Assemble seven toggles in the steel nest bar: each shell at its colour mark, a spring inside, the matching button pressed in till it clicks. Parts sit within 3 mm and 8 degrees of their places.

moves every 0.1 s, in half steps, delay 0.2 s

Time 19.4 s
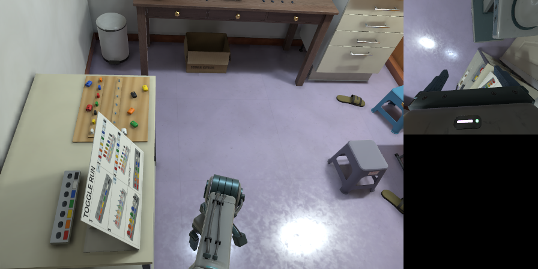C551 R526716340500600500421500438110e508632258

hold
B500500498
B500500493
B499500485
B499500477
B499500469
B499500463
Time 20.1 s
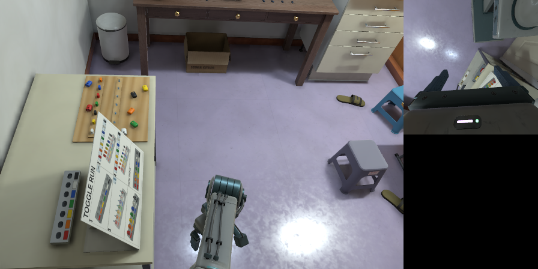C551 R529716339500600500420500440110e508632257

B498500456
R502500499 B498500451
B498500445
B498500439
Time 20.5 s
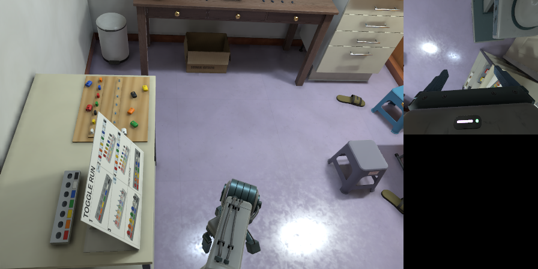C551 R539716336500600500413500450110e509632257

B498500434
B497500429
B497500425
B497500422
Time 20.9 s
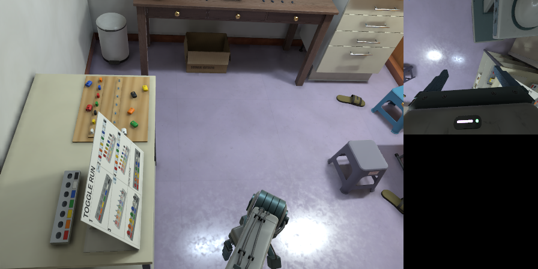C551 R554716328500600500406500467110e509632256

B497500419
B497500416
B497500414
B497500413
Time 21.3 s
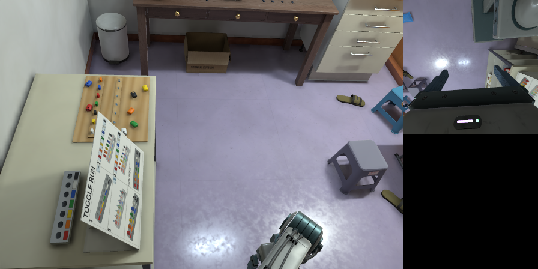C551 R570716315500600500401500489110e510632255

B496500413
B496500414
B497500415
B497500416
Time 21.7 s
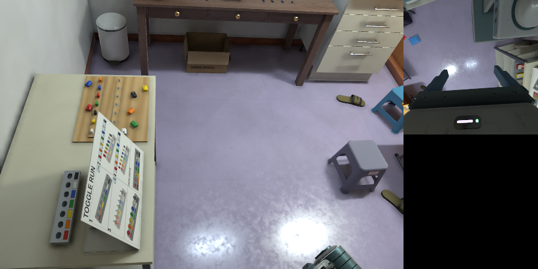C551 R585716294500600500402500518110e511632254

B497500418
B497500421
B497500425
B497500429
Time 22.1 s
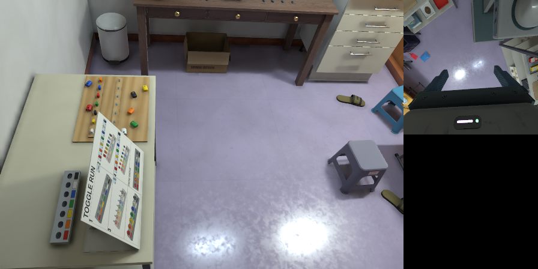C551 R593716273500600500409500541110e511632252

B497500434
B498500439
B498500444
B498500450
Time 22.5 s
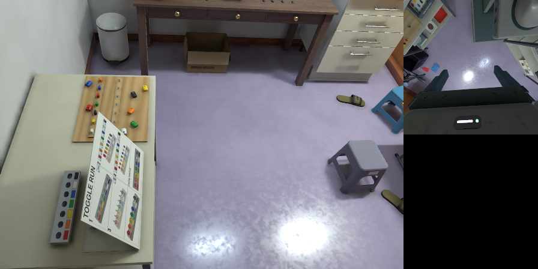C551 R595716257500600500418500557110e511632251

B498500457
B499500464
B499500471
B499500478
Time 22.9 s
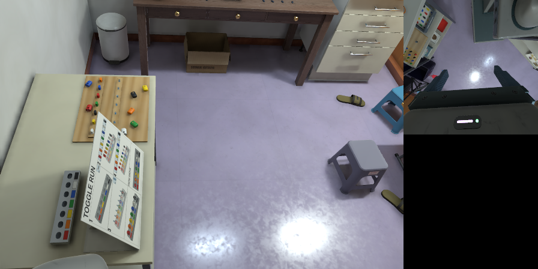C551 R595716244500600500426500568110e511632250

B499500486
R501500503 B499500493
R501500503 B502500499
B507500503
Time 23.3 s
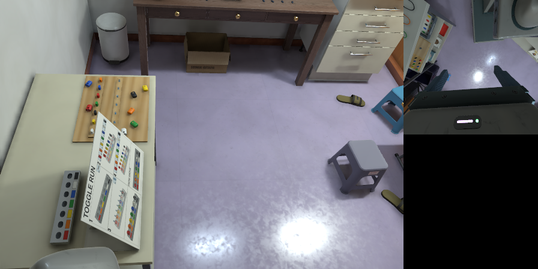C551 R594716239500600500431500572110e511632250

B513500506
B519500509
B526500512
B533501515
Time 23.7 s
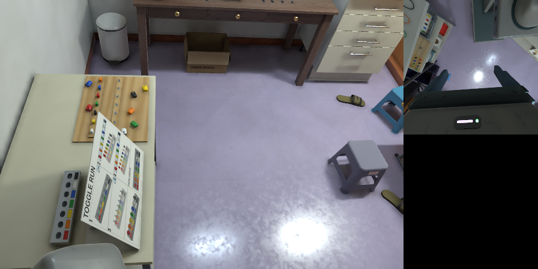C551 R597716242500600500430500572110e514632253

B539501518
B544501518
B549501518
B554501521
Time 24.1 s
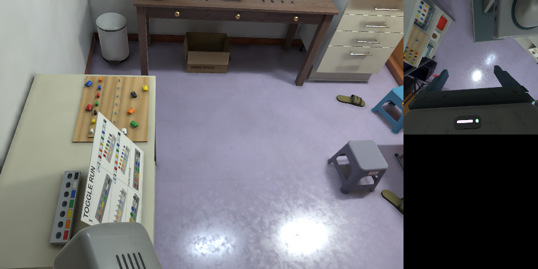C551 R609716259500600500427500568110e525632265

B558501523
B562502524
B566502526
B569502526
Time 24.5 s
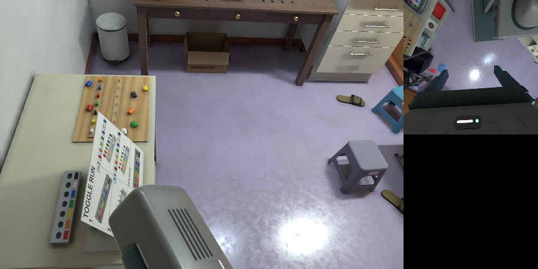C551 R623716280500600500423500564110e541632284

B571502525
B572502527
B573502528
B574502528
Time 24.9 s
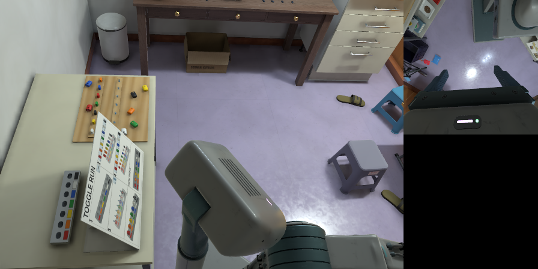C551 R641716311500600500418500557110e559632308

B574502528
B574502528
B572502528
B570502527
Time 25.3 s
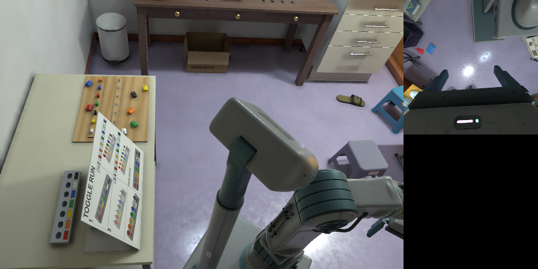C551 R657716345500600500413500550110e576632335

B568502526
B565502524
B561502523
B557502521
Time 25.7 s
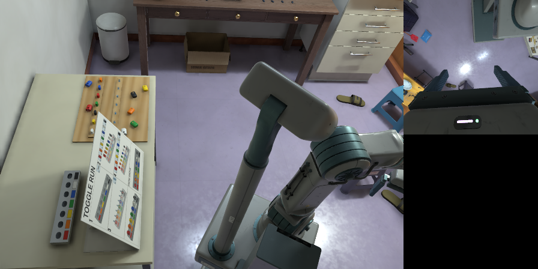C551 R670716378500600500410500543110e589632361

B553501519
B548501517
B543501516
B537501515
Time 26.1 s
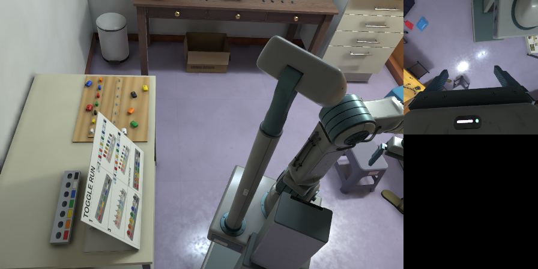C551 R678716406500600500407500537110e598632383

B531501511
B525501509
B519501506
B512501503
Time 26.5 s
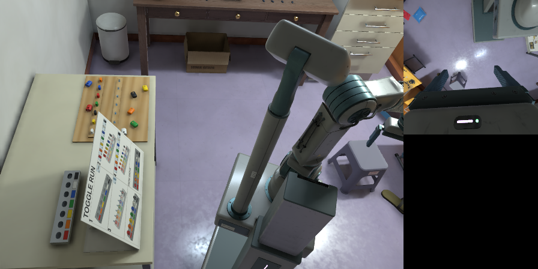C551 R682716424500600500406500533110e603632396

B505500502
B502500504
B502501508
B505501515
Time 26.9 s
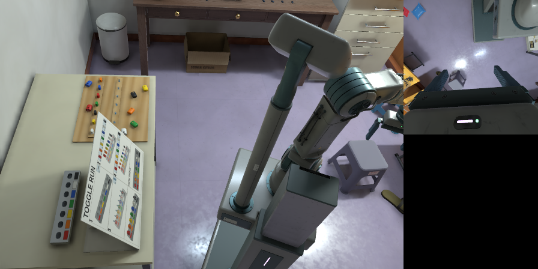C551 R683716428500600500405500532110e604632399

B507501521
B510501526
B512501530
B514501534
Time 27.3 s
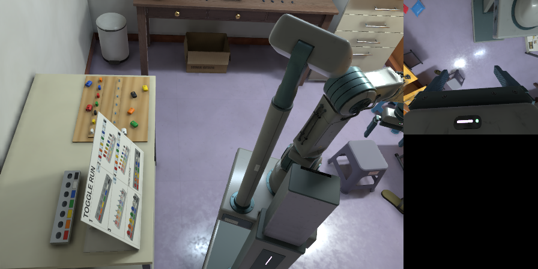C551 R682716434500600500404500528110e604632402

R499500503 B515501538
B517501543
B519501549
B521501553
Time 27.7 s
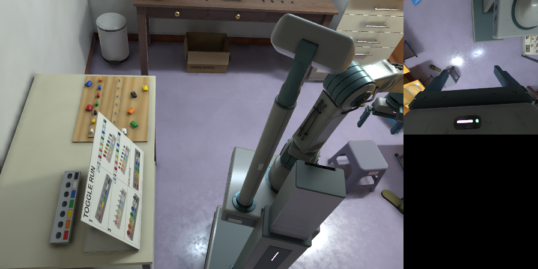C551 R679716449500600500401500517110e606632408

B522502557
B524502562
B525502565
B527502567
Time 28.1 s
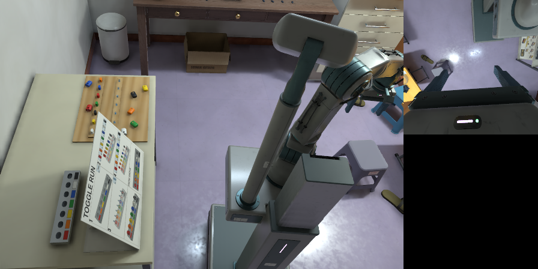C551 R671716470500600500400500500110e606632418

B528502571
B529503576
B530503579
B531503579
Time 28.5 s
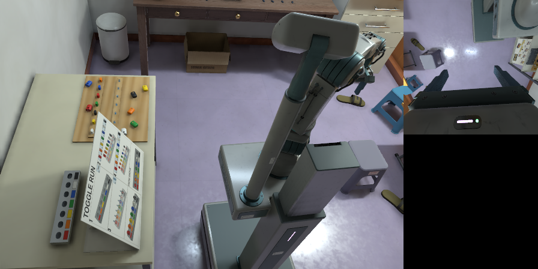C551 R657716494500600500402500479110e604632430

B531503579
B532503582
B532503583
B532503584
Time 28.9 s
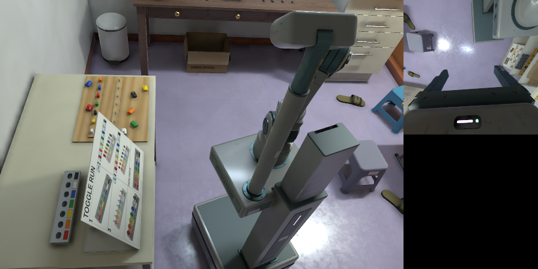C551 R634716518500600500411500455110e598632443

B532503584
B533503584
B533503583
B532503582
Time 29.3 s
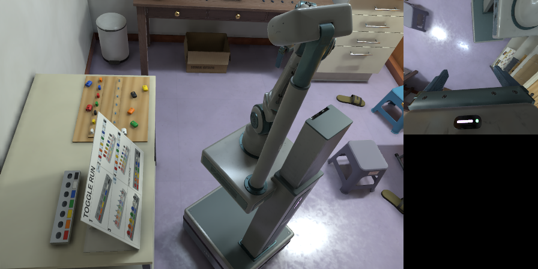C551 R604716536500600500425500434110e589632454

B531503580
B530503578
B530503576
B529503574
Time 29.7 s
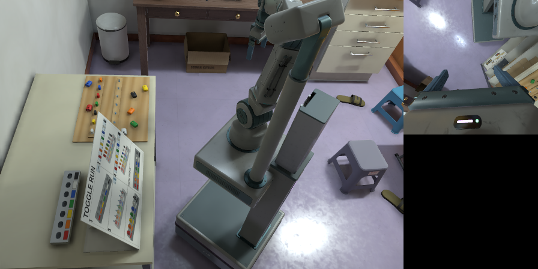C551 R571716546500600500445500417110e578632462

B528503571
B527503567
B526502562
B524502558
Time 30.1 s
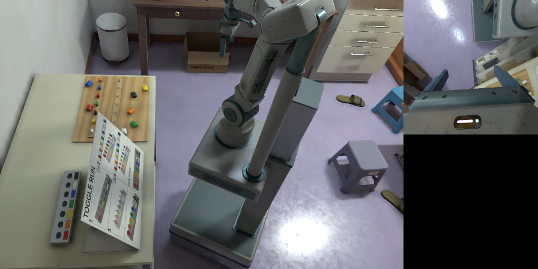C551 R536716546500600500468500405110e566632467

B523502555
B521502552
B519502547
B517502542
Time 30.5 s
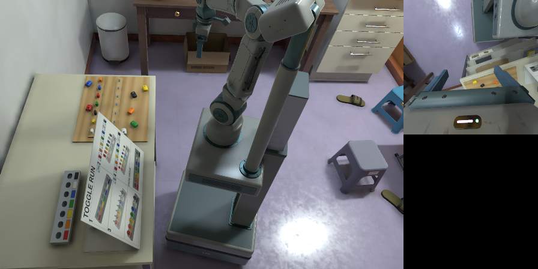C551 R515716542500600500484500401110e556632469

B516501539
B514501533
B512501529
B510501525
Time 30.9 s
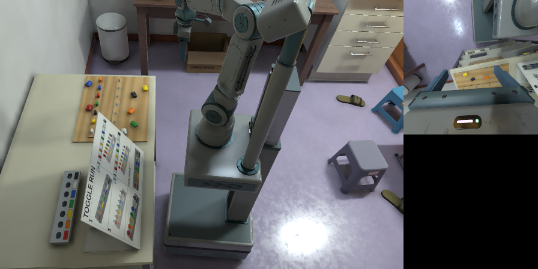C551 R498716536500600500498500400110e549632469

B508501520
B505501515
R502500501 B503501510
hold
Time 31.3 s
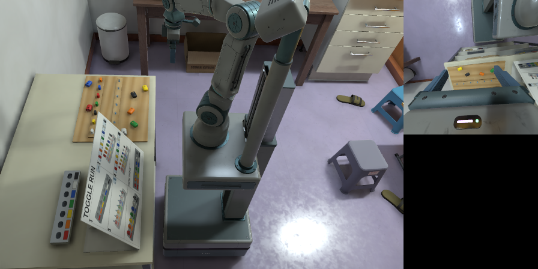C551 R489716532500600500505500400110e545632469

hold
hold
R498510507497506497500 B500500500
R496522514496512493500
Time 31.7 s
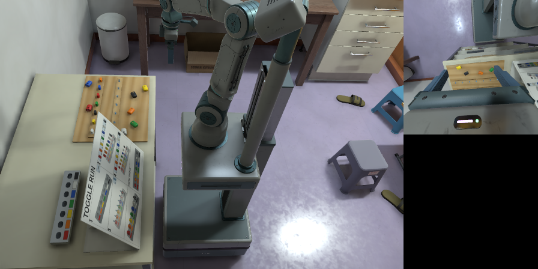C551 R488716532500600500506500400110e545632469

R490536522494520487500
R487546527492528486460
R485554527489532484460
R483558528489532482460
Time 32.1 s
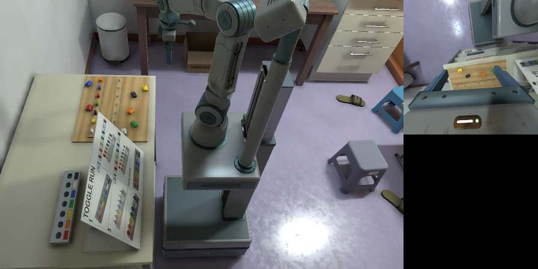C551 R487722535506600496494496400110e531631474

R481556526488532481460
R478556525488534481460
R474558524489534482500
R473558522491532482500
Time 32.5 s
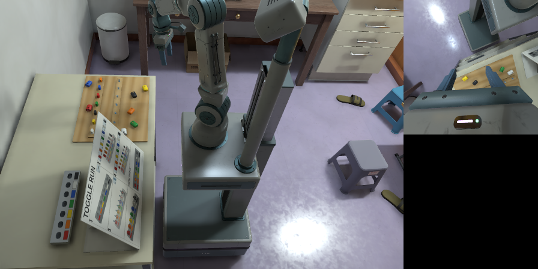C551 R483734541517597484469490405070e508635484

R471556521491532482500
R466556520489532482500
R464556521489534482500
R462556519489534482500
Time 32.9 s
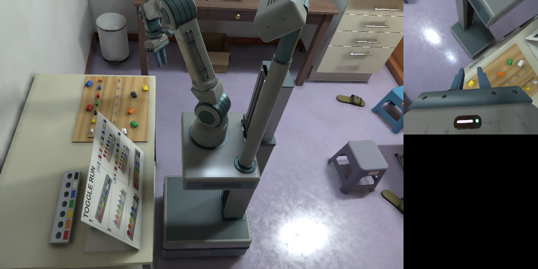C551 R477746546525593472446489417030e489646496

R459556518489532482500
R456558519489532482500
R452558520491534482500
R452558520491532482500
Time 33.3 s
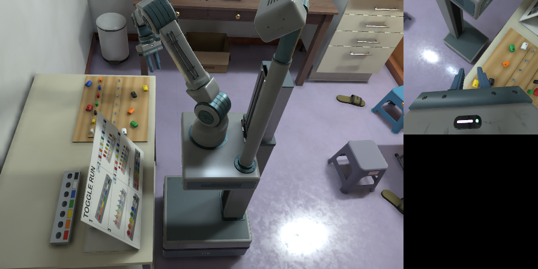C551 R469759550529586457426492434030e474661508

R455560517489528484500
R461562515492524488500
R472554510496518493500
R485544504497510497500
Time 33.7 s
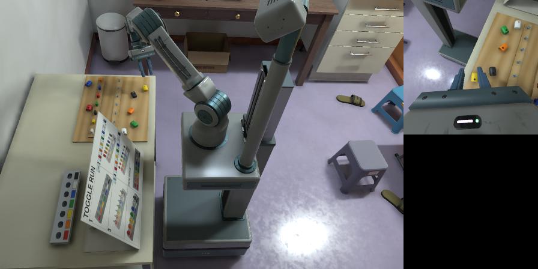C551 R459772554528578444412498452030e466679518

R494528502
R499518502
hold
R500502500
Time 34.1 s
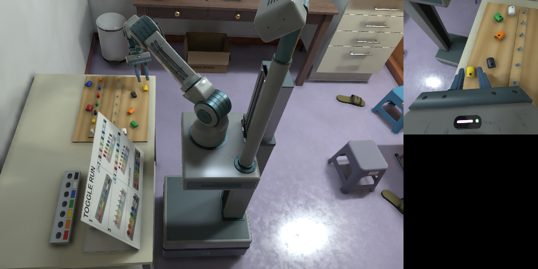C551 R456780555527576441409500458030e464686521

hold
hold
hold
R504512499502500499500
R506526498
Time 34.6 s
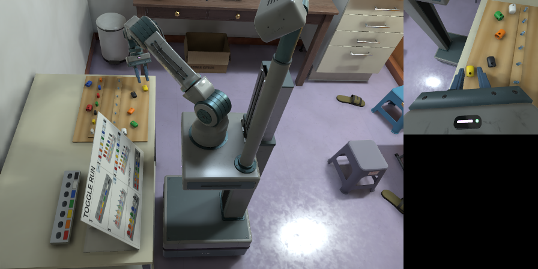C551 R456781555527576441409499458030e464686521

R504532499
R502534499
R500528500
R500520500
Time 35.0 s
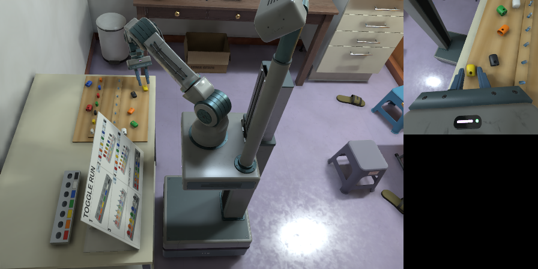C551 R456787555527577442409500458030e463689522

R500512500
R500508500
hold
hold
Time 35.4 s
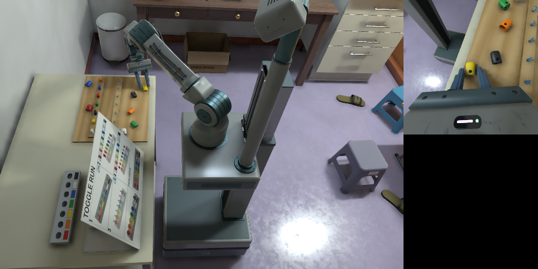C551 R456790555527577442409500458030e463691523

hold
R500500500500500500470
hold
hold
hold
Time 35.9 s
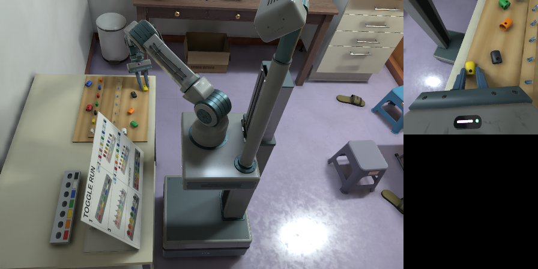C551 R456790555527577442409500458023e463691523

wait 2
R500482500
R500460500502500499500
R502434499507500502500e506450471
R502422499512500505500
R498436501521502508500
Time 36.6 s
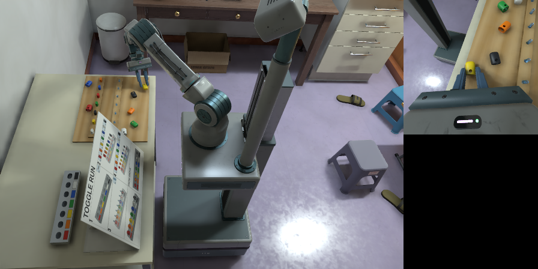C551 R456785555527578443409501458023e464685520

R497462503531502512500
R497482505535502513500
R496494507535502513500
R495500510535502515500
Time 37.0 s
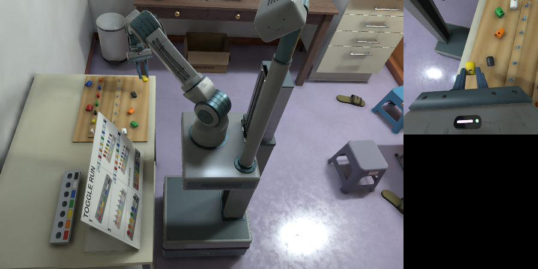C551 R456773556520588457409501459023e467670510

R493500512535500515500
R496498514535500513500
R496500514535502513500
R494502514535502515500
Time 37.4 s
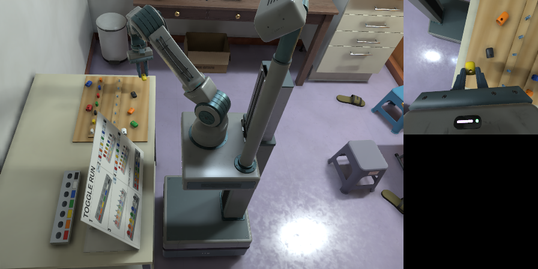C551 R455773558510598482408502461023e471661501

R494500516535502515500
R494500516535502515500
R494500516535502515500
R496500514535502513500
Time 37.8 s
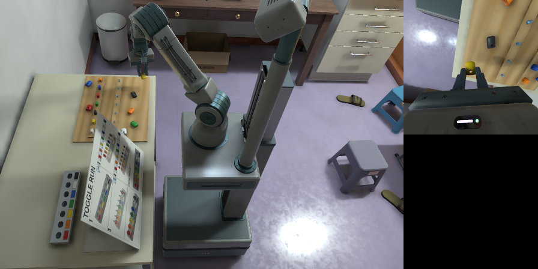C551 R454773562500600508407502463023e474655494

R496500514535502513500
R495500512535502515500
R497500511535500515500
R499500511535502515500
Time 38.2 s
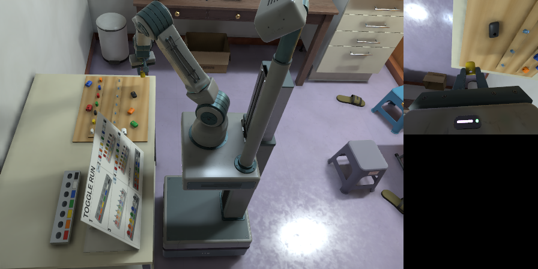C551 R453773564490594533407502465023e479651491

R501500510535502515500
R502502506535502513500
R502506501535502513500
R501518498531502512500
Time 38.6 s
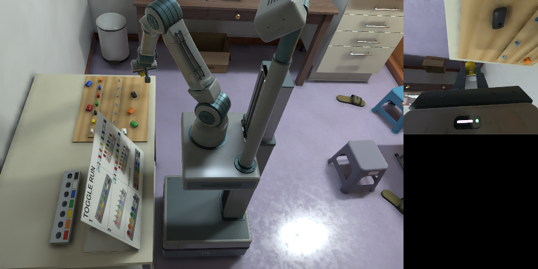C551 R453773566481581556406502466023e486648498

R501530498524500512500
R502536499515500508500
R500534500507500504500
R500524500
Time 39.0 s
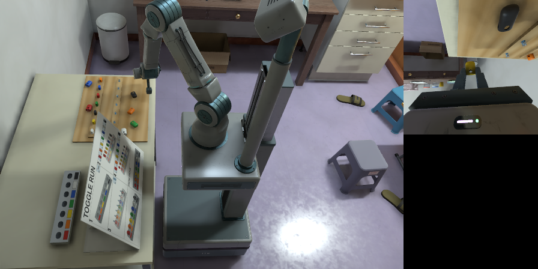C551 R454778566476566571406501467023e480655505

R500516500
hold
R500502500
hold
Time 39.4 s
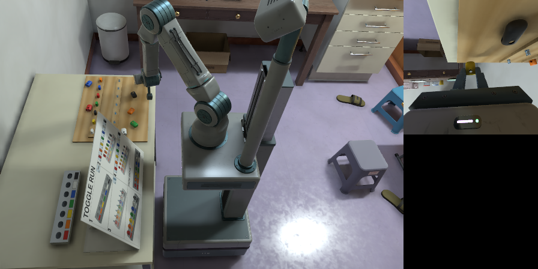C551 R454783566475564572406500467023e477658507

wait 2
R500508500502500499500
R501516502
R498518501
R500512500
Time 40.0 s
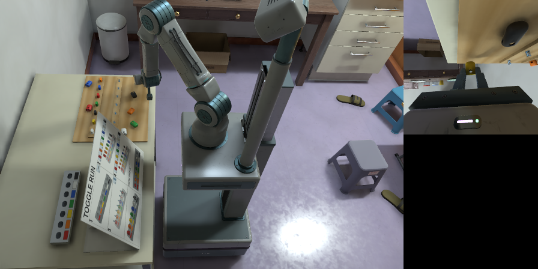C551 R454784566475564573406501467023e476660508

R500506500
R500504500
hold
R500504500
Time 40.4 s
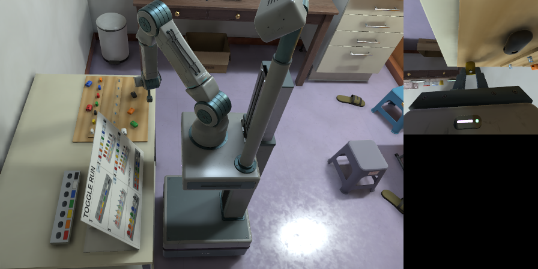C551 R454786566475564573406501467023e475661509

hold
R500504500500500500510
R500504500498500501509e504502507
Re506500507
hold
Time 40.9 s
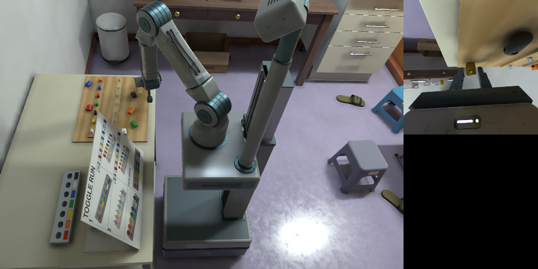C551 R454786566475564573406501467032e475662509

hold
hold
hold
R499498502495500497500
R498496507488500495500
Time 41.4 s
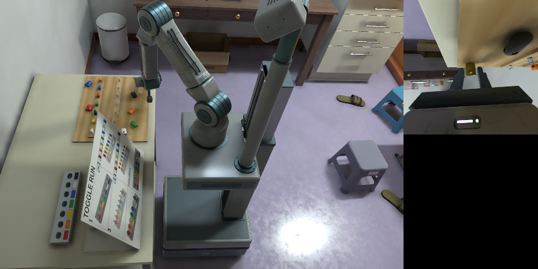C551 R454786566475564573406500467032e475662509

R498496509479500492500
R498498509472500489500
R498498507468500489500
R500500506466500489500
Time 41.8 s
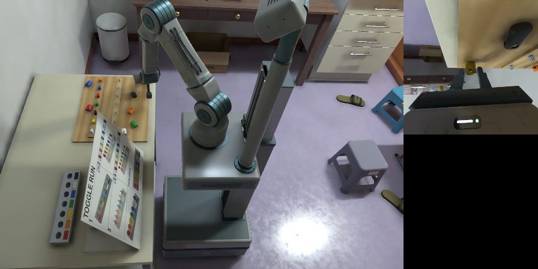C551 R453786567479575563406501467032e479658508

R499500502466500489500
R500500500465500487500
R499500496463500488500
R500500494463500488500
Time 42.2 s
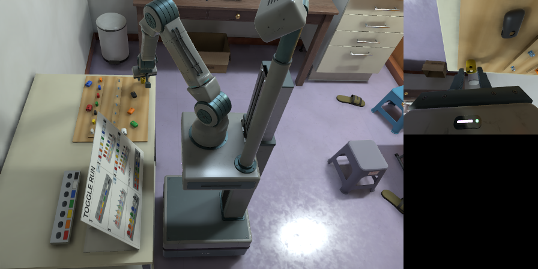C551 R453786568486590542406501467032e479656505

R502500493465500487500
R504500493466500489500
R504500493470500490500e482522511
R505500494474500491500
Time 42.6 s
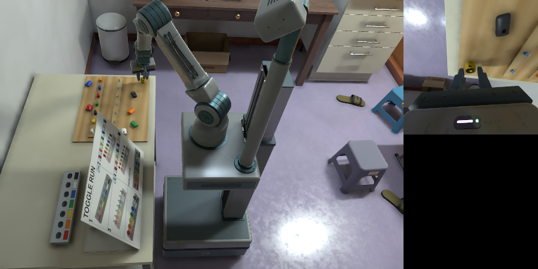C551 R453786567494598517406500467032e474659504

R500500494481500493500
R501502498486500496500
R502502499491500498500
R501502498496500499500
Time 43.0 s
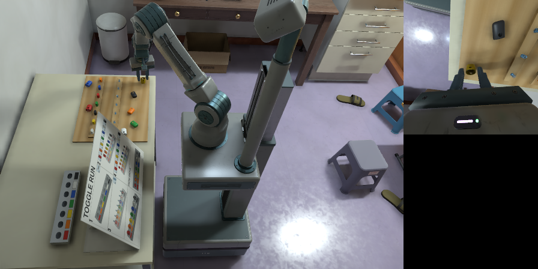C551 R453786566499600502406500467032e472663507

hold
hold
hold
hold
hold
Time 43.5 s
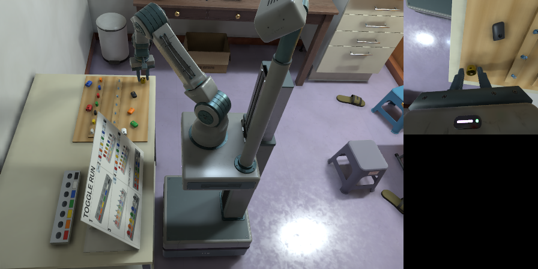C551 R454786566500600500406500467032e472664507

R498500501499498498500
R498500499
hold
hold
R500500500500500500469
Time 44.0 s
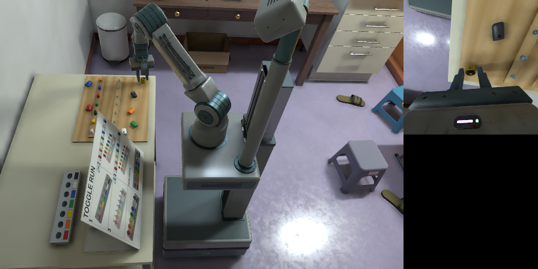C551 R453786566501600500406501466032e471664507

hold
hold
hold
hold
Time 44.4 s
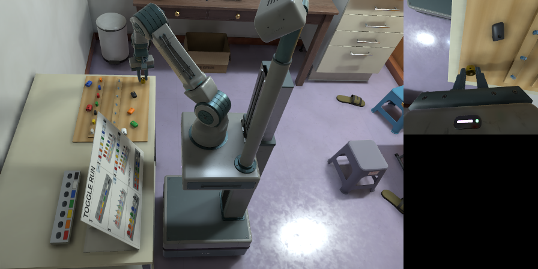C551 R453786566501600500406501466023e471664507

hold
R502482501
R498460499
R481442485500496500500
R458440468500490500500
R436454450500486500500
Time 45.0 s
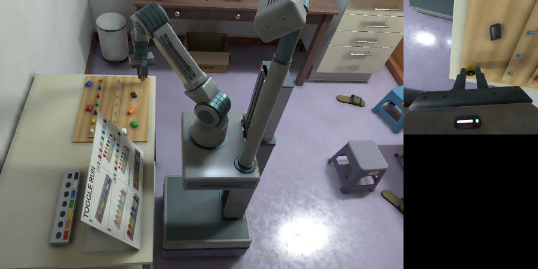C551 R452779565500600500406500465023e473660504

R424474437500484500500
R417490428500482500500
R416498426500482500500
R420500423500482500500
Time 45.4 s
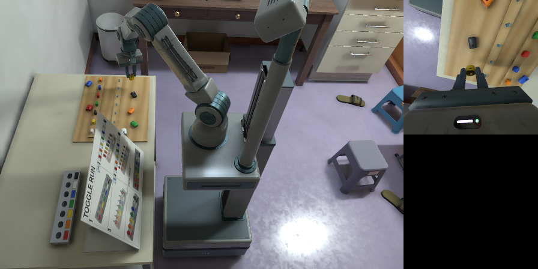C551 R434772550500600500412501453023e471657493

R421500421500482500500
R424498418500480500500
R428500417500480500500
R431500414498480501500
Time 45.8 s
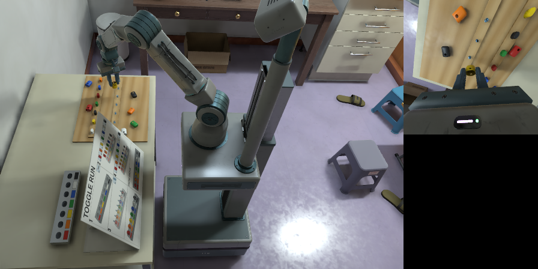C551 R419772535501600501418501443023e467659484

R435500411498480501500
R441500409500480500500e484510451
R444500406500478500500
R447498403500478500500
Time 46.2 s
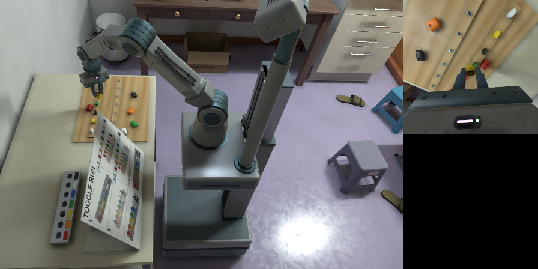C551 R404772514501600500429501429023e463661475

R451498402501478502500
R457500400501478502500
R462500396498480501500
R466500395498480501500
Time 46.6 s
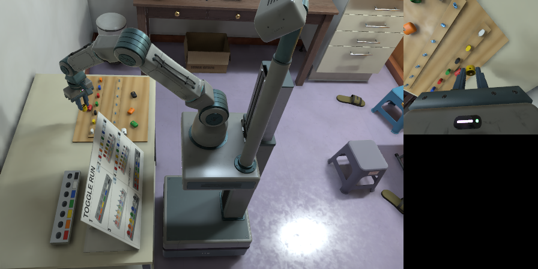C551 R394772495500600501440501420023e461663465

R472500394500478500500
R477500390500478500500
R481500391500478500500
R487498391500478500500
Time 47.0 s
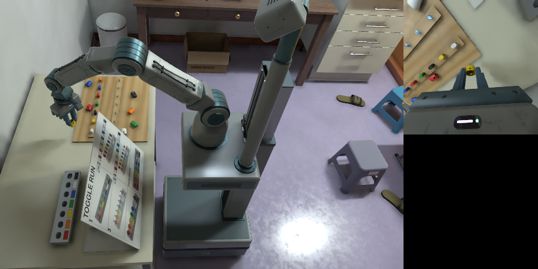C551 R388772469500600500455500411023e460665456

R493498390498478501500
R497498388498480501500
R502500391500480500500e508510448
R506500392500480500500e511510445
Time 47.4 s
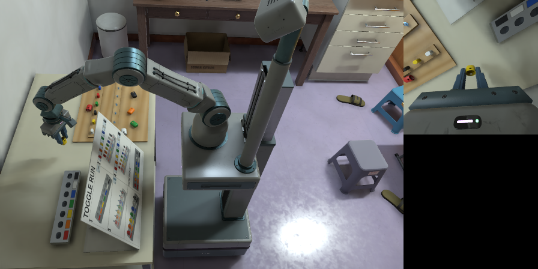C551 R386772448500600500468500405023e461667446

R512500390500480500500e513510451
R517500391500480500500
R518500391500480500500
R523500391498480501500
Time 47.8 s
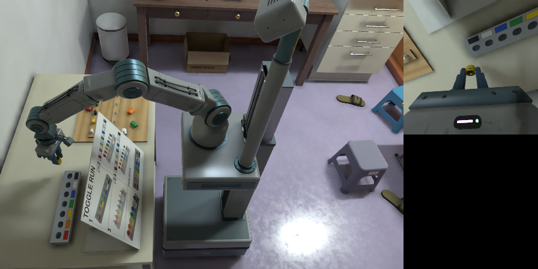C551 R388772425500600500483500402023e464669435

R525500393498480501500
R530500396500482500500
R533502399500484500500
R532506410500484500500
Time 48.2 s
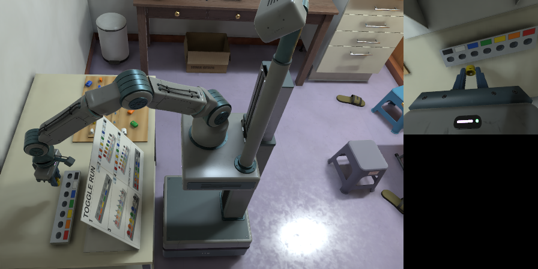C551 R394772402500600500497500400023e467671426

R527510426500486500500
R520518446500492500500
R513520465498494501500
R506518484
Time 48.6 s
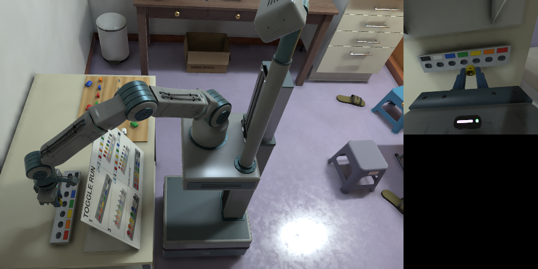C551 R400774385500600500507500400023e470674419

R503512495
R500506500
hold
hold
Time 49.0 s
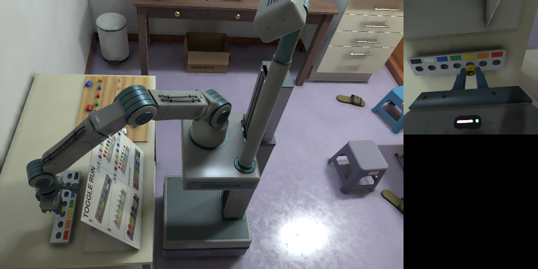C551 R401777383500600500508500400023e470675418

hold
R500500500
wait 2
R501502502
R499506502502500499500
R497510503
R496512501
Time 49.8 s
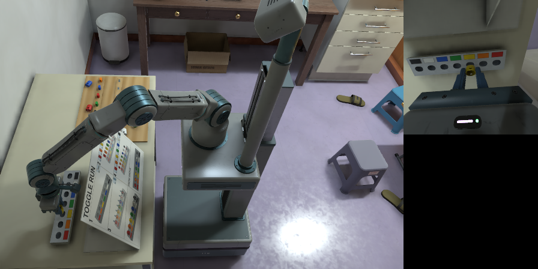C551 R400778383500600500508500400023e469676418

R498510501
R498510501
R499510502
R501510502
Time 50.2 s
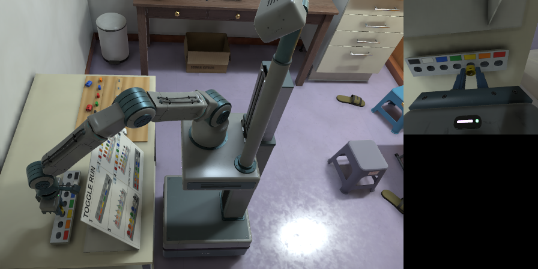C551 R400780383500600501508501400023e468678417

R500510500
R500508500
R500508500
R500510500
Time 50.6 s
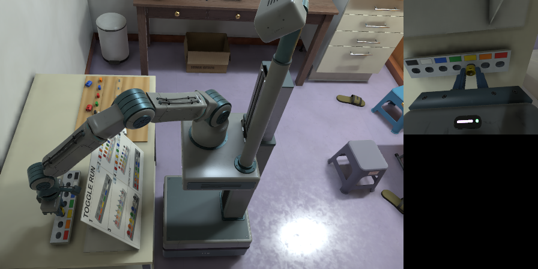C551 R400782383500600501508501400023e468679417

R500512500
R500510500
R501510502
R501510502
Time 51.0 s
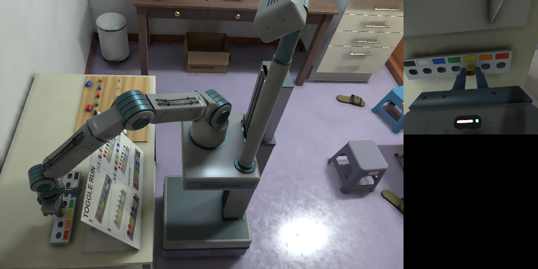C551 R400785383500600501508501400023e467680416

R500508500500500500510
R500504500500500500508
hold
hold
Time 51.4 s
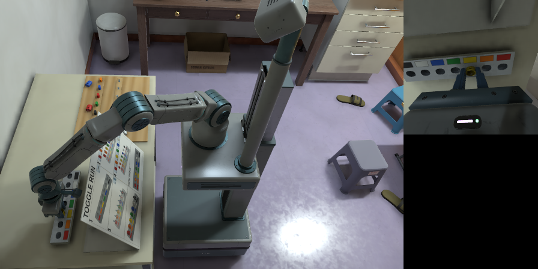C551 R400786383500600501508500400033e467681416

hold
hold
R500480500
R499458504
R492440523499496502500
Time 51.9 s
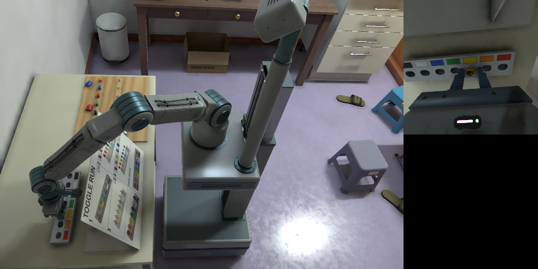C551 R400785383500600501508500400031e467680416

R485436548497492503500
R476452578495488506500
R471474596494484508500
R472490606495482510500
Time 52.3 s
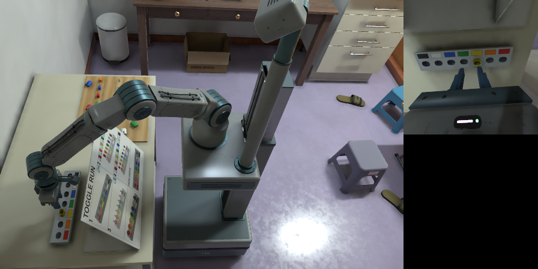C551 R397773393497600498514499401031e469671424

R473496610493482510500e494466564
R479498608493480510500
R485500608493480510500
R492500609493480510500
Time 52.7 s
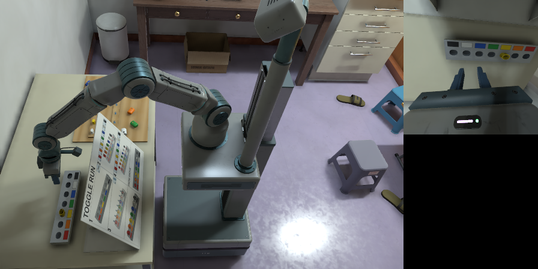C551 R391772419490599491529495405031e467663438

R497500611493478510500
R502500610493478512500
R510500607491478513500
R518500607491478511500
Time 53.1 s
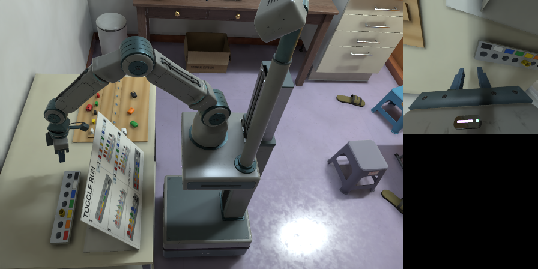C551 R390772439484598485543493410031e467658457

R525500607491478511500
R532500603493476512500
R539498601493476512500
R547500599491478513500
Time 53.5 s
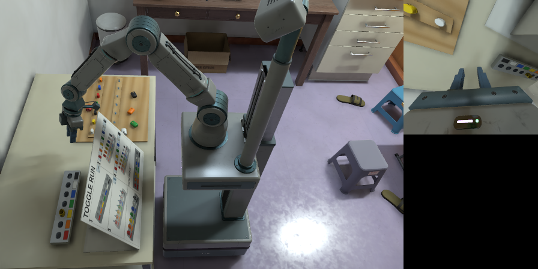C551 R395772462479595476558492419031e471654479

R555502597491478511500
R560500593493478510500
R565500588493478510500
R572500583493478510500
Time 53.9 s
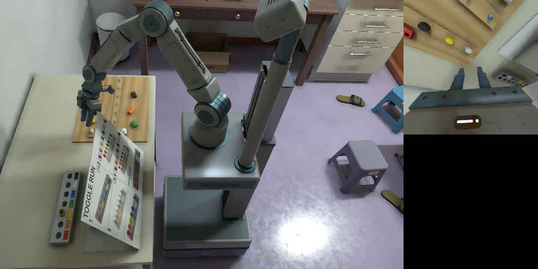C551 R407772482476591466571493430031e480653500

R578500582493480510500
R580500577493480510500
R584502574493480510500
R586508569493480510500
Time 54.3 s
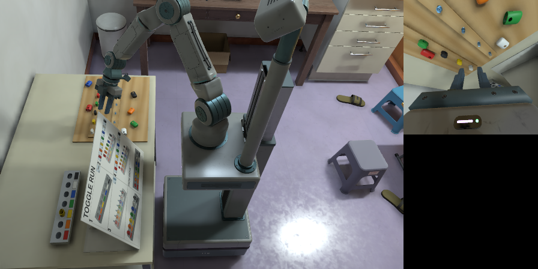C551 R423772500474587458581496442031e494653516

R587516564492482509500
R574528554493486506500
R559538539497488505500
R535542521499492502500e509526533
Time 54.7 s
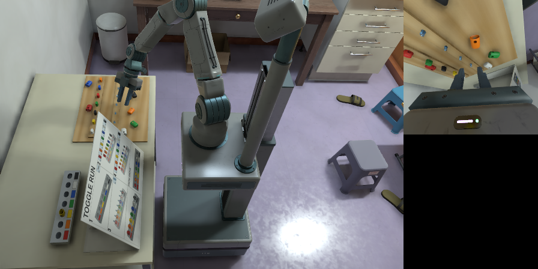C551 R441775513474583450588499453031e507656528

R515540510e495526524
R503528503500500500500e492518515
R501516502
R500508500
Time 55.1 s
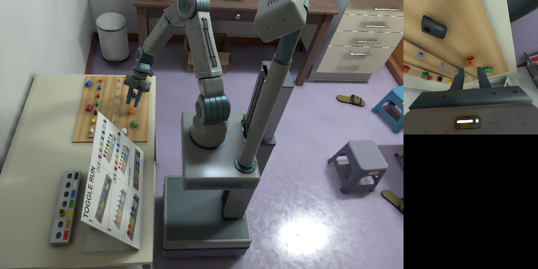C551 R445783516475582448590500456031e508662534

R500504500
hold
hold
hold
R498506499500496500500
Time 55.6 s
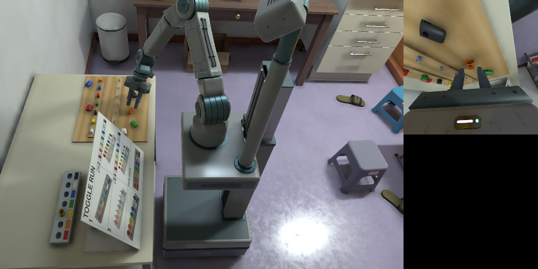C551 R446784516475582448590500456031e508662535

R497512497500494500500
R497518497500494500500
R498522499
R498520499
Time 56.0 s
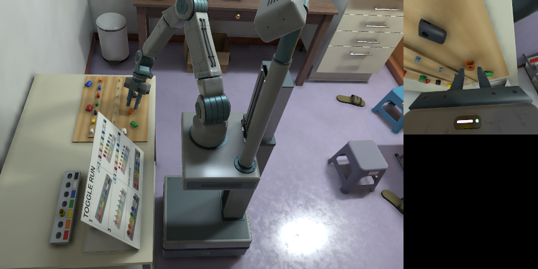C551 R445786516477582448591500459031e506664536

R500514500
R502508499
R500504500
R500502500
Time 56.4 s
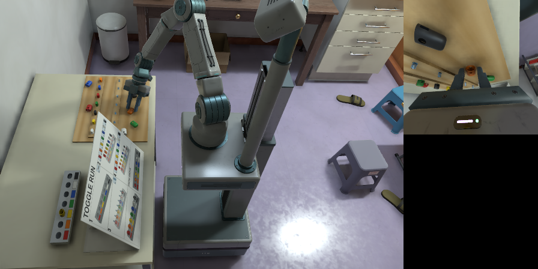C551 R445790516477582447591500459031e505667538

hold
hold
R500500500500500500470
hold
hold
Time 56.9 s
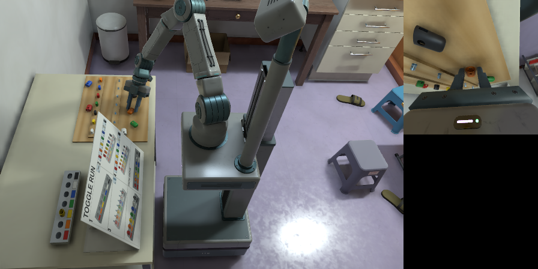C551 R445790516477582447591500459028e505667538

hold
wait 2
R500480500
R500458500502500499500
R499432498507502496500
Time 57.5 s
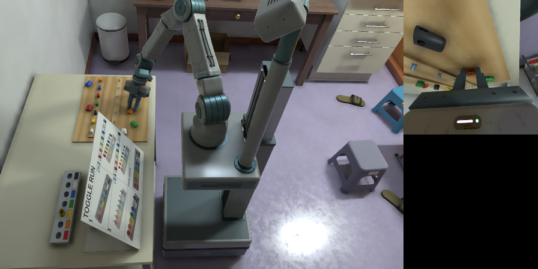C551 R445789516477582447591500459023e505666537

R499420498512504490500
R499436498518506482500
R502462499525508478500
R502484501528510475500
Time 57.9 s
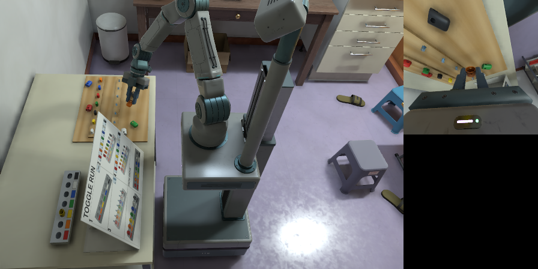C551 R445774516481588455590497456023e506652523

R507496502528510475500
R507500502528510475500
R509500504531510477500
R511500503531510477500
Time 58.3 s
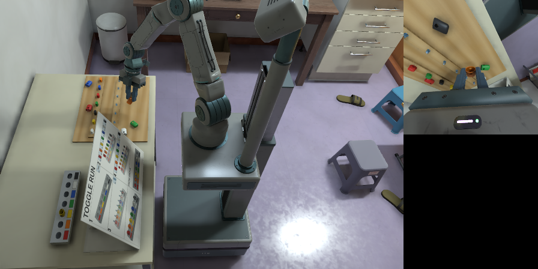C551 R446772516495597475585491449023e499646508

R513500502530512475500
R515500502528512475500
R515500500528510475500
R516500498530510475500
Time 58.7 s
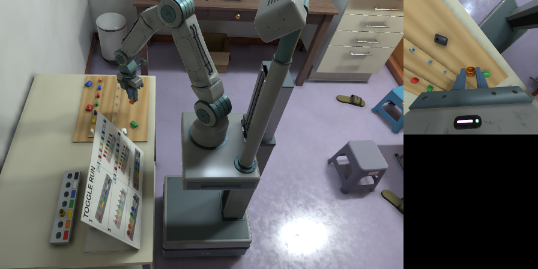C551 R449772517512599497579489440023e492644496

R514500498530510475500
R515500496528510475500
R517500493529512477500
R516500491531512477500
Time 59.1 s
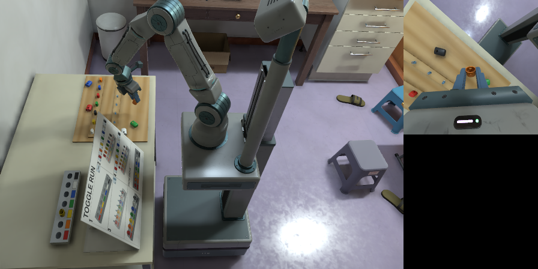C551 R452772516530594516572488432023e484646487

R515500487530510475500
R515500485528510475500
R513502482528510475500
R512504478528510475500
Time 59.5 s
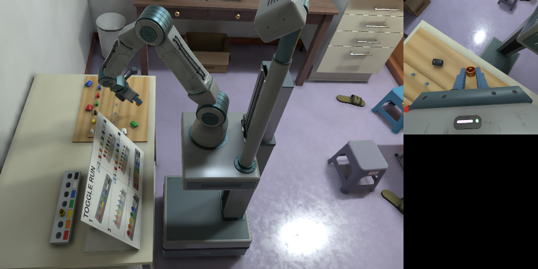C551 R456772513548582532565492424023e475651479

R509508474528510475500
R507520475525510478500e444550458
R506532477520508484500
R504538484514504490500
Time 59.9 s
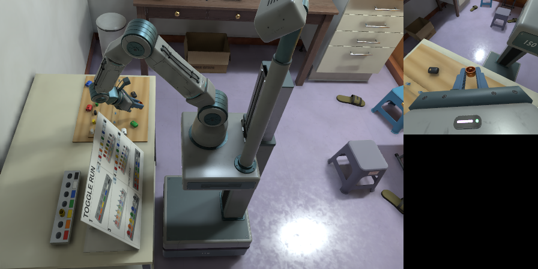C551 R458774509563564543558497419023e463660470

R502538493507502494500
R500528500
R500518500
R500508500
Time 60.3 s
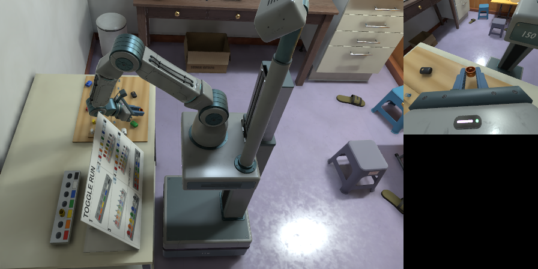C551 R458782507568557546556500417023e456669467

hold
hold
R500500500
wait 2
R500508500
R500516500
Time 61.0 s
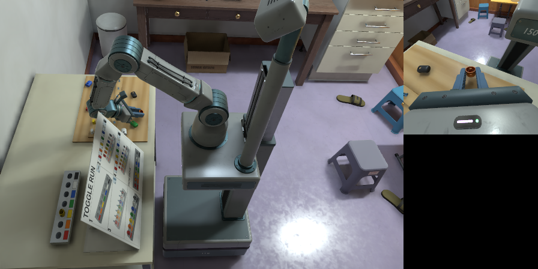C551 R458783507568558546556499417023e455669467

R500516500
R500512500
R500508500
hold
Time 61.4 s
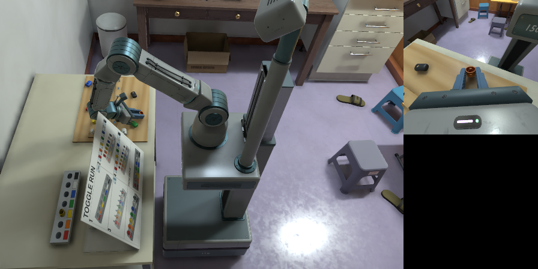C551 R458786506568558546556499417023e454672467

R500502500
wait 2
R500502500500500500510
R500502500500500500509
hold
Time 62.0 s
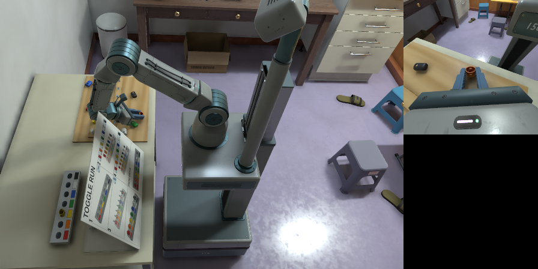C551 R458786506568558546556499417023e453672467

hold
hold
hold
R502496501495500506500
R507492504491500513500
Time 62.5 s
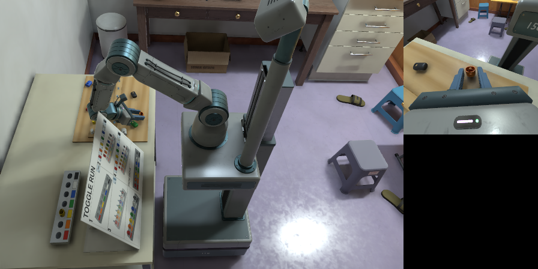C551 R458787506568558546556499417032e453673467

R510492507487500520500
R510496507482500526500
R508498506480500531500
R506500505478500533500
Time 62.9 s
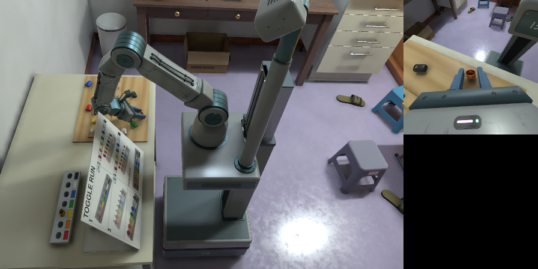C551 R460785508557573538556499417032e460664471

R502500501478500533500
R500500500478500531500
R499500498478500531500
R497500497478500533500
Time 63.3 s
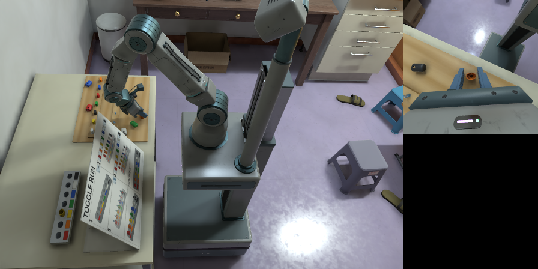C551 R461785508537589525556500417032e471653478

R494500495478500533500
R493500496478500531500
R493500496479500529500
R494500495482500526500
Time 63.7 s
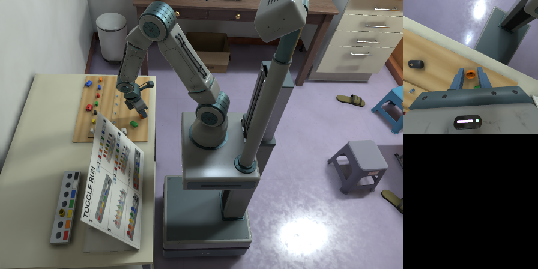C551 R459785507517598512556500417032e482647486

R494502495485500519500
R495502497489500513500
R498502499494500508500
R499500498497500505500
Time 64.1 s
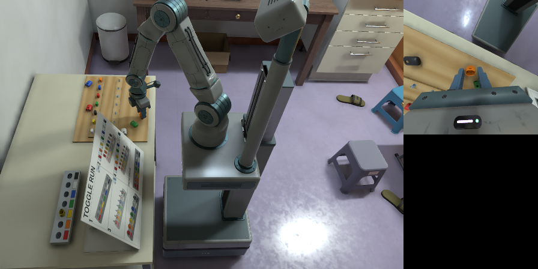C551 R458786506502600501556500417032e489645494

R499502498
hold
hold
hold
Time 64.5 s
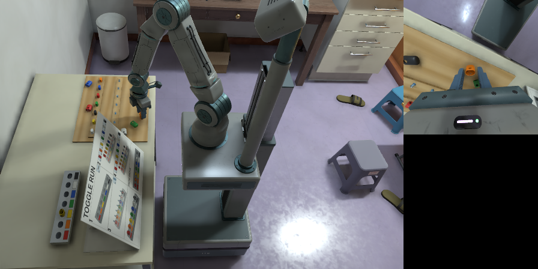C551 R458786506500600500556500417032e490645496

hold
R498502501498498501500
hold
R499502502500498500500
hold
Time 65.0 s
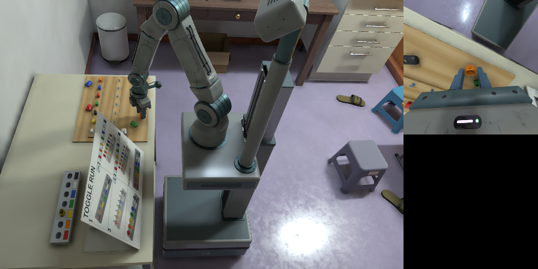C551 R458786506500600499557499418032e490646497

R500500500500500500469
hold
hold
hold
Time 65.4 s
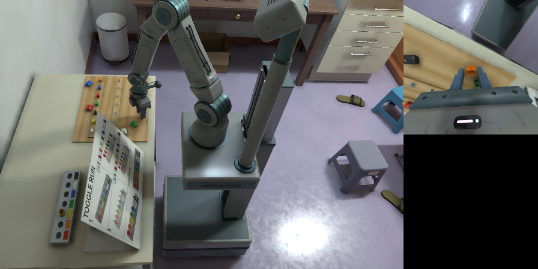C551 R458786506500600499557500418022e490646497

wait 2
R500480500
R496460499
R475446493
R446444486500502500500
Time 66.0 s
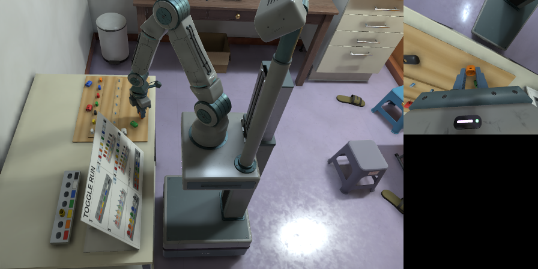C551 R457783506500600500557500418023e493643495

R417456480500506500500
R401472474500508500500
R394488470500508500500
R394496466500506500500
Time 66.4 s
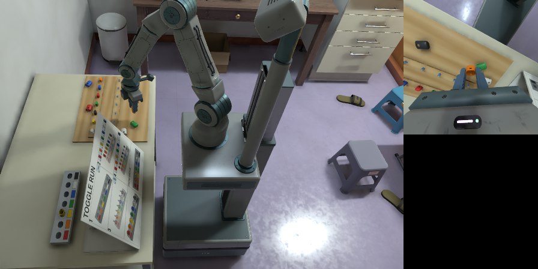C551 R444773503500600500555500416023e492643491

R395498461501508502500
R399498458501508502500
R401500453498508501500
R402500449498510501500
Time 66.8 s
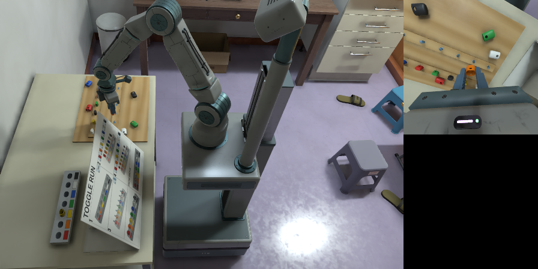C551 R422772496500600500550500413023e480649488

R404500442501510502500
R409498437501510502500
R415498429500510500500
R422500425500510500500
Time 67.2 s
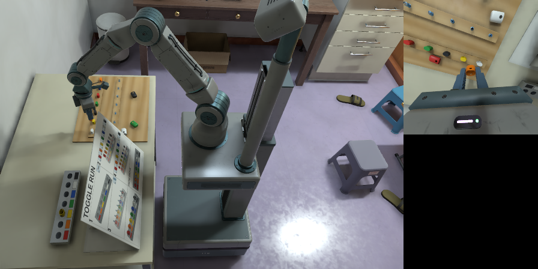C551 R399772482500600500543500410023e467658482

R430500416501510502500
R439498409501512502500
R451498402500512500500
R460500397500512500500
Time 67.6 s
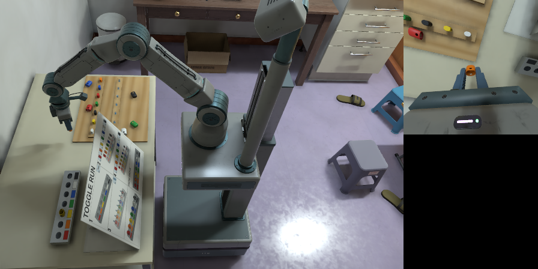C551 R385772467500600500537500407023e458666472

R473500393499512502500
R486500392498510501500
R496500391500510500500
R506500390500510500500
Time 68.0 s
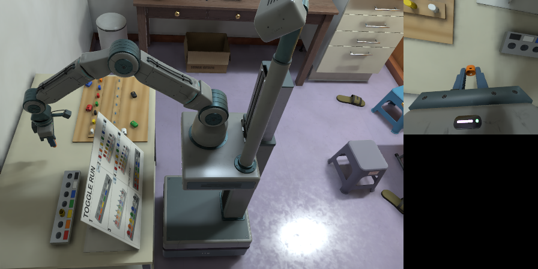C551 R377772445500600500528500404023e454673460

R516498389500510500500
R523498393500510500500
R528500394498510501500
R534500394498508501500
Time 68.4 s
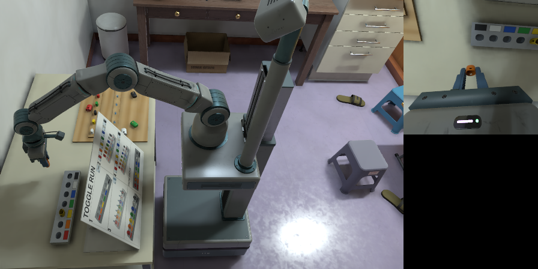C551 R379772421500600500521500402023e454675447

R541500397500508500500
R546500399500508500500
R548502401500508500500
R550504405500506500500
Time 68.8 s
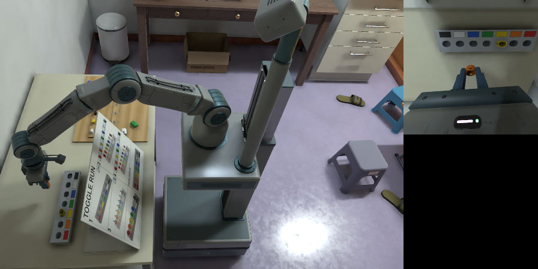C551 R387772399500600500514500401023e458676435

R547508416500506500500
R540512430498506501500
R529516450
R520520469500502500500
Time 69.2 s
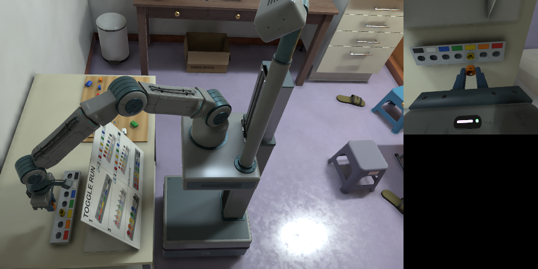C551 R397773379500600500509500400023e463677425

R508516485
R503512495
R500506500
R500504500
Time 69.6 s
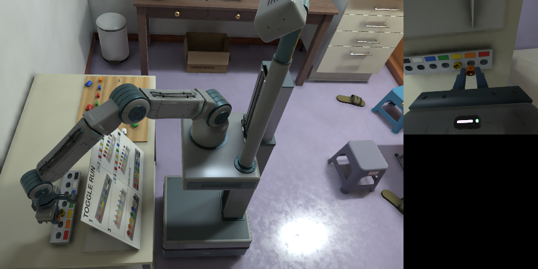C551 R401777373499600500508500400023e463679422

hold
hold
hold
R501502502
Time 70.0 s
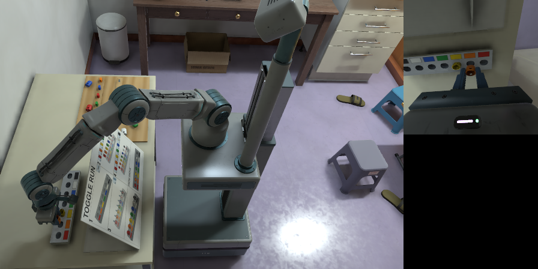C551 R401778373499600500508500400023e463679422

R502506501
R502510501
R501510502
R500510500
R500510500
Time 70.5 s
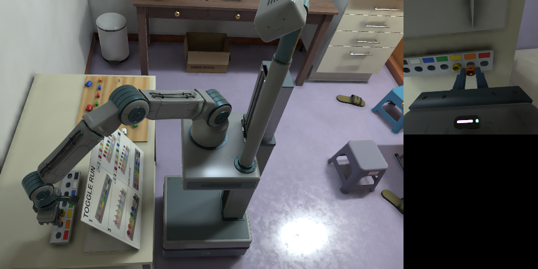C551 R401780373500600500508500400023e463680422

R500510500
R500510500
R500510500
R500508500
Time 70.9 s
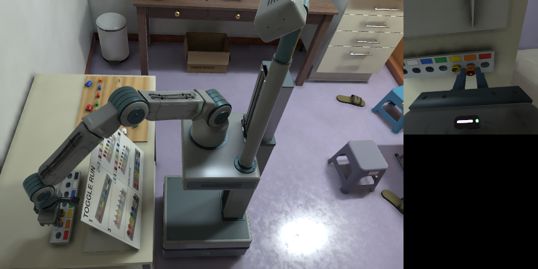C551 R401782373500600500508500400023e463681421

R500508500
R501510502
R500512500
R500510500
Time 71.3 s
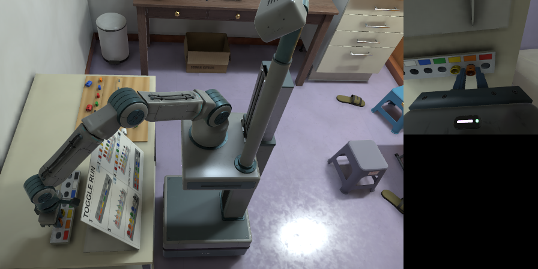C551 R401784373499600500508500400023e462682421

R500510500
R500510500
R500508500500500500510
R500502500500500500508
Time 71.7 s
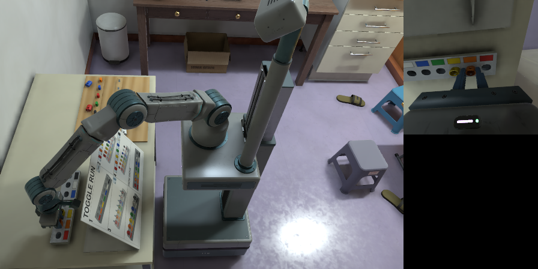C551 R401786373500600500508500400023e462683421

hold
hold
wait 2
R500482500
R499460504499500498500
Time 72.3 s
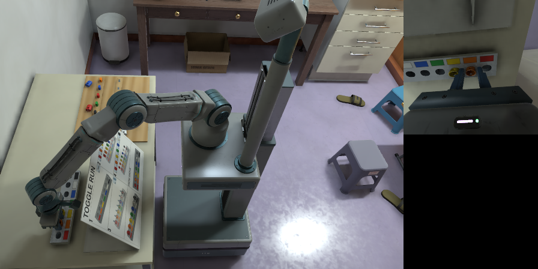C551 R401787373500600500508500400031e461684421

R492442521499502496500
R482438545498506494500
R471450573498510492500
R468472592497510490500
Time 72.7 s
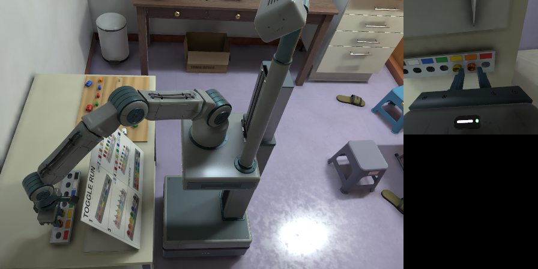C551 R400778376501600499507499400031e462678425

R467488603497512488500
R470496604496514487500
R474498605496514487500
R480500606496514487500
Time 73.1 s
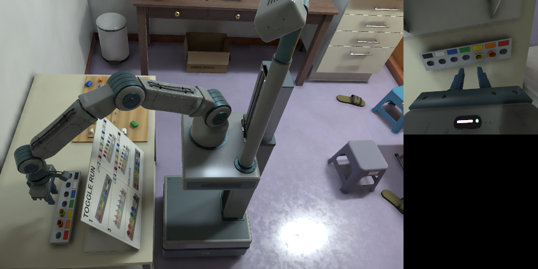C551 R393772396508600497498497400031e457676437

R487500608496516487500
R492500609496516487500
R498500609496516487500e487498570
R506500609494518485500
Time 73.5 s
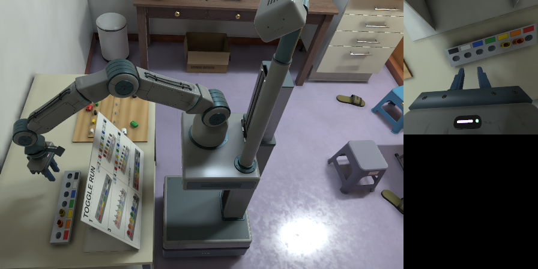C551 R389772419518598492486494401031e453675451

R516500608494518485500
R526500605496518485500
R536500602495518483500
R543500600495518483500
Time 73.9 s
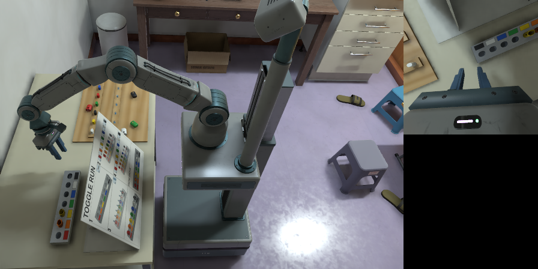C551 R391772442526595485473492404031e452674465

R552500595495518483500
R561500589496518485500
R570500584496518485500
R577500580496516485500
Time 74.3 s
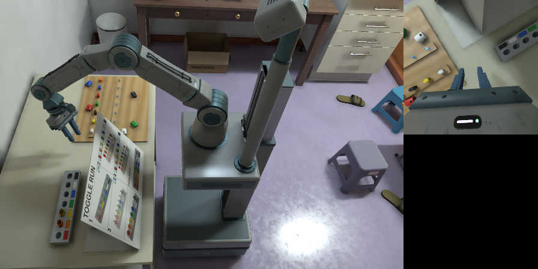C551 R401772463535591477459493409031e455670478

R582500574495516483500
R586500567496516485500
R590500561494516485500
R594502558496516487500
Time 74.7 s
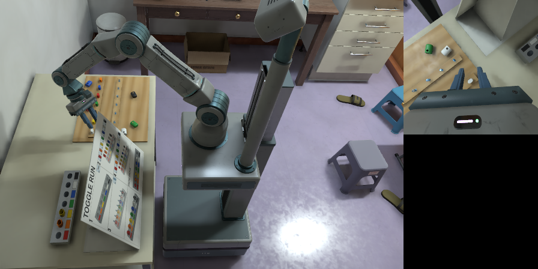C551 R418772479542585469447495415031e461665487

R595508554496514487500
R592514546496512487500
R579528537497510488500
R562538526498508492500
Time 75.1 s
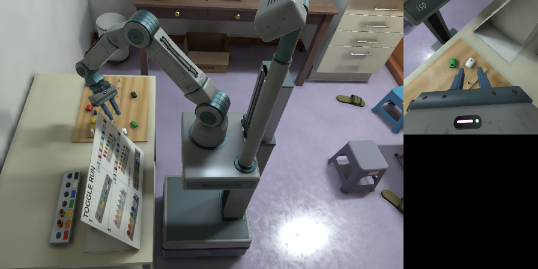C551 R438773491546580461438498422031e468661495

R537540514499506496500
R516536506499502498500
R503528503
R498516501
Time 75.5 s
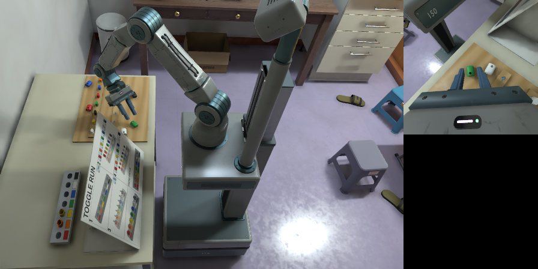C551 R450782496547577457433499426031e467664499

R500506500
R500502500
hold
hold
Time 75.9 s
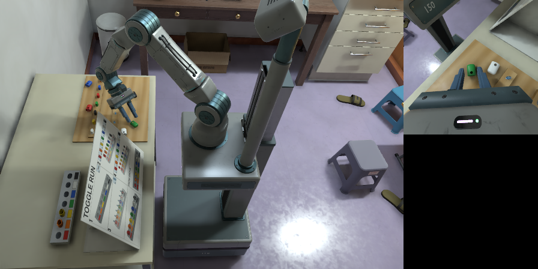C551 R450784496548577457433499425031e466665500

hold
R499512498502498499500
R501522496502496499500
R499526498
R500522500
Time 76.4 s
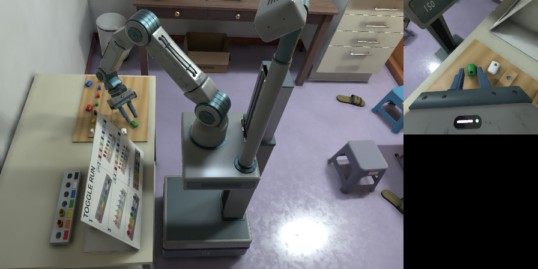C551 R450786496548577458434500425031e464667499

R500516500
R499508498
R500504500
hold
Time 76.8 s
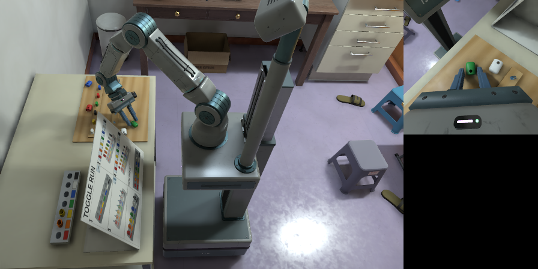C551 R450790496549577458435500424031e463669500

hold
R502500499500500500470
hold
hold
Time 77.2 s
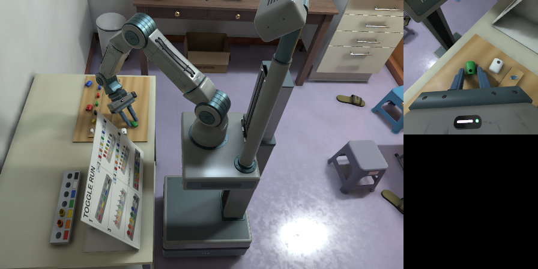C551 R450790496549577459435500424031e462669500

hold
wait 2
R500480500
R500456500
R501430504500496506500
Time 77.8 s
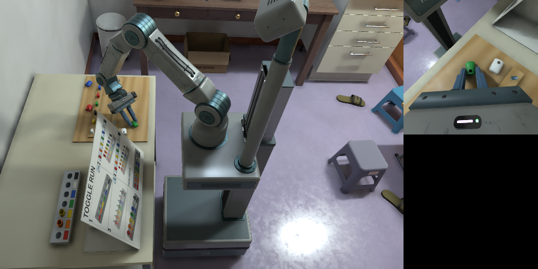C551 R450790496549577458435500424023e463668500

R500420508497490511500
R502436514495484520500
R501462518493478525500
R500484521494476529500
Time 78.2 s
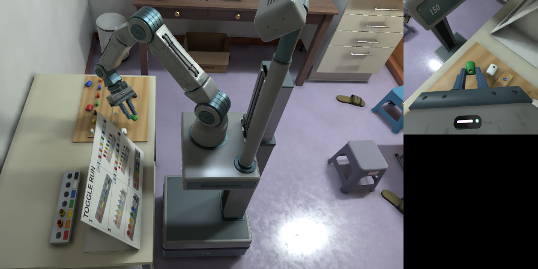C551 R450775497546579460439495421023e473657497

R497496518494476531500
R496500516494476531500
R496500514494476529500
R493500512494476531500
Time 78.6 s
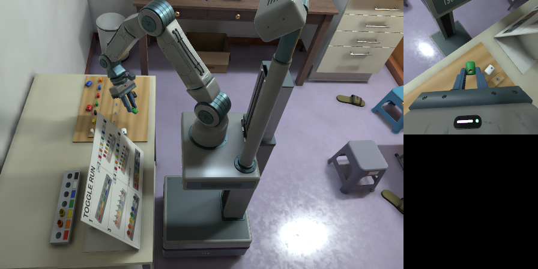C551 R449772501534586463456480412023e480652499

R492500509494476531500
R492500509494476531500
R493500506494476529500
R493500504494476529500
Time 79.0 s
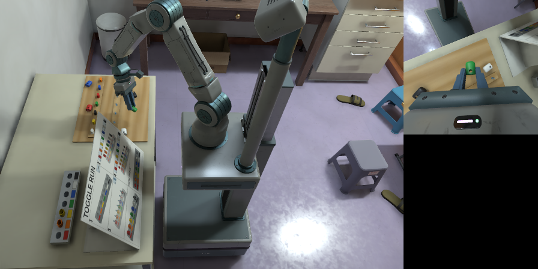C551 R448772503521591464479468408023e486649501

R492500502494476531500
R492500502492476531500
R492498500492474531500
R493498498494476531500
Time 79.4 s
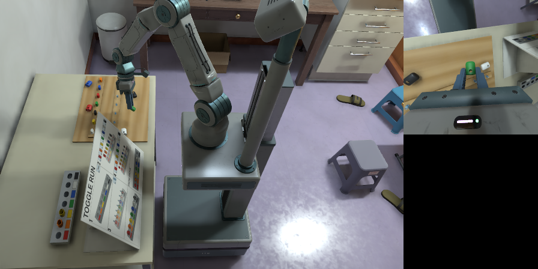C551 R446772504507592463504462407023e492648505

R494500495494476531500
R494500495494476531500
R496500493494476529500
R498500492494476529500
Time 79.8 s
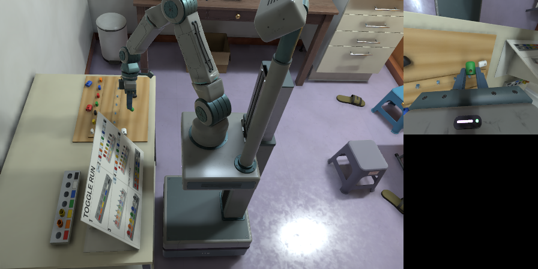C551 R445772504493591458529462412023e498647510

R499500490492476531500
R501500489492474531500e538516545
R503500489494474531500e539518547
R507500488494476531500
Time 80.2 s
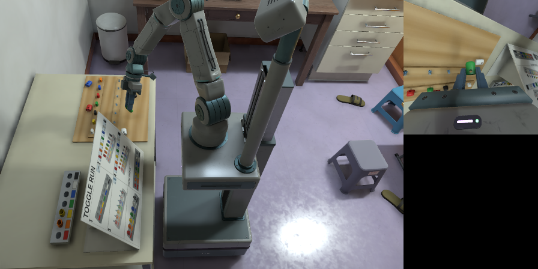C551 R444772502482586452552467421023e505650518

R509500487494476529500
R511500487492476529500
R510500485492476531500
R515502485494476531500
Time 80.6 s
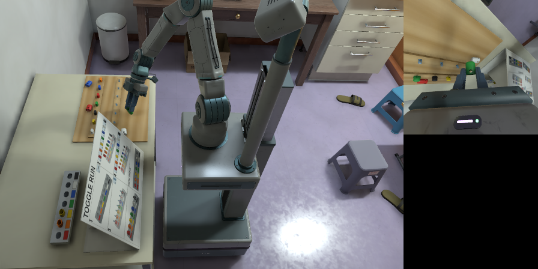C551 R446772499473578444572478434023e513654528

R516506485494476529500
R517518487493478527500
R518532489494482523500
R512540492498488513500
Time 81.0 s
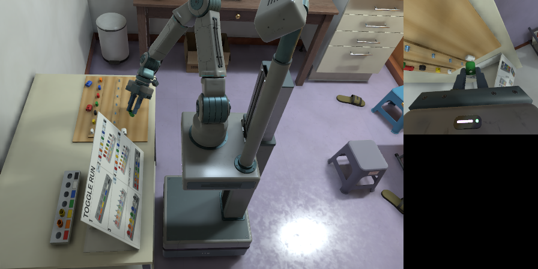C551 R449774495467567434587494451023e521663539

R505540494500494506500
R499530498
R500516500
R500508500
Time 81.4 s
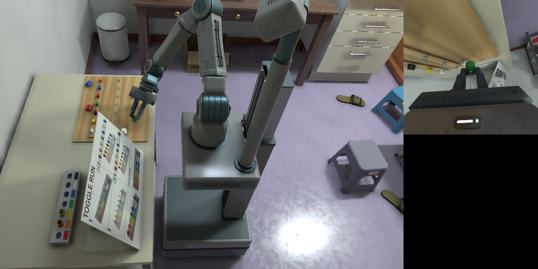C551 R451781494466564431590500456023e522673547

R500504500
hold
hold
hold
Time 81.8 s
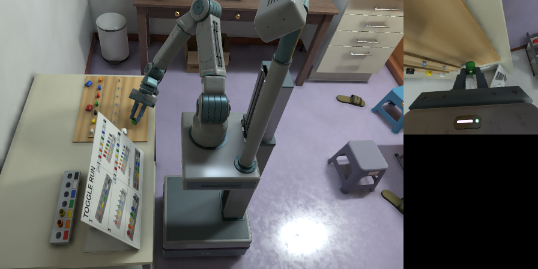C551 R451783494466564431590500456023e521674547

R500506500
R502514499501498502500
R502514499
R500510500500500500500
R500508500
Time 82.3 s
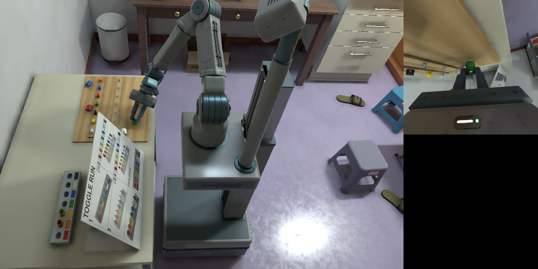C551 R451785494467564431590500457023e521676548

hold
R501502502
hold
hold
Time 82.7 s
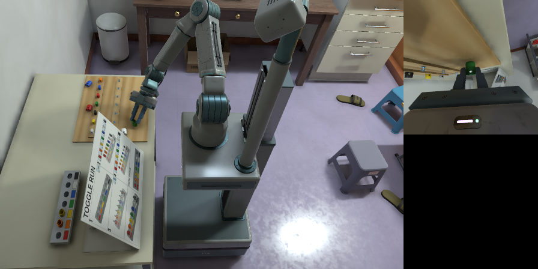C551 R451786494467564431590500457023e521677549

R500500500500500500510
R500500500500500500509
hold
hold
hold
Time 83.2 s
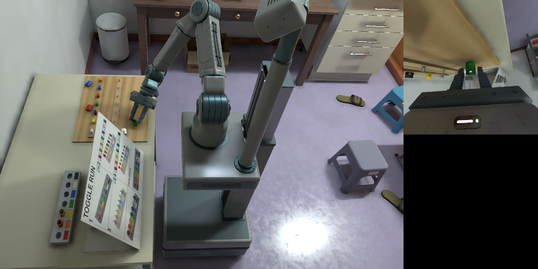C551 R451786494467564431590500457032e521677549

hold
R499496496505500496500
R496494495511500495500
R495494491521500492500
R495498491526500488500
R496500493530500483500
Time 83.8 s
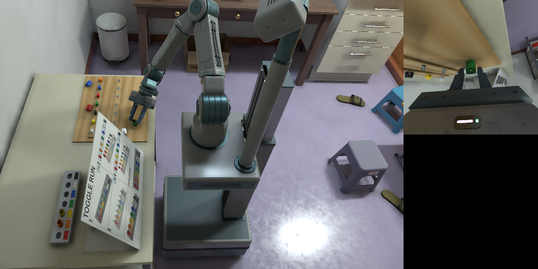C551 R451785493470573438590501457032e517671544

R498500492532500482500
R499500496533500484500
R502500499533500484500
R501500502535500484500
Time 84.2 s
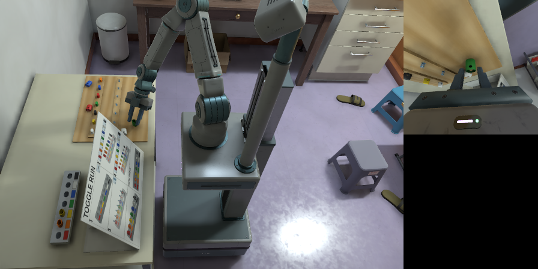C551 R450785492478587455590500456032e504657528

R501500502535500484500
R503500503532500482500
R504500507532500482500
R502500506529500485500
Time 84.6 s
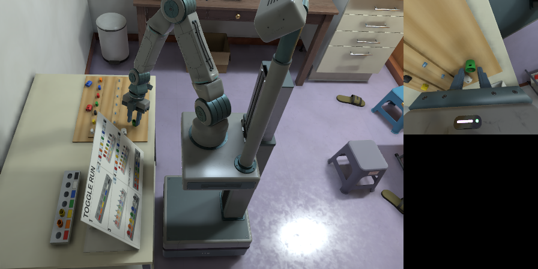C551 R451785493489597478590500456032e492647504

R501500504524500489500
R502500506518500491500
R501502504513500494500
R502502501509500495500
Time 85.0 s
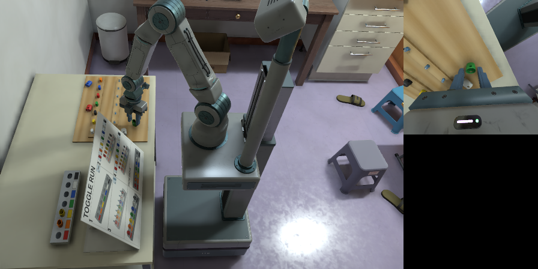C551 R451785495499600497590500456032e486645487

R502502501
R500502500502500499500
hold
hold
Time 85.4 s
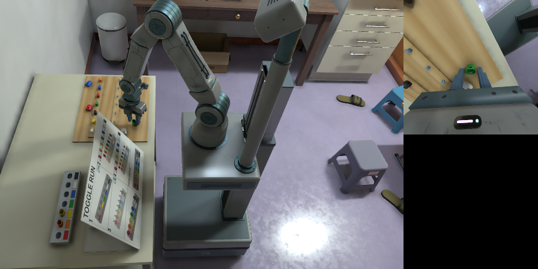C551 R451786495500600500590500456032e484645483

hold
hold
R501502502502498499500
R502504501502496499500
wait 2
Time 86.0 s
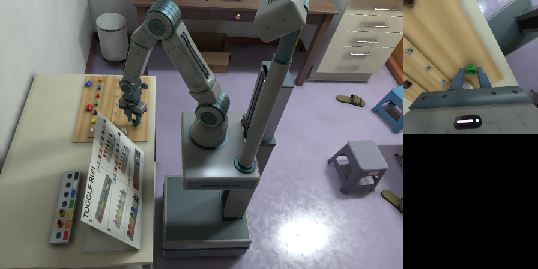C551 R451786495500600501590500457032e483646483

R500500500500500500469
hold
hold
hold
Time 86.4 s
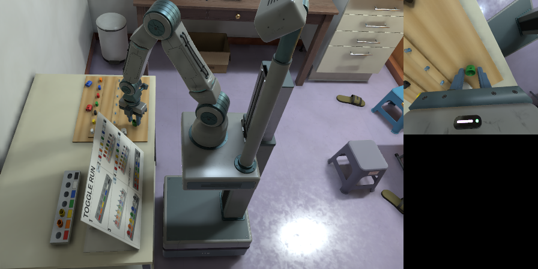C551 R452786495500600501591500458023e483646483

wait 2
R501480502
R496458501
R474444495500504500500e534478474
R444442487500510500500e518486468
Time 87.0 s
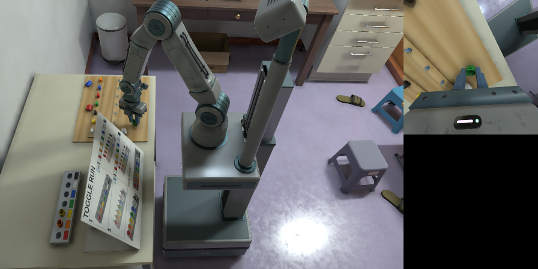C551 R451782495500600501591500458023e487643482

R415456479499514498500e490502472
R399474475499518498500
R393488468500522500500
R393494462501522502500
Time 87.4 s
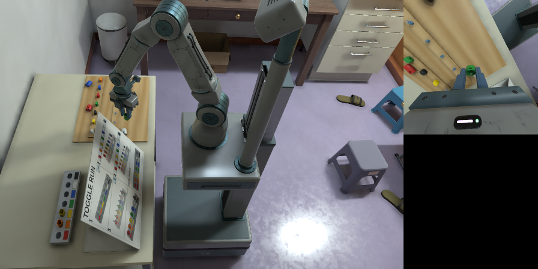C551 R438773492501600500587500451023e486644476

R397498455501522502500
R400500450500524500500
R404500440498526501500
R410500432499526502500
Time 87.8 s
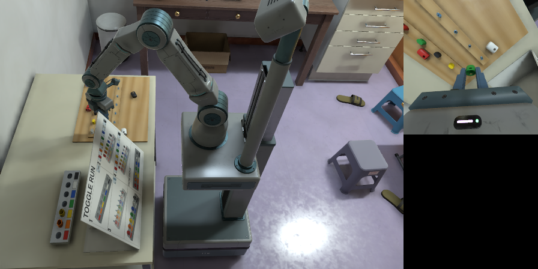C551 R415772483501600501578500437023e474651470

R418500424501528502500
R428500415500530500500
R439500405500530500500
R453498401501530502500
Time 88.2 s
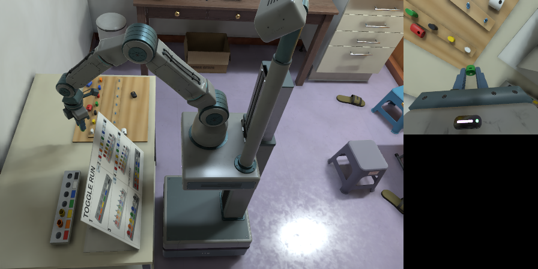C551 R396772468501600500563500422023e464660461

R468498395501528502500e489526434
R481500389498528501500e495524433
R493500388500528500500
R503500389500526500500
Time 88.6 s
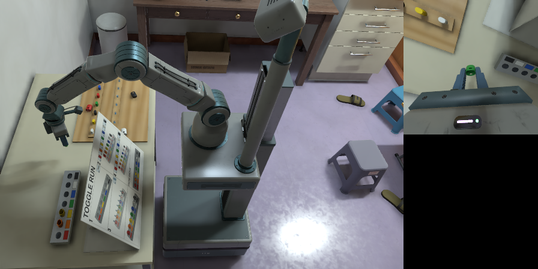C551 R387772446500600500545500411023e461666447

R515500387500524500500
R522500390498524501500
R529500392498522501500
R535504396500520500500
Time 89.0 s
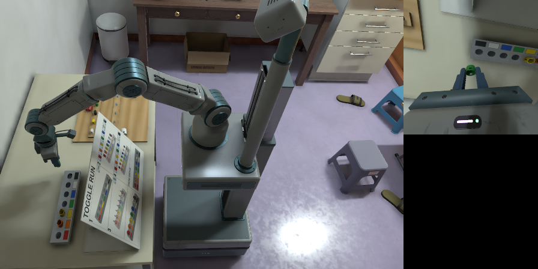C551 R389772422501600500527500404023e464669434

R536508407500518500500
R531512420500514500500
R523516443500510500500
R517520464500508500500
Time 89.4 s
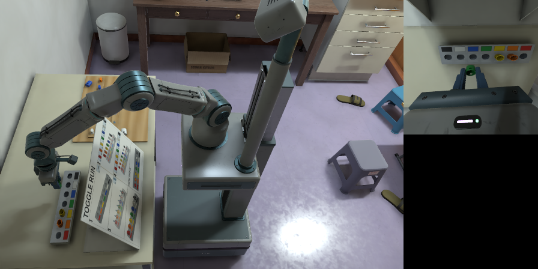C551 R396773400500600500512500401023e469671424

R508518483
R503514495
hold
hold
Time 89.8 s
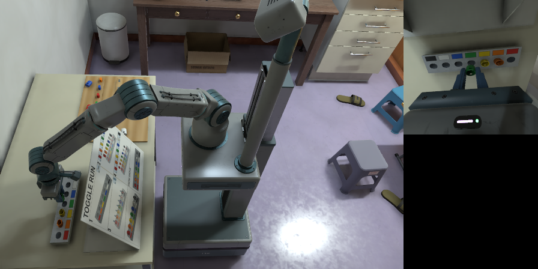C551 R399777394500600500508500400023e469673420

R500500500
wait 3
R500502500
R500506500
R502510499
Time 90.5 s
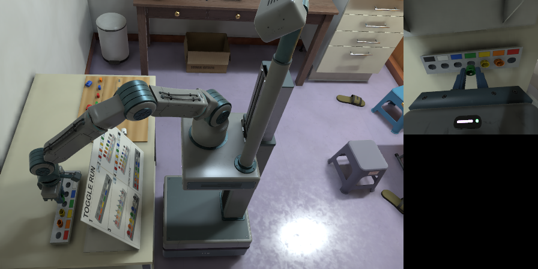C551 R399778394500600500508500400023e469673420

R502510499
R502510499
R500512500
R500512500
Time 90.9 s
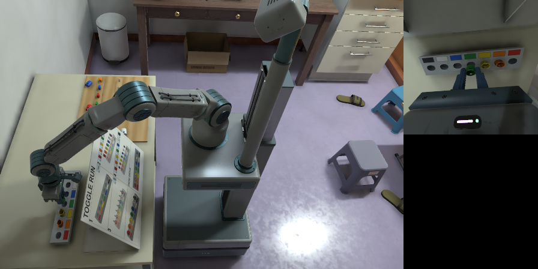C551 R399780393500600500508500400023e469674420

R500510500
R500508500
R500508500
R500510500
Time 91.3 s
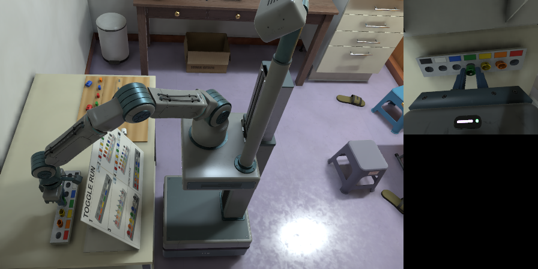C551 R399782393500600500508500400023e468675420

R500510500
R500510500
R500510500
R500510500
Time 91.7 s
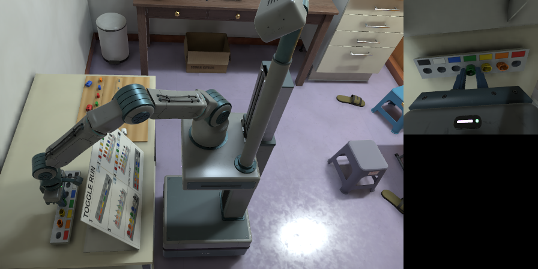C551 R399784393500600500508500400023e467676419

R500510500
R500508500500500500510
R500504500500500500508
hold
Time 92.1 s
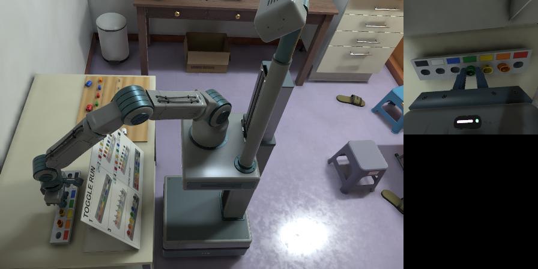C551 R399786393500600500508500400023e467677419

hold
hold
hold
R501480502
R501460504
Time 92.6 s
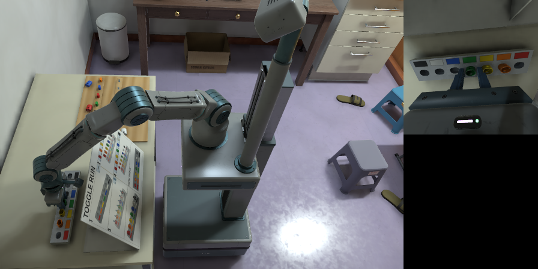C551 R399787393500600500508500400031e467678419

R498440521498502499500
R494436545496506495500
R490450576496514493500e500468542
R488472597495518489500e489478547
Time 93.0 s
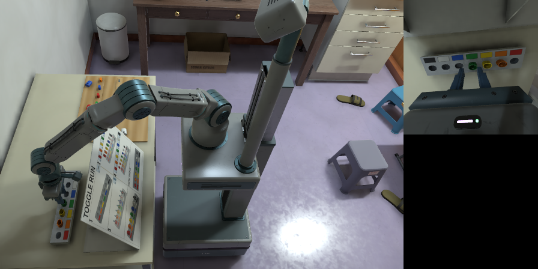C551 R398774400502600498505498400031e469671424

R489488607495518489500
R492498610495518489500
R498500609494520487500
R500500608494520487500
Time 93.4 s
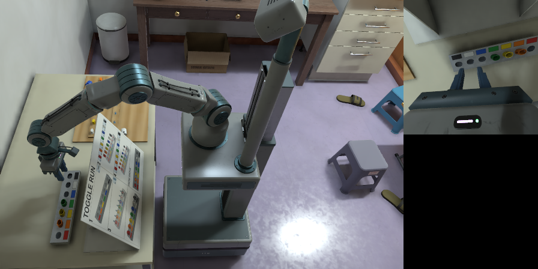C551 R396772420508599494492495400031e465667435

R502500608492520488500
R506500607492520488500
R510500607494522487500
R514500606494522487500
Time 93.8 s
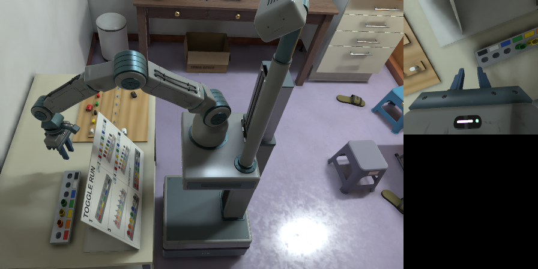C551 R397772443516598487477491403031e461666448

R518500607494522487500
R520500607494522487500
R524502605494522487500
R530502604492522488500e490510553
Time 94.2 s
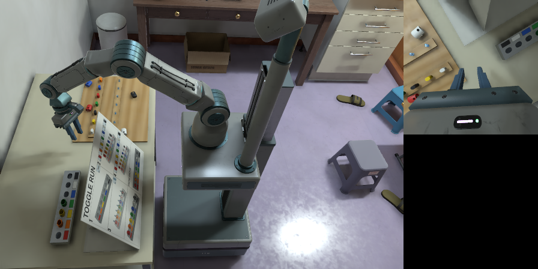C551 R400772466523595479460490409031e458666461

R534500603492522488500
R537500600494522487500
R541500600494522487500
R545500599492522486500
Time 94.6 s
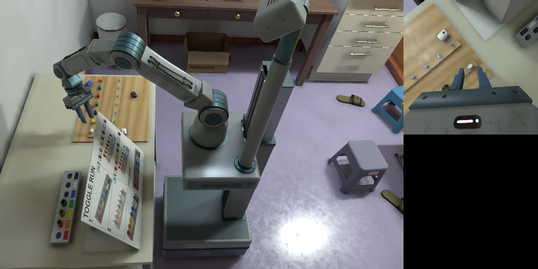C551 R408772490528591469443490419031e457668473

R549500596492522486500
R552500593494522487500
R556500592494522487500
R558500592494522487500
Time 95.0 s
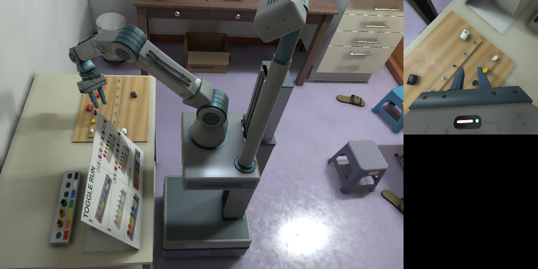C551 R419772511530586459429492430031e457671486

R561502589492520488500
R564500586492520488500
R567506583494522487500
R566514579494520487500
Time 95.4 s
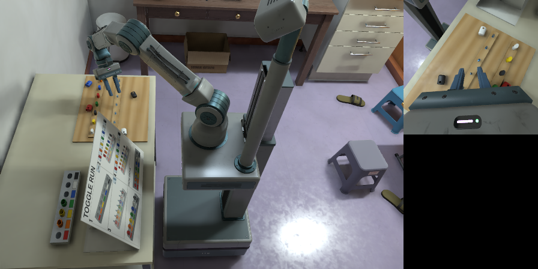C551 R431772528531581451420495441031e458675500

R556530563495516489500
R540542547496512493500
R524544526499506496500e493536525
R511538509499502498500
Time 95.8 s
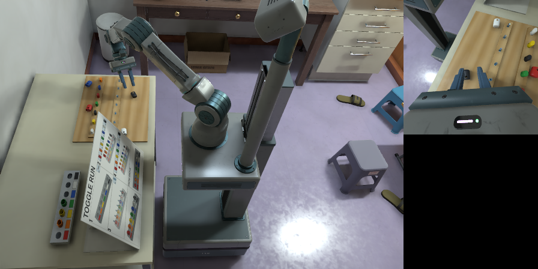C551 R443778542530577444412499452031e460682512

R501526502
R500516500
R500506500
hold
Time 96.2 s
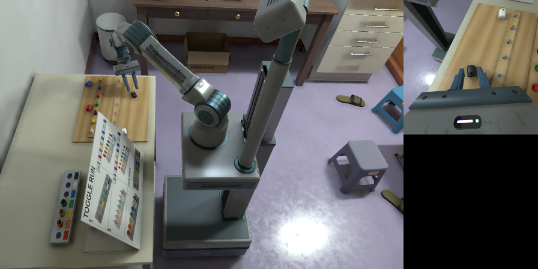C551 R444784543530576443412500453031e458686514

R500500500
hold
R500500500
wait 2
R500512500
R498522501502502499500
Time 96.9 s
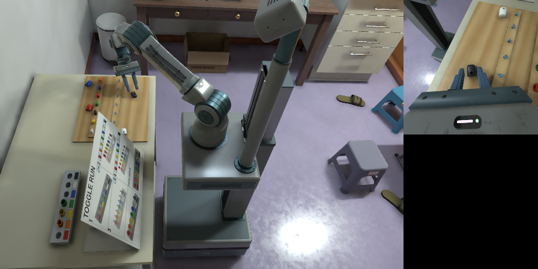C551 R444784543530577443412500452031e458686514

R498526501
R500520500
R500514500
R500508500
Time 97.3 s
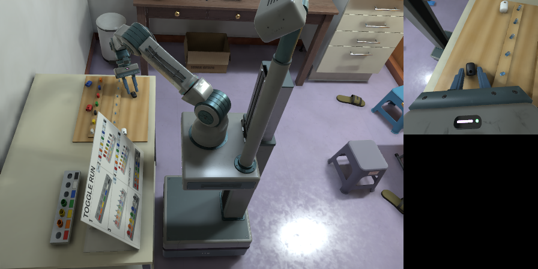C551 R444789543530577444412501453031e457689514

hold
hold
R500500500
R500500500500500500470
hold
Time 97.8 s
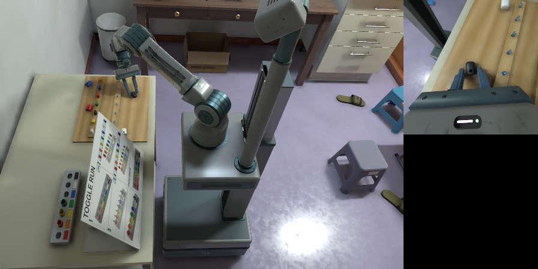C551 R444790543530577444412500453031e457690515

hold
hold
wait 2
R500482500
R500460500501500502500
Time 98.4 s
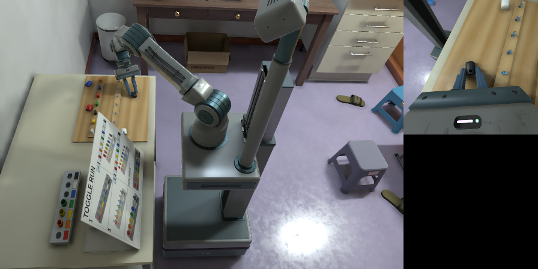C551 R444790543530577444412500453023e457690515

R501434498505500503500
R501420498512500505500
R501434496521502508500
R498460494531502512500
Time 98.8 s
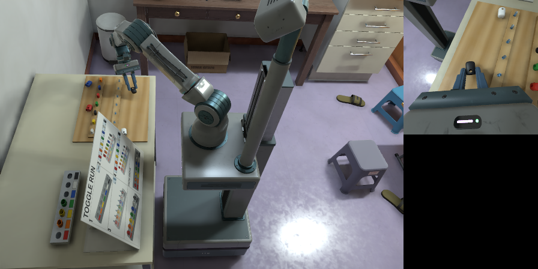C551 R444776543527581449411500454023e461679510

R497482497535502515500
R498492499535502515500e516446441
R498498501534504515500e515454444
R497500503534504515500
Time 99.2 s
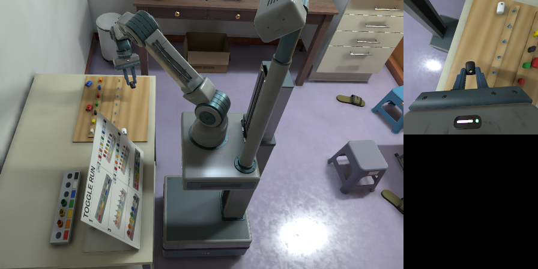C551 R444772542519593468411502455023e465665498

R495502506535502515500
R495500506535502515500
R495500506535502515500
R498500507535504515500
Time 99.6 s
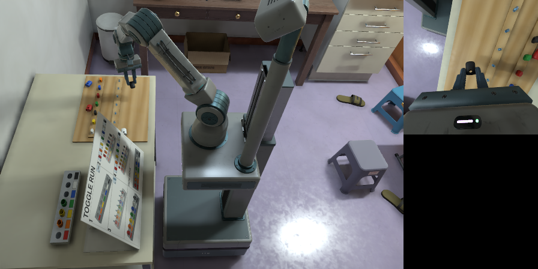C551 R443772543506600495409503458023e469657488

R498500507535504515500
R496500507534502515500
R495500506534502515500
R500500506535504515500
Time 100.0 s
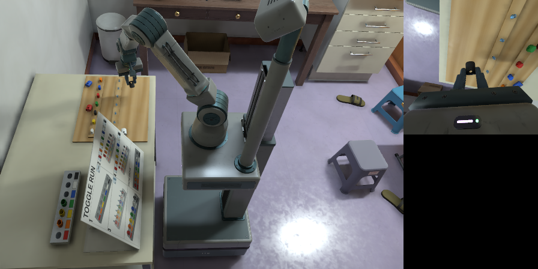C551 R442772545496598518408503461023e473652479

R501500504535504515500
R501502502535502515500
R502502499535502515500
R501502498535502515500
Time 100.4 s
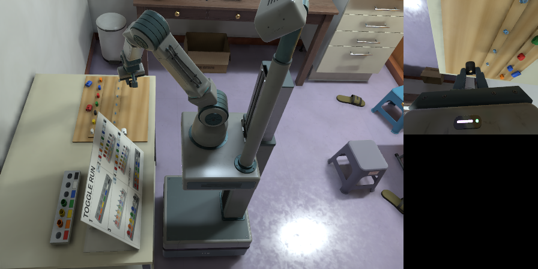C551 R442772545486590542407503464023e475650472

R503504495534504515500
R507510494534504515500
R509520493531502512500
R506528492526502509500
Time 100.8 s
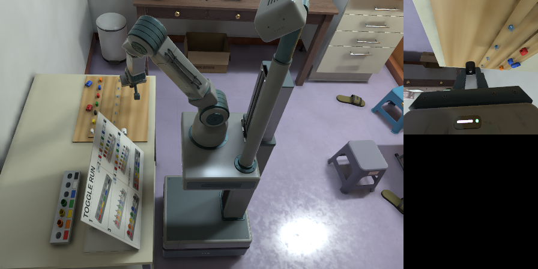C551 R444774544478572566406501467023e471653467

R503534495515502508500
R501534498507500504500
R502526499
R500516500
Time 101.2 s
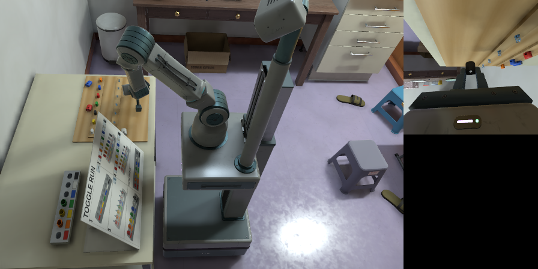C551 R444780543475564573406501467023e463661466

hold
R500502500
hold
hold
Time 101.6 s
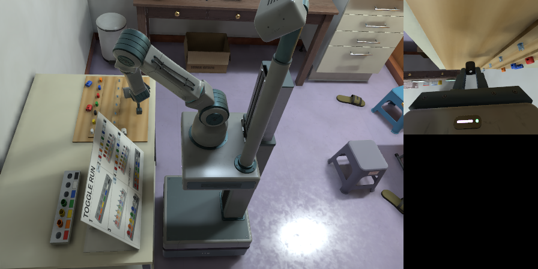C551 R444782543475564573406501467023e461663467

hold
R501508502
R501514502
R501516502
R500512500
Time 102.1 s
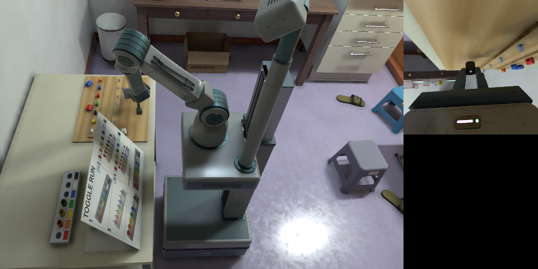C551 R444783543475564573406501467023e460664467

R500508500
hold
hold
R500502500
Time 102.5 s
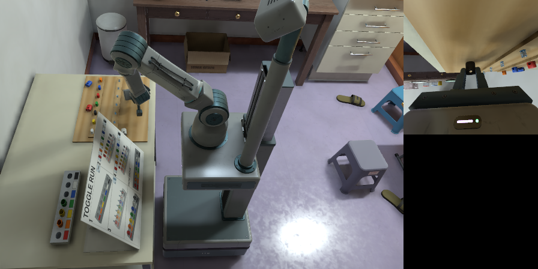C551 R444785544475564573406501467023e458666468

hold
R500502500500500500510
R500502500500500500509
hold
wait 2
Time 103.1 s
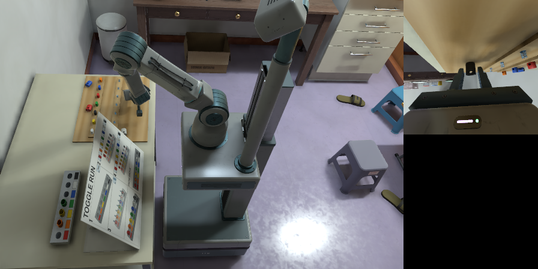C551 R444785543475564573406501467032e458666468

hold
R499500502495500497500
R498498507486500496500
R496498509479500493500
R496498509473500491500
R498498507468500489500
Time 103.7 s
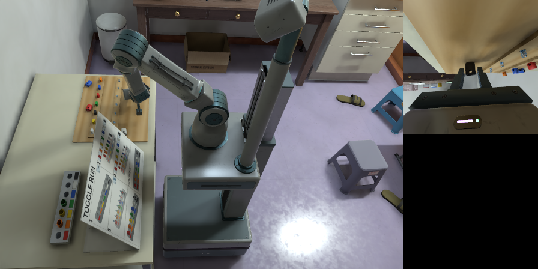C551 R444785544477569569406501467032e461662472

R500498506466500489500
R499498504465500487500
R500498500465500487500
R499498498463500488500
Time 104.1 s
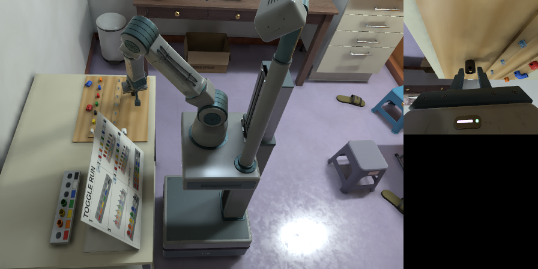C551 R443785546483584551405500467032e469656481

R501498498464500490500
R503498495466500489500
R502498493466500489500
R502500493470500490500
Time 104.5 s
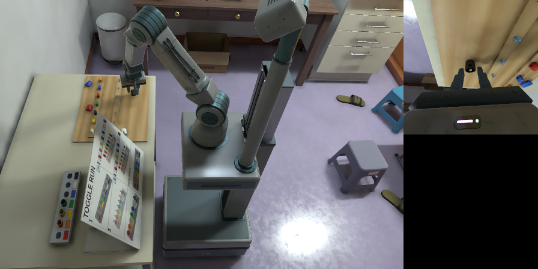C551 R444785545491596527405500467032e473654490

R503500495474500491500
R502502493481500493500
R501502496486500496500
R501502498491500496500
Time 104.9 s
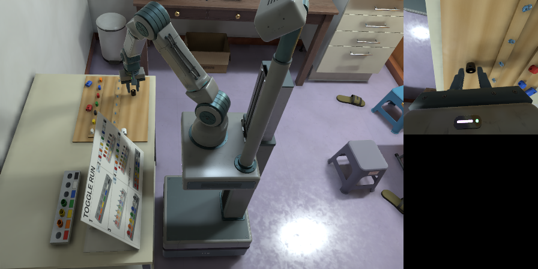C551 R444785544498600506405500467032e474656496

R500502500
hold
hold
hold
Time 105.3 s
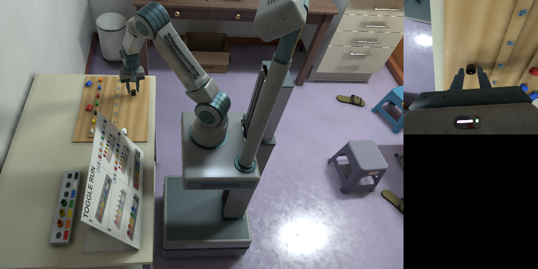C551 R444786544500600501405500467032e473657498

hold
hold
R501502498498500501500
R501504498498498501500
R501504498
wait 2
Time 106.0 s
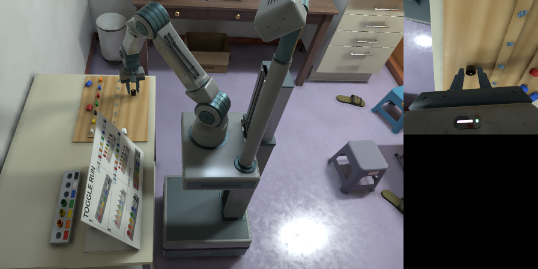C551 R444786543500600500406500467032e474657499

R500500500500500500469
hold
hold
hold
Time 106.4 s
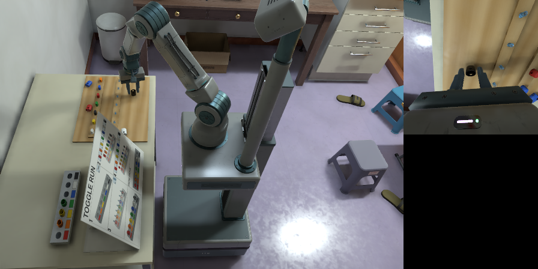C551 R444787543500600500406500467023e474657499

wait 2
R500480500
R497458497
R479440485500494500500
R454438472500486500500
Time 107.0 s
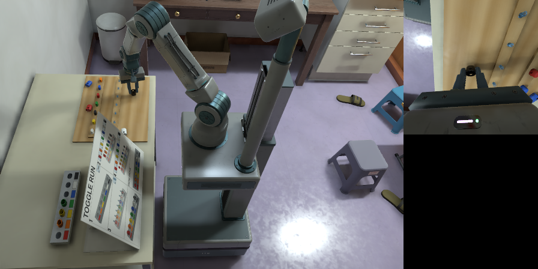C551 R444784543500600500406500467023e475655497

R430454453500480500500
R416474441500476500500
R412490432500472500500
R413498427500470500500
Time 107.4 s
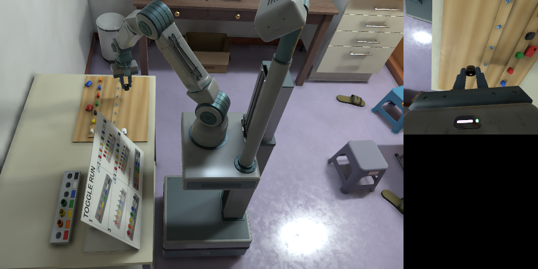C551 R431772534500600500411500454023e475652488

R417500422500470500500
R422500418500470500500
R427498413500470500500
R432500409500468500500
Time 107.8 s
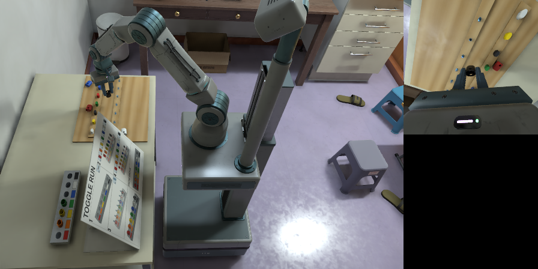C551 R415772520500600500422500438023e469656481

R439500405500468500500
R447500401501468502500
R454498397498466501500
R461498395498466501500
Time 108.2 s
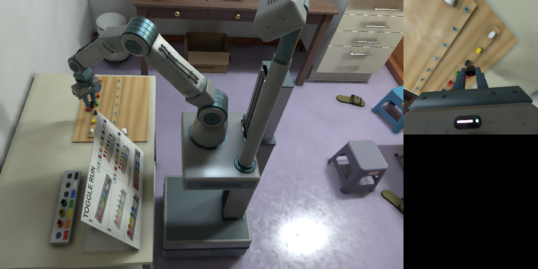C551 R401772500501600500439501421023e465659473

R469500392500468500500
R477500390500468500500
R484500388500468500500
R491500388498468501500
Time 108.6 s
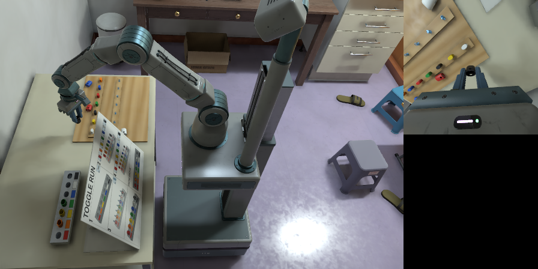C551 R393772477501600500460500408023e463661464

R497500388498470501500
R503500389500470500500
R512500388500472500500
R517502391500472500500
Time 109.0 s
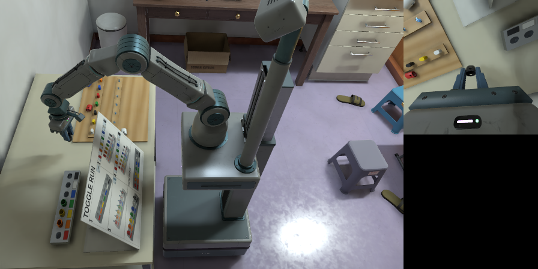C551 R391772453501600500482500402023e463662455

R517506401500476500500
R517512416500480500500
R514518440498484501500
R510520464498490501500
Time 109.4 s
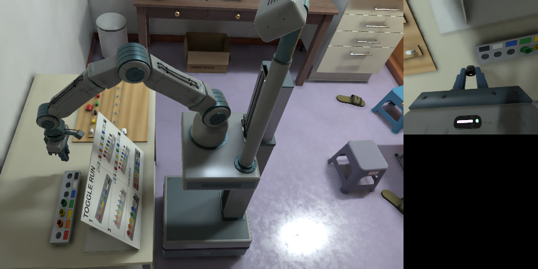C551 R395773430501600500501500400023e464663446

R506518484
R503514495
R500508500
hold
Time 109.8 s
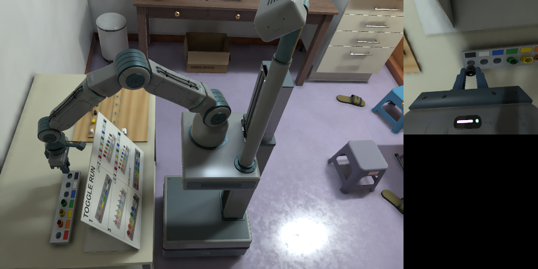C551 R396777423501600500508500400023e464665443

R500500500
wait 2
R500502500
R502506499502498499500
R502510499
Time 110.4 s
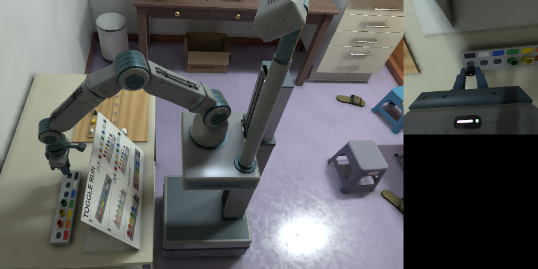C551 R397778423500600499508499400023e463665443

R502510499
R502510501501500502500
R502510499
R500510500
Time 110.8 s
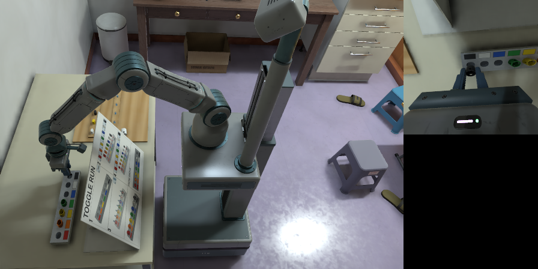C551 R397780423501600500508500400023e463666443

R498512501
R500510500
R500508500
R500510500
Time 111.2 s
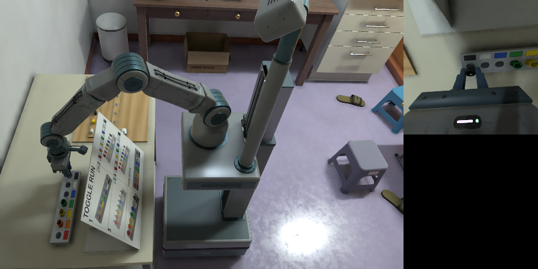C551 R397782423500600501508501400023e462667442

R500510500
R500510500
R500510500
R500510500
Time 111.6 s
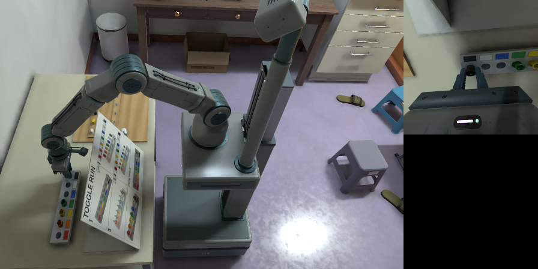C551 R397785423500600501508501400023e461668442

R500510500
R500508500500500500510
R500504500500500500508
hold
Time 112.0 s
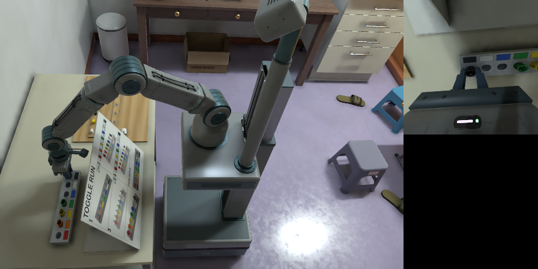C551 R397786423500600501508501400023e460669442

hold
hold
hold
R501482502
R499460504
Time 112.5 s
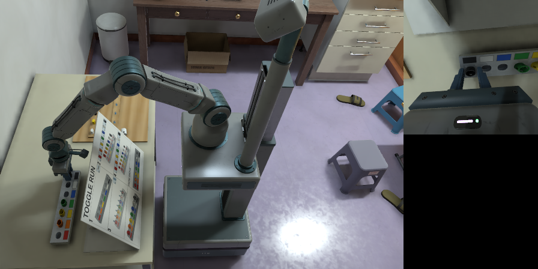C551 R397787423500600501508501400031e460669442

R494440516503492497500
R489432532507484494500
R486450554510476491500
R489472570511472488500
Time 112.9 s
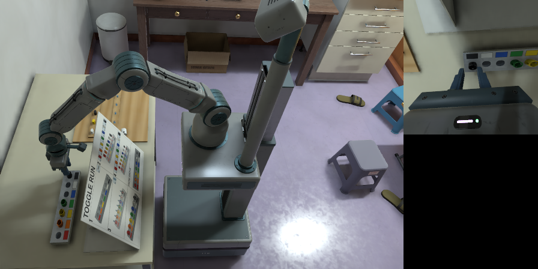C551 R395774428502600504516503401031e463665444

R497492576513468486500
R503498576513466486500
R509500576513466488500
R512500578513468488500
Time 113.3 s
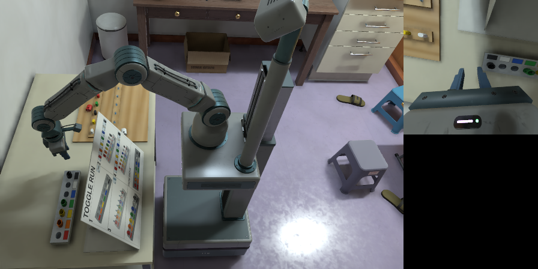C551 R395772442509599513537508407031e461665450

R515500581515468487500
R517500580515466487500e503496510
R517500580513466488500
R517500580513468488500
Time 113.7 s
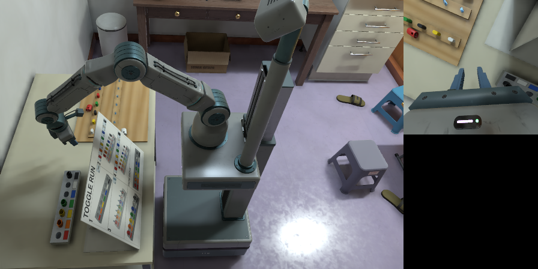C551 R398772459514596525560513421031e461664453

R515500581513468488500
R512500578513466488500
R510500578513466488500
R506500577515468487500
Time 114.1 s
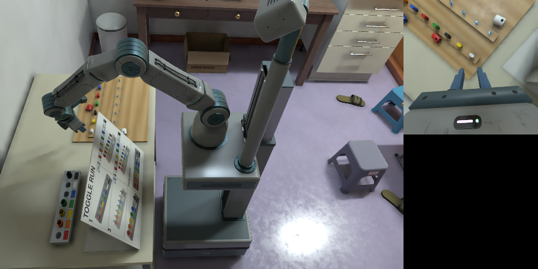C551 R401772476514592538578513439031e462663457

R502500579515468487500
R497500576513468488500
R493498577513468488500
R491500576513466488500
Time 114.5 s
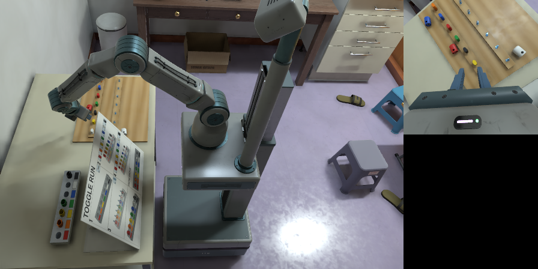C551 R401772495511585551593509464031e461663460

R485506571513466488500
R482514568513468488500
R482528559511474488500
R484540546508478491500
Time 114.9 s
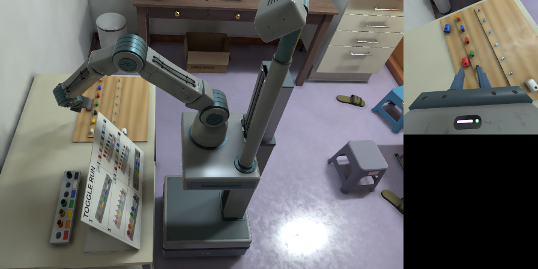C551 R398774510506579561599502488031e458666463

R491544526505486496500
R496538509
R500526500
R500514500
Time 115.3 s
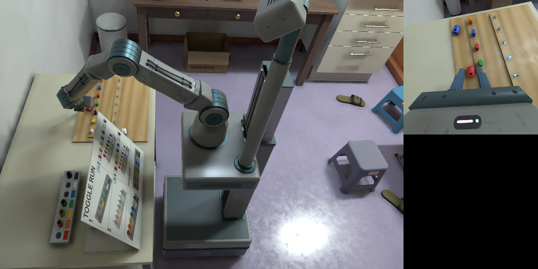C551 R396782515503577564600499496031e454672464

R500506500
hold
hold
hold
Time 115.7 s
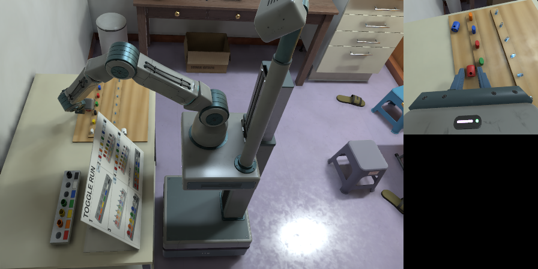C551 R396784515503577564600500496031e453674464

hold
R500510500502502499500
R500518500
R499522498
R499516498500502500500
R500510500
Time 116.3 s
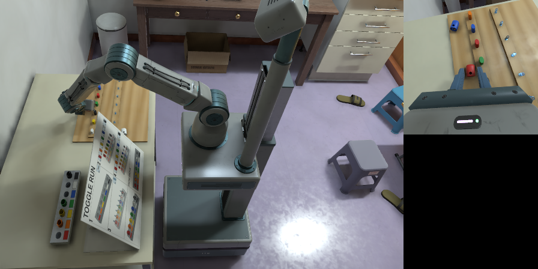C551 R396787515504577564600499495031e451676463

R500508500
hold
hold
hold
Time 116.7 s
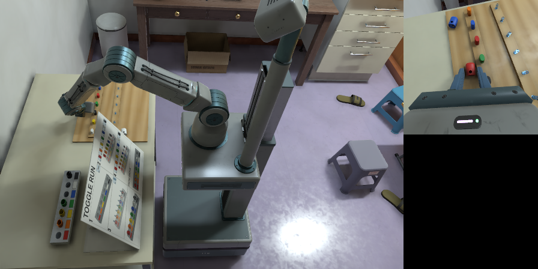C551 R396789515504576564600499494030e451677463

R500502500500500500470
hold
hold
hold
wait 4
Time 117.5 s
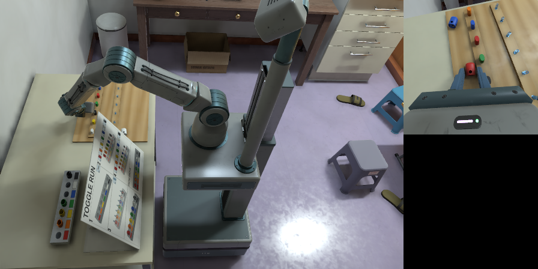C551 R396789514504576564600499494022e450677463

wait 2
R500482500
R500460500498500499500
R506436500492500500500
R515424502485498500500
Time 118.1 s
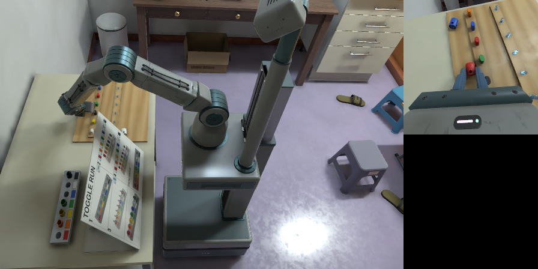C551 R396785514504577564600499495022e452675464

R523438500475498499500
R530464496466498499500
R533486493463498500500
R535494490463498500500
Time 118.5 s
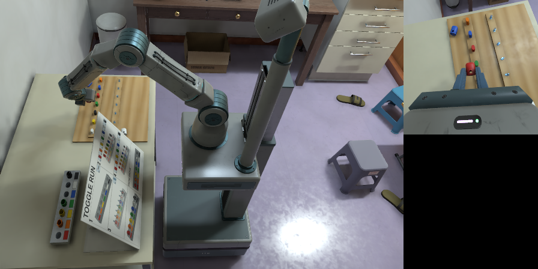C551 R401773514503587550600498496022e462662473

R534498488462498498500
R534500488460498499500
R533502486461498501500
R535502484461498501500
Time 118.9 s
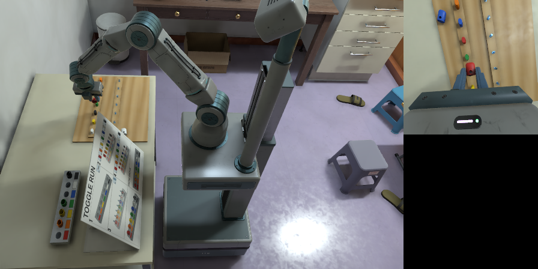C551 R408772511503597524600497498022e471655486

R534500482462498498500
R537500483462498498500
R537500483462498498500
R537500483461498501500
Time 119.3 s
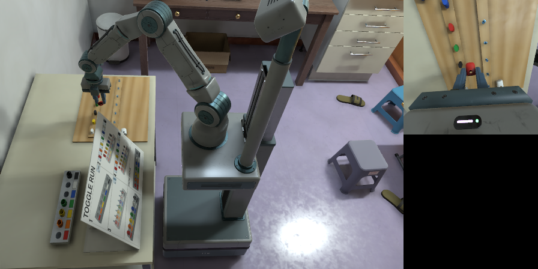C551 R415772508503600497600497500022e478654499

R537500483461498501500
R535500486460498499500
R536502488462496498500
R537502489463496500500
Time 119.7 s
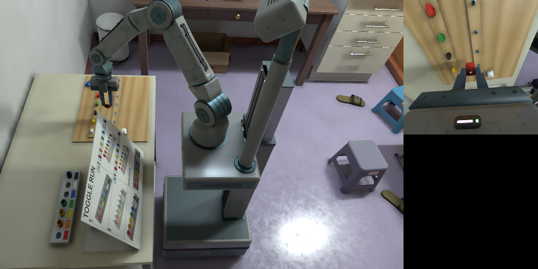C551 R423772504503595469600498503022e485656512

R539500491463498500500
R538500493462498498500
R537506498462498498500
R535512500463498500500
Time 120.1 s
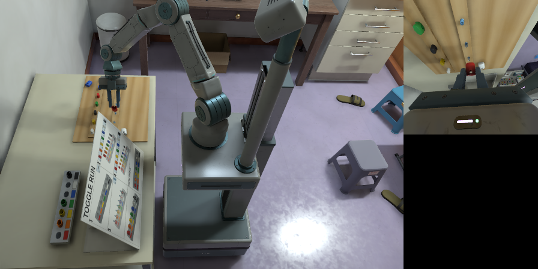C551 R431772502504583444600499505022e491661524

R534524503467498501500
R526534503475498499500
R515540502485500498500
R506538500494500500500
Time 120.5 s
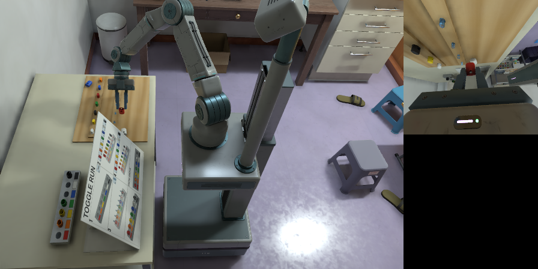C551 R438777503505567426600500507022e494672537

R502526501
R501516502
hold
R500502500
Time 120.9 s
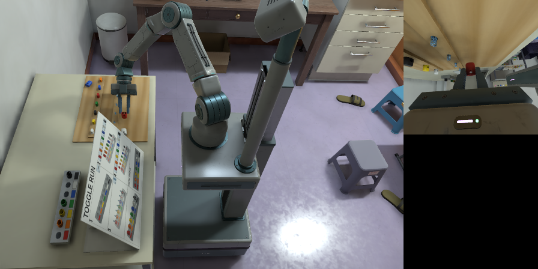C551 R439783503505565424600500507022e493677540

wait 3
R501508498
R501514496
R501514498
R500512500
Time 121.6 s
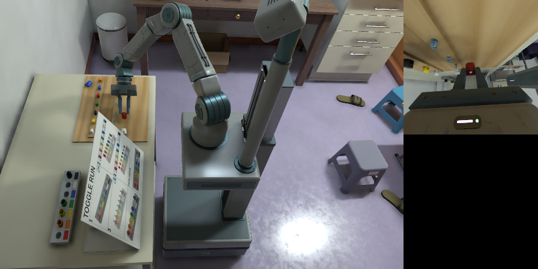C551 R439784502505565424600500507022e492678540

R500508500
R500504500
hold
hold
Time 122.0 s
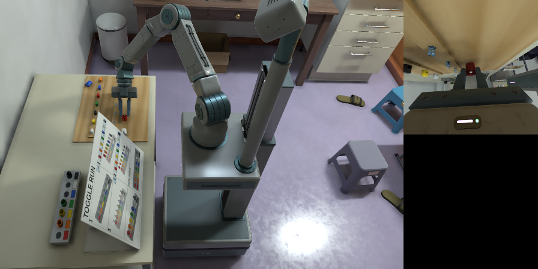C551 R439786502505565424600500507022e492680541

hold
R500500500500500500510
R500500500500500500509
hold
hold
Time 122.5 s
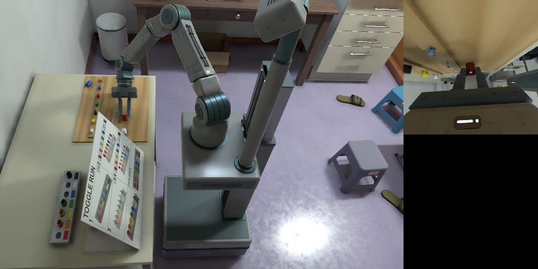C551 R439786502505565424600500507032e492680541

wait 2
R501496498504500501500
R500492494513500501500
R501490489521500500500
R501494487530500502500
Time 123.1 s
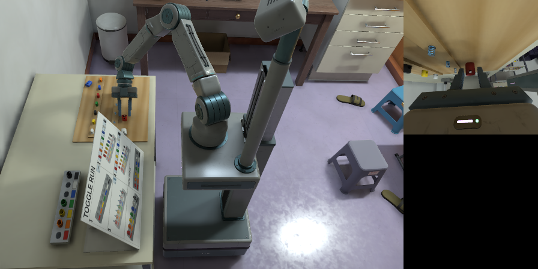C551 R439786502505568427600500507031e492677539

R501498489534500503500
R502500491536500502500
R501500496538500502500
R499500498538500502500
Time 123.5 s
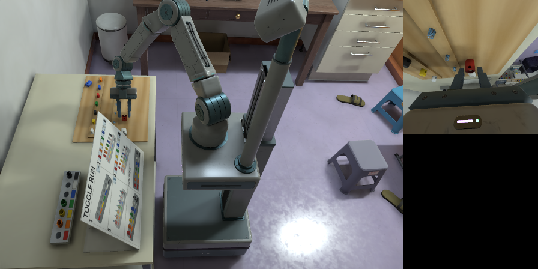C551 R440785500504583445600500507031e490665528

R500500500536500502500
R500500500536500502500
R501500502536500502500
R499500504536498502500
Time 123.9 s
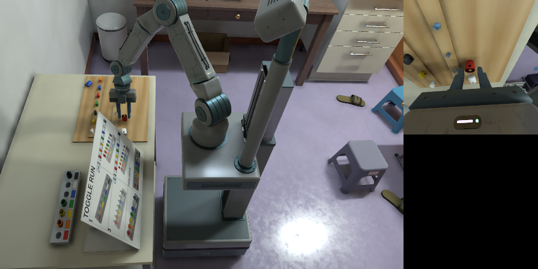C551 R440785500502595469600500506031e487656514

R499500504532498503500
R499502504528500502500
R501502504521500500500
R499502502515500500500
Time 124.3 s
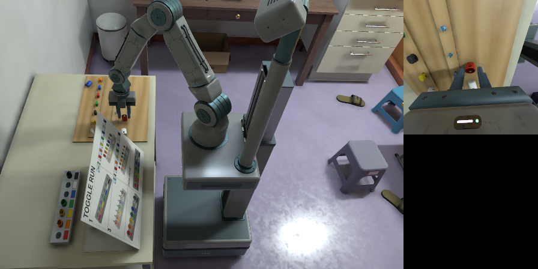C551 R440785501500600492600500507031e483650499

R501502502508500500500
R500504500504500501500
hold
R500502500
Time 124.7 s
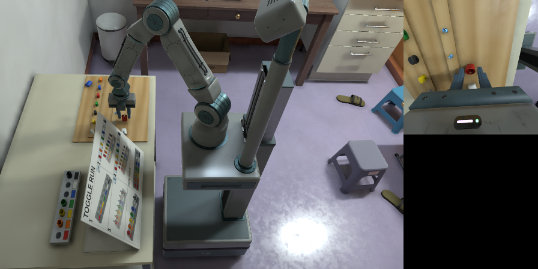C551 R439786501500600500600500507031e481650493

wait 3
R499500502
R497502503
hold
hold
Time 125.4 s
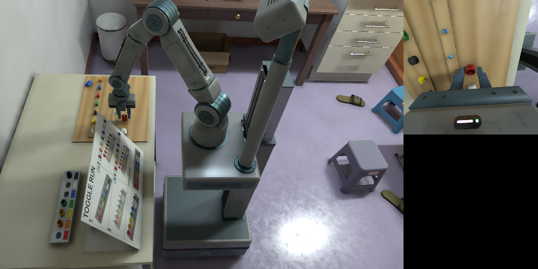C551 R439786501500600500600500507031e481650493

R502500499500500500469
hold
hold
hold
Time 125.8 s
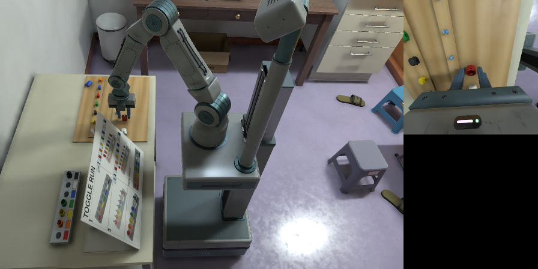C551 R439786501500600500600500507023e481650493

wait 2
R500480500
R495458497500502500500
R475442486500508500500
R452440472500512500500
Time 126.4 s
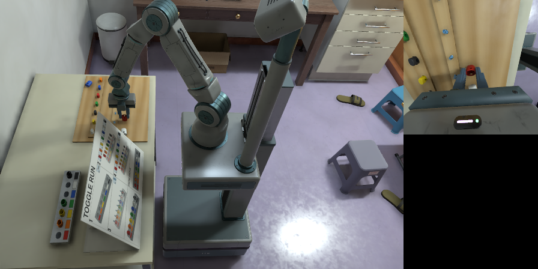C551 R439784501500600500600500507023e484648492

R427454456500518500500
R411474444500524500500e464514461
R406490435500528500500e449524459
R407496431500528500500e447528459
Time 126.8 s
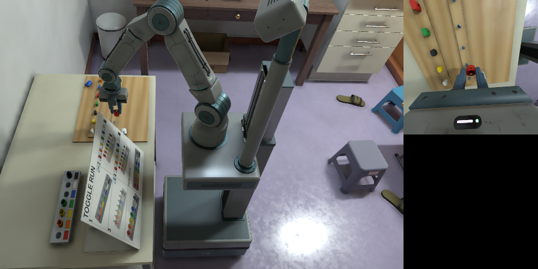C551 R427773494500600500600500496023e482647485

R413498429500528500500
R416500424500530500500
R420500419501532502500
R426500415501532502500
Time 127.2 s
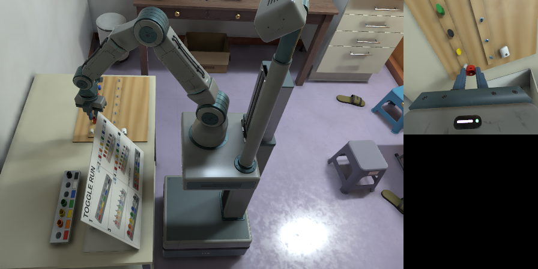C551 R408772480501600500597499475023e471654476

R433500411501532502500
R437500406498532501500
R447500401498534501500
R454500397500536500500
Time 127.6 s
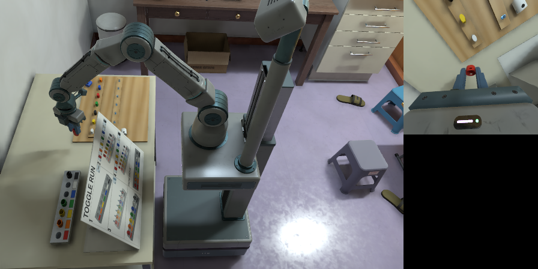C551 R392772461500600500588500453023e462662465

R465500392501536502500
R473500391501534502500
R485498390500534500500
R491498388500534500500
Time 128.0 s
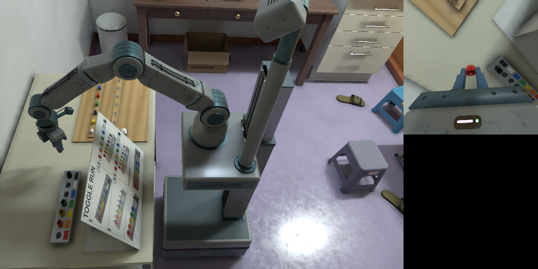C551 R383772435500600500571500429023e458669451

R501500387500534500500
R512500388498534501500
R518500389498532501500
R524500389500532500500
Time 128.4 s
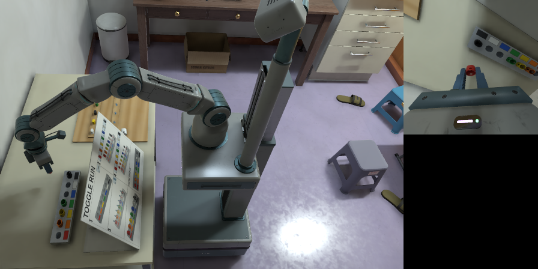C551 R382772414500600500553500415023e458675437

R531500391500530500500
R538500393500530500500
R543500396498528501500
R546504399498526501500
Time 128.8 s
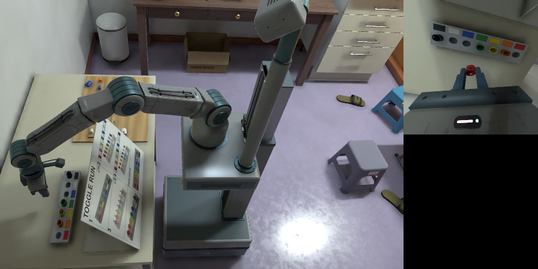C551 R388772390500600500532500405023e462679424

R545508410500524500500
R541510424500520500500
R530518446500514500500
R520522467500508500500
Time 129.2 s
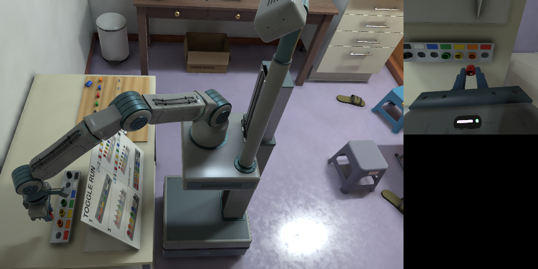C551 R397773370500600500514500401023e467683414

R508518485500504500500
R503512495
R500508500
R500504500
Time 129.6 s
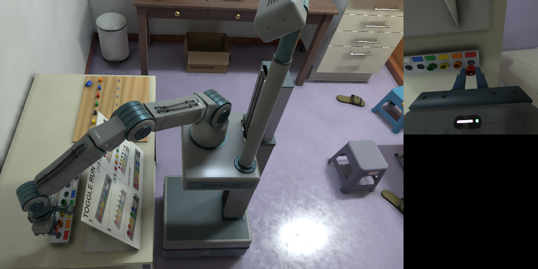C551 R401777363500600500508500400023e468686411

hold
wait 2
R500502500
R502506501
R502510501
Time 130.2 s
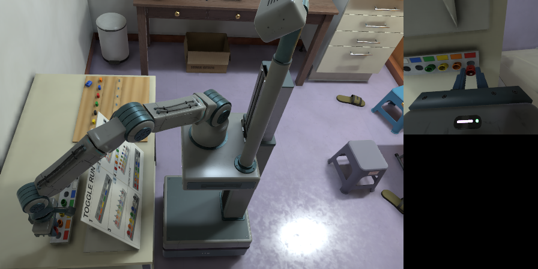C551 R401778363500600500508500400023e468686411

R502510499
R502510499
R502510499
R501512502
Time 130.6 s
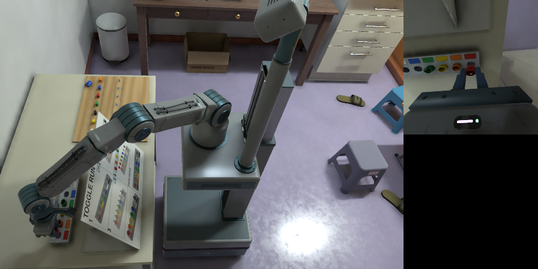C551 R401780363500600500508500400023e468687410

R501512502
R500510500
R500510500
R500512500
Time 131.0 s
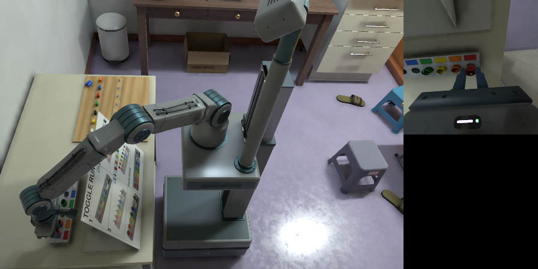C551 R401782363500600500508500400023e467688410

R500512500
R500510500
R500510500
R500510500500500500510
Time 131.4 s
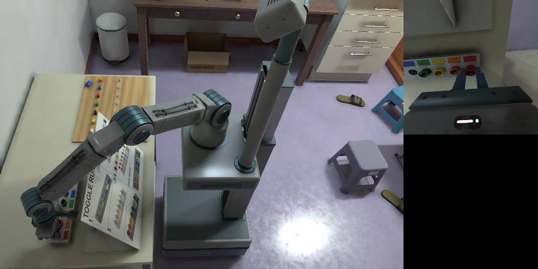C551 R401785363500600500508500400023e467689410

R501506502500500500508
hold
hold
hold
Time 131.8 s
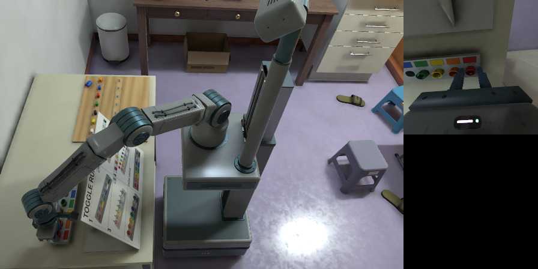C551 R401787363500600500508500400031e467690410

hold
hold
hold
R500480500
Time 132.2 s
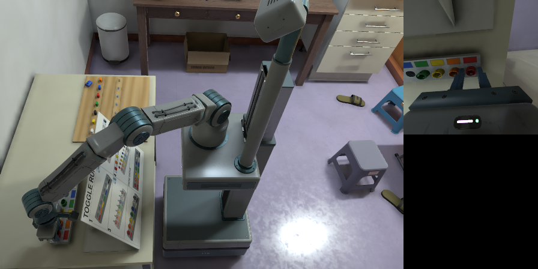C551 R401786363500600500508500400031e467690410

R498458501
R493432506
R486420517e510466514
R466426541
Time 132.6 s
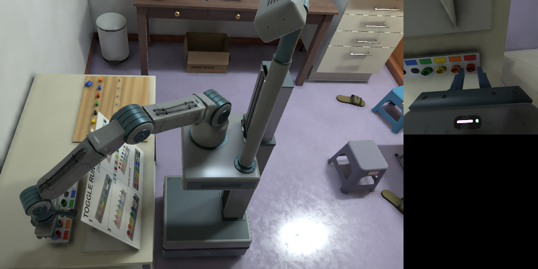C551 R401778364500600500508500400031e468686411

R449442562
R443466583
R447486592
R455496598
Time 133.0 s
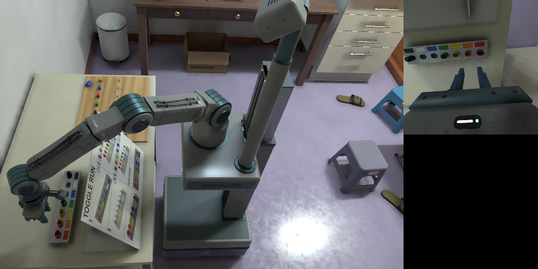C551 R392766376500600500508500400031e465681418

R465498602
R477500607
R485500608
R492500609
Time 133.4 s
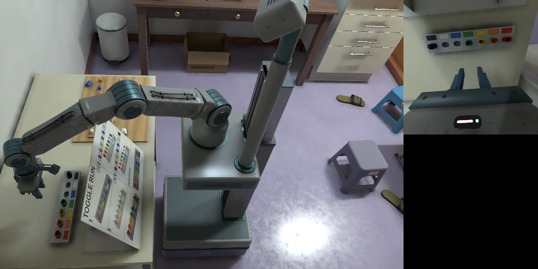C551 R384765398500600500508500400031e461677428

R498500609500502500500
R506500609
R511500609
R511500609
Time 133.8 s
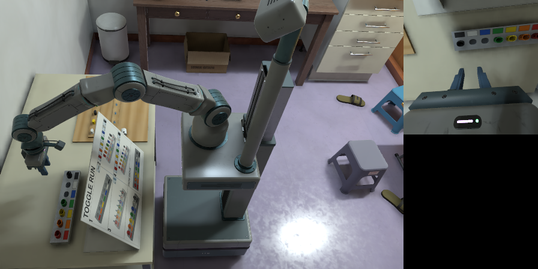C551 R383766421500600500507500400031e461669440

R513500609
R514500608
R514498608
R513498609
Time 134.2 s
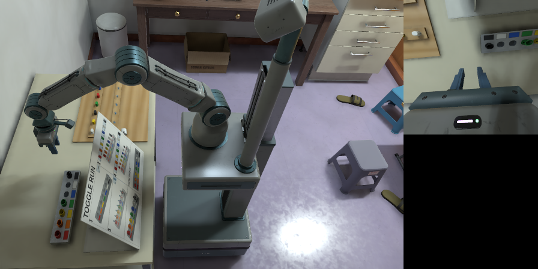C551 R386766444500600500507500400031e463663451

R511500609
R511500609e502492543
R509500610
R506500609
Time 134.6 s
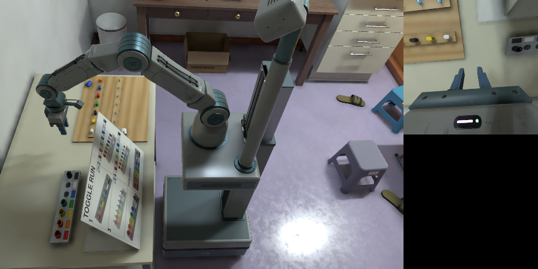C551 R388765468500600500507500400031e464660461

R504500609
R500500610
R498500609
R498500609
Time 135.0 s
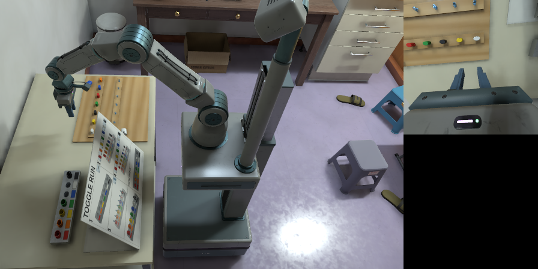C551 R389765491500600500507500400031e463661472

R495500606
R494502593
R494502579
R496502559
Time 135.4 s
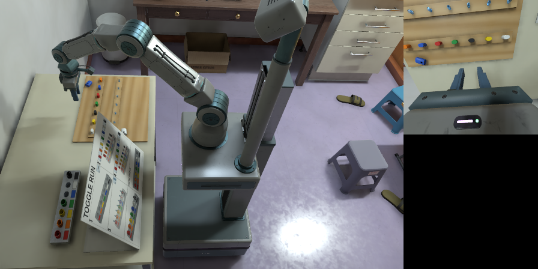C551 R388766514500600500507500400031e460665484

R498502542
R497504526
R498506513
hold
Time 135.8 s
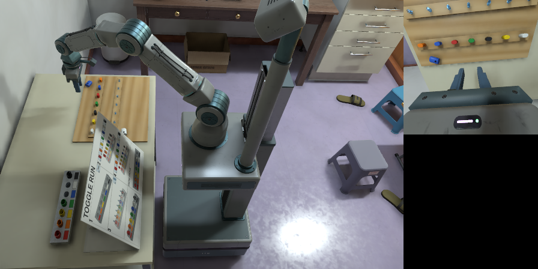C551 R388766524500600500507500400031e459669489

hold
R500500500
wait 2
R503500503503496497500
R509502508504488493500
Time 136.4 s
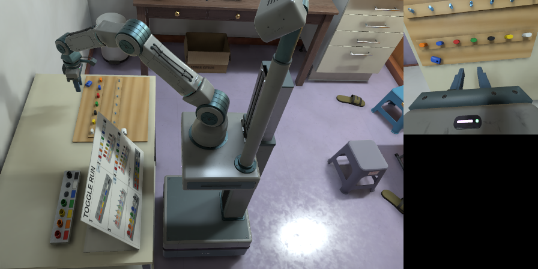C551 R388767524500600500507500400031e459669489

R513504515507480490500
R517504522511474487500
R515504525512468484500
R514506527513466482500
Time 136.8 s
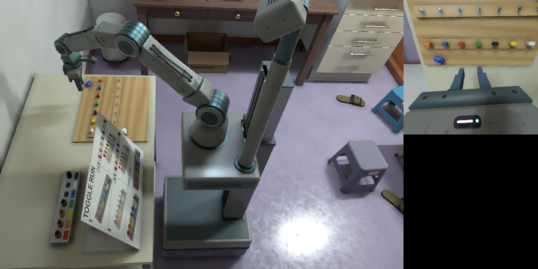C551 R390768527507600506521504402031e458670489

R513506530514468483500
R511506530514468483500
R507504531513468482500
R505504532513468482500
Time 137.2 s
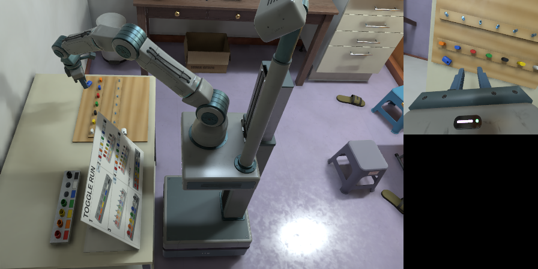C551 R393769534517596520548510413031e455674488

R504506534514468483500
R500504535514466483500
R495506535513466482500
R493506533513468482500
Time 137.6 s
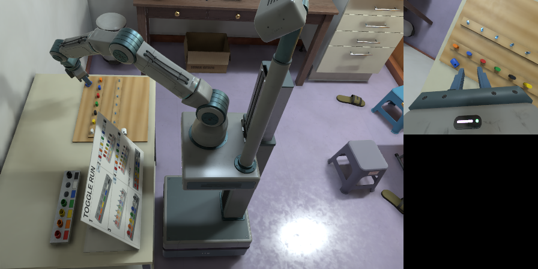C551 R393770541522592533566510426031e452678487

R491504534514468483500
R489504534514468483500
R485508534514468483500
R480516533512468484500
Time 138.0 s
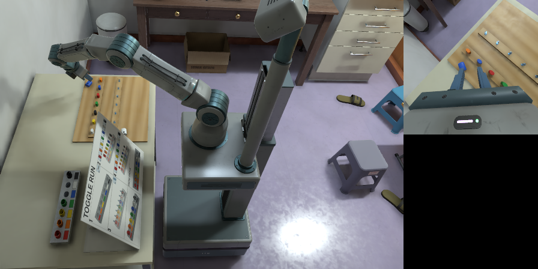C551 R391771549524584549585506448031e449683486

R481530528511470487500
R484544523509476489500
R489548513506486492500
R493542506503494497500
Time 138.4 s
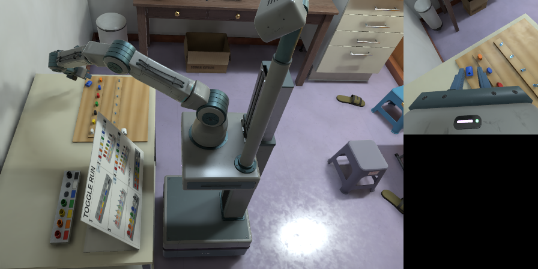C551 R387778554522578559594500466031e446690486

R498528501502498499500
R500518500
R500508500
R502504499
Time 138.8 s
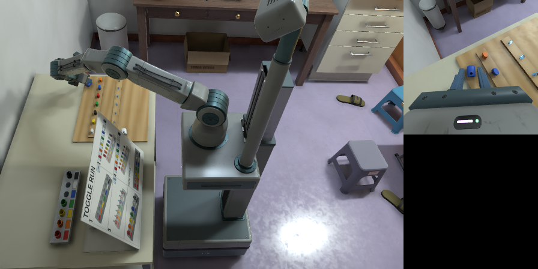C551 R387784555522577561594499467031e444695486

hold
hold
hold
R500512500
R499524498
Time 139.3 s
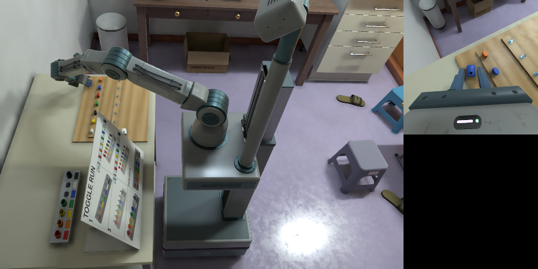C551 R387784555521577560594499467031e444695486

R499526498500498500500
R498520501
R500514500
R500510500
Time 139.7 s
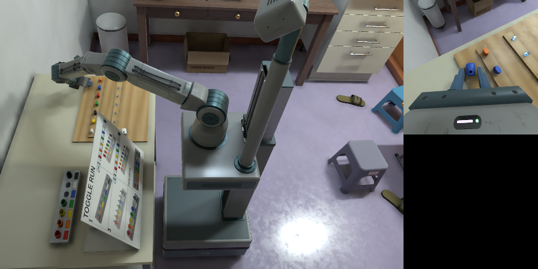C551 R387789554521577561595499468031e443698486

R500504500
hold
hold
R500500500500500500470
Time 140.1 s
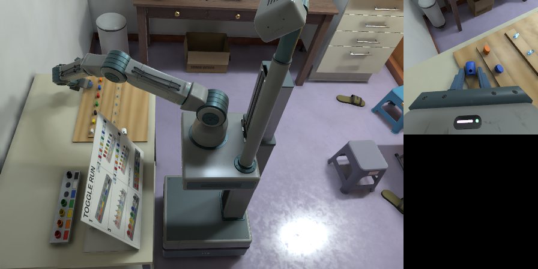C551 R387790555521577561595499468031e442699486

hold
hold
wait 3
R500482500
R502458499
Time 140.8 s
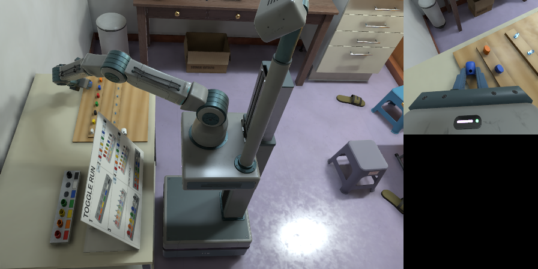C551 R387790555521577561595499468023e442699486

R509432493494502502500
R517422487489502505500
R533434476477502509500
R543456463470502513500
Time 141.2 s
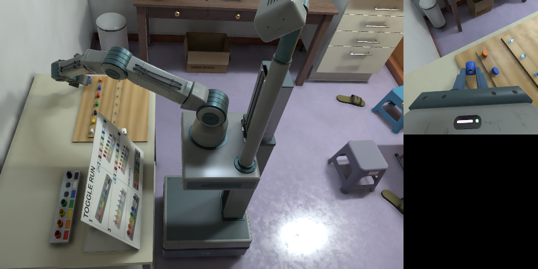C551 R388780554520578559595500467023e446688486

R548478457465502514500
R547492453465502514500
R545498454465502514500
R544500450463502515500e552450529
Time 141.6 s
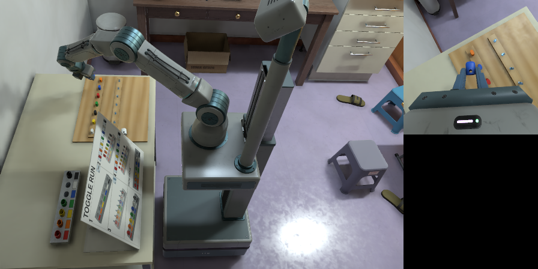C551 R397772546513591540594501466023e458670491

R544500450463502515500
R543500448465504514500
R541500449464504512500
R541500449462502513500
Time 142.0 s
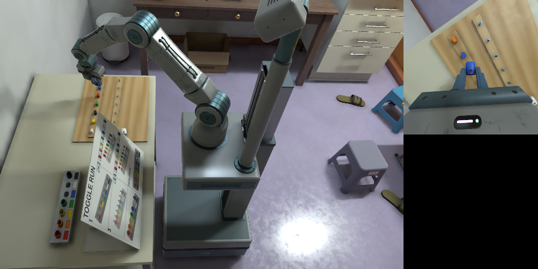C551 R406772535503599515593503464023e470660497

R541500449463502515500
R541500449465502514500
R541502449465502514500
R540502451463502515500
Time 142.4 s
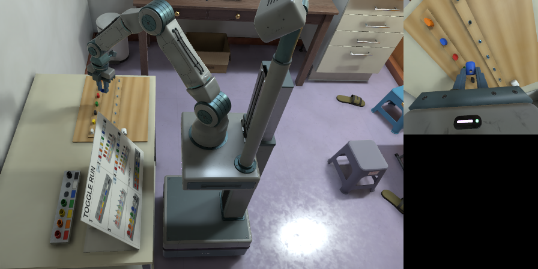C551 R415772524493599489592502461023e482654505

R543502454463502515500
R541500455463502515500
R542500457465502514500
R543502461465502514500
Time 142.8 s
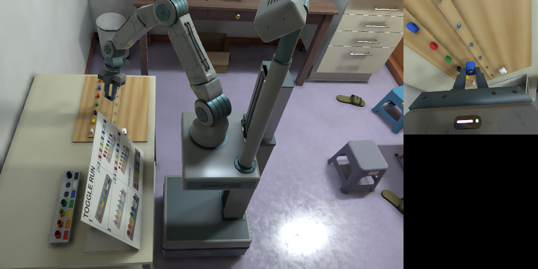C551 R424772514482591464591502459023e493654516

R545506462463502515500
R543510467465502514500
R538522474470502513500
R532534480476502511500
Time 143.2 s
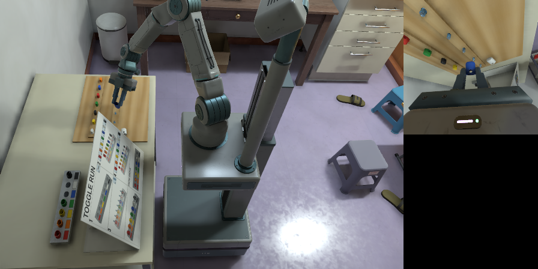C551 R435773504471574440590501457023e504658529

R519538488483502507500
R509536495
R501528498
R500516500
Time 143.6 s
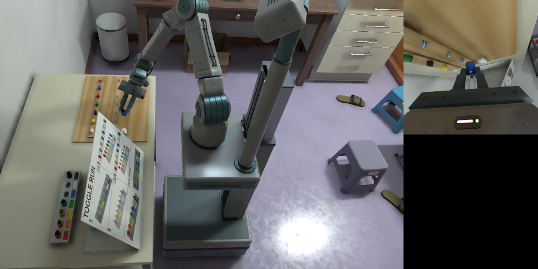C551 R439780501466564431590500455023e507668540

R501508502500500500500
hold
hold
hold
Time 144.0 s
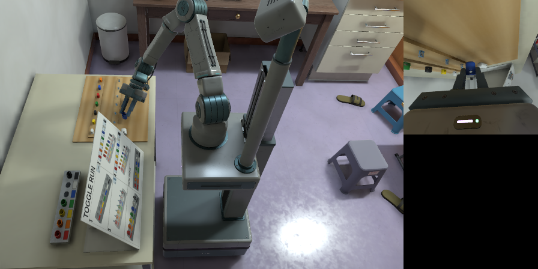C551 R439783501466564431590500455023e507670541

hold
R500508500500498500500
R499514498
R499516498
R500512500
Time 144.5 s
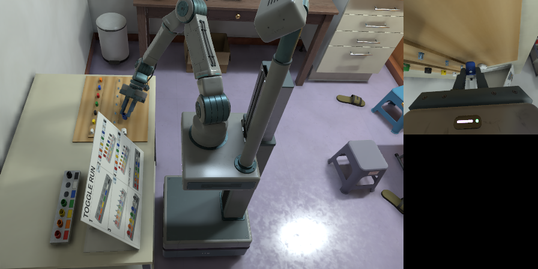C551 R439784501467564431590500456023e506672542

R500508500
hold
hold
hold
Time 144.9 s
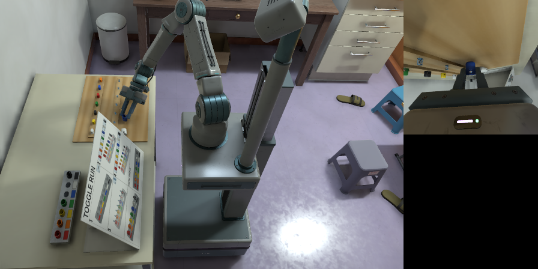C551 R439786501467564431590500456023e506673543

hold
R500500500500500500510
R500500500500500500509
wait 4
R499496498505500496500
R498492494511500495500
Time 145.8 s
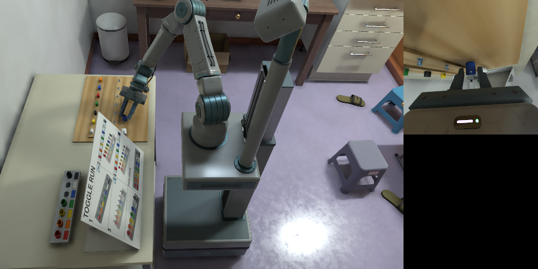C551 R439786501467564431590500456032e506673543

R495492491520500490500
R495496491527500486500
R495498491531500485500
R498500494533500484500
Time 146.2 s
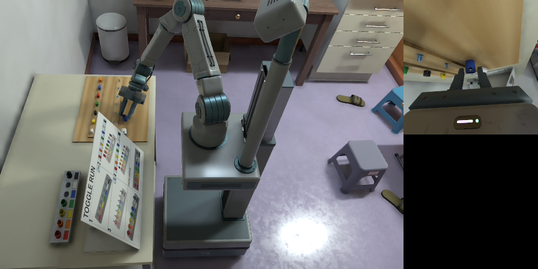C551 R439785500470573439590500456032e501665534

R499500498533500484500
R500500500535500484500
R501500502535500484500
R501500502533500484500
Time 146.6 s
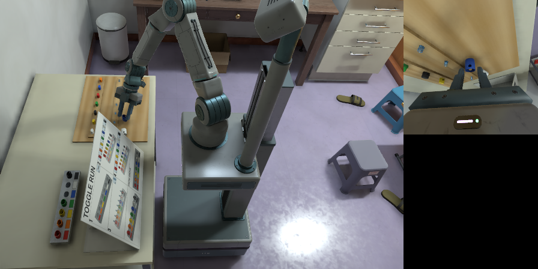C551 R438785499480588458590500456032e492655517

R502500506532500482500
R504500507533500484500
R502500506530500487500
R504502505524500489500
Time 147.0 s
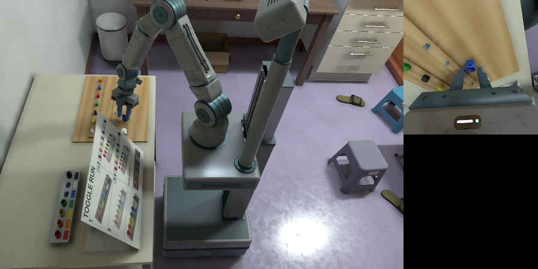C551 R439785500492598484590500456032e484649497

R502502506518500491500
R501502504514500492500
R501504502509500495500
hold
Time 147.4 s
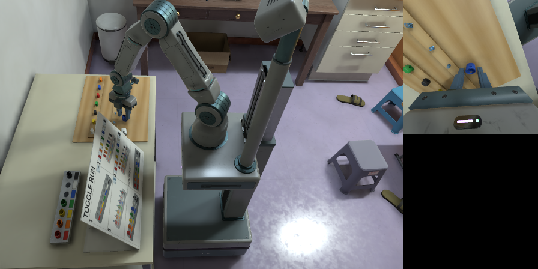C551 R439785501498600497590500456032e479649485

R502502501502500499500
R502502499
hold
hold
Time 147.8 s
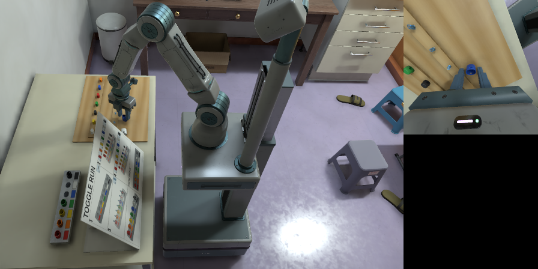C551 R439786501500600500590500456032e478649484

hold
R501502502
hold
hold
R500500500499498498469
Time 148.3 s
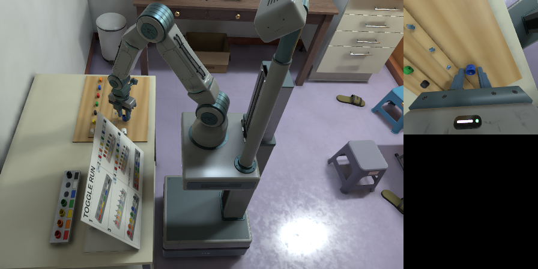C551 R439786501500600500590500456032e478650484

hold
R500500500500500500500
hold
hold
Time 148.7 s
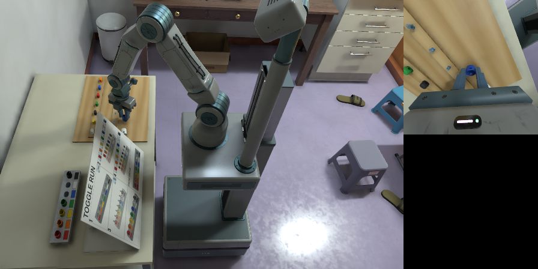C551 R439786502501600500590500457023e478650484

hold
R500482500
R496462499
R480444489500504500500
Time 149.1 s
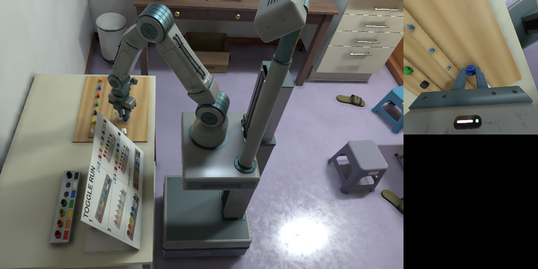C551 R439784501500600500590500457023e479649484

R458440479500510500500
R434452465500518500500e495498460
R416472453500522500500
R409488443500524500500
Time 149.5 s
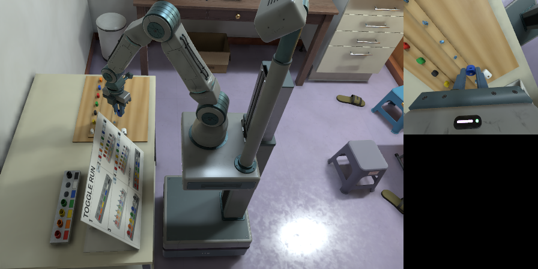C551 R431773497500600500587500450023e482646478

R411496438500526500500
R416498433500526500500
R421500427500528500500
R427500421499528502500
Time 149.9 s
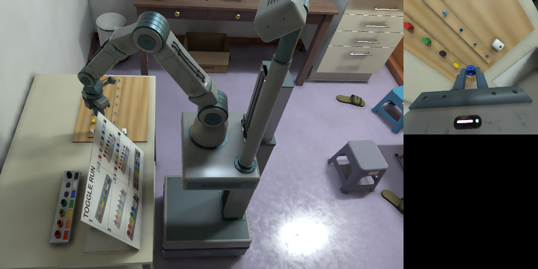C551 R412772484501600500576500435023e473651469

R434500415499528502500
R445500410500530500500
R451500404500530500500
R463500400500530500500
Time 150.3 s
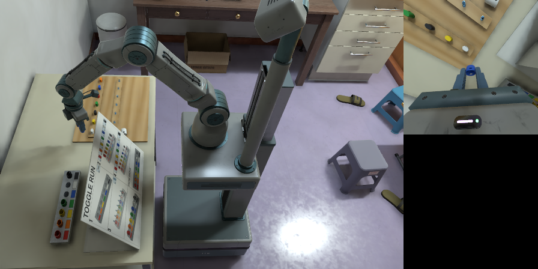C551 R396772463501600500558500418023e466658459

R473500398501530502500e493524433
R484500394500530500500
R492500392500528500500
R501500394500528500500
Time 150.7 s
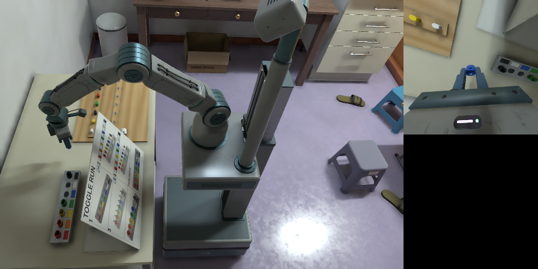C551 R391772441501600500538500408023e464663445

R509500393499528502500
R517502393498526501500
R521504400500524500500
R523510414500520500500
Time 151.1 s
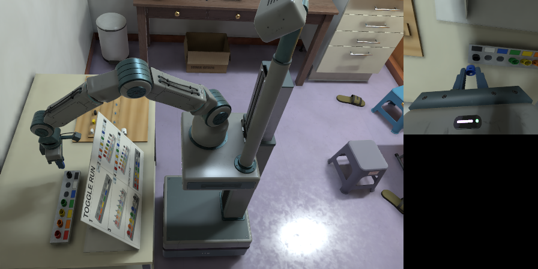C551 R393772421500600500522500402023e467666433

R521512427500516500500
R517516449500512500500
R510522470
R504520486498502501500
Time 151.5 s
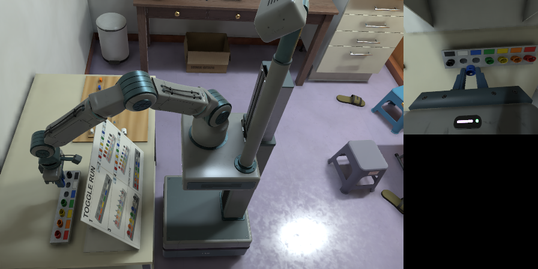C551 R398775404500600501509501400023e470669424

R501512498
R501504502
R500502500
hold
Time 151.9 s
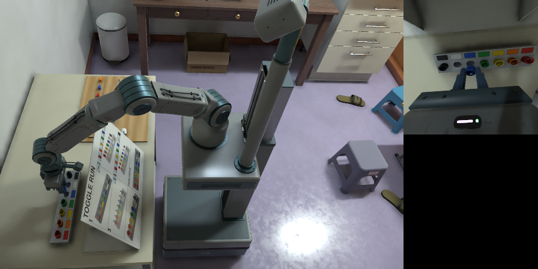C551 R398778403500600500508500400023e469670423

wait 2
R501502502
R502506501502500499500
R502510501
R502512499
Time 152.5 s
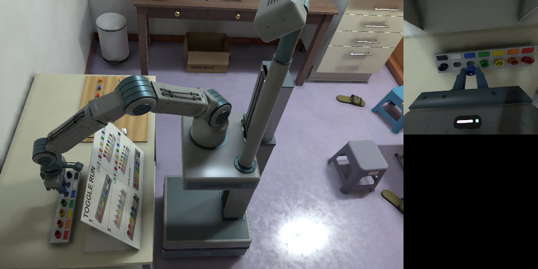C551 R398778403500600500508500400023e469671423

R500512500
R501510502
R500510500
R500510500
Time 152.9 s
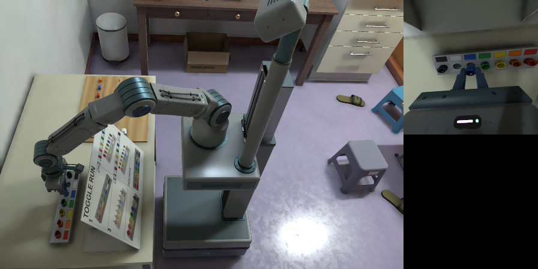C551 R398781403500600501508501400023e469672422

R500510500e500508492
R501510502
R502512499
R500512500
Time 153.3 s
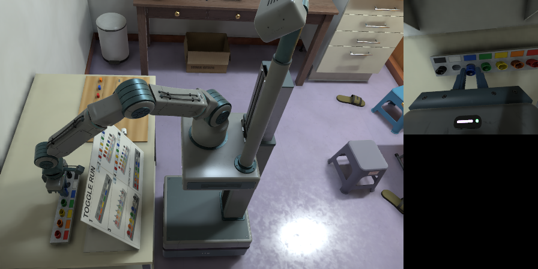C551 R398783404500600501508501400023e468674421

R500510500
R500510500
R500510500500500500510
R500506500500500500508
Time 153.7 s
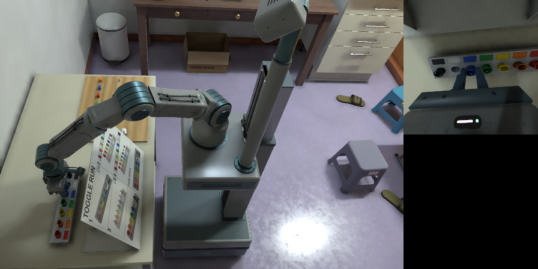C551 R398785403500600501508501400023e468675421

hold
hold
hold
hold
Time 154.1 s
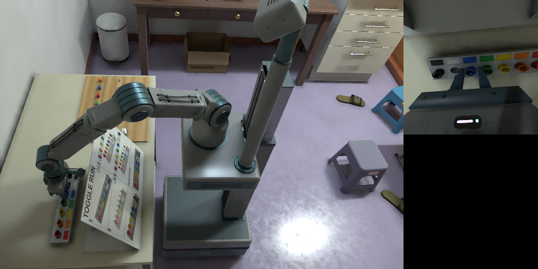C551 R398786403500600501508501400031e467675421

R501480502
R499460504500502500500
R490444522499506498500
R480440545497512497500
R467452574496520495500
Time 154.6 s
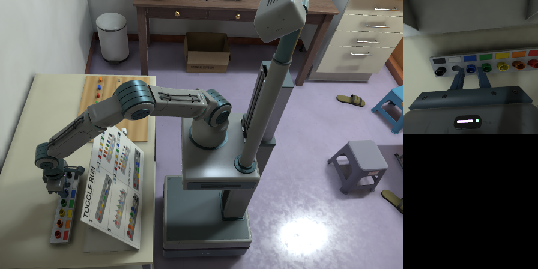C551 R398781404500600501507501400031e469672423

R462472592496526495500
R462490600496530493500
R469496603494532493500
R476498605494534493500
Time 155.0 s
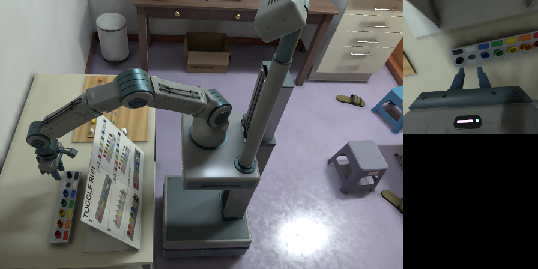C551 R390772423504600497488498401031e464670433

R484498602494536493500
R495500597493538491500e481502543
R504500593496536493500
R514500583496536493500
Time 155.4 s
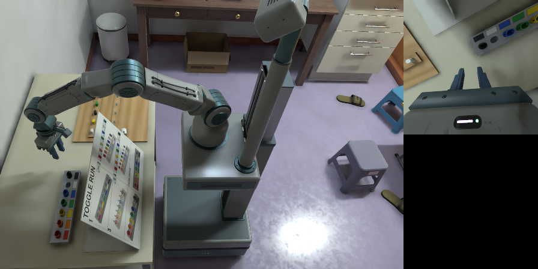C551 R387772445508599491462494408031e459670444

R524500576493536491500
R536500573493538491500
R544500566494538493500
R556500559496536493500
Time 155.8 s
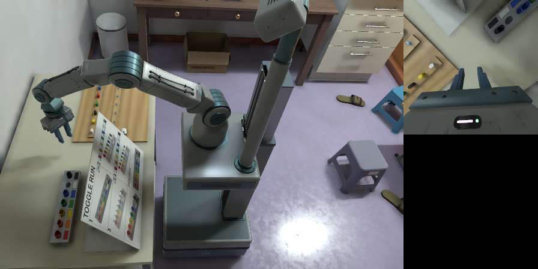C551 R390772460510598485441494419031e458668452

R565500552495536491500
R576500547493536491500
R585500542493536491500
R595500535493536491500
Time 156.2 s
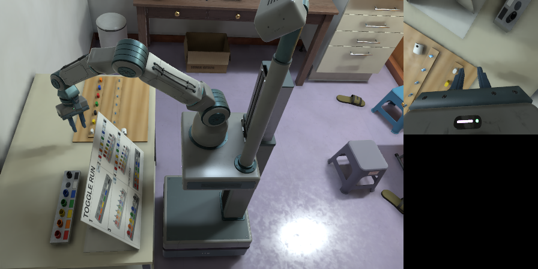C551 R403772472510597478421495439031e463661458

R602502529496534493500e541462513
R604508522496532493500e539466512
R600516515496530493500e532474516
R585530513496524493500e516486518
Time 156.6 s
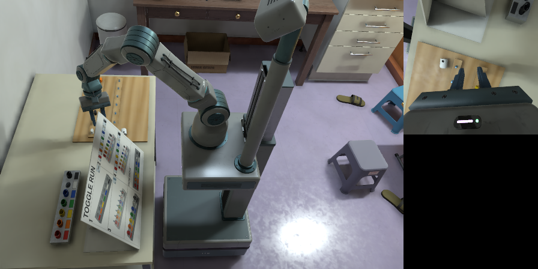C551 R427773480508595471406497465031e471653462

R565540508496518495500e498500515
R538542504
R516538499499504498500
R504526501
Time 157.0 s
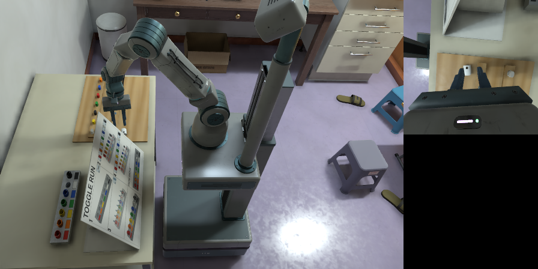C551 R440779482507594468402500478031e472652466

R500514500
R500506500
hold
R498502501
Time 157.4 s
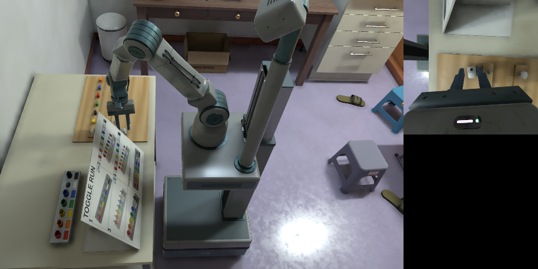C551 R442784482507594467402500479031e470654466

hold
R500500500
hold
hold
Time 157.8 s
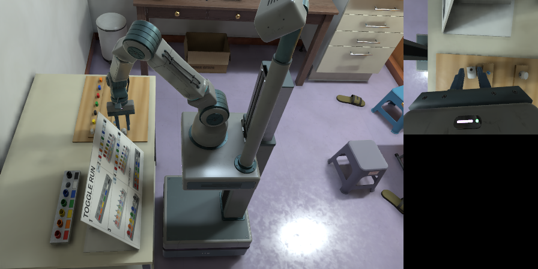C551 R441784482507594467402500479031e469655466

hold
R500512500500498500500
R500522500
R498526501
R498522501501500502500
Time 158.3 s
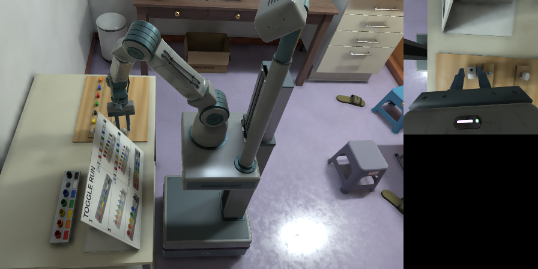C551 R442787482508594468402501478031e468656467

R500516500
R502510499
R500504500
hold
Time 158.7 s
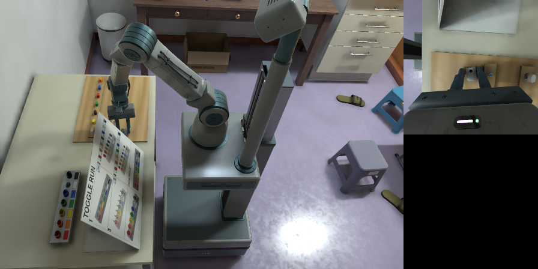C551 R441790482507594468402500478031e465658468

hold
R500500500500500500470
hold
hold
hold
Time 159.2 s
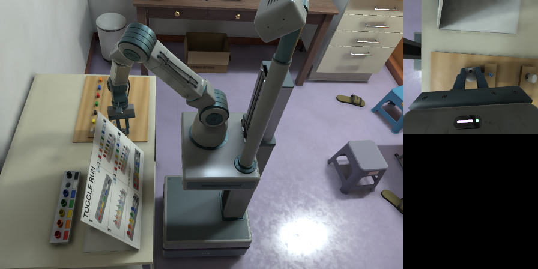C551 R441791482507594468402500478023e465658468

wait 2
R500482500
R500460500
R502432501500496500500
R503418503499488498500
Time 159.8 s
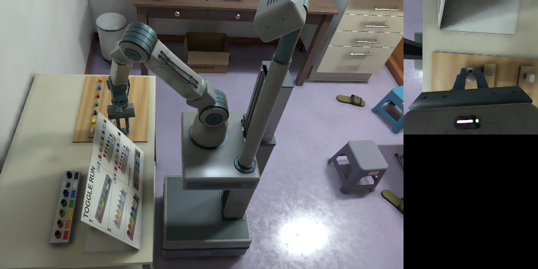C551 R441787482507594468402500478023e468656467

R504430507499478498500
R507458509500468500500
R505490509500464500500
R503516510500466500500
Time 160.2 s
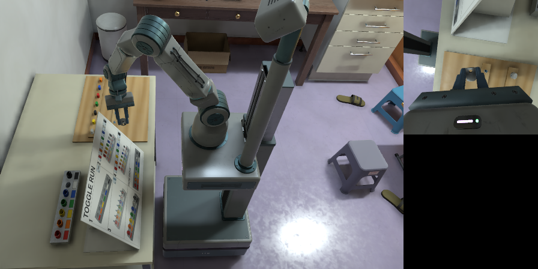C551 R442773483512594469407500464023e477648466

R503544510499474498500
R502560508500482500500
R499554504500490500500
R501540502
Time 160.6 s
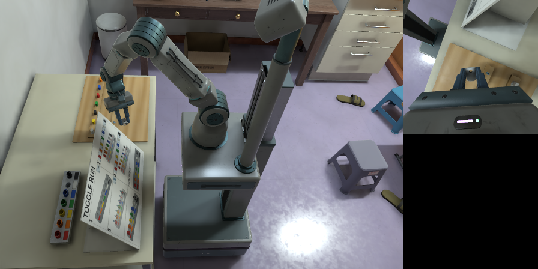C551 R443780485519594472416500445023e470654467

R500526500e482516497
R500516500
hold
hold
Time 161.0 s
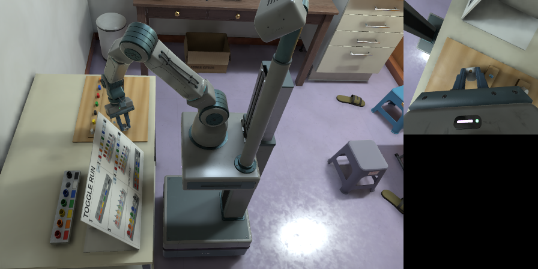C551 R443787485519594472417500444023e466658467

R500500500
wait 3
R502508499
R502514499
R500514500
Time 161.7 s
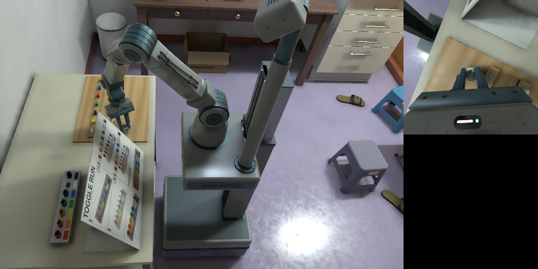C551 R443787485519594472417500444023e465658467

R500512500
R500508500501500502500
R500504500
hold
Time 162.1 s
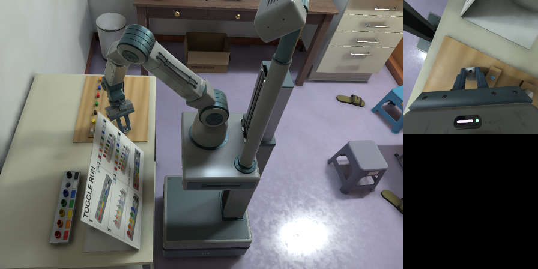C551 R443790485519594472417500444023e464660468

hold
hold
R500500500500500500510
R500500500500500500507
hold
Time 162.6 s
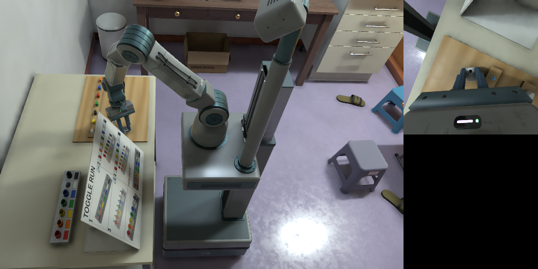C551 R443790485518594473417500444028e464660468

hold
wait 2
R500496500505500503500
R502492499512500507500
R502492499520500513500
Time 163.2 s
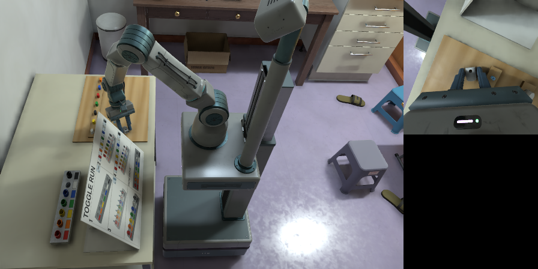C551 R443790485517595475417500444030e465659467

R500496500526500518500
R499498502529500521500
R499500502531500520500
R501500502533500520500
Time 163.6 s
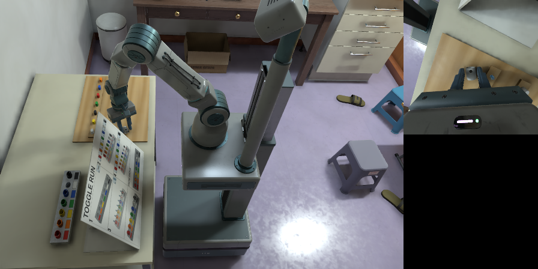C551 R443789486506599491417500444030e471654461

R498500501533500522500
R498500501533500522500
R501500502531500520500
R500502500528500519500
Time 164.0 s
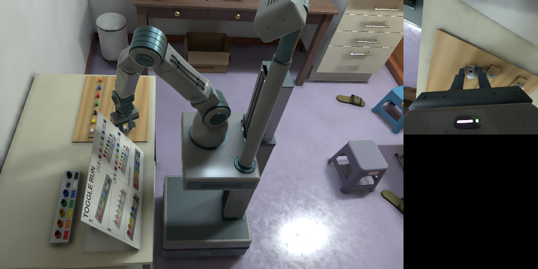C551 R443789486489598518417501444030e476651452

R500502500523500516500
R500502500518500512500
R501502498513500509500
R501502498510500505500
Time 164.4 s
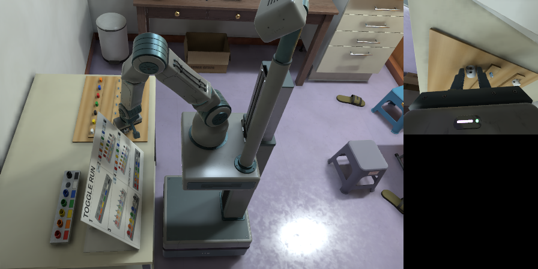C551 R443789486479592533417501444030e477652446

R500502500505500503500
hold
R501502502
hold
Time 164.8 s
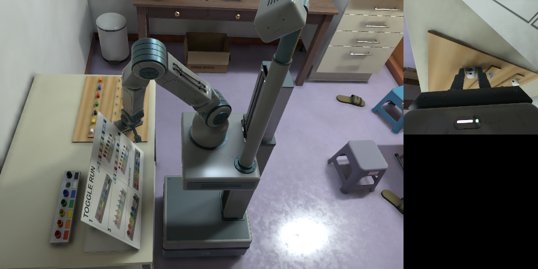C551 R443789486477590536417501444030e477653443

hold
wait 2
R498502501501500502500
hold
hold
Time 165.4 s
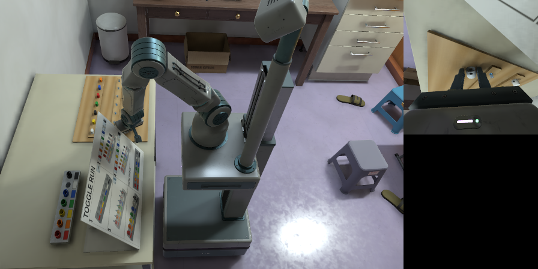C551 R443790486476590536417501444030e476653444

hold
R500500500500500500470
hold
hold
hold
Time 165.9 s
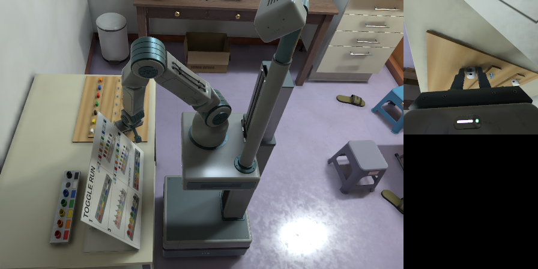C551 R443790486476590536417500444023e476653444

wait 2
R501480502
R502456501
R506432505494504500500
R505420509488508501500
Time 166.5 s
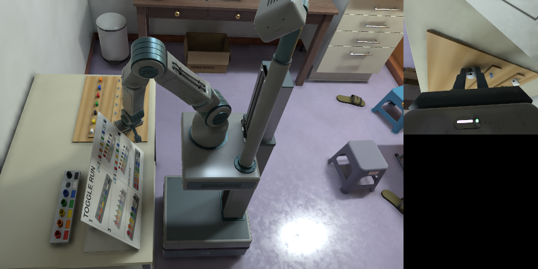C551 R443787486476590536417500444023e481651442

R505436517480514504500
R507462525473520506500
R508484529469524507500
R507494525469524507500
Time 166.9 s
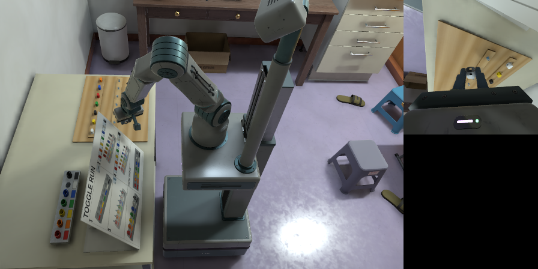C551 R444773488477593528413493451023e493643444

R507498519468522505500
R505498517468522505500
R504498520469522507500
R505498517469522507500
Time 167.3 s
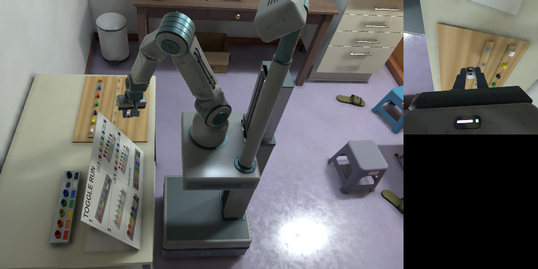C551 R446772493476597509407479471023e495639462

R505498517469522507500
R505500517469522507500
R505500517469524507500
R505500517468524505500
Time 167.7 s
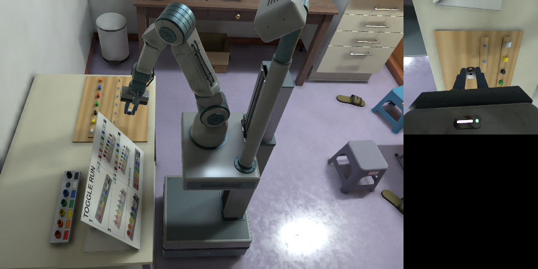C551 R447772497471595491405470493023e493640471

R505500517468522505500
R505500517469522507500
R506500519469522507500
R506498521469522507500
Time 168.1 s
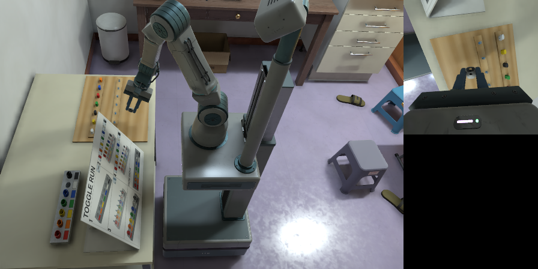C551 R448772501463589473408467520023e488642478

R507500523468522505500
R507500523468522505500
R507500525469522507500
R508500527469522507500
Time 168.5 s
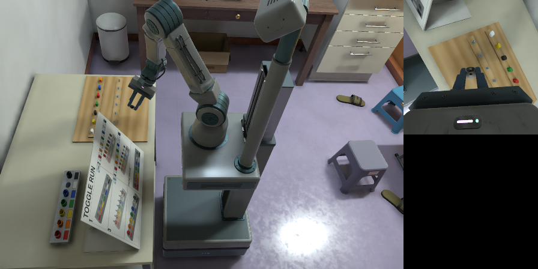C551 R449772505454580462413469539023e482647488

R509500531468524505500
R511500530468524505500
R514500533469522507500
R512500536469522507500
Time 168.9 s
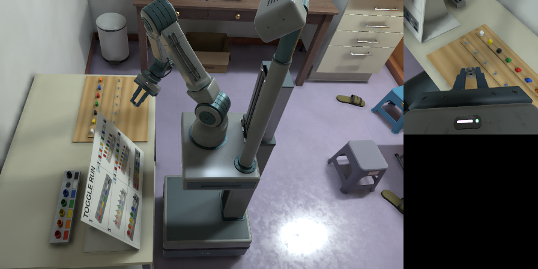C551 R451772511444568453423478560023e479654501

R515502537469522507500
R517508539469522507500
R517520539473520506500
R514534533476518505500
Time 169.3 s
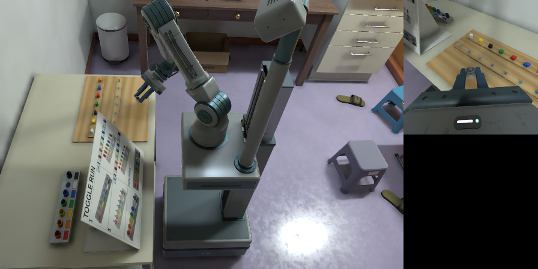C551 R454772519432553449436490576023e478663515

R508540521484512503500
R505538511
R503528503
R500518500
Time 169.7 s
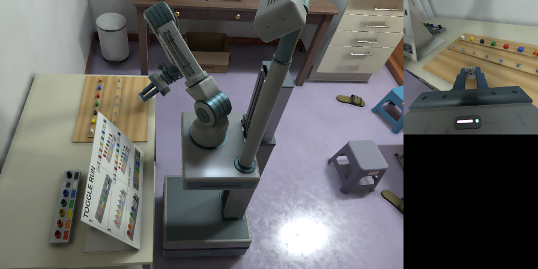C551 R456779525425544450444500583023e477674526

R500508500
R500504500500500500500
hold
hold
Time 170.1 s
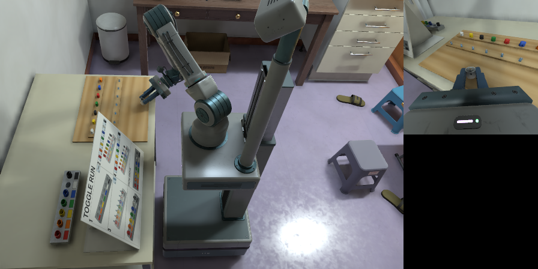C551 R457783525425544450444500583023e477676528

hold
R497506497
R497514497
R497516497
R500512500
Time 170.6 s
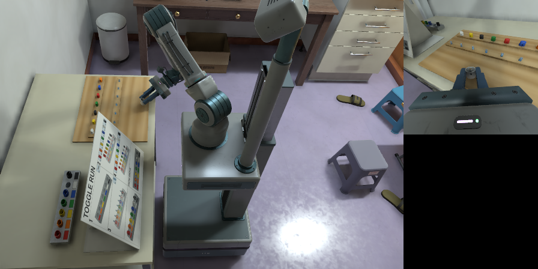C551 R456784525425544450444500583023e476678528

R500508500
R500504500
R500502500
hold
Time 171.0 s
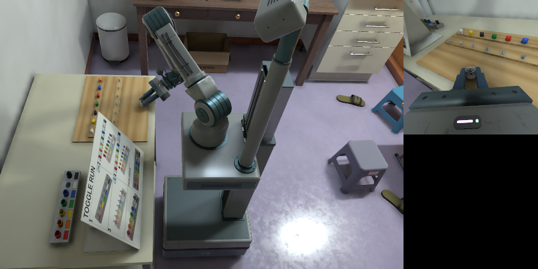C551 R456786525425544450444500583023e476679529

hold
R500500500500500500510
R500500500500500500508
hold
hold
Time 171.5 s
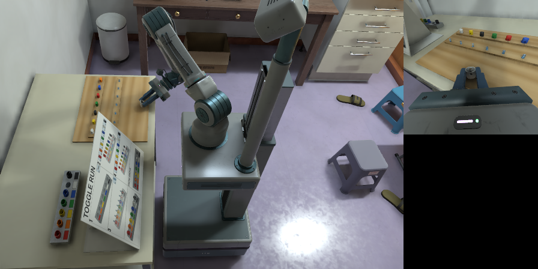C551 R456786525425544450444500583033e476679529

hold
hold
R498494499503500495500
R494490495507500490500
R489492491512500484500
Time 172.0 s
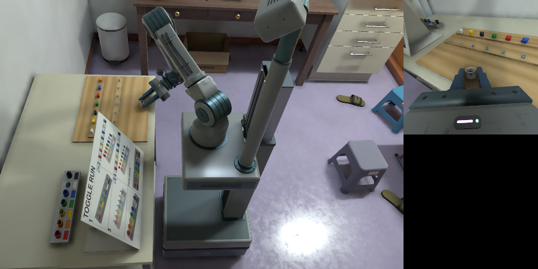C551 R456786525426544450444500583031e475678528

R487496489516500477500
R487498491519500472500
R489498491520500469500
R493500496520500469500
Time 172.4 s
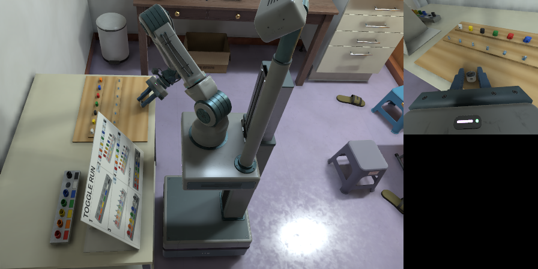C551 R454785523433559455444500583031e473669516

R495500497520500469500
R498500499520500469500
R500500500520500469500e492472427
R502502501520500469500
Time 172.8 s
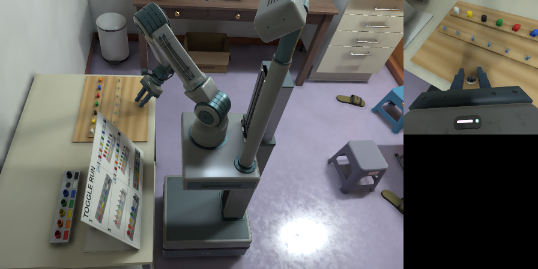C551 R453785522449578465444500583031e472660501

R505502503520500469500
R507500504522500469500
R508500506522500469500
R509502508521500471500
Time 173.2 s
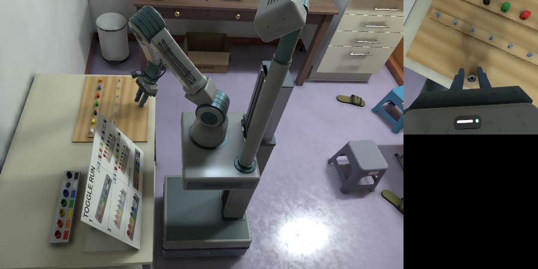C551 R453785523468592478444500583031e470656486

R511502509519500472500
R510502507518500474500
R508502506515500479500
R506502505512500484500
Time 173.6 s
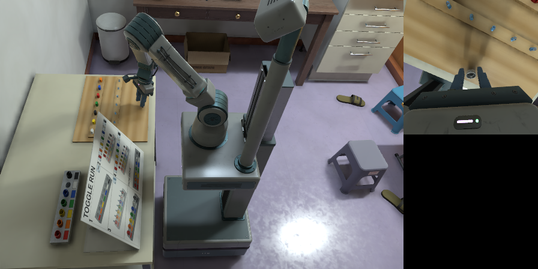C551 R455785525488599493444500583031e467657474

R506502505509500487500
R504502501504500493500
R502502499501500496500
R502502499
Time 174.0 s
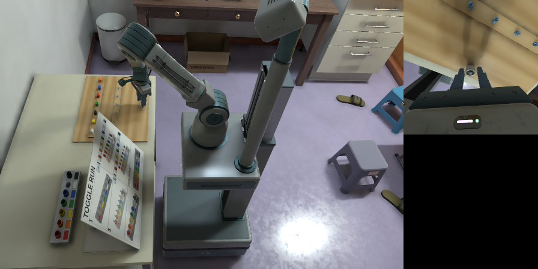C551 R456785526500600501444499583031e464660468

R500502500
hold
hold
hold
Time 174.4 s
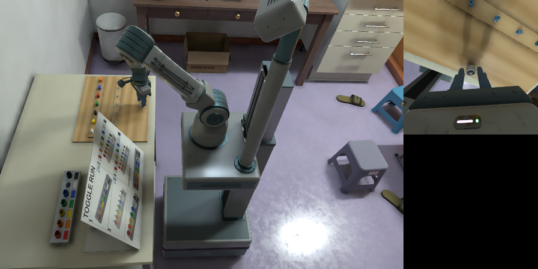C551 R457785526501600501444500583031e463660468

R500502500501498502500
R502504499
R502504499502498499500
hold
hold
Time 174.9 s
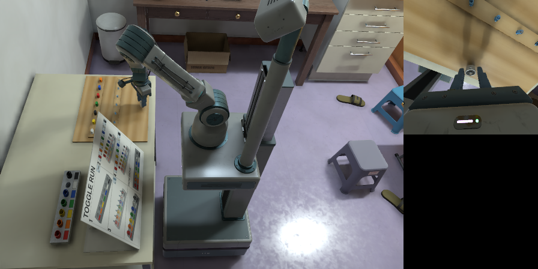C551 R457786526500600502443499582031e463660468

hold
R500500500500500500469
hold
hold
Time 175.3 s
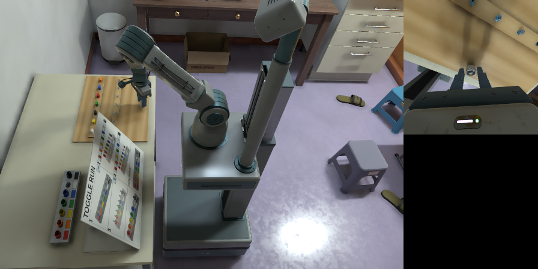C551 R457786526501600502443499582028e463660468

hold
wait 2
R500480500
R499458498
R492438479500496500500e535470457
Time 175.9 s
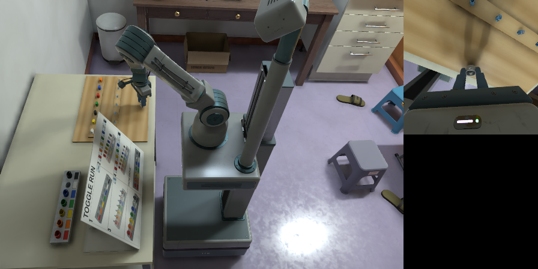C551 R457785526501600502443499582023e464659467

R478434459500490500500e543468440
R462454432500482500500e539476435
R450480414499474498500
R440494409499468498500
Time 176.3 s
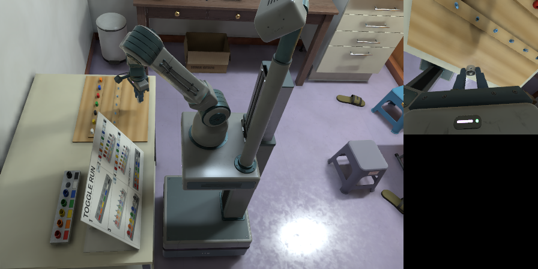C551 R451772515500600502435498576023e473653456

R435498411500466500500
R433500417498464501500
R433502426498462501500
R433500434500460500500
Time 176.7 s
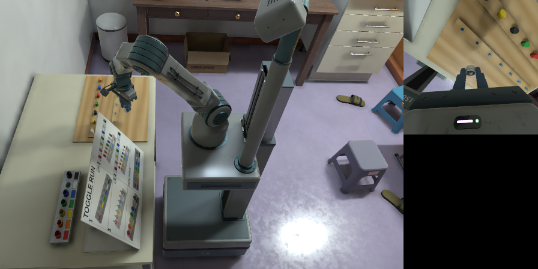C551 R439772498500600502420499560023e476653445

R435500440500460500500
R434500444500462500500
R435500448498462501500
R438500451498462501500e485518484
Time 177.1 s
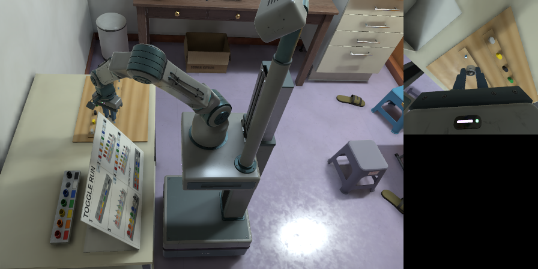C551 R424772485500600502406500534023e474656439

R439498455501462502500
R442500456501460502500
R445500460500460500500
R447500461500462500500
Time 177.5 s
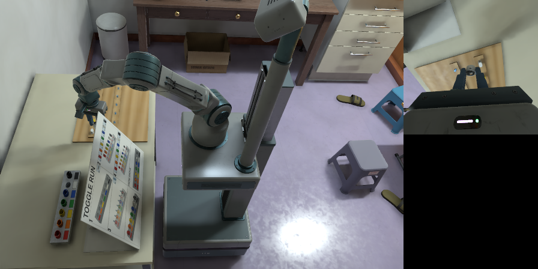C551 R411772475500600502400499505023e471660436

R449498461500462500500
R455498459498462501500
R458500462498462501500
R460500462500462500500
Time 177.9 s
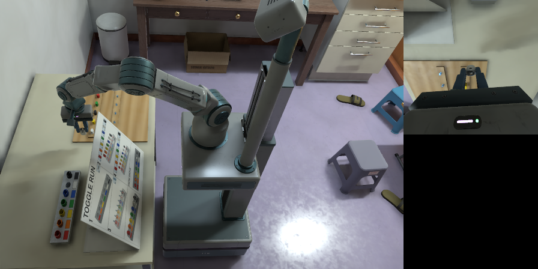C551 R400772466500600502403500477023e468664436

R463500459500462500500
R466500460500462500500
R470498461500462500500
R476500459498462501500
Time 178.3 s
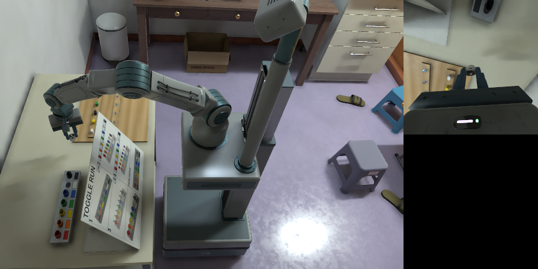C551 R391772456500600502415501447023e465667435

R479500456499462502500
R483500455501462502500
R487498454500460500500e500510485
R492500452500460500500
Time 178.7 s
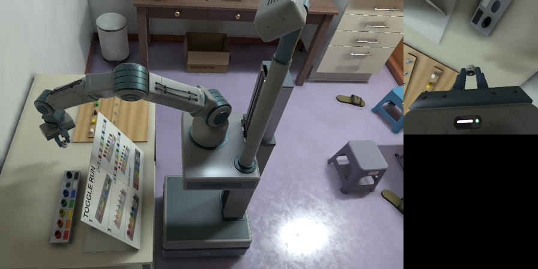C551 R387772448499600501431500428023e464669434

R499500452500462500500
R504500449500462500500
R507500446500462500500
R512500447500462500500
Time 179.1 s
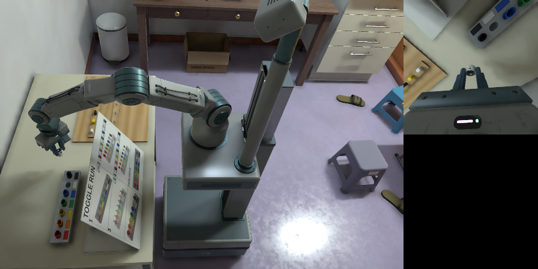C551 R387772436499600501458500409023e464670431

R517500445499462498500
R523502443499462498500
R527504440500462500500
R528508446500466500500
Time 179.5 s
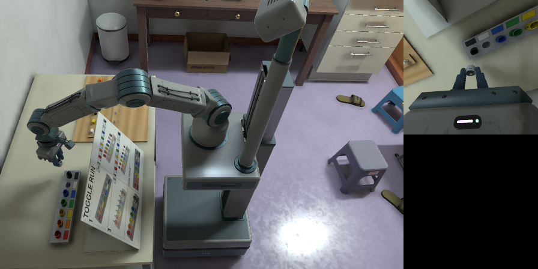C551 R390772426499600501482501402023e467669429

R528512452500470500500
R523518464500478500500
R516520475500486500500
R509518487
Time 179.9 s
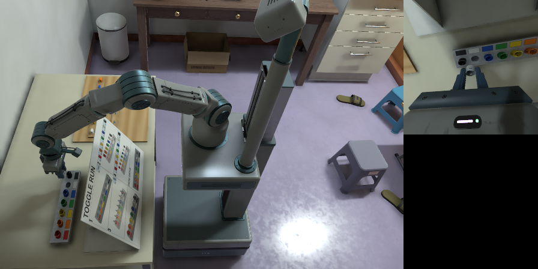C551 R396775415499600501504501400023e470668426

R503514497500498500500
hold
R498502501
hold
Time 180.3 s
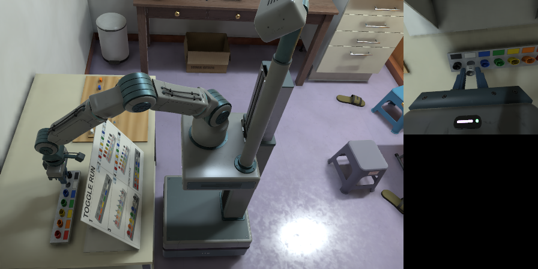C551 R397778414499600501507501400023e469669425

hold
R501500502
hold
hold
hold
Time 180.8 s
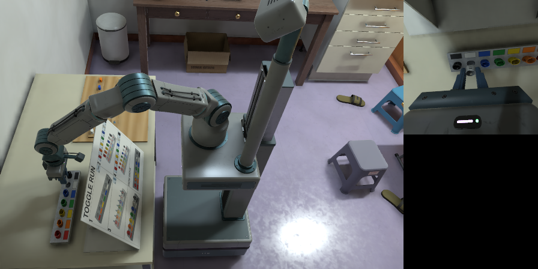C551 R397778414499600501507501400023e469669425

R502502499
R502506499
R504510499498498501500
R504510499
R502510499
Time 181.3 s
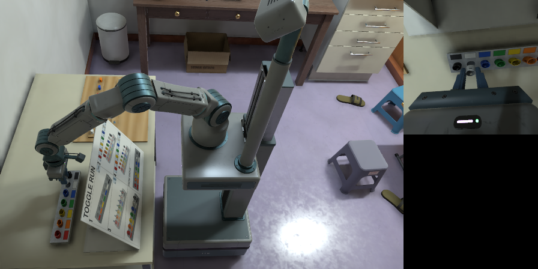C551 R397779413499600500508500400023e469670425

R501510498
R500512500
R500510500
R500510500
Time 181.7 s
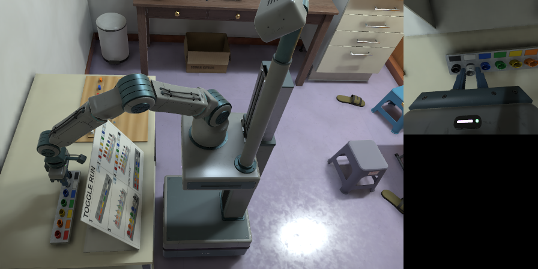C551 R397782413499600500508500400023e468670425

R500510500
R500512500
R500510500
R500510500
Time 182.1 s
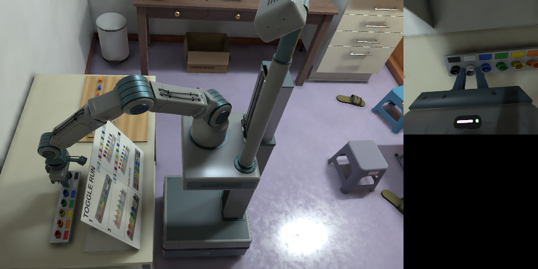C551 R397784413499600500508500400023e468672424

R500510500
R500510500500500500510
R500506500500500500508
hold
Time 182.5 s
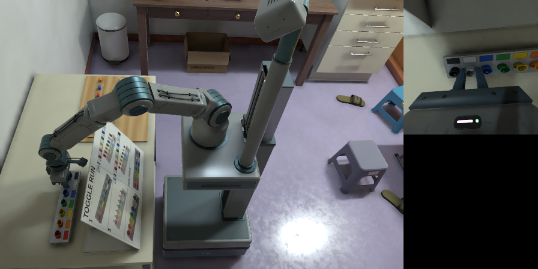C551 R397786413499600500508500400023e467673424

hold
hold
hold
R501480502
R499460504
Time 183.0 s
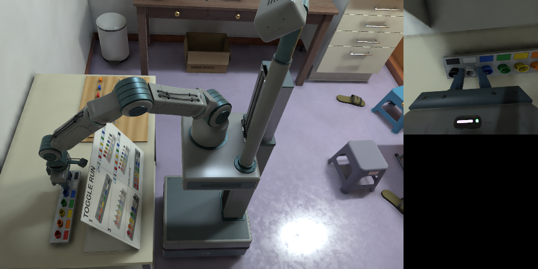C551 R397787413499600500508500400031e467673424

R490444522
R479440543500500500486e506478521
R468452570
R465472589
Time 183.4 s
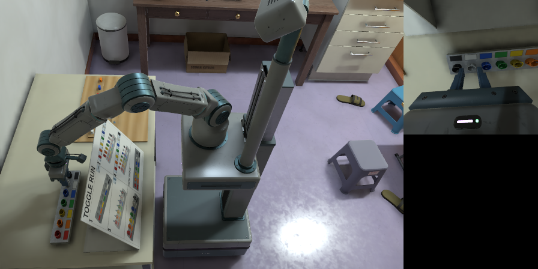C551 R396778416499600500508500400030e469668427

R469488603
R477494607
R489498607502502499500
R503500605
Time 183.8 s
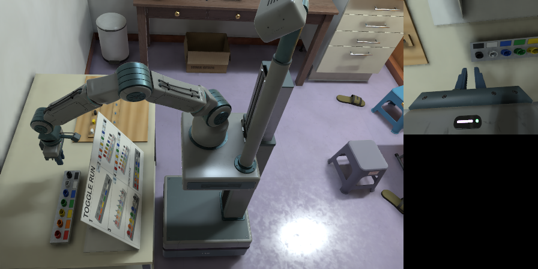C551 R389772436499600500508500400017e465667437

R522502604
R539500599
R559498589
R572500577e530460531
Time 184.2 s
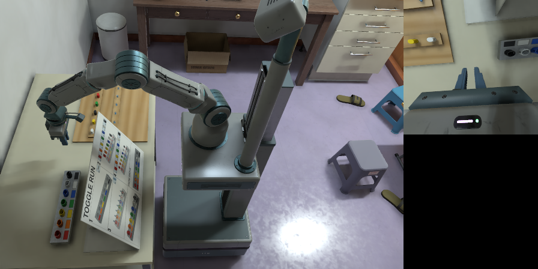C551 R391772458499600500507500400017e464662448

R583500565e536460525
R591502555
R596510545
R596518537
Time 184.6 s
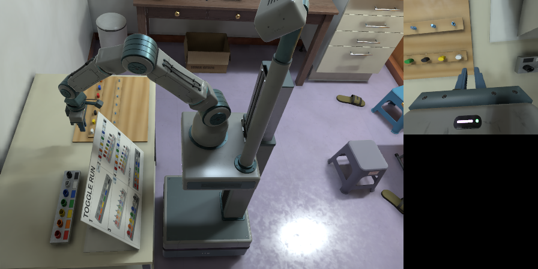C551 R407772474499600500507500400017e472653455

R582528526
R563534517
R536538508
R516534504499502498500
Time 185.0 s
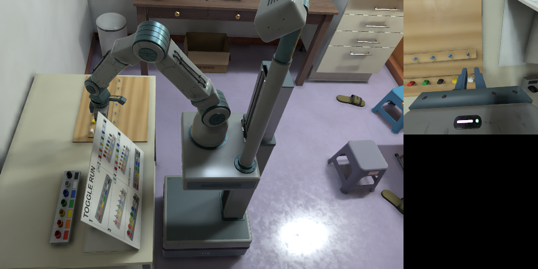C551 R427777481499600501507501400017e477649460

R504524501
R500514500
R500508500
hold
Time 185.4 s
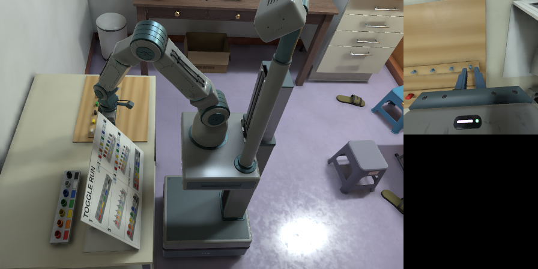C551 R430783482500600501506501400017e474651461

hold
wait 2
R498508501500498500500
R496518501
R496522501
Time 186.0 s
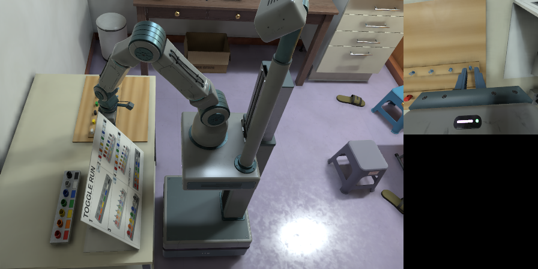C551 R430784482500600501506501400017e473652461

R498518501
R500510500
R501506502
hold
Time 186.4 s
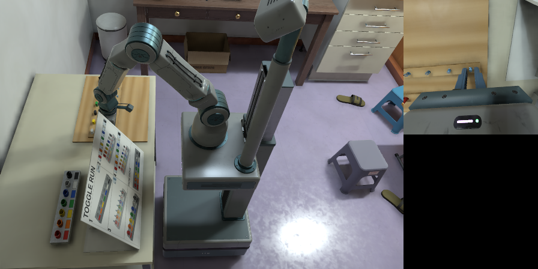C551 R429788482500600501507501400017e471654462

hold
hold
R500500500500500500484
hold
hold
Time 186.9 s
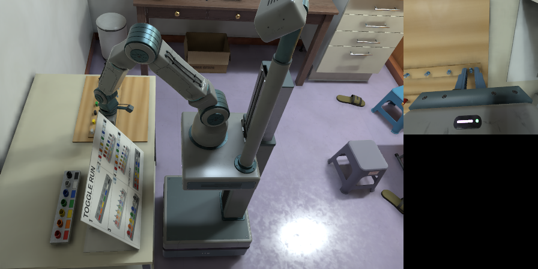C551 R429788482500600501507501400017e470654462

hold
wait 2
R502482499
R498460499
R479442493
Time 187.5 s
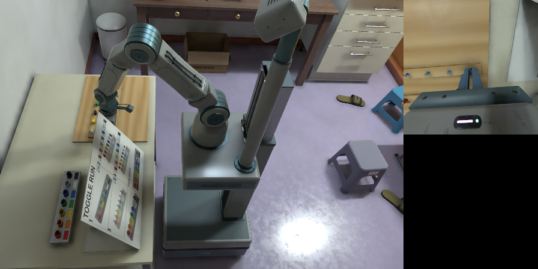C551 R429788482500600501507501400007e471653462

R456436486
R431446476
R412464469e479522469
R400482462
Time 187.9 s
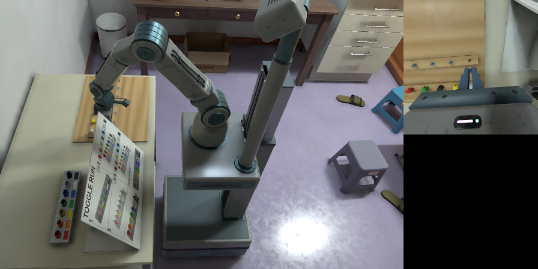C551 R423776480500600500507500400007e476650458

R399490458
R402496455
R403498451
R405500444
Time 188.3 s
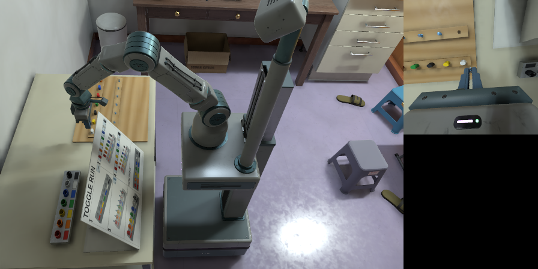C551 R402772472500600501507501400007e467659452

R408500441
R415500435
R419500430
R427500421
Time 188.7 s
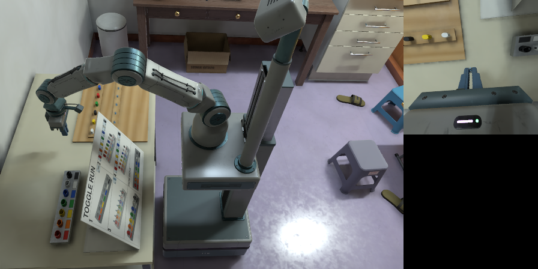C551 R380772458500600500507500400007e457672447

R436500414
R448500407
R463500400
R480498395
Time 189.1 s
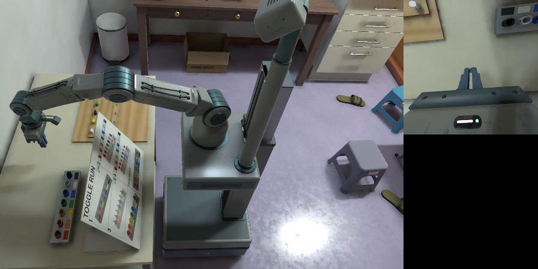C551 R367772442500600501507500400007e450686442

R496498393
R511500393
R524500395
R537500398e527500442
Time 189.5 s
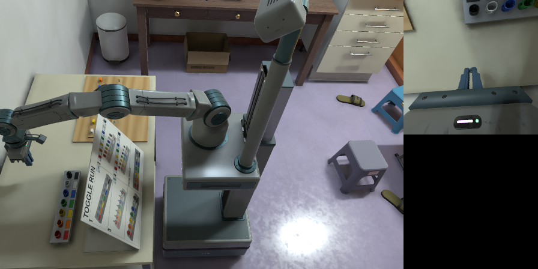C551 R364772420500600500507500400007e449695433

R547500401
R553500403
R557500409
R562500411
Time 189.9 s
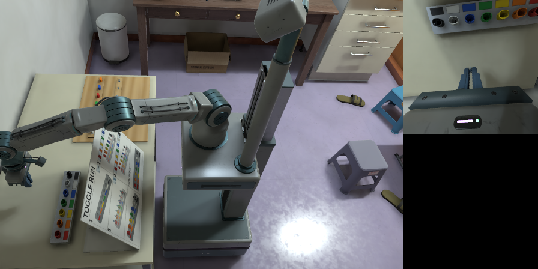C551 R372772398500600500508500400007e456694422

R567500414
R570504417
R570506424
R564512434
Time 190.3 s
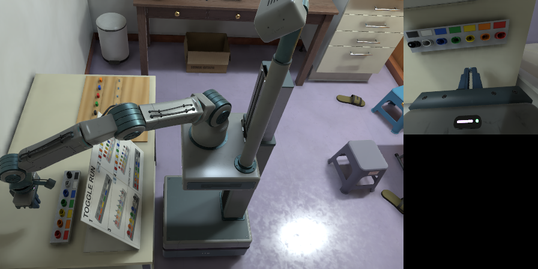C551 R386772379500600500507500400007e465689412

R553514445
R537520462
R523522479
R512520490
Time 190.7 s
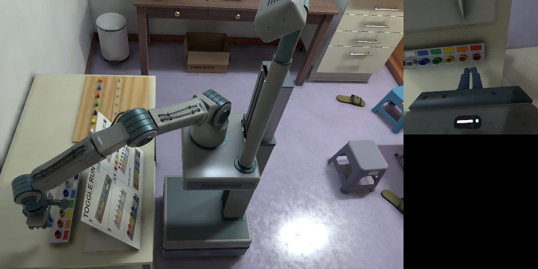C551 R398775365500600500507500400007e472687406

R503512497
R500506500
hold
hold
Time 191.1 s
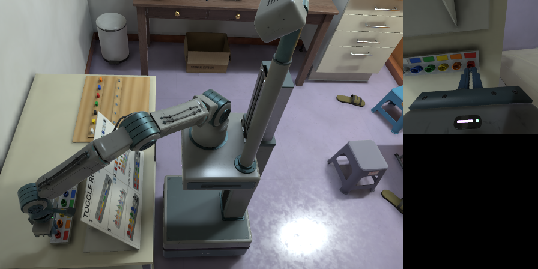C551 R401779363500600500507500400007e472689405

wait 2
R502510499500498500500
R502520499
R502524499
R501518502
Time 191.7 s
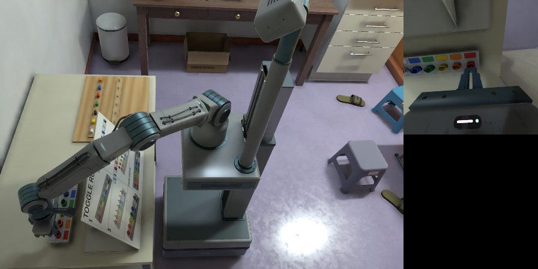C551 R401780363500600500508500400007e472689404

R501512502
R500506500
R500504500
hold
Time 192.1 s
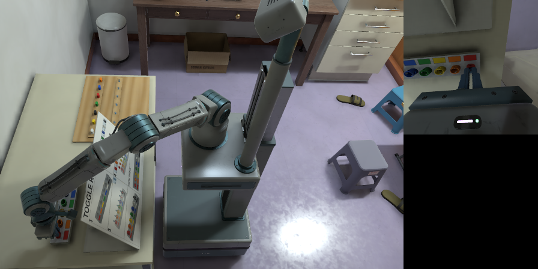C551 R401784363500600500508500400007e472691404

hold
R500500500500500500510
hold
hold
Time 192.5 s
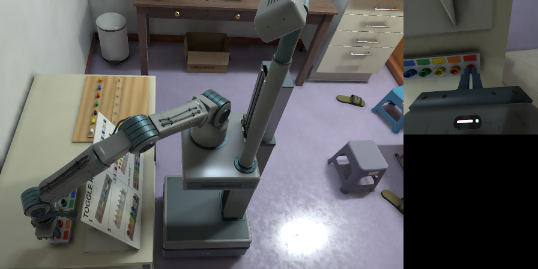C551 R401784363500600500508500400008e472691404

hold
hold
hold
R500480500
R497460505
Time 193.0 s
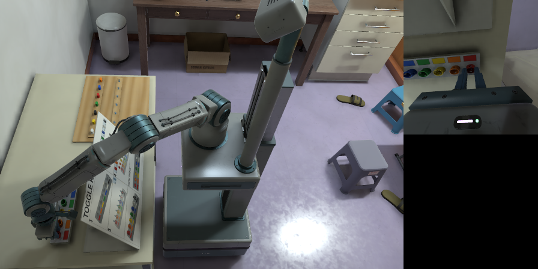C551 R401784363500600500508500400017e472691404

R482448526e501476512
R467450551
R453464574
R444482589
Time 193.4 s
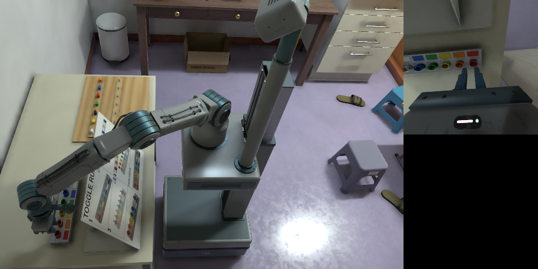C551 R397775368500600500508500400017e471686407

R445494597
R450498600
R455498603
R459498603
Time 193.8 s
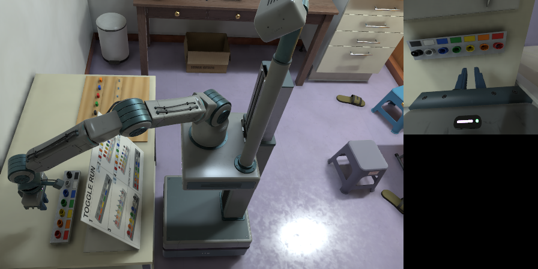C551 R385772391500600500508500400017e464684416

R466500606
R473500608
R482500609e487484541
R490500609500502500500
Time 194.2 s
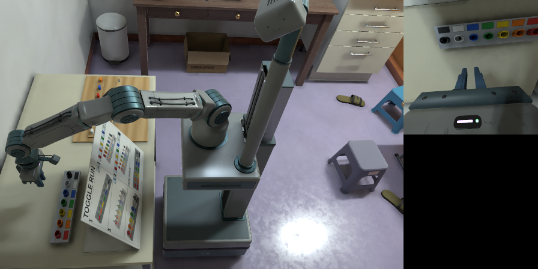C551 R378772411500600500508500400017e459681427

R500498610
R511498609
R523500608
R530500606
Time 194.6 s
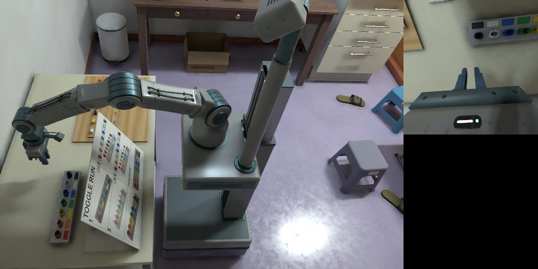C551 R378772435500600500507500400017e458675437

R540500603
R550500600
R558500594
R565500589e528460532
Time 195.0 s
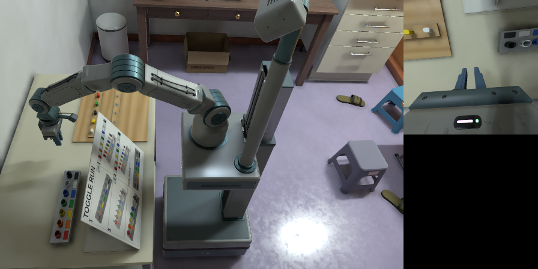C551 R386772457500600500507500400017e461667447

R572500583
R577500580
R580498577
R584500574
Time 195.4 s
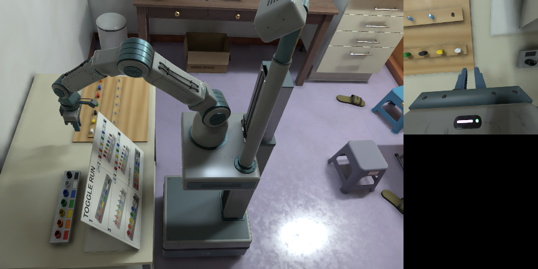C551 R402772475500600500507500400017e467658454

R588508566
R586516561
R575526551
R559534539
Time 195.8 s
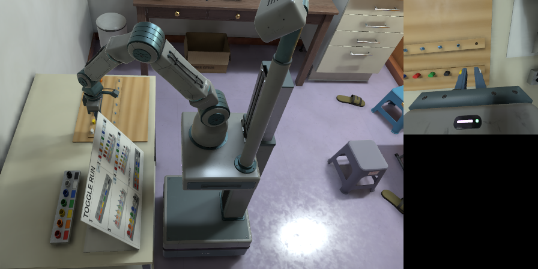C551 R420774490500600500507500400017e474651463

R536538523
R517536510
R505528503
R500516500
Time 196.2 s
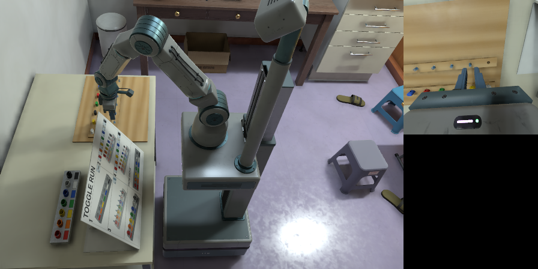C551 R429781496500600500507500400017e473651468

R500508500
hold
R500500500500502500500
hold
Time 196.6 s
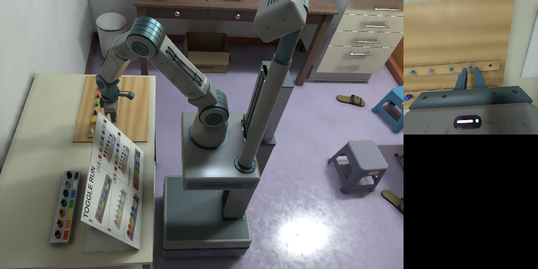C551 R429784496500600500507500400017e472653468

hold
R498510501
R496518501501498502500
R496520501
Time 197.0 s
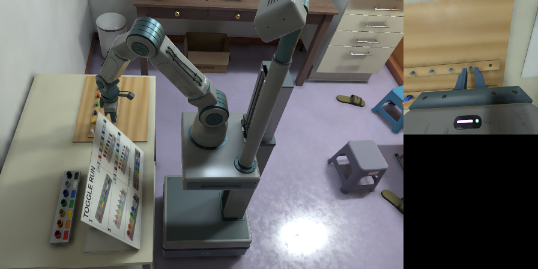C551 R429784496500600500506500400017e471653468

R500518500500500500500
R500512500
R498506501
R500502500
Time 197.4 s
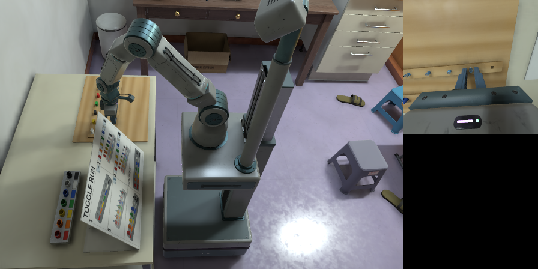C551 R429788496500600501507501400017e469655469

hold
hold
R500500500500500500484
hold
hold
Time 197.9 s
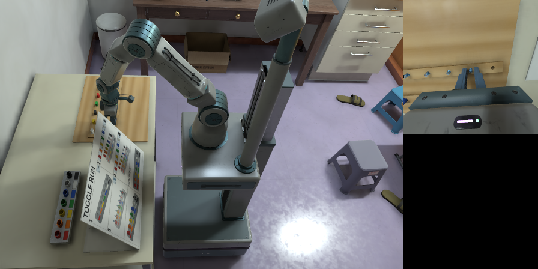C551 R429788496500600501507501400011e469655469

hold
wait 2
R500480500
R498458499
R480438489
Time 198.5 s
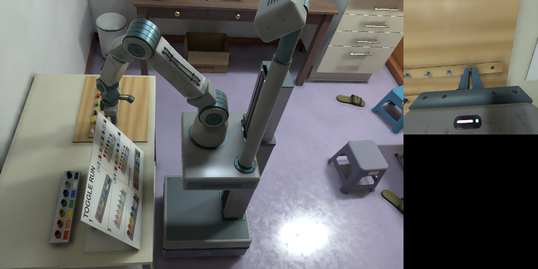C551 R429788496500600501507501400006e470654469

R458432477
R433446463e503500460
R417466449
R408484439
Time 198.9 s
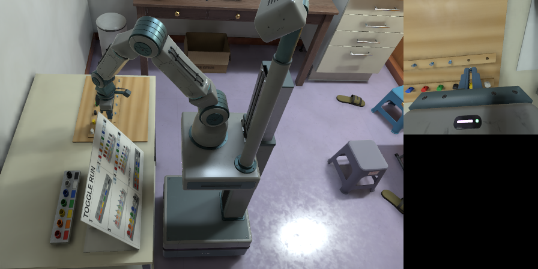C551 R422775493500600501507501400006e474651463

R408494435
R411498430
R416500424
R421500421
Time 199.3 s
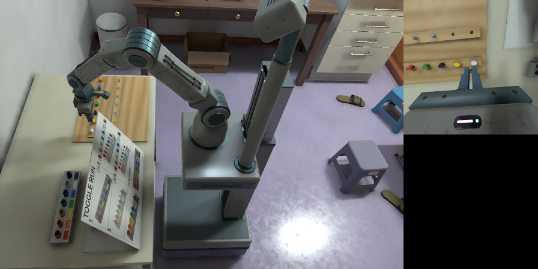C551 R403772480500600501507501400006e466659455

R428500417
R437500410
R443500402
R454500397
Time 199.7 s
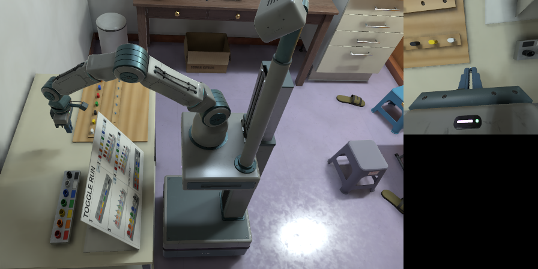C551 R386772462500600501507501400006e460668447

R466500395e489538449
R479500392
R491500388
R501500389
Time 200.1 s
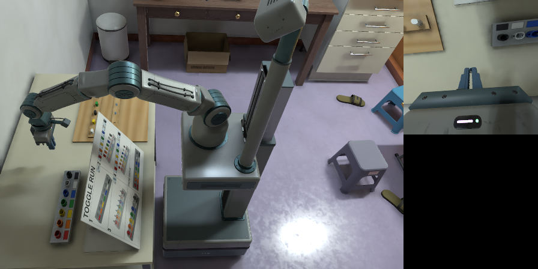C551 R377772440500600501507501400006e457676437

R512500390
R524500389
R533500391
R540498395
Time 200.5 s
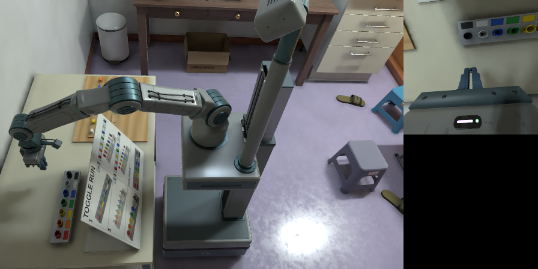C551 R379772413500600500507501400006e460680427

R546500399
R551502402e536502450
R554504405e538502452
R553510416e533504457
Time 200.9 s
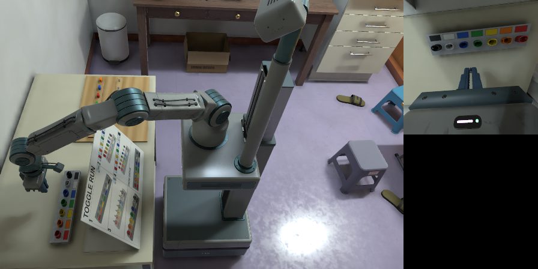C551 R387772393499600500507500400006e467680416

R549516430
R534520453
R523524471
R511522487
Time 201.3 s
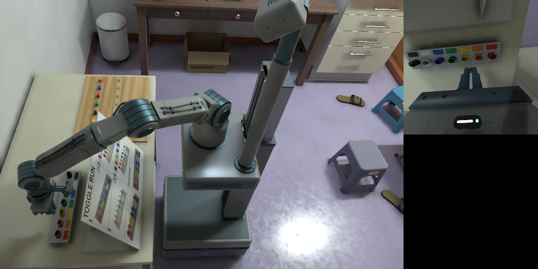C551 R398775376499600500507500400006e473681409

R503514495
R500506500
hold
hold
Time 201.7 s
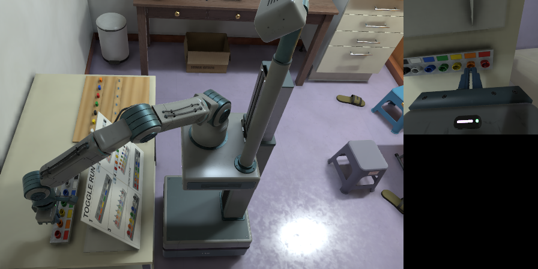C551 R400779373499600500507500400006e473683407

R500500500
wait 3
R500510500500498500500
R502520499
R502522499
R502518501
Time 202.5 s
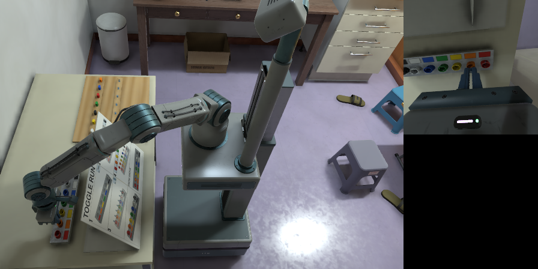C551 R400781373499600500508500400006e473684407

R501512502
R500508500
hold
hold
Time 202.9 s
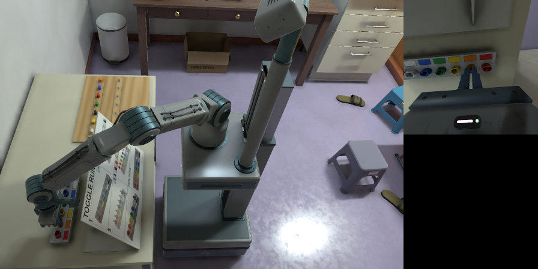C551 R400784374499600500508500400006e472685407

hold
R500500500500500500510
hold
hold
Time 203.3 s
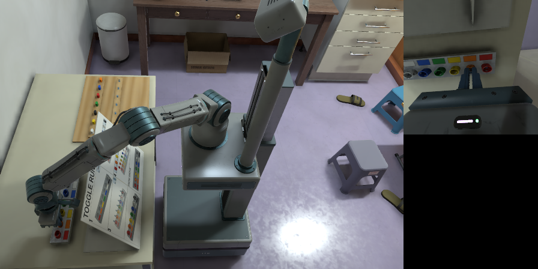C551 R400784373499600500508500400016e472685407

hold
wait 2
R501480502
R497458505
R482446526
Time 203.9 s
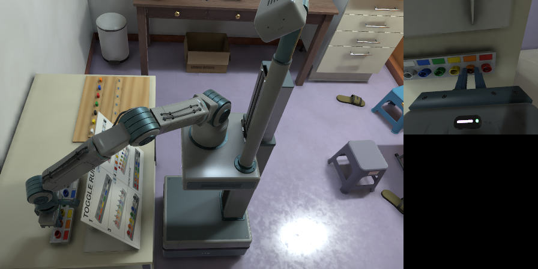C551 R400783373500600500508500400016e472684407

R465450554
R449466577
R443482591
R445494599
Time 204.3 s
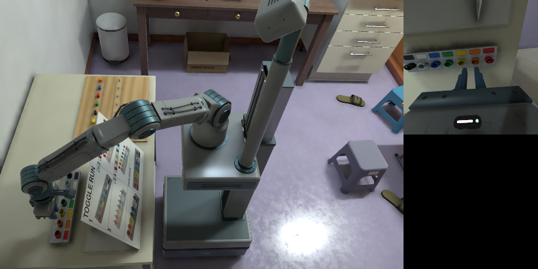C551 R395773381499600500508500400016e470680413

R448498602
R455500603e470502542
R460500605e473500543
R466500607e474496547
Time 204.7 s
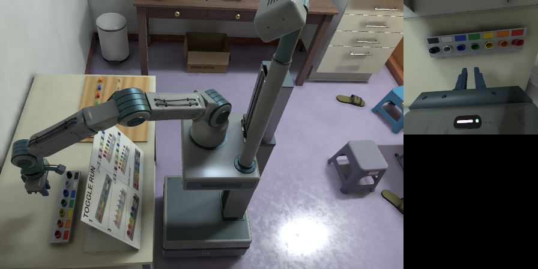C551 R384772402500600500508500400016e463680423

R473498610e477492550
R482500611e483488549
R490500611
R499500613
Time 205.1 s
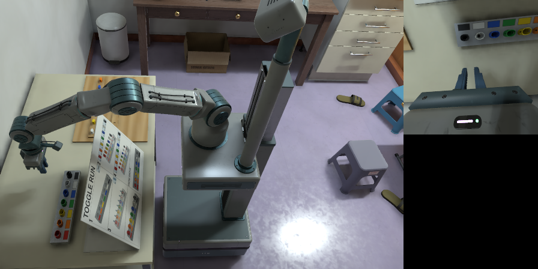C551 R377772425500600500508500400016e458678434

R509500612
R521500610500502500500
R531498608
R541498605
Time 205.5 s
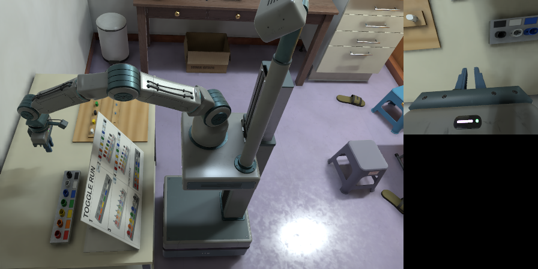C551 R378772449500600500508500400016e457673445

R548500601
R557500596e519466536
R564500592
R571500588
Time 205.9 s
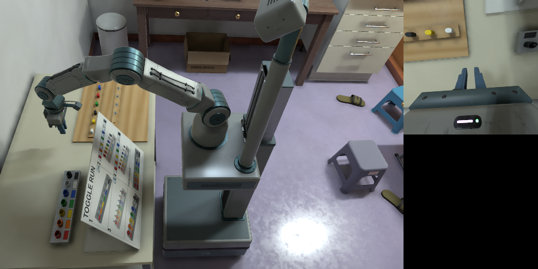C551 R387772472500600500507500400016e460665454

R576500584
R579500579
R584500574
R587506571
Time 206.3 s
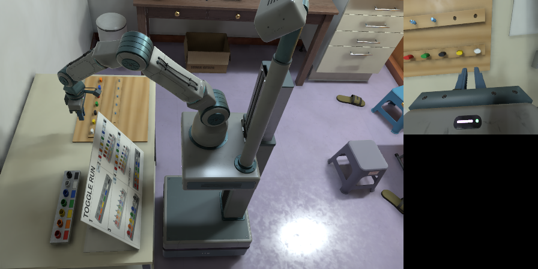C551 R402772490499600500507500400016e467657463

R586512567
R576524555
R562534541
R538540524
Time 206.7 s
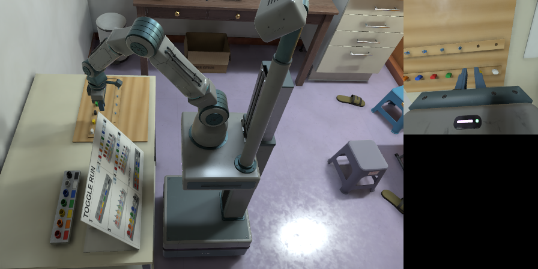C551 R421774505499600500507500400016e473652472

R518538512
R505528503
R500518500
hold
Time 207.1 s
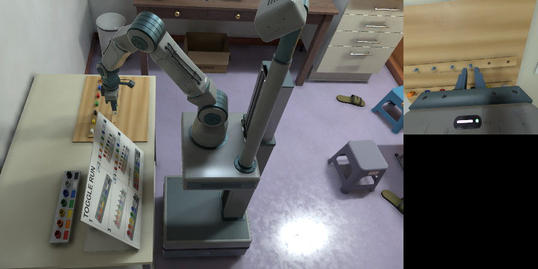C551 R428782510500600500507500400016e471654476

hold
R500500500
hold
hold
R498510501
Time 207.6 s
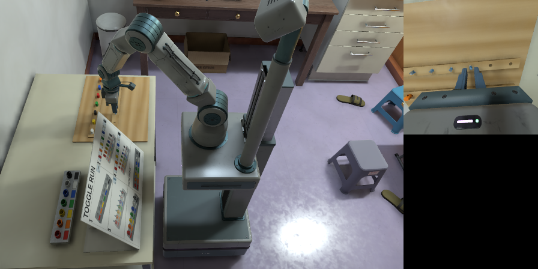C551 R428784510500600500507500400016e470654476

R496520499
R496522501
R498518501
R500510500
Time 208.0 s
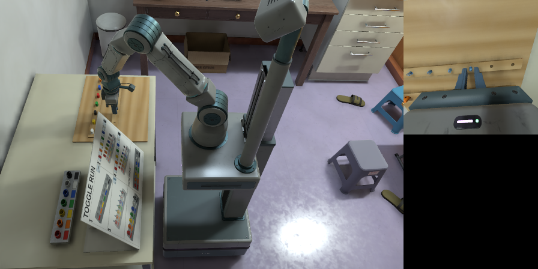C551 R428787510500600500507500400016e468656477

R500506500
hold
R500502500
hold
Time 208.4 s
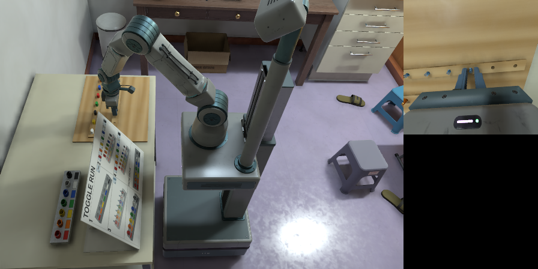C551 R428788510500600500507500400016e467657477

R500500500500500500484
hold
hold
hold
hold
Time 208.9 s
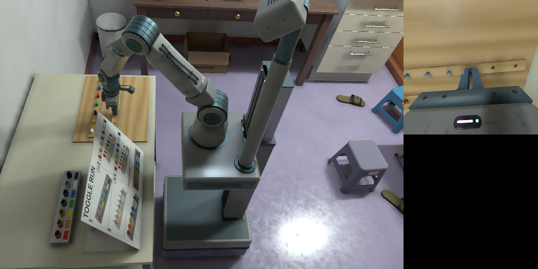C551 R427789510500600500507500400007e467657477

hold
R500482500e506492486
R499460498e519482478
R488438487e527474471
R472430477e528474467
R452442456e514488461
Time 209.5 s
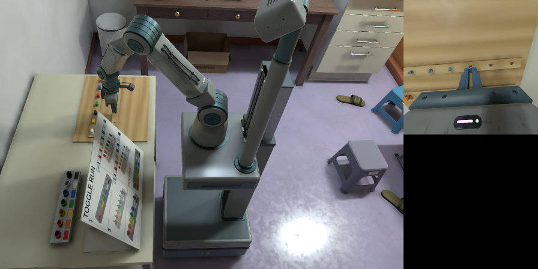C551 R426779508500600500507500400007e470654473

R434464438e496504457
R427482425e482516457
R427494419
R432500415500500500500
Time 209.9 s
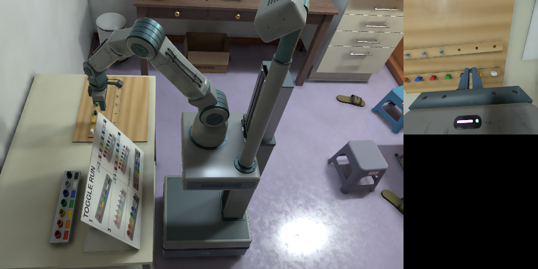C551 R412772494500600500507500400007e471654465

R435500412
R441500411
R446500407
R451500404
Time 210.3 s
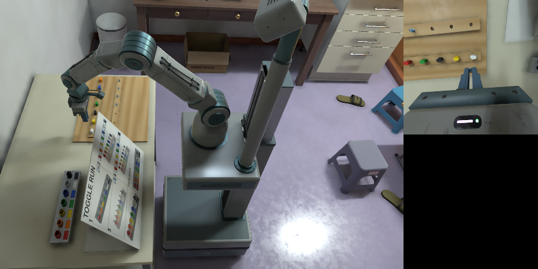C551 R398772476500600501507501400007e466659455

R457500402
R465500400
R470500396
R478500394
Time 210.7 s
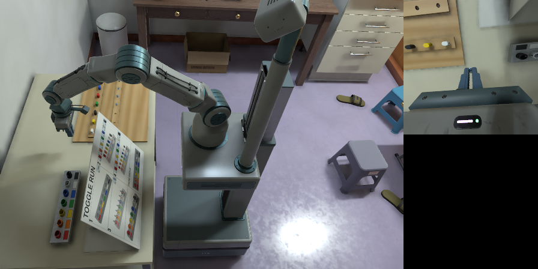C551 R390772457500600501507501400007e463664446

R486500394e503522447
R494500393e507520446
R500500392e510518449
R507500394e513516452
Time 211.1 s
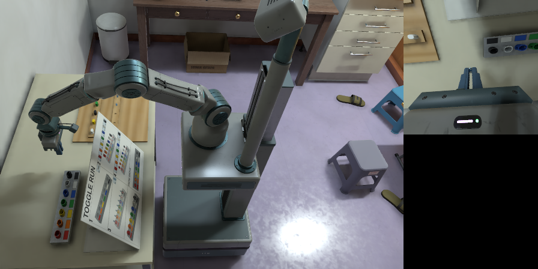C551 R387772434500600500507500400007e464669434

R513500394
R520500394
R524500395
R529500398
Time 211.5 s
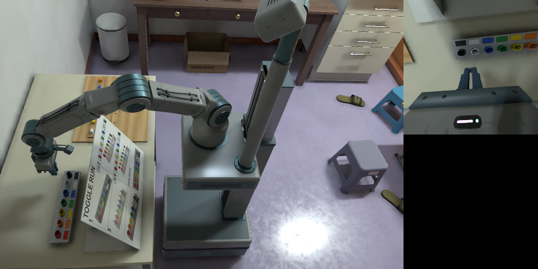C551 R389772411500600500507500400007e467673424

R533504403
R532512416
R528518432
R520522455
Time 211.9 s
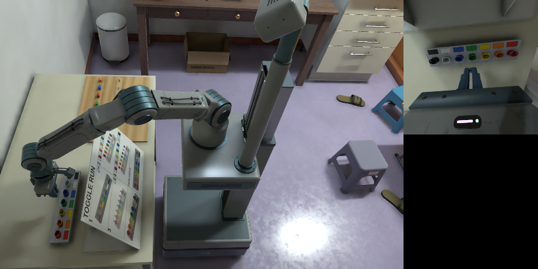C551 R396773390500600500507500400007e471675415

R511524474
R504520491
R501512498
R501506502
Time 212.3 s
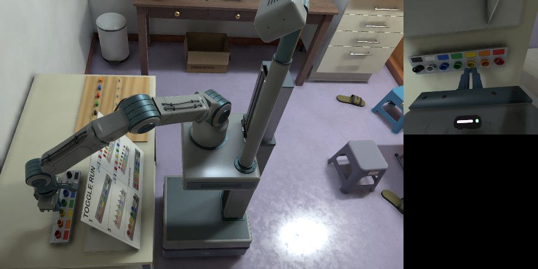C551 R399778383500600500507500400007e472678412

hold
R500502500
hold
R500500500
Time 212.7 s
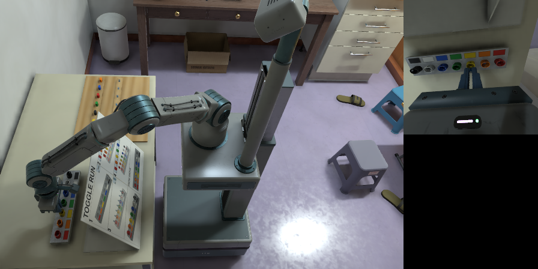C551 R399779383500600500507500400007e472679412

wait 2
R502510501500498500500
R505518503
R504522501
R502518499
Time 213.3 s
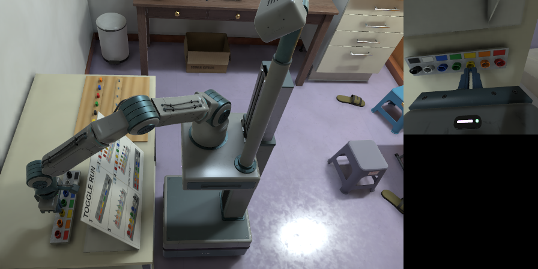C551 R399781384500600500508500400007e472679412

R500512500e502506493
R500506500e504504493
hold
hold
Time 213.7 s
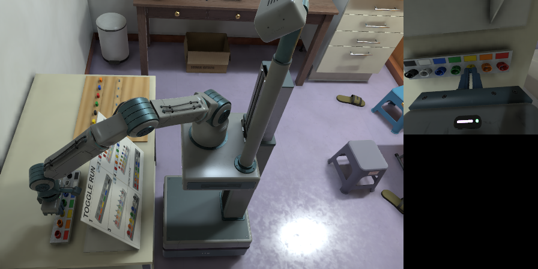C551 R400784384500600500508500400007e471681410

hold
R501500502500500500510
hold
hold
hold
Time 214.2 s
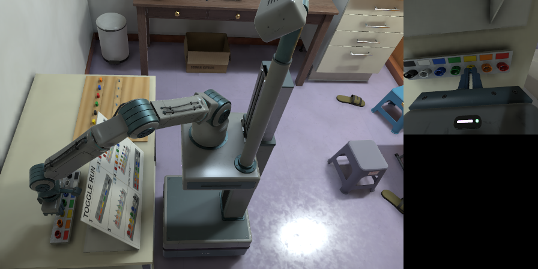C551 R400784384500600500508500400017e472681410

hold
hold
R500482500
R497462505
R489448526
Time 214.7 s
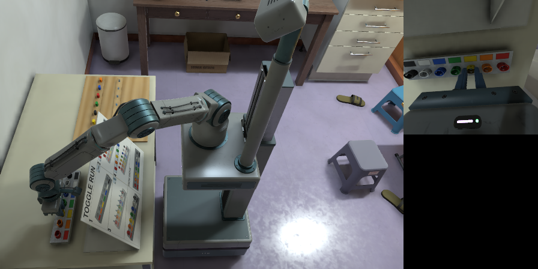C551 R400784384500600500508500400017e472680411

R479448552
R470464577
R467482595500500500500
R467492601
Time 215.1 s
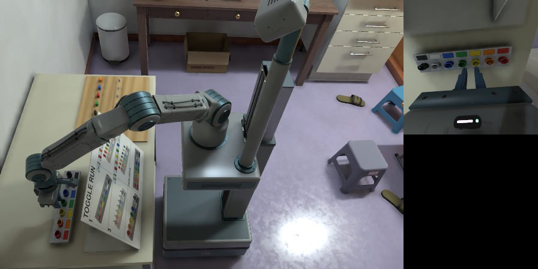C551 R397773391500600500508500400017e471674417

R470498604
R474500605
R481500607
R485500608e487488543
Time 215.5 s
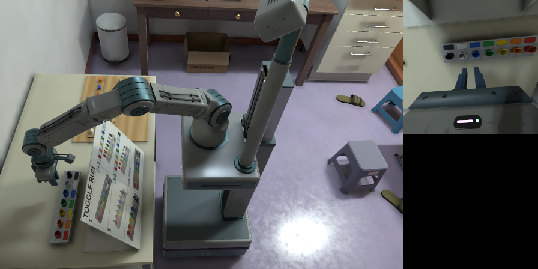C551 R390772413500600500508500400017e466671427

R490500609e487490543
R496500607e490486545
R502498608
R508500608
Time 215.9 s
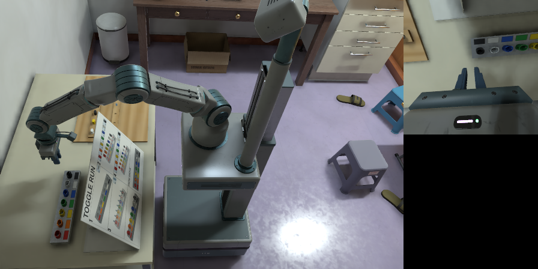C551 R387772439500600500508500400017e463668437

R514500608500502500500
R520500607
R526500605
R532500603
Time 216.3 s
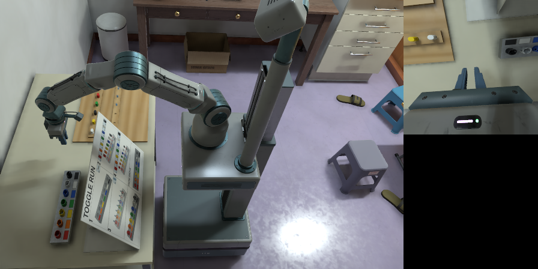C551 R389772459500600500507500400017e462664448

R538500602
R543498598
R549500596e512484540
R552500595
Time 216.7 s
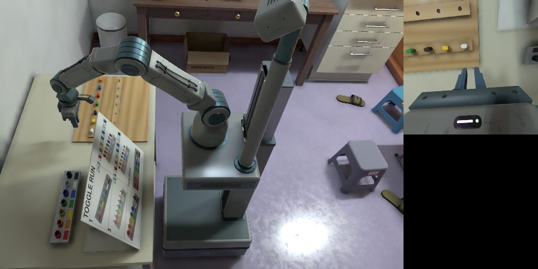C551 R398772484500600500507500400017e464660459

R558500592
R561498589
R565502588
R567508583
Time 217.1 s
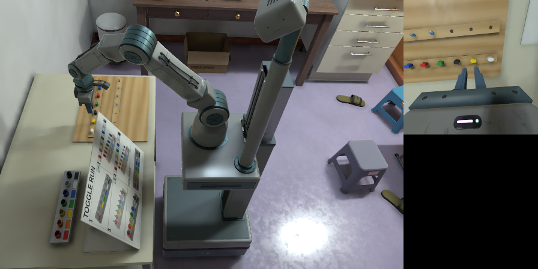C551 R408772502500600500507500400017e468656469

R568516576
R558526563
R544536546
R524540526
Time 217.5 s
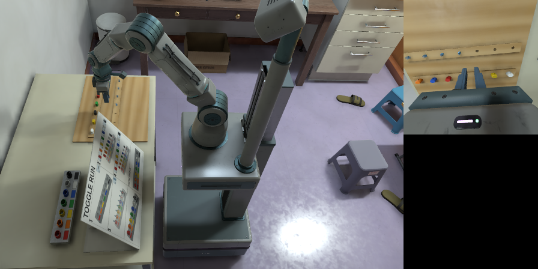C551 R422774519500600500507500400017e471654479

R509536510
R502526501
R500516500
R500506500
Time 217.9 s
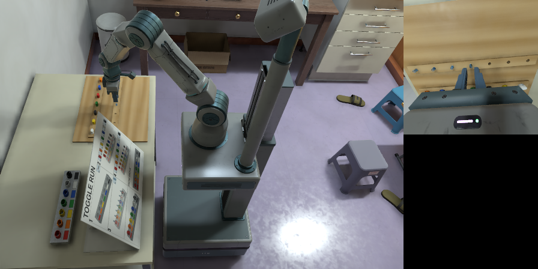C551 R427782524500600500507500400017e468657483

R500502500
hold
hold
hold
R498510499
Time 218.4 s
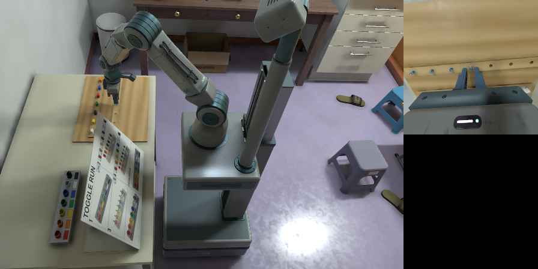C551 R427784524500600500507500400017e468657483

R495518497
R496520499
R498516501
R500512500
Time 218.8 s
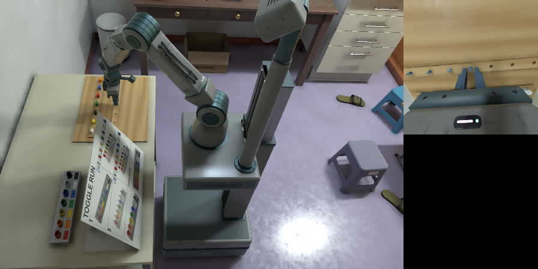C551 R427787523500600500507500400017e466659484

R500508500
hold
hold
hold
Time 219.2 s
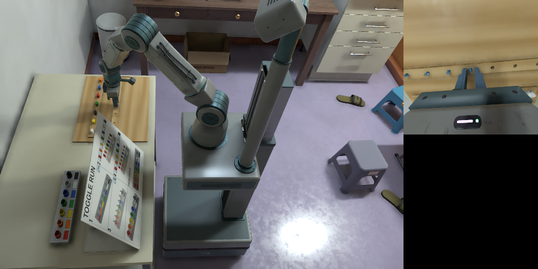C551 R427789523500600500507500400017e465660484

R500500500500500500484
hold
hold
hold
hold
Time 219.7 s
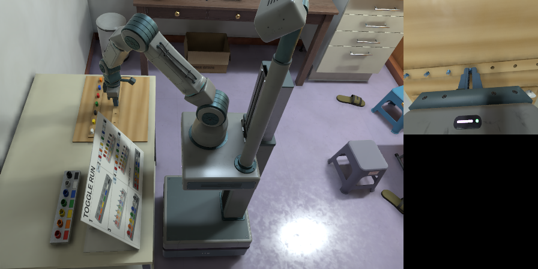C551 R427789523500600500507500400007e465660484

hold
R500482500
R498460499
R488438487
R471428473e521474457
R451442452
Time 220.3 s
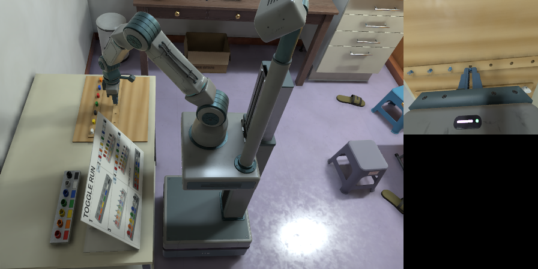C551 R425781522500600500507500400007e469656482

R433464434
R428484423
R428496417
R431500414500500500500
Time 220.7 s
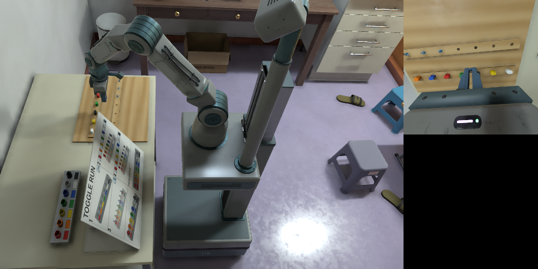C551 R413772509500600500507500400007e468656471

R435500412
R442500408
R448500405
R453500401
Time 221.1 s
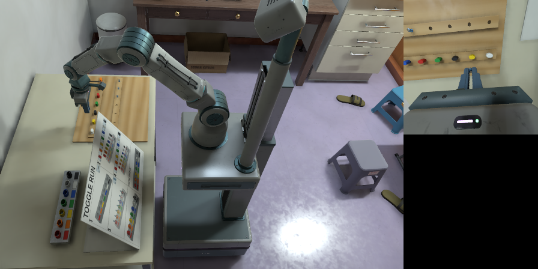C551 R399772490500600500507500400007e464660462

R457500400
R464500396e492520444
R472500394
R479500392
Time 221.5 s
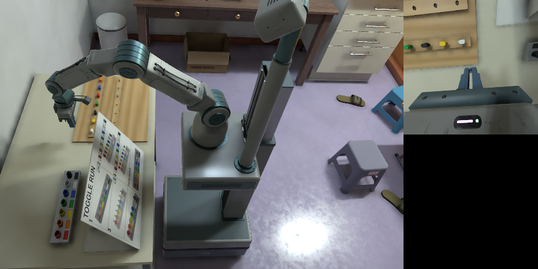C551 R389772469500600500507500400007e461665451

R486500394
R494500393
R500500392
R506498390
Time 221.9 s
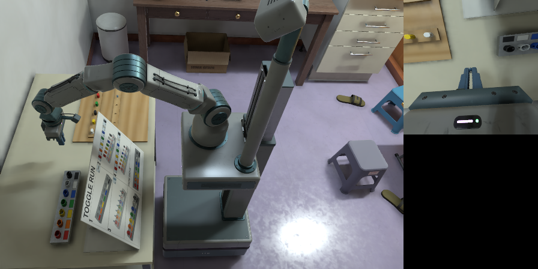C551 R386772446500600500507500400007e462668440

R512500390
R519500393e522510446
R526500395
R530502396
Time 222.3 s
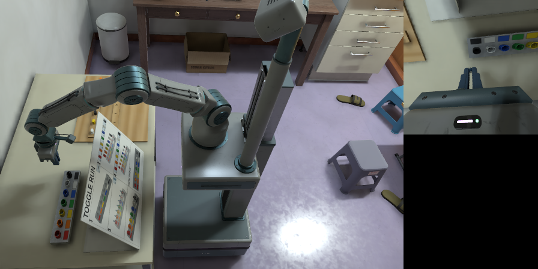C551 R388772422500600500507500400007e465670429

R531504399
R531510412
R529516427
R522522452
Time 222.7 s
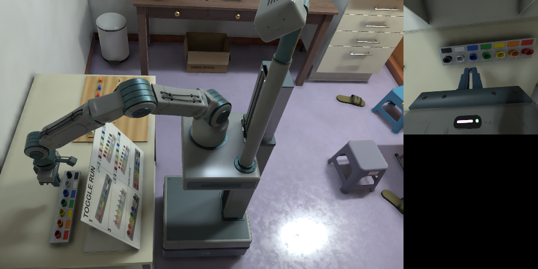C551 R395773401500600500507500400007e470672420

R513524471
R505520488
R501514498
hold
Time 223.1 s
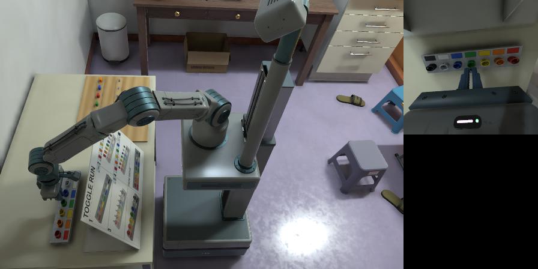C551 R398778393500600500507500400007e471675416

R501502502
hold
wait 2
R500510500500498500500
R502520499
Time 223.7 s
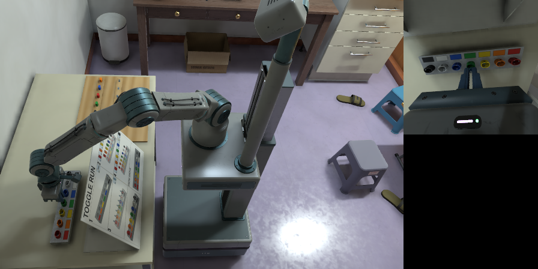C551 R398779394500600500507500400007e471675416

R502522501
R502518501
R500512500
R500508500
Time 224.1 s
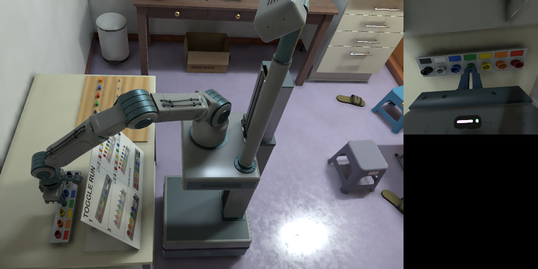C551 R399783394500600500508500400007e470677415

hold
R500500500
hold
R500500500500500500510
hold
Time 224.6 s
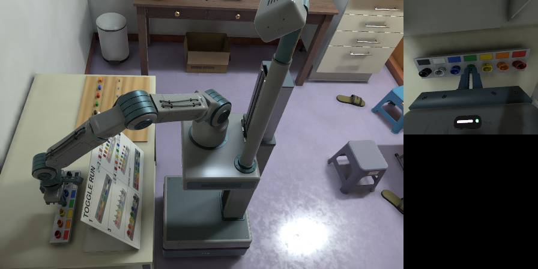C551 R399784394500600500508500400007e470677415

hold
hold
hold
hold
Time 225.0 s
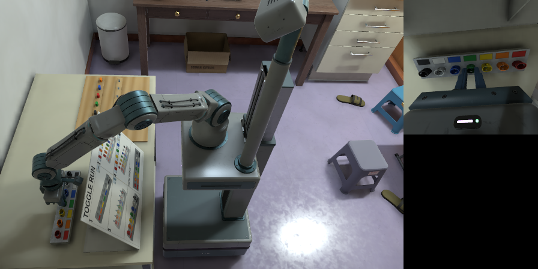C551 R399784394500600500508500400017e470677415

R500480500
R499460504
R489448528
R478450554e501474527
R469464582e491480534
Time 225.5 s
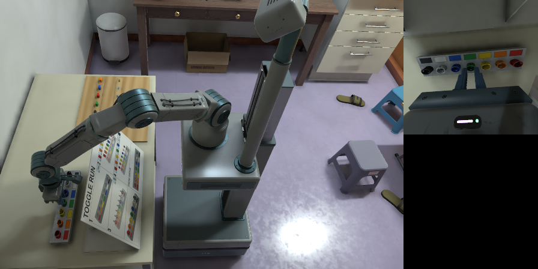C551 R398778394500600500508500400017e471674417

R467482597
R468496605
R468500607
R475500607
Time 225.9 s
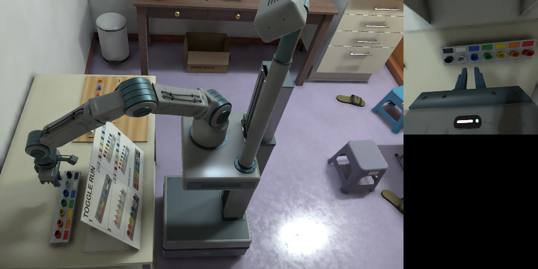C551 R392772412500600500508500400017e468670426

R482498609
R486500610
R490500609
R496500609
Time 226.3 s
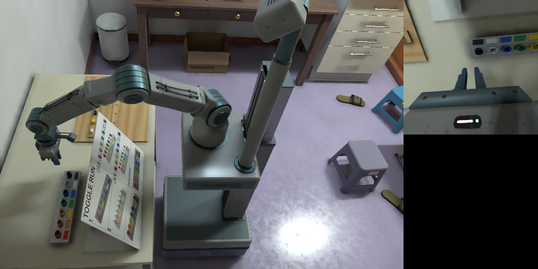C551 R387772435500600500508500400017e463668437

R502500610e490492546
R507500610e494492545
R513500609e495490549
R519498609e498486551
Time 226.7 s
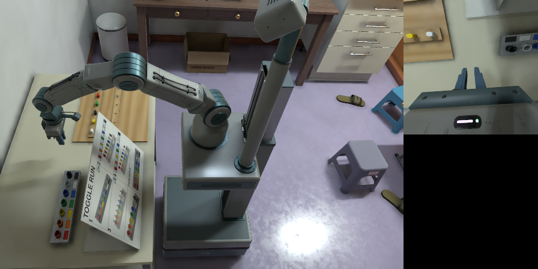C551 R387772459500600500508500400017e461667448

R527500609500502500500
R532500605
R536500604
R542500602
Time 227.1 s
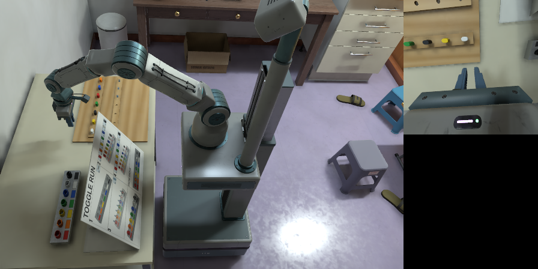C551 R391772482500600500507500400017e461664459

R547500599
R552498595
R556500594
R561500591
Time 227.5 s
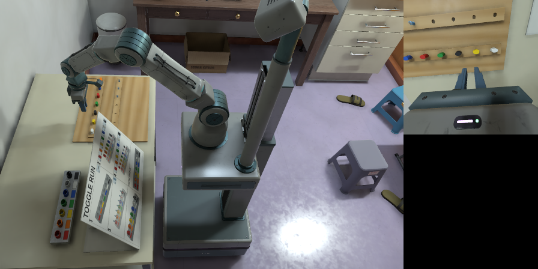C551 R401772504500600500507500400017e463660471

R565502589e518488541
R566506585
R567512581
R559526566
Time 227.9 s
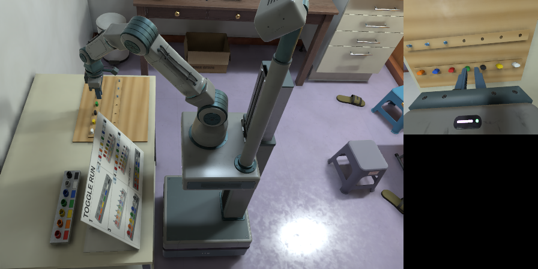C551 R414772523500600500507500400017e467658481

R545538549
R527542528
R512536511
R502526501
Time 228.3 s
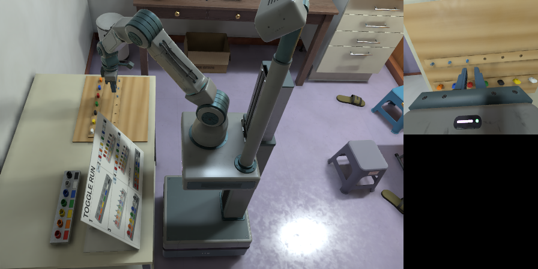C551 R425779536500600500507500400017e467659489

R500516500
R500508500
hold
hold
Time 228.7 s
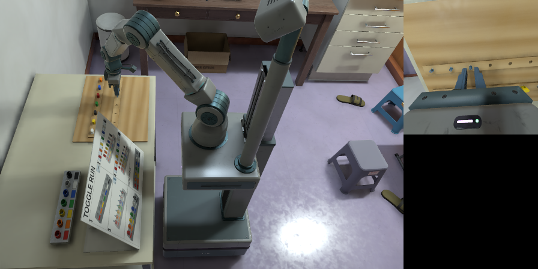C551 R426784537500600500507500400017e466661490

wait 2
R498510501
R496518501
R496520501
R498516501
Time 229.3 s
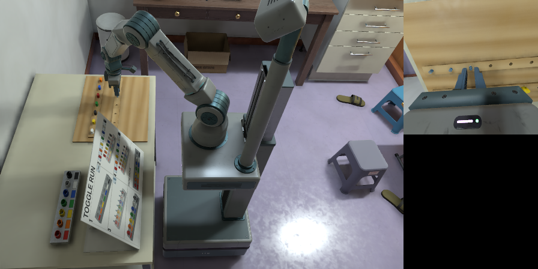C551 R426785537500600500507500400017e465662491

R500510500
R500506500
R500504500
hold
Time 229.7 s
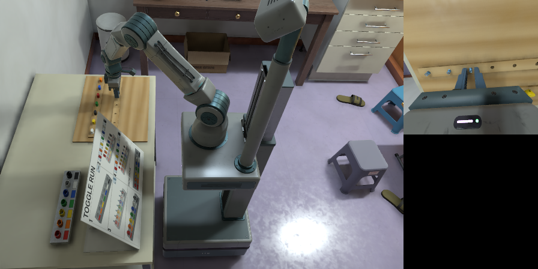C551 R426788537500600500507500400017e464664492

hold
R500500500500500500484
hold
hold
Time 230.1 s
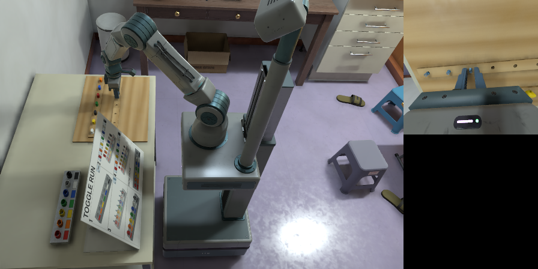C551 R426789537500600500507500400017e464664492

hold
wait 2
R500480500
R498458499
R488438487
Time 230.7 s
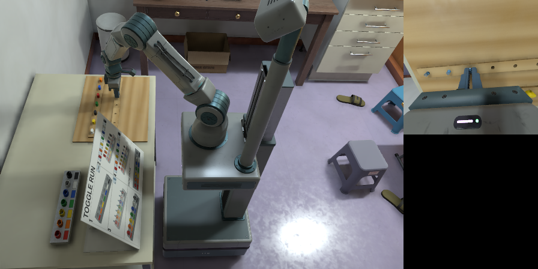C551 R426788537500600500507500400006e464663491

R470430469
R448442448
R432464430
R427486419e478512444
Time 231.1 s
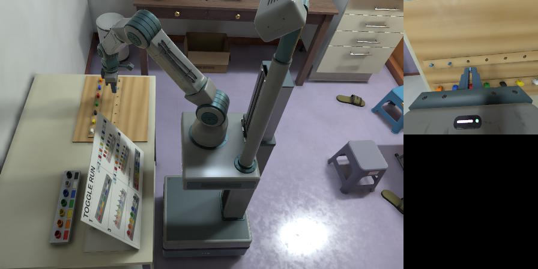C551 R419774531500600500507500400006e468658484

R430496414
R433498411
R436500408
R441500404
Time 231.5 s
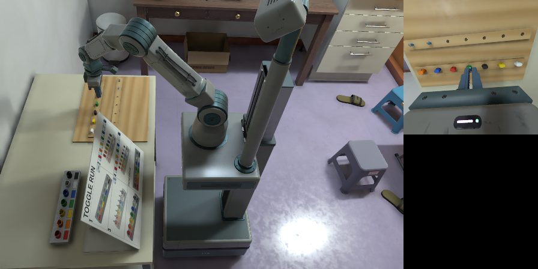C551 R406772515500600500507500400006e463661473

R447500403
R455500401
R458500398
R465500393
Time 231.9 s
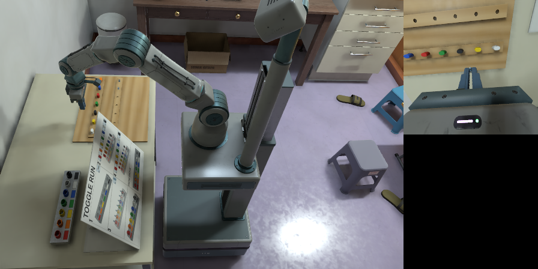C551 R392772492500600500507500400006e460664463

R471500392
R479500392e502512441
R487500391
R493500390
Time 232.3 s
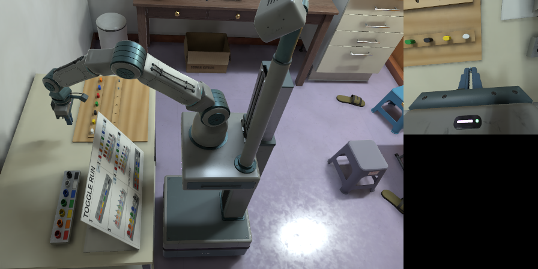C551 R386772472500600500507500400006e459667451

R500500390
R506500390
R512500388
R520500390
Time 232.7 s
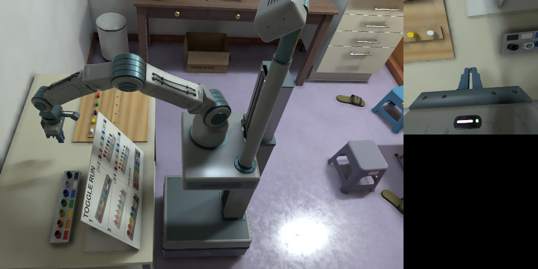C551 R385772448500600500507500400006e462668440

R525500393
R530500394e528504444
R533504397
R532510408
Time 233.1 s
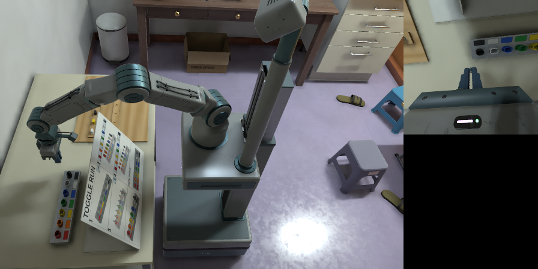C551 R391772422500600500507500400006e467669429

R528514425
R521520448
R514524469
R506520486
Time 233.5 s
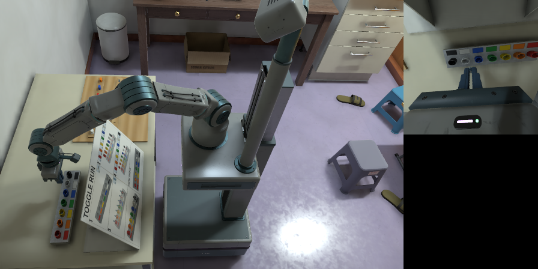C551 R397775405500600500507500400006e471671421

R501514496
R500506500
hold
R500500500
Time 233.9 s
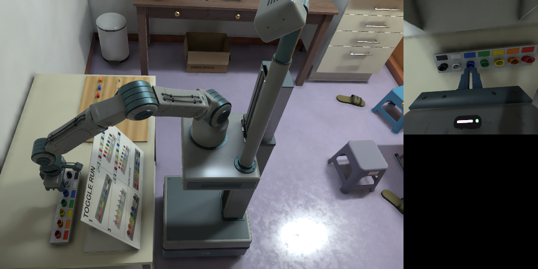C551 R397778403500600500507500400006e470672420

hold
hold
hold
R502510501500498500500
R505520503
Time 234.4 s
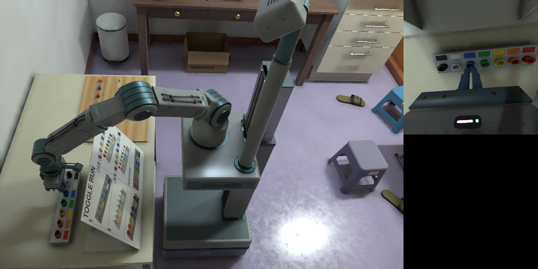C551 R397779403500600500507500400006e470672420

R505524503
R502520501
R500512500
R500508500
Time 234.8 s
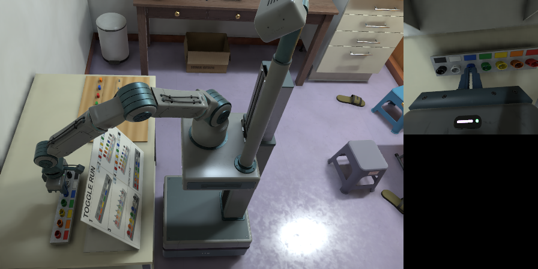C551 R398783404500600500508500400006e469674419

hold
hold
hold
R500500500502500499510
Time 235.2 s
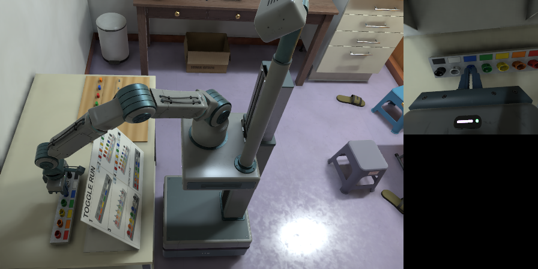C551 R398784404500600500508500400006e469675419

hold
R500500500500500500500
hold
hold
hold
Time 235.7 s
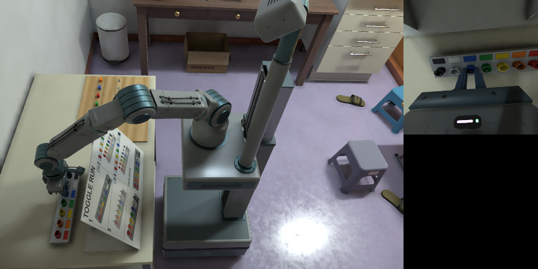C551 R398784404500600501508501400016e469675419

R500480500
R497460505
R489446528
R479448556
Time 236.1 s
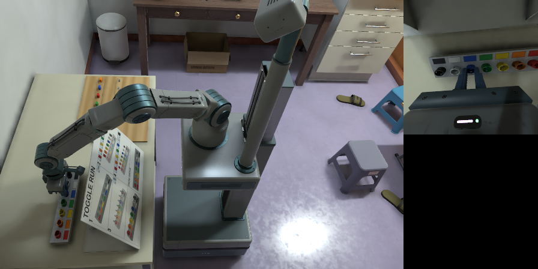C551 R398781404500600500508500400016e470673420

R470464584
R466484599
R466496607
R469498609e475500545
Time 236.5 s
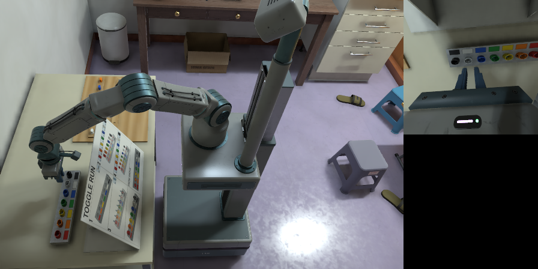C551 R393772417500600500508500400016e468668428

R476500611
R480500610
R485500613
R491500613
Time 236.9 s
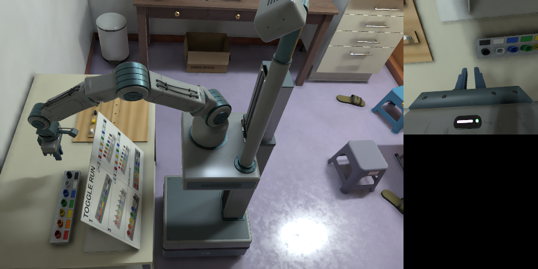C551 R387772443500600500508500400016e462668439

R497500611
R500498610
R507498610
R513500611e493496548
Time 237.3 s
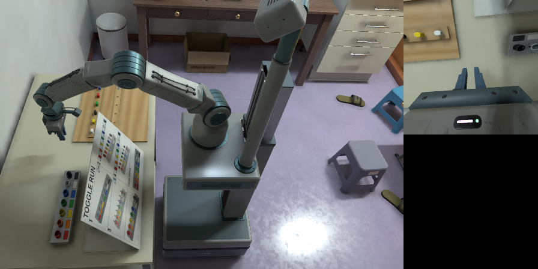C551 R385772464500600500508500400016e459667451

R519500611500502500500
R525500609
R532500610
R537500606
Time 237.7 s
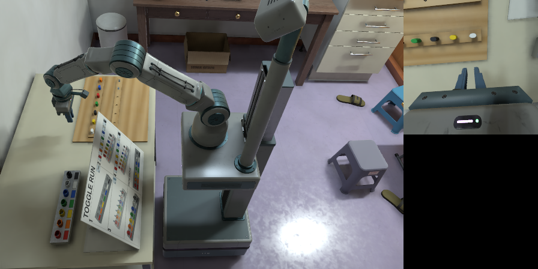C551 R389772488500600500507500400016e458666463

R540500603
R546500601
R552500600
R557500596e515492546
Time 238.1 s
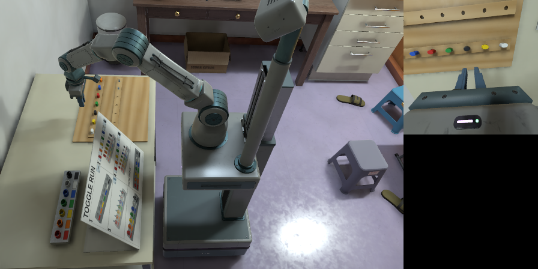C551 R398772514500600500507500400016e460664475

R560500593e517492543
R564500592
R568504591
R568512585
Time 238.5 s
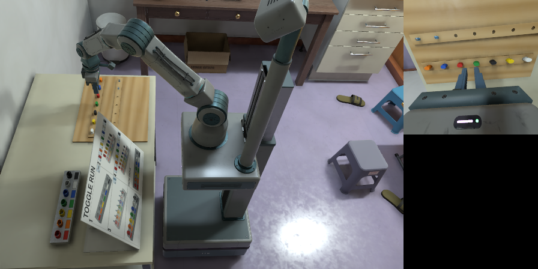C551 R409772531500600500507500400016e464662485

R559526568
R546538551
R528542532
R512538513
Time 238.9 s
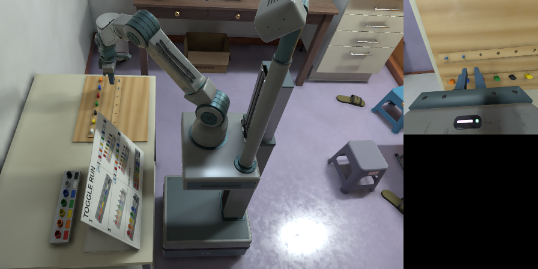C551 R423776548500600500507500400016e466663495

R503526503
R500516500
R500508500
hold
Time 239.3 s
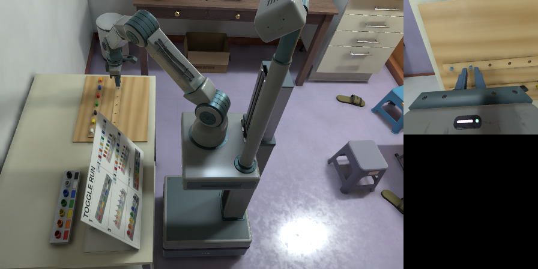C551 R425783551500600500507500400016e465666498

hold
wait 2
R498510499
R496518499
R496520499
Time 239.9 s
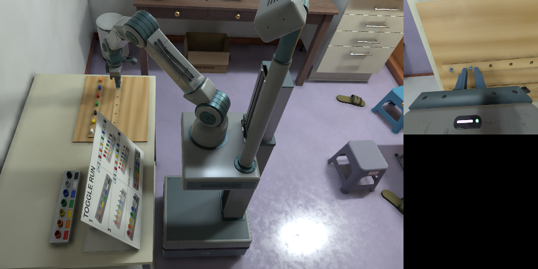C551 R425784551500600500507500400016e464666498

R498516501
R500512500
hold
R500502500
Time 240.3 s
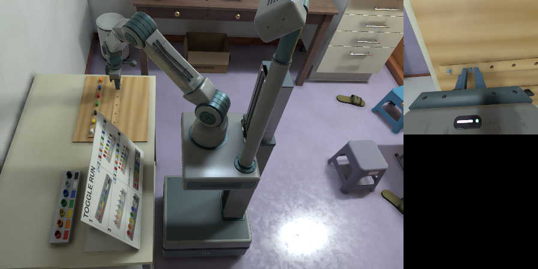C551 R425788551500600500507500400016e463668499

hold
hold
R500502500501500502484
hold
hold
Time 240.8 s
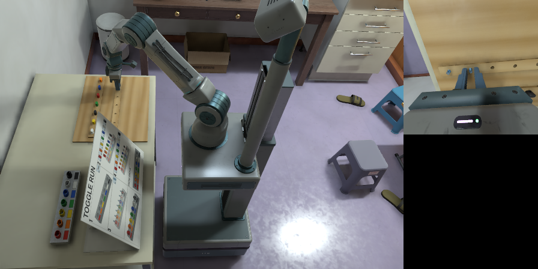C551 R425788551500600501507501400016e463669499

hold
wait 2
R500480500
R499458498
R497436482
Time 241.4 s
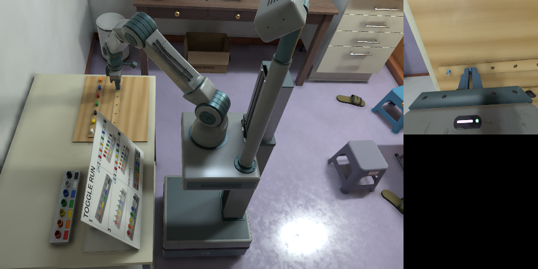C551 R425787551500600501507501400007e464668499

R493428462e520460455
R486442431499500498500e516462439
R480464408e511468437
R476484396e507476438
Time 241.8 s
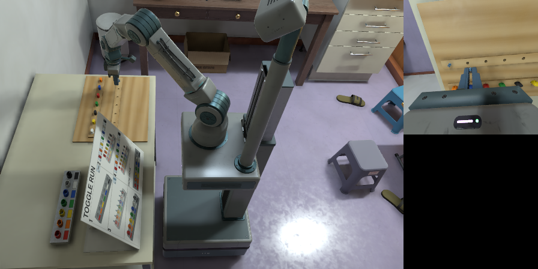C551 R423775545499600501507501400007e468659490

R472496394e504484441
R469502392e500490442
R465500393e498494442
R464500396e497498445
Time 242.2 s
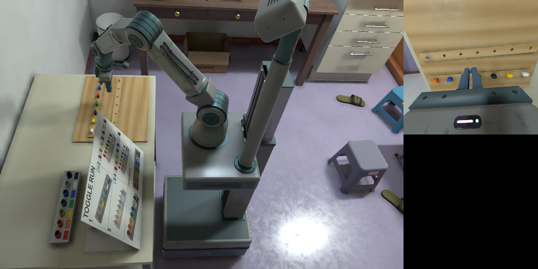C551 R418772523500600501507501400007e469656477

R460500397e495502447
R456500398e493508448
R454500399e491512448
R455500401e489514449
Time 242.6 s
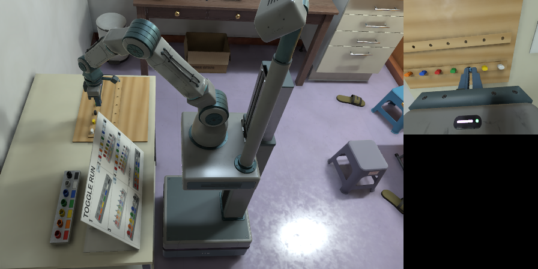C551 R410772501500600501507501400007e468656465

R455500401
R453500401
R454500399
R456500398
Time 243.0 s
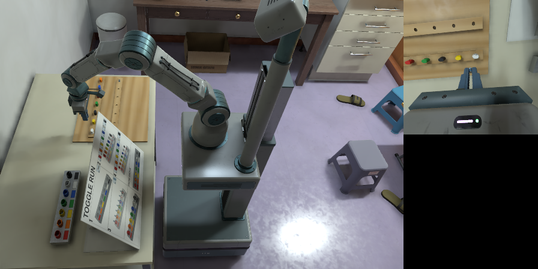C551 R400772479500600501507501400007e465660454

R460500397
R468500397
R476500395
R486500392e505520444
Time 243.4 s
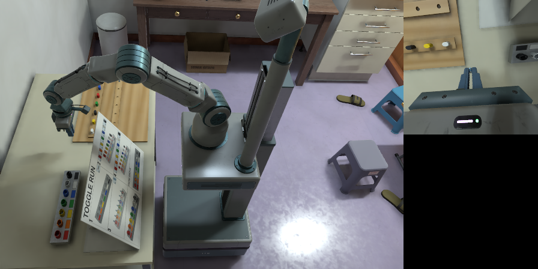C551 R391772457500600501507501400007e463665444

R498500390
R513502392
R525504397
R531510412
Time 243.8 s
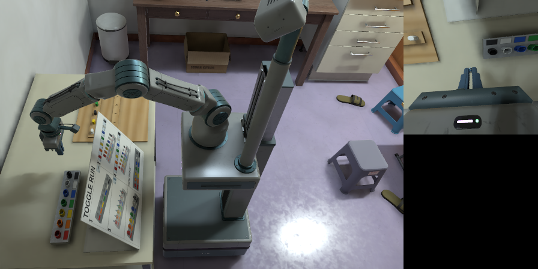C551 R389772434500600501507501400007e465668433

R533516428
R528520452
R517524472
R509520487
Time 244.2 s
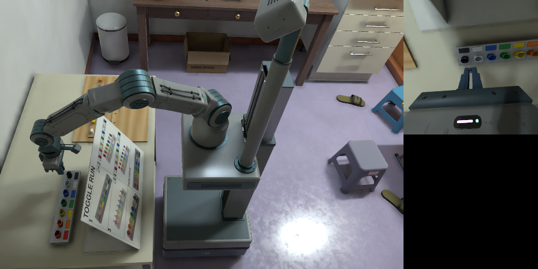C551 R395775416499600500507501400007e469669425

R503514497
R500506500
hold
hold
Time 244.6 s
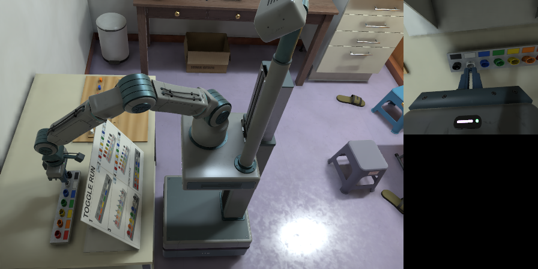C551 R397778413500600500507500400007e469670424

hold
hold
R502510501501498502500
R504520501
R504524501
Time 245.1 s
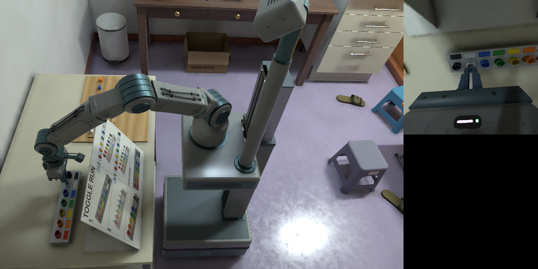C551 R397779414499600500508501400007e469670424

R500520500
R500514500
R500508500
hold
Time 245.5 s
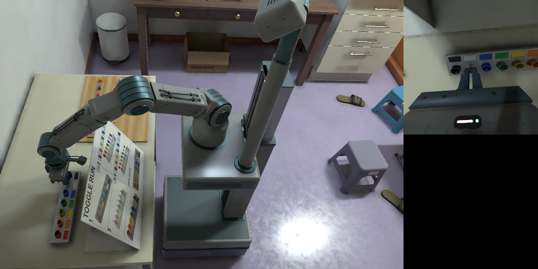C551 R397784414499600501508501400007e468672424

hold
hold
R500500500498498501510
hold
R500500500500500500500
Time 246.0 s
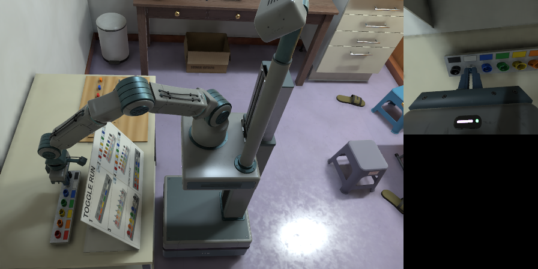C551 R397784414499600500508500400017e468672424

hold
hold
hold
R500480500
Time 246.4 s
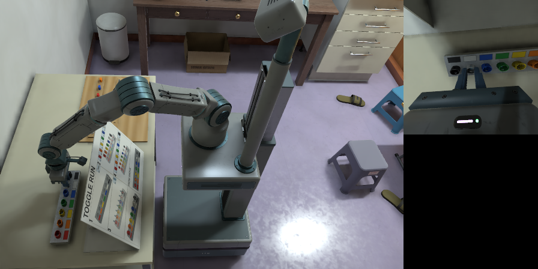C551 R397784413499600500508500400017e468672424

R497460505
R485448527
R472450554e499484525
R465464581
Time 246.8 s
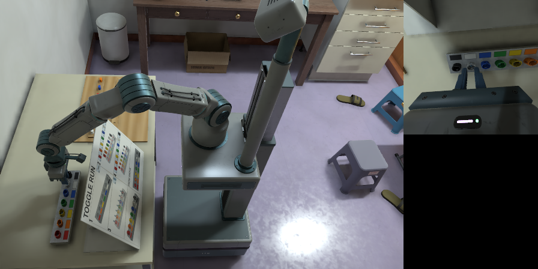C551 R396777415498600500509500400017e469669426

R466482597
R473492608
R484498611
R499500611
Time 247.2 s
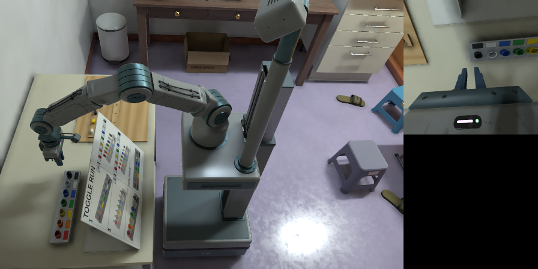C551 R389772435499600500508500400017e465667435

R509500610
R519500609
R525500609
R533500607e504484543
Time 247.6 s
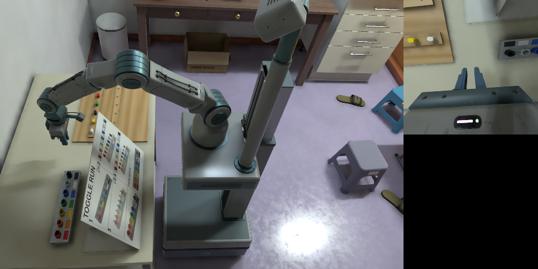C551 R390772459499600500508500400017e463664447

R536500604500502500500e506484542
R542500602
R543498604
R542500604
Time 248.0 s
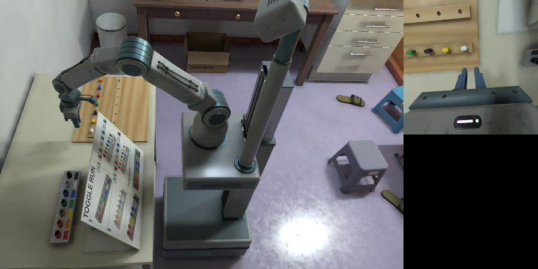C551 R398772481499600500508500400017e465660457

R542500602501500498500
R542500602
R542500602
R541500605
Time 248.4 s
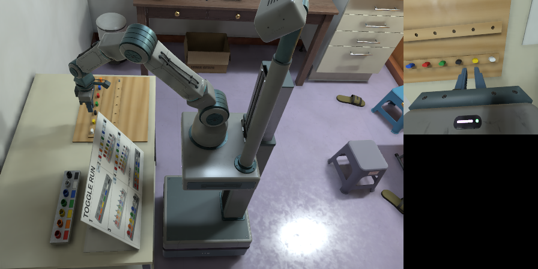C551 R407772503500600500508500400017e466657469

R537500606
R533500607
R532500605e498512552
R530500606500502500500e497516553
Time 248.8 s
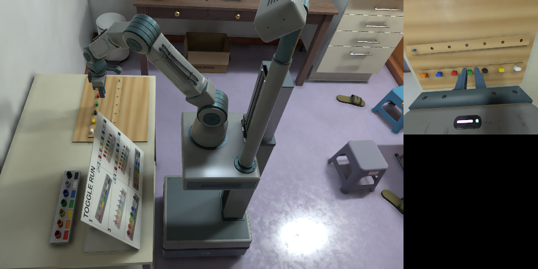C551 R415772526500600500508500400017e468657481

R527500607
R523504610
R522510606
R517524587
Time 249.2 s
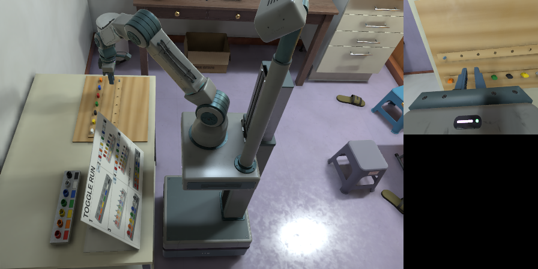C551 R421772549500600500507500400017e467662494

R511538566
R505544538
R503540516
R501528504
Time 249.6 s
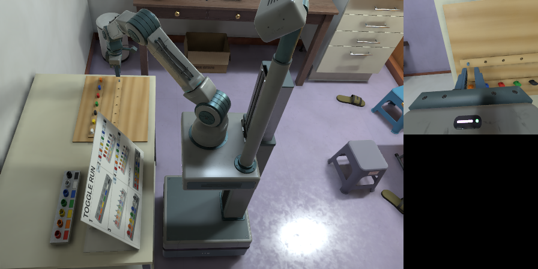C551 R424781564500600500507500400017e465669505

R500514500
R500506500
R499504498
hold
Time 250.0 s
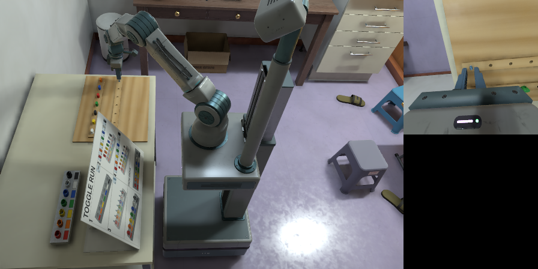C551 R424784565500600500507500400017e464671506

R500500500
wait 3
R498510499
R496518499
R496520499
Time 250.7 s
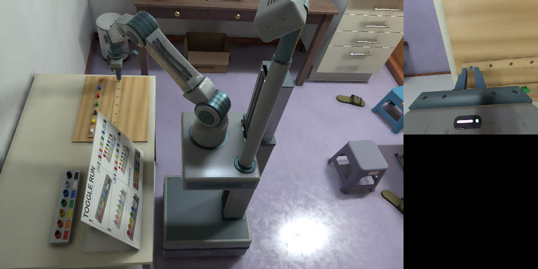C551 R424784565500600500507500400017e464672506

R498516501
R502512499
R502508499
hold
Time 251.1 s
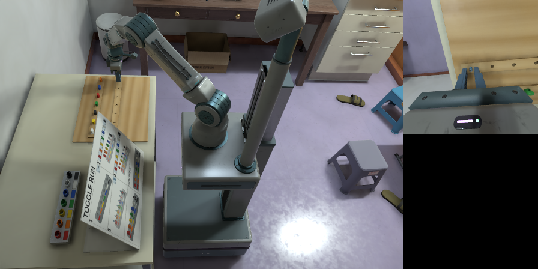C551 R424788564500600500507500400017e463674507

hold
hold
R500500500502500499484
hold
hold
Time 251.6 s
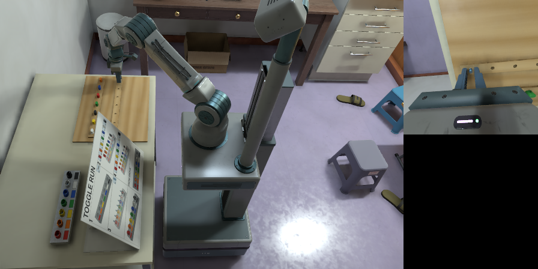C551 R424789564500600500507500400017e462674507

hold
hold
hold
R500480500
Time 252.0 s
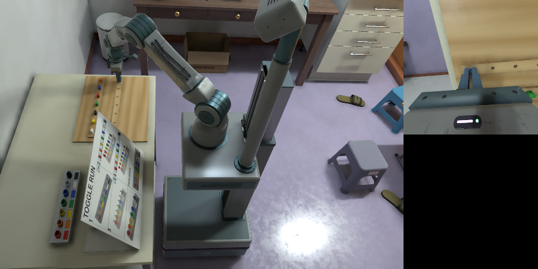C551 R424789564500600501507501400006e462674507

R499458498
R497434482
R492426459e514454454
R486442429e510456439
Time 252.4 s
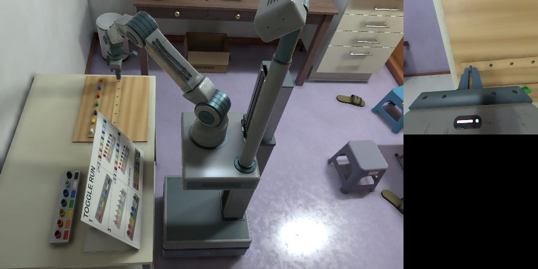C551 R423781563500600501507501400006e465669504

R479466404
R475486393
R473496391
R471500392
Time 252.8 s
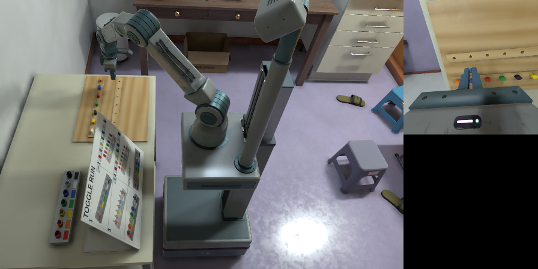C551 R419772545500600501507501400006e467661491

R467500393
R463500392
R459500395
R458500396e490504443
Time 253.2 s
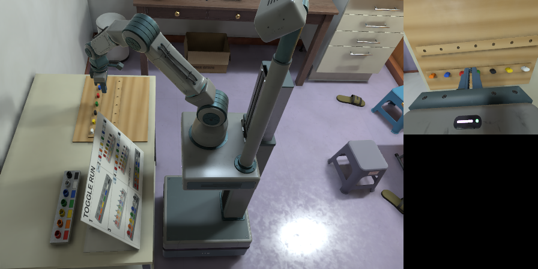C551 R412772521500600501507501400006e466658478

R456500396498500501500e489508441
R454500397
R454500399
R454500399
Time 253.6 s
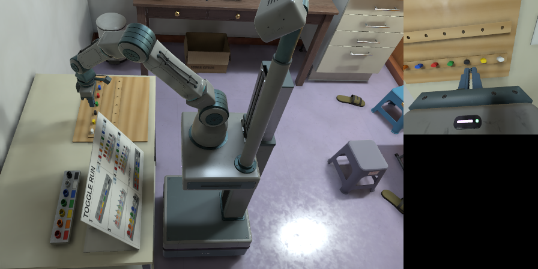C551 R403772499500600501507501400006e464659466

R454502397
R458500396
R462500397
R468500395
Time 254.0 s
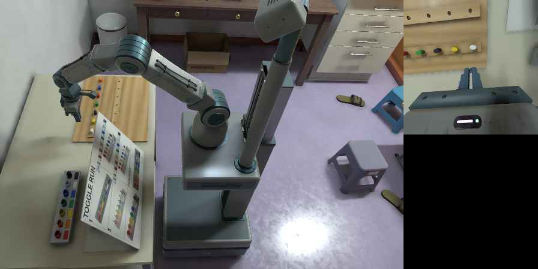C551 R393772477500600501507501400006e462663455

R473500391
R484500388e504516443
R497500388e510512441
R512502390
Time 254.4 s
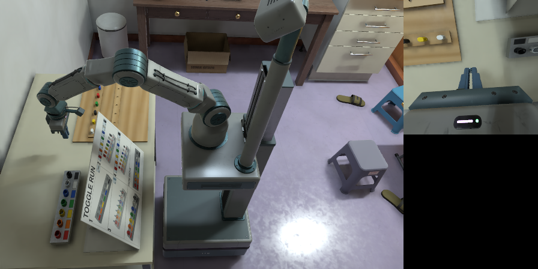C551 R387772454500600500507500400006e462667444

R524502395
R532508408
R534514424
R527522449
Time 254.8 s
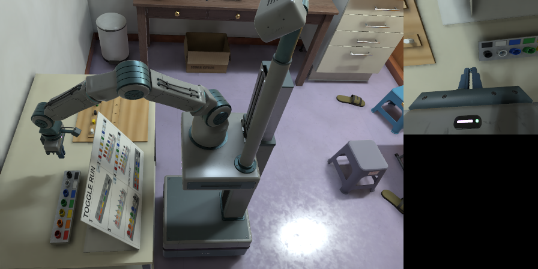C551 R392773431499600501507501400006e466667433

R518524470
R509522487
R503514495
R500508500
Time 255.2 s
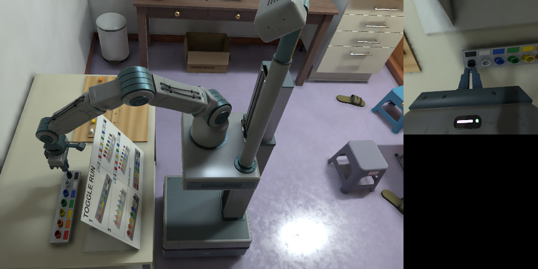C551 R396778423500600500507500400006e468668429

hold
hold
hold
hold
R502510499
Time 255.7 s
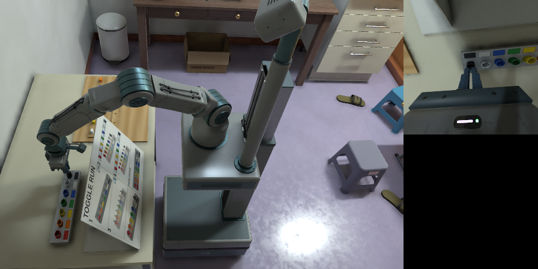C551 R396779423500600500507500400006e468668429

R506520500500498500500
R504522501
R502518499
R500512500
R500506500
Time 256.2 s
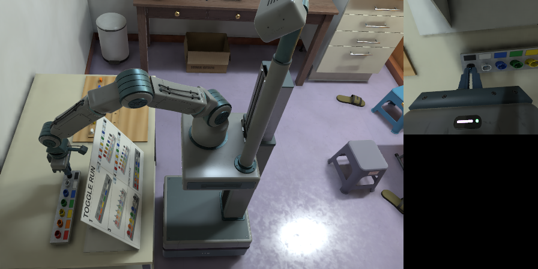C551 R397782423500600500508500400006e466670428

R500502500
R500502500
hold
R500500500499500498510
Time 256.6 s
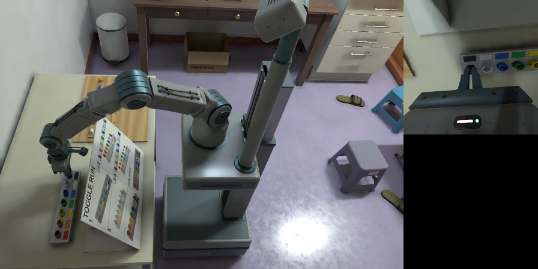C551 R397784423500600500508500400006e466670428

hold
R500500500500500500500
hold
hold
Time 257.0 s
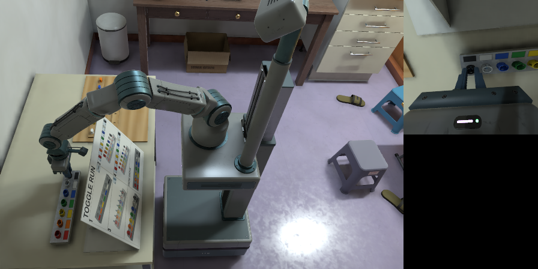C551 R397784423500600500508500400016e466671428

hold
R500480500
R497458505
R488446531
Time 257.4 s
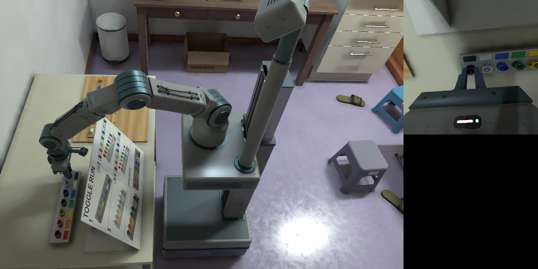C551 R397783423500600500508500400016e466670428

R477450559500500500510
R473466587e490490536
R478484604
R486494612
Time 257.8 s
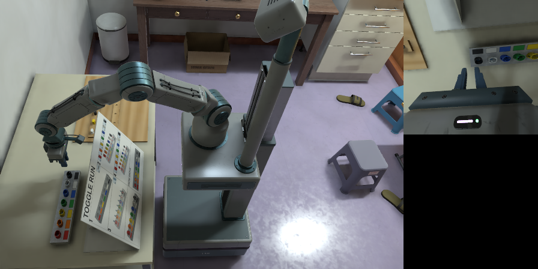C551 R393773434500600500508500400026e467666434

R497498613
R508500614
R514500613
R519500611
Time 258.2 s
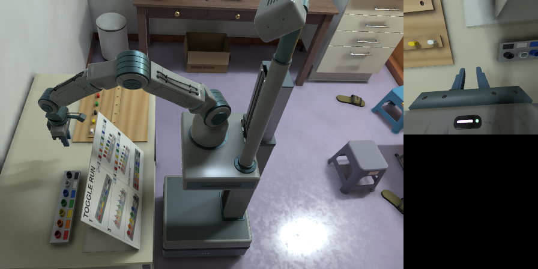C551 R392772458500600500508500400026e464664446

R523500610
R523500610
R524500612500502500500e497496549
R522500612
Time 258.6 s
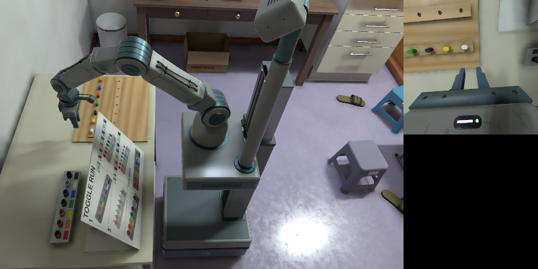C551 R396772482500600500508500400026e463661458

R521500610
R518500612
R516500612
R514502613
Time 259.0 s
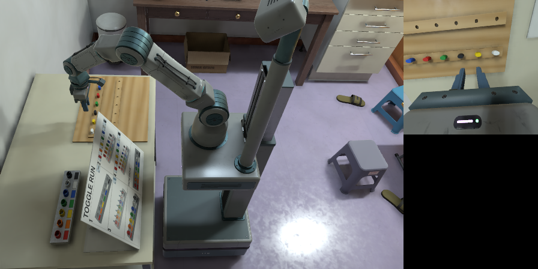C551 R401772506500600500507500400026e462661470

R511508609
R507520596
R505532576
R503540545
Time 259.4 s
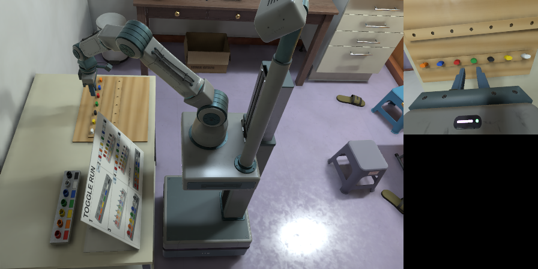C551 R403775531500600500507500400026e460666483

R502538520
R499528504
R500516500
R500508500
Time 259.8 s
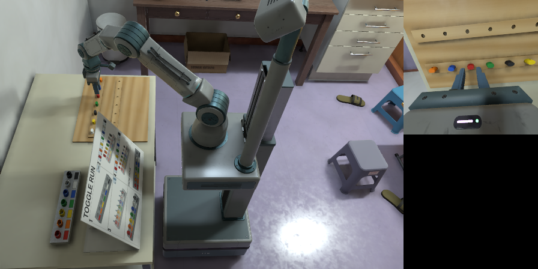C551 R404782535500600500507500400026e457671489

hold
hold
R500500500
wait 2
R498510499
R498520499502500501500
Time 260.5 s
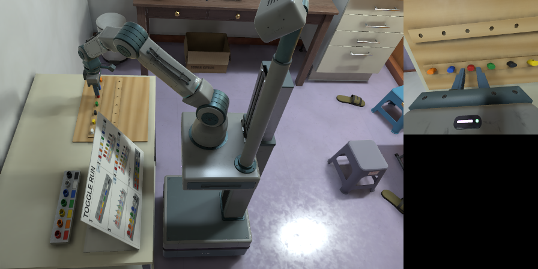C551 R404783536500600500507500400026e457672489

R498522499
R498516501
R500510500
R500508500
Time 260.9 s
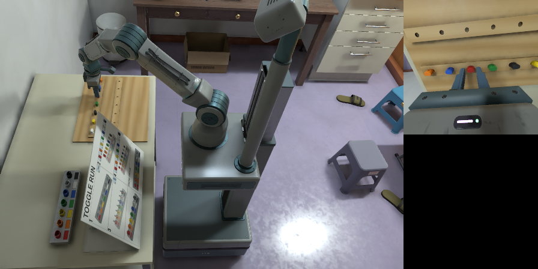C551 R403787535500600501507501400026e456673489

hold
hold
hold
R500500500500500500474
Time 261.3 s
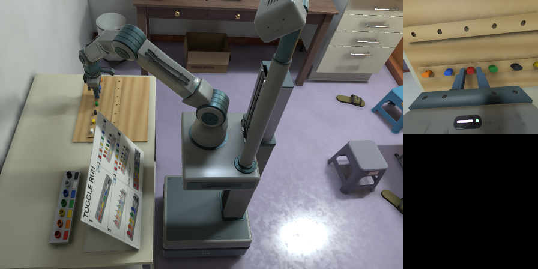C551 R403788535500600501507501400026e455674489

hold
hold
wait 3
R500480500e504492491
R499458498e510480485
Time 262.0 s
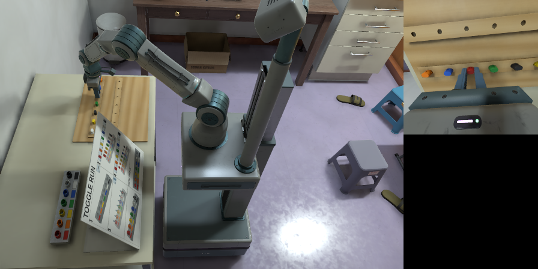C551 R403788535500600501507501400017e455674489

R494436479
R486428458
R477446428
R470470404
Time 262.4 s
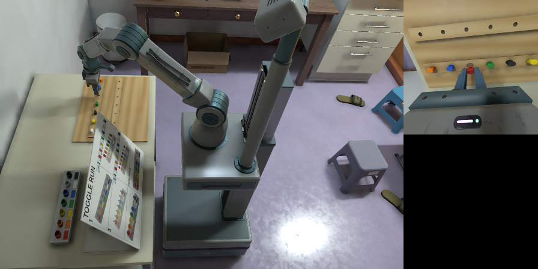C551 R402776531499600501507501400017e459668484

R467488393
R468496390
R473500391
R475502391e499500440
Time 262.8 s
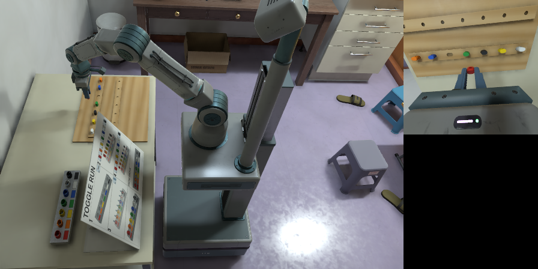C551 R396772512500600501507501400017e459665472

R479500390498500501500e499502440
R480500387
R483500388
R484500388
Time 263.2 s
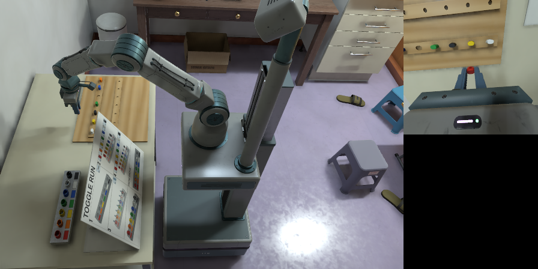C551 R391772489500600501507501400017e460665459

R488500387
R491500388
R493500388
R497500388
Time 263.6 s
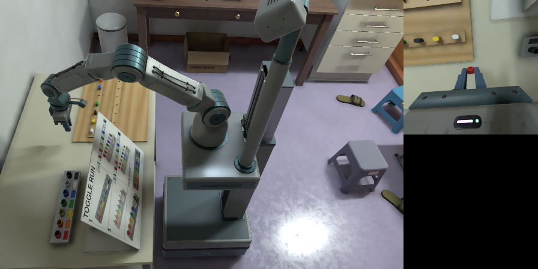C551 R387772464499600501507501400017e461666448

R499500388e510514441
R501500387
R505500386
R509500387
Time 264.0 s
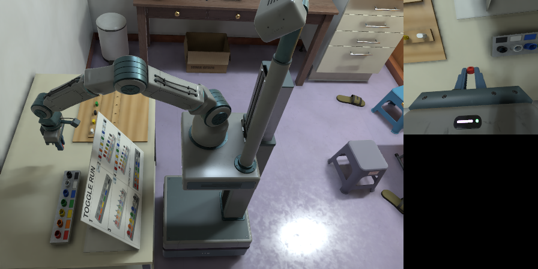C551 R387772440499600501507501400017e463669436

R510500389
R512500388
R516500389
R518500389
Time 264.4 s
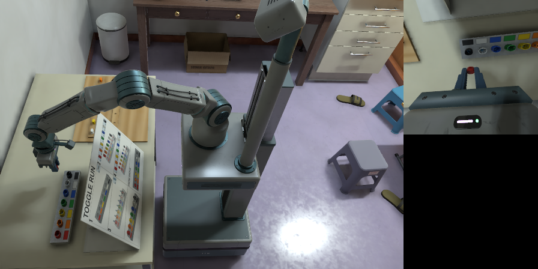C551 R388772416499600501507501400017e466672425

R522500390
R522500390e517530449
R525500391e517534449
R528502394
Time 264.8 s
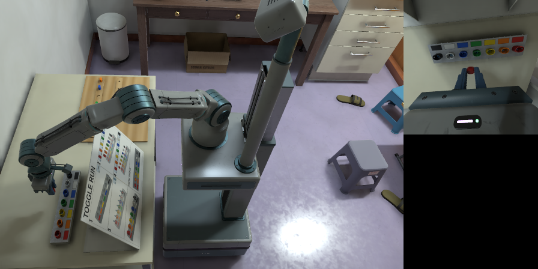C551 R393772392499600501507501400017e470678415

R527506405
R524512418
R517520443
R511524466
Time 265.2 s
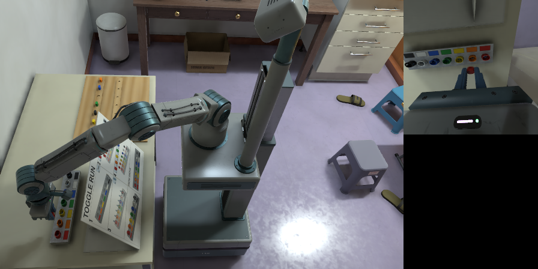C551 R398773370499600501507501400017e473685406

R506520484
R502514493
hold
R501502502
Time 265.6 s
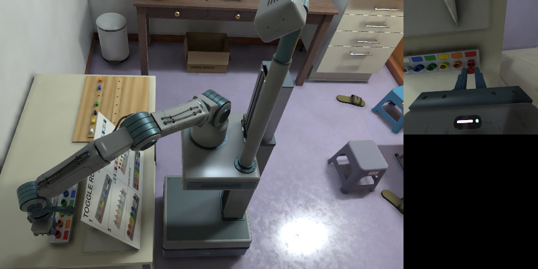C551 R400778363499600500507500400017e473688404

hold
hold
hold
R500502500
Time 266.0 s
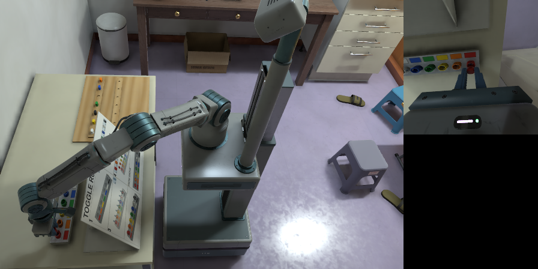C551 R400778363499600500507500400017e473688404

R502506499499498498500
R504510501
R504510501
R502510501
R500510500
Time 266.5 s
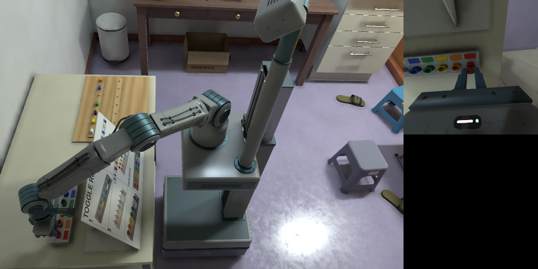C551 R401780363500600500508500400017e473689404

R500512500
R500512500
R501510502
R501508502
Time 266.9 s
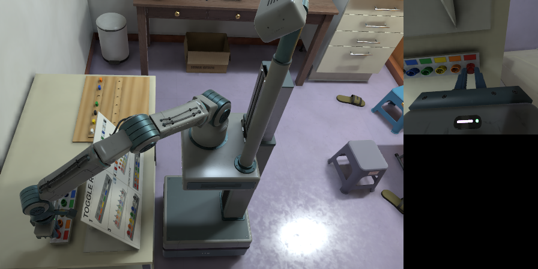C551 R401782363500600500508500400017e472690404

R500510500
R500512500
R500512500
hold
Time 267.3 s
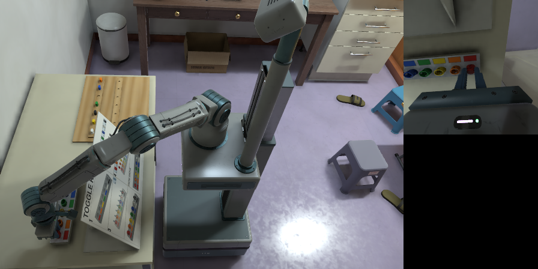C551 R401784363500600500508500400017e472691403

hold
R500506500
R500500500
hold
R500500500500498500510
R500500500500498500509
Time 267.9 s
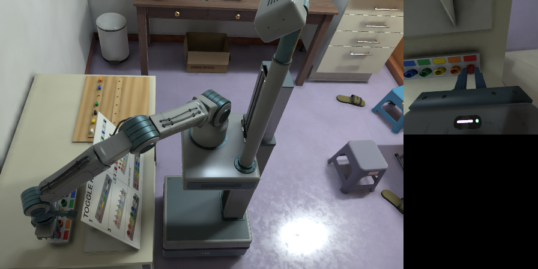C551 R401784363500600500508500400017e472691403

hold
hold
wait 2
R500480500
R500458506
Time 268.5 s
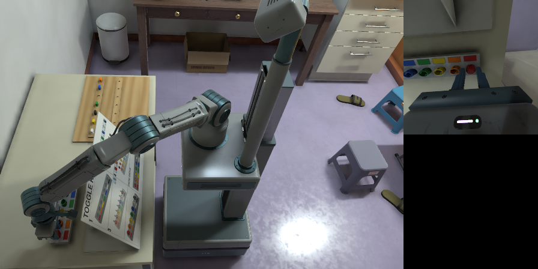C551 R401784363500600500509500400026e472691403

R492446531
R483452563
R474468591500502500500
R472484606e492460538
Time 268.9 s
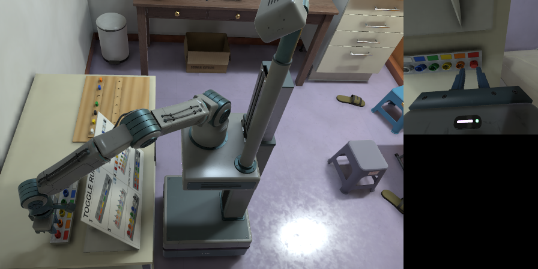C551 R399773372500600500509500400026e473683407

R474496612
R476500611
R476500613
R478500612
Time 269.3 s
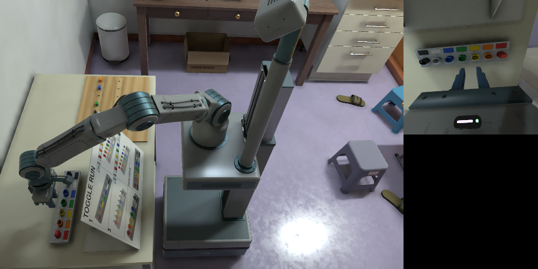C551 R394772393500600500508500400026e470676417

R483500613
R485500613
R485498613
R487500614e486488546
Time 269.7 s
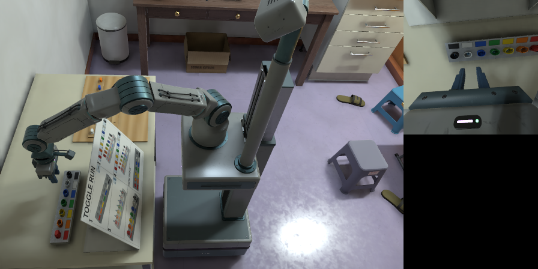C551 R390772417500600500508500400026e466671428

R490500615e486490546
R491500613
R493498614
R495498614
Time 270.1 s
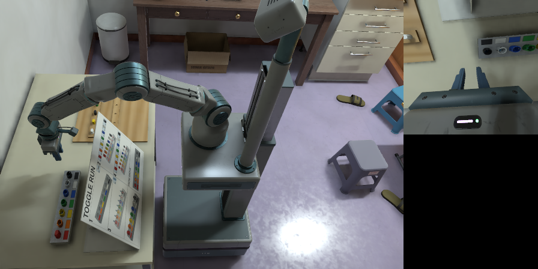C551 R387772442500600500508500400026e463668438

R498500615
R500500615
R502500614
R503498613
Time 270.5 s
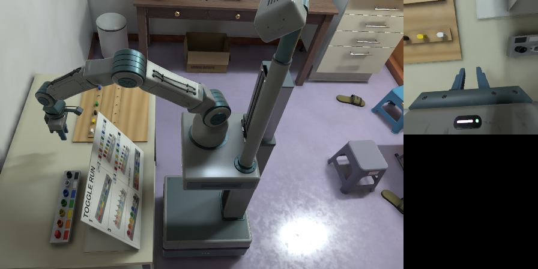C551 R387772466500600500508500400026e460667451

R506500615e490504551
R508500614500502500500
R510500614
R512498615
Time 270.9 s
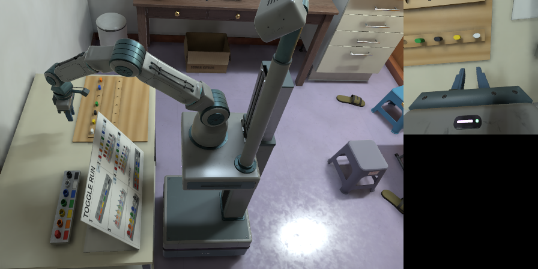C551 R388772491500600500508500400026e457667462

R516500614
R516500612
R518500613
R520500613
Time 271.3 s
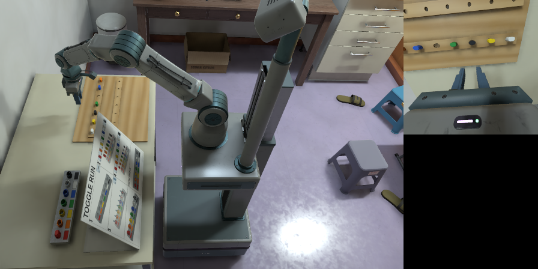C551 R391772515500600500507500400026e456669476

R524498612e498518557
R524498612
R526502611
R527508609
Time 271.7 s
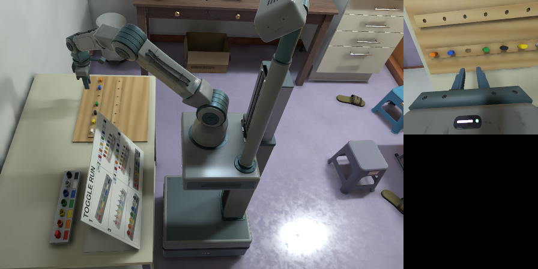C551 R396772539501600500507500400026e456673489

R527520594
R522532575502502501500
R513538546
R506538521
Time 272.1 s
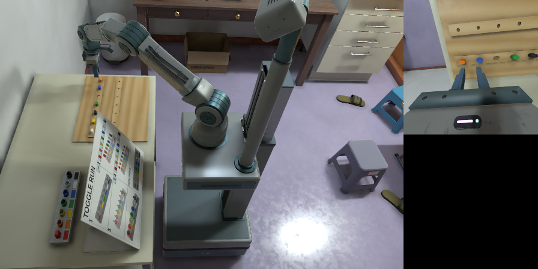C551 R401776560500600500507500400026e456679502

R500528506
R501518502
R500508500500500500500
hold
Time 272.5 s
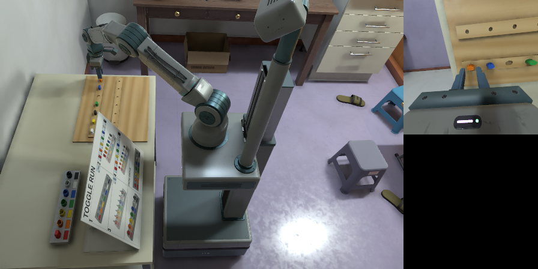C551 R402782563500600501507501400026e455683505

hold
R500500500
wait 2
R498510501
R496520501500498500500
R496524501
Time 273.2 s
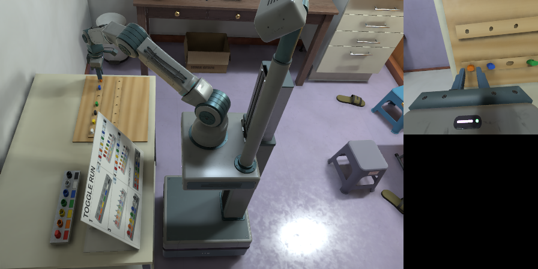C551 R402783563500600501507501400026e455684505

R498520501
R500512500
R500506500
hold
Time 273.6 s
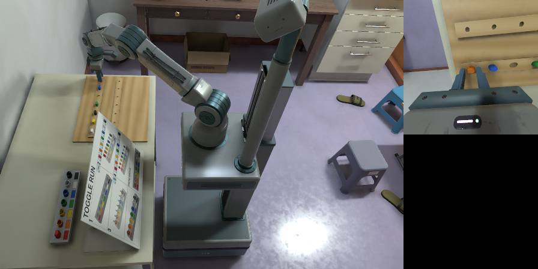C551 R401787563500600501507501400026e454686506

R499502498
hold
hold
R500500500500500500474
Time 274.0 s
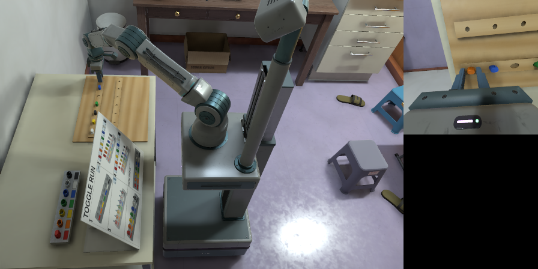C551 R401788563500600501507501400026e454687506

hold
hold
hold
hold
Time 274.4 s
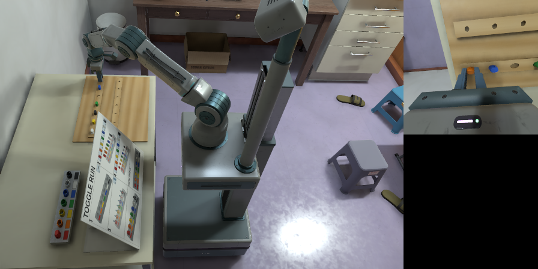C551 R401788563500600501507501400017e454687506

hold
R500480500
R501458498
R501436481
R501430460
R498444430e511446443
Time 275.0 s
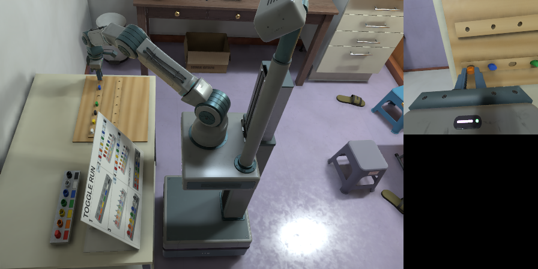C551 R401782562500600501507501400017e456682504

R498466405e507450429
R496486391
R497496388
R497500388
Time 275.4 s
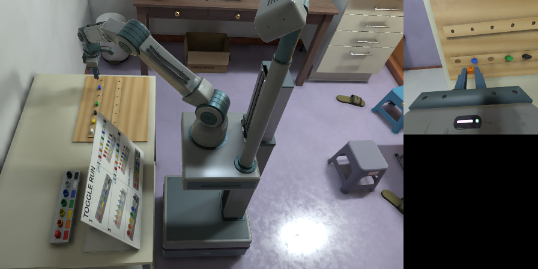C551 R401772546500600501507501400017e458670491

R493500390
R491500390
R489502391
R487500391e505488438
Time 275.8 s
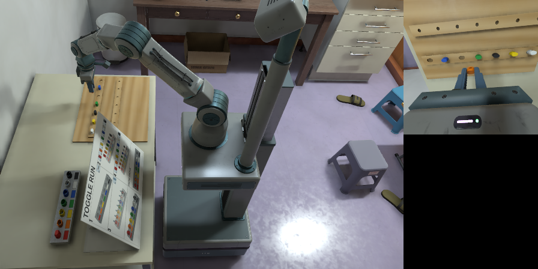C551 R400772522500600501507501400017e460664477

R487500389e505492436
R485500390e506496440
R483500390e505500444
R481500391e503502447
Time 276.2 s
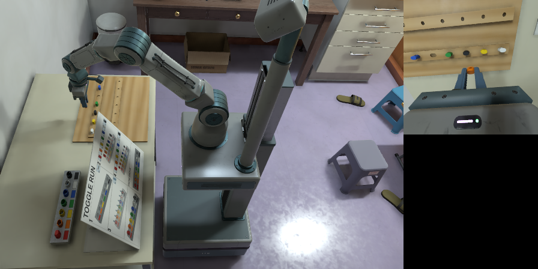C551 R396772496500600501507501400017e462662464

R479500392e502506448
R479500392e502510448
R479500392e502512448
R482500393e500514448
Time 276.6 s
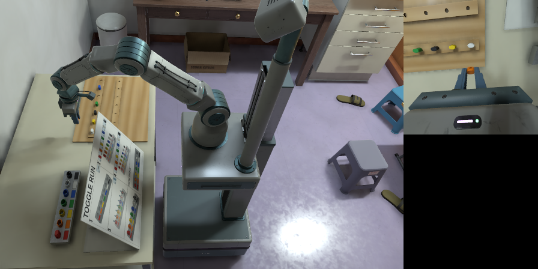C551 R393772475500600501507501400017e462663452

R480500393
R481502391
R483500390
R486500392
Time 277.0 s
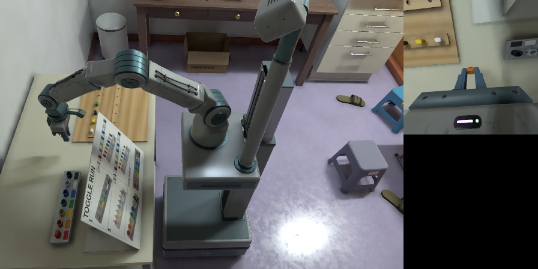C551 R388772452500600501507501400017e463667441

R488500393
R492502392
R498500390
R503500389e508528448
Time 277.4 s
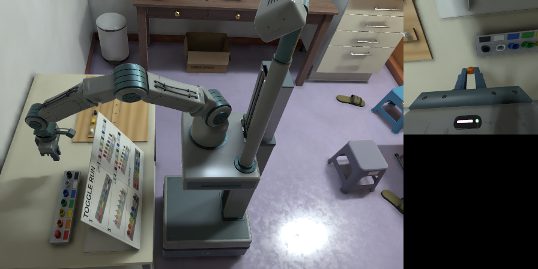C551 R385772428500600501507501400017e463672431

R508500390e512528449
R517500391e515524452
R524500395e518520455
R533500399e523516456
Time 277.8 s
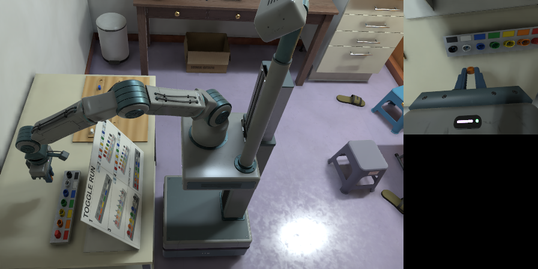C551 R386772404500600501507501400017e466678420

R541504403
R542508415
R538512431
R530518452
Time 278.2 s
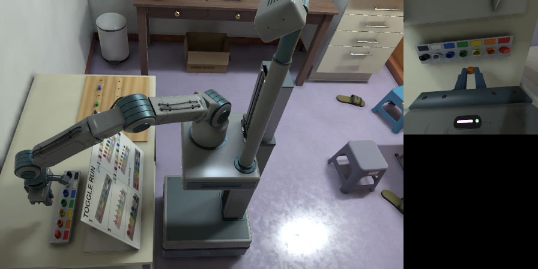C551 R394773383500600501507501400017e471681411

R521522471
R509520487
R503514497
R500506500
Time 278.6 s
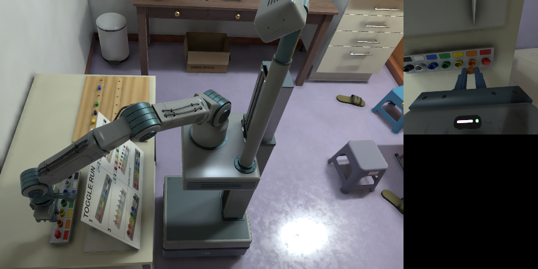C551 R400777374500600501507501400017e473683408

hold
R500500500
hold
hold
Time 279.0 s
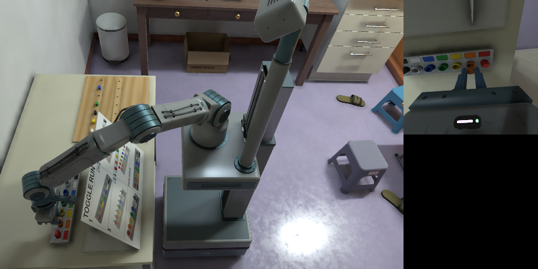C551 R400778373500600500507500400017e473683408

hold
R501502502
R502506501
R504508501
R504510501499498498500
R502510501
R501512502
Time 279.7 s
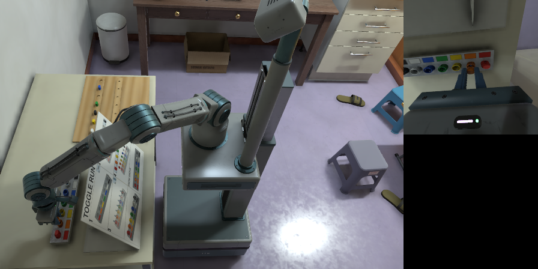C551 R400780374500600500508500400017e473684407

R500512500
R500510500
R500508500
R500508500
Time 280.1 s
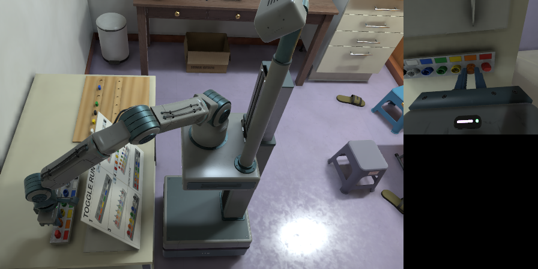C551 R401782374501600500508500400017e472685407

R500510500
R500510500
R502510499
hold
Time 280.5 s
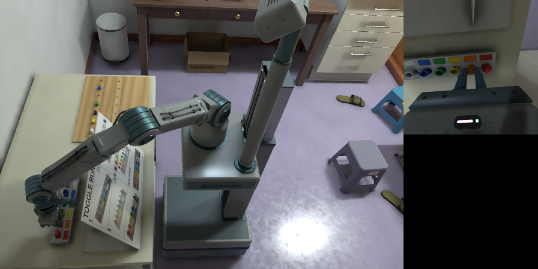C551 R400784374500600500508500400017e472686407

R501508502500500500500
R501502502
R501500502500500500510
R500500500500500500509
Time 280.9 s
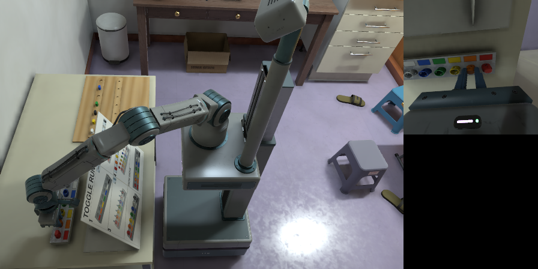C551 R401784374500600500508500400017e472685407

hold
hold
hold
hold
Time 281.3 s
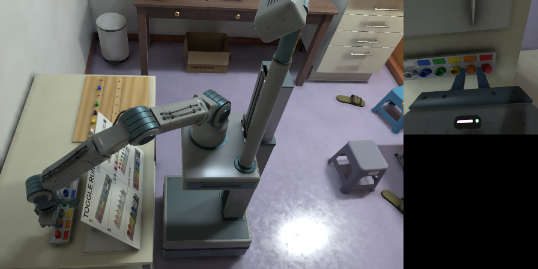C551 R401784374500600500508500400026e472685407

R500480500
R499460504
R490448530
R478450560
R467466587
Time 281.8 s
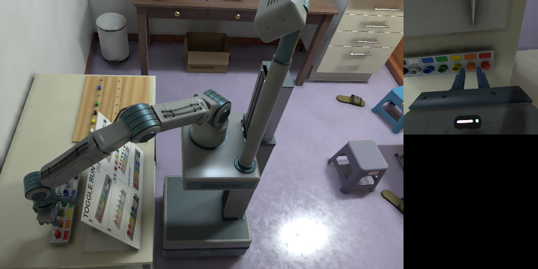C551 R399776377500600500508500400026e473681409

R465484602e484478538
R468496607e482482538
R473500608
R478500610
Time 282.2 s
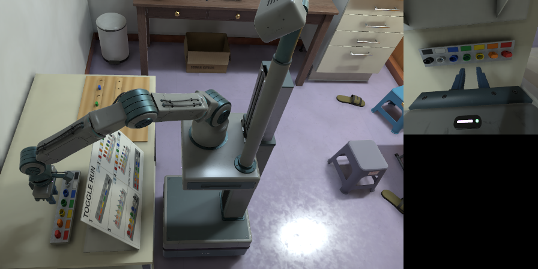C551 R393772396500600500508500400026e469675418

R482498611502502499500
R488500612
R493500612
R499500613
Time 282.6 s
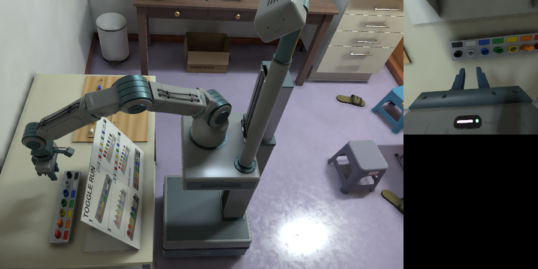C551 R389772420500600500507500400026e466671428

R503498613
R509500612
R516500612e498478544
R521500610e502480543
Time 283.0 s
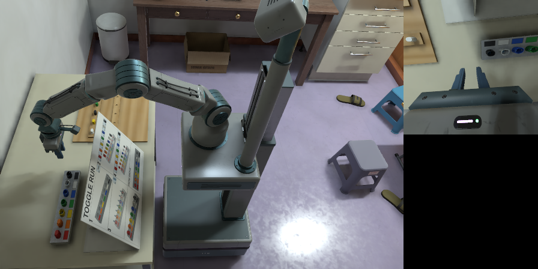C551 R389772444500600500507500400026e464666440

R525498609e503480547
R531500608
R535500607
R540502603500502500500
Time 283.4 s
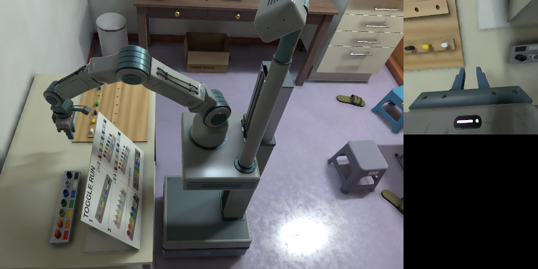C551 R395772468500600500507500400026e464662450

R541508600
R539520586
R534530567
R522536541
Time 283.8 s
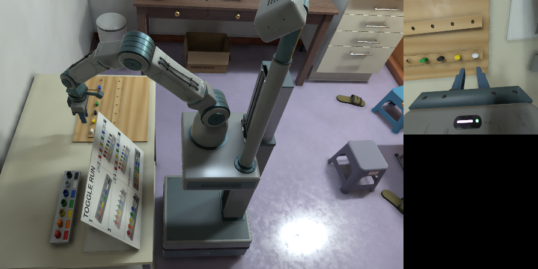C551 R404775490500600500507500400026e465659461

R510536520
R502528506
R500518500
hold
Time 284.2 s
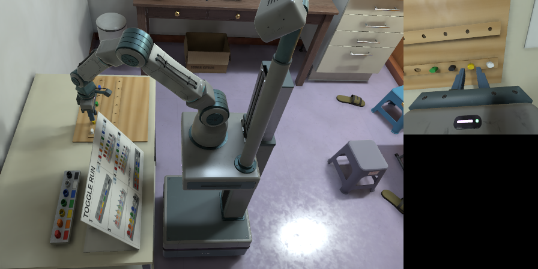C551 R406781495501600500507500400026e463661465

R500504500
R500502500
hold
hold
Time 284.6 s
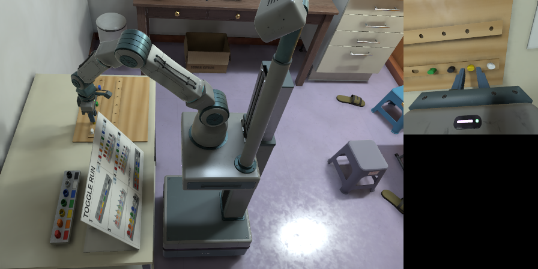C551 R407783494500600500506500400026e462662465

R498508501501498502500
R496518499
R498522499
R500518500
R500512500
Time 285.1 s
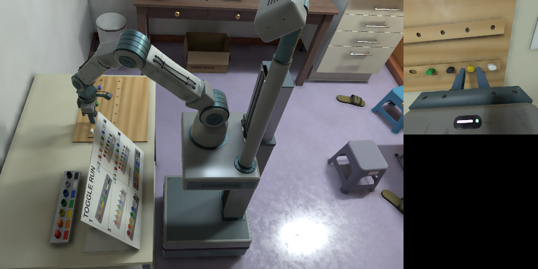C551 R406786494500600501507501400026e461663465

R500508500
hold
hold
hold
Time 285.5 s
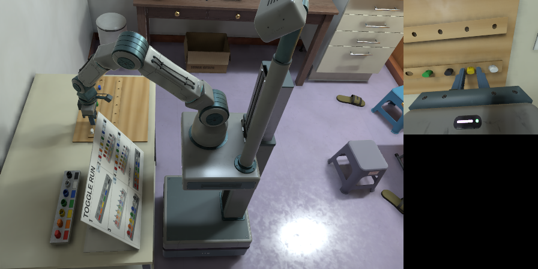C551 R406788494500600501507501400026e460664466

R500500500500500500474
hold
hold
hold
hold
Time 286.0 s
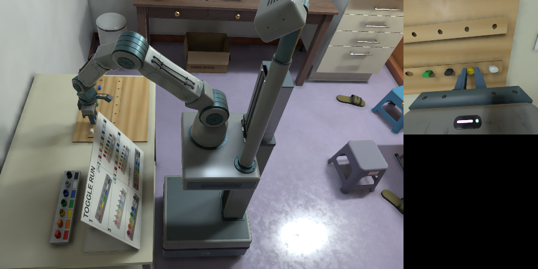C551 R406788494500600501507501400017e460664466

hold
R500480500
R499458496
R488438481e524474476
R476432459e524478466
R464448431e514490456
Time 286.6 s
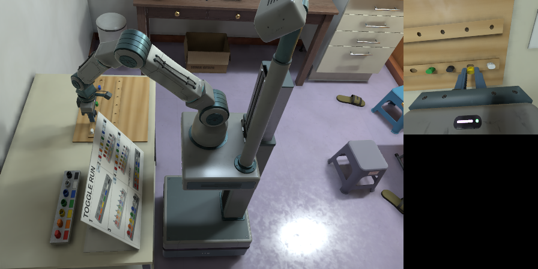C551 R405780493499600501507501400017e463661463

R456470411
R452488399
R457498394
R465500392
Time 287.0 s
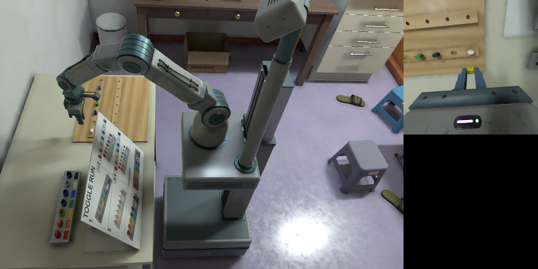C551 R395772472500600501507501400017e464661454

R469500390
R474500389
R481502389
R489500389e505522444
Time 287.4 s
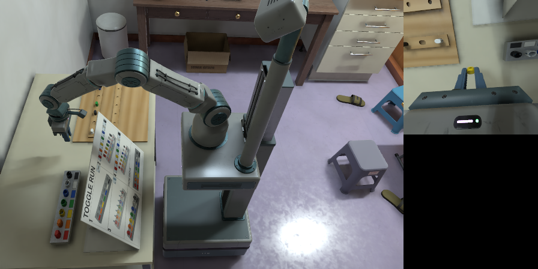C551 R389772449500600501507501400017e463666443

R497500387e509520443
R503500387e512518447
R507500388e513518451
R514500388e517516451
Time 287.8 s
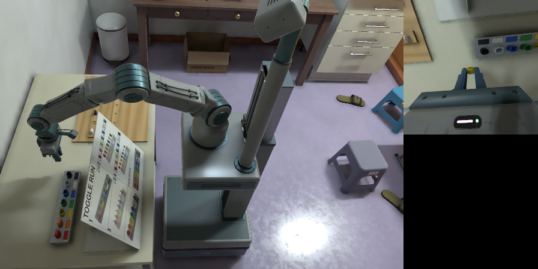C551 R388772427500600501507501400017e465670431

R520500388e519516451
R527500390e522514452
R532502395e522514454
R533506405e521514458
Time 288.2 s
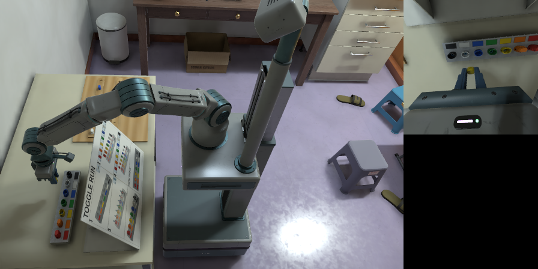C551 R392772403499600501507501400017e469673420

R531512420e518516462
R523516441
R517520464
R508518483
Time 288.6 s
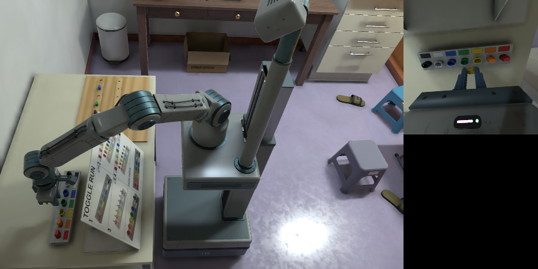C551 R398775386499600501507501400017e473677412

R503514495
R500508500
hold
hold
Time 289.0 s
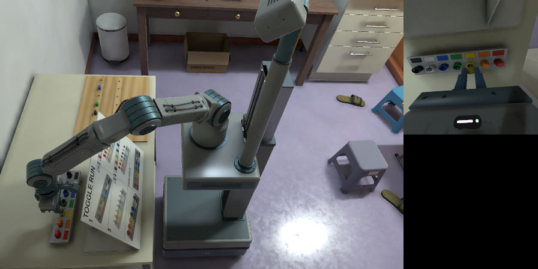C551 R399778383499600500507500400017e473678411

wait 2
R500502500
R502506501
R502510501
R502512501498498499500
R502512499
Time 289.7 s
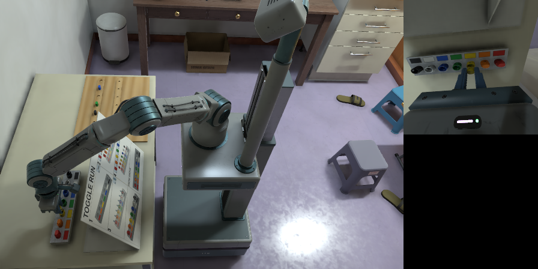C551 R400779384499600500507501400017e473679411

R502512499500500500500
R502510499
R500510500
R500510500
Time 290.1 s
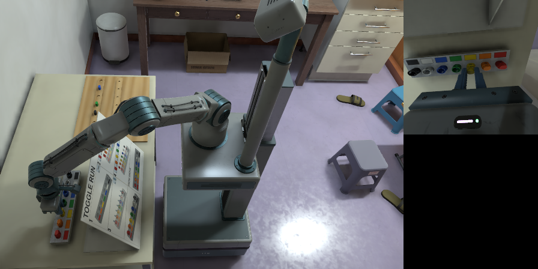C551 R400781384500600500508500400017e472680411

R500510500
R500510500
R501510502
R500510500
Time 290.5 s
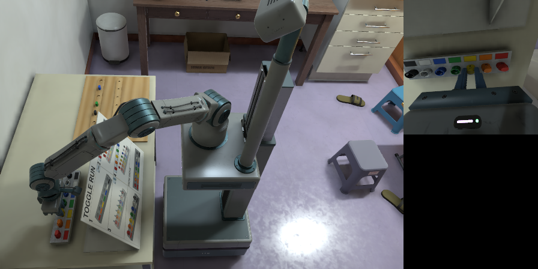C551 R400783384500600500508500400017e472681410

R500510500
R500508500
R500504500
R500500500500500500510
R500500500500500500509
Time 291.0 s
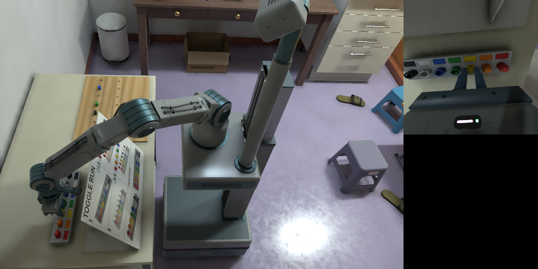C551 R400784384500600500508500400017e472681410

hold
hold
hold
hold
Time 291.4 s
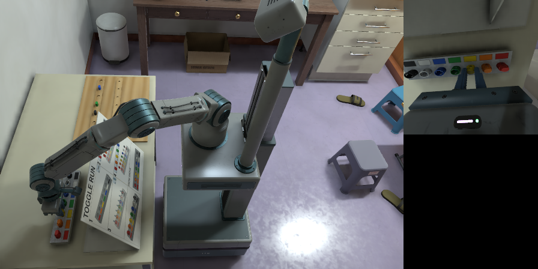C551 R400783384500600500508500400019e472681410

hold
hold
R501480502
R500462506
R491450527
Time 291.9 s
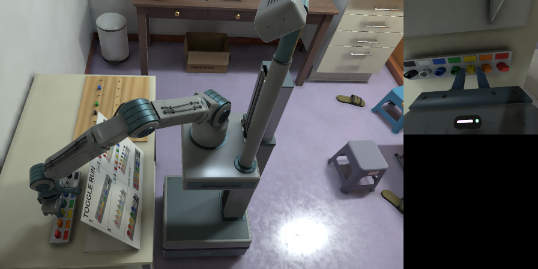C551 R400782384500600500508500400026e472680411

R480452554
R471466579
R469484596
R472496604
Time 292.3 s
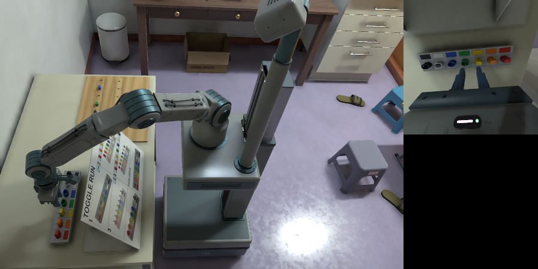C551 R396773394499600500508500400026e472674417

R472498606
R477498607e481490541
R479500608
R483500607
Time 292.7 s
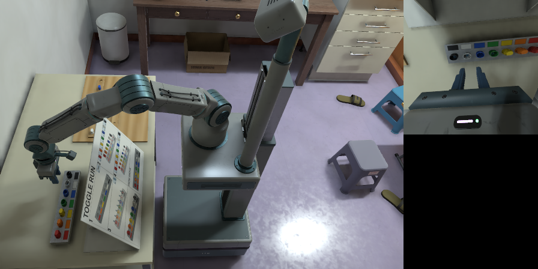C551 R390772416500600500508500400026e467670427

R487500608
R492500609
R496500607
R500498608
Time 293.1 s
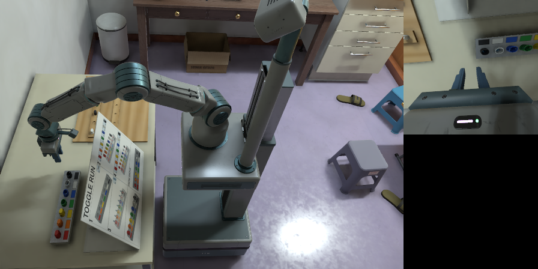C551 R387772442500600500508500400026e463668437

R502498610502502499500
R506500609e492494544
R510502607e492494544
R516500606e495492549
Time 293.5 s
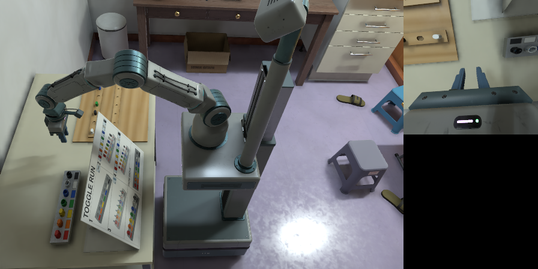C551 R388772463500600500507500400026e461666448

R518498607e498490552
R522498606e498492552
R526498605e500492552
R530500606e502494551
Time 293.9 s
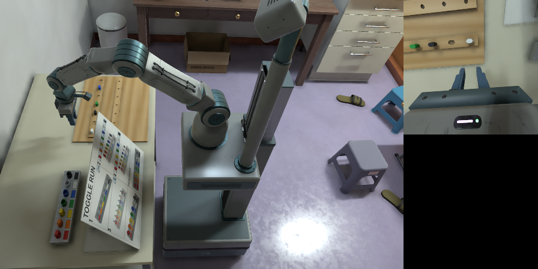C551 R392772486500600500507500400026e460664459

R532502605e502494551
R535504600e502496551
R537510593e502500549
R533524580
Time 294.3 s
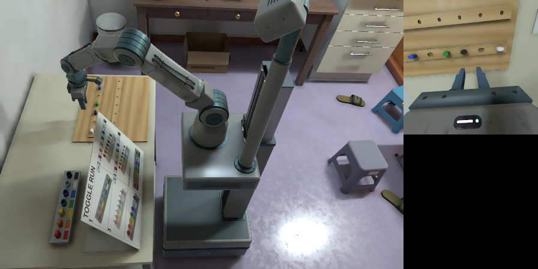C551 R400773511500600501507501400026e461663471

R526534561
R514538535
R506534515
R502524501
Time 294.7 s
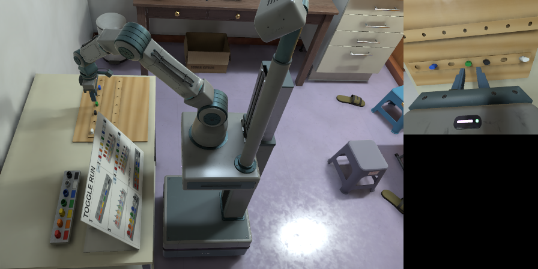C551 R404779522500600501507501400026e460665479

R502516499
R500508500
hold
hold
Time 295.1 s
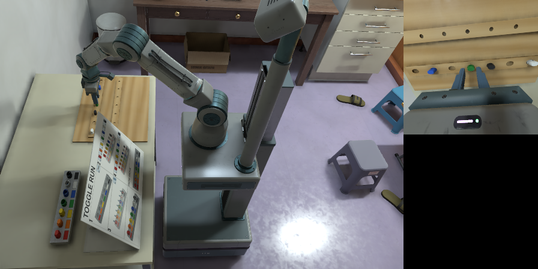C551 R405783522500600501507501400026e458667480

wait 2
R498510499
R496520499498500501500
R496522501
R498518501
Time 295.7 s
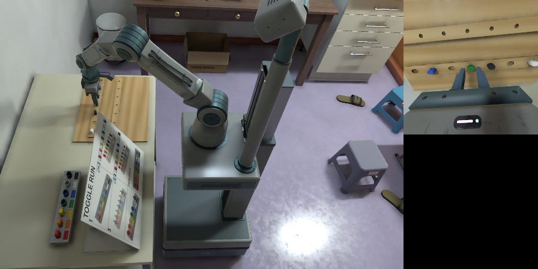C551 R404785522500600500507500400026e457669480

R499512498
R500506500
R501502502
hold
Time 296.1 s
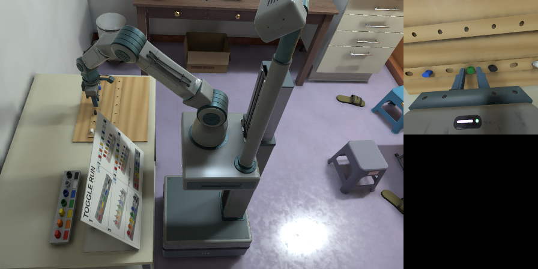C551 R404788522500600500507500400026e456670481

hold
R499500498500500500474
hold
R500500500
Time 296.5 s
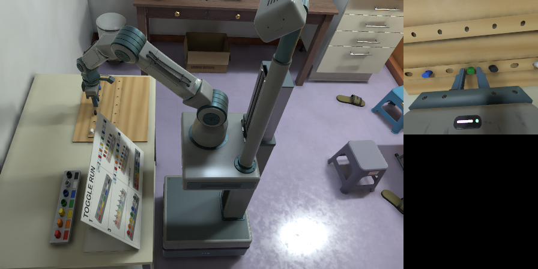C551 R404788522500600500507500400018e456670481

hold
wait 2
R500482500
R499460496
R491438484
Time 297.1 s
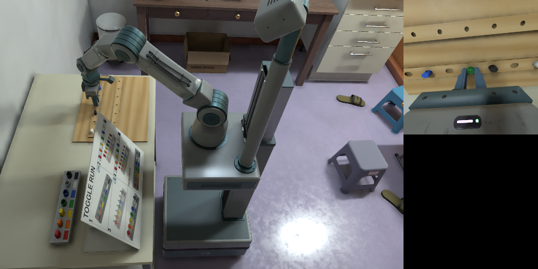C551 R404787522500600500507500400017e457670481

R483432463
R471446435
R462468413
R459486401e495502439
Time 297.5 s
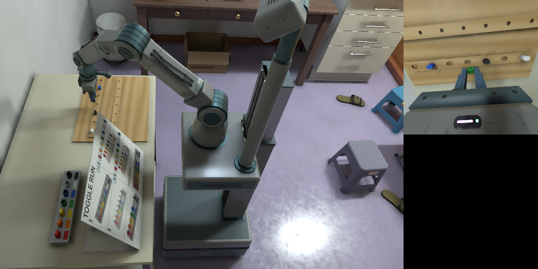C551 R401775516500600500507500400017e461664475

R460496397
R466500395
R470502394
R474500395
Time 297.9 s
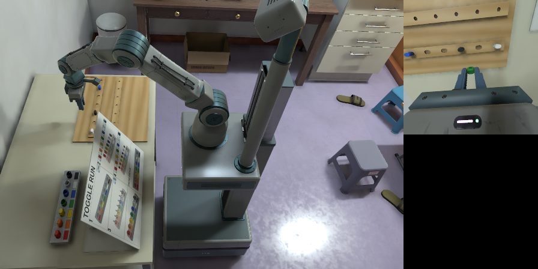C551 R393772495500600500507500400017e460665463

R478500394
R484500392
R487500391
R492500392
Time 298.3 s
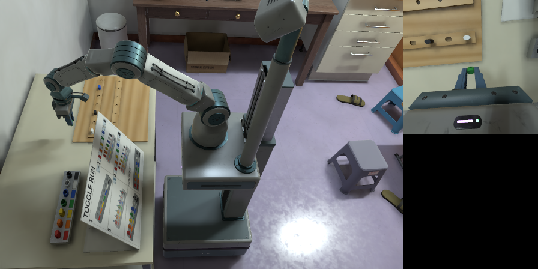C551 R388772472500600500507500400017e460666452

R496500391e510512441
R502500391
R506500390
R511500393
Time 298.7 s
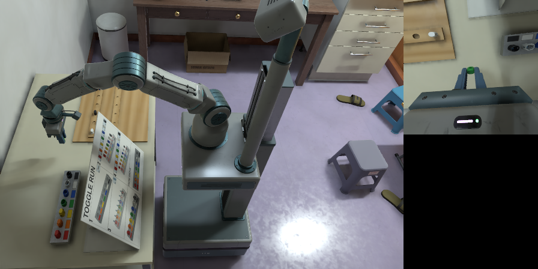C551 R386772449500600500507500400017e462668440

R515500394
R519500393
R522500394
R526502397
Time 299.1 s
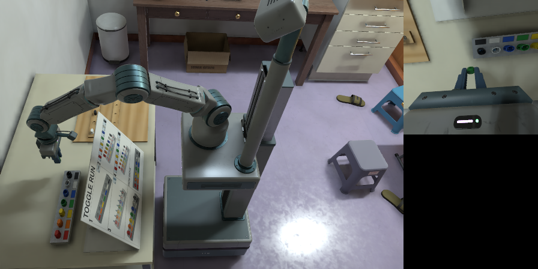C551 R389772426500600500507500400017e466670430

R531502399
R530506410
R527512426e517516458
R519518449e511516468
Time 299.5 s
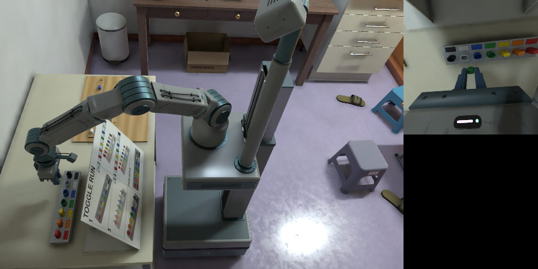C551 R395773403500600500507500400017e471672420

R512522469500500500500
R505518488
R501512498
R500506500
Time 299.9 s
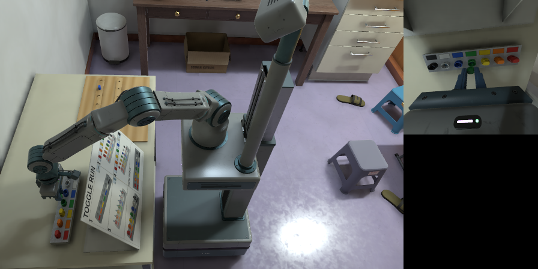C551 R398777394500600500507500400017e472675415

hold
hold
R500500500
hold
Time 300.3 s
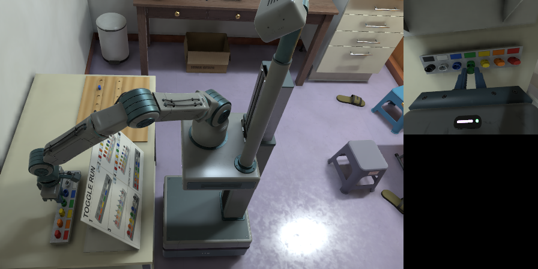C551 R398778393500600500507500400017e472675415

hold
R502502499
R502506501500498500500
R504510501
R502510501
R502510499
R502512499
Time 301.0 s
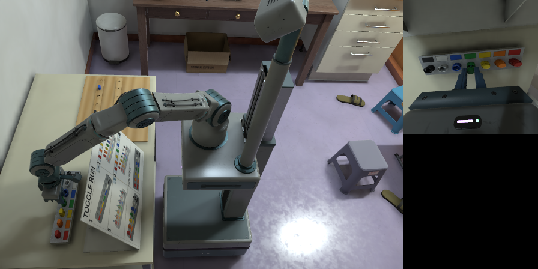C551 R399780394500600500508500400017e472676415

R502512499
R500510500
R500510500
R500510500
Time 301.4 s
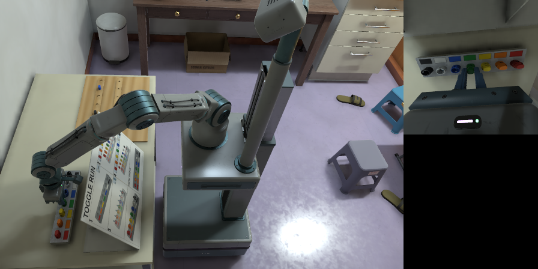C551 R399782393500600500508500400017e471677415

R500510500
R501510502
R501510502
hold
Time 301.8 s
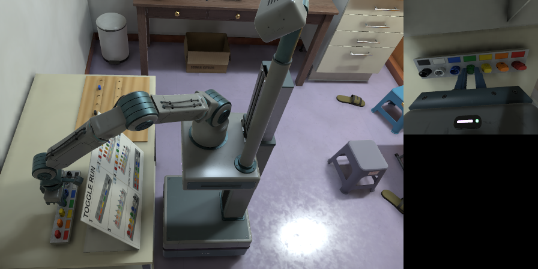C551 R399784393500600500508500400017e471677414

R500508500
R500504500
R501500502502500499510
R501500502500500500509
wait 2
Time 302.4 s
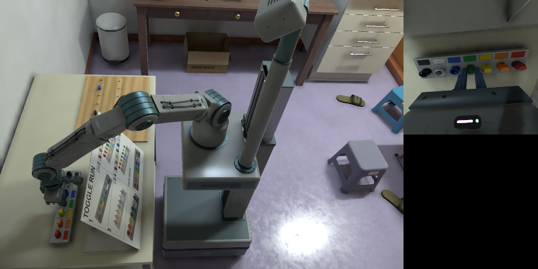C551 R399784393500600501508501400027e471677414

hold
hold
R500480500
R497460505
R489448528
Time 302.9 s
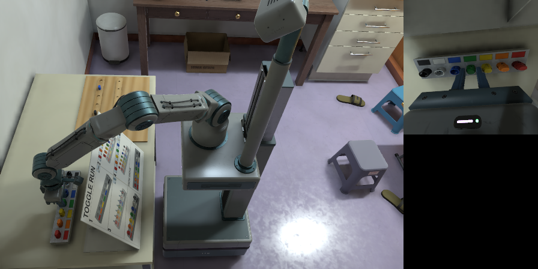C551 R399783394500600500508500400026e471677415

R481452557
R474466584
R471484602
R471496608
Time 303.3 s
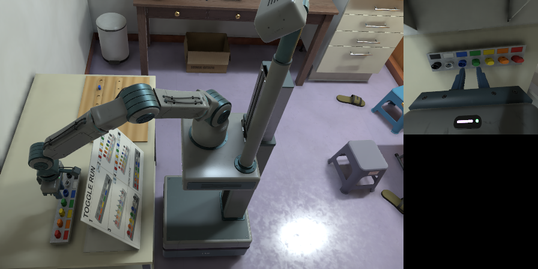C551 R396773402500600500508500400026e471671421

R473500610
R477500609e479496542
R480500610
R483500609
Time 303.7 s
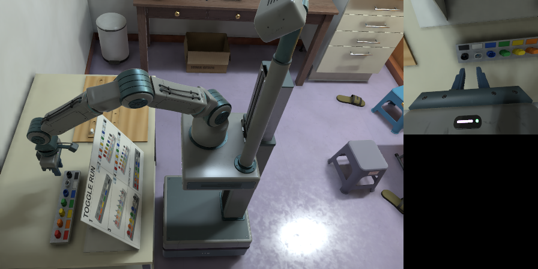C551 R390772425500600500508500400026e466668432

R486498610
R488498612
R492500610
R497500611
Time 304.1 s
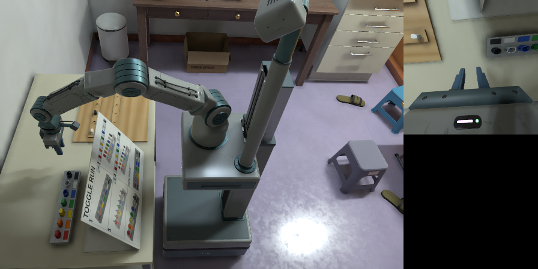C551 R387772448500600500508500400026e462667443

R499500613
R501500612
R505500611502502499500
R509500610e490504546
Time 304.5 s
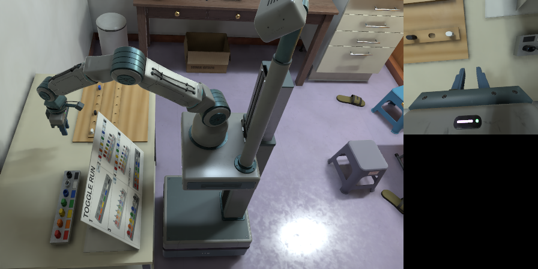C551 R386772472500600500508500400026e459667455

R513500609e493504548
R515500610e495502554
R517498612e496502557
R521498610e498504559
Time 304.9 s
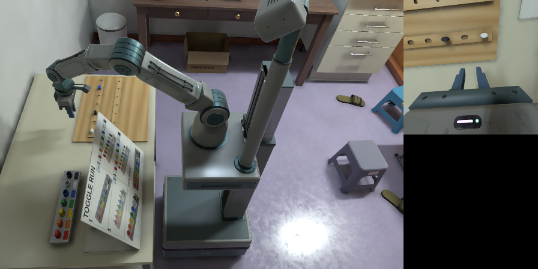C551 R388772496500600501507501400026e457668466

R525500607e500506558
R529500608e502508558
R531500608e502508558
R532504605e503510560
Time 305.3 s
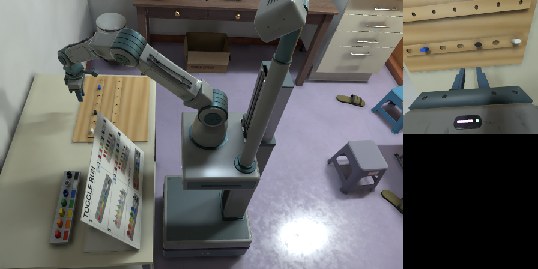C551 R393772519500600501507501400026e457669479

R533510601e502514558
R531522587
R526532568
R515538539
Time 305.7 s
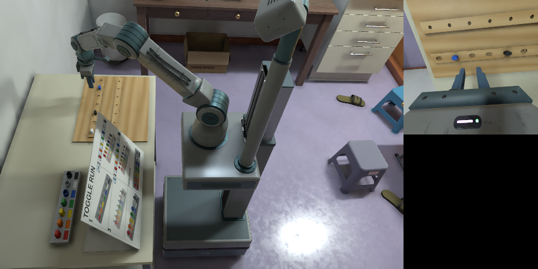C551 R401774544501600501507501400026e457672491

R507538517
R501528504
R500516500
hold
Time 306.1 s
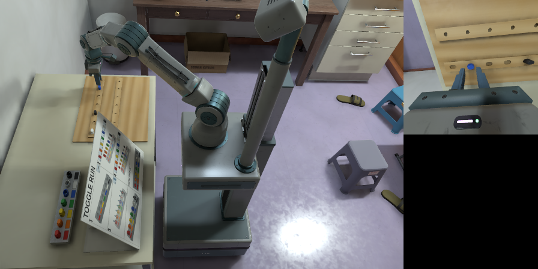C551 R403781549501600501507501400026e456676496

R500502500
hold
hold
hold
R498510499
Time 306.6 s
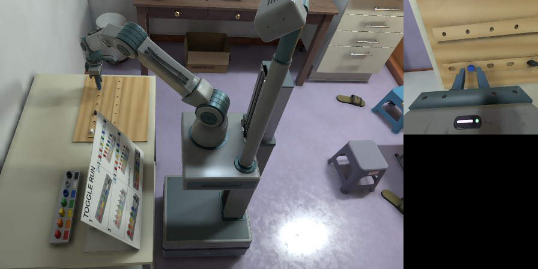C551 R403783549500600501507501400026e456677496

R493520498499502502500
R494522500
R498518501500500500500
R500512500
R500508500
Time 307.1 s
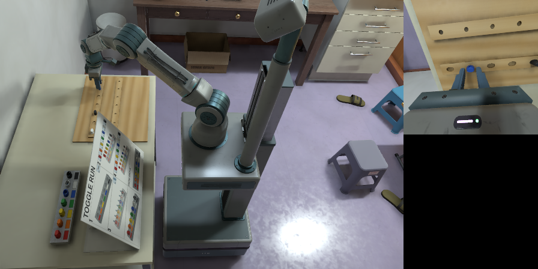C551 R402786549500600500506500400026e454679497

hold
hold
hold
R499500498500500500474
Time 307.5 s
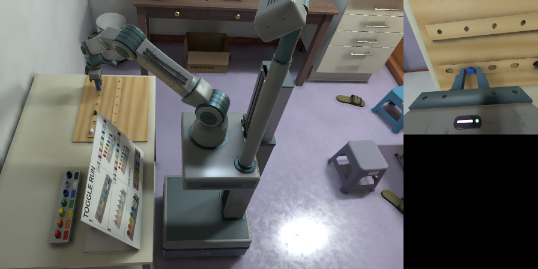C551 R402788549500600500507500400026e454680497

hold
R500500500
hold
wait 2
R500480500
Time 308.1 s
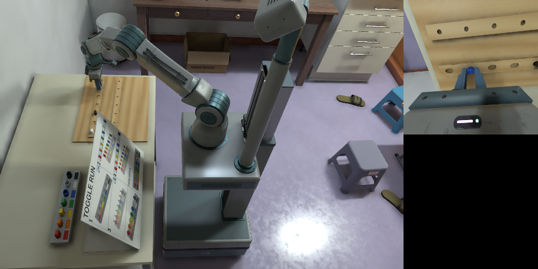C551 R402788549500600500507500400017e454680497

R501458496
R500436479
R500428456
R497444426
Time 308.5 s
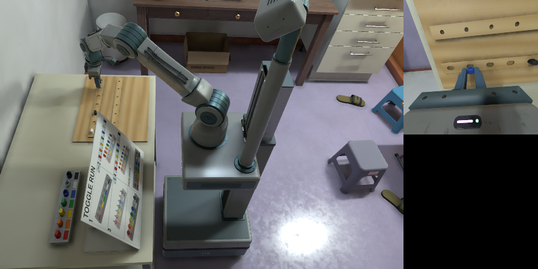C551 R402780547500600500507500400017e456675495

R496470399e512460432
R493490388e509470429
R488496387e508478433
R487500389e507484438
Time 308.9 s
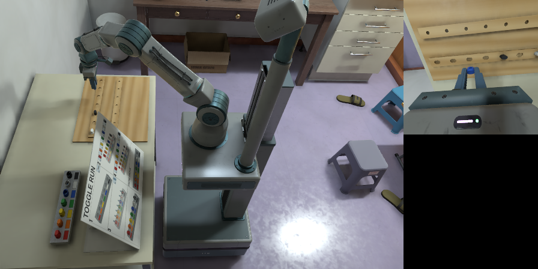C551 R401772528500600501507501400017e460666482

R484500388e506486440
R482502387e504492441
R478500388e502496441
R475500391e500502444
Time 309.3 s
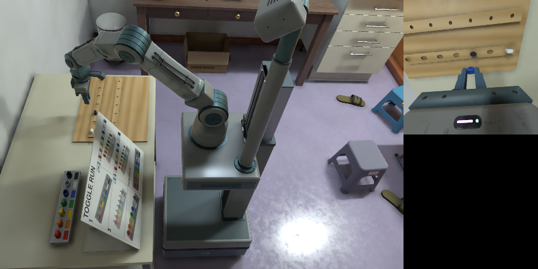C551 R398772504500600501507501400017e461663468

R473500391
R471500392
R470500390
R470500390
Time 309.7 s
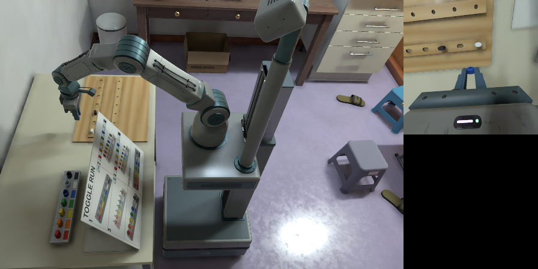C551 R392772480500600501507501400017e461664456

R473500391
R475500391
R479500390e499524444
R485500390
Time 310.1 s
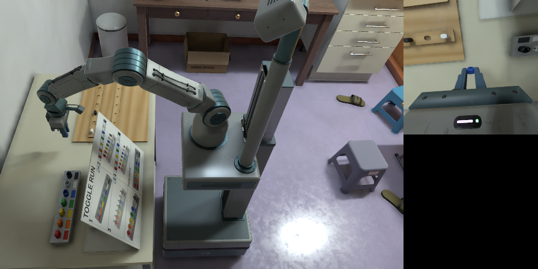C551 R385772454500600501507501400017e461667446

R493500390
R503500389
R514500388500498500500
R527502392
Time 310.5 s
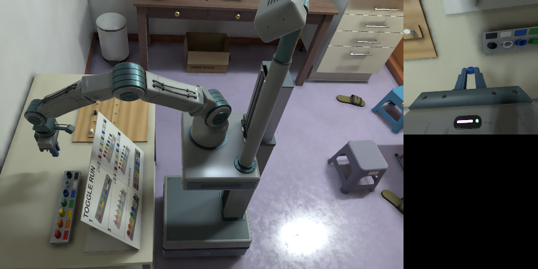C551 R385772430500600500507500400017e462671434

R537504398
R545506412
R546512429e530496460
R536518452e522500469
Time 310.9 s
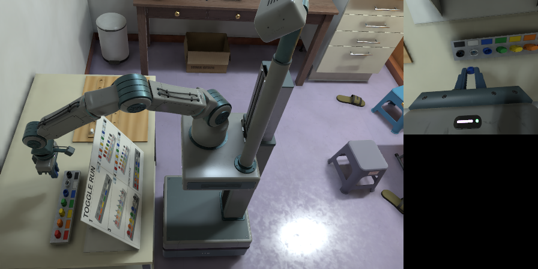C551 R392773411500600501508501400017e468671424

R525522470
R513518486
R505514496
hold
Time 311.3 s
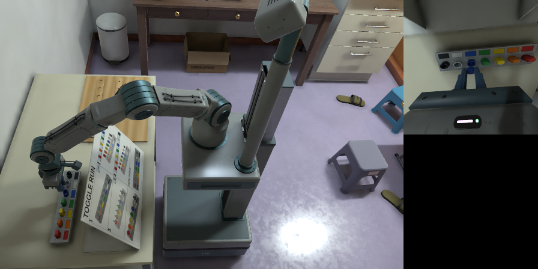C551 R397777403500600501507501400017e471672419

hold
R498500501
hold
hold
hold
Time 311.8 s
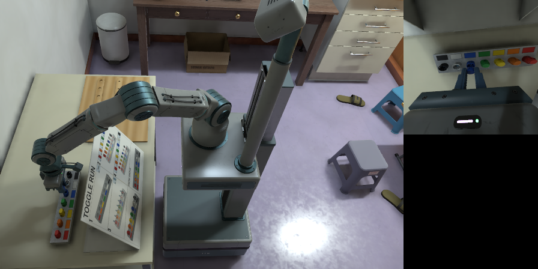C551 R397778403500600501508501400017e471672419

hold
R502504501
R506508500
R506510500
R504510501
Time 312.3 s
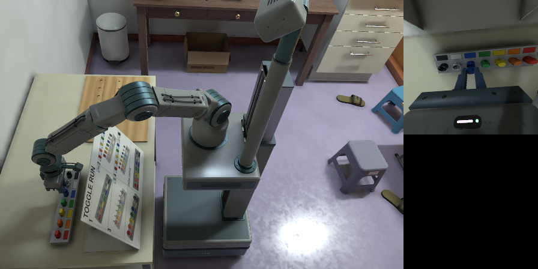C551 R398779404500600500507501400017e471672419

R502512501
R500512500
R500510500
R500510500
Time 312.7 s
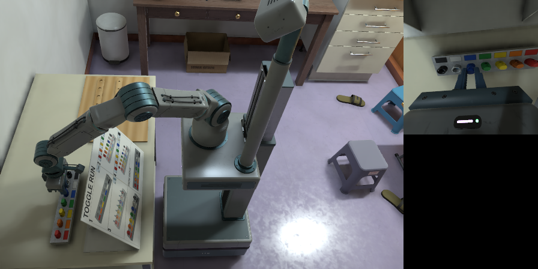C551 R398781404500600501508501400017e470673419

R500510500
R500510500
R500510500
R500510500
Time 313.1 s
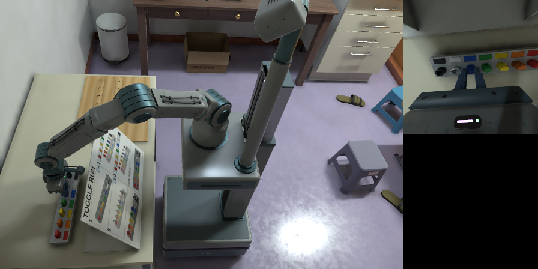C551 R398784403500600501508501400017e470674418

R502510499
hold
R502504499
R501500502499500498510
R501500502499500498509
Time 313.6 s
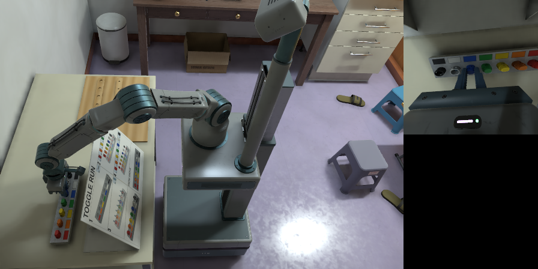C551 R398784403499600501508501400017e469674418

hold
R502498499
hold
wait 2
R500482500
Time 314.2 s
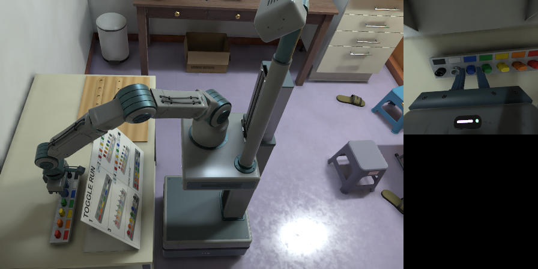C551 R399784404500600500508500400026e469674419

R497462503
R479450521
R460454543
R443468564
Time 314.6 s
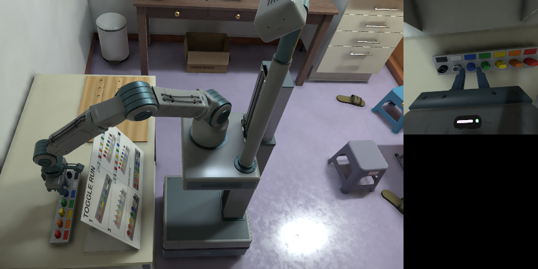C551 R397777405500600500508500400026e470672421

R438482580
R441492590
R448498594
R460500599e470512542
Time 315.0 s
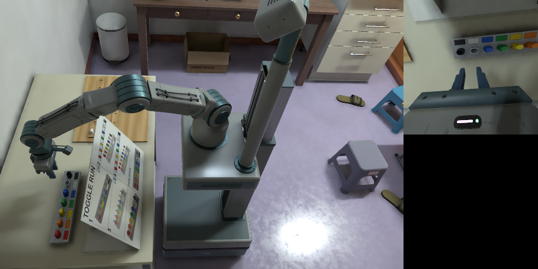C551 R384772421500600500508500400026e463674430

R472500604
R491498605
R508500606
R529500602
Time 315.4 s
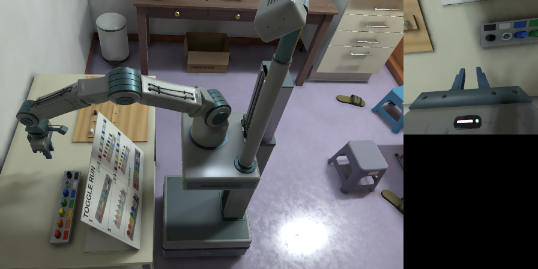C551 R378772443500600500508500400026e457674440

R544500596501502502500
R558498587
R569500582
R575508574
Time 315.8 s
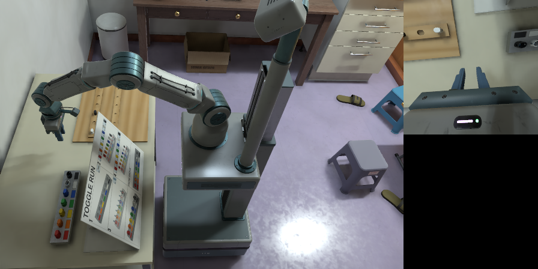C551 R387772464499600500507500400026e461666449

R577516565
R569524551e518480518
R554530536
R531534522
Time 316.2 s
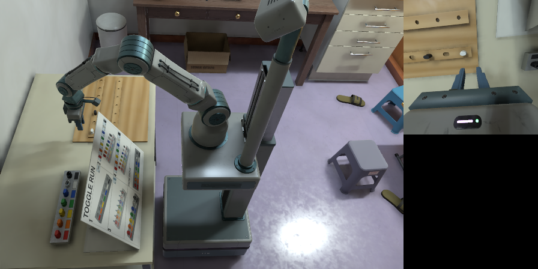C551 R403775478499600500507500400026e466659455

R514532513
R505524503
R501514498
R500506500
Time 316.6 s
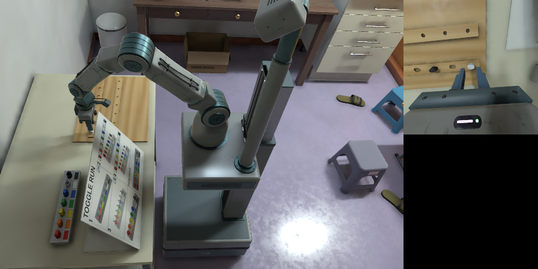C551 R407782481500600500507501400026e465660457

hold
R500502500
hold
R500500500
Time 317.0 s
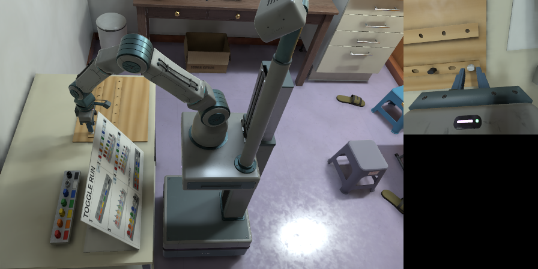C551 R407783481500600501507501400026e464660457

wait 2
R498510501
R496518499
R496520499
R498518501
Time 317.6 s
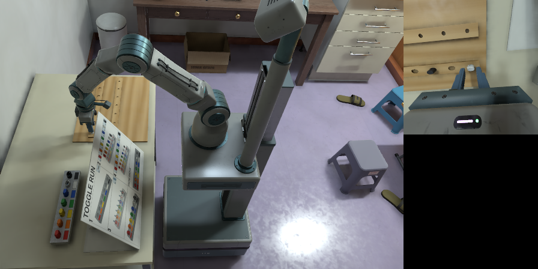C551 R407785481500600501507501400026e463662457

R500512500
R500506500
R500502500
hold
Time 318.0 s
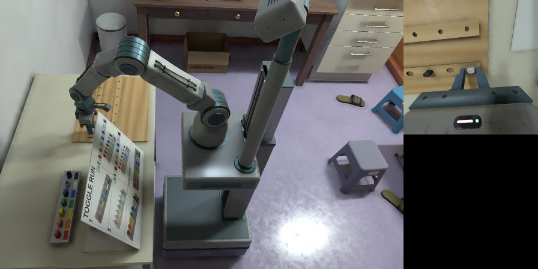C551 R407787481500600501507501400026e462663457

hold
R500500500499498498474
hold
R500500500500500500500
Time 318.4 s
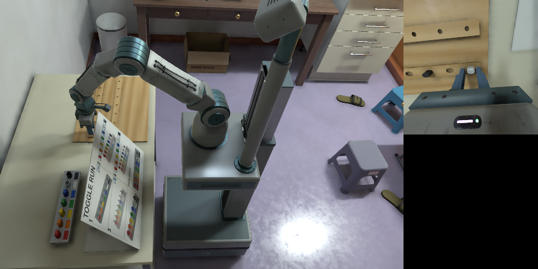C551 R407787481500600500507500400018e461663457

hold
hold
hold
R500482500
R498460499
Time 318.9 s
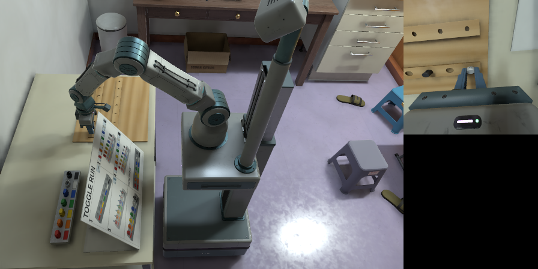C551 R407787481500600500507500400017e461663457

R485440485
R468434470
R449448446
R437468426
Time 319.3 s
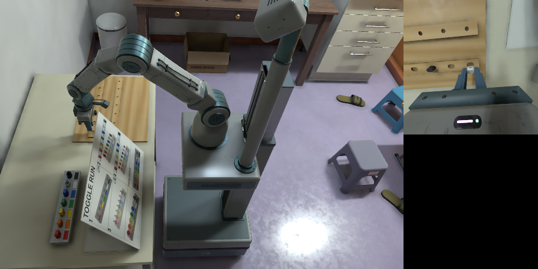C551 R405778479500600500507500400017e466659455

R437486412
R444496406
R459500400e487532448
R472500396
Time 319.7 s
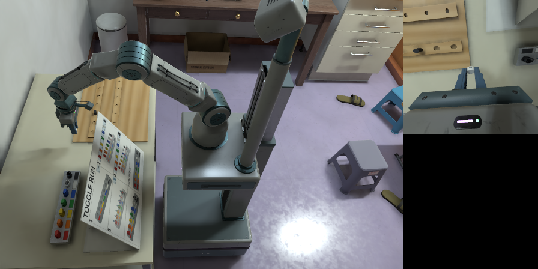C551 R391772460500600501507500400017e463664447

R489500391
R504500391500500500500
R519502393
R531504397
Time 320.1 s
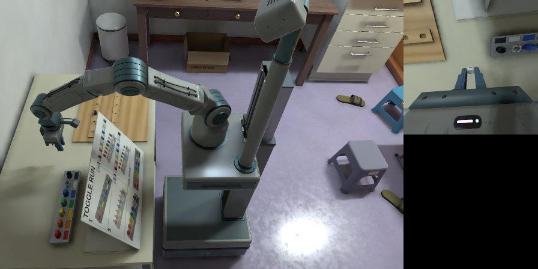C551 R387772440500600500507500400017e464669436

R535508413
R536512429
R527516451
R520518469
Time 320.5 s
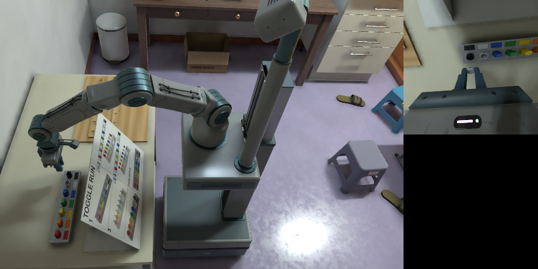C551 R393773419500600501507501400017e469668427

R511518487
R503514495
hold
R498502501
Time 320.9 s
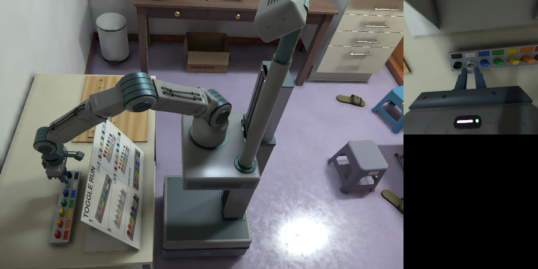C551 R397777413500600501507501400017e469669424

hold
hold
R501500502
hold
hold
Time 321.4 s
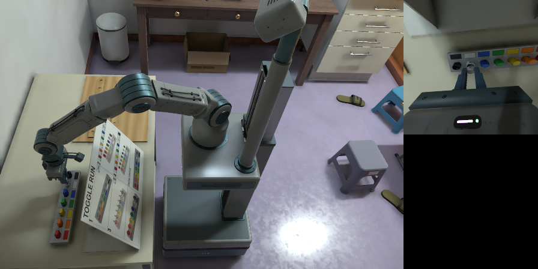C551 R397778413500600501507500400017e469670424

hold
R500502500
R502506499
R502510499500498500500
R502510499
R501510502
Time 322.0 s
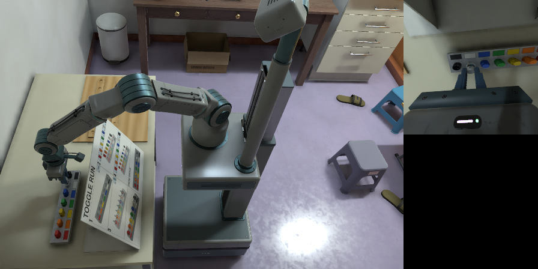C551 R397779413500600500508500400017e469670424

R501512502e500506494
R500512500e500508492
R502510499
R500510500
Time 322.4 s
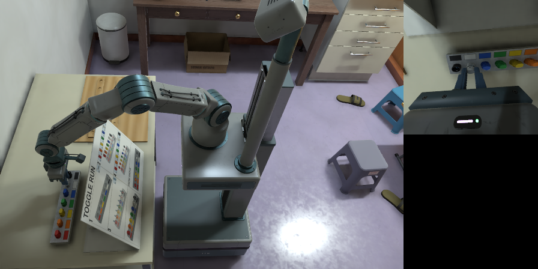C551 R397781414500600500508500400017e469671423

R500510500
R500510500
R500510500
R500510500
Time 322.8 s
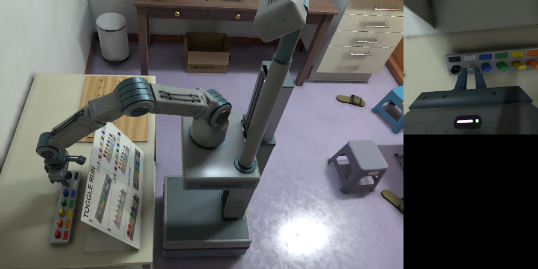C551 R397783413500600501508501400017e468672423

R500510500
R500508500500500500500
R501502502
R501500502500500500510
R500500500500500500509
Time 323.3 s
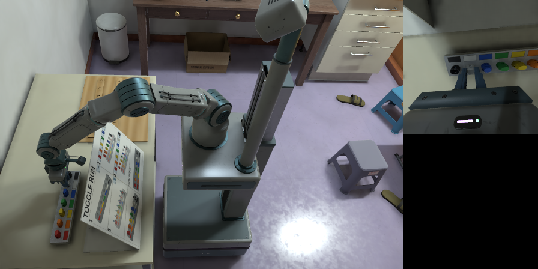C551 R397783413500600500508500400017e468672423

hold
hold
hold
hold
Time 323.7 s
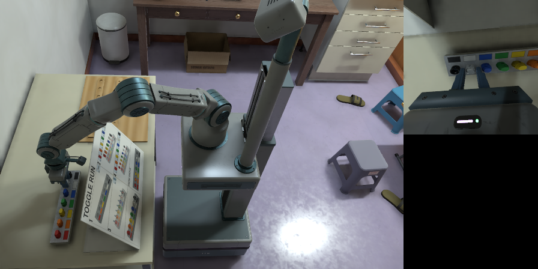C551 R397783413500600500508500400026e468672423

R501480502
R498460507
R487448529
R475454557
R464468583
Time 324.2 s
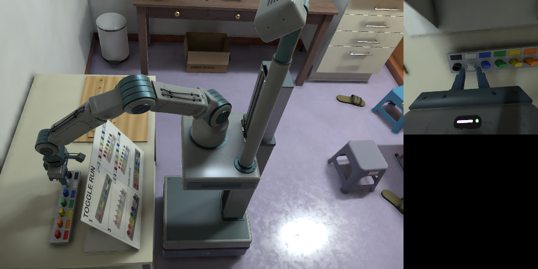C551 R396777416500600500508500400026e469669425

R462484600
R466494607
R475500609
R483500609500502500500e480500545
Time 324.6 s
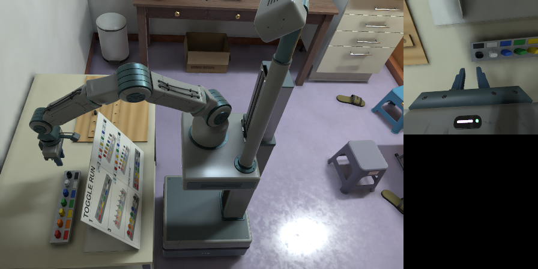C551 R389772436500600500508500400026e464668436

R490500611e484498544
R499500613
R507500612
R517500610
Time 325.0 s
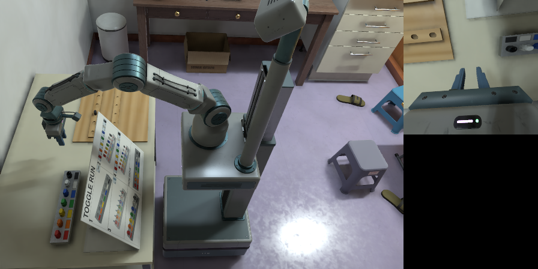C551 R387772459500600500507500400026e461667446

R525500607
R533500607
R541500605
R548502601
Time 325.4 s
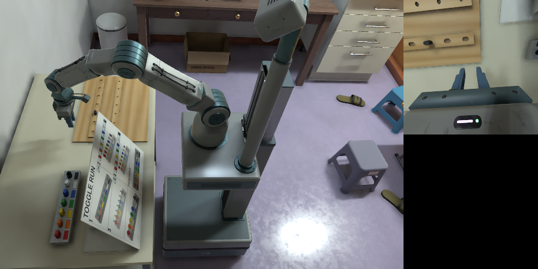C551 R392772483500600500507500400026e461664458

R550508594
R548522580e504496534
R540534561
R525538536502502499500
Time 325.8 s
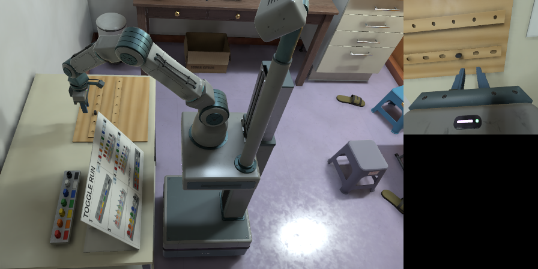C551 R402774503500600500507500400026e462661468

R511536518
R504526505
R500516500
R500508500
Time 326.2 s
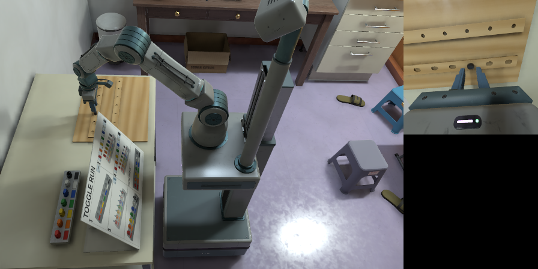C551 R405782508500600501506501400026e460664471

R500504500
hold
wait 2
R498510499498498501500
R498520499
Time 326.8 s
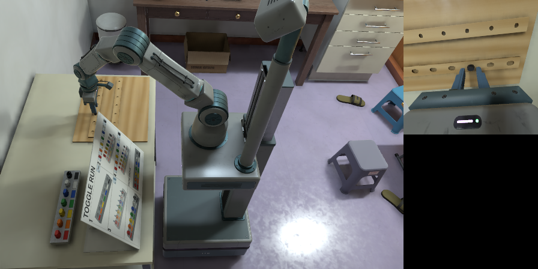C551 R405783508500600501506501400026e460664471

R498522501
R498516501
R500510500
R500506500
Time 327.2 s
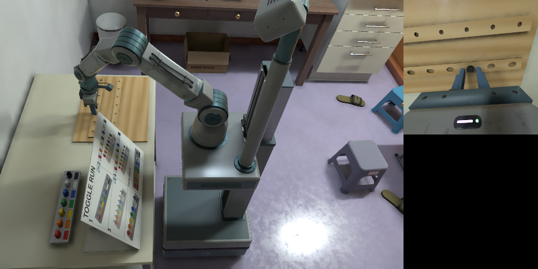C551 R405786508500600500507500400026e458667473

R500504500
hold
hold
R500498500500500500474
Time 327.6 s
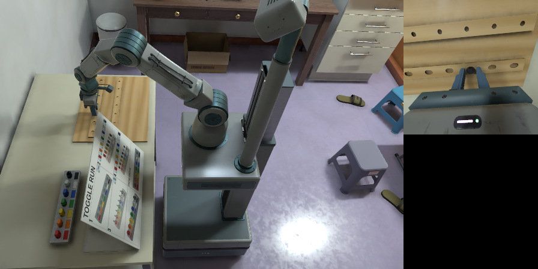C551 R405788508500600500507500400026e457667473

hold
R500500500
hold
hold
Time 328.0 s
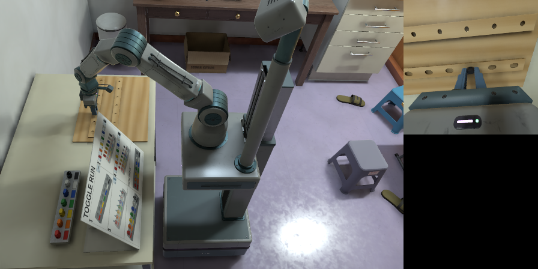C551 R405788508500600500507500400017e457667473

hold
R500482500
R499460496
R493438481
R483430463
R475446434
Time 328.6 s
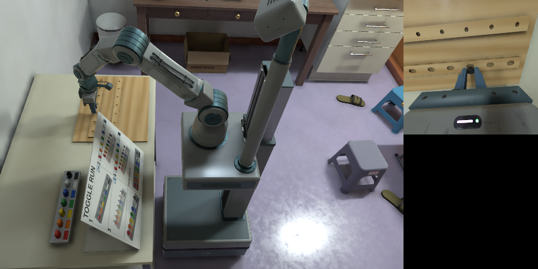C551 R404780506500600500507500400017e461663471

R468468409
R466488397
R468496395
R474500395e499510440
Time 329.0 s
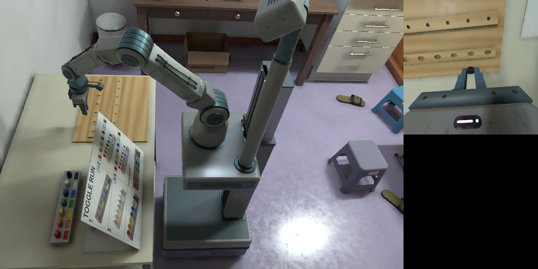C551 R397772486500600500507500400017e463661461

R479500392
R485502390
R489502391
R496500391
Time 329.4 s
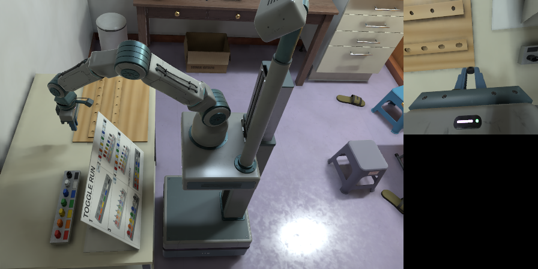C551 R393772466500600500507500400017e464663449

R502500391
R506500392
R511502395
R513508407
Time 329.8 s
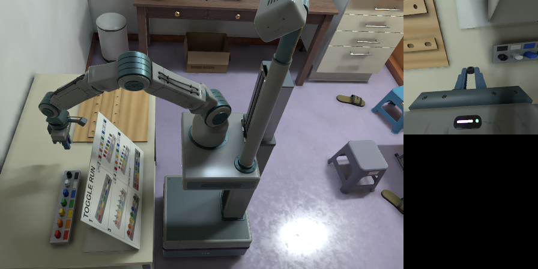C551 R393772442500600500507500400017e466664438

R513512421
R509518445500500500500e507516465
R507520467
R504518484
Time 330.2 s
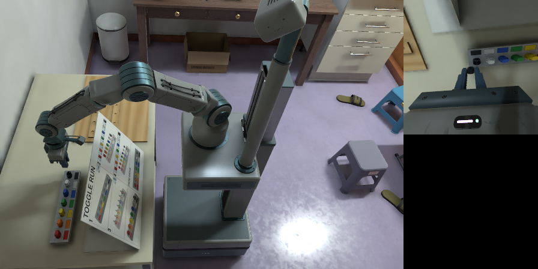C551 R396775425500600500507500400017e469666430

R501512496
R500508500
hold
hold
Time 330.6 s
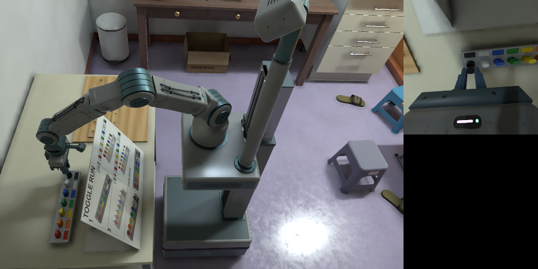C551 R396778423500600500507500400017e468668428

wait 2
R502502501
R502506501
R502510501500498500500
R502510501
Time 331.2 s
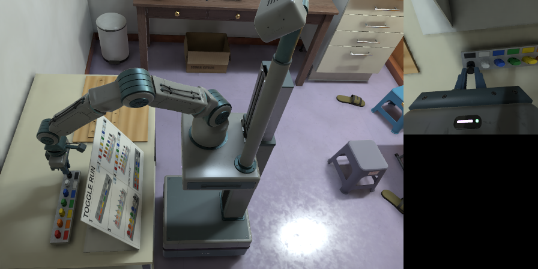C551 R396778423500600500507500400017e468668428

R502510499
R502512499
R500512500
R500510500
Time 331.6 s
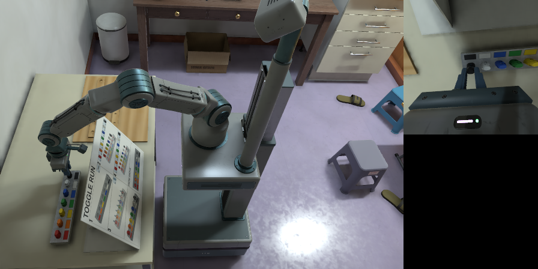C551 R397781423500600500508500400017e467669428

R500510500
R500510500
R500510500
R500510500
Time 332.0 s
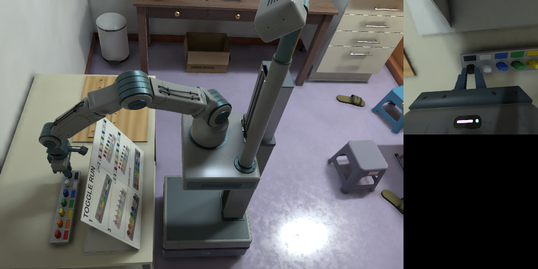C551 R397783423500600500508500400017e467670428

R501510502
R501510502
R501508502
R501502502
R501500502502500499510
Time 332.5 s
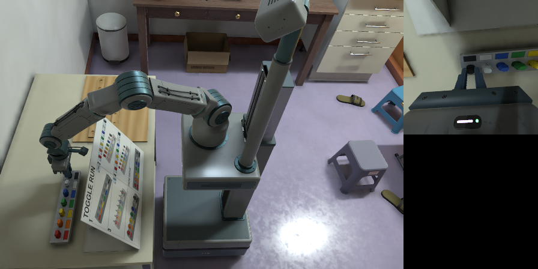C551 R397784423500600500508500400017e466670428

R501500502500500500509
R500498500500500500500
R500498500
hold
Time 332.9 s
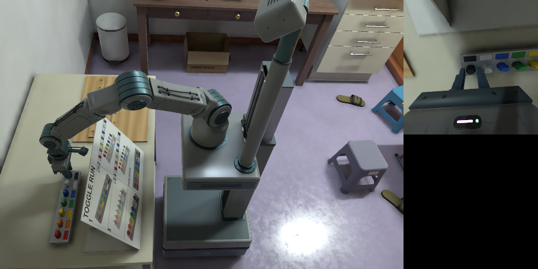C551 R397783424500600500508500400026e466670428

hold
R500480500
R500458500
R496432499
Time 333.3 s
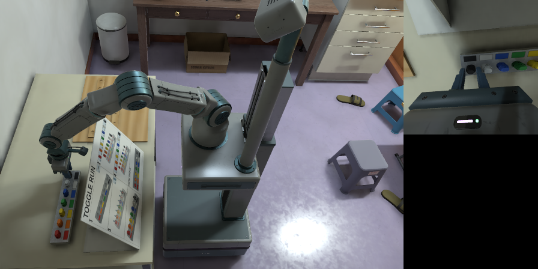C551 R397782423500600501508501400026e467670428

R487416498500500500540
R468408490500500500540
R462414482500500500526
R489442468
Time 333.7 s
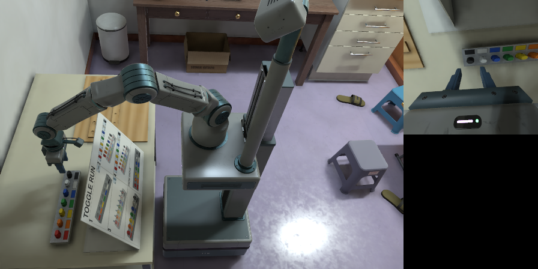C551 R392763422499600500508500400070e471664430

R525472457
R535490457
R524500466
R510506478
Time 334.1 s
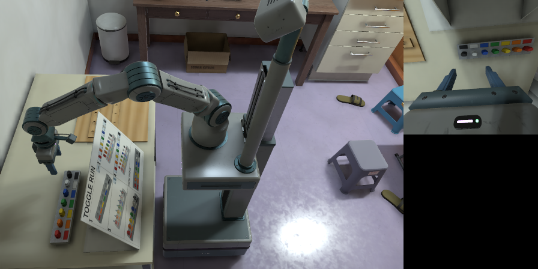C551 R395757414499600500508500400070e475662428

R505506488
R501504496
hold
hold
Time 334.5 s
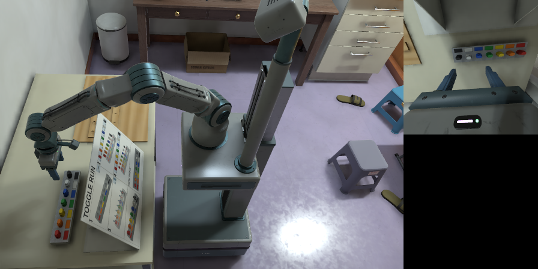C551 R397758411500600500508500400070e475662427

hold
hold
R500500500
hold
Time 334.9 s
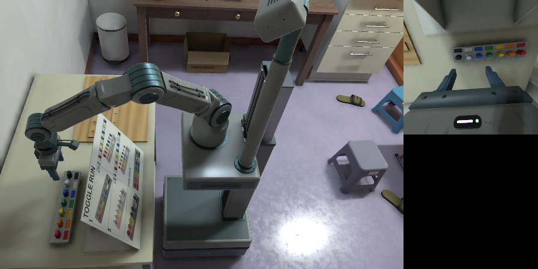C551 R396758411500600500508500400070e475662427

hold
hold
hold
hold
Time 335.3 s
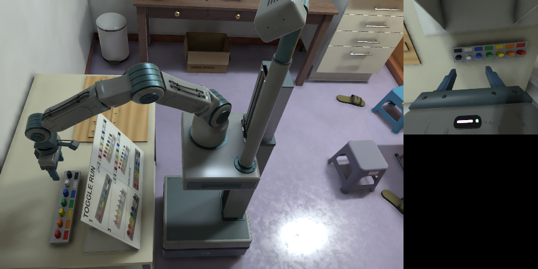C551 R396758411500600500508500400070e475662427

done
